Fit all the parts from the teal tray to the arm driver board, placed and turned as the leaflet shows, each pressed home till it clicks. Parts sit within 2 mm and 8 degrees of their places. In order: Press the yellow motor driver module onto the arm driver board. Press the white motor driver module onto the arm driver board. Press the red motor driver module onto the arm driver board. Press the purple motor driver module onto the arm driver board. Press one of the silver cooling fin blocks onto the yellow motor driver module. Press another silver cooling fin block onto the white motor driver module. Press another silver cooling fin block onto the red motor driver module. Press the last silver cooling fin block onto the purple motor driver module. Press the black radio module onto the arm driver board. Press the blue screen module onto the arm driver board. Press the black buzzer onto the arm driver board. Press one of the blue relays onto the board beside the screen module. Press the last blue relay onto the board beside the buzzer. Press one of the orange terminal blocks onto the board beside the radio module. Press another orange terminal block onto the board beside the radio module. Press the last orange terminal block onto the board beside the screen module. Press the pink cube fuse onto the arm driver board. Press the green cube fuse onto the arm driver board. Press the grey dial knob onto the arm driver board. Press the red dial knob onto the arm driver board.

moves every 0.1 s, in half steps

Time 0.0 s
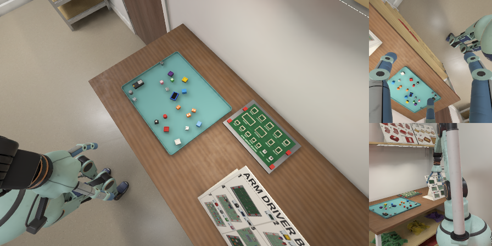C569 R431615257500600500416500554142t500418647i571541647m429541647e353515266

hold
R502492501
R501478503e499478497
R503464504501500498500e502458496
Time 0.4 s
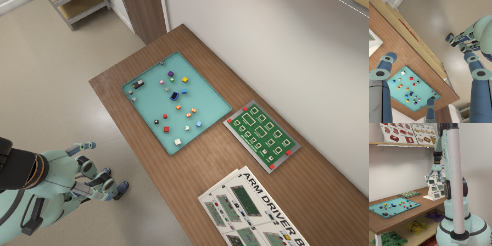C569 R431611257501600500416501554142t500418647i571541647m429541647e353514266

R504458505e506448494
R501472503e507458495
R496488495499500502500e505478496
R495500493
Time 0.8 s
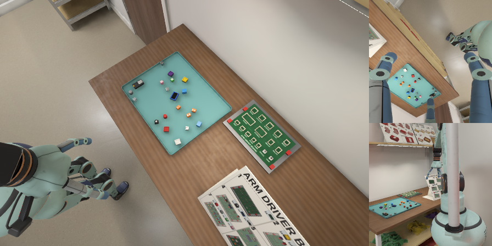C569 R432607257500600500416500554142t500418647i571541647m429541647e354505265

hold
hold
hold
hold
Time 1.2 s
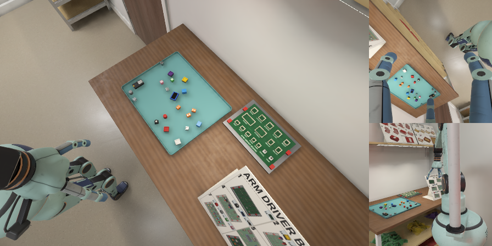C569 R431606257501600500416500554142t500418647i571541647m429541647e353505265

B501499499
B502496498
B504493497
B506489495
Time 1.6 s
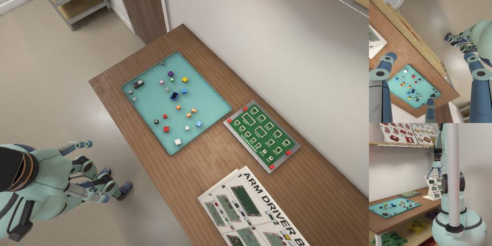C569 R433606256501600500416500554142t500418647i571541647m429541647e355505264

B508486493
B510483491
B511480490
B512477488
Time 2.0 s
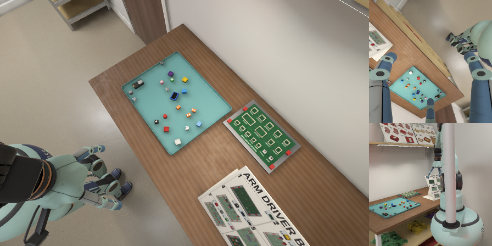C569 R442606252501600500418500557142t500418647i571541647m429541647e363505263

B514474487
B516471486
B517469484
B518467483
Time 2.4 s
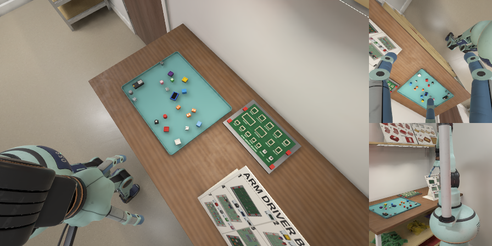C569 R456606246501600500420500560142t500418647i571541647m429541647e377505260

B518465483
B519464482
B520463481
B521462481
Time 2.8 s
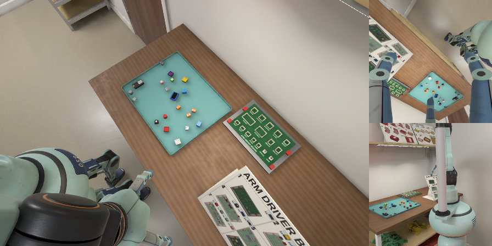C569 R473606237501600500424500565142t500418647i571541647m429541647e395505256

B521461481
B521460480
B521460480
B521461480
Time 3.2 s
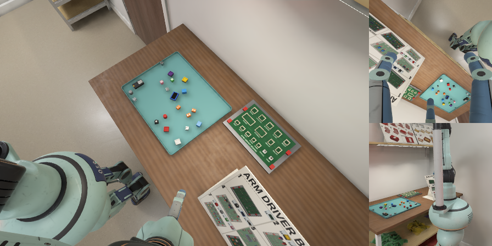C569 R491607226501600500428500569142t500418647i571541647m429541647e414505250

B521461480
B521462481
B520463482
B519465482
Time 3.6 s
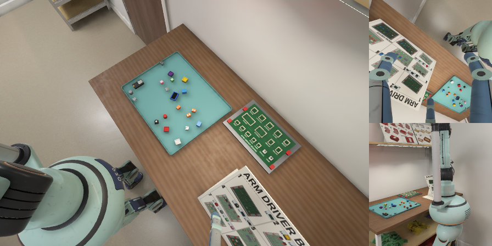C569 R507607215500600500432500573142t500418647i571541647m429541647e432505244

B518467483
B517468484
B516470485
B515473486
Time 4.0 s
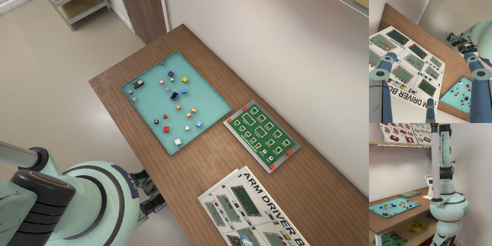C569 R520607205500600500435500576142t500418647i571541647m429541647e446505237

B513476488
B512479490
B510482491
B508485492
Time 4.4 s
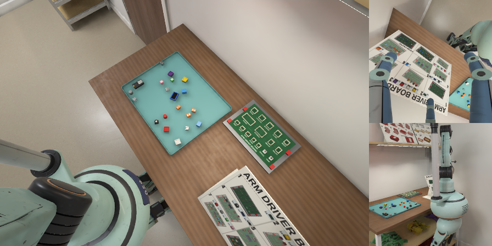C569 R527607200500600500438500578142t500418647i571541647m429541647e456505232

B507488494
B505491496
B503494497
hold
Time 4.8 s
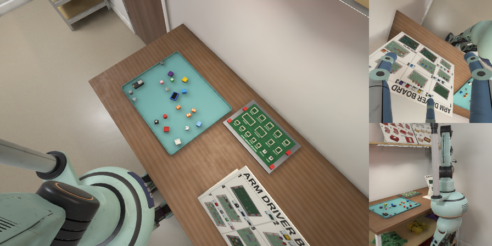C569 R531607196500600500439500579142t500418647i571541647m429541647e461505230

hold
hold
hold
hold
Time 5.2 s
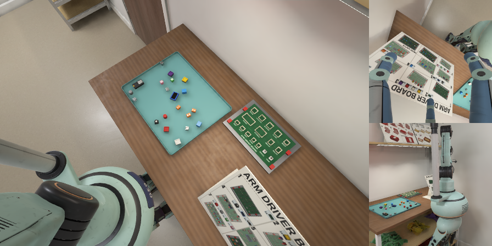C569 R531606196501600500439500579142t500418647i571541647m429541647e460505230

hold
hold
hold
E510504
E535515
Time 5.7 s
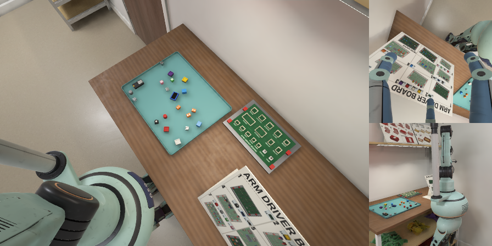C569 R531606196501600500439500579142t500418647i571541647m429541647e461505230

E568528
E597540
E610545
E603543
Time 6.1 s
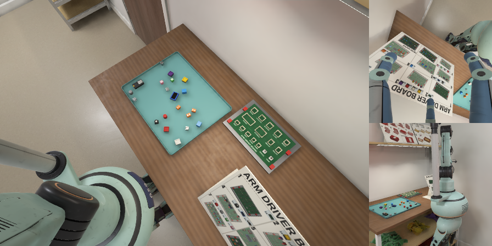C569 R531606196501600500439500579142t500418647i571541647m429541647e461505230

E577532
hold
hold
hold
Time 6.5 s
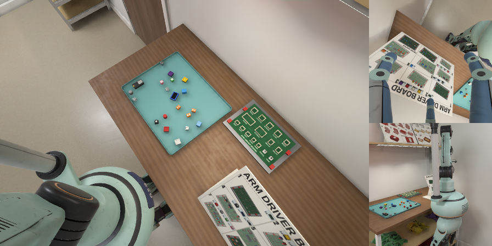C569 R531606196501600500439500579142t500418647i571541647m429541647e461505230

hold
hold
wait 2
R496500518t500511500i491495500m509495500
R489500540500498500500t500512500i490494500m510494500
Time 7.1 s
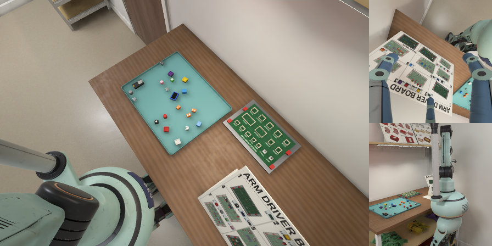C569 R531607198500600500439500579142t500421647i568539647m432539647e460505231

R483500564500496500500t500511499i491495499m509495499
R480500584500494500500t500507499i491495499m509495499
R476498602500494500500t500506500i490495500m510495500
R472498615501494501500t500505500i489494500m511494500
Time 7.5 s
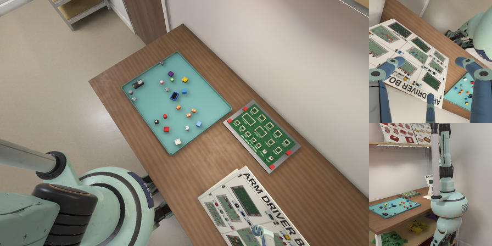C569 R527606215501600499436501577113t500434646i555532646m445532646e452503236

R470500624501494501500t500506500i489494500m511494500
R470500624503494500500t500507500i490494500m510494500
R470502624503494500500t500508500i490494500m510494500
R470504624503494500500t500508500i490494500m510494500
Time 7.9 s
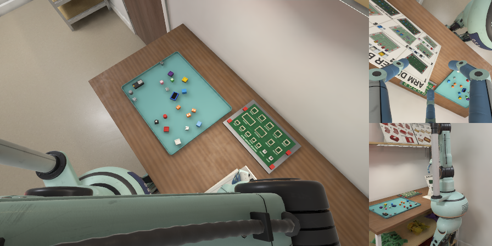C569 R520607245501600499432501573085t500444647i541524647m459524647e444501240

R471508622501496501500t500509500i490494500m510494500
R471514622501496501500t500509500i490494500m510494500
R472520621504494501500t500511500i490494500m510494500
R472522621504494501500t500512500i490494500m510494500
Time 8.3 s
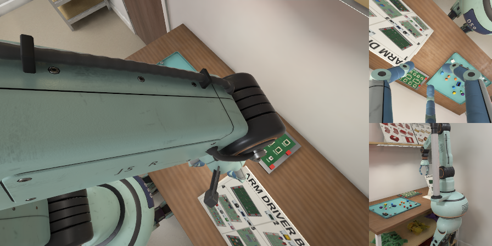C569 R513610271501600499429501571058t500456647i529517647m471517647e444502242

R471526619503494500500t500512500i496497500m504497500
R471532619503494500500t500512500i496498500m504498500
R471538619t500503500
R472542618503496503500t500507498i487493496m513493496
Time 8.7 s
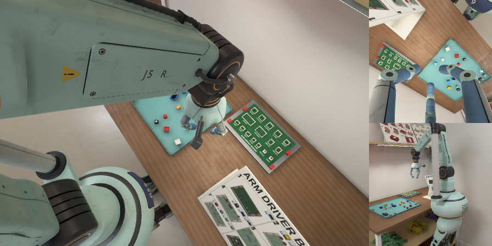C569 R507617297501600499427501568043t500467647i524514647m476514647e451504250

R474548616501494501500t500505500i499499500m501499500
R475552615503494500500t500508498i493496497m507496497
R474556614503494500500t500514495i486492493m514492493
R474560611503494500500t500500501i504502501m496502501
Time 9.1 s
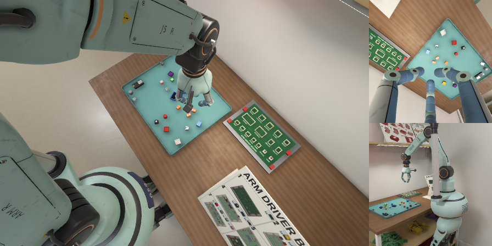C569 R501629321501600499424501565016t500480643i512507642m488507642e459510266

R475564609503494500500
R478564606504494501500
R476566608503494503500
R475566607501496501500
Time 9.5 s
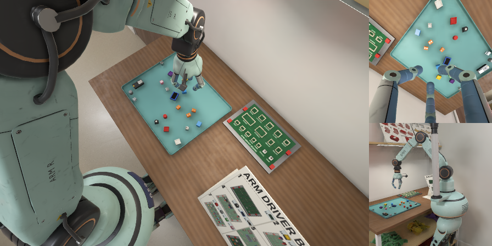C569 R497640341500600499421500562037t500473647i523513646m477513646e464521285

R475568607501496499500
R476568605503494500500
R476574602503494500500
R479580594503494500500
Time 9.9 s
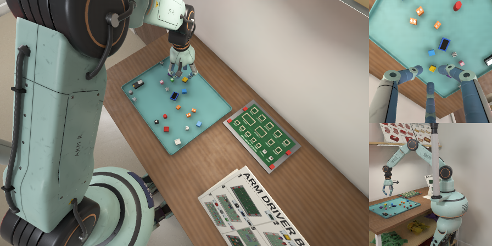C569 R491655364500600499419501558038t500473647i523513646m477513646e465537303

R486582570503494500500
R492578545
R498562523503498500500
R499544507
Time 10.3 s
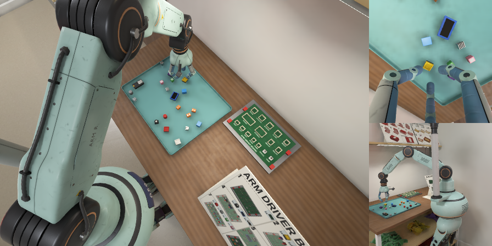C569 R489672375500600500417500556038t500473647i523513646m477513646e465552313

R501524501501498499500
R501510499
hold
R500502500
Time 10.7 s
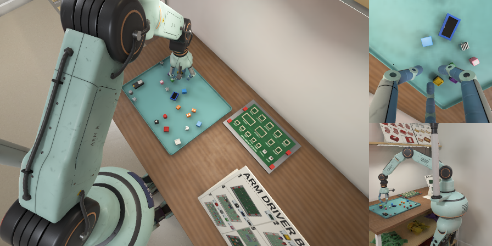C569 R489674375500600500417500555038t500473647i523513646m477513646e465554314

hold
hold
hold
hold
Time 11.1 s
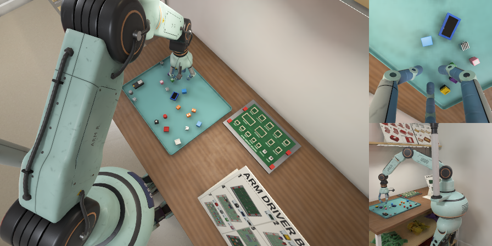C569 R489674375500600500417500555038t500473647i523513646m477513646e465554314

hold
R496500507500516500500
R492500517500534500500
R486500529500552500500
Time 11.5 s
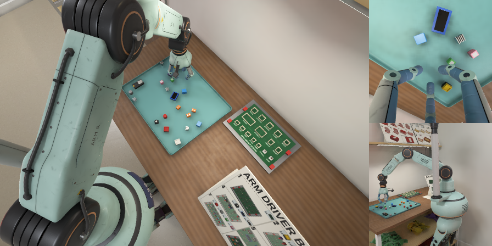C569 R488674378500600500427500569038t500473647i523513646m477513646e465555315

R482500539500566500500
R480500544500568500500
R480500541500560500500
R485502533501544501500
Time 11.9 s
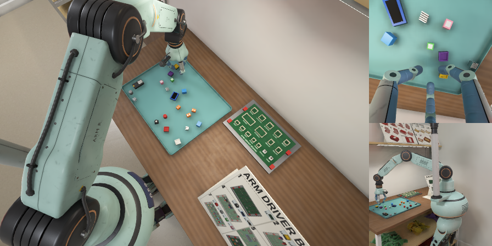C569 R484674386500600500466500594038t500473647i523513646m477513646e462561318

R490504521501528501500
R496504510500514500500
R499504504
hold
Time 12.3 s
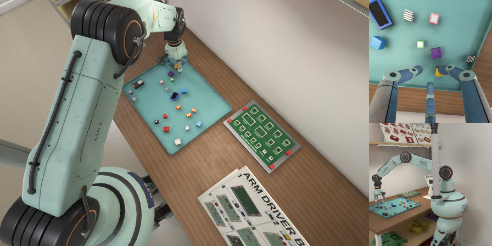C569 R483675388500600500475500597038t500473647i523513646m477513646e461563320

hold
hold
R501496504500486500500
R502494510500468500500
R502496521500452500500
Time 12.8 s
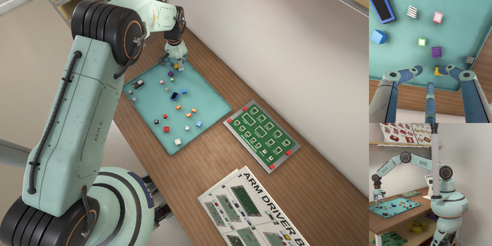C569 R483674390500600500464500593038t500473647i523513646m477513646e461564320

R501500528500442500500
R502504527500446500500
R502504518501460501500
R500504508501478501500
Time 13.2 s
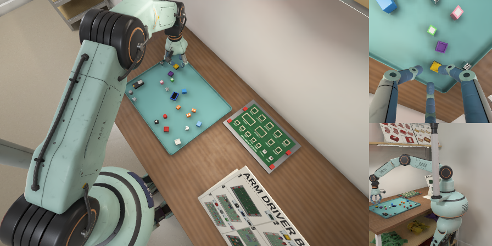C569 R483675394500600500435500576038t500473647i523513646m477513646e461570322

hold
R500502500
hold
hold
R484506496500504500500
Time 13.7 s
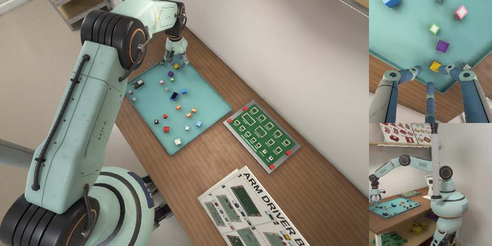C569 R483675395499600500430500572038t500473647i523513646m477513646e461570322

R472512492501506499500
R479520493
R491526497
R500526500
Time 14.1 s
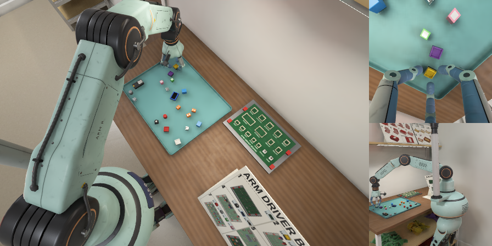C569 R479678394500600501432500573038t500473647i523513646m477513646e459570323

R501520501
R500512500
hold
Rt500499500
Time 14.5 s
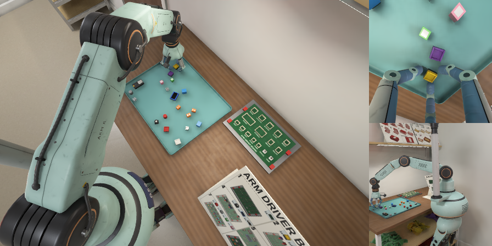C569 R479682394500600501432500573038t500473646i523513646m477513646e459572323

hold
Rt500504500i496498500m503498500
R500500500499500501500
Rm504498500
Rt500504500i496498500m504498500
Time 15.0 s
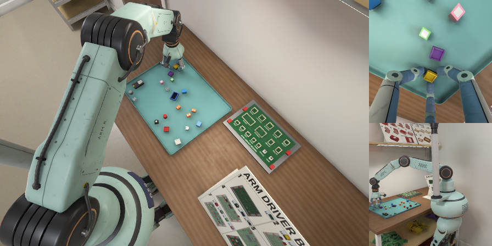C569 R479682394500600500432500573030t500477646i520511646m479512646e459572323

Rt500504500
Rt500502500i499499500m501499500
Rt500504498i494497497m506497497
R500500500t500509496i488493494m513493494
Rt500512494i483491491m517491491
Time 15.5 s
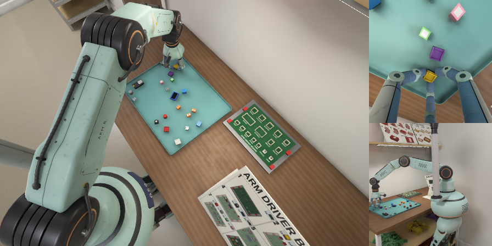C569 R479682394500600500432500573022t500482645i517509645m483509645e459572323

hold
Rm515492492
R500496500t500509496
R500478500
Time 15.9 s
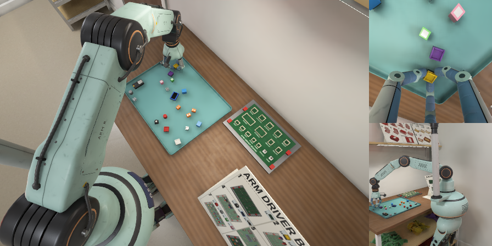C569 R479681394500600500432500573020t500483645i516509645m483509645e459572323

R501458499
R514440488
R531434474
R559446451500502500500
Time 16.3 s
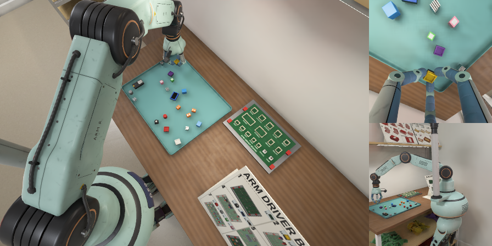C569 R481672392500600500432500573020t500483645i516508645m483509645e461562320

R585468429
R598486419499502501500
R599496420497504500500
R599500420499504499500
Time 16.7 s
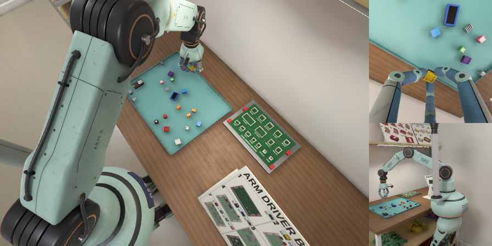C569 R502666375500600500434500575020t500483645i516508645m483509645e471553311

R598500419
R598498419500502500500
R599500420
R600500419499502499500i484493492m516493492
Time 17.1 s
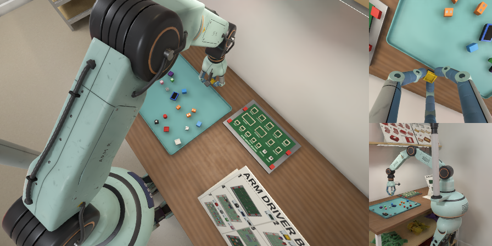C569 R523665357499600501435499576020t500483645i516508645m483509645e483550302

R600500419499502499500
R598500419499502499500
R598500419500504500500
R598500422
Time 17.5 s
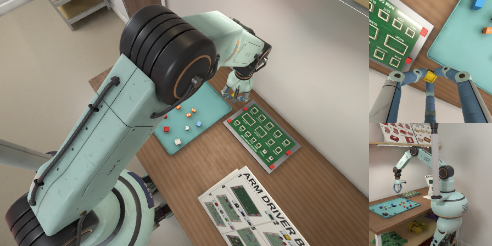C569 R545665339499600500436499577020t500483645i516509645m483509645e494551292

R599500420499502499500
R600500419499502499500
R596502420
R598502419499502499500
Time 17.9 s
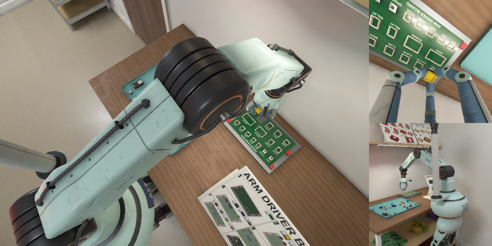C569 R566665322499600500437499578020t500483645i516509645m483509645e504556283

R596506420
R584516433500502500500
R567528445
R538538470500502497500
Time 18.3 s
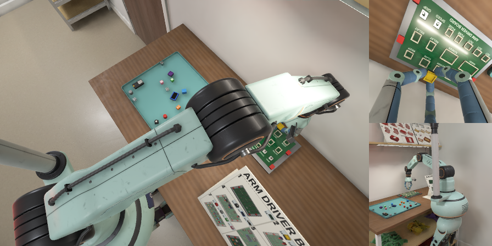C569 R584669307499600500438499579020t500483645i516509645m483509645e514567275

R513540490500502497500
R500526500i484494492m517494492
R499510501
hold
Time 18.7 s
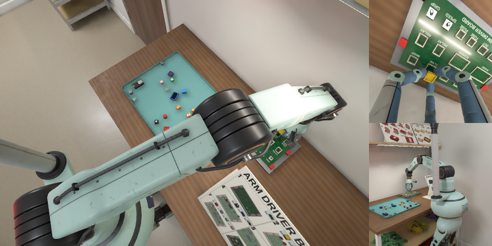C569 R586674305500600500439500579020t500483645i516509645m484509645e515572275

R500502500
hold
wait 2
R499502499
R497506494501500501500
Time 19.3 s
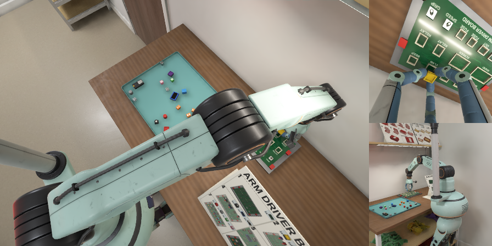C569 R586675305500600500439500579020t500483645i516509645m484509645e515572275

R498510493503502503500
R500508494
R500506497
R501506501
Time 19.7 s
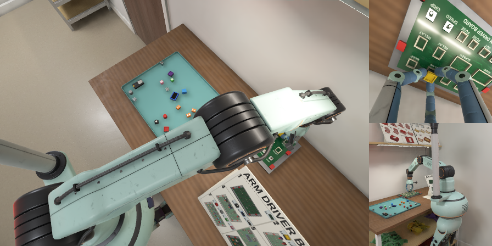C569 R585676304499600501440498580020t500483645i516509645m484509645e516572274

R501510504
R500510503
R500510500
R500512500
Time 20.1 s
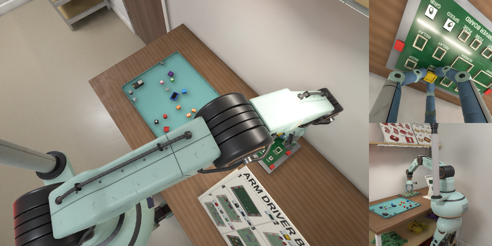C569 R586678305499600501440498580020t500483645i516509645m484509645e516574274

R500514500
R501500501
R500500500t500507497i483494492
hold
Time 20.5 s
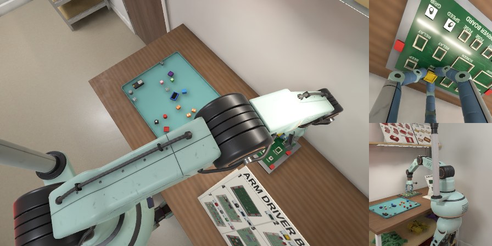C569 R586678305499600501440498580020t500483645i516509645m484509645e516574274

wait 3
R500502500t500507497i484494492m515494492
Rt500503499i493498497m507497497
Rt500499500i501500500m499500500
R500500500t500497500i502501500m498501500
R500490500t500495500i503502500m496502500
R500476500500498500500
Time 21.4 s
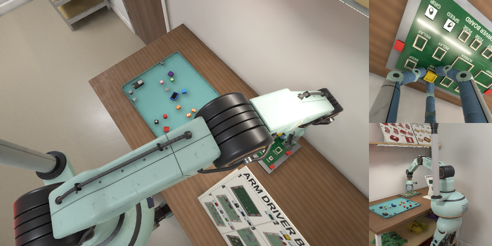C569 R585678305499600501440498580025t500481645i519510646m482510646e516573274

R490456499500494500500t500498500
R476444499500490500500t500498500i502501500m499501500
R442450497500484500500t500497501i502502501m498501501
R409468493500480500500t500497501i502502501m498501501
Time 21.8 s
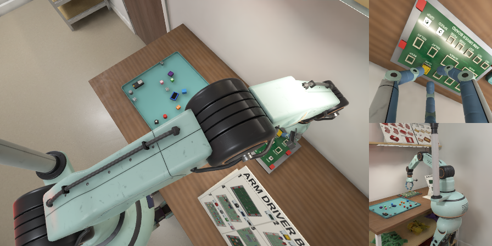C569 R579668304499600501434498575032t500477645i521512646m479512646e512560273

R388482492500478500500t500497501m498501501
R381492491500478500500t500498501i501501500
R378498491499478501500m499501500
R381500491499478501500
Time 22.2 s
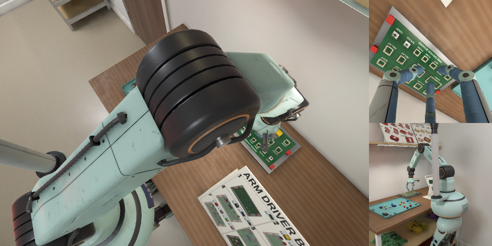C569 R554665303500600501422499563036t500474646i522513646m477513646e500541274

R381500491499476501500
R380500489499476501500
R378500491499478501500
R380500492499480501500
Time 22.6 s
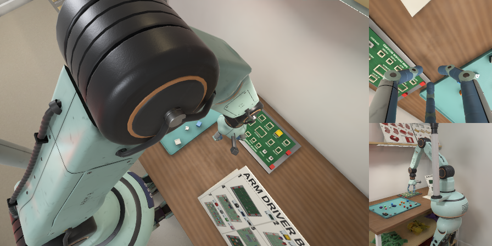C569 R528666301500600501412500548037t500473647i523513646m477513646e489530275

R381500491499478501500
R381500491500478500500
R381500491500478500500
R384504491499478501500
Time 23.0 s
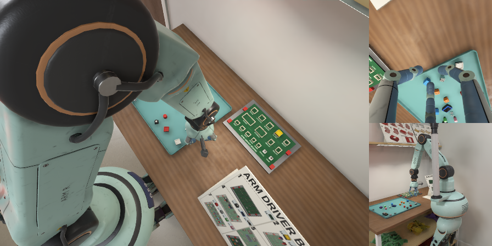C569 R505666299501600501407501536037t500473647i523513646m477513646e477522276

R397516492499478501500
R418528496500482503500
R450538497500486503500
R477540498499490501500
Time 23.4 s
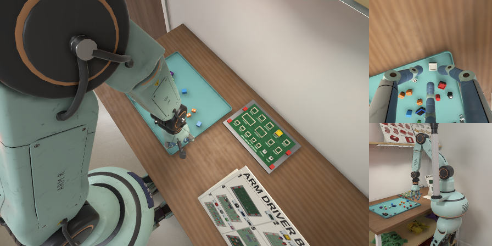C569 R484671298500600500402500520037t500473647i523513646m477513646e473523283

R493528499500496500500
hold
R499504499
hold
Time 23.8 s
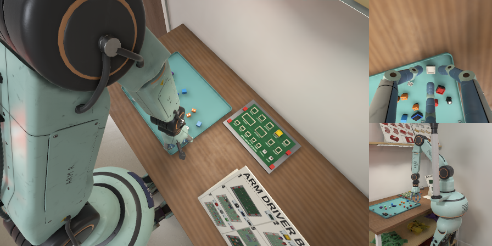C569 R483675298500600500402500518037t500473647i523513646m477513646e474526285

hold
hold
R495506511
R489512523
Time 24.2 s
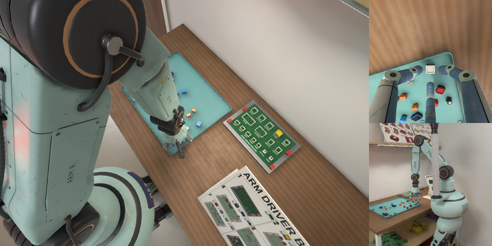C569 R483676299500600500402500518037t500473647i523513646m477513646e474527286

R490520519500498500500
R497526506
R500526500
R500520500
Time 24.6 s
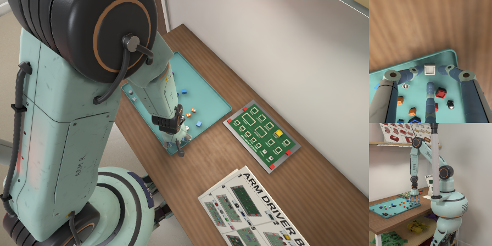C569 R482681301499600500402499517037t500473647i523513646m477513646e476531291

R500512500
hold
hold
hold
R501500499500500500500t500505500i496498500m504498500
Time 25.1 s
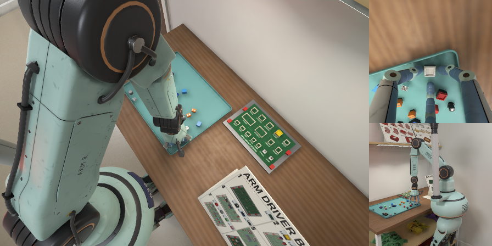C569 R482682301499600500402499517037t500473647i523513646m477513646e476533292

hold
R500500497t500505500i496498500m504498500
R500500497t500504500i496498500m504498500
R501500496t500502499i498498499m503498499
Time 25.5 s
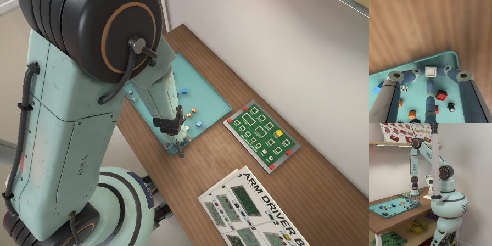C569 R482682301499600500402499517027t500479647i518511646m481511646e477533291

Rt500507497i491494496m509495496
Rt500512494i486491492m514492492
Rt500513494i485490491m514492492
Ri487489492
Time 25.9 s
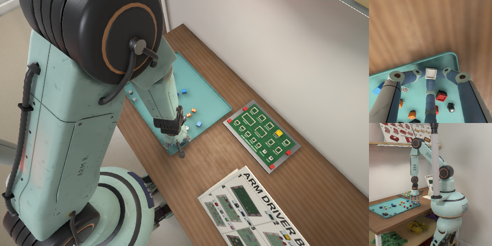C569 R482682300499600500402499517014t500482645i513512645m492504641e477533291

Rt500512495i490487493m504498498
Rt500509497i494489496m500500501
R500498503t500507497i495489497m499501502
R500496508t500507497i496489497m499501501
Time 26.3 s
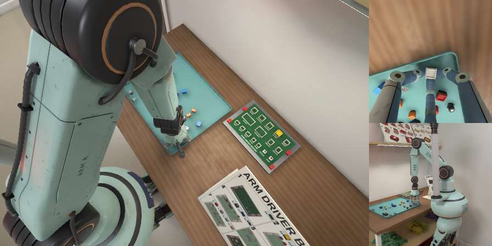C569 R482682300499600500402499517014t500482646i514512645m492505641e477533291

R500496520t500506498i496490497m499501501
R502498527t500505498i497491497m498501501
R502502521t500505498i497492497
R502504510t500504498i498493498m497501501
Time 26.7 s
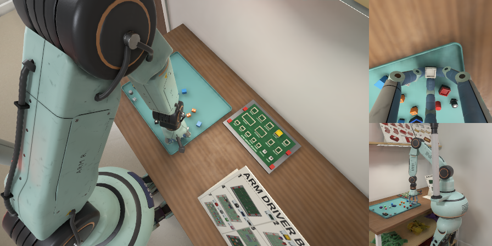C569 R482681305500600500402500517017t500481646i516510646m490506643e475533292

R500504503i498494498m497501501
hold
Rt500506498i496494497m500501500
Ri493493496m502499499
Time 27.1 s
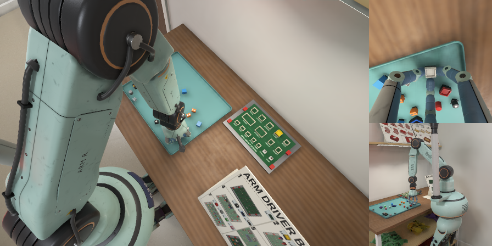C569 R482682305499600500402499517019t500481646i518510646m488507644e475533293

Rt500505498i494494497
Rt500502499i498498499m500499500
Rt500499500i502500500m498501501
Rt500497500i504501500m495502501
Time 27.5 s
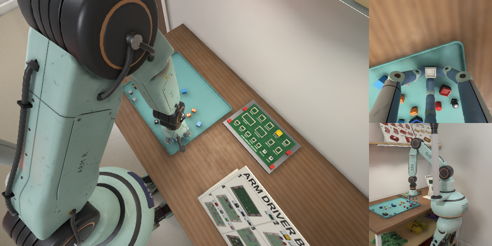C569 R482682305499600500402499517019t500480646i518511646m489506643e475533293

Rt500495500i505502500m494504501
Rt500493500i506503501m492505502
Rt500495500i503502500m492505502
hold
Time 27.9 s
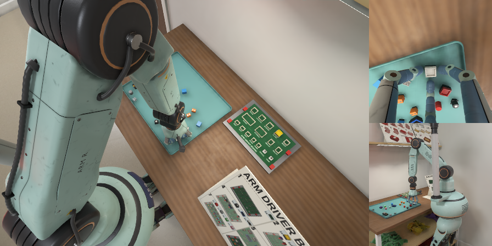C569 R482682305499600500402499517034t500473646i523513646m481511645e475533293

Ri500501500m496502501
hold
R501500499m498501501
R503500491
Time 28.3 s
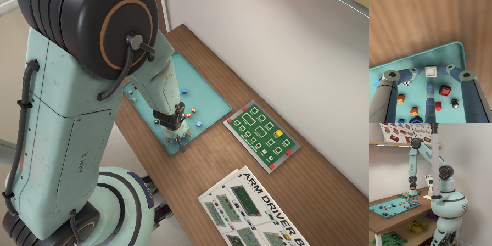C569 R483682305499600500402499517038t500473646i523514646m477513646e475533293

R505500486
R505500489
R503500494
hold
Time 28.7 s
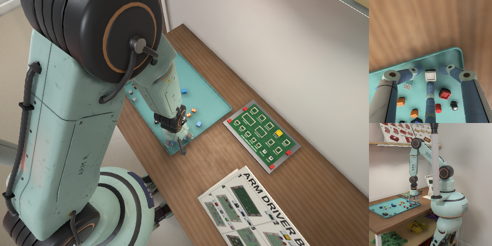C569 R483682303499600500402499517038t500473646i523514646m476513647e477533292

R501498499
hold
R500500500
R500502500500498500500t500505500i496498500m505498500
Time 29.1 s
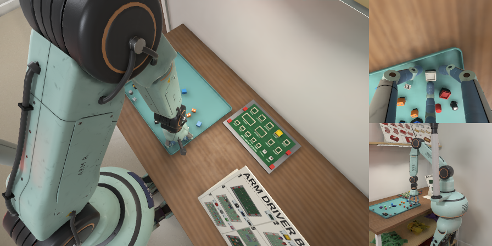C569 R483682303499600500401499517038t500473646i523514646m476513647e477533291

R500500500500494500500
R500500497500490500500t500505500i496497500m505497500
R500500497t500505500i496497500m505497500
Ri496497500
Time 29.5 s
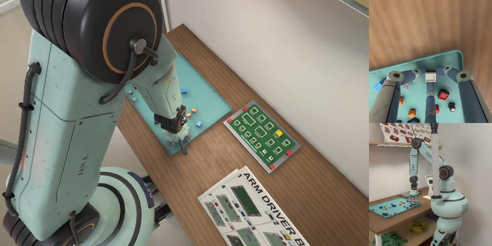C569 R483682302499600500401499512025t500480647i519511647m483510647e477533291

Rt500503499i496498498m505497498
Rt500508497i490494495m510494495
Rt500512495i485491492m514492492
Rt500509496i489493495m510494495
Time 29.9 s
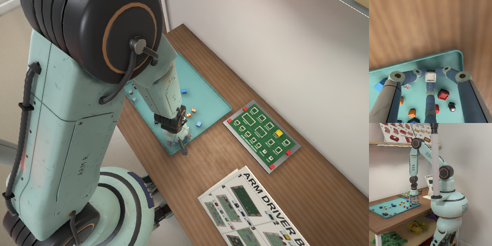C569 R483682302499600500401499512021t500481646i517510646m485508646e477533291

Rt500506497i492495496m506496497
Ri493495496m506497497
R500496500
R500478500
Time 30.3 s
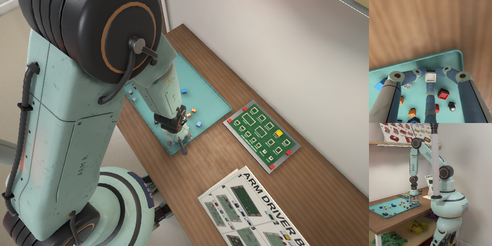C569 R483681302499600500401499512021t500481646i517510646m485509646e477533291

R503458500500498500500t500507497i492493496m507496496
R518440501t500508497i491493496m508495496
R540434505500496500500
R577448510500494500500t500509496i489493495m509495496
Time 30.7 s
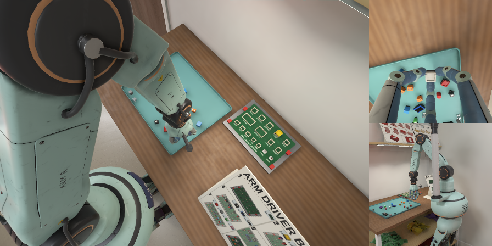C569 R488670303500600500401500511021t500481646i517510646m485508645e473524283

R608470512500492500500t500510495i488492493m510494495
R625486515499490499500t500508496i490493495m508495496
R629496516499490499500t500507497i491493496m507496497
R626502516499492499500t500509496i490492495m509495496
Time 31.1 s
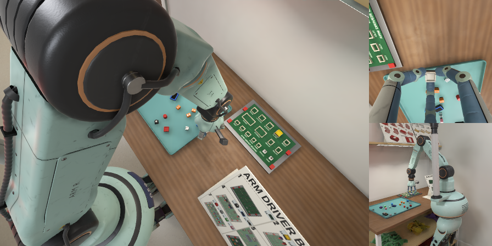C569 R517665306499600500400499503021t500481646i517510646m485508645e482526278

R626502516500492497500t500511495i487491493m511494494
R629500516500490497500t500509496i489491494m509495495
R628500515500490497500t500510495i488491493m510494495
R628502515500492497500t500511495i486490492m511493494
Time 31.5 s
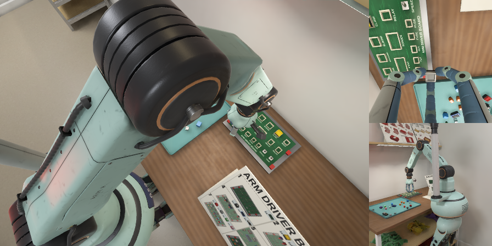C569 R544665309500600500400500496020t500481646i517509646m486508645e493536278

R628502515500492497500
R628504515500492497500t500510495i487491493m510494495
R626508516501492496500t500512495i486490492m511493494
R606524514501492496500
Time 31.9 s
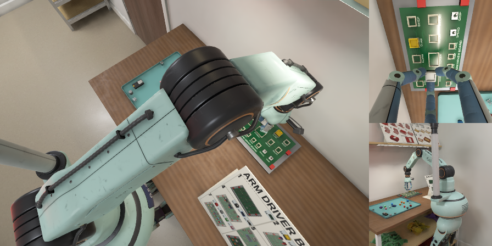C569 R571666312501600500401501490020t500481646i517509646m486508645e506553278

R578538511500492497500
R543544505500494497500
R514544503
R500528503t500509496i489491494m507495497
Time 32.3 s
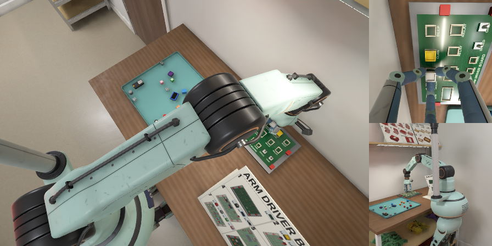C569 R579675313502600499401501486020t500481646i517509646m486508645e512567279

R499512501t500507497i492493496m505497498
hold
hold
Rm505497498
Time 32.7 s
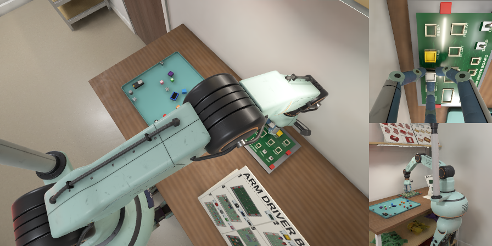C569 R579676313502600500401502486021t500481646i517510646m486509646e512568279

hold
Rm504497498
R500500503499500501500t500507497i492493496
R499500504497500503500
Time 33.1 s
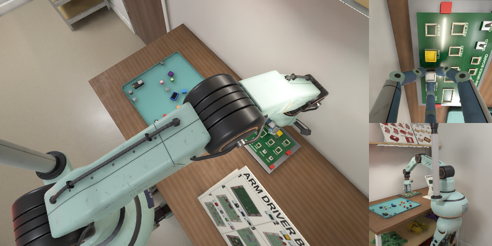C569 R579676313502600499401501486021t500481646i517510646m485509646e512568279

R497504503497502503500
R499506501
R499508501
R500508503
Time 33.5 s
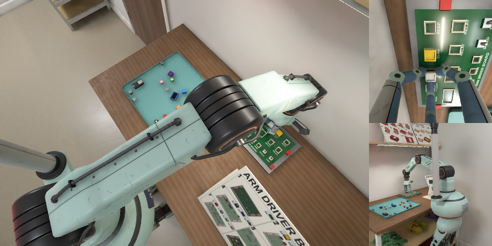C569 R579677313501600498401500487021t500481646i517510646m485509646e512570280

R499510501
R500512500
R500512500
R500516500t500508497i491492495m505497498
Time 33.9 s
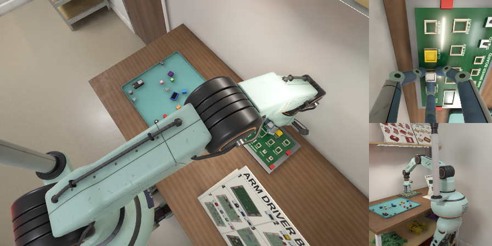C569 R579678314501600498401501487021t500481646i517510646m486508645e512571280

R500500500t501509496i489490494m507495497
hold
Ri489491494m507496497
hold
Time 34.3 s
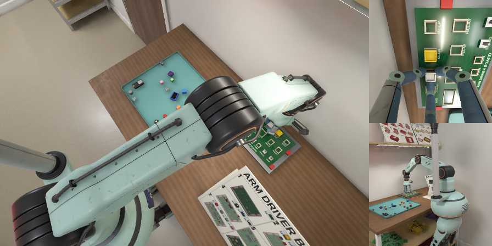C569 R579678314501600498401500487020t500481646i517509646m486508646e512571280

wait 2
R500502500t500505498i494495497m503498498
Rt500499500i499500500m500499500
Rt500498500i502501500m498501500
R500500500t500496500i504502500m496502500
R500488500t500493500i506503500m492505500
R497474500t500493500i506503500m492505500
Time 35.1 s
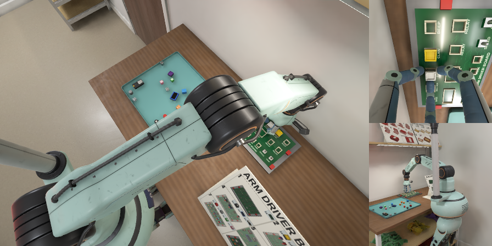C569 R579677314501600498401500487033t500475646i522512646m480511646e512570280

R489454500501508501500t500496501i503502501m495503501
R473444499501516501500
R438450498500526500500
R402468497499534501500
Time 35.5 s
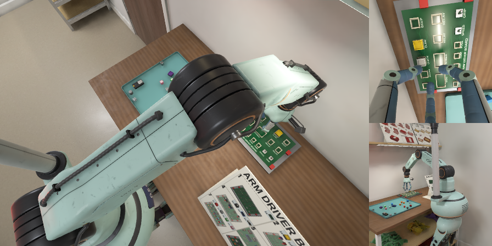C569 R569666313501600499400501502039t500472647i524514647m477513647e507557279

R380484498499536501500
R374494498500536500500
R373498497500538500500
R373500497500538503500
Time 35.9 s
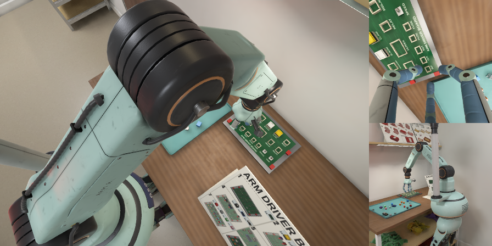C569 R542665313501600499405501530039t500472647i524514647m477513647e495540280

R375500497500536503500
R375500497499536501500
R374500498499536501500
R374500498501536501500
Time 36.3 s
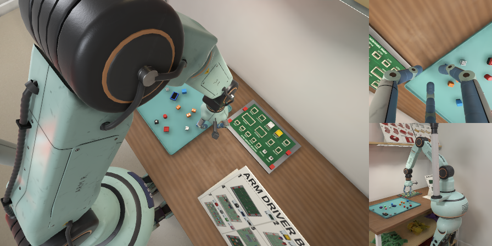C569 R518665313501600499414501551039t500472647i524514647m477513647e483529282

R373500497501536501500
R373500497500536503500
R375502497500536503500
R377504498501538501500
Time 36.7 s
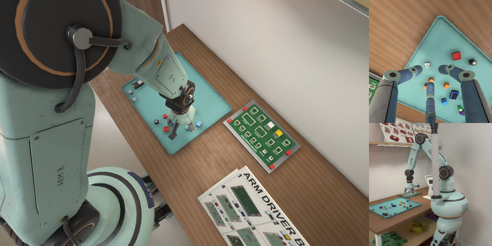C569 R487665312500600500434500575039t500472647i524514647m477513647e470523284

R391516498501534501500
R411530497500530503500
R448540500500524503500
R477540500501516501500
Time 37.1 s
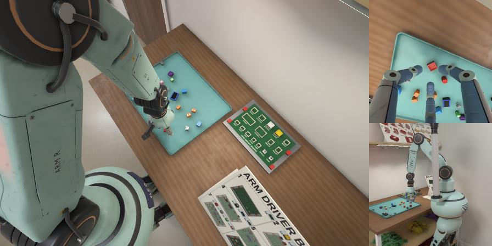C569 R471672312500600500451500587039t500472647i524514647m477513647e463524290

R492528500
R497514500
R500504500500500500500
hold
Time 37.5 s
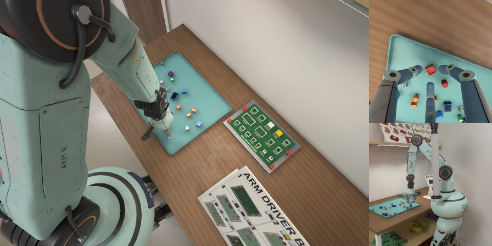C569 R471675312500600501452499588039t500472647i524514647m477513647e464527293

hold
R503516500500498500500
R504532501
R503534503
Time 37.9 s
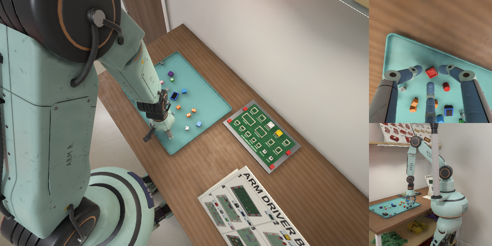C569 R471679312500600501452499588039t500472647i524514647m477513647e465530296

R501526501
R500514500
hold
hold
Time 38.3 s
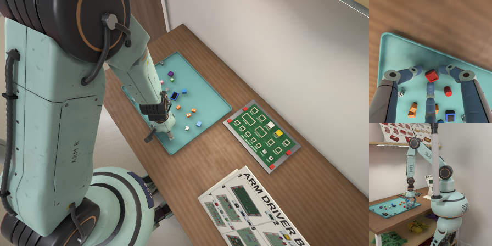C569 R471682312500600501452499588039t500472647i524514647m477513647e467533298

hold
Rt500506500i495497500m504498500
hold
Rt500506500i495497500m504497500
Rt500505500i495497500m505497500
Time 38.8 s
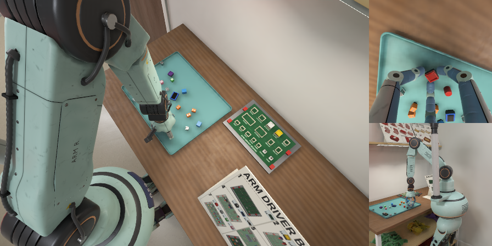C569 R471682312500600501452499588029t500478647i520511647m480511647e467533298

Rt500502499i498499499m501499499
Rt500505498i493496497m506497498
Rt500508496i489494494m510494495
Rt500512495i485491492m515492492
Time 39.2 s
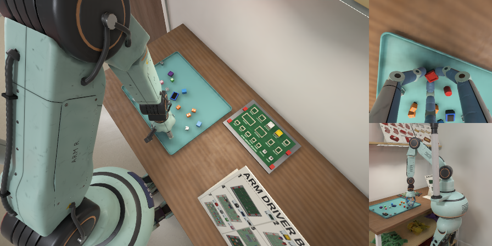C569 R471682312500600501452499588023t500481646i517509646m482510646e467533298

Rt500513494i484491491m516491491
Rt500511496i487493494m514492493
R500496500t500508497i490495496m511493495
R500480500m511492495
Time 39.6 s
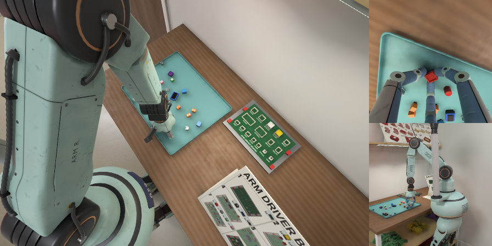C569 R471682312500600501452499588021t500482646i515508646m483510646e467533298

R503462500500498500500t500508496m510492495
R514444503499494501500i491495495
R533434504499490501500t500507497i492496496m509493496
R565446507500486500500m510493495
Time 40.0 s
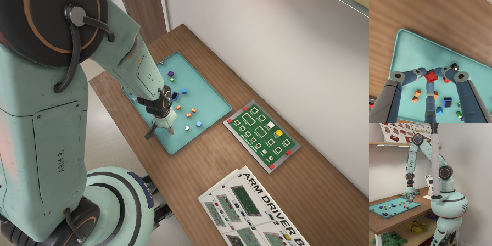C569 R475670313499600500448499585021t500481646i515509646m483510646e464524289

R598464511500482500500t500509496i490495495m512492494
R615484511500480500500t500510495i489494494m513492493
R622496512500480500500t500511495m514491493
R619500512499478499500
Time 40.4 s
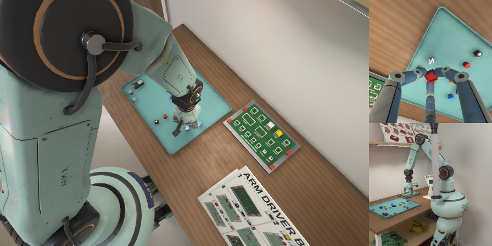C569 R495665314499600501438499578021t500482646i515509646m483510646e474525284

R619500512500478497500t500511495i488493494m514490492
R620502513500480497500
R622502512501480499500
R622502512501478499500
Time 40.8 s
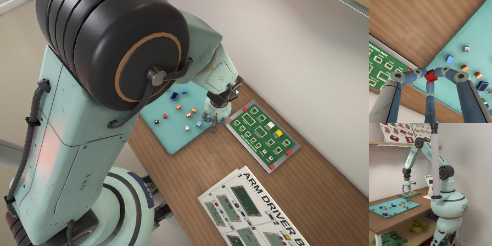C569 R524665317499600501425499566021t500482646i515509646m483509646e486533283

R619500512500478497500
R616500512500480497500
R620502513500480497500t500509496i491494496m512491494
R620504513501480499500t500511495i489494494m514491492
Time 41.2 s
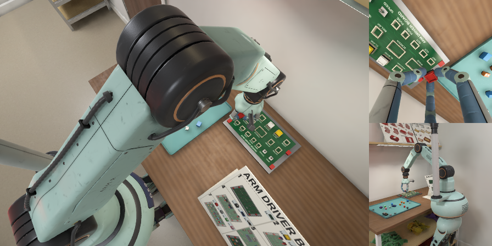C569 R550665320499600500416499554021t500482646i515509646m483509646e497545282

R616510512501480499500i488493494m514490492
R596524510501482499500
R571536507500484497500
R540542505500488497500
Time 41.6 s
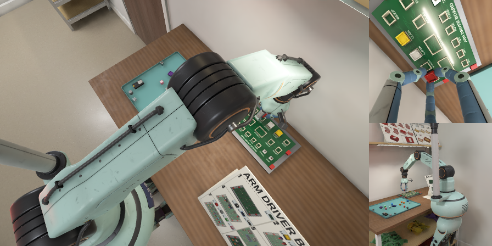C569 R570668321499600501410498543021t500482646i515509646m483509646e508562283

R511540503501492499500
R499526501501496499500t499509496i491495496m512491494
R499512501t499508497i494496497m510492495
hold
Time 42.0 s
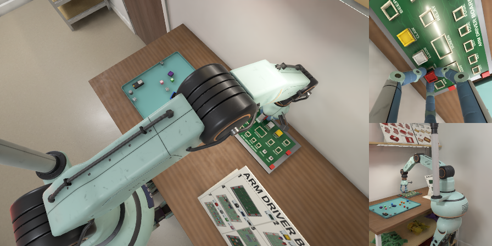C569 R573675322499600501407499538021t500482646i515509646m482509646e509568283

R500500500
Rm509493495
Rt499508496i494497497
Ri495497497
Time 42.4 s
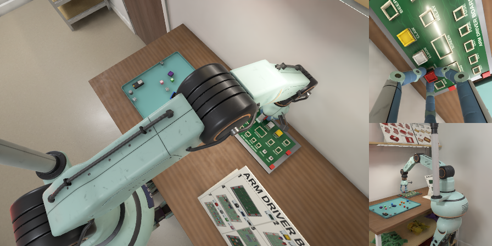C569 R573675322499600501407499538021t500481646i515509646m482509646e509567283

R499504501500498497500i495497498
R497508503501496496500
R497510503t499509496i492495497m511492494
R500510503501500499500t499509496i491495496m511491494
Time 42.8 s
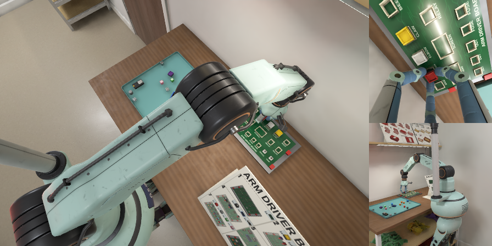C569 R572677322501600501407501536022t500481646i516509646m483510646e509567284

R501510501
R500510500t499509496
R500512500t499509496i493496496
R500516500t499510496i492495496m512491493
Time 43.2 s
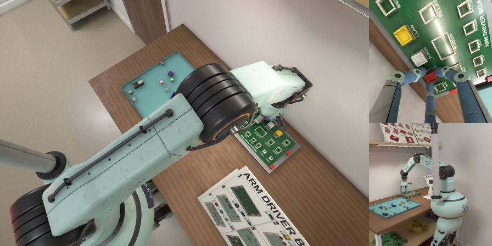C569 R573678322502600502407501536021t500482646i515509646m483509646e509568284

R501500501t499512495i489494495m514489492
R500500500t499513494i487492493m516488490
Rt499513494i487492494
Rt499513494
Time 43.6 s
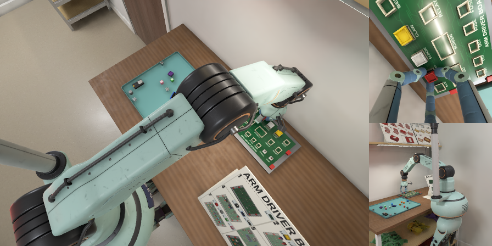C569 R573678322502600502407501536020t500482646i515508645m483509646e509568284

Rt499513494i488493494
hold
Rt499512495i489494495m514489492
R500502500t500505498i495497498m507495497
Rt500499500i501500500m499500500
Rt500497500i502501500m498501500
Rt500496500i504502500m496502500
R500494500t500493500i508505500m494504500
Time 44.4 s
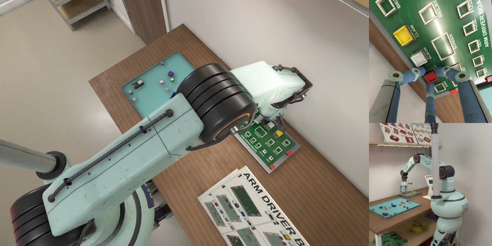C569 R572678322502600502407501536027t500478646i517510646m480511646e509568284

R500480500t500492500i509505501
R496460504500498500500t500495500i506504500m498502500
R486446509t500499500i502501500
R458450523499496501500
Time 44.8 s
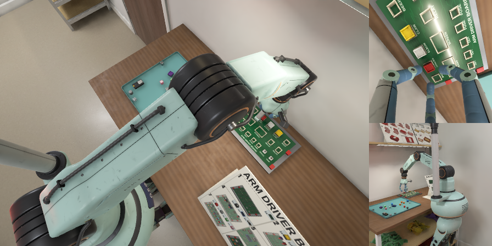C569 R570669324502600502406501535040t500472646i524514646m476514646e507562283

R427462544499494501500
R406478557499492501500i500500501
R398490560499492501500
R396498561499492501500
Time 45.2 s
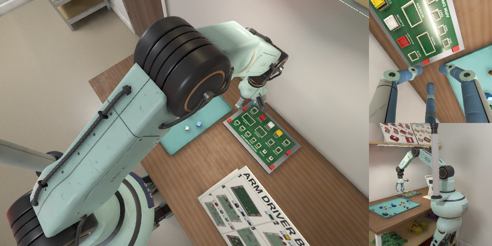C569 R550665336502600501405501530039t500473646i524514647m476514646e497551289

R396500561500492500500
R395500563500492500500
R396500561500492503500
R395500563500492503500
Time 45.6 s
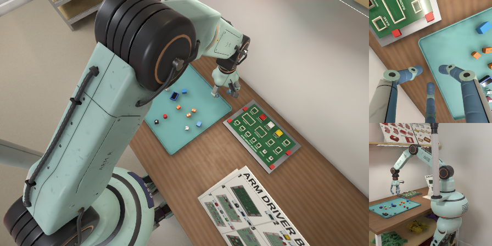C569 R530665348502600501403501525039t500473646i524514647m476514646e486547297

R396500561499494501500
R396500564499494501500
R396500564500492503500
R395500563501492501500
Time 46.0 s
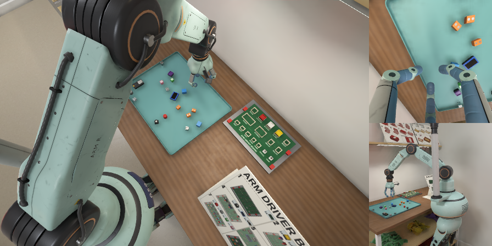C569 R505665364501600500402501519039t500473646i524514647m476514646e474546305

R396500561501492501500
R396502561499492501500
R395504563499492501500
R406514557501494501500
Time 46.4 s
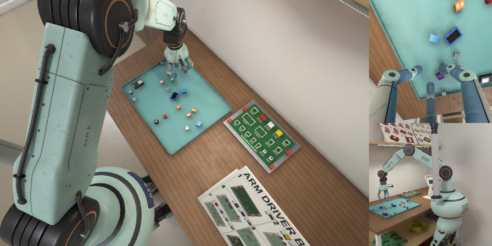C569 R482666377501600500401501513039t500473646i524514647m476514646e462548312

R422526547501494501500
R448538531
R475542515500496503500
R493532504
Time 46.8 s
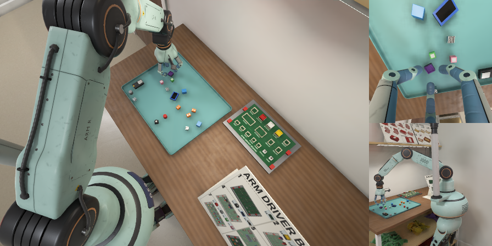C569 R473674383500600499401500510039t500473646i524514647m476514646e457555318

R500516500
hold
hold
R501500501
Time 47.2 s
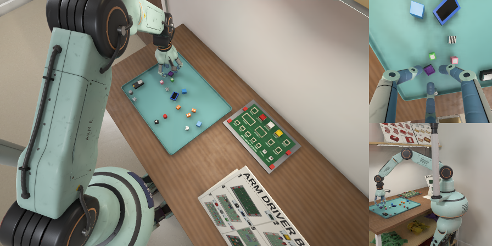C569 R473675383499600500400499510039t500473646i524514647m476514646e457556318

hold
Ri499500500
R501504501t500502499i495497498m503498499
R503510506t500500501i499500500m500500501
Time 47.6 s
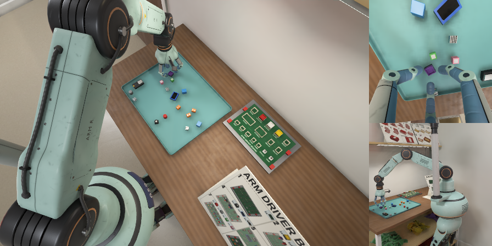C569 R473675383499600500400499510036t500473646i522513646m478513646e457557318

R503520506501498499500t500500501m500500501
R501526504
R501526501500500500500
R500522500
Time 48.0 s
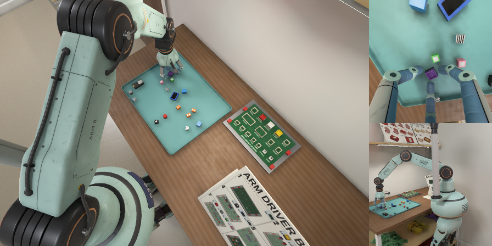C569 R473681384500600500400500509038t500473647i523514647m477514647e457560320

R500514500
hold
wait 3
Rt500506500i495497500m505497500
hold
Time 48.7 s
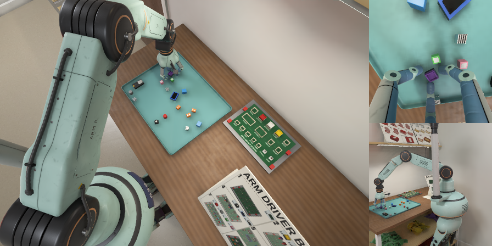C569 R473682384500600500400500509036t500474647i522513647m478513647e457562320

Rt500506500m505497500
Rt500502499i498499499m502499499
Rt500507497i492495496m509495496
Rt500512495i485491493m515491493
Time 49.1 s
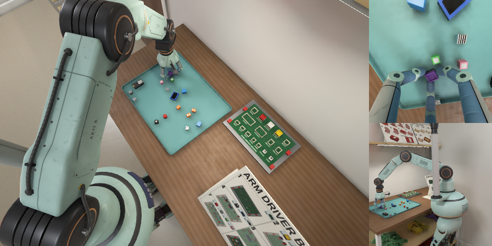C569 R473682384500600500400500509024t500480646i517510646m483510646e457562320

Rt500514494i482490491m518490491
Rt500511495i487493494m513492493
R500498500t500509496i491495495m511493494
hold
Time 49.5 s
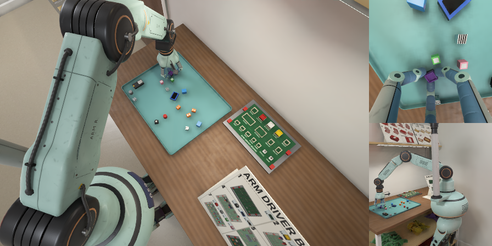C569 R473682384500600500400500509021t500481646i515509645m484510646e457562320

Rm511492494
hold
hold
R500480500
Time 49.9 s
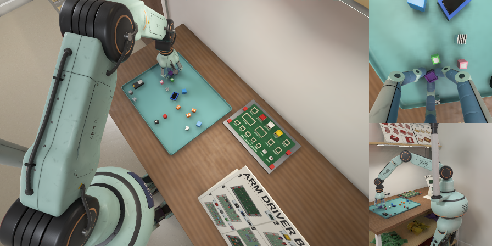C569 R473682384500600500400500509021t500481646i516509645m484510646e457562320

R501458499
R514438491500502500500
R534432482499504499500
R564446465499506499500
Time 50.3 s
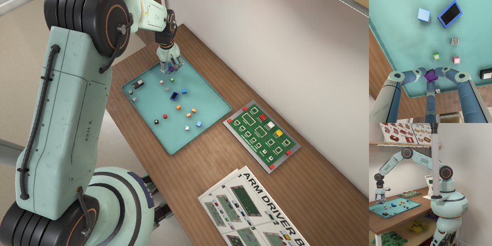C569 R477670382500600500401500511021t500481646i516509645m484510646e458553316

R591466449500508500500
R606484439500510500500
R609494439500510500500i490495496m510491494
R609500439499510499500
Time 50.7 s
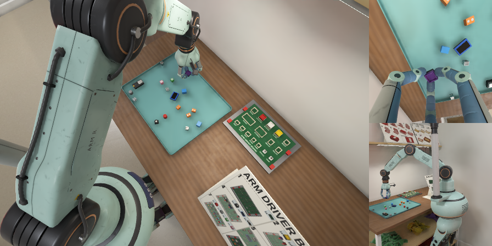C569 R495665371500600501401500517021t500481646i516509645m484510646e469547308

R609500439499510499500
R606500439500510500500
R608500437500510500500
R609500439500510497500
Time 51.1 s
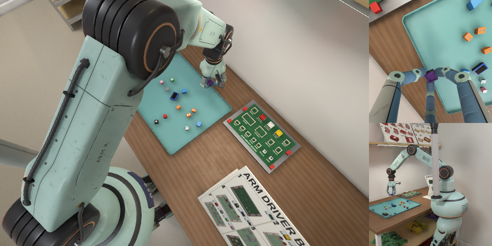C569 R522665356500600501403500525021t500481646i515509646m483509646e482548301

R609500439500508497500t500510496i490494495m512491493
R608500440499508499500t500509496i491494496m511491494
R606502439499510499500
R606504439500510497500
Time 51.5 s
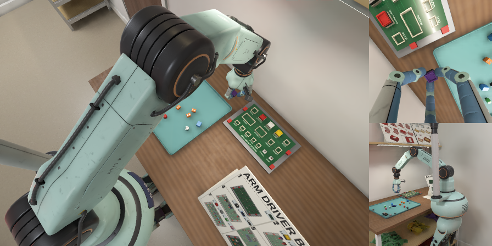C569 R545665343501600500405501531021t500481646i515509646m483509646e493552294

R606508439501510499500
R588522449500508500500t500510496i490494495m512491494
R566538463499508499500i491495495m511492494
R536544482500506497500t500511495i490494494m513491493
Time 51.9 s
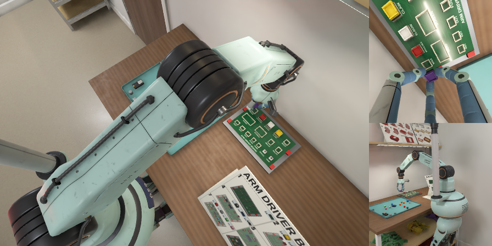C569 R565670331501600500407501538021t500481646i515509646m483509646e504562288

R513542493500504497500t500509496i492495496m511492494
R500526500
R499510501t500510496
hold
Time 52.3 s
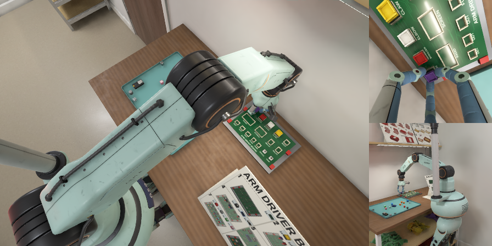C569 R566676331502600500408502539021t500481646i515509646m483509646e505566288

hold
hold
R499502501500498500500
R499506504503496500500
R499510504503496500500
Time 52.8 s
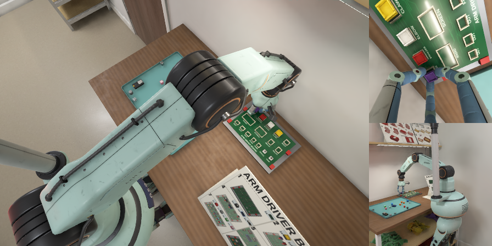C569 R566676331502600501407501538021t500481646i515509646m483509646e505566289

R499510504
R500510503
R500510500
R500512500i492494496
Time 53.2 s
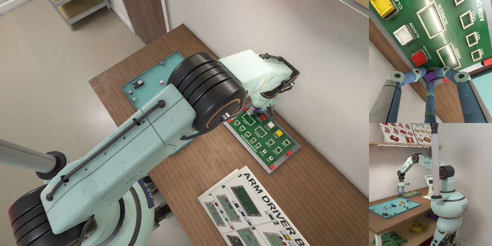C569 R566678331502600502407501537021t500481646i515509646m483509646e505567289

R500514500
R501500501t499512494i489493494m513490492
R500500500t499513494i488492493m514489491
Rt499513494i488492494
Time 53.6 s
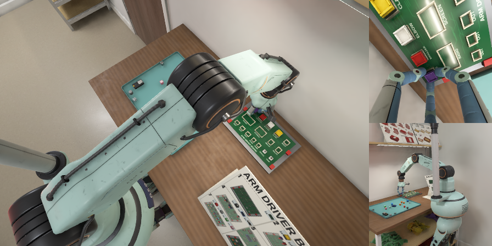C569 R566678331502600501407501537021t500481646i515509645m484509646e505567289

hold
Rt499513494
hold
Rt499511495i490493495m512490493
Rt500505498i496497498m505496497
R500502500t500499500i501500500m499500500
Rt500497500i502501500m498501500
Ri502501500m498501500
R500492500
R500478500t500499500
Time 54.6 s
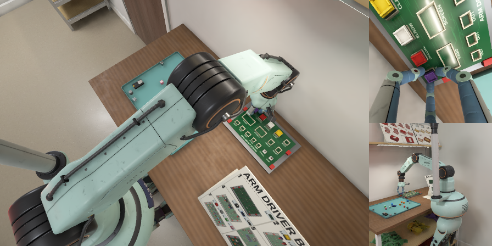C569 R566678331502600501407501537026t500478646i517510645m481511646e505567289

R493460499500506500500
R482448496499516501500i502501500
R455450489499528501500t500499500m499501500
R420462479500538500500i503502501
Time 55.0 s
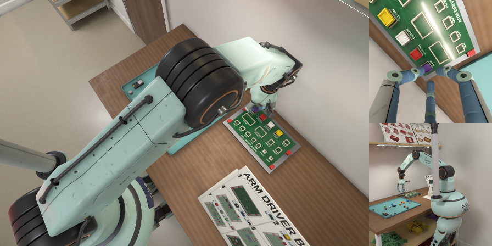C569 R561668330502600501412501548028t500478646i519511646m481511646e502556287

R396478472500542500500t500499501i502501501
R386490471500542503500
R386498471500542503500
R386500471499544501500m499500501
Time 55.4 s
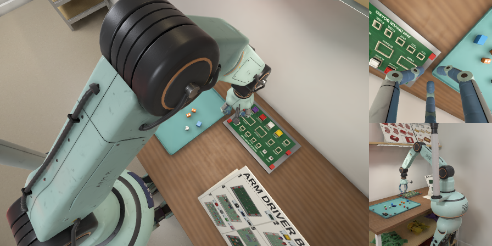C569 R538665324502600501431501573031t500476647i520512646m480512646e490539285

R385500470497544503500
R383500468499542504500
R385502470500542503500
R386504471500542503500
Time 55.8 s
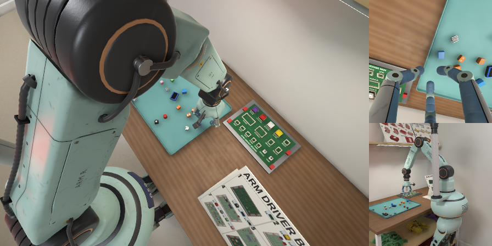C569 R512665318502600501458500591031t500476647i520512646m479512647e480529284

R398512474499540504500
R416522477499536504500
R447532485499528501500
R476538493499518501500
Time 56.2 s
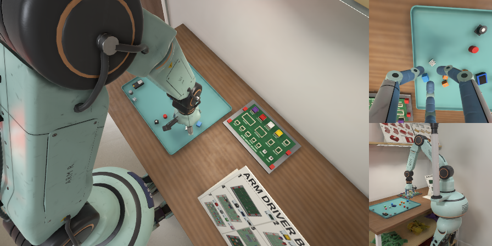C569 R494670313501600500484500599031t500476647i520512646m479512647e474527286

R491530497500510503500
R497514500
R500502500500500500500
hold
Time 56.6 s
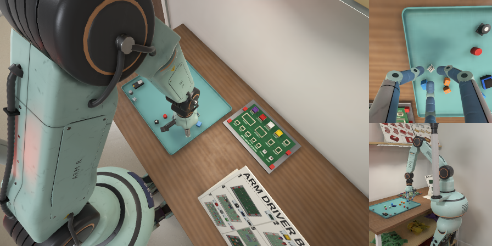C569 R493674313500600500488500599031t500476647i520512646m479512647e475529289

hold
R501516501500498500500t500501500i499499500m502499500
R501532501500496500500t500504499i496498499m505497498
R500534500t500501500i499500500m501500500
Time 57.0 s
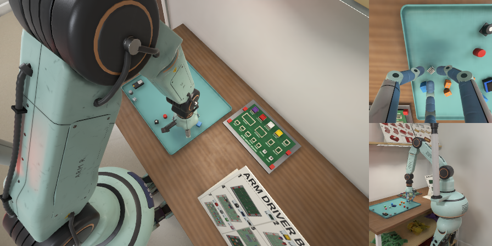C569 R493677313500600500487500599028t500478647i519511646m481511647e477532291

R500526500m501500500
R500516500
hold
hold
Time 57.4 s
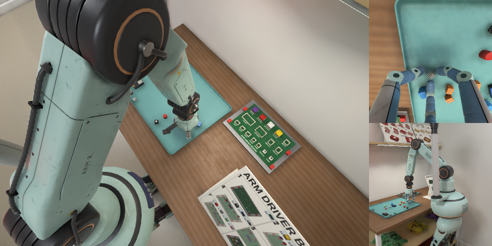C569 R493681313500600500486500599028t500478647i519511646m481511647e478535292

hold
Rt500505500i496498500m504498500
hold
Rt500506500i496497500m504497500
Rt500505500i496497500m504497500
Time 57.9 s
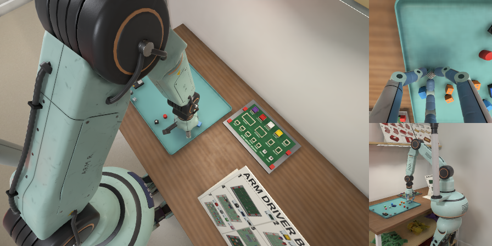C569 R493681313500600500486500599018t500484647i515509646m485508647e478535292

Rt500501499i499499499m502499499
Rt500505498i494497498m506497497
Rt500508496i490495495m510494495
Rt500510496i488493494m512493494
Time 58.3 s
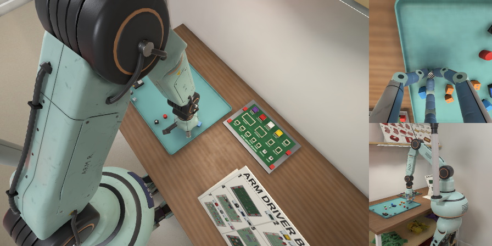C569 R493681313500600500486500599012t500487646i513507646m487507646e478535292

hold
hold
hold
Rt500507496
Ri489495494m511494494
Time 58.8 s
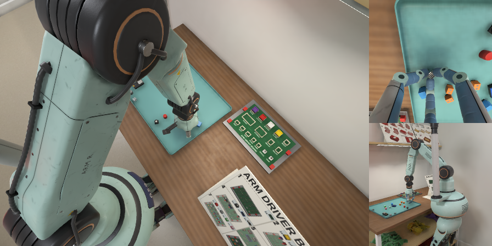C569 R493681313500600500486500599012t500487646i513507646m488507646e478535292

hold
hold
R500480500t500509496i487494493m513493493
R503458500t500510495i486493492m514493492
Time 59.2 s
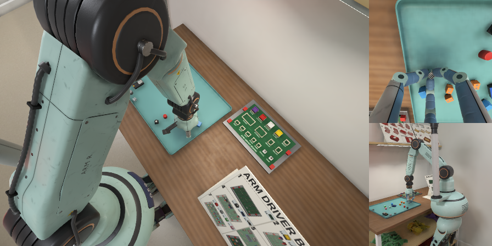C569 R493679313500600500486500599012t500487645i513507646m488507646e478534292

R516440498500494500500
R537434497500488500500
R572448494500482500500t500509496
R605468492500478500500
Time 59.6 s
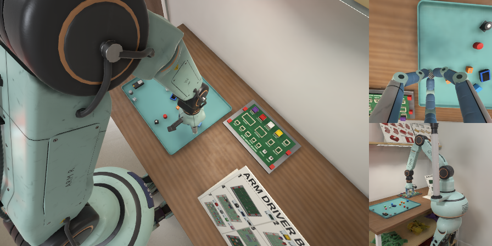C569 R502666312500600500478500598011t500487645i513507646m488507646e476526283

R619486492499476501500
R621496489500476500500i486494493
R623500491500476500500
R623502491500474500500t500508496i487495493m513494493
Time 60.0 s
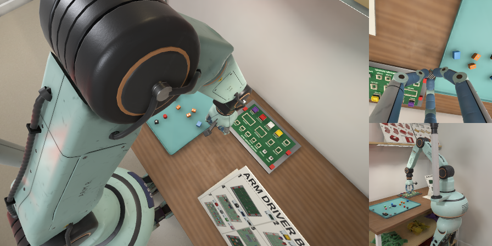C569 R528664310499600500461499592011t500488646i513507646m488507646e488532279

R621502489500474500500
R623500491501476499500t500507496m512494493
R622500492500476497500i487495494
R623502491500474497500
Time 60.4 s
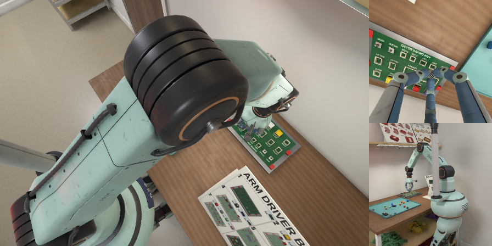C569 R555664308498600500444499583011t500487645i513507646m488507646e500543276

R621502489501476499500t500508496i486495493m513493493
R617504491500476500500t500509496i485494492m514493492
R605512492500476500500
R585522496501480499500
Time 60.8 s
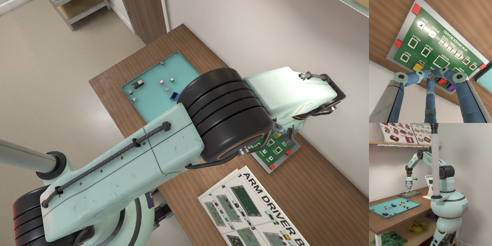C569 R580666305497600499430498571011t500488645i513507646m488507646e512561274

R549530498500486497500
R517536500500490497500
R501526501t500508496i486495493m513494493
hold
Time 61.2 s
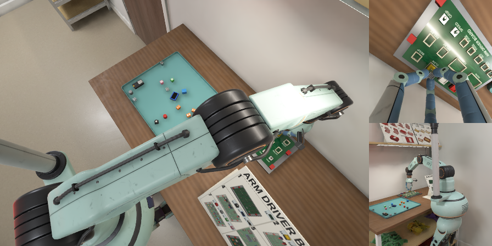C569 R586672305498600499424499565011t500488645i513507646m488507646e515571274

R499502501t500507497
hold
hold
R500500500i487495494m512495494
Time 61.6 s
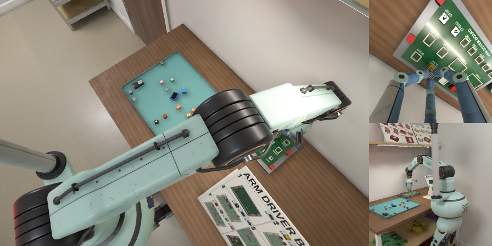C569 R586672305498600499424499565011t500487646i513507646m488507646e515571274

hold
R500500497t500506497i488496494m511495494
R499502496501500501500
R500504497m510495495
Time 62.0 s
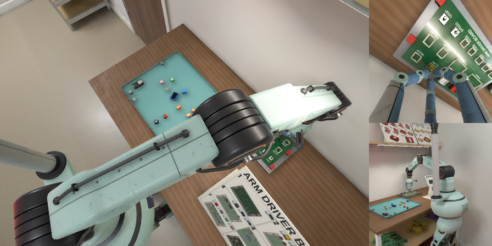C569 R586672304498600500424499565012t500488646i513508646m488507646e515571274

R500506500
R500508503
R500510503t500505497i489496494m511496494
R501510501
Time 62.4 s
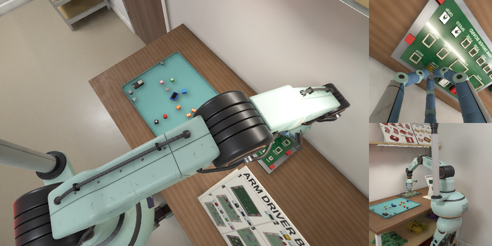C569 R586674305498600500424498565012t500488646i513508646m488507646e516572274

R500510500
R500514500t500507497i486494493m514494493
R500518500t500510496i483493491m516492492
R500500500t500510495i482493490m516492491
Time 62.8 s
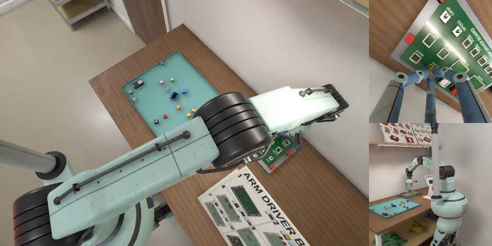C569 R586674305498600500424498565011t500488645i513508645m488507645e516573274

Rt500511494i484491491m516490491
hold
hold
hold
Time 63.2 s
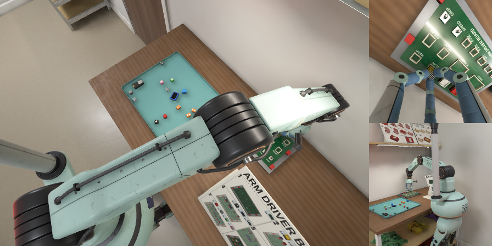C569 R586674305498600500424498565011t500488645i513507645m488506645e516573274

hold
R500502500t500508496i489494494m512494494
R500504500t500502499i497498499m504498499
Rt500499500i501501500m499501500
R500500500t500497500i503502500m497502500
R500490500t500494500i504503500m495503500
R497476500t500492500i505503500m495503500
R482462507500504500500t500494501i503502501m496503501
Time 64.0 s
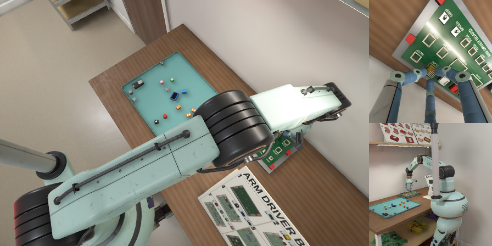C569 R586672305498600500424498565022t500481645i517510646m483509646e515571274

R459460519500510500500
R430470535500514500500
R402484547500518500500
R386494554500520500500
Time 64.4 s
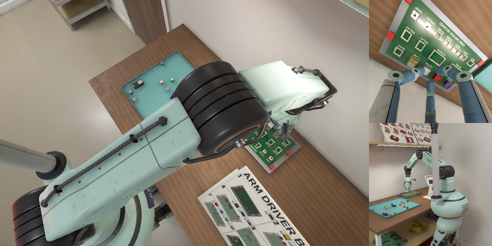C569 R575666310498600501430498571027t500478646i519511646m481511646e508556278

R382498556499520501500
R382500556499520501500
R382500556499520501500
R382500556500520500500
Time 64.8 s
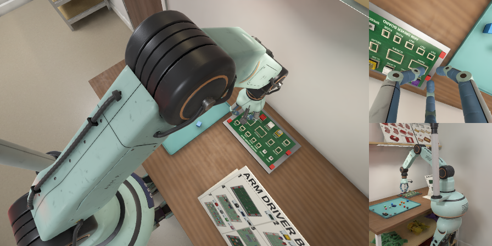C569 R546666324499600500443499582027t500478646i519511646m481511646e495544285

R384500557500520500500
R384498557499520501500
R382500556499520501500
R382500556501520501500
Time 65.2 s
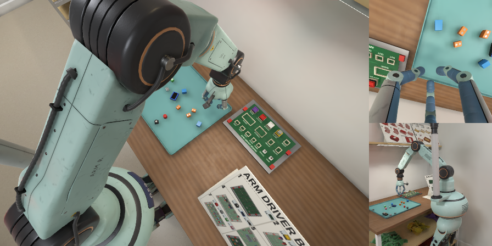C569 R520665337500600500456500590027t500478646i519511646m481511646e482538293

R382500556501520501500
R382500556500520500500
R382500556500522500500
R384500557501522501500
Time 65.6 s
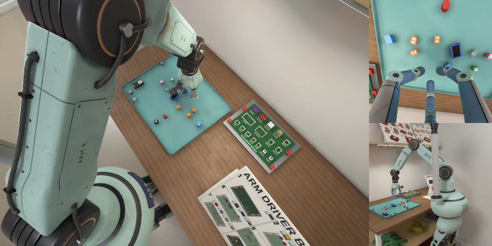C569 R498666348500600500469500595027t500478646i519511646m481511646e469536300

R385504556500520503500
R399512550499518501500
R414524543500516500500
R445534528501512501500
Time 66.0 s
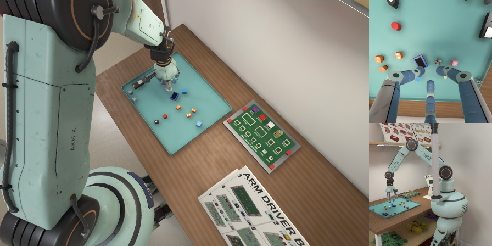C569 R474667359500600499483501599027t500478646i519511646m481511646e457538307

R475538512501508501500
R494528503
R500512500
hold
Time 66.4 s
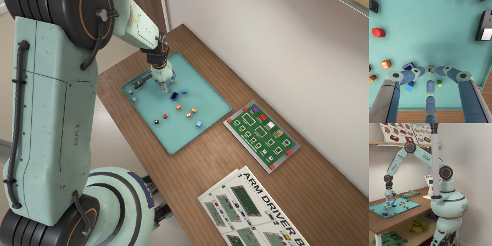C569 R469674362500600500488500599027t500478646i519511646m481511646e456542310

R500500500
hold
hold
R500516500500494500500
R501532501500488500500
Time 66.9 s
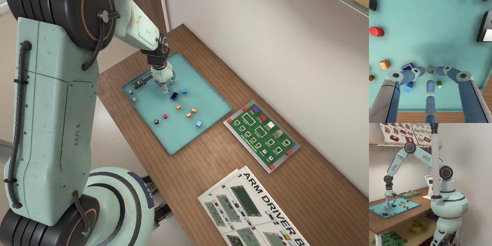C569 R469676362500600500485500599027t500478646i519511646m481511646e457543311

R501534501
R500526500
R499516499
hold
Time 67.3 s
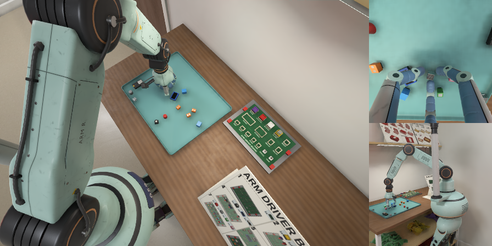C569 R469681362500600500483500599027t500478646i519511646m481511646e457547313

hold
Rt500504500i496498500m504498500
hold
Rt500504500i496497500m504497500
R501498501500498500500t500504500i496497500m504497500
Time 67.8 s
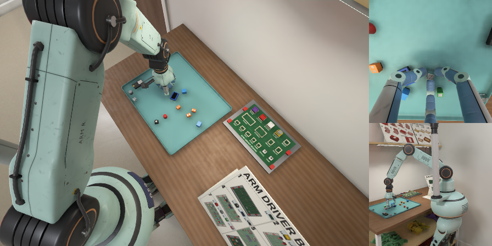C569 R469681362500600500483500598019t500483646i515509647m485509647e457547313

Rt500501500i498499499m502499499
R500500500t500505498i494497497m507497497
Rt500507496i490494494m510494494
Rt500509496i488494494m512494494
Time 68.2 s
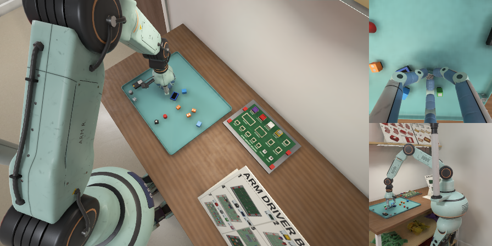C569 R469681362500600500482500598012t500486645i513507645m488506645e457547313

Rt500507497
hold
hold
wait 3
R500480500t500510495i485492491m515493491
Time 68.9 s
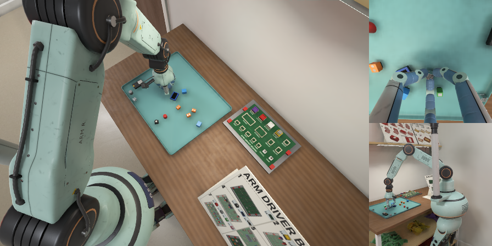C569 R469681362500600500482500598012t500486645i513507645m488506645e457547313

R503458500500502500500i484492491m516492491
R514440494500508500500t500510495
R534436485500516500500
R566448472500526500500m516493491
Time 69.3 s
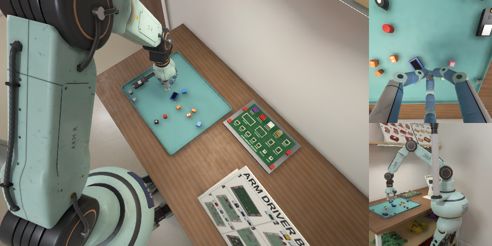C569 R474668360500600501490499600011t500487645i512507645m488506645e458539308

R595468459500534500500
R611486451500538500500
R611496451497536500500
R612500453497536500500
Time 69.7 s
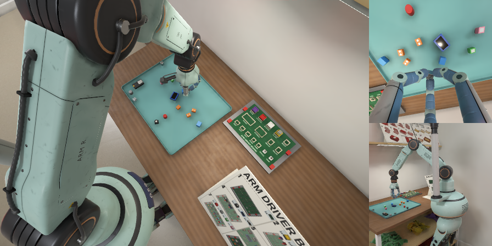C569 R495665351500600500515500599011t500487645i512507645m488506645e469536300

R612500453499536499500
R612500450500536497500
R612500450500536497500
R611500451499538499500
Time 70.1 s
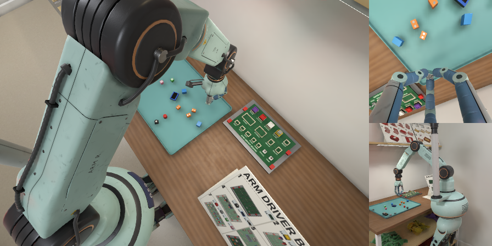C569 R522665339500600500544500590011t500487645i512507645m488506645e482539294

R611500454500536500500
R612502453500536500500
R611502451499536499500
R611500451500536497500
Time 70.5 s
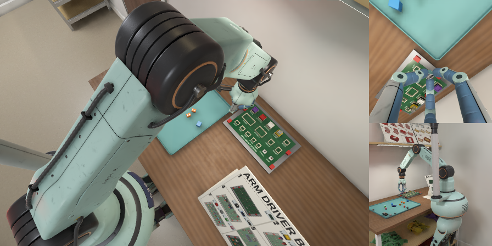C569 R547665328500600500567501574011t500487645i512507645m488506645e494545288

R612500453500536497500
R612502453499536499500i484492490m517494491
R609504453499536499500
R597510457500534497500
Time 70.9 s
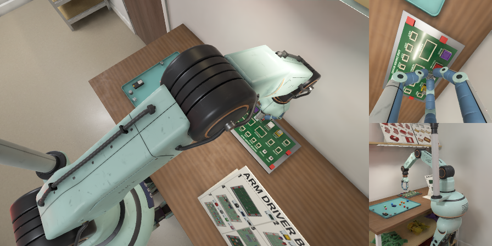C569 R571665317500600499585501553011t500487645i512507645m488506645e505556281

R577520466500530497500
R542530482500522497500
R515536495500514497500
R501524501
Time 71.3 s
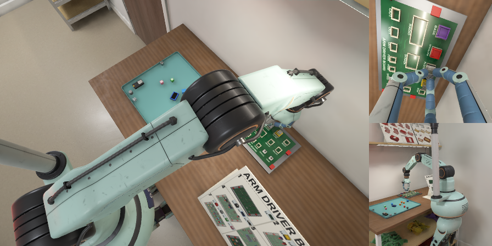C569 R579672314501600499591500540011t500487645i512507645m488506645e511566279

R500512500500502500500
hold
hold
hold
R499502499
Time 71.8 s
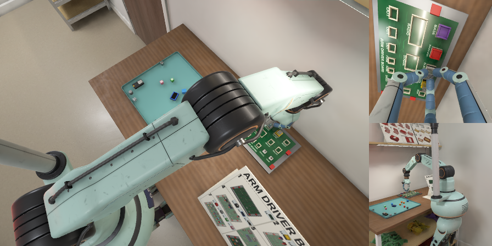C569 R579673314500600499592500540011t500487645i512507645m488506645e511567279

R500504497500502500500
R500506497
R501508499
R501510499
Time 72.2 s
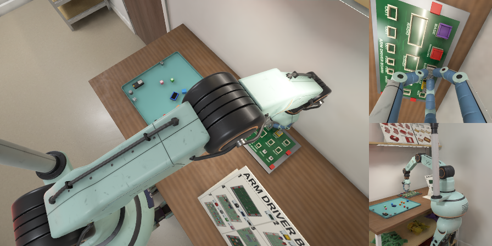C569 R579674313500600499592500539011t500487645i513507645m488507645e512568279

R501512499
R501516499
R501518499
R501500499
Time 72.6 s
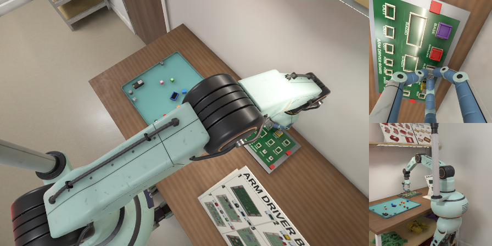C569 R579674314501600500592499539011t500487645i513506645m489506645e512568279

hold
Ri482492490m516494491
Ri482493491
hold
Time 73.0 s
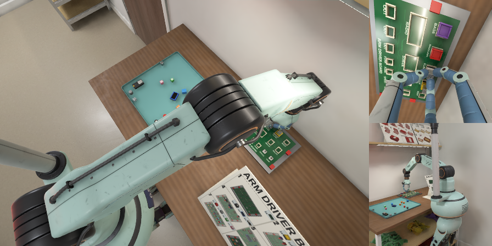C569 R579674313500600499592500539011t500487645i513507645m489507645e512568279

hold
R499504499
R499506499
R500510497
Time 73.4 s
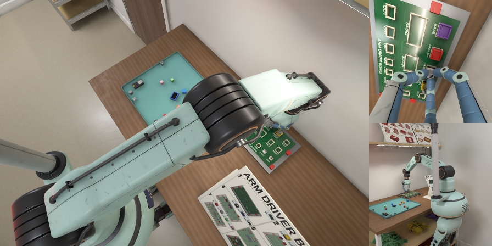C569 R579674313501600500592500539011t500487645i513507645m489507645e512568279

R500514497
R500518497
R500522497
R503502500500500500500t500510495i484491491m515492491
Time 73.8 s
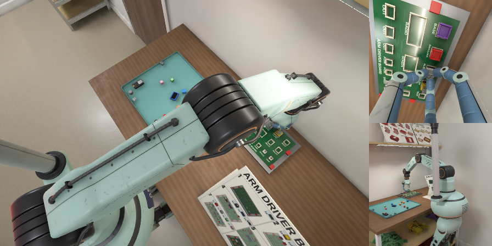C569 R579674314501600500592499539011t500487645i513507645m489506645e512568279

R501502499
R501502499
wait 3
R500504497t500508497i487494494m511494494
Rt500503499i495498498m504498498
R500504497499500501500t500499500i501500500m499501500
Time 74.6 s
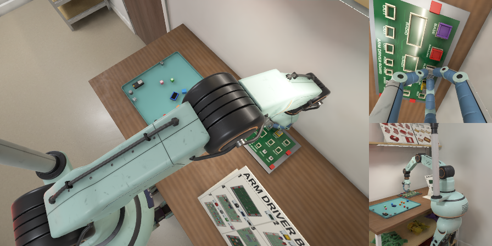C569 R579674313501600500592499539012t500486645i513506645m488506645e512568279

R500502497t500497500i503501500m497502500
R501490499t500496500i503502500m496502500
R497476500m497501500
R483462512500502500500i501501500
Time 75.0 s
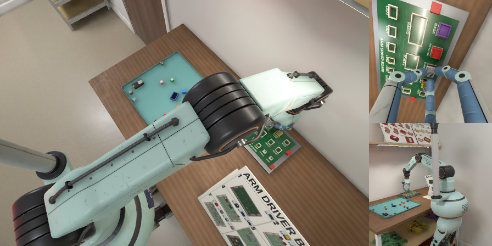C569 R579672313500600499592500539020t500483645i517508646m485508645e511566279

R462458528500504500500t500498500i501501500m498501500
R434470548500504500500t500497501i501501501m497502501
R411486564500506500500t500497501i501502501
R398496574500506500500m498502501
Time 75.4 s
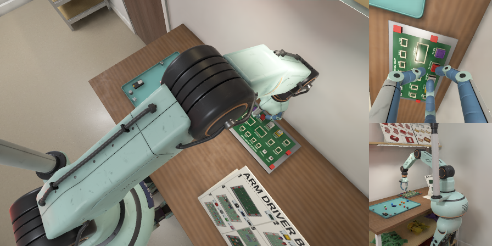C569 R566666323501600500593499536024t500480646i518510646m482510646e504556284

R395498577499506501500i501501500
R391500578499506501500t500499500
R394500575501506501500
R392500577501506501500
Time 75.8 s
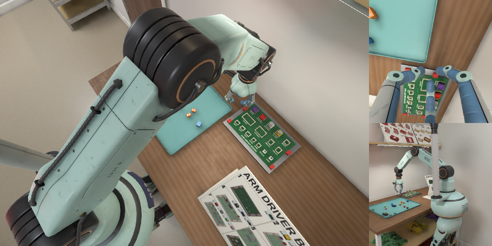C569 R546666338501600499595499532027t500479646i519511646m482511646e492549293

R392500577501506501500
R393500580501506501500
R393500580501506501500
R395500577500506500500
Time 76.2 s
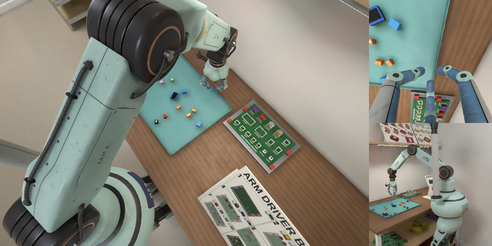C569 R519666357501600500596499527027t500478646i519511646m482511646e480548302

R394500575499506501500
R392500577500506503500
R393500580501506501500
R392502577501506501500
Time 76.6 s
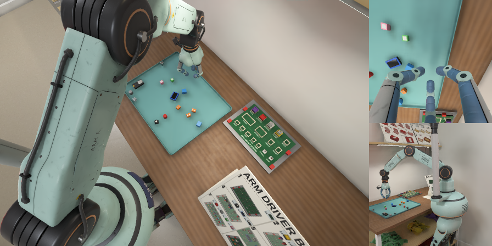C569 R496665374501600499597500523027t500478646i519511646m482511646e468550311

R394500575501506501500
R393502580501506501500
R395504577500506500500
R406514568500506500500
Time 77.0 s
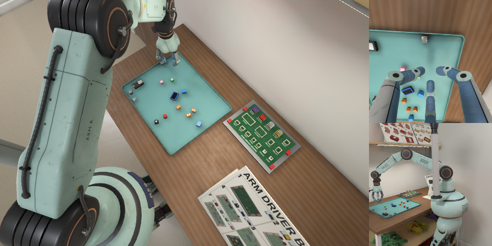C569 R473666391501600499598500518027t500478646i519511646m482511646e455558319

R423522557501506501500
R453534535
R478540515501502501500
R494528506
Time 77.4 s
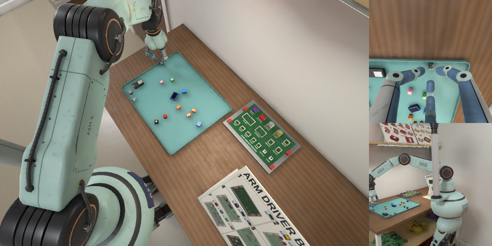C569 R461672399500600499599500515027t500478646i519511646m482511646e449568325

R499512501
hold
hold
hold
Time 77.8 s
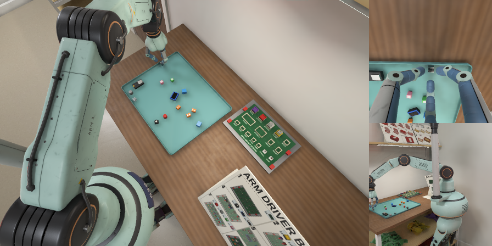C569 R461674400500600500599500515027t500478646i519511646m482511646e449569325

R511506488501498499500
R517514480501496499500
R512520484500496500500
R504526493
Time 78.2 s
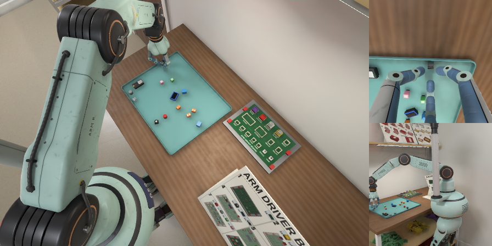C569 R464677397500600500599500517027t500478646i519511646m482511646e451568324

R501528499
R500520500
R500510500
hold
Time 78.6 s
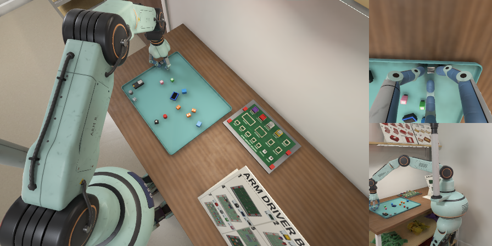C569 R464681397500600500599500517027t500478646i519511646m482511646e451570325

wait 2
R499500501t500504500i496498500m504498500
hold
R497500503t500504500i496498500m504498500
Rt500504500i496498500m504498500
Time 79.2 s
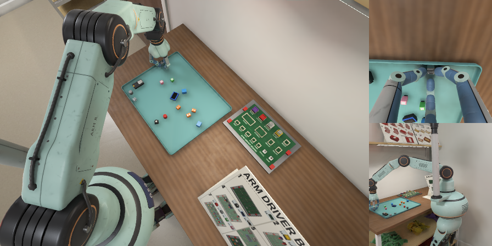C569 R463681397500600500599500517019t500483646i515509646m485509646e451571325

R497500503t500501500i497499499m502498499
Rt500506498i492495496m508495496
Rt500511495i486491492m514492492
Rt500513493i485490491m515491491
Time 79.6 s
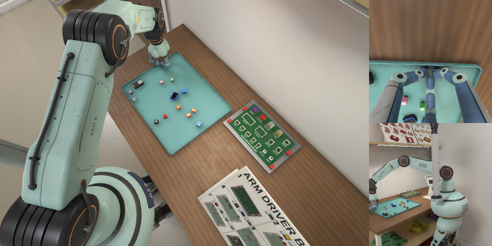C569 R463681397500600500599500517006t500486646i510509645m496503641e450571325

Ri488489492m510494494
Ri490488493m505497498
Rt500507497i494490496m500500501
R506498497i496490496m499501501
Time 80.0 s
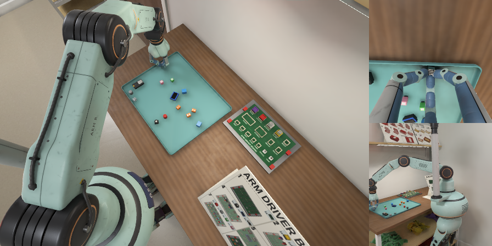C569 R463681397500600500599500517004t500486645i510509645m497502641e450571325

R513496493t500506497i496490496
R522496485t500506497i496490496m499501500
R531498480t500506498i497491497
R525502483
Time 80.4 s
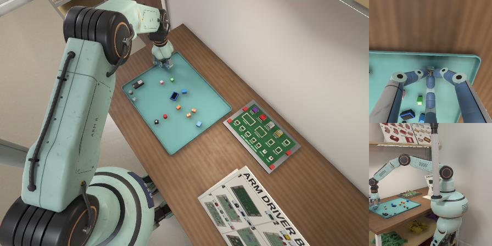C569 R468680394500600500599500517006t500485646i511508646m496503642e453569324

R514504491t500507497
hold
R500502500t500506497m499500501
hold
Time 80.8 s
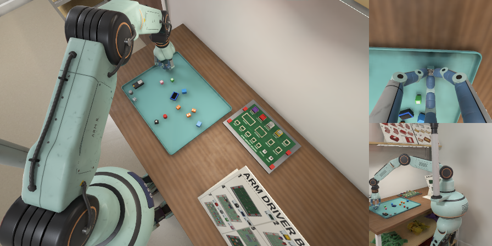C569 R469681393500600500599500517007t500485646i512508646m495503642e454568324

hold
Rt500504498i497495498
R500502500t500502499i499498499
Rt500499500i501501500m499501500
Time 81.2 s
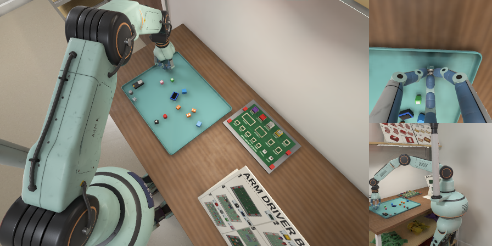C569 R469681393500600500599500517008t500485646i512508646m495503643e454568324

R500498500t500497500i503501500m497502500
R500492500t500495500i504502500m495503500
R500482500500498500500t500494500i506503500m491505502
R499470501500486500500t500496500i504502500m491505503
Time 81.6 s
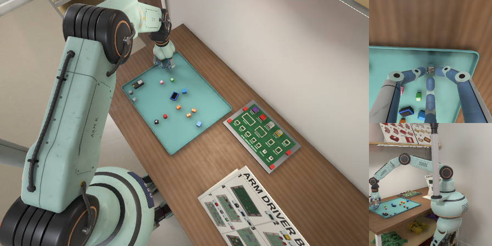C569 R469678393500600500598500519021t500479646i517511646m488507644e454567323

R497462503500472500500m492505503
R493472510500466500500
R490488516499468501500m497502501
R493500513499480501500m498501501
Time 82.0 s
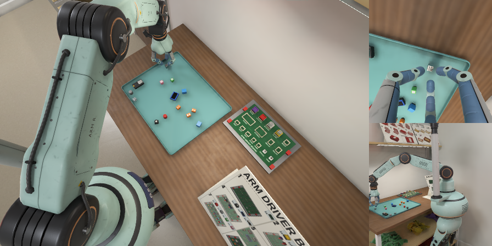C569 R468674396500600500591500541027t500478646i518511646m482511646e453565323

R499504504500494500500
hold
hold
hold
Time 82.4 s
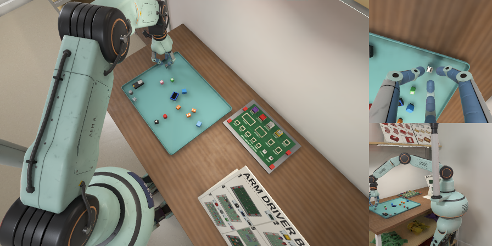C569 R468674396500600500591500542028t500478646i518511646m481511647e453566323

R500516497500508500500
R500532497500516500500
R500534497500512500500
R500526500
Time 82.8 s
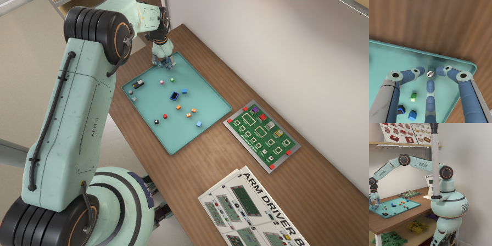C569 R468679395500600500594500535028t500478646i518511646m481511647e453569324

R500514500
R500506500
hold
hold
Rt500504500i497498500m504498500
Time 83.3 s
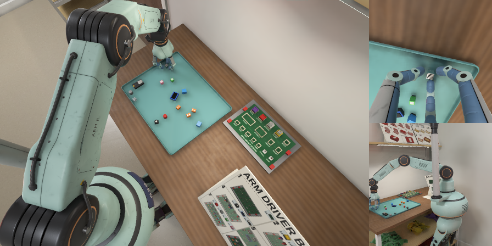C569 R468681395500600500594500535027t500478646i518511646m481511647e453570324

hold
Rt500504500i497498500m504497500
Rt500504500i497498500m504497500
Rt500504500i497498500
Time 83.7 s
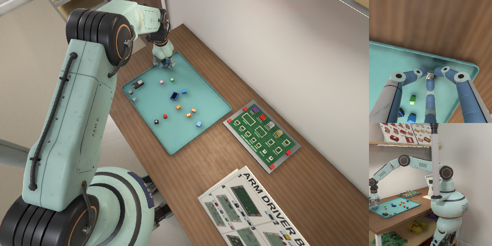C569 R468681395500600500594500535017t500484646i515509646m486508647e453570324

Rt500501500i499499500m502499499
Rt500504499i494497498m506497497
Rt500507497i490494495m510494495
Rt500509496i488493494m512493494
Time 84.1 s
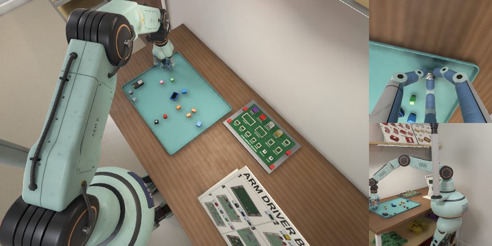C569 R468681395500600500594500535012t500485646i513507646m489506646e453570324

Rm511494494
hold
hold
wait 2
R500478500t500509495i488493493
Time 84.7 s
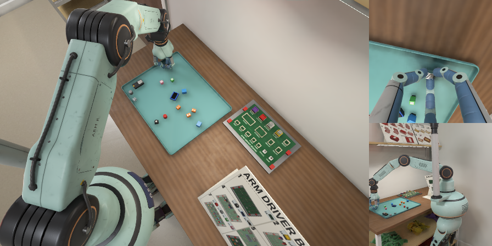C569 R468681395500600500594500535012t500486646i513507646m489506646e453570324

R503456497m511494494
R517438488
R535432475t500509495i487492492m513493493
R566448455t500510495i486491491m514493492
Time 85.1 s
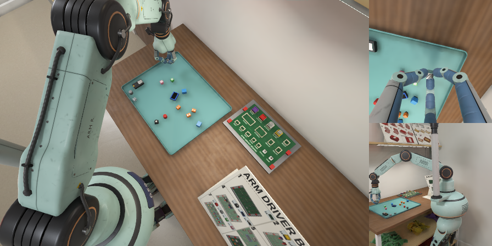C569 R473667392500600501594500535011t500486645i513507646m489506645e455560321

R592470436t500511494i485491490m514492491
R605488429
R606496427501498501500m514492491
R608500426i485491491
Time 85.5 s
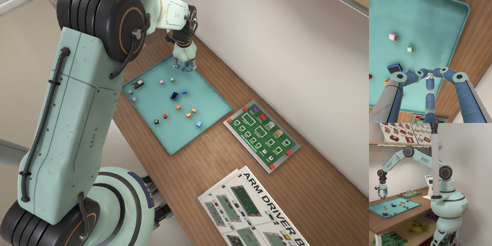C569 R493665378499600501593500535011t500486645i512507645m489505645e466551312

R608500426
R608500426
R608500426
R606500425500500500500
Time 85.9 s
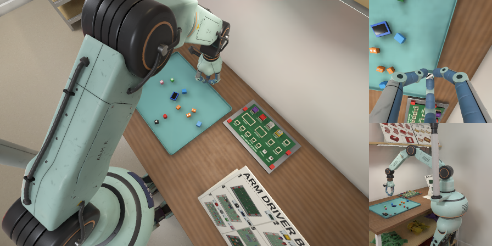C569 R516665362499600502593500536011t500486645i512507645m489505645e479549304

R605500426
R608500426500498500500
R606500427
R606502427501500499500
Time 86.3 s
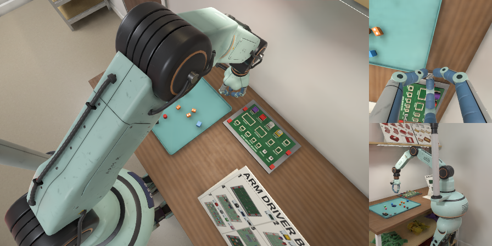C569 R542665343498600502593501537011t500486645i512507645m490505645e491550295

R608502426
R606500427
R605502429500498500500
R595510436
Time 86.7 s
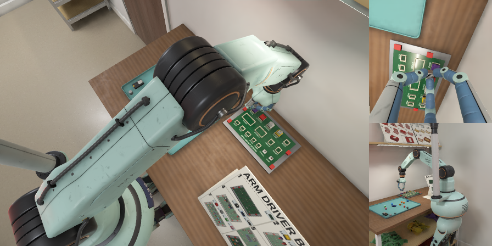C569 R565665328498600503593501537011t500486645i512507645m490505645e503556286

R574520449
R542530471
R514536491
R501526499501500499500
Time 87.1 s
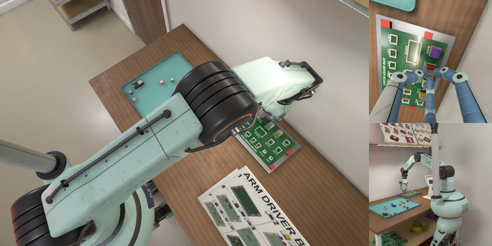C569 R573671322498600503593501537011t500486645i512507645m490505645e509565282

R500510500
R500502500
Rt500512494i486490491m514493492
hold
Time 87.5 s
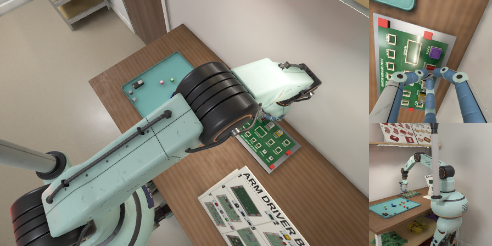C569 R573673322498600504593500537011t500486645i513507645m490506645e509565282

hold
R500500500499500499500
R499500501497502497500
R497502503
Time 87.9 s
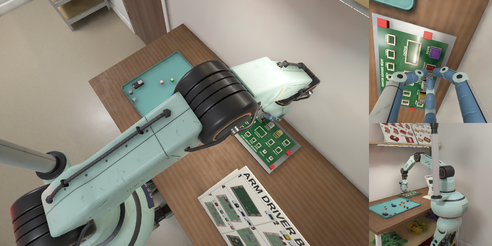C569 R572673322500600502593499537011t500486645i513507645m490506645e509565283

R501504501
R503506500
R503508497
R501512499
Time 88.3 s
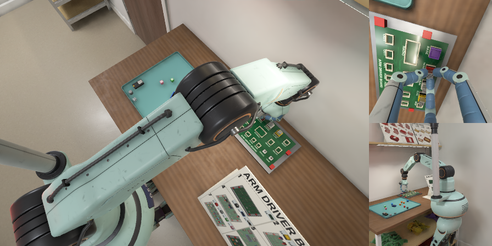C569 R573674322500600502593499537011t500486645i513507645m490506645e509566283

R500512500
R500514500
R500518500
R500500500
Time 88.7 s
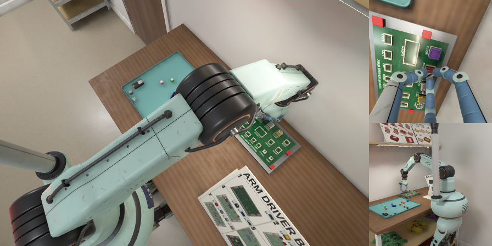C569 R573674322500600503593499537011t500486645i513506645m490505645e509567283

Ri484492491m514492491
hold
hold
hold
hold
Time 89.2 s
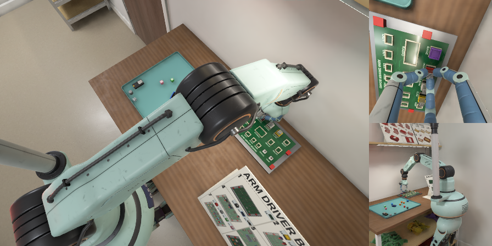C569 R573674322500600502593499537011t500486645i513507645m490505645e509566283

R500502500
R500506500
R500510500
R500514500
R500518500
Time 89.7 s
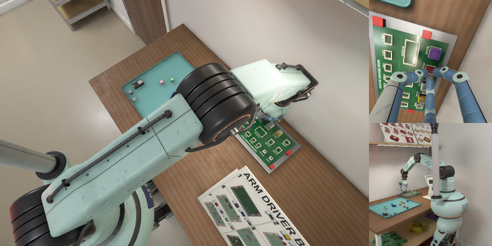C569 R573675322500600503593499537011t500486645i513507645m490505644e509567283

R500520500
R500502500
hold
hold
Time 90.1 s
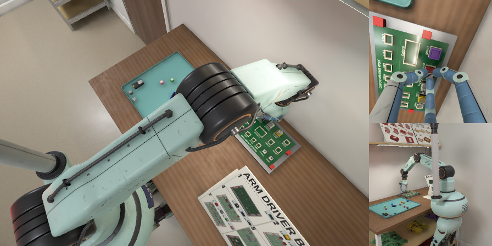C569 R573674322500600502593499537011t500486645i513507645m490505644e509566283

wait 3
Rt500507497i490495495m509495495
R500504500t500501499i498499499m502499499
Rt500498500i501501500m499501500
R500500500t500496500i503502500m497502500
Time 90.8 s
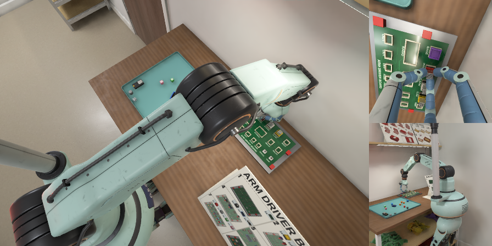C569 R573674322500600502593499537013t500484645i514507645m489506645e509567283

R500490500t500496500i503502500m496502500
R496476501
R480462503500504500500m496503501
R456458508500508500500t500498501i502502501m496503501
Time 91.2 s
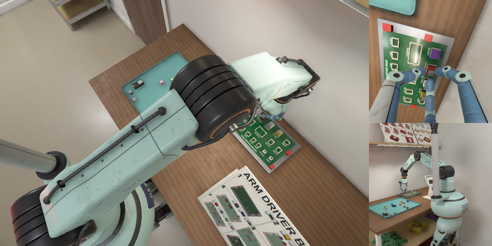C569 R571670323500600503594499535021t500480645i517509645m485508645e507562283

R422470514500512500500m496503501
R394484520499514501500t500498501i502502501m497502501
R377494523499516501500
R372498524499516501500
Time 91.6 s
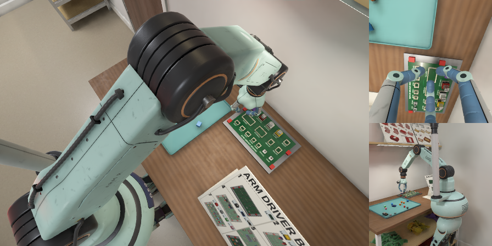C569 R547666327500600502597499524027t500478647i518511646m481511646e497547285

R369500524499516501500
R373500522499516501500
R375500523499516501500
R372500524499516501500
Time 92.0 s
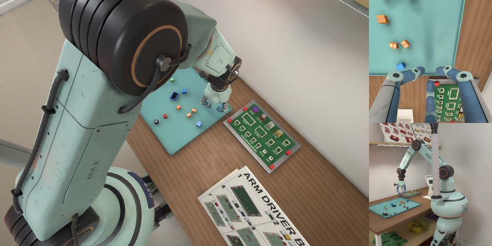C569 R522666332501600502599499514027t500478647i519511646m481511646e483537290

R372500523499516501500
R372500523500516503500
R372500524500516503500
R372500523499516501500
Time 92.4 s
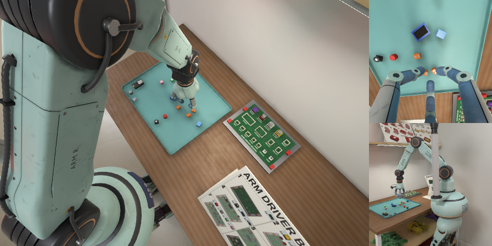C569 R491666338501600501600499500027t500478647i519511646m481511646e470531294

R373498525499516501500
R372500524500518503500
R372500524500518503500
R373500525499516501500
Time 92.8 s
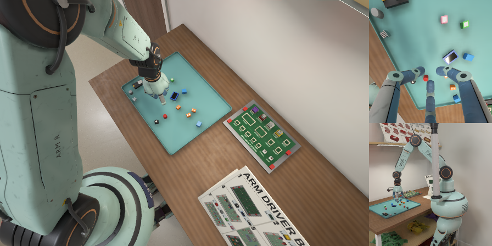C569 R463665344501600500599499487027t500478647i519511646m481511646e455528299

R373500525500516500500
R376504525501516501500
R387514522500514503500
R408524517499514501500
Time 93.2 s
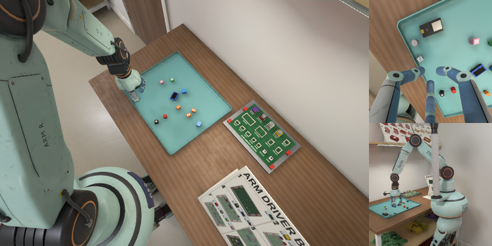C569 R437667348501600500597499476027t500478647i519511646m481511646e440529303

R442534511499510501500
R475538506500506503500
R493528502
R500512500501502501500
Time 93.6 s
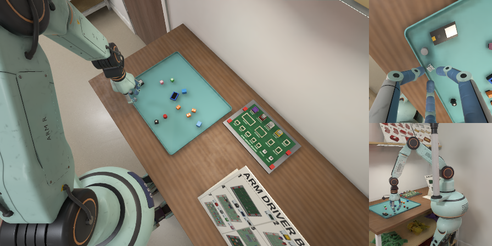C569 R432674350500600500596500472027t500478647i519511646m481511646e435535308

hold
hold
R506506511500498500500
R513514521
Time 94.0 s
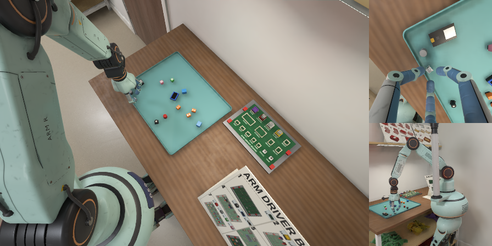C569 R432675351500600500596500473027t500478647i519511646m481511646e436535309

R512522517
R504528507
R499526501
R499518499
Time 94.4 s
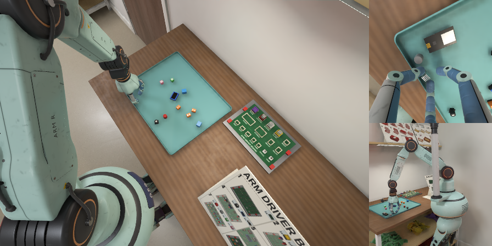C569 R433680353500600500596500473027t500478647i519511646m481511646e437540312

R499510499
R500504500
hold
hold
R499500499t500505500i497498500m503498500
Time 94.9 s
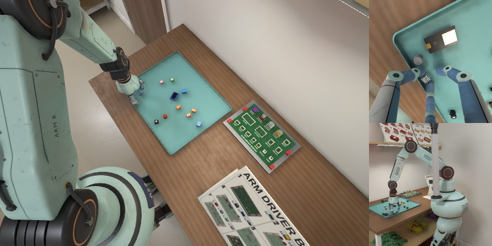C569 R433681353500600500596500473027t500478647i519511646m481511646e437541313

hold
R499500499t500505500i496498500m504498500
R497500497t500504500i496498500m504498500
Rt500501500i499499500m501500500
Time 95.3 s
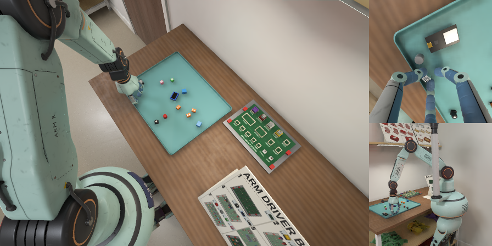C569 R433681352500600500596500473017t500484647i514509646m485509646e436541313

R499498499t500506497i493496496m507496496
Rt500511495i488493493m513492493
Rt500512494i486492492m515491492
Rt500511494m513489492
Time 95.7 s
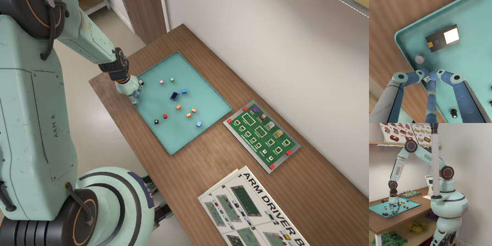C569 R433681352500600500596500473006t500487645i505503641m489510645e436541313

Rt500511495m512487492
Rt500508497i500500501m508489495
R503498500t500505498i502501502m505490497
R508496500i502502502m504491497
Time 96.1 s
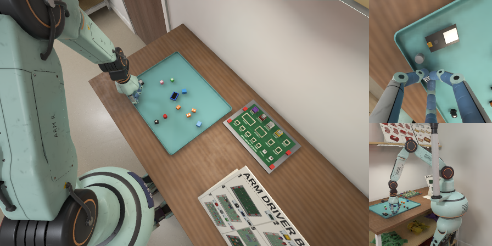C569 R433681352500600500596500473007t500487646i505503642m488509646e436541313

R518498498t500504498i502502501m503492497
R527500498t500503498i503502501m503493497
R521502498t500503499i503501502m502494498
R510504498m503495498
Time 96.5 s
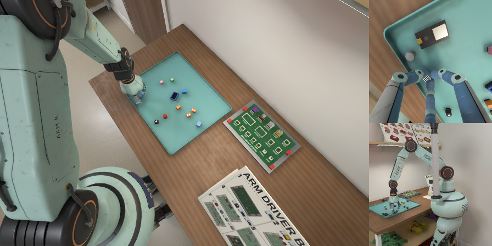C569 R438681352500600500596500473011t500485646i508505644m486508646e439540312

R503504500t500505498i501500500m504495497
hold
Rt500504498
hold
Rm504496498
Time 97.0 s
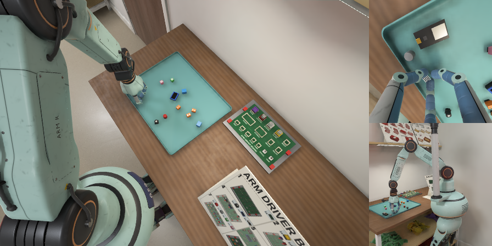C569 R438681352500600500596500473011t500486646i508505643m486508646e439541313

Rt500501499m501499499
Rt500499500i501501500m499501500
Rt500497500i503502500m497501500
Rt500495500i505503500m496502500
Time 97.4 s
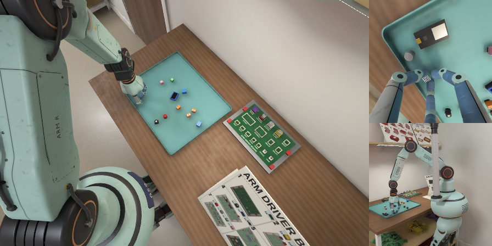C569 R438681352500600500596500473013t500485646i509505643m485509646e439541313

Rt500493500i507504502m495503500
Rt500495500i507504502m498501500
Ri505503502
Ri504502502
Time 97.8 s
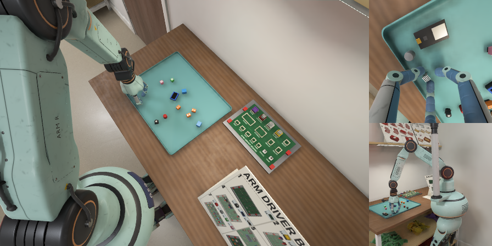C569 R438681352500600500596500473026t500478646i517510645m481511646e439541313

hold
R499500499
R494500494500510500500
R491500489500518500500
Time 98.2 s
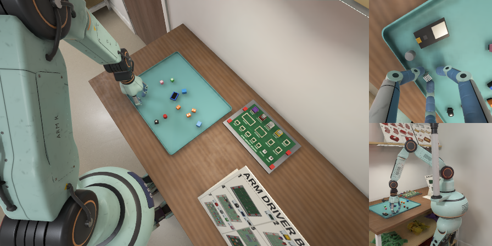C569 R437681351500600500595500470027t500478646i519511646m481511646e439540312

R493500490500512500500
hold
R499500499
hold
hold
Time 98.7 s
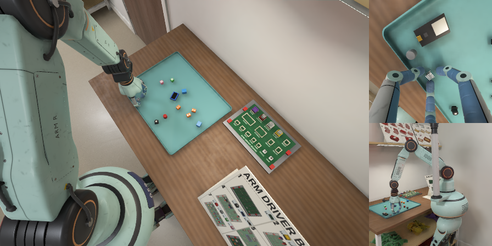C569 R436681350500600500594500465027t500478646i519511646m481511646e438540312

R499500496500512500500t500504500i496498500m503498500
R497500494500522500500
R497498497500516500500t500504500i496498500m503498500
R499498499500506500500t500504500i496497500m504498500
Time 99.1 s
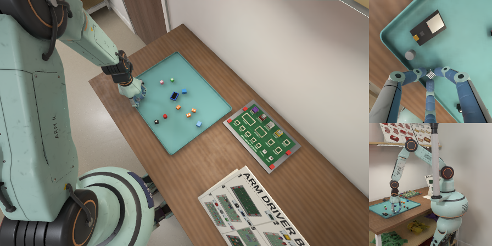C569 R436681349500600500589500455019t500482646i515509647m484509646e438540312

R500500500t500504500
Rt500501500i498499499m501500500
Rt500504498i494497497m505497497
Rt500507496i490494494m510494494
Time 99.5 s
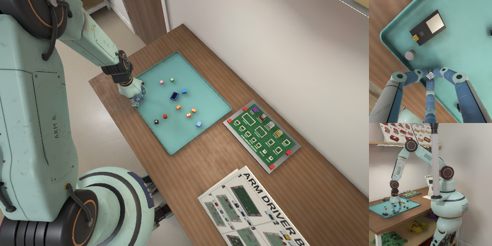C569 R436681349500600500589500455014t500485646i512507646m487507646e438540312

Ri490494495
Rm509495496
R500496500t500508496i489494494m511494494
R500478500t500510495i486493492m514493492
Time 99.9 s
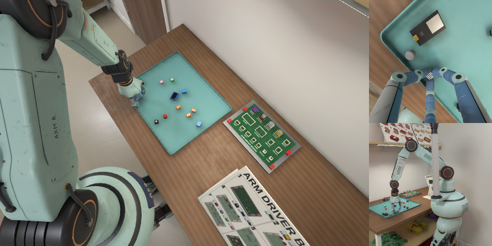C569 R436680349500600500589500455012t500486645i511506645m487507645e438539312

R504458499t500511495m515492492
R520440497500492500500i485492491
R544432495500482500500t500511495
R582448490500472500500m515491491
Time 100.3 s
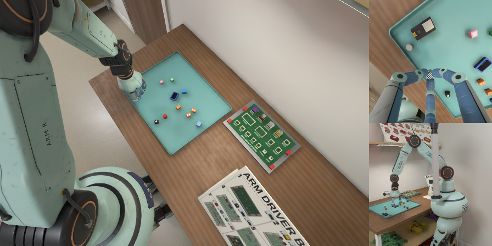C569 R443667348500600501593500464011t500486645i511506645m487507645e441531305

R614470485499464499500
R628488482497462500500
R631498482499460499500
R633502483500460500500
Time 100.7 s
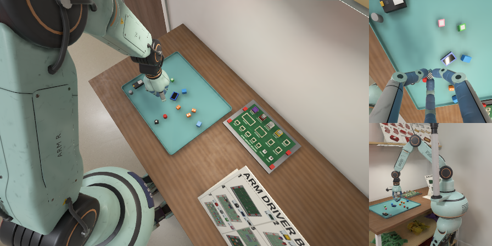C569 R467665345500600500599500488011t500486645i511506645m487507645e455529299

R631500482499460499500
R631500482499460499500
R633500484500460497500
R633502484500460497500
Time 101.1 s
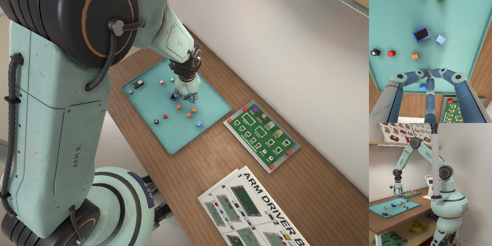C569 R499665340500600499598500521011t500486645i511506645m487507645e470532296

R630502484499460499500
R630500484499462499500
R633500484499460499500
R633500484500460500500
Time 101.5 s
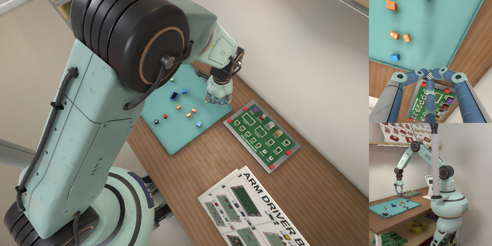C569 R528665336500600499587501549011t500486645i511506645m487507645e484540292

R633502483501460499500
R633502484500460497500
R627504484499462499500
R611510485499464499500
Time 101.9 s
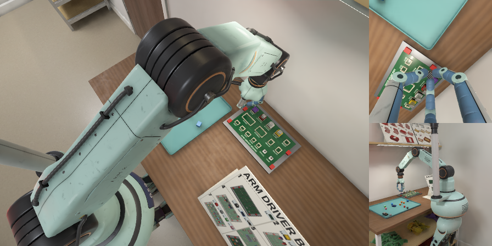C569 R556665332500600498570501572011t500486645i511506645m487507645e497552289

R592518488500468497500
R554530493501476499500
R521538498501484499500
R503526500500492497500
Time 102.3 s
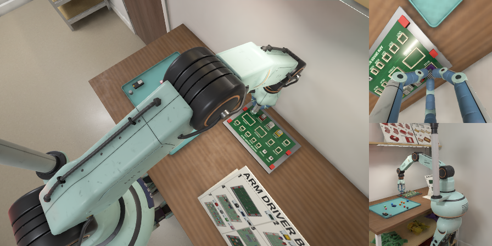C569 R566672331500600499557501582011t500486645i511506645m487507645e504564289

R499510501
R499502501
hold
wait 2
R500502500
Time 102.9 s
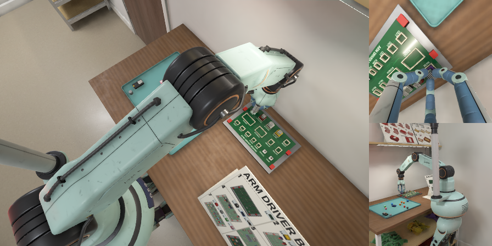C569 R565672331501600498557501582011t500486645i511506645m487507645e504564289

R501504501500498500500
R501506501
R501508501500498500500
R503510500
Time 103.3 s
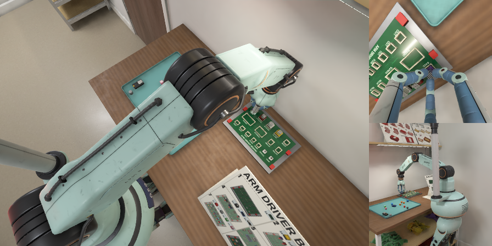C569 R566674331501600498556501583011t500486645i511506645m487507645e505565289

R500512500
R500514500
R500516500
R500500500
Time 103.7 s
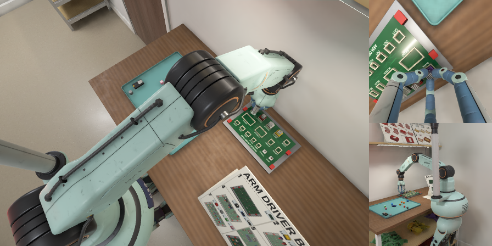C569 R566674331502600499556500583011t500486645i511506645m488507645e505566289

Ri486494492m515491491
hold
hold
hold
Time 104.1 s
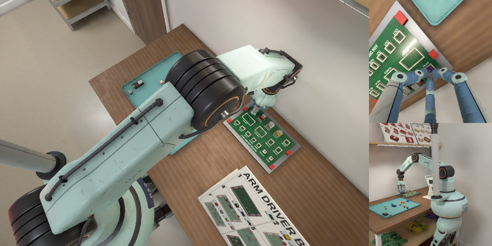C569 R566674331501600498556501583011t500486645i511506645m487507645e505566289

hold
Rt500508496i490495494m511493494
R500504500t500502499i497499499m503498499
Rt500499500i501501500m499501500
R500500500t500497500i503502500m497502500
R500490500t500495500i505503500m496503500
R496476501t500480500i518511500m483510500
R480464506t500472501i525515501m476514501
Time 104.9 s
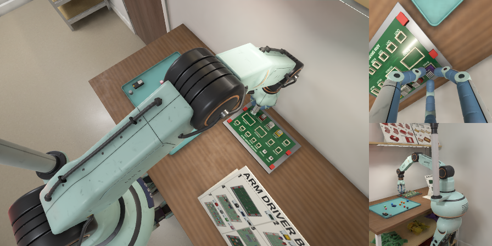C569 R566672331501600498556501583028t500477646i518510645m481511646e504564289

R461458512t500478501
R428470520500502500500
R400486529
R385496533500502503500
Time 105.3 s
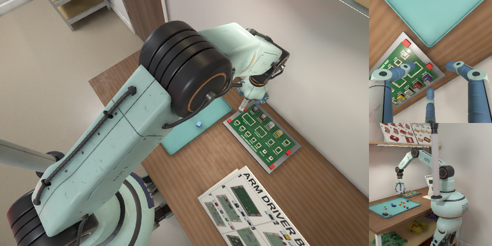C569 R551666336502600499557500582073t500455647i538522646m461522646e496552291

R379498536500502503500
R379498536501502501500
R378498535500502500500
R379500533499504501500
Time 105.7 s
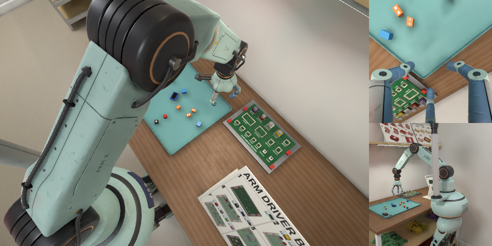C569 R525665344502600499558500582074t500455647i538522646m461522646e483543296

R380500535
R379500536501502501500
R378500535501502501500
R379500533
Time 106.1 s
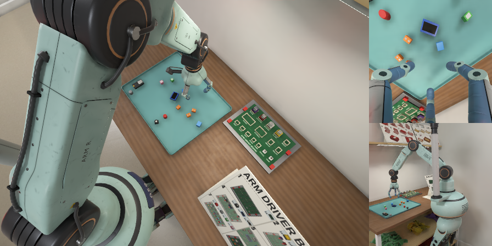C569 R502666350502600499559500580074t500455647i538522646m461522646e470538301

R380500535500502503500
R380500535
R378500535501502501500
R380500535501502501500
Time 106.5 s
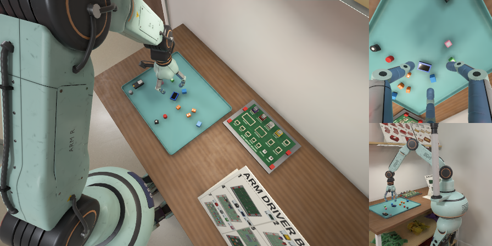C569 R472665359501600500561500579074t500455647i538522646m461522646e457536305

R378500535
R380502535500502503500
R383504535
R396516530501502501500
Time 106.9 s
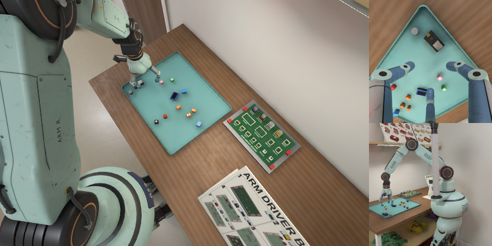C569 R445666367501600500562500579074t500455647i538522646m461522646e442538310

R416528524
R448538516
R479540507
R496528501
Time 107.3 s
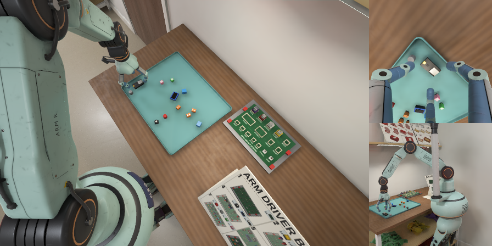C569 R433673371501600500562500578074t500455647i538522646m461522646e436544315

R500510500
R500502500500502500500
hold
hold
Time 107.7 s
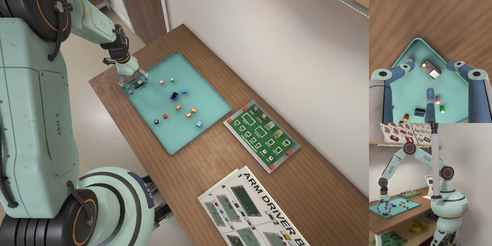C569 R433675371500600500563500578074t500455647i538522646m461522646e436545316

R495506520
R488514536
R489522528
R496528510
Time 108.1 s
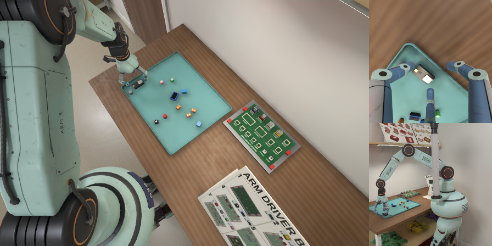C569 R431677376500600500563500578074t500455647i538522646m461522646e434550318

R500526500501502501500
R501518499
R500510500
R500504500
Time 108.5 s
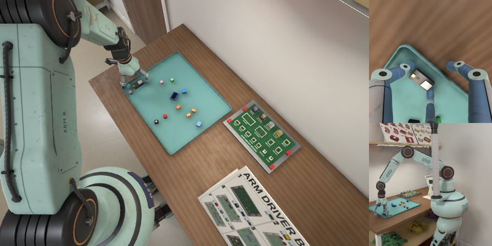C569 R431682376500600500564500577074t500455647i538522646m461522646e435552320

hold
hold
Rt500505499i496497500m504498500
R501500499t500505499
R501500496t500505500m504498500
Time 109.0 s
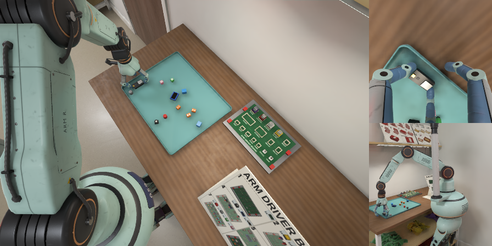C569 R431682376500600500564500577067t500459646i536520646m463521646e435552320

Rt500504500i497498500m504498500
R500500497t500501500
R501500499t500506499i491495498m509495498
R501500499t500511497i485492496m515491496
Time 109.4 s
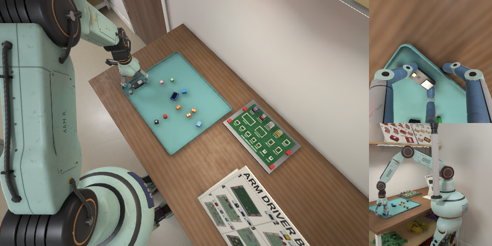C569 R432682375500600500564500577060t500461646i532518646m466520646e435552320

Rt500514497i484491495m516489495
Rt500509498i493496498m510490497
Ri500500501m506489498
Rt500506499i506504503m503489499
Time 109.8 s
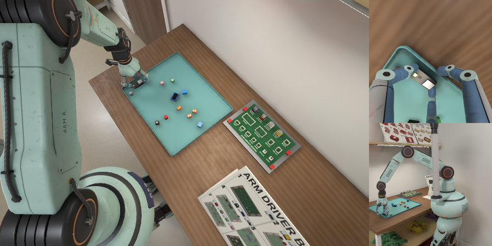C569 R432682375500600500564500577050t500464646i522512644m470521646e435552320

R500496500t500503500i508505503m501491500
R500488500t500503500i505503501m501494499
R501478496t500503499i503502500m502496499
R504468490t500503499i502501500m502497499
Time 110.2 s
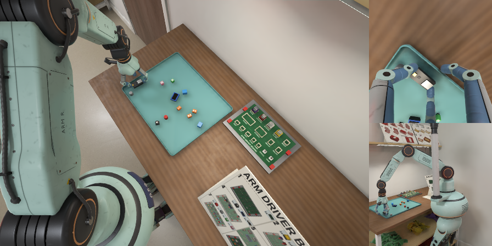C569 R432678374500600500564500577057t500463647i528516646m466520647e435550318

R512470476t500502500
R526484453i502501501m502497500
R527506449m502498500
R516526469
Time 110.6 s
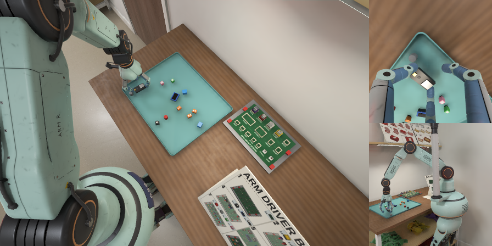C569 R436677366500600501564500577059t500462647i530517647m466520647e438543315

R505534489t500502499
R500526497
R500514500
Rt500501500m502498499
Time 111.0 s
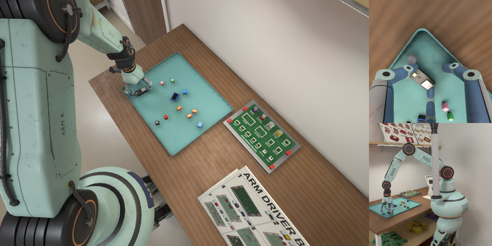C569 R437682365500600500564500577059t500462646i530517647m466520647e438546316

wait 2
R500502500t500501500m501499500
Rm500500501
Rt500498500i502501500m498501500
R500500500t500496500i504502500m496502500
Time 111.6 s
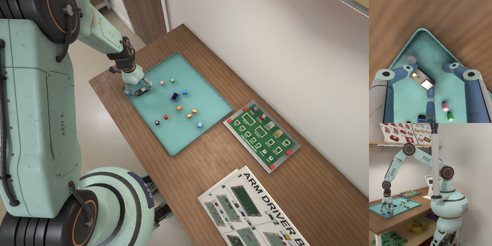C569 R437682365500600500564500577061t500461647i531518647m465521647e438547316

R500498500t500493500i508504500m494503500
R500494500500498500500t500496500m494503500
R500490500500486500500m498501500
R500484500500474500500
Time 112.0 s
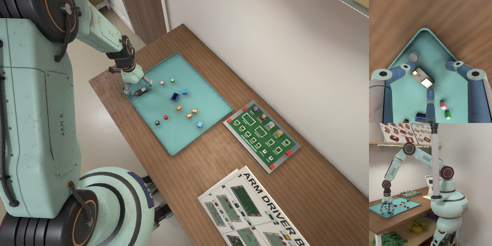C569 R437680365500600500558500581073t500456647i538521647m460523647e438546316

R500478500500460500500i501501500m501499500
R500476500500450500500
R504476496500444500500
R510480493500444500500
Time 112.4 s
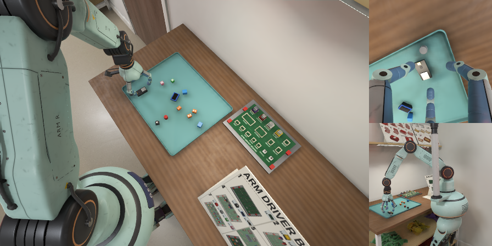C569 R437675365500600500529500596073t500456647i538522647m461523647e438542314

R514488491500448500500
R515496490500452500500
R511500491500464500500
R508502494499478499500
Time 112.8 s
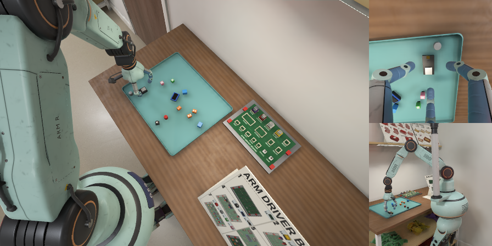C569 R440674363500600501493499600073t500456647i538522647m461523647e440540312

R504504496499490499500
R501504499
hold
hold
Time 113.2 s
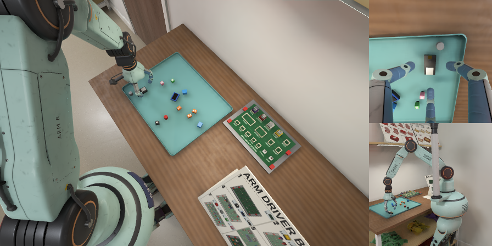C569 R440674362500600500490500600073t500456647i538522647m461523647e440540312

R499516496500502500500t500506500i495497500m505497500
R498532493500504500500t500512500i490494500m511494500
R500534497t500512500i490494500m511494500
R500526500t500503499i496498499m504498499
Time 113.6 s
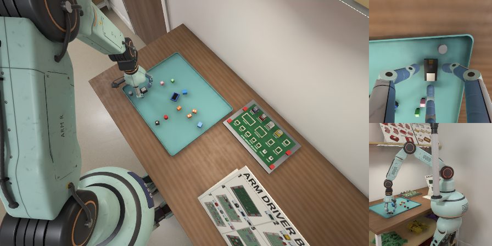C569 R440680361500600500492500600051t500467647i530517647m471517647e440544315

R500514500t500508498i490495497m510494497
Rt500503499i497498499m504498499
Rt500508498i491495498m509495497
Rt500498501i502501501m498501501
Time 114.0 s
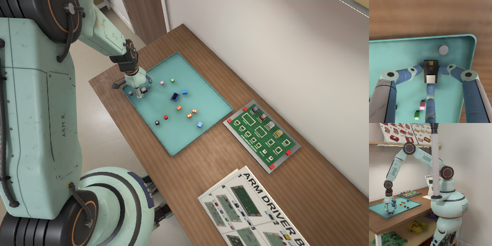C569 R440681361500600500492500600037t500473645i523513645m478513644e440545315

Rt500502502i499499502m501499502
Rt500501502i499500502m500500502
Rt500504500m503498501
Rt500505500i496498500m504497500
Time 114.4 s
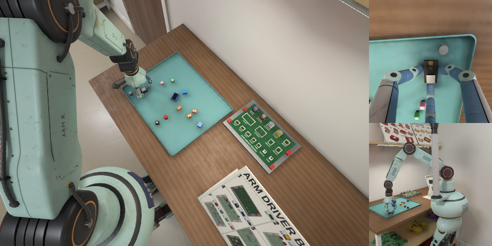C569 R440681361500600500492500600036t500474647i522513647m478513647e440545315

Rt500503499i498498499m502499499
Rt500507498i492495497m508495497
Rt500510496i487493494m512493494
Ri488493495
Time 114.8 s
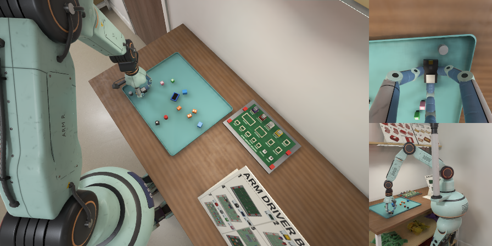C569 R440681361500600500492500600029t500478646i520512646m481511645e440545315

Rt500510496
Rm510495496
Ri489493495
hold
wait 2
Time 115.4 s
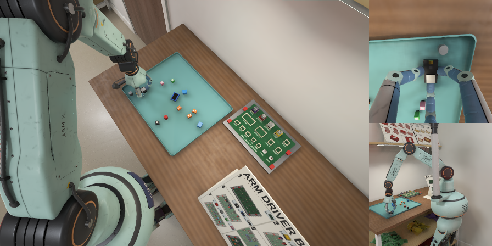C569 R440681361500600500492500600028t500478646i520512646m481511645e440545315

R500480500
R503458500i488492494m511494495
R517440494500490500500
R538432487499480501500t500510496
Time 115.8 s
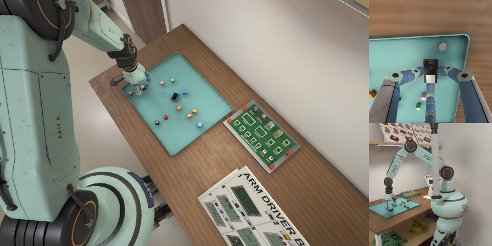C569 R442674361500600500489500599028t500478646i520512646m481511645e441539311

R572446478499468501500t500511496i487491494m512493495
R601468467499460499500t500511495
R617486463499456499500
R621496461499456499500m511493495
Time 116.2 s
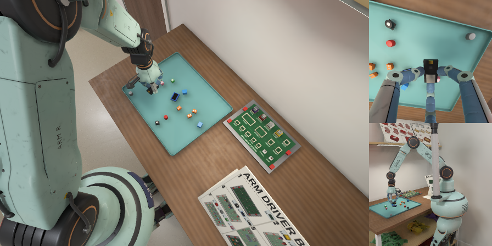C569 R461665354500600500462500593028t500478646i520512646m481511646e452533304

R621500461499456499500t500510496
R622500460499454499500
R621500461499454499500
R621500461497456497500
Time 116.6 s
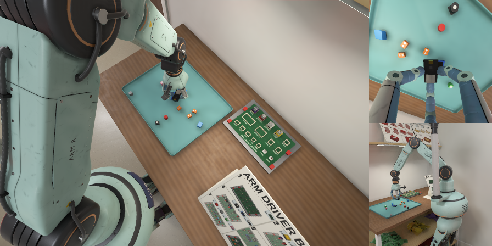C569 R488665346500600499434501575028t500478646i520512646m481511646e466533299

R621500461497456497500i488491494m510494495
R620500463500454497500t500510496
R621502461499454499500i489491494
R620502463499456499500
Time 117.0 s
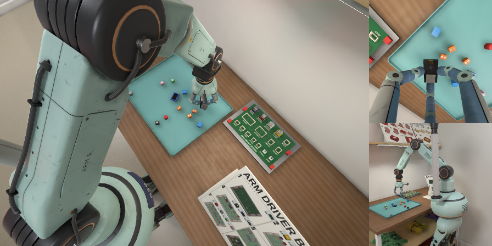C569 R514665337501600499413502549028t500478646i520512646m481511646e479536293

R621500461499456499500
R620500463497456497500
R622502462497454497500
R617508463499456499500
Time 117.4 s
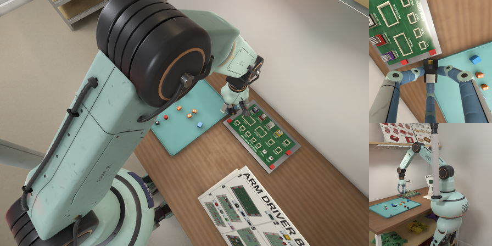C569 R540665328502600498401502517028t500478646i520511646m481511645e491543288

R601522467499458499500
R576534476499462499500
R539542488500472497500
R513542496500482497500
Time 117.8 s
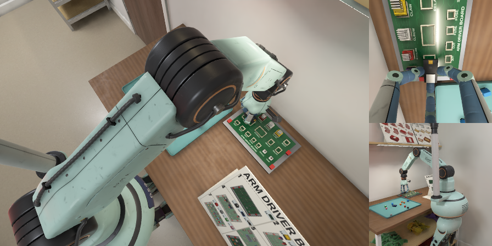C569 R557671323502600497400502492028t500478646i520511646m481511645e501553286

R500526500
R499510501
Rm509495496
hold
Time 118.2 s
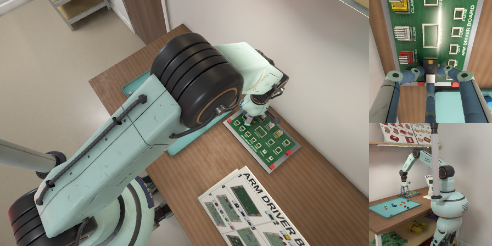C569 R557675323503600497401503486028t500478646i520511646m481511645e502555286

hold
R499502501
R499506504501502499500
R499508504501504496500
R497508503
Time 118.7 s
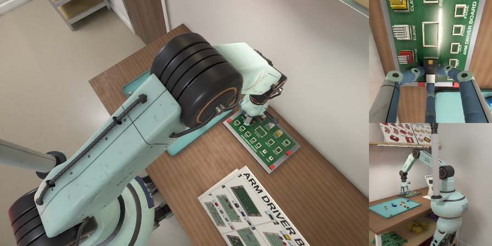C569 R557677323505600498401504488028t500478646i520511646m482511645e501556287

R497510503500500500500
R500512500
R500512500
R500512500
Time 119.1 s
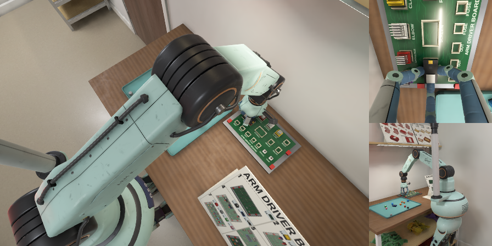C569 R557678323505600498401504488028t500478646i520511646m482511645e502557287

R500516500i487491494m509494497
R500500500t500512495i486491494m509494496
Rt500511495i486492494m512493495
hold
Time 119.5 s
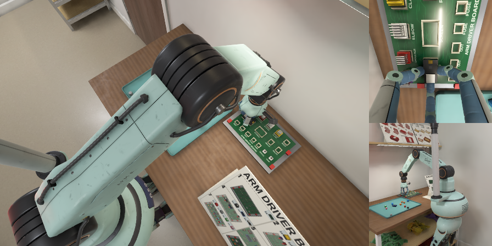C569 R557678323505600498401504488028t500478646i520511646m482511645e502557287

Rm512493494
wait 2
R500502500t500506498i492495497m507496497
Rt500501500i499499500m501500500
Rt500498500i502501500m498501500
R500500500t500496500i503502500m497502500
R500490500t500493500i505503500m494504500
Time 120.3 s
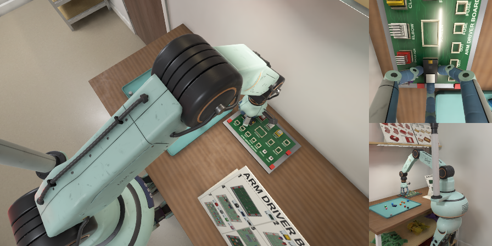C569 R557678323505600498401504488034t500474646i523513646m480512645e502557287

R499474501500502500500t500493500i506504500m493504501
R490452504500510500500t500496500i503502500
R473442510501520501500
R437454522501530501500
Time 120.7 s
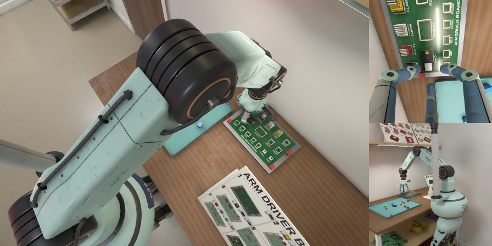C569 R552668325504600498400504499045t500469646i527515646m474515646e498550286

R404470536501538501500
R386486543501542501500
R379496545501544501500
R378500546501544501500
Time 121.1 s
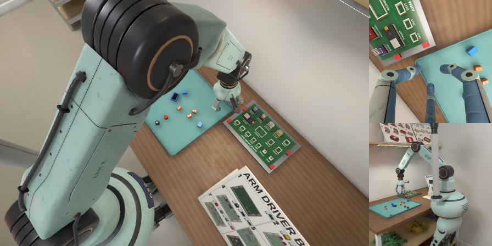C569 R528665334504600498405504530045t500469646i527515646m474515646e486540291

R378500546501544501500
R378500546500544503500
R378500546501542504500
R379502545503542503500
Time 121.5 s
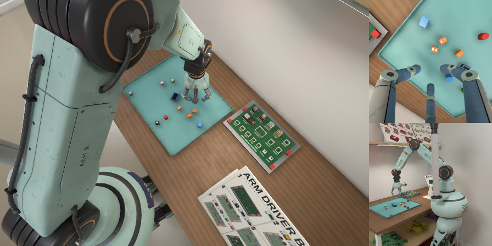C569 R501665345502600498419503558045t500469646i527515646m474515646e473536297

R382504545503542503500
R393514542501542504500
R413528533501538504500
R448538519503528503500
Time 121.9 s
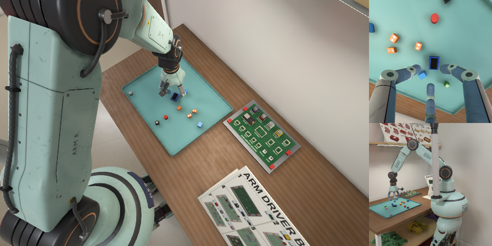C569 R482669352501600499437501578045t500469646i527515646m474515646e463536303

R476540507501516501500
R493528502501508501500
R500512500
hold
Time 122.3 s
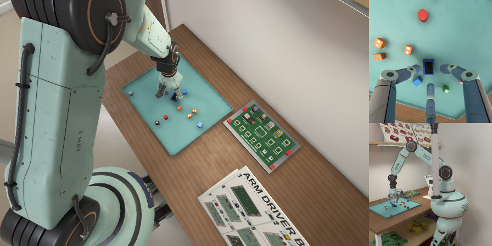C569 R478675353500600500444500583045t500469646i527515646m474515646e462540307

hold
hold
R503506497500498500500
R506514494
R506522494
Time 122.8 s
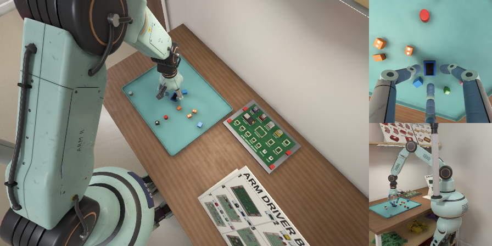C569 R479676353500600500443500582045t500469646i527515646m474515646e463541307

R500528497
R499526499
R500518500
R500510500
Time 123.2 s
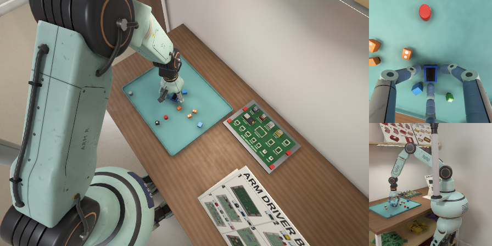C569 R479681352500600500443500582045t500469646i527515646m474515646e464544309

R500504500
hold
hold
Rt500505500i497498500m503498500
hold
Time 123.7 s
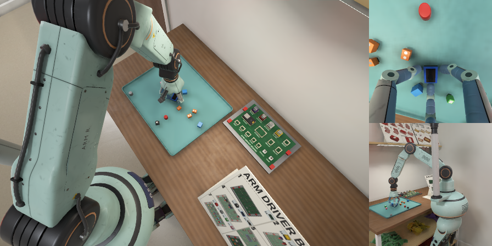C569 R479682352500600500443500582044t500470646i526515646m474515646e464545309

Rt500505500i497498500m503498500
Rt500505500i497498500m503498500
Ri497498500m503498500
Ri497498500m503498500
Ri499500500m501500500
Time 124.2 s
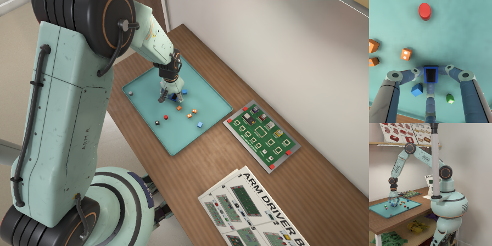C569 R479682352500600500443500582033t500477647i522512646m478513646e464545309

Rt500505498i494497498m506497498
Rt500510496i489494495m511493495
Rt500513495i485491493m515491493
hold
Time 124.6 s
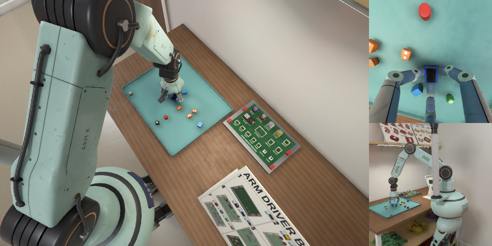C569 R479682352500600500443500582029t500479646i520512646m481511646e464545309

Rt500511495i486491493
Rm512493494
Rt500510495i487491493
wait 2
R500478500t500512495i486490493m513492493
R501456499499502501500i485490493m514492493
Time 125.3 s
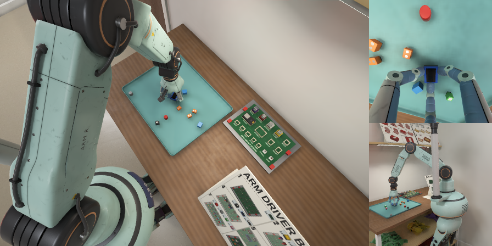C569 R479678352500600500443500582028t500479646i520512645m481511645e464543308

R517438491499514501500
R541432481500532500500
R573446465500550500500
R601470450500564500500
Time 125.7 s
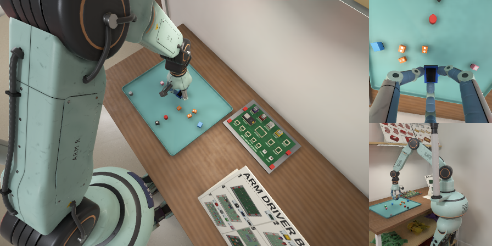C569 R491666346500600500468500595028t500479646i520512646m481511645e466535300

R616488443500570500500
R618496441500570500500
R618500441500570500500
R618500441500570500500
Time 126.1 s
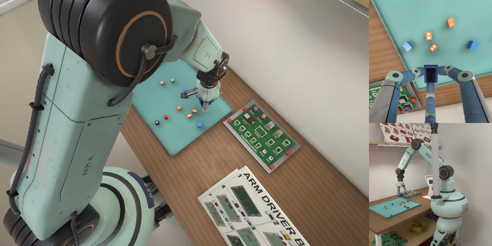C569 R517665333499600501521499598028t500479646i520512646m481511645e479535292

R619502440499570501500
R618500441500570500500
R618500441499570499500i485489492
R618500441499570499500
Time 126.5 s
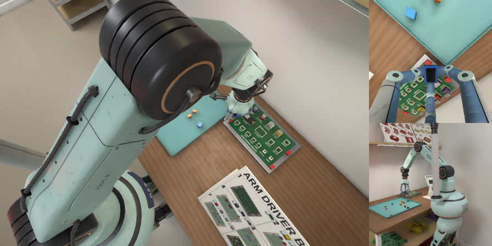C569 R542665320499600501568500573028t500479646i520511646m481511645e492540284

R616504443500570500500
R615506444500570500500
R600518452500566500500
R576532462499558499500
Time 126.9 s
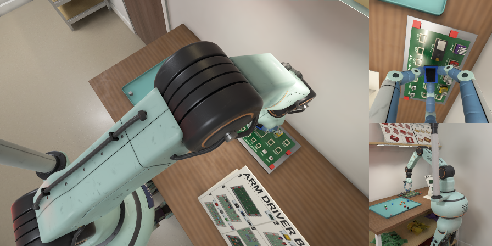C569 R565668309498600502595501531028t500479646i521511646m481511645e504550277

R542542479499542499500
R514542494500526500500
R500528500500512500500
R499512501500504497500
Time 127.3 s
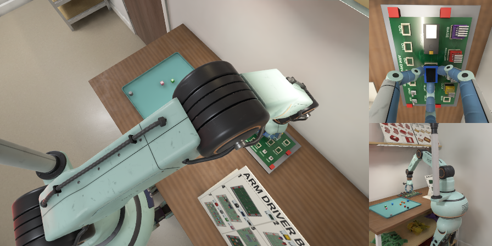C569 R569675307498600502599501513028t500479646i521511646m481511645e509557276

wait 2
R500500500
Ri485489492m512492494
hold
R501500499499502501500
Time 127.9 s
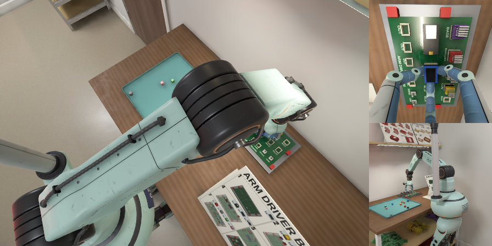C569 R569675307499600502599500513028t500478646i521511646m481511645e509557276

R503502497
R503504497501502501500
R501506496
R501508496
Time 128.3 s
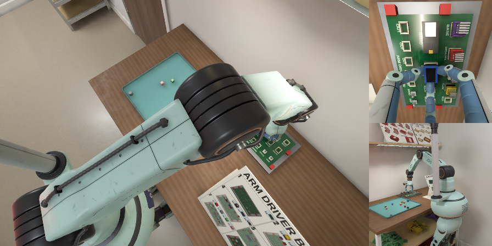C569 R569676306498600502599501512028t500478646i521511646m481511645e510558276

R501510499
R501510501
R500510500
R500512500
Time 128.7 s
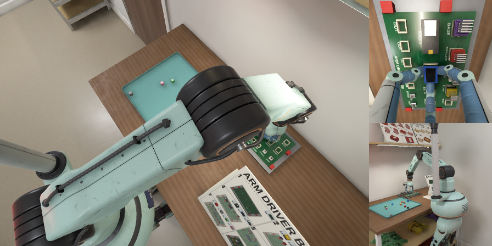C569 R569678306499600502599501512028t500478646i521511645m481511645e510559276

R500514500
R500500500
hold
hold
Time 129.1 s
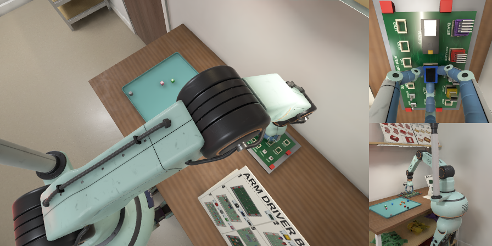C569 R569678306498600502599501512028t500478646i521511645m481510645e510560276

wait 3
R500502500i487490493m510494496
R500504500t500505498i494495497m505497498
Rt500499500i501500500m499500500
R500500500t500497500i502501500m498501500
R500488500
R497474500
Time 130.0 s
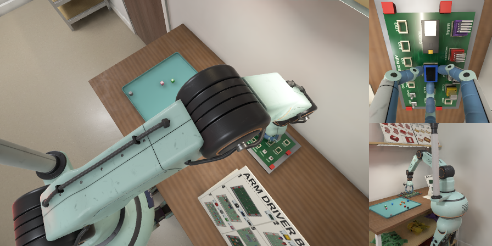C569 R569677306498600502599501512034t500475646i523512646m479512645e510559276

R489454500
R473442505t500499500m499501500
R436452508497498500500t500498501i500501501m498501501
R403468512m498502501
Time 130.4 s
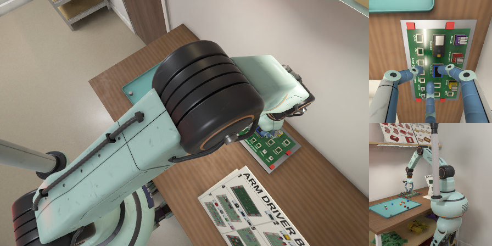C569 R562667307499600502599501513035t500474646i523512646m479512645e504548276

R381484513i501501501m498501501
R374494515500498500500t500499500
R372498515
R372498515499498501500
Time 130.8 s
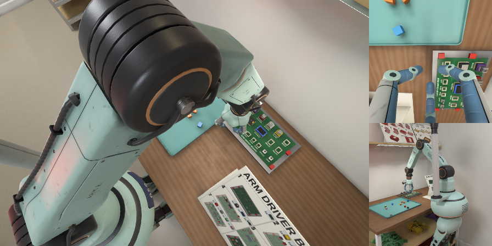C569 R532665311500600501599500514038t500473647i524513647m477513646e491535278

R372500515
R374500515499498501500
R376500514
R374500515501498501500
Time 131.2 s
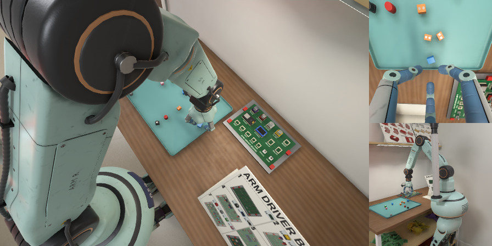C569 R505665314500600500599500515038t500473647i524513647m477513646e478527282

R373500516
R374500515499498501500
R374500515
R377504515499498501500
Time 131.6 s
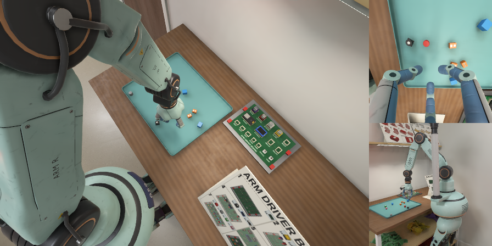C569 R477665318501600500599499516038t500473647i524513647m477513646e465522287

R390512513
R408522512501498501500
R442532508
R473538505
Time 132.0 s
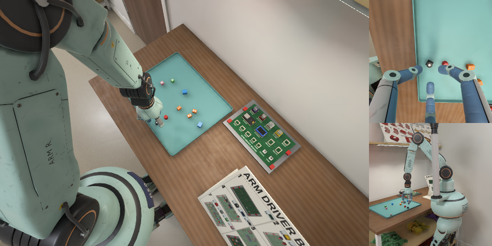C569 R461671320501600500598499518038t500473647i524513647m477513646e455524294

R492528500
R499512499
hold
hold
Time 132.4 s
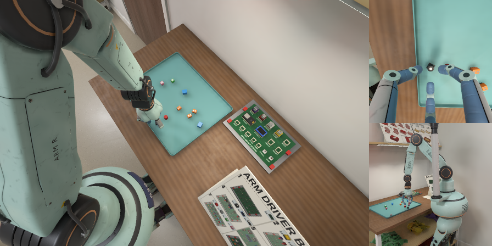C569 R460673320500600501598500518038t500473647i524513647m477513646e456527297

hold
R499518501500498500500t500505500i495498500m504498500
R499532501
R499534501t500502500i498499500m501500500
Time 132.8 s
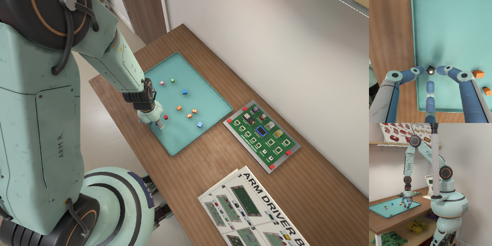C569 R460678320500600500598500519030t500477647i520512647m480512646e456529299

R499526501t500504498i495497498m505497498
R500514500500500500500t500501500i499500500m500500501
Rt500504499i495497498m504497499
R500500500t500507498i492495497m508496497
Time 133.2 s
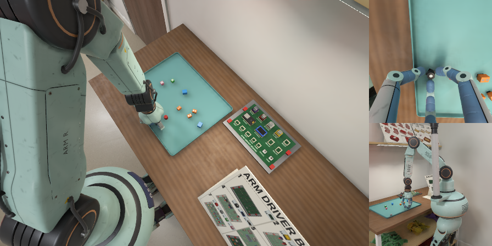C569 R460680320500600500598500519026t500479646i518510646m481511646e457532302

Rt500499501i501501501m500500501
Rt500502502i499499502m501499502
Rt500502501i500500502m501500502
Rt500505500i497498500m504498500
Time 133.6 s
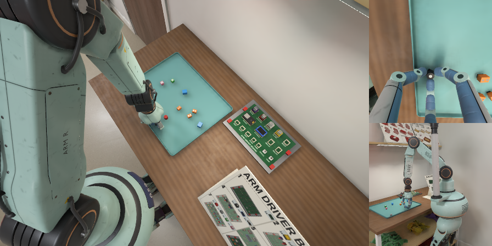C569 R460680320500600500598500519018t500483647i515508647m485509647e457532302

Rt500502499i499499499m502499499
Rt500505498i494497497m506496497
Rt500509496i488493494m512493494
Rt500514493i483490490m517490490
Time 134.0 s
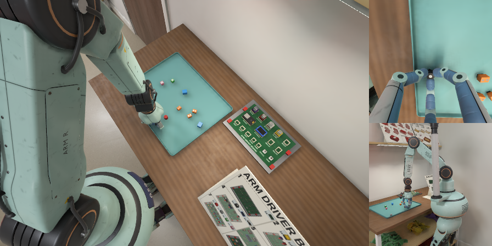C569 R460680320500600500598500519012t500486646i512507646m488507646e457532302

hold
Rt500512494
hold
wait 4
R500480500
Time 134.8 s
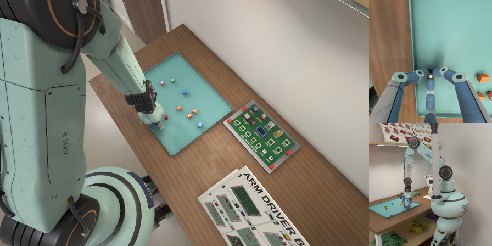C569 R460680320500600500598500519012t500487645i512507646m488507646e457532302

R503458500
R518442495500498500500
R541438492500494500500
R576450487500490500500
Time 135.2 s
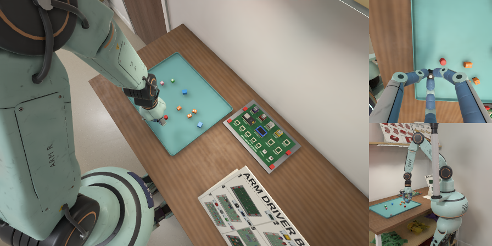C569 R464669319500600501598500521012t500487645i512507646m488507646e457524292

R603472483500490500500
R620488479499488499500
R623498479499488499500
R624502478499488499500
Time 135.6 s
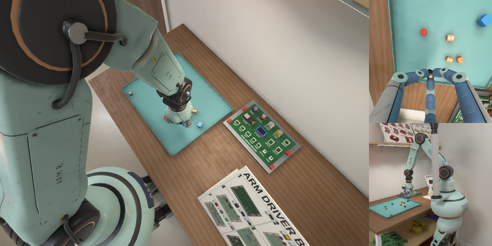C569 R491665314500600501595500530012t500487645i512507646m488507646e469523285

R624502478500488497500
R624500478500488497500
R623500479500488497500t500511495i483492490m517491490
R623502479500488497500
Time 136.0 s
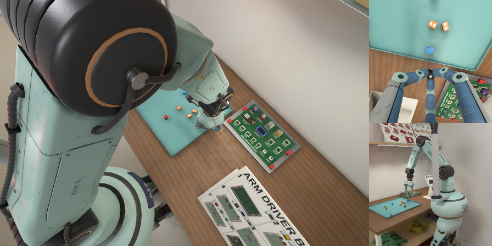C569 R518665309500600501592499538012t500487645i512507646m488507646e482527280

R623502479500488497500
R623502479500488497500
R623502479500488497500
R621502478500488497500
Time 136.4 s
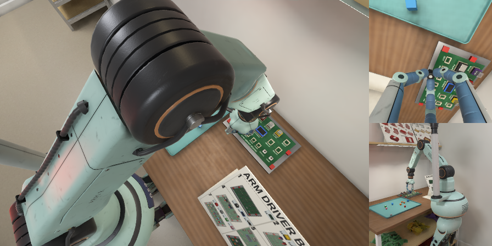C569 R545665305501600501588499547012t500487646i512507646m488507646e494535276

R621500478500490497500
R620500479500490497500
R623502479500488497500
R620504479500488497500
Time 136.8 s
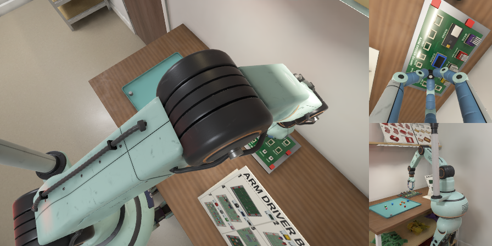C569 R571665300501600501584498554012t500487646i512507646m488507646e506547272

R617506480501488499500
R603516483501488499500
R580528486500490497500
R545536494500494497500
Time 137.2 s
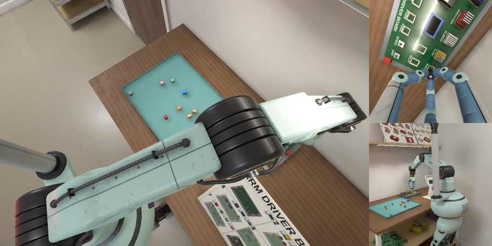C569 R590668296501600502580498560012t500487646i512507646m488507646e516566269

R516538498500496497500
R501526501
R499512501
hold
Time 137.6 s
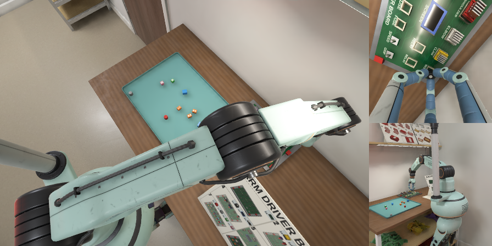C569 R592674296502600502579497562012t500487646i512507646m488507646e518572269

R500500500
hold
hold
R500500500501500499500
R500502500
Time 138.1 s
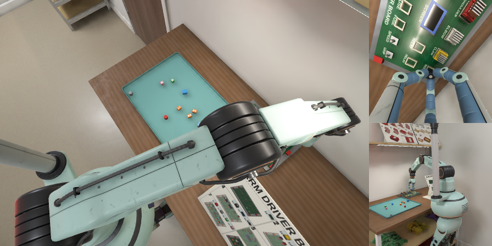C569 R592674296503600502579496562012t500487646i512507646m488507646e518571269

R500502497501502496500
R500504497
R503504497
R503508497
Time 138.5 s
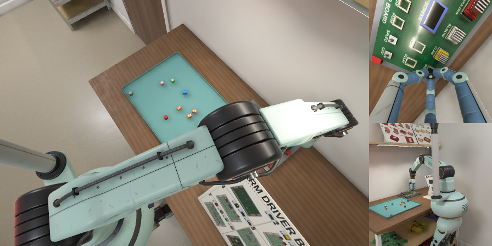C569 R592675295504600503579495561012t500487646i512507646m488507646e517570269

R503510500t500510495m518492490
R500512500
R500512500
R501514501
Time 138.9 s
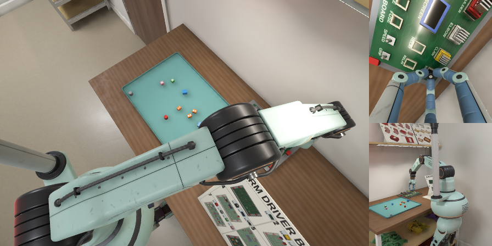C569 R592677295504600503579495561012t500487646i512507646m488507646e518572269

R501514501
R501500501
hold
hold
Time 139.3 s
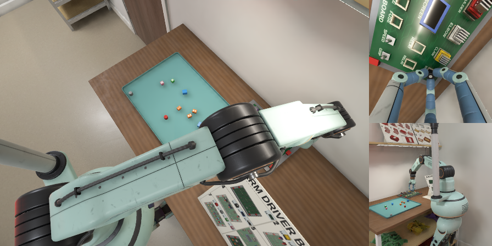C569 R592677295504600503579495561012t500487646i512507646m488507646e518572269

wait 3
Rt500505497i491496495m509496495
R501502501t500501500i499500500m501500500
Rt500498500i502501500m498501500
R500500500t500496500i504502500m496502500
R500490500t500491500i508505500m492505500
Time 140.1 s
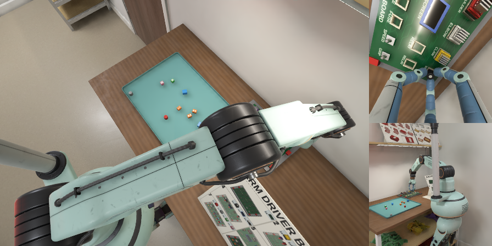C569 R592677295504600503579495561018t500483646i515508646m485508646e518572269

R500474500t500491500m492505500
R490458502500498500500i505503501
R475450506499494501500t500498501
R442456514499490501500
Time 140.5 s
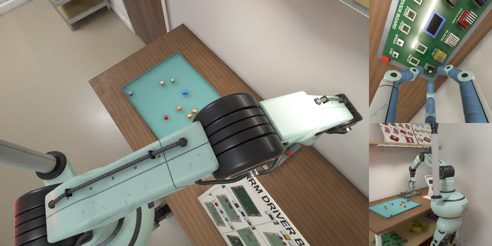C569 R589668296504600503577495563033t500475646i521512646m478513646e516564269

R410472521499488501500
R393486525499486501500
R386494526497486503500
R386498526497488503500
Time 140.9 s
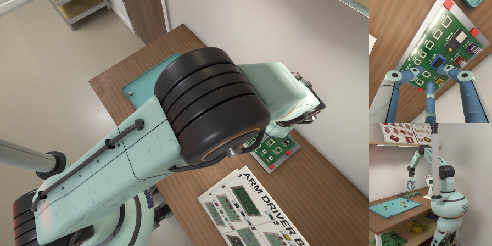C569 R569665301504600502571496570033t500475647i521512647m478513646e505547272

R386500526499488501500
R386500526499486504500
R386500526499486504500
R386500526499486504500
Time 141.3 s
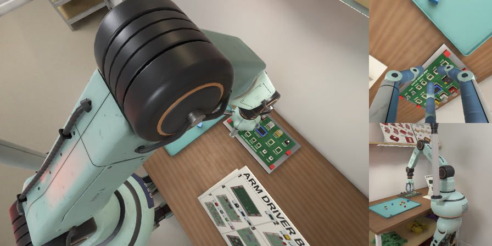C569 R540665308502600501563498577033t500475647i521512647m478513646e494536276

R386500526500486503500
R386500526499486501500
R389504526497488503500
R400512523499488504500
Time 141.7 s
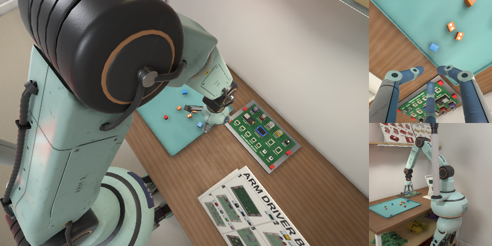C569 R516666314501600500555499583033t500475647i521512647m478513646e483529281

R418522518500488503500
R451530511500492503500
R477536506500496503500
R494526503
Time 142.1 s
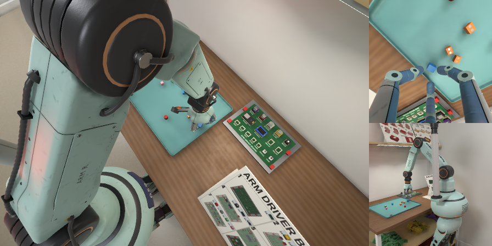C569 R506672316500600500551500586033t500475647i521512647m478513646e480531287

hold
hold
hold
R496518499500498500500
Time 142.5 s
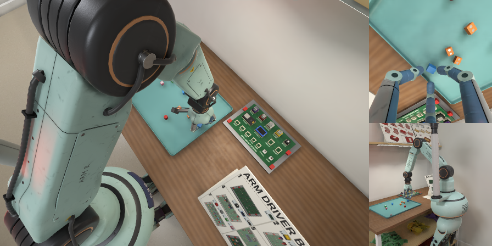C569 R506673316500600500551500586033t500475647i521512647m478513646e481532287

R494534497
R496534499
R499526501
R500514500
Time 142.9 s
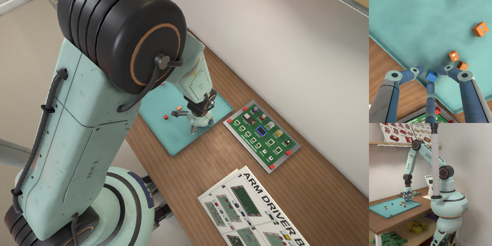C569 R506680316500600500550500587033t500475647i521512647m478513646e483537290

R500504500
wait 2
Rt500506500i496498500m509495501
hold
Rt500506500i496498500m504497500
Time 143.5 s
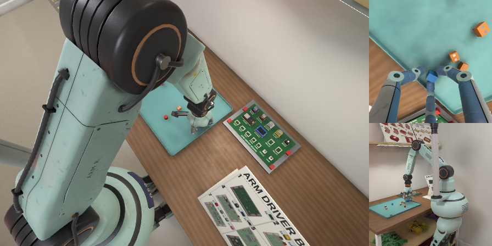C569 R506680316500600500550500587025t500480647i519511647m483510647e483537290

Rt500505500i496497500m504498499
Ri496497500
Rt500502499i498499499m503498499
Rt500504497i493497496m508496496
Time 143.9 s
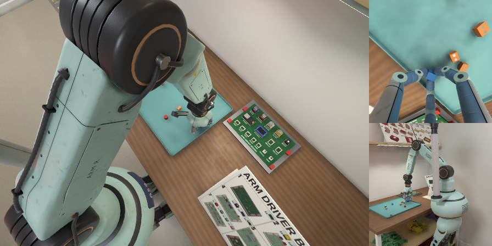C569 R506680316500600500550500587018t500484647i516509647m485508647e483537290

Rt500507496i490495494m511494494
Ri490495495m512494494
Rt500510495i486493492m516492491
Rt500511495i485492492m517492491
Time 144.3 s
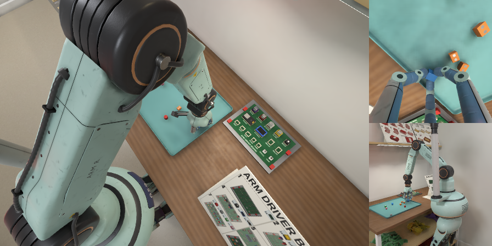C569 R506680316500600500550500587015t500486645i515508646m487507646e483537290

Ri484492491m517492490
hold
Rt500510495
hold
hold
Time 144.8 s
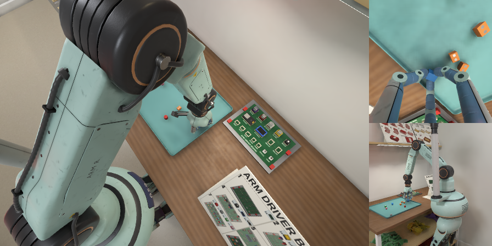C569 R506680316500600500550500587014t500486645i515507645m487507646e483537290

R500482500
R501462499
R515444495500504500500
R534438491500508500500
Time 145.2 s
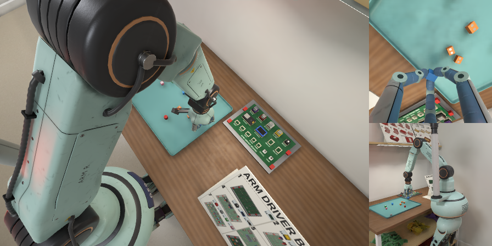C569 R508671315500600500552500586014t500486645i515507645m487507646e481532287

R566452483500514500500
R594470474500516500500
R607488470500518500500
R611496468500518500500
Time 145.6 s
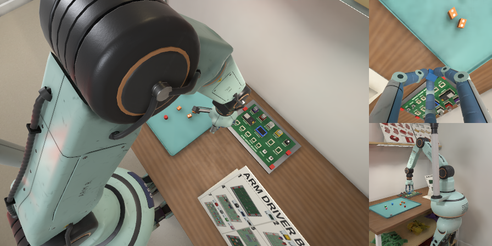C569 R528665309500600501562499579014t500486645i515507645m487507646e486531279

R611500468500518500500
R611500471500518497500
R610500470500518497500
R610502470501518499500
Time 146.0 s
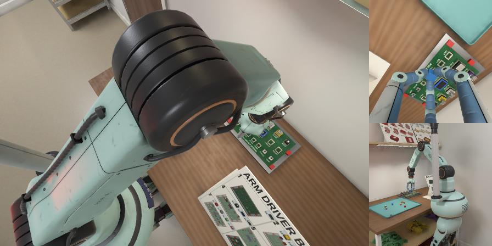C569 R552665302500600501572499569014t500486645i515507645m487507646e497538274

R611504468501518499500
R608506468500518497500
R591516474500516497500
R570528482501514499500
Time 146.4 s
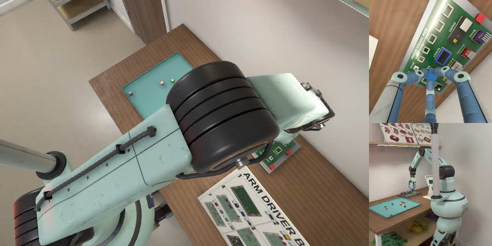C569 R573667296500600502580499560014t500486645i515507645m487507646e508550270

R538536489500512500500
R514536497499508499500
R500524500i484493492m518492490
R499510501
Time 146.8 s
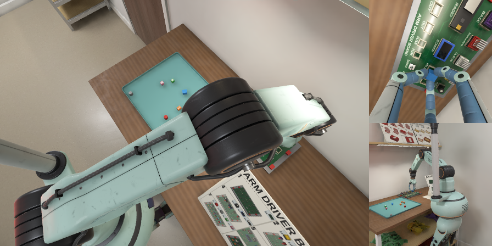C569 R577673295500600501583499556014t500486645i515508645m487507646e512557270

R499502501501500499500
R500500500
hold
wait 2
R500504500501502501500
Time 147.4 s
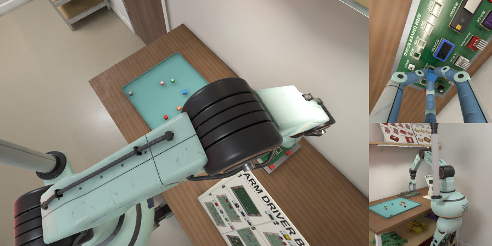C569 R577674295501600502583498556014t500486645i515508645m487507646e512557270

R503508500
R504510499503502500500
R504510499
R501510499
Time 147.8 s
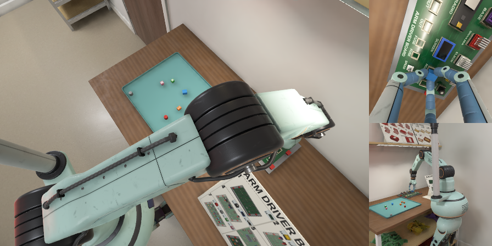C569 R577676295501600503584498555014t500486645i515508645m487507646e513559269

R500510500
R500512500
R500514500
R500516500
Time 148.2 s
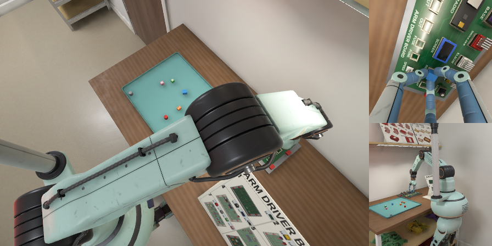C569 R577677295501600503584497555014t500486645i515507645m488507645e513560270

R501500501
hold
hold
hold
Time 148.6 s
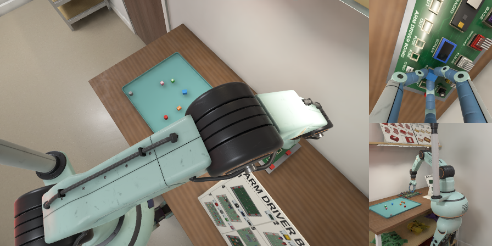C569 R577677295501600503584498555014t500486645i515507646m488507646e513559270

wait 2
Rt500505498i491497496m509496495
R500504500t500501500i499500500m501500500
Rt500498500i502501500m498501500
R501500499t500496500i503502500m497502500
R501490499t500492500i506504500m493504500
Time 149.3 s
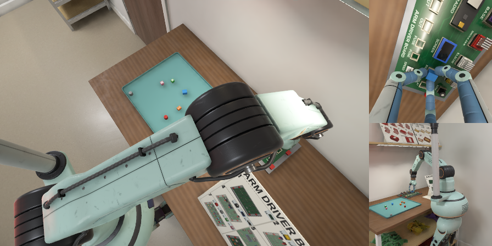C569 R577677295501600503584498555019t500484646i518508646m486508646e513559270

R499474501t500492500i506505500m493505500
R490456507500502500500t500494501i504504501m495503501
R475448517499506501500i500501501
R447458538499510501500
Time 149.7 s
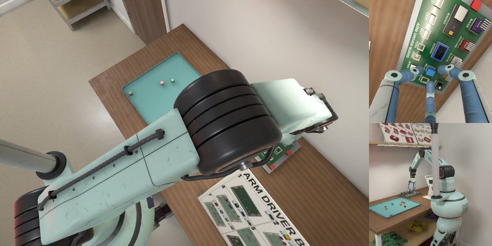C569 R575668297501600503585498553034t500476646i523513647m479512646e510553270

R420474557499512501500
R405488567499512501500i499500500
R398496571499512501500
R399500570499512501500
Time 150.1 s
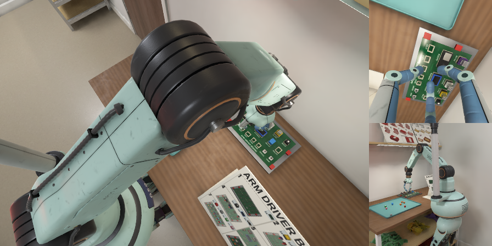C569 R553665313501600502590498544033t500475647i521512647m479512647e500543277

R399500570499512501500
R398500571499512501500
R398500571499512501500
R401500571501512501500
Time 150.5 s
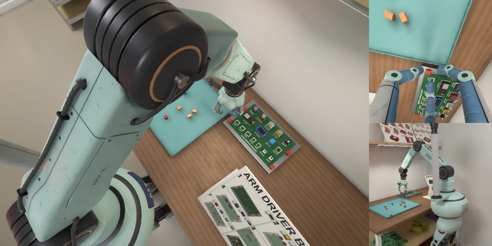C569 R531665328501600501594499535033t500475647i521512647m479512647e489539286

R401500571501512501500
R399500570499512501500
R399500570499512501500
R401502571500512503500
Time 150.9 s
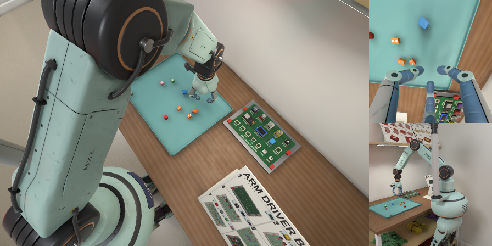C569 R509665344501600500596499527033t500475647i521512647m479512647e477537295

R402504570500512503500
R412512562500512500500
R427520552500510500500
R454532531501508501500
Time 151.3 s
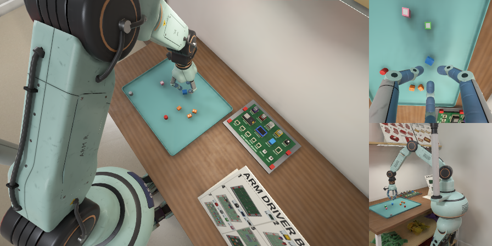C569 R491668356501600499598499519033t500475647i521512647m479512647e468540304

R479538513501506501500
R494526506
R499510501
hold
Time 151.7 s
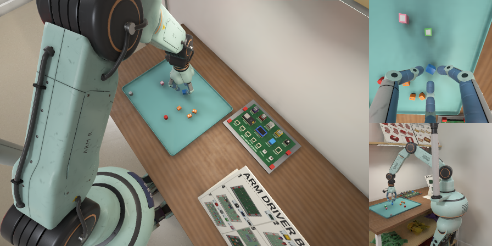C569 R490673357500600500599500517033t500475647i521512647m479512647e467543307

hold
hold
R500516497
R499532496
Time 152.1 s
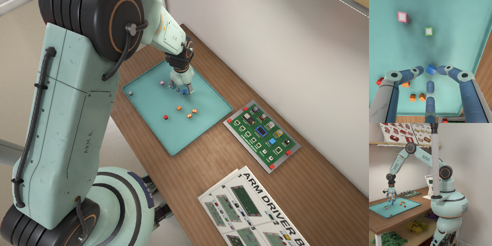C569 R490675357500600500599500517033t500475647i521512647m479512647e468544307

R500534497
R500526500
R500516500
hold
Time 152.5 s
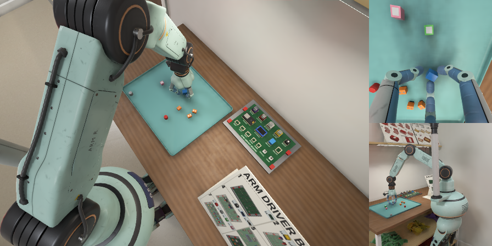C569 R490680357500600500599500517033t500475647i521512647m479512647e469548309

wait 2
Rt500505500i495497500m505498500
hold
Rt500505500i495497500m505497500
Rt500505500i495497500m504497500
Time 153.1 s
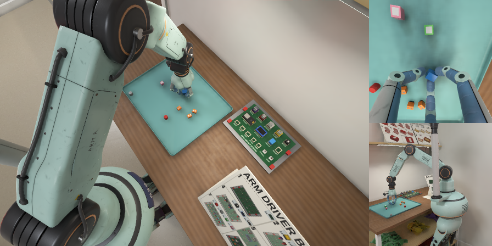C569 R490680357500600500599500517023t500480647i517510647m483510647e469548309

Rt500503499i496498498m504498498
Rt500507497i491495495m509495495
Rt500507496i489494494m511494494
Rt500509496i486493493m513493493
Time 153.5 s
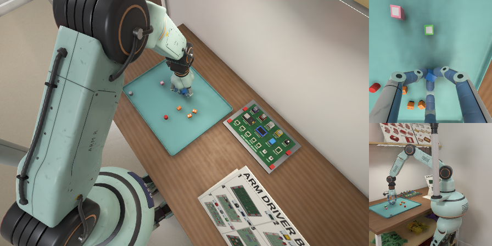C569 R490680357500600500599500517016t500484645i514507646m486507646e469548309

Rt500511495i484492491m516492491
Ri484492491m516492491
hold
Ri484492491m516492491
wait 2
R500480500
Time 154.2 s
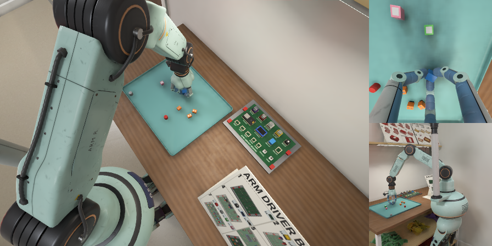C569 R490680357500600500599500517015t500485645i514507646m486507645e469548309

R501458499500502500500
R513442490500516500500
R531438477499534501500
R559452457499552501500
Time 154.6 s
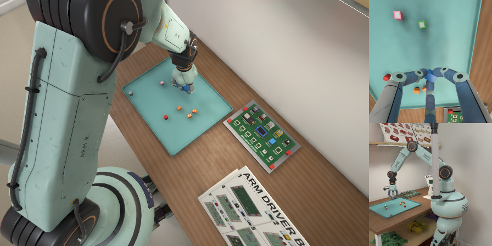C569 R494667353500600500600500499015t500485645i514507646m486507645e469540303

R584472439497564500500
R596488432499570499500
R598496430499572499500
R596500429499572499500
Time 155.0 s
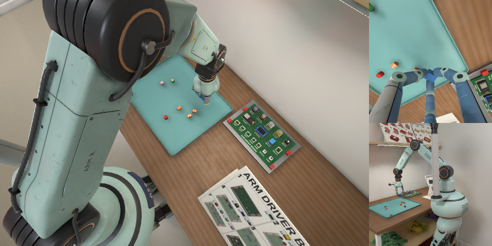C569 R515665338500600500586500449015t500485645i514507646m486507645e478537294

R598500430499572499500
R598500430499572499500
R598500430497570497500
R596502429497570497500
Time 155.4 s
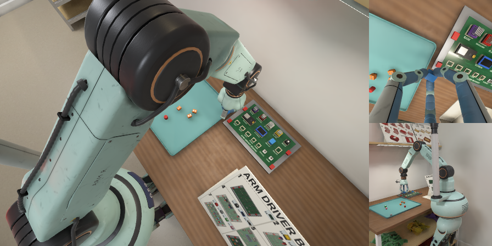C569 R536665323500600499547499412015t500485645i514507646m486507645e489539286

R598500430499570499500
R596500432499570499500i483493491m517493491
R596500432499572496500
R596500429499572496500
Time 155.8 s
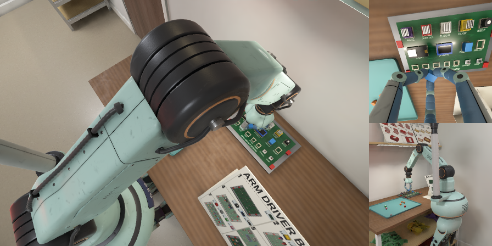C569 R557665307500600498495498400014t500486645i514507646m486508645e499543278

R598500428497572497500
R599504429499572499500
R594506435500568497500
R581516442499566496500
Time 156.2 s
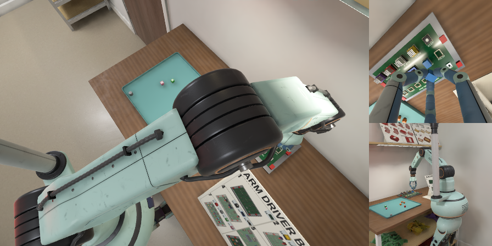C569 R578666292500600498445498417014t500486645i514507646m486508645e510552269

R563528455499560496500
R535538475499544496500
R511538491499528499500
R500524500499514499500
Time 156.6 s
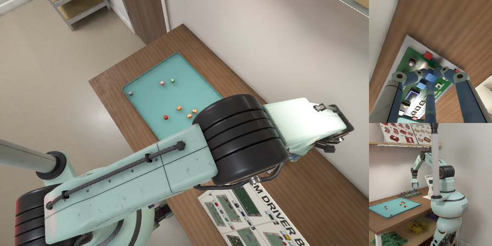C569 R584673287500600497423498437014t500486645i514507646m486508645e515562267

R500510500
hold
R500502500
hold
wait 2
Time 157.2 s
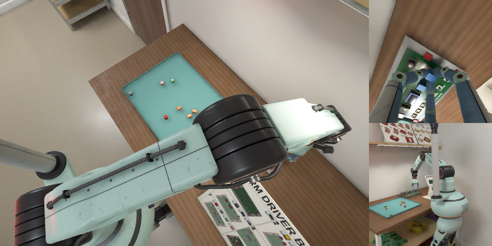C569 R584674287501600497422498437014t500486645i514507646m486508645e515562267

R499504501503502500500
R496508504
R496510504
R497510503
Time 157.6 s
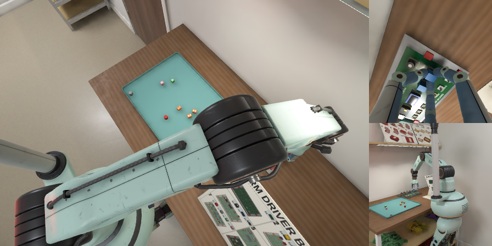C569 R584676288501600498422499438014t500486645i514507646m486508645e516563267

R497510500500502500500i483494491m517493491
R499510499
R501512499
R500514500
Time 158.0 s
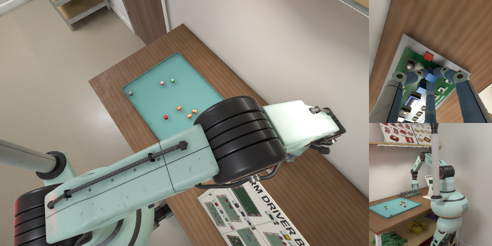C569 R584677288501600498421499438014t500486645i514508646m486508645e516564267

R500500500
hold
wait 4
R499502499t500508496i484494492m515494492
Rt500504499i492497497m507497497
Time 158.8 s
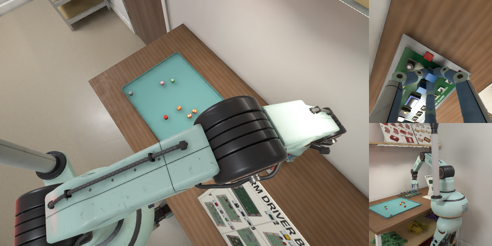C569 R583677288501600498421499438014t500486645i514508646m486508645e516564267

Rt500499500i501500500m500501500
R500500500t500498500i502501500m498502500
R500490500t500496500i503503500m497502500
R499476501500496500500m497502500
R489456506500484500500
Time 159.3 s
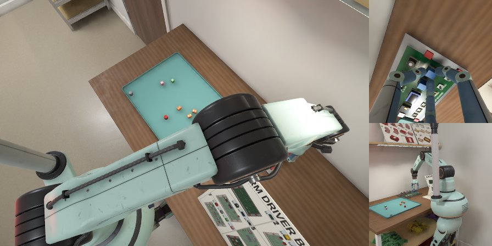C569 R583673288501600498423499436023t500481646i517510646m483510646e515562267

R472448515500468500500t500498500i502501500m498501500
R443458531500448500500t500498500
R413474547499432501500t500497501m498501501
R396488556499426501500i501501501
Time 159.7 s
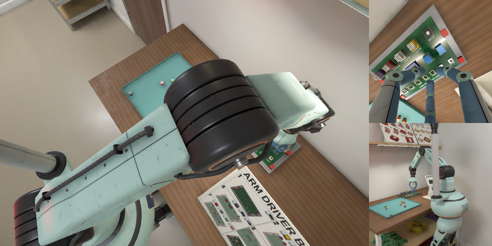C569 R569665296502600498456499410027t500478646i519511646m481511646e508549270

R391496559500426503500
R388500559500426503500
R389500557500426503500
R391500559500428503500
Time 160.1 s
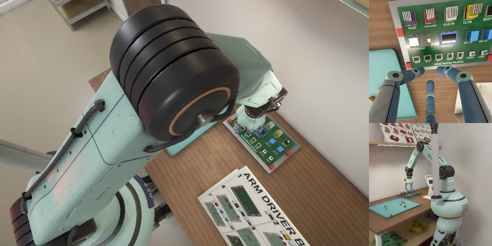C569 R548665307502600498503498400029t500478647i519511647m481511647e496539277

R391500559500428503500
R392500557500428503500
R389500560500426503500
R391500559501428504500
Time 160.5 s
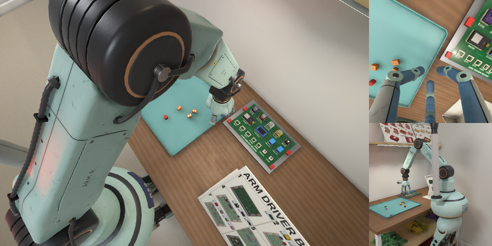C569 R521665322502600499561498421029t500478647i519511647m480511647e484533285

R395502557501428504500
R405512550500432503500
R420524542501438501500
R450534526503454503500
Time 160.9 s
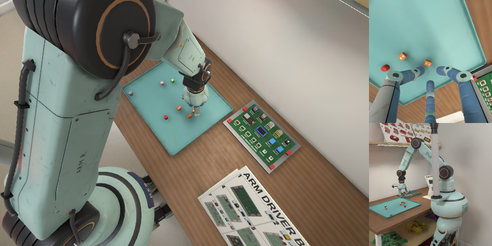C569 R502669332501600500591499459029t500478647i519511647m480511647e475533293

R478538512500472503500
R496526504500488503500
R499512501501496501500
hold
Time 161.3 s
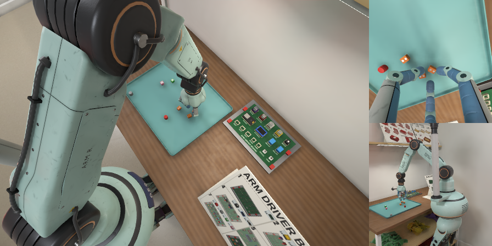C569 R500674333500600500595500468029t500478647i519511647m480511647e476536296

hold
hold
R500516497
R500532497500498500500
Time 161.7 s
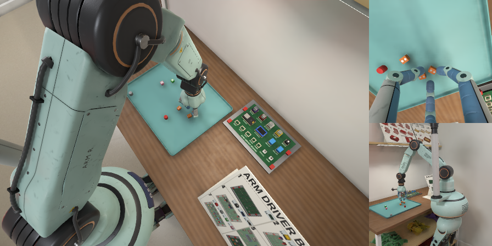C569 R500676333500600500595500468029t500478647i519511647m480511647e476537296

R499536499
R500526500
R500514500
R500504500
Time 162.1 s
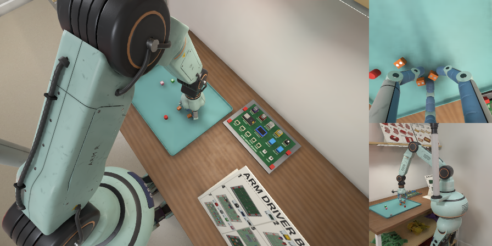C569 R500681333500600500595500468029t500478647i519511647m480511647e478541299

hold
hold
Rt500505500i495497500m504498500
hold
Rt500505500i495497500m505498500
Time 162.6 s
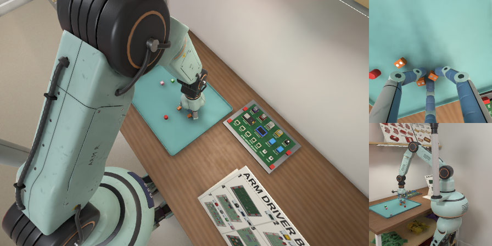C569 R500681333500600500595500468021t500482647i516509647m483509647e478541299

Rt500505500i495497499m505498500
Rt500505500m504497500
Rt500502499i497498498m503498498
Rt500504497i492495495m508496495
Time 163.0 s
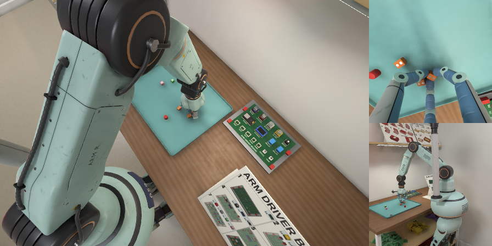C569 R500681333500600500595500468013t500486646i513507646m486507646e478541299

Rt500506496i488494493m511494493
Rt500509495i485492491m514493492
Rt500509495i484493491m515493491
Rt500509495i484493491m516493491
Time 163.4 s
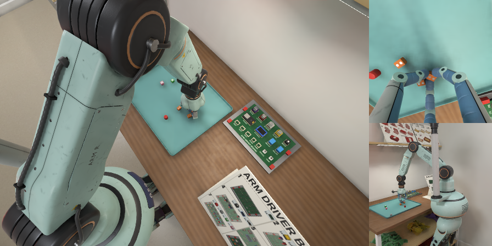C569 R500681333500600500595500468010t500488644i512505645m487506645e478541299

hold
hold
hold
R500480500
R503460500
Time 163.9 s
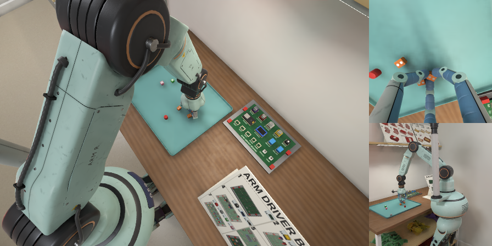C569 R500679333500600500595500468010t500488644i512505645m487506645e477540298

R514444497500508500500
R532440490500516500500
R563450480499524499500
R591468472497530500500
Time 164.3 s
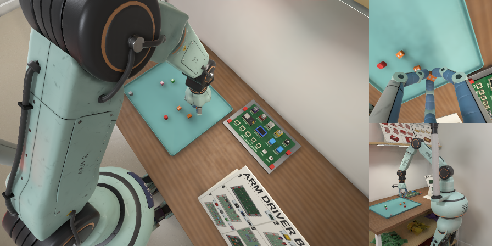C569 R507667330500600500591500458010t500488644i512505645m487506645e477533291

R608484468499534499500
R611496468499536499500
R610504467499534499500
R607510467499534499500t500508496i483494491
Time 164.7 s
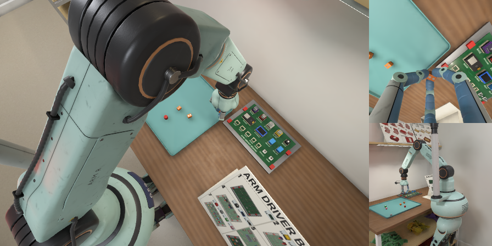C569 R531665323500600499577499436010t500488644i512505645m487506645e488537286

R590520473500532497500
R568532479500528497500
R537538488500520497500
R511538497500514497500
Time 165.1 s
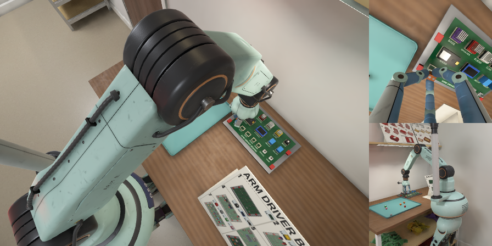C569 R546672318500600499562499422010t500488644i512505645m487506645e497546284

R500524500
R499510501
hold
hold
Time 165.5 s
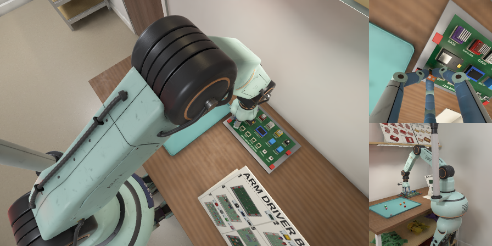C569 R546675319501600499560498420010t500488644i512505645m487506645e498548285

hold
R500500500499500499500
R501502501497498497500
R500504503m516494491
R499506501499498499500
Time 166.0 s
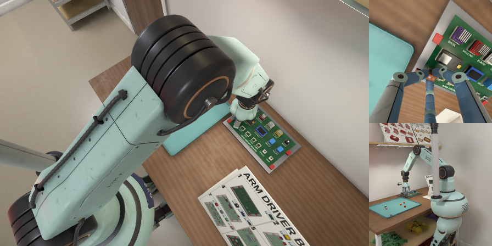C569 R546675319503600498561497421010t500488644i512505645m487506645e498548286

R499508499
R500508497
R500510497
R500512500
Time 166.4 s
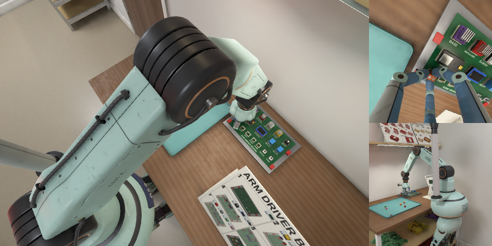C569 R546677318503600497561496421010t500488644i512505645m487506645e498549286

R500512500
R500512500
R500516500
R500500500
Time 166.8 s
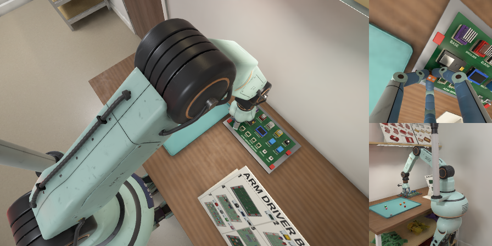C569 R546678318503600497561496421009t500489644i511505645m487506645e498550286

Rt500507497i483494491m516495492
Rt500509496i484492491m515493492
hold
hold
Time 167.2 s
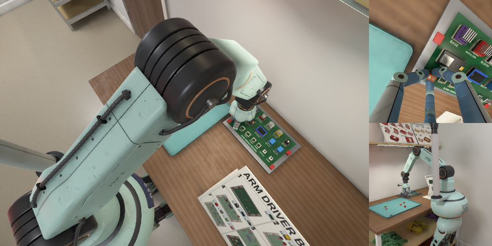C569 R546678318503600497561496421010t500488644i512505645m487506645e498549286

hold
Rt500506497i489495494m510495495
R500504500t500501499i497499499m503499499
Rt500498500i501501500m499501500
R500500500t500496500i503502500m497502500
R500490500t500494500i506503500m495503500
R499476501t500492501i507505501m494505501
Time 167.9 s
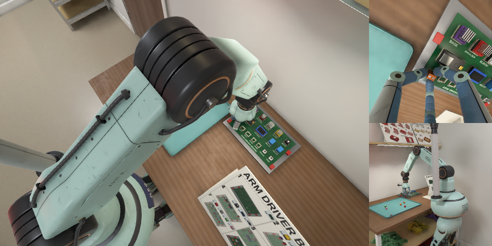C569 R546676318503600497561496421020t500483645i516508645m483508645e498549286

R490458502499496501500t500494502i505504501m496503501
R476446505500490503500
R442454511501486501500t500498501m500501501
R410470516501484501500
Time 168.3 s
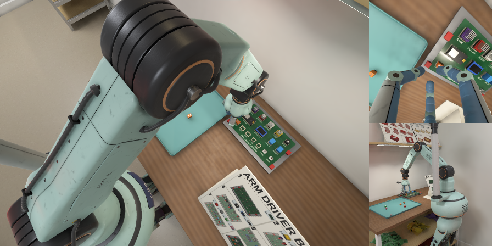C569 R537667320502600498567497426029t500478646i520511646m480511646e492540285

R390484519500482503500
R386496520500480503500
R384502522500480503500
R387504522501482504500
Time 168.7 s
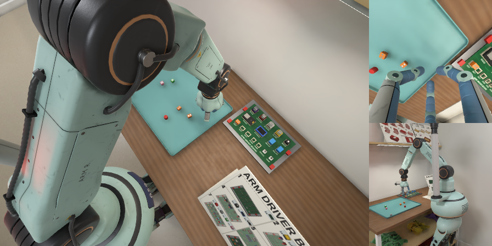C569 R512666325502600498577498437029t500477646i520511646m480511647e480532288

R398512519503484503500
R417522514503484503500
R449534507500488503500
R477538503500492503500
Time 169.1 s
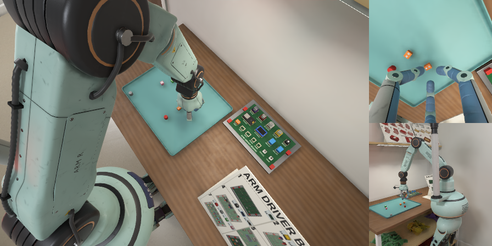C569 R497670328501600499583499444029t500477646i520511646m480511647e474532292

R493526502
R499510501
hold
hold
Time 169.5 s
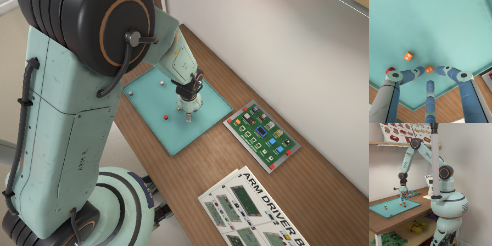C569 R496674328500600500584500446029t500477646i520511646m480511647e474534294

R501516501
R501532501
R499536501
R499526501
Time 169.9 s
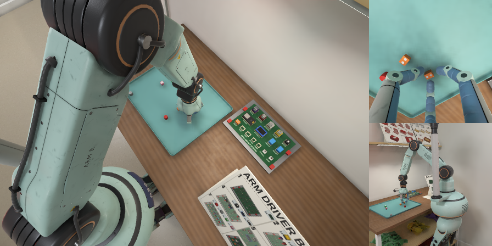C569 R496680328500600500584500446029t500477646i520511646m480511647e476538297

R500514500
hold
hold
hold
Rt500510500i491496500m504497500
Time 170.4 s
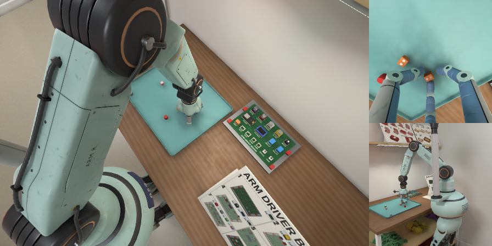C569 R496681328500600500584500446029t500477646i520511646m480511647e477539298

hold
Rt500505500i496498500m505497500
Rt500503500i497498500m505498500
Rt500503499i497498499m504498499
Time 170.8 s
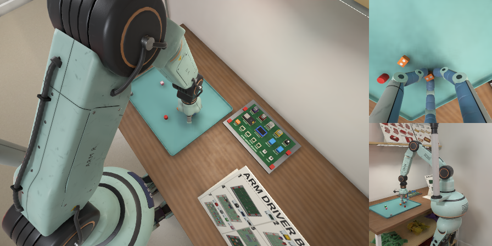C569 R496681328500600500584500446015t500486647i513507647m485509647e477539298

Rt500509496i490494495m509495495
Rt500513493i485492491m514491491
Rt500511494i488493493m513491492
Rt500507497i495497497m507494496
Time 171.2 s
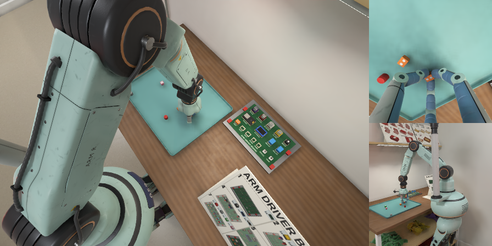C569 R496681328500600500584500446010t500488646i509506645m487509646e477539298

Rm507493495
Ri495496497
hold
hold
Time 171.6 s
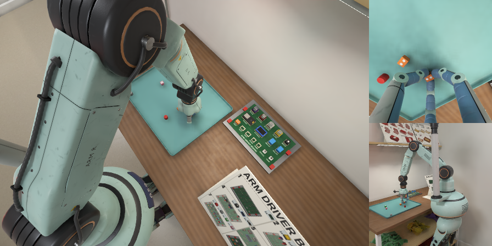C569 R496681328500600500584500446011t500487646i510505645m486508646e477539298

hold
R500482500
R501462499
R513444496500514500500
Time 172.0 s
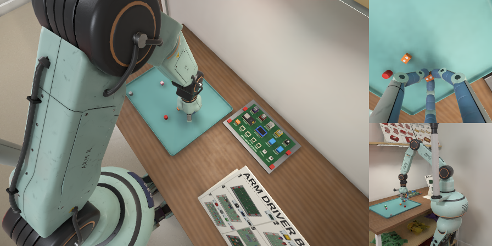C569 R497675328500600500583500445011t500487646i510505645m486508646e475536296

R531438491500530500500
R562450482501546501500t500508496m507492496
R590466473501560501500
R604484467501566501500
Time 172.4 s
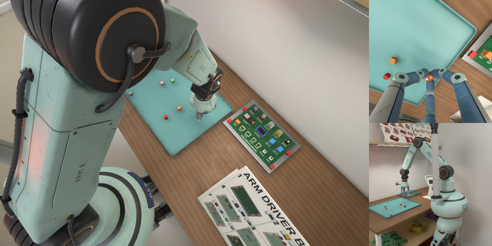C569 R512665323499600502557502418011t500487646i509505645m486508646e478531287

R607496467501566501500t500509495i493495496m509491494
R608500468500566500500t500510494i492494495m511490493
R606500468500564500500t500512494i491494494m512489492
R607504467500564500500i490493494m513489492
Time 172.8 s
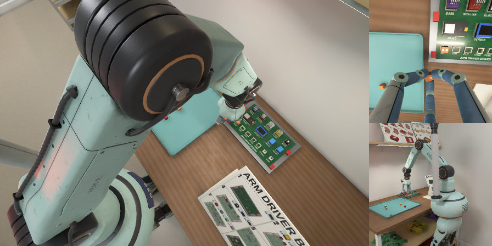C569 R535665316499600503511503401010t500487646i509505645m485507646e489535282

R604508467501566501500t500513493i489493493m514489491
R587520473501562501500
R563532480500554500500
R534540491500538500500
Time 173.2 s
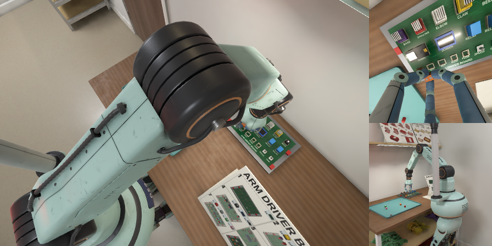C569 R552671311498600504468503405010t500488646i508505644m485507646e500544278

R511538497500524500500t500513493i490492493m515488490
R501522499500512500500t500511494i493494495m512489492
R500508500t500509495i496495497m510491494
hold
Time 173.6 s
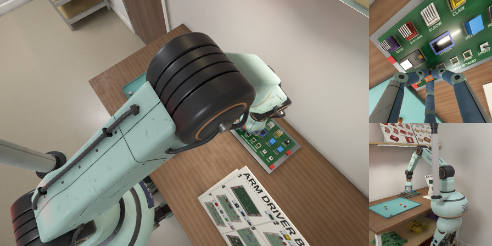C569 R553675310498600504460503408010t500487646i509505645m485507646e502548279

Rt500510495
Rm509491494
hold
R500502500
R500504500501496499500
R499506499503492500500
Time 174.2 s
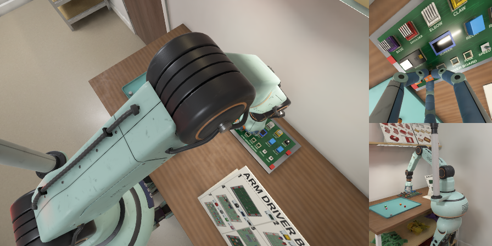C569 R552675311499600504462504408010t500487646i509505645m485507646e502548279

R497508500
R497510500
R497510500
R500512500
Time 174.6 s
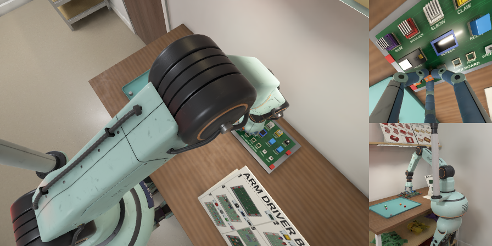C569 R552677311498600505464504407010t500487646i509505645m485507646e503549279

R500512500
R500514500t500511494m510490493
R500518500t500513494i494494497m512489493
R500500500t499514493i491493495m514487491
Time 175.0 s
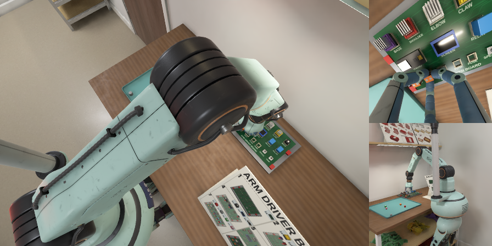C569 R552678311499600506464505407010t500488645i509505644m485507645e503550279

Rt500512494i487493492m516492491
hold
Rm516491491
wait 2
Rt500508496i492495495m510494495
Rt500501499i499499499m502499499
Rt500498500i501501500m499501500
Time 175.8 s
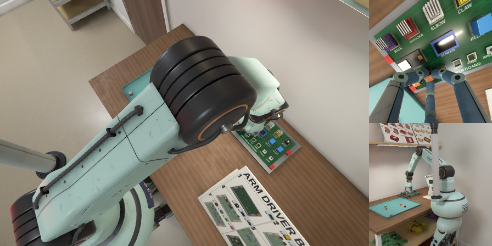C569 R552678311498600505464504407011t500487646i509506645m485508646e503550279

R500500500t500496500i503502500m497502500
R500490500t500493500i507504500m494503500
R499476501500498500500t500491500i510505501m493504500
R492458503500494500500t500494501i508504502m497502501
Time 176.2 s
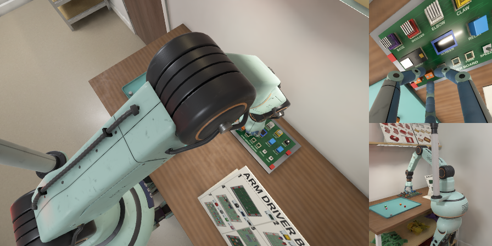C569 R552674311498600505465504406027t500478646i517510645m479512646e502548278

R479448507500488500500m500500501
R448454519499482499500
R417468531499478499500
R399482536499476499500
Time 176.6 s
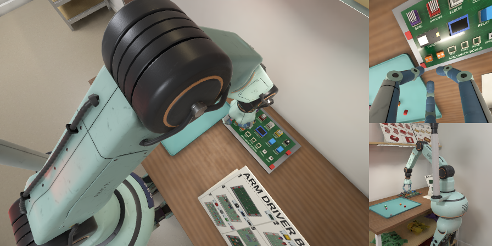C569 R539666316499600505478504402029t500477647i519511646m480511647e494538279

R393494539497474500500
R392500540497476500500
R389500540499476499500
R390498539499474499500
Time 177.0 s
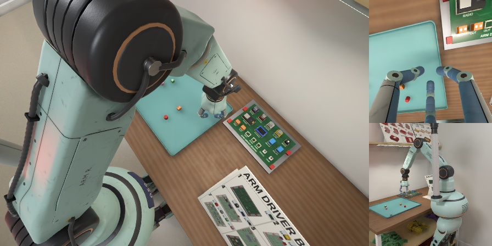C569 R518665323500600503495503400029t500477647i519511646m480511647e482532285

R390500539499474501500
R392502540499476501500
R393506539497476500500
R406514534497478500500
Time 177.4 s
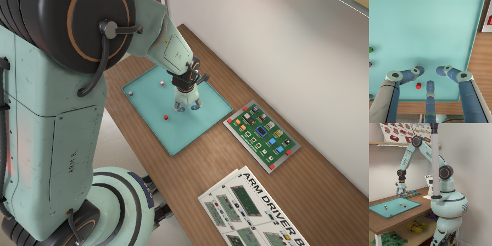C569 R492666333500600501516501401029t500477647i519511646m480511647e470529292

R424524527499480501500
R454534516499484501500
R482538507500490500500
R494526503
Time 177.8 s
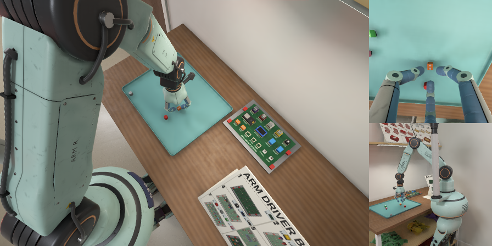C569 R483673336500600500526500403029t500477647i519511646m480511647e466533299

R499510501
hold
hold
R501518501
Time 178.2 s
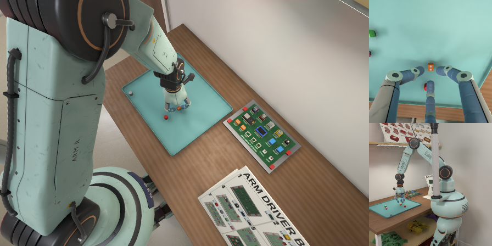C569 R483674336500600500526500403029t500477647i519511646m480511647e466534299

R501532504
R500534506
R500526503
R499516499
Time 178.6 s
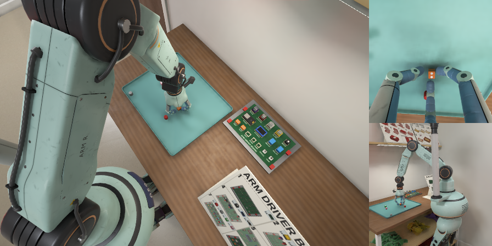C569 R483680337500600500525500403029t500477647i519511646m480511647e468539303

hold
hold
hold
Rt500510500i492495500m504498500
hold
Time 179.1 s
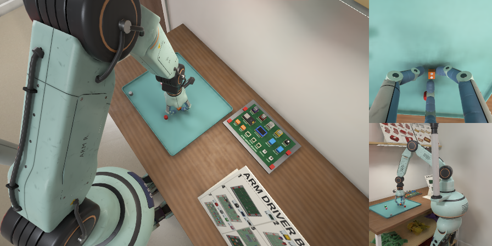C569 R483681337500600500526500403026t500479647i518510647m481511647e468539303

Rt500506500i496498500m504498500
Rm504497500
Rm504497500
Rt500502499i499499499m501500499
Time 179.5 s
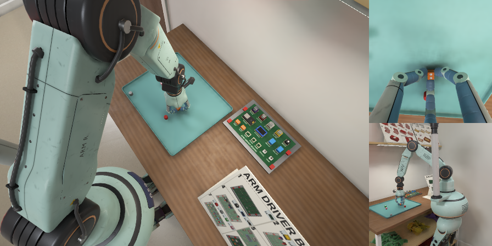C569 R483681337500600500526500403016t500484647i514509647m486508647e468539303

Rt500507497i492495496m506497496
Rt500512494i485491492m512493492
Rt500514493i482489489m515491491
hold
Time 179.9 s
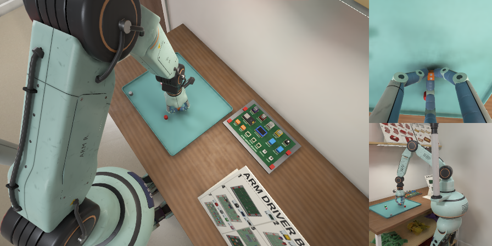C569 R483681337500600500526500403011t500487646i512508646m488506645e468539303

Rt500509496i489492494m509496496
hold
R500498500i489491494
hold
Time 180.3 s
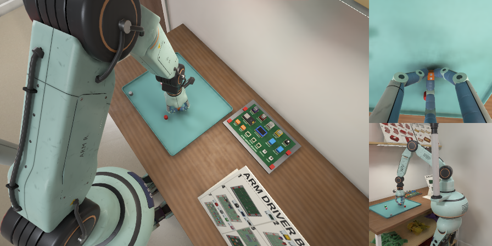C569 R483681337500600500526500403012t500487646i512509646m488507645e468539303

hold
hold
R500482500
R504460499500498500500
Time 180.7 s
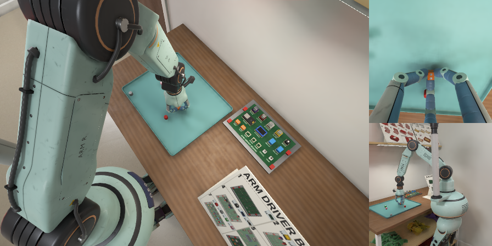C569 R483678337500600500526500403012t500487646i512508646m488507645e468538302

R515442493500486500500
R535436484501474501500
R569448472501458501500
R598468459501448501500t500510495i488490492m510496495
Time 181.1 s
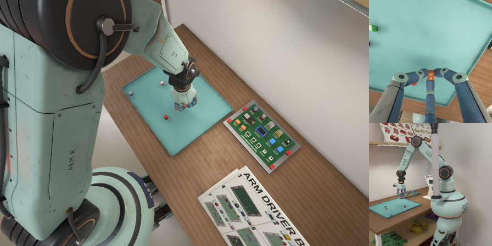C569 R494666332500600501548501412012t500487646i512508646m488507645e469530293

R609488453501444501500t500511494i486489491m511495494
R614496451503442500500t500513494i484488490m513494493
R614500451504440499500t500513493i484488489
R612502450503440497500
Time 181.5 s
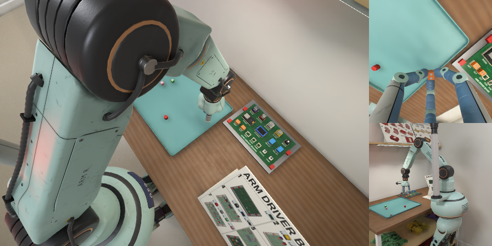C569 R518665321498600504580504441011t500487646i512508646m489507645e482531285

R614502451503442497500
R612500453503442497500
R612502450503442497500
R608508451503442497500
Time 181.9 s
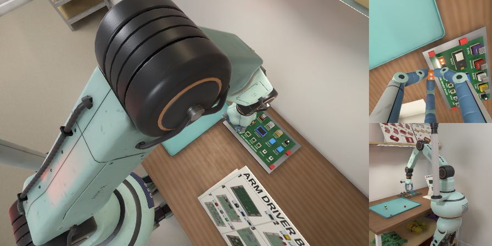C569 R543665311498600505598503480011t500487646i512508646m489507645e494537278

R594520460503444497500
R572532469503452497500
R539540485503464497500
R513538496503476497500
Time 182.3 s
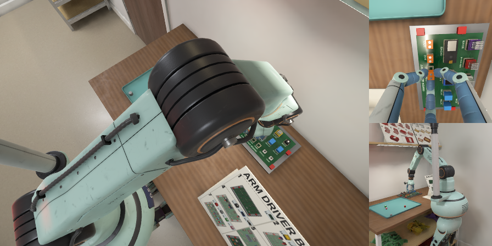C569 R556673305497600506599503512011t500487646i512508646m489507645e503546274

R500524500t500511494i486489491m510495494
R500510500t500509496i489490493m508497496
R500502500
hold
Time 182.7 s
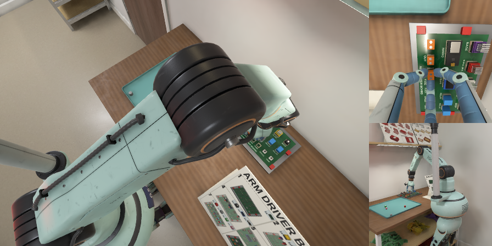C569 R556675305497600507599502514012t500486646i513508646m489507645e505548275

hold
hold
R501504499499502501500
R503508497497504503500
R504510496499504501500
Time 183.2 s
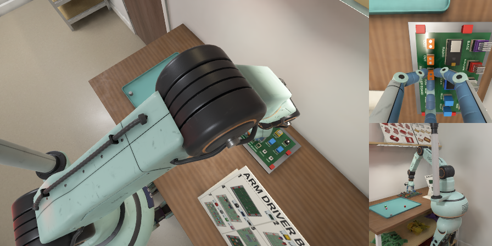C569 R556676305496600506599503513012t500486646i513508646m489507645e505549275

R503512497
R500512497
R500512500
R500512500t500511494i488490492
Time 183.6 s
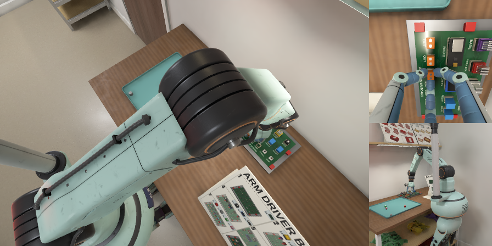C569 R556678304497600506599503512011t500486646i513507646m489506645e506551275

R500514500t500512494i486489491m510495495
R500500500t500514493i484488490m512494494
Ri484488490
hold
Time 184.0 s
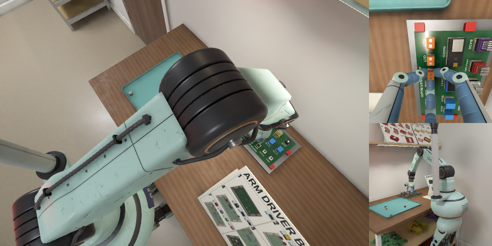C569 R556678304496600506599503512011t500487646i513508646m489506645e506550275

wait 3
R503502500t500508497i491493495m507497497
Rt500501500i499499500m501500500
Rt500498500i502501500m498501500
R500500500t500497499i503502500m497502500
R500490500t500494499i505503499m494504500
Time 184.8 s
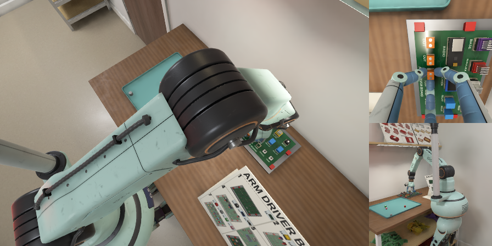C569 R556678304496600506599503512016t500484646i515509646m487507645e506550275

R499474501t500493500i506503500m494504501
R489454509t500495500i503502500
R473446519500498500500
R444454541499496499500
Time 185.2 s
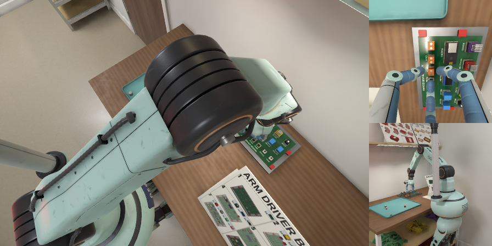C569 R554669306497600506599502513028t500478646i519511646m482511646e502544275

R413474561497496500500m499500501
R398488571497496500500t500500501
R394496575499496499500
R394500575499496499500
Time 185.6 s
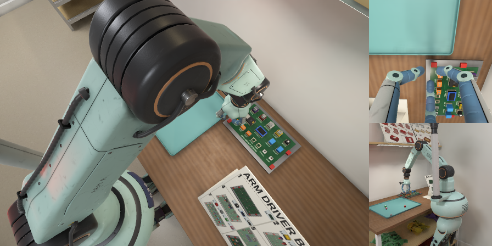C569 R533665321498600504599501516029t500477647i519511646m481511647e490537283

R391500575499496501500
R394500575499496501500
R394500575499494499500
R392500574
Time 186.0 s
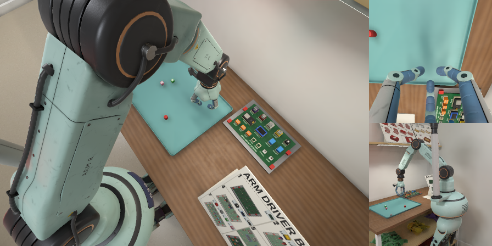C569 R513665335499600503598501518028t500478647i519511646m481511647e478535293

R391500575500496500500
R394500575499496501500
R394500575499494501500
R394502575
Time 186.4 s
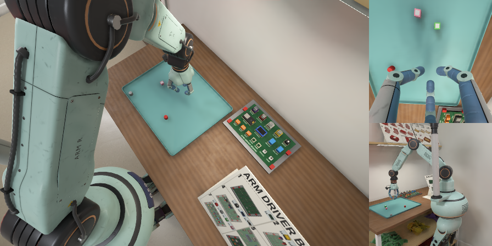C569 R486665354499600501597500522028t500478647i519511646m481511647e465536302

R395504574500496500500
R406510565499496499500
R423520557499496499500
R451532536
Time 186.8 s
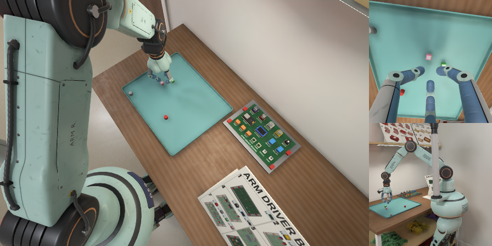C569 R466668368501600500597500525028t500478647i519511646m481511647e454541311

R478538517501498501500
R493526504
R500510500
hold
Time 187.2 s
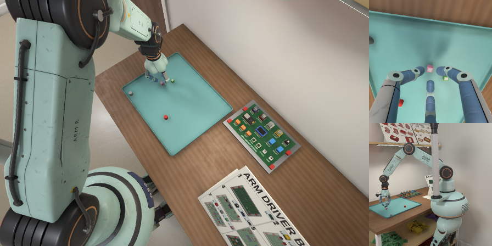C569 R463673371500600500597500526028t500478647i519511646m481511647e452546314

R500502500
hold
hold
R499516499500496500500
R499532499500492500500
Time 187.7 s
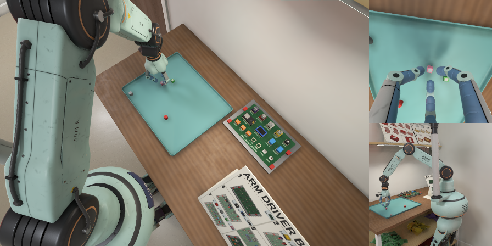C569 R463675371500600500596500527028t500478647i519511646m481511647e453546314

R500534500500492500500
R500526500
R500514500500500500500
hold
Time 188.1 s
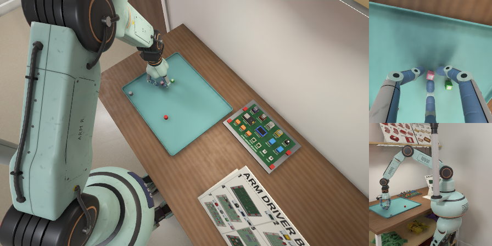C569 R463680371500600500595500530028t500478647i519511646m481511647e453550316

hold
Rt500506500i497498501m505497500
hold
Rt500506500i496498501m505497500
Rt500504500i495497500m504498500
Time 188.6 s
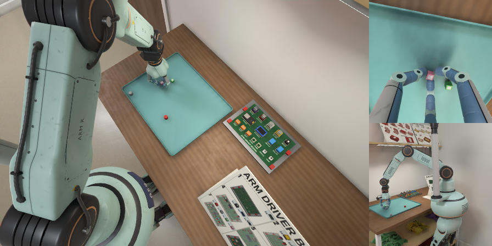C569 R463680371500600500595500530019t500483647i516510647m485508647e453550316

Rt500503499i497498499m503498499
Rt500507497i492495496m508496496
Rt500510496i489493494m511494494
Rt500508497i490494495m510495495
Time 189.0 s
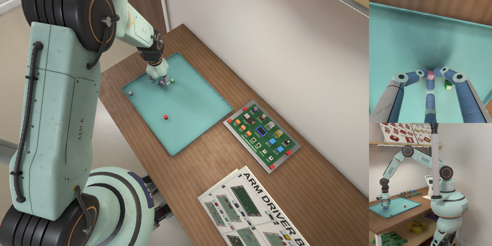C569 R463680371500600500595500530012t500487646i513508646m488507646e453550316

Rt500506497m509495496
Ri492495496m507496496
Rt500505498i493496497m506496497
Rt500504498i494496497m506497497
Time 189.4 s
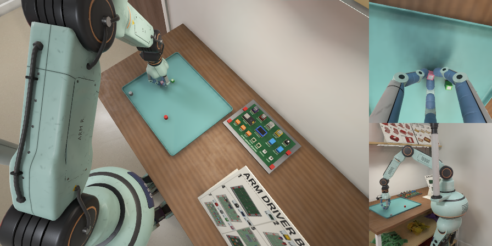C569 R463680371500600500595500530012t500487646i513508646m488507646e453550316

hold
Ri494497497m505498498
hold
R500496500
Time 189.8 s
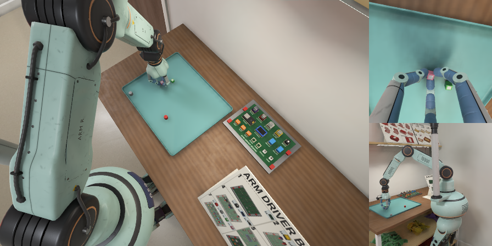C569 R463680371500600500595500530013t500487646i514508647m488507646e453550316

R500480500
R503460497
R515444487
R533438474
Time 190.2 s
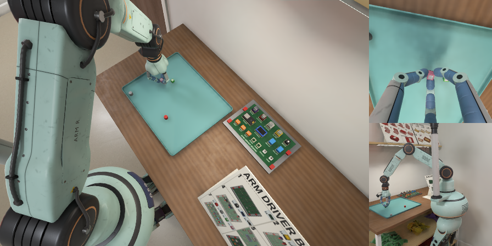C569 R464673370500600500595500530013t500487646i513508647m488507646e453545313

R561452456500498500500i494496497m506497497
R588472438
R601488427497498500500
R601498427497496500500
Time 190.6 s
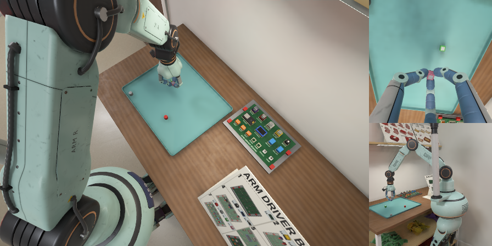C569 R481665357500600500595500531012t500487646i514508647m488507646e462537304

R599500426
R598500428
R601500427499498499500
R599500429
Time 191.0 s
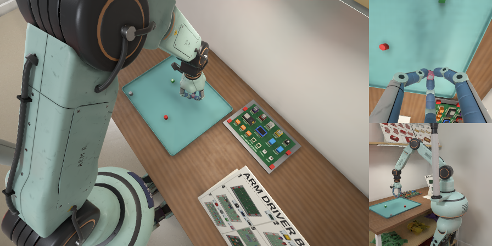C569 R503665341500600500594500533012t500487646i514508647m488507646e474535296

R601500427499498499500
R601500427499496499500
R599502426
R599500429499498499500
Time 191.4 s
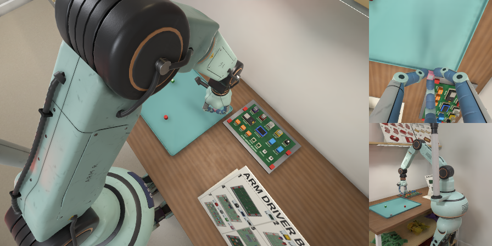C569 R525665325500600499594501535012t500487646i514508647m488507646e485536287

R599500429499498499500
R601500427
R601502427499498499500
R599506429499496499500
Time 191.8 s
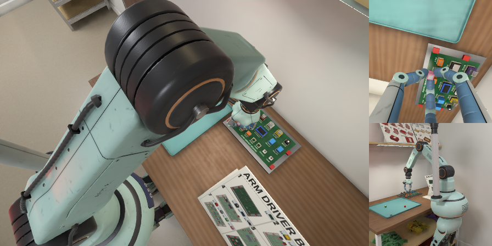C569 R547665309500600499593501536012t500487646i514508647m488507646e496540278

R581518439
R564530454
R536538474
R513538493500498500500
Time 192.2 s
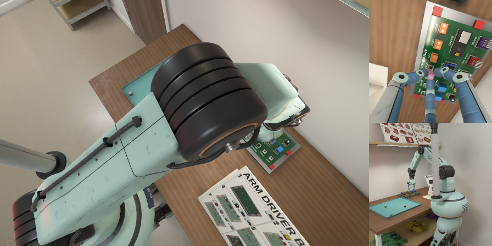C569 R561671299500600499593501538012t500487646i514508647m488507646e505547273

R500524500
R499510501499500499500
hold
R499502501
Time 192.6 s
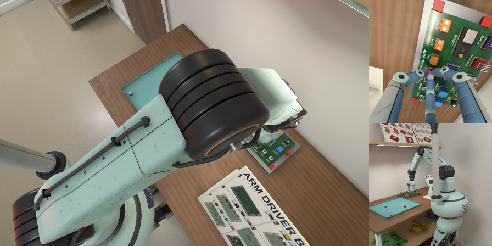C569 R561674299500600498592501538012t500487646i514508647m488507646e506550274

hold
hold
hold
R499502499501500499500
R499506499503500497500
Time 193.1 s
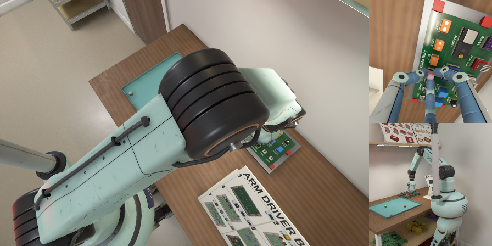C569 R561675299500600498592500538012t500487646i514508647m488507646e506549274

R500508497
R503510497501500499500
R503510500i493497496m507498497
R500512500
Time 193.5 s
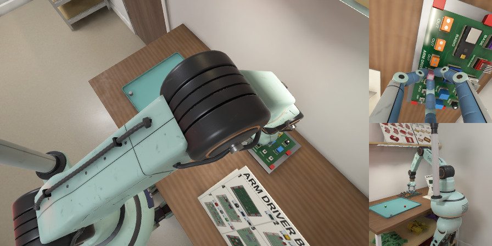C569 R561677298501600500592499538012t500487646i514508647m488507646e506550274

R500512500
R500514500t500506497i491496496m508497496
R500500500t500508497i488494495m510495495
Rt500508496i488494494m511495494
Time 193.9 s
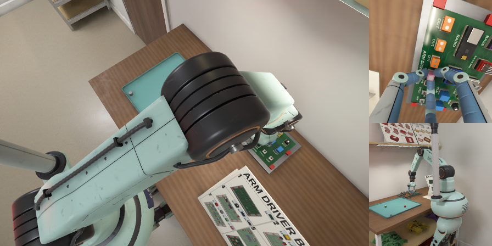C569 R561677298502600500592499538012t500487646i514508646m489507646e507550274

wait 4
R500502500t500507497i490494495m509496495
Rt500503499i496498498m504498498
Rt500499500i501500500m499500500
R500500500t500497500i502501500m498501500
R500488500t500495500i504502500m496502500
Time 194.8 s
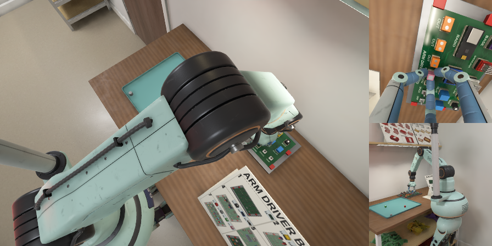C569 R561677298502600500592499538014t500486646i515509646m488507646e506550274

R499474501t500493500i505503500m494504500
R490456510
R476446522i502501501m496502501
R448454545500498500500
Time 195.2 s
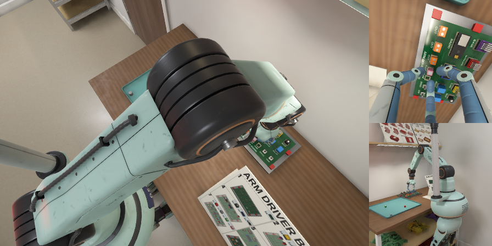C569 R558669301502600500592498538027t500479646i519511646m482511646e502544274

R422476566
R407490582499498501500
R403496587
R401500585501498501500
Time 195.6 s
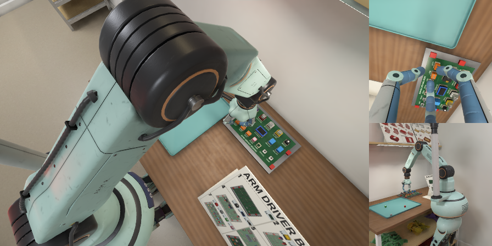C569 R540665317502600499592499540028t500479646i519511647m481511647e492538282

R401500585501498501500
R401500585
R401500585500496503500
R402500584
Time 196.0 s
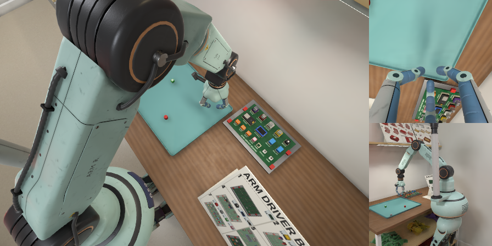C569 R521665334502600499591499541028t500479646i519511647m481511647e481537292

R404500585501498501500
R403500587501498501500
R403500587501498501500
R401502585501498501500
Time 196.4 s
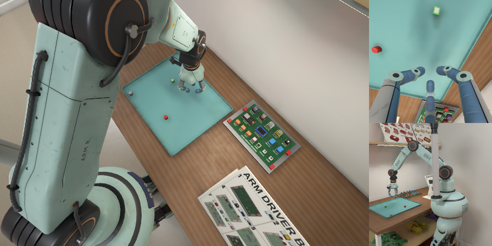C569 R497665355501600499590499543028t500479646i519511647m481511647e470539302

R402504584501498501500
R414510575501498501500
R432520562501498501500
R457532539
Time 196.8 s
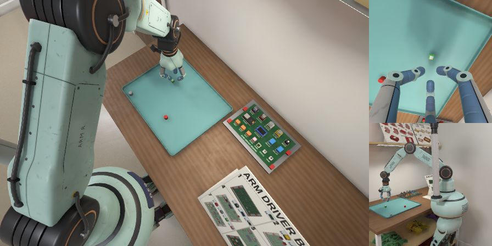C569 R480667370501600499590499544028t500479646i519511647m481511647e460545311

R479538519
R493526507
R499510501
hold
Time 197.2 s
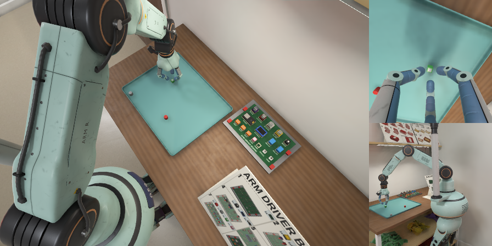C569 R476673374500600500590500544028t500479646i519511647m481511647e459549314

hold
hold
R501516499500496500500
R500532497
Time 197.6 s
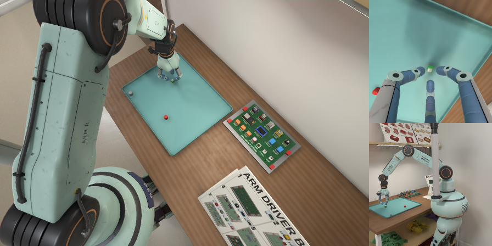C569 R476674373500600500589500545028t500479646i519511647m481511647e459550314

R499534499500496500500
R500528500
R500514500
hold
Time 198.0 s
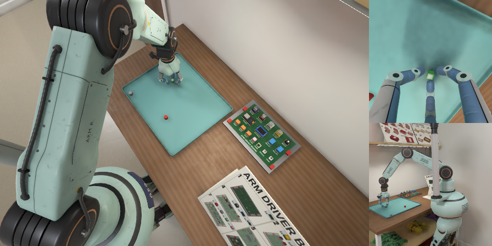C569 R476680373500600500588500547028t500479646i519511647m481511647e459554316

hold
Rt500504501i495497500m504498500
hold
Rt500505500i495497500m505498500
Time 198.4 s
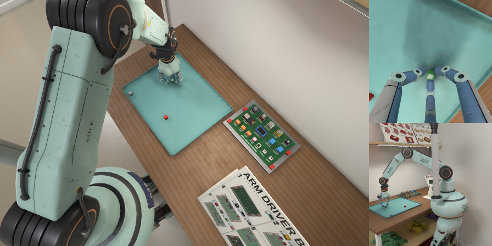C569 R475680373500600500588500547020t500482647i516509647m484509647e459554316

Rt500505500i496497500m505497500
Rt500504498i495497497m504497498
Rt500502500i498499500m502499500
Rt500503499i495497498m504498498
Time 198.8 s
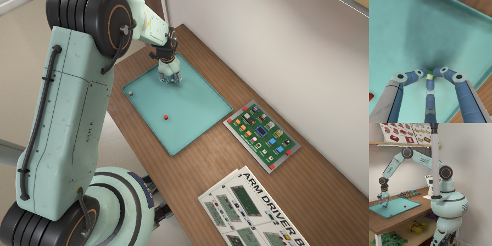C569 R475680373500600500588500547014t500485646i513508647m487508646e459554316

Rt500506497i492495496m508496496
Rt500509496i488493494m511494494
Rt500507497i491495495m509495496
R500498500t500506497
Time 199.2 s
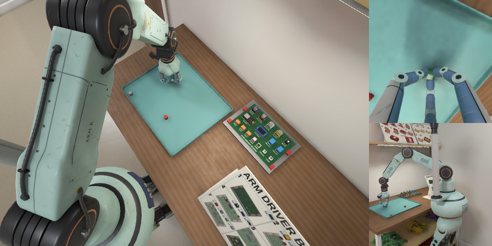C569 R475680373500600500588500547012t500486646i512507647m487507646e459554316

R500482500m508496496
R503460497
R514444488500502500500t500505498i492496496m507496496
R531438471
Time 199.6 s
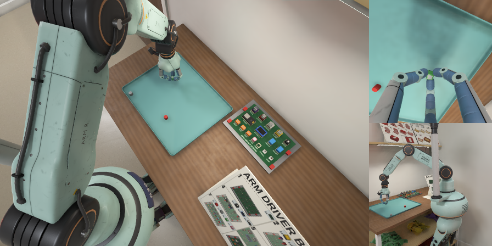C569 R477671371500600500589500546012t500486646i512507647m487507646e459548313

R557450449i492495496m508496496
R578472431t500506497
R589490422497502500500
R591496421499504499500
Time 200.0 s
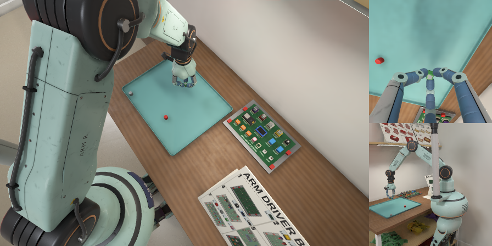C569 R494665356500600500589500545012t500486646i513507647m488507646e467540304

R591500421
R590500418499502499500i491495495
R592500419
R592500419499502499500
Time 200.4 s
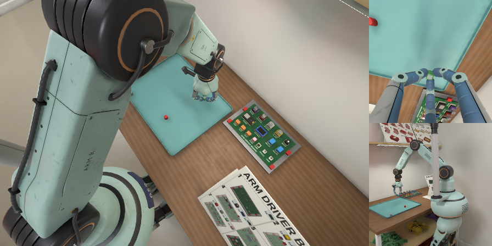C569 R515665338501600500590499544012t500486646i512507646m488507646e478537295

R590500418m509496496
R591500421499502499500
R592500419
R591500421497502497500
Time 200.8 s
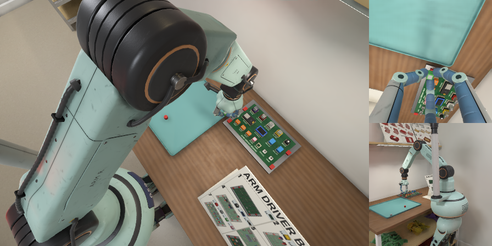C569 R534665321501600499590499543012t500486646i512507646m488507646e488537285

R592500419497502497500
R591502421499504499500
R591502421
R591506421499502499500
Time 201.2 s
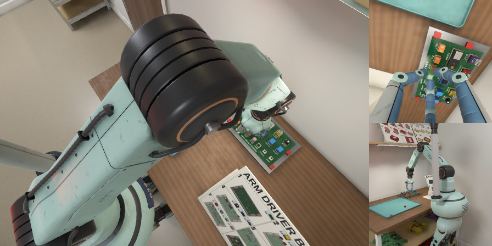C569 R554666303501600499591499541012t500486646i512507646m488507646e498540276

R577516432
R560528447
R533536471500502497500
R510538490
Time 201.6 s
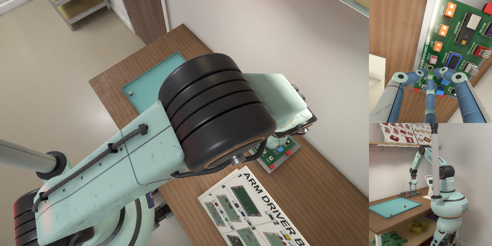C569 R565672293502600499592499540012t500486646i512507646m488507646e506547270

R500526500
R499510501499500499500
hold
hold
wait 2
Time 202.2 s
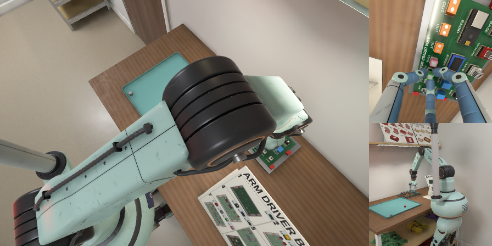C569 R565674293503600498592498540012t500486646i512507646m488507646e507549271

hold
R501502499
R503504497504500501500
R503508497
R503510497
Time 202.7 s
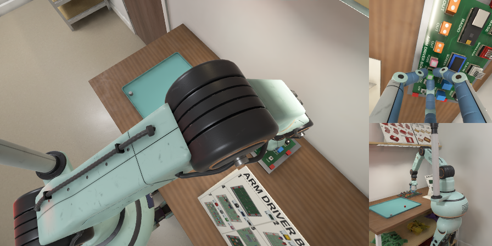C569 R565675293502600500592498540012t500486646i512507646m488507646e508550270

R501510499
R500510500
R500512500
R500514500
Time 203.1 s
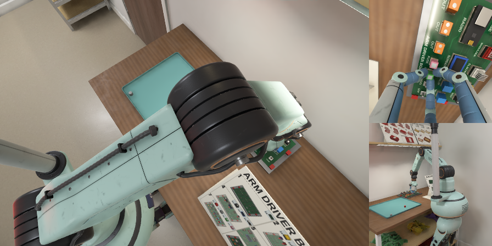C569 R565677293502600500592498540012t500486646i513506646m488507646e508551271

R501516499t500507497i490495495m509496495
R500500500t500508496i488495494m510496494
R500498500m510496495
hold
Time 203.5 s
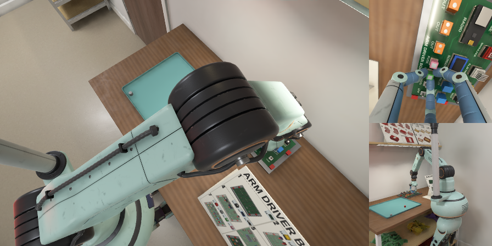C569 R565677293502600500592498540012t500486646i513507646m488507645e508551271

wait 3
R501502499t500505498i493497497m506498497
Rt500501500i499500500m501500500
Rt500498500i502501500m498501500
R500500500t500496500i503502500m496502500
R500488500t500492500i507504500m493504500
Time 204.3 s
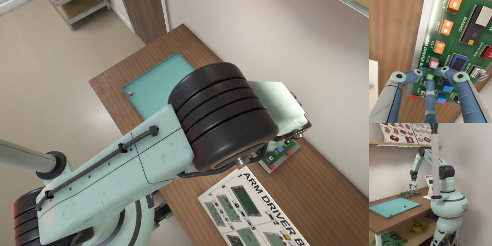C569 R565677293502600500592498540018t500483646i515508646m486508646e508551271

R497472500500498500500t500492500i507505500m493504501
R487456504500494500500t500495500i505503500
R471448513500488500500
R438458529499478501500
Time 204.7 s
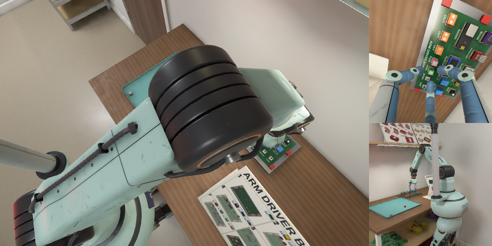C569 R561667295502600500589498546031t500476646i521512646m480511646e504544270

R407474544499472501500m499501500
R389488551499472501500
R384496554501470501500
R382500553501470501500
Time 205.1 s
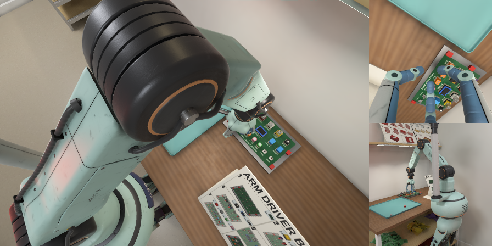C569 R536665306502600500576498565032t500476646i521512646m479512646e493534276

R382500553499472501500
R385500553499472501500
R384500554500470503500
R382500553500470503500
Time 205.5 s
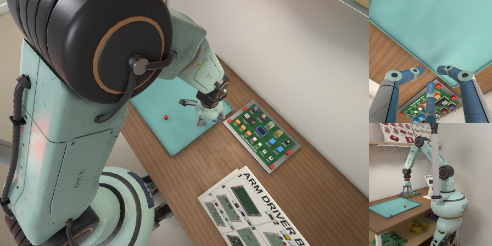C569 R511665318502600500560499580032t500476646i521512646m479512646e480529284

R385500553500472503500
R384500554500470503500
R384500554501470501500
R385500553501472501500
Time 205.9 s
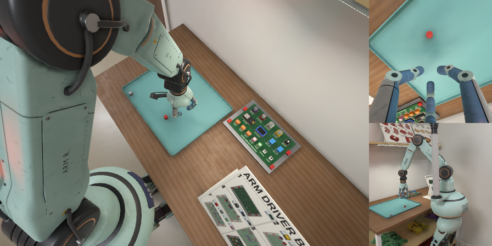C569 R486665330502600500542499591032t500476646i521512646m479512646e467527291

R384500554500470503500
R384500554500470503500
R382500556500472503500
R384500554500472503500
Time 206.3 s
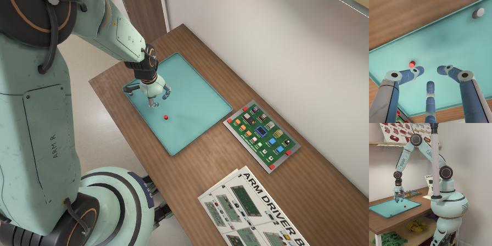C569 R460665342501600500521500598032t500476646i521512646m479512646e453527298

R384502554500470503500
R385502556500470503500
R385504556501470501500
R398516549501472501500
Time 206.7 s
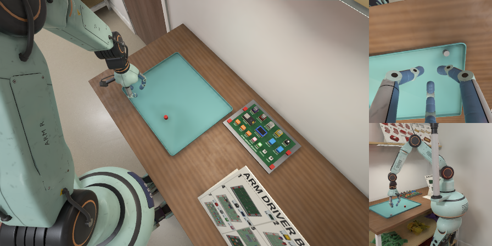C569 R435666354501600500498500600032t500476646i521512646m479512646e439530304

R419526538500476503500
R451536525500482503500
R479540510501488501500
R494528503
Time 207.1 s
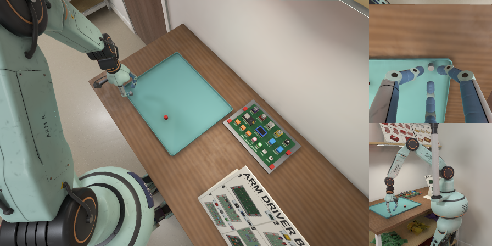C569 R426673358500600500487500599032t500476646i521512646m479512646e432537310

R500512500
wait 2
R500500500
hold
R501502501
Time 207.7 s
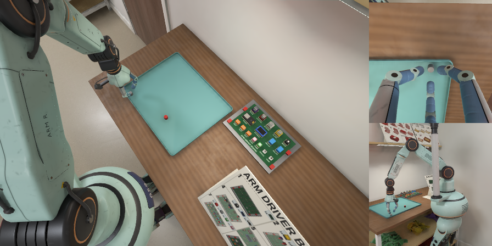C569 R426674358500600500486500599032t500476646i521512646m479512646e432538311

R509506508
R516512515
R513522510
R506528503
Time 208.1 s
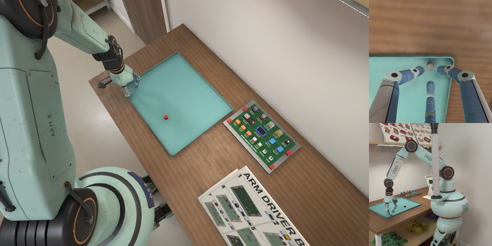C569 R428677360500600500486500599032t500476646i521512646m479512646e433541313

R500526500
R500520500
R500510500
hold
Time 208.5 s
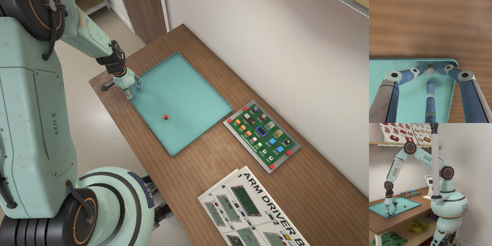C569 R428681360500600500486500599032t500476646i521512646m479512646e433544315

R500500500
hold
Rt500504500i496498500m504498500
hold
R499500499t500504500i496498500m504498500
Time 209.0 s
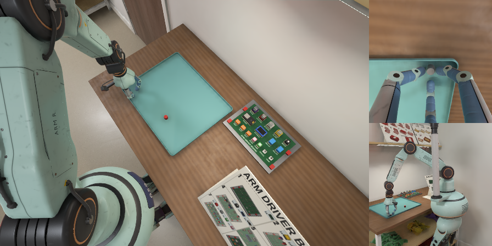C569 R428681360500600500486500599025t500480646i518510646m482511646e433544315

R497500497t500504500i496498500m504497500
Rt500501500i498499499m502499499
R499500499t500505498i492496497m507495497
R497500497t500510495i487492493m513492493
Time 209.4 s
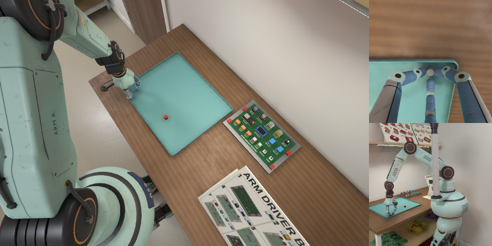C569 R428681360500600500486500599017t500482646i514509645m487507645e433544315

Rt500513494i484490491m516491491
Ri488490492m511494493
Rt500512494i490488493m505497497
Rt500510496i493489495m501499500
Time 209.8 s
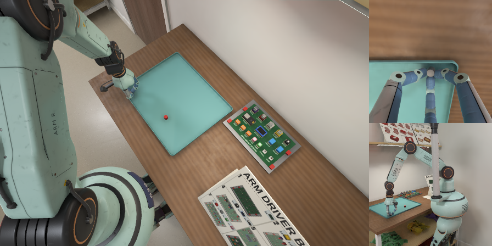C569 R428681359500600500486500599008t500484645i511510644m496502640e433544315

R501500501t500507497i497490497m498501502
R507498504
R511496505t500507497i497490497
R513498507t500506497i497491497
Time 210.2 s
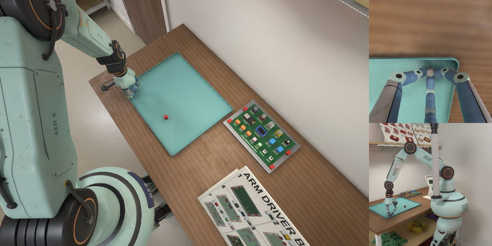C569 R429681360500600500486500599010t500484646i513509645m494503642e434544315

R510502507t500505498i497492498
Ri497493498m499501501
Rm498501501
hold
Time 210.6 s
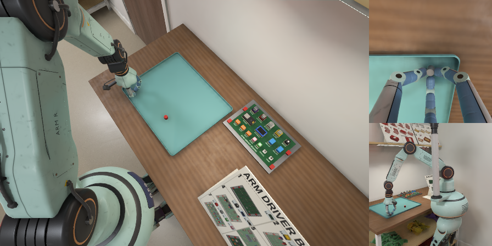C569 R430681361500600500486500599011t500483646i514508646m493504643e434544315

Ri497494497
Rt500504498i498495498
Rt500501500i499498500
Rt500499500i500501500
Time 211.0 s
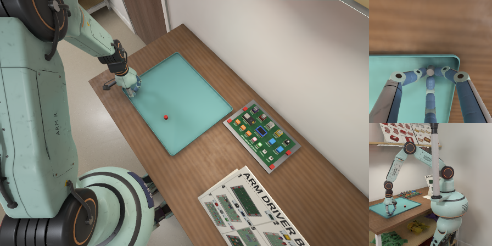C569 R430681361500600500486500599013t500483646i516508647m492504643e434544315

Rt500497500i502502500m498501500
Rt500496499i503502499m496502500
Rt500497500i503501500
Rm494503501
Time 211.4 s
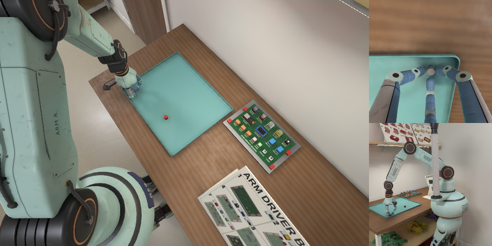C569 R430681361500600500486500599020t500479646i518510646m489506643e434544315

Rm494504503
Ri501501501m494504503
Rt500499500i501501500m495503502
hold
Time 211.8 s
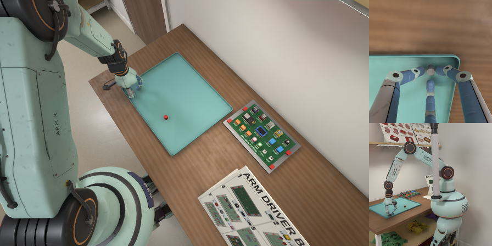C569 R430681361500600500486500599027t500478646i519511647m482510646e434544315

R496500496
R491500492
R490500493
Rm499501500
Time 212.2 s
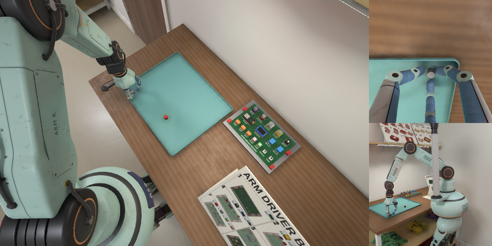C569 R429681360500600500486500599028t500477646i519511646m481511646e433544315

hold
hold
R500484500
R499472499
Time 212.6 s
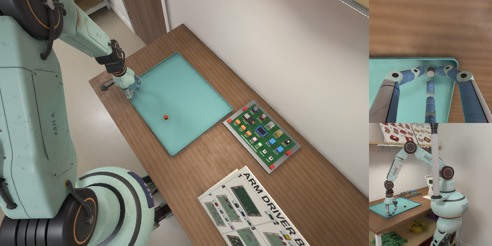C569 R429680360500600500486500599029t500477646i519511646m480511646e433543314

R494482497
R490502496
R493516499
R499520499
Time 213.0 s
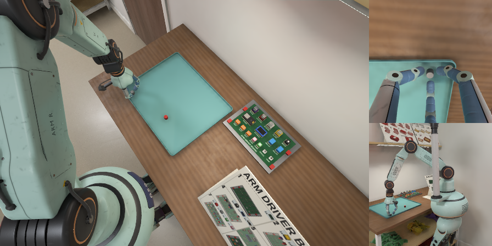C569 R427680359500600500486500599029t500477646i519511646m480511646e432542314

R501516499
R500508500
hold
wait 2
Rt500509500i496498500m508495500
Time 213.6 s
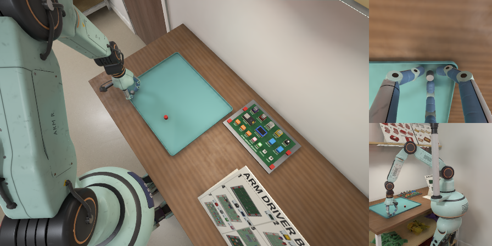C569 R427681359500600500486500599029t500477646i519511646m480511646e432544315

hold
Rt500504500i496498500m504498500
Rt500503500i496498500m503498500
Ri496498500
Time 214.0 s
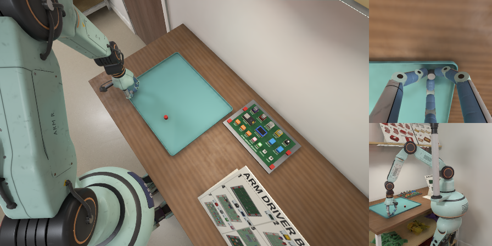C569 R427681359500600500486500599017t500485646i515509647m486508646e432544315

Ri497498499m503498499
Rt500506497i491495495m509495495
Rt500511494i485491491m515492491
Rt500510494i487492492m514493492
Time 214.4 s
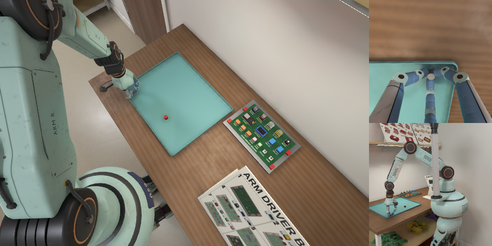C569 R427681359500600500486500599013t500487646i514508646m488507646e432544315

hold
Rt500510494i485492491m515492491
Rt500511494m516491490
hold
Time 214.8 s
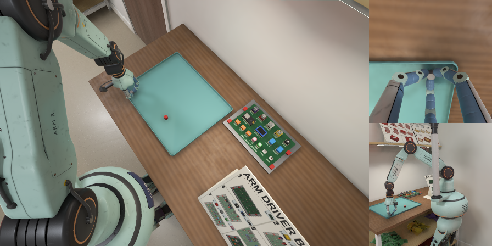C569 R427681359500600500486500599012t500487645i513508646m488506646e432544315

hold
R500480500t500507497i490494495m511495495
R501458499
R514440491500496500500m511495494
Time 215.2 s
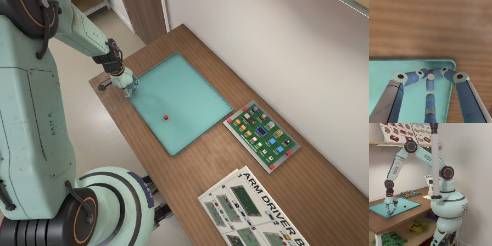C569 R427678359500600500486500599013t500487645i513508646m488506646e433541313

R532432484500492500500
R563444469497486500500
R591464455497484500500t500509495i488494493m512494493
R607484447499482499500t500511495i486493492m514493492
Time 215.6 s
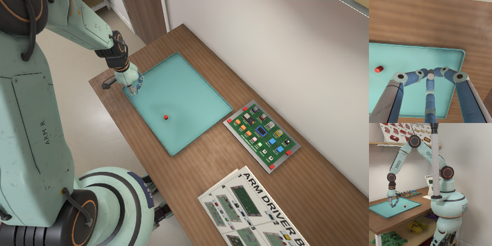C569 R440665352500600500477500597012t500486646i514507646m488506646e440530304

R608496446499482499500t500512494i484492491m516492491
R609500444499482499500
R609500444499482499500
R609500444499482499500
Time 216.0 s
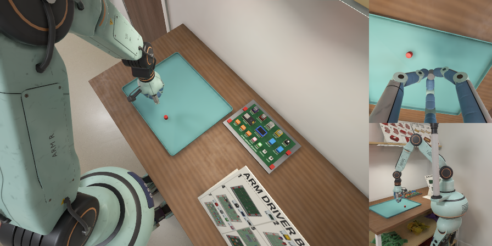C569 R464665340500600500464500593012t500487645i514507646m488506646e454527297

R608500446499484499500
R608500446499484499500
R611500446499482496500
R611502446499482496500
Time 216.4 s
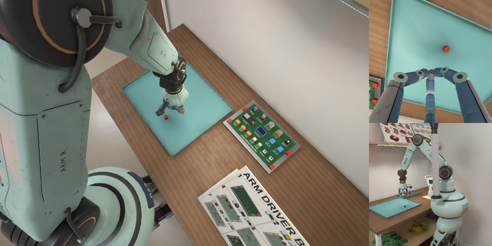C569 R485664329500600499454501589012t500487645i514508646m488506646e467526291

R611502446499482499500
R612502444499482499500
R611500446499482499500
R611500446497482497500
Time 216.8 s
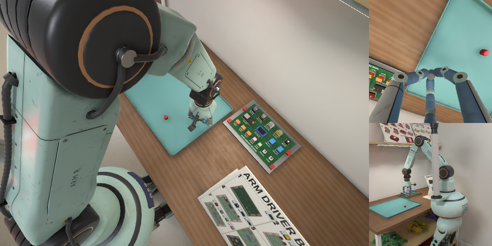C569 R512665316501600499441501580012t500487645i514508646m488506646e479528283

R611500446497482497500
R612500444499482499500
R611500446500484497500
R611502446500484497500
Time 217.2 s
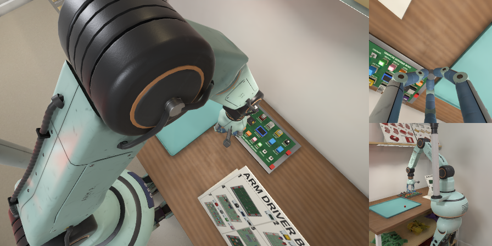C569 R536664303502600498430502572012t500487645i513508646m488506646e491532276

R611502446499482499500
R608502446499482499500
R607504447497482497500
R595510453497484497500
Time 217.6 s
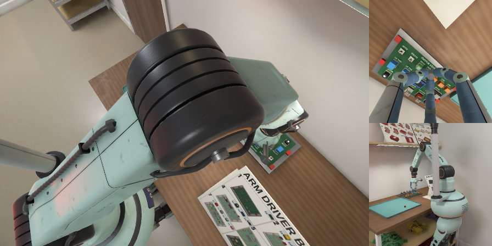C569 R559665291502600498421503562012t500487645i513508646m488506646e502540269

R577520460499486499500
R543530478500490497500
R515536493500492497500
R501526501t500509495i487494493m514494492
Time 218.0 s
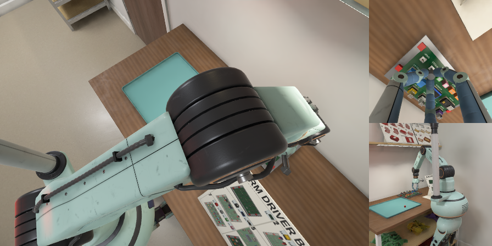C569 R570671286503600498416504555012t500487645i513508646m488506646e509548266

Rt500507496i490495494m511496494
hold
hold
Rt500507497i489495495
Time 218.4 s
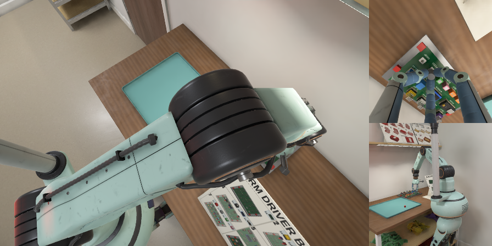C569 R570672286503600497416504554013t500487645i514508645m488507646e509549267

hold
hold
R500502500499500496500
R499502501494500489500
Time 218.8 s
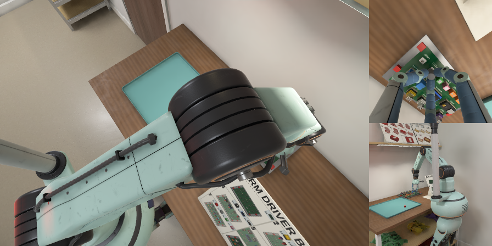C569 R570672286505600497416505554013t500487645i514508646m488507646e509549267

R496502504493500487500
R497504503
R500506503
R500510503
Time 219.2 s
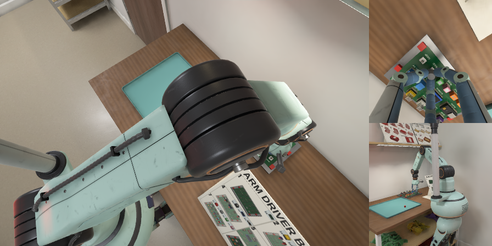C569 R570673286510599494417512554013t500487645i514508646m488507646e507548269

R500510503
R500512500
R500512500
R500512500
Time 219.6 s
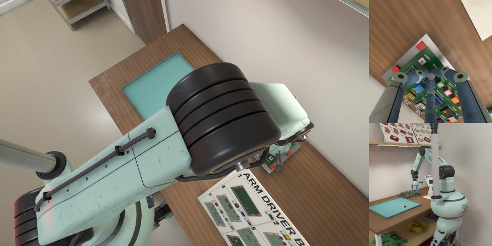C569 R570675287510599494417512554013t500487645i514508646m488507645e508550269

R500512500
R500512500
R500514500t500509496i487494494m512494494
R499516499t500510495i485493493m513493493
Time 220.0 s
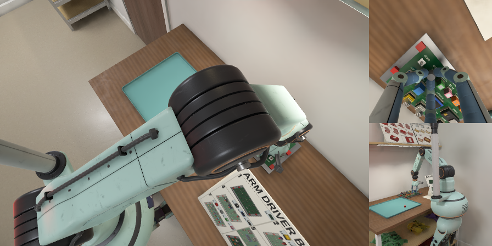C569 R570677287510599494417512554012t500487645i514508645m489507645e509551269

R500500500t500511494i484493491m514492492
hold
Rm515492491
hold
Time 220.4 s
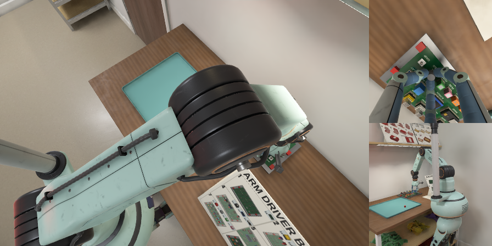C569 R570677287510599494417512554012t500487645i513508645m488507645e509550269

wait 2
R499502501t500506497i492496496m508496496
Rt500499500i499500500m500500501
Rt500498500i502501500m498501500
R500500500t500496500i503502500m496502500
R500488500t500496500i503503500m496502500
R499474501m497502500
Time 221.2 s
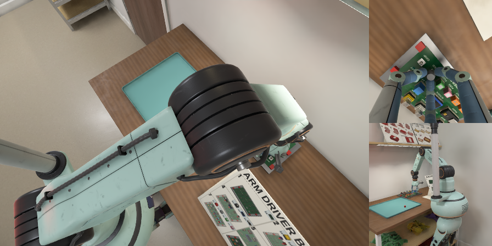C569 R570676287510599494417512554020t500483645i517509646m485508646e508550269

R487456504t500497500m497502500
R470450510501502501500t500497501i502501501m497502501
R438458524503504503500t500497501
R407476536501506504500
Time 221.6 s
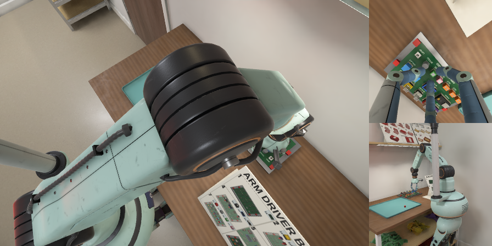C569 R563667289509599495417511555026t500479646i519511646m482510646e502541269

R389488543501506504500m499501500
R383496546501504504500
R382500545501504504500
R382500545501506504500
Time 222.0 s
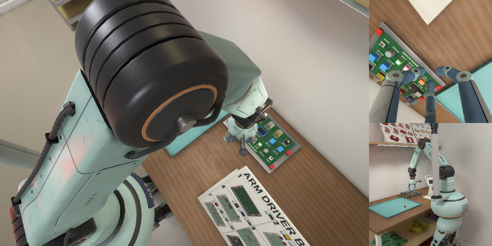C569 R542665298508600496419509558028t500478646i519511646m481511646e491532275

R383500546503506503500
R383500546504504504500
R382500545503504506500
R382500545503504506500
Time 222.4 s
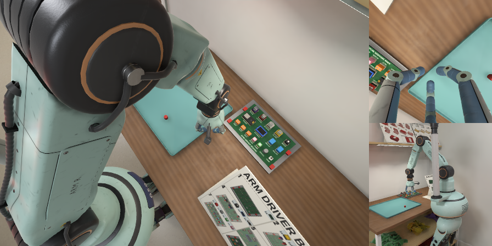C569 R513665309505600497422506562028t500478646i519511646m481511646e479527281

R383500546501504504500
R383502546501506504500
R382502547503506506500
R385504544503504506500
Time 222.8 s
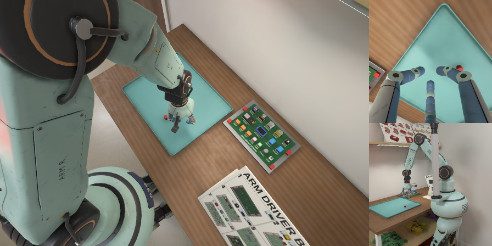C569 R487665319503600498424503565028t500478646i519511646m481511646e467524288

R400516540503504506500
R419528533501504504500
R449538521501504504500
R478540509
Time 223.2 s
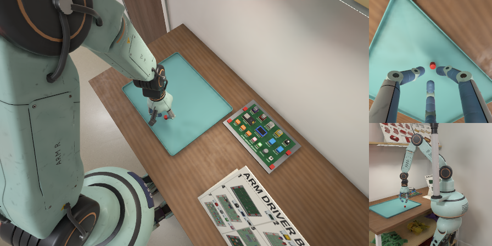C569 R470670326501600499426501567028t500478646i519511646m481511646e459527296

R494528503
R499512501
hold
hold
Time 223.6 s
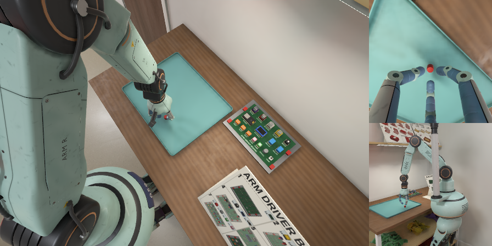C569 R469674327500600500426500567028t500478646i519511646m481511646e460530298

hold
R500518500
R500534500
R501534501
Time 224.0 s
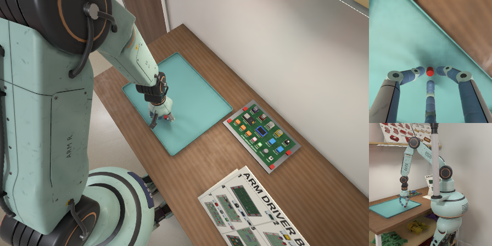C569 R469678327500600500426500567028t500478646i519511647m481511646e461533300

R500524500
R500514500
hold
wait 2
Rt500504500i496497500m504498500
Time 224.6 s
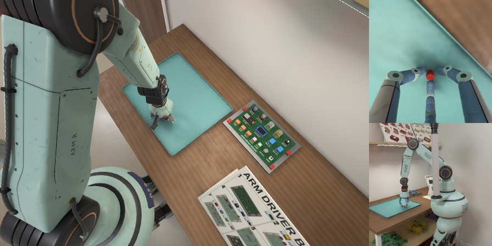C569 R469681327500600500426500567028t500478646i519511646m481511646e462535303

hold
Rt500505500i496497500m504498500
Rt500505500i496498500m504497500
Rt500504500i496498500m504497500
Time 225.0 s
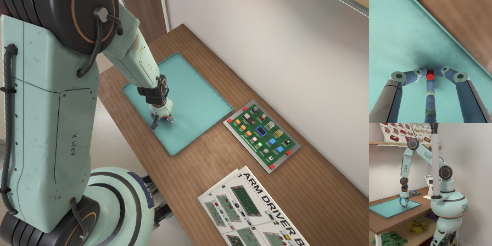C569 R469681327500600500426500567019t500483646i515508647m485509647e462535303

Rt500503499i495497498m504497498
Rt500507496i489494494m510494494
Rt500512493i484491490m516491490
hold
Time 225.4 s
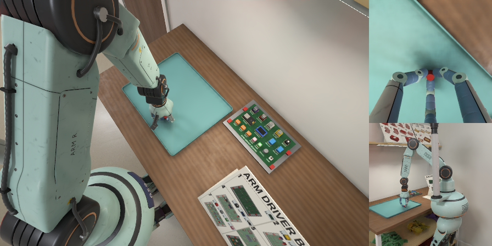C569 R469681327500600500426500567013t500486646i512507646m487507646e462535303

Rt500512494m515491491
R500498500i485491491
hold
hold
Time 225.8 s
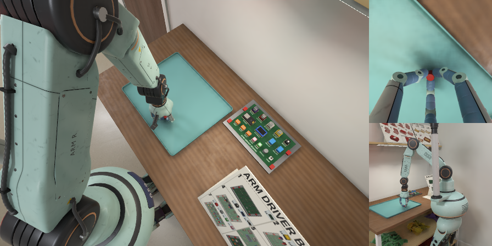C569 R469681327500600500426500567012t500486645i512506646m488507645e462535302

hold
R500480500
R503456500
R517436494
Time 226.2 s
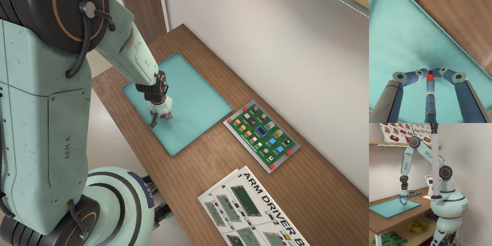C569 R470675327500600500426500567012t500486645i512506646m488507645e461531299

R538432484499498499500
R573446470
R605468460499498499500
R621486455499498496500
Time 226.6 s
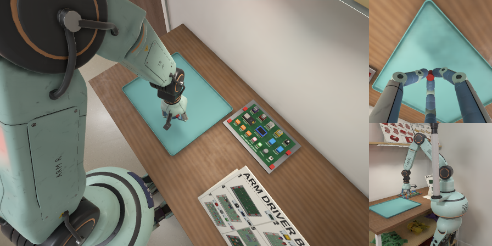C569 R488664320501600500425501566012t500486645i512506646m488507645e466524288

R625496454
R624500453499498496500
R625502451497498494500
R624502453
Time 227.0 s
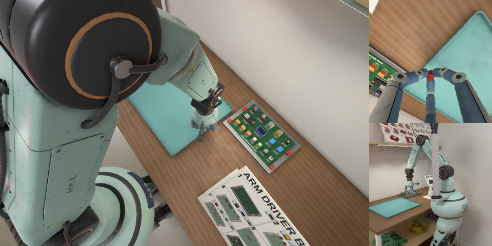C569 R514664309504600499424503565012t500486645i512506646m488507645e478526281

R625502454500498494500
R622502451500498494500
R624502450497498494500
R621502447497498494500
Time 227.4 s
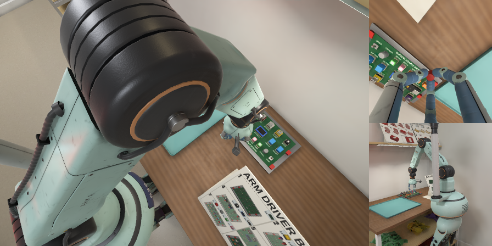C569 R541664298506600498423506564012t500486645i512506646m488507645e491531274

R619502443
R618502439500498494500i484492491m514490491
R615504436498498493500
R599510440
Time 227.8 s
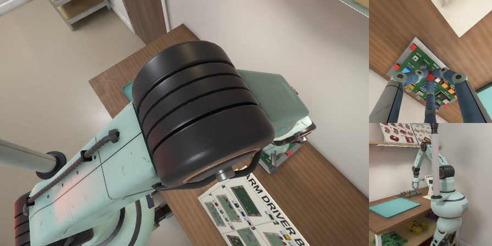C569 R566665284509600498423508563012t500486645i511506645m487507645e502539266

R580518452499498496500
R546530472
R515538490499500496500
R501528499
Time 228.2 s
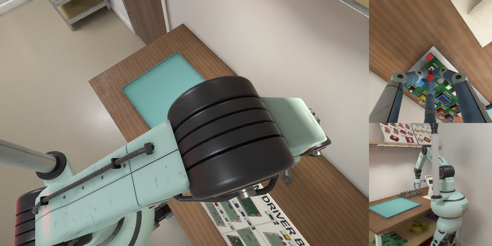C569 R574671279510599497422510562012t500486646i511506645m487506645e509546263

R499512501
Ri486491491m515491491
R500502500
hold
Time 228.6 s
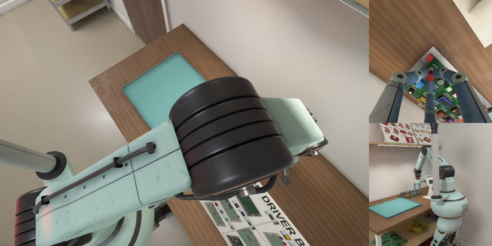C569 R574672279511599497422510562012t500486646i511506645m487506645e509547263

hold
R499500501499500499500
R497504503486500492500
R497508506474500486500
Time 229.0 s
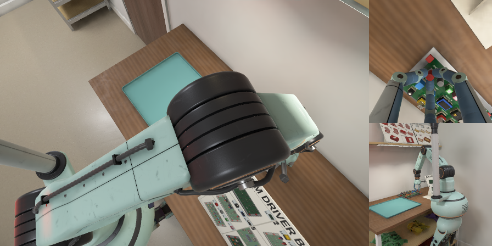C569 R574673279515598490423517561012t500486646i511506645m487506645e509547265

R499508507481500490500
R501506504493500496500
R501506501
R500510503
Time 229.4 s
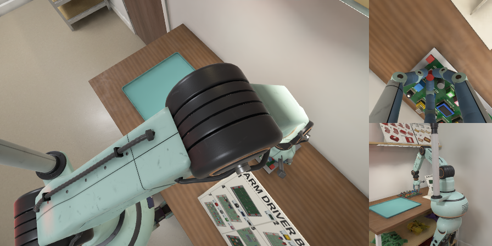C569 R574674280518597485424523560012t500486646i511506645m487506645e508549268

R500512503
R500512500
R500510500
R500510500
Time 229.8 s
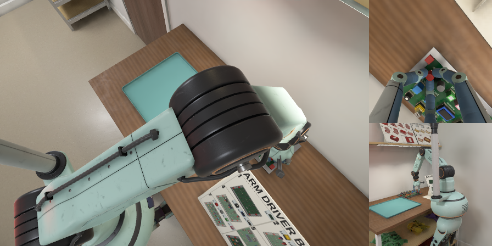C569 R574676280518597485424523560012t500486646i511506645m487506645e509550269

R500512500i487491492m515492492
R500514500
R500500500
hold
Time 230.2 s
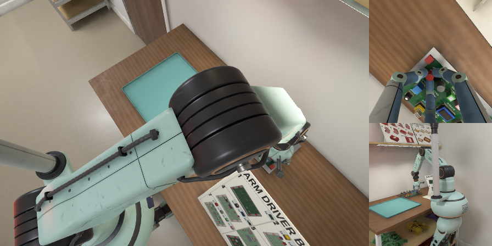C569 R574677280518597485424524560012t500485646i512506645m487506645e509551269

Rt500513493
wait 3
Rt500511495i488493493m513493493
R499504499t500505498i495497497m506497497
Rt500499500i501500500m499500500
R500500500t500498500i502501500m498501500
R500492500m499501500
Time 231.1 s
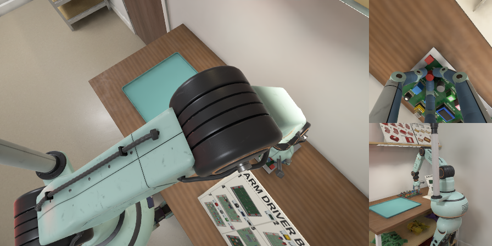C569 R574676280518597485424523560016t500483646i513507646m485507646e509551269

R500482500
R500468500
R500460500t500501500i501500500
R500472500t500499500i502501500
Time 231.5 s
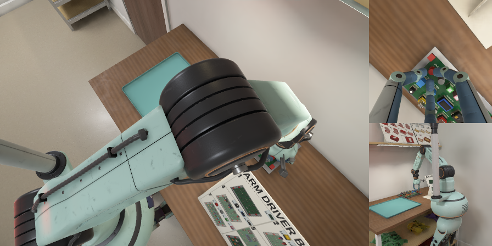C569 R574670280518597485424524560016t500484646i514507645m485508646e507546268

Ri502502501m499501501
Rt500498501
hold
R500496500t500493500i506504500m494504500
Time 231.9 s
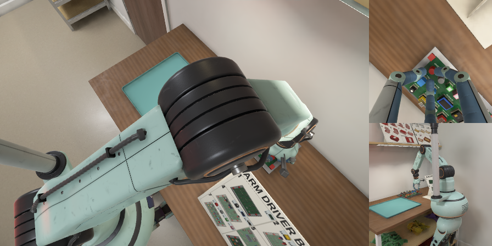C569 R574669280518597485424523560020t500481647i516509646m484509647e506546268

R500474500t500482500i516510500m484510500
R497448503t500475500i522513500m478513500
R485428513
R471418527
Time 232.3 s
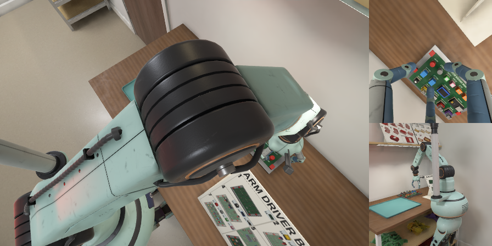C569 R572657282518597485424524560069t500457647i536521646m464521647e502539267

R458432540
R451454548t500499500i502501500
R458472543
R469482529
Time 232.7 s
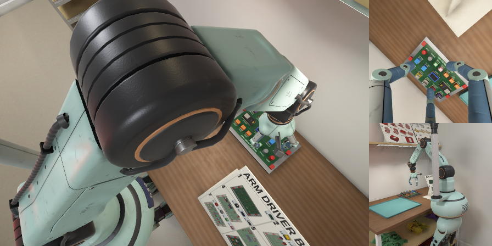C569 R563648291518597485424524560073t500455647i539522646m461522647e493531269

R483490514
hold
hold
hold
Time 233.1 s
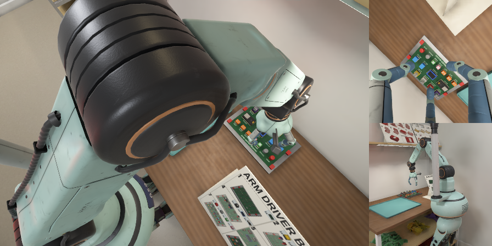C569 R562647292518597485424523560073t500455647i539522646m461522647e492530270

hold
hold
hold
hold
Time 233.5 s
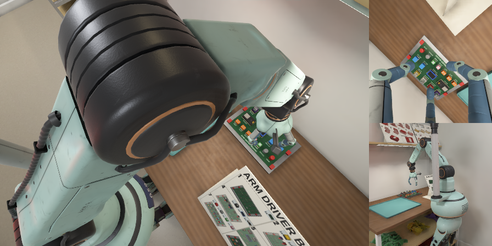C569 R562647292518597485424523560073t500455647i539522646m461522647e492530270

hold
hold
hold
hold
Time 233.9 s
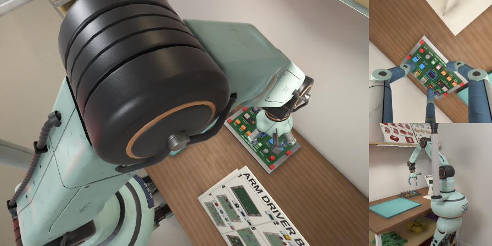C569 R562647292518597485424523560073t500455647i539522646m461522647e492530270

done
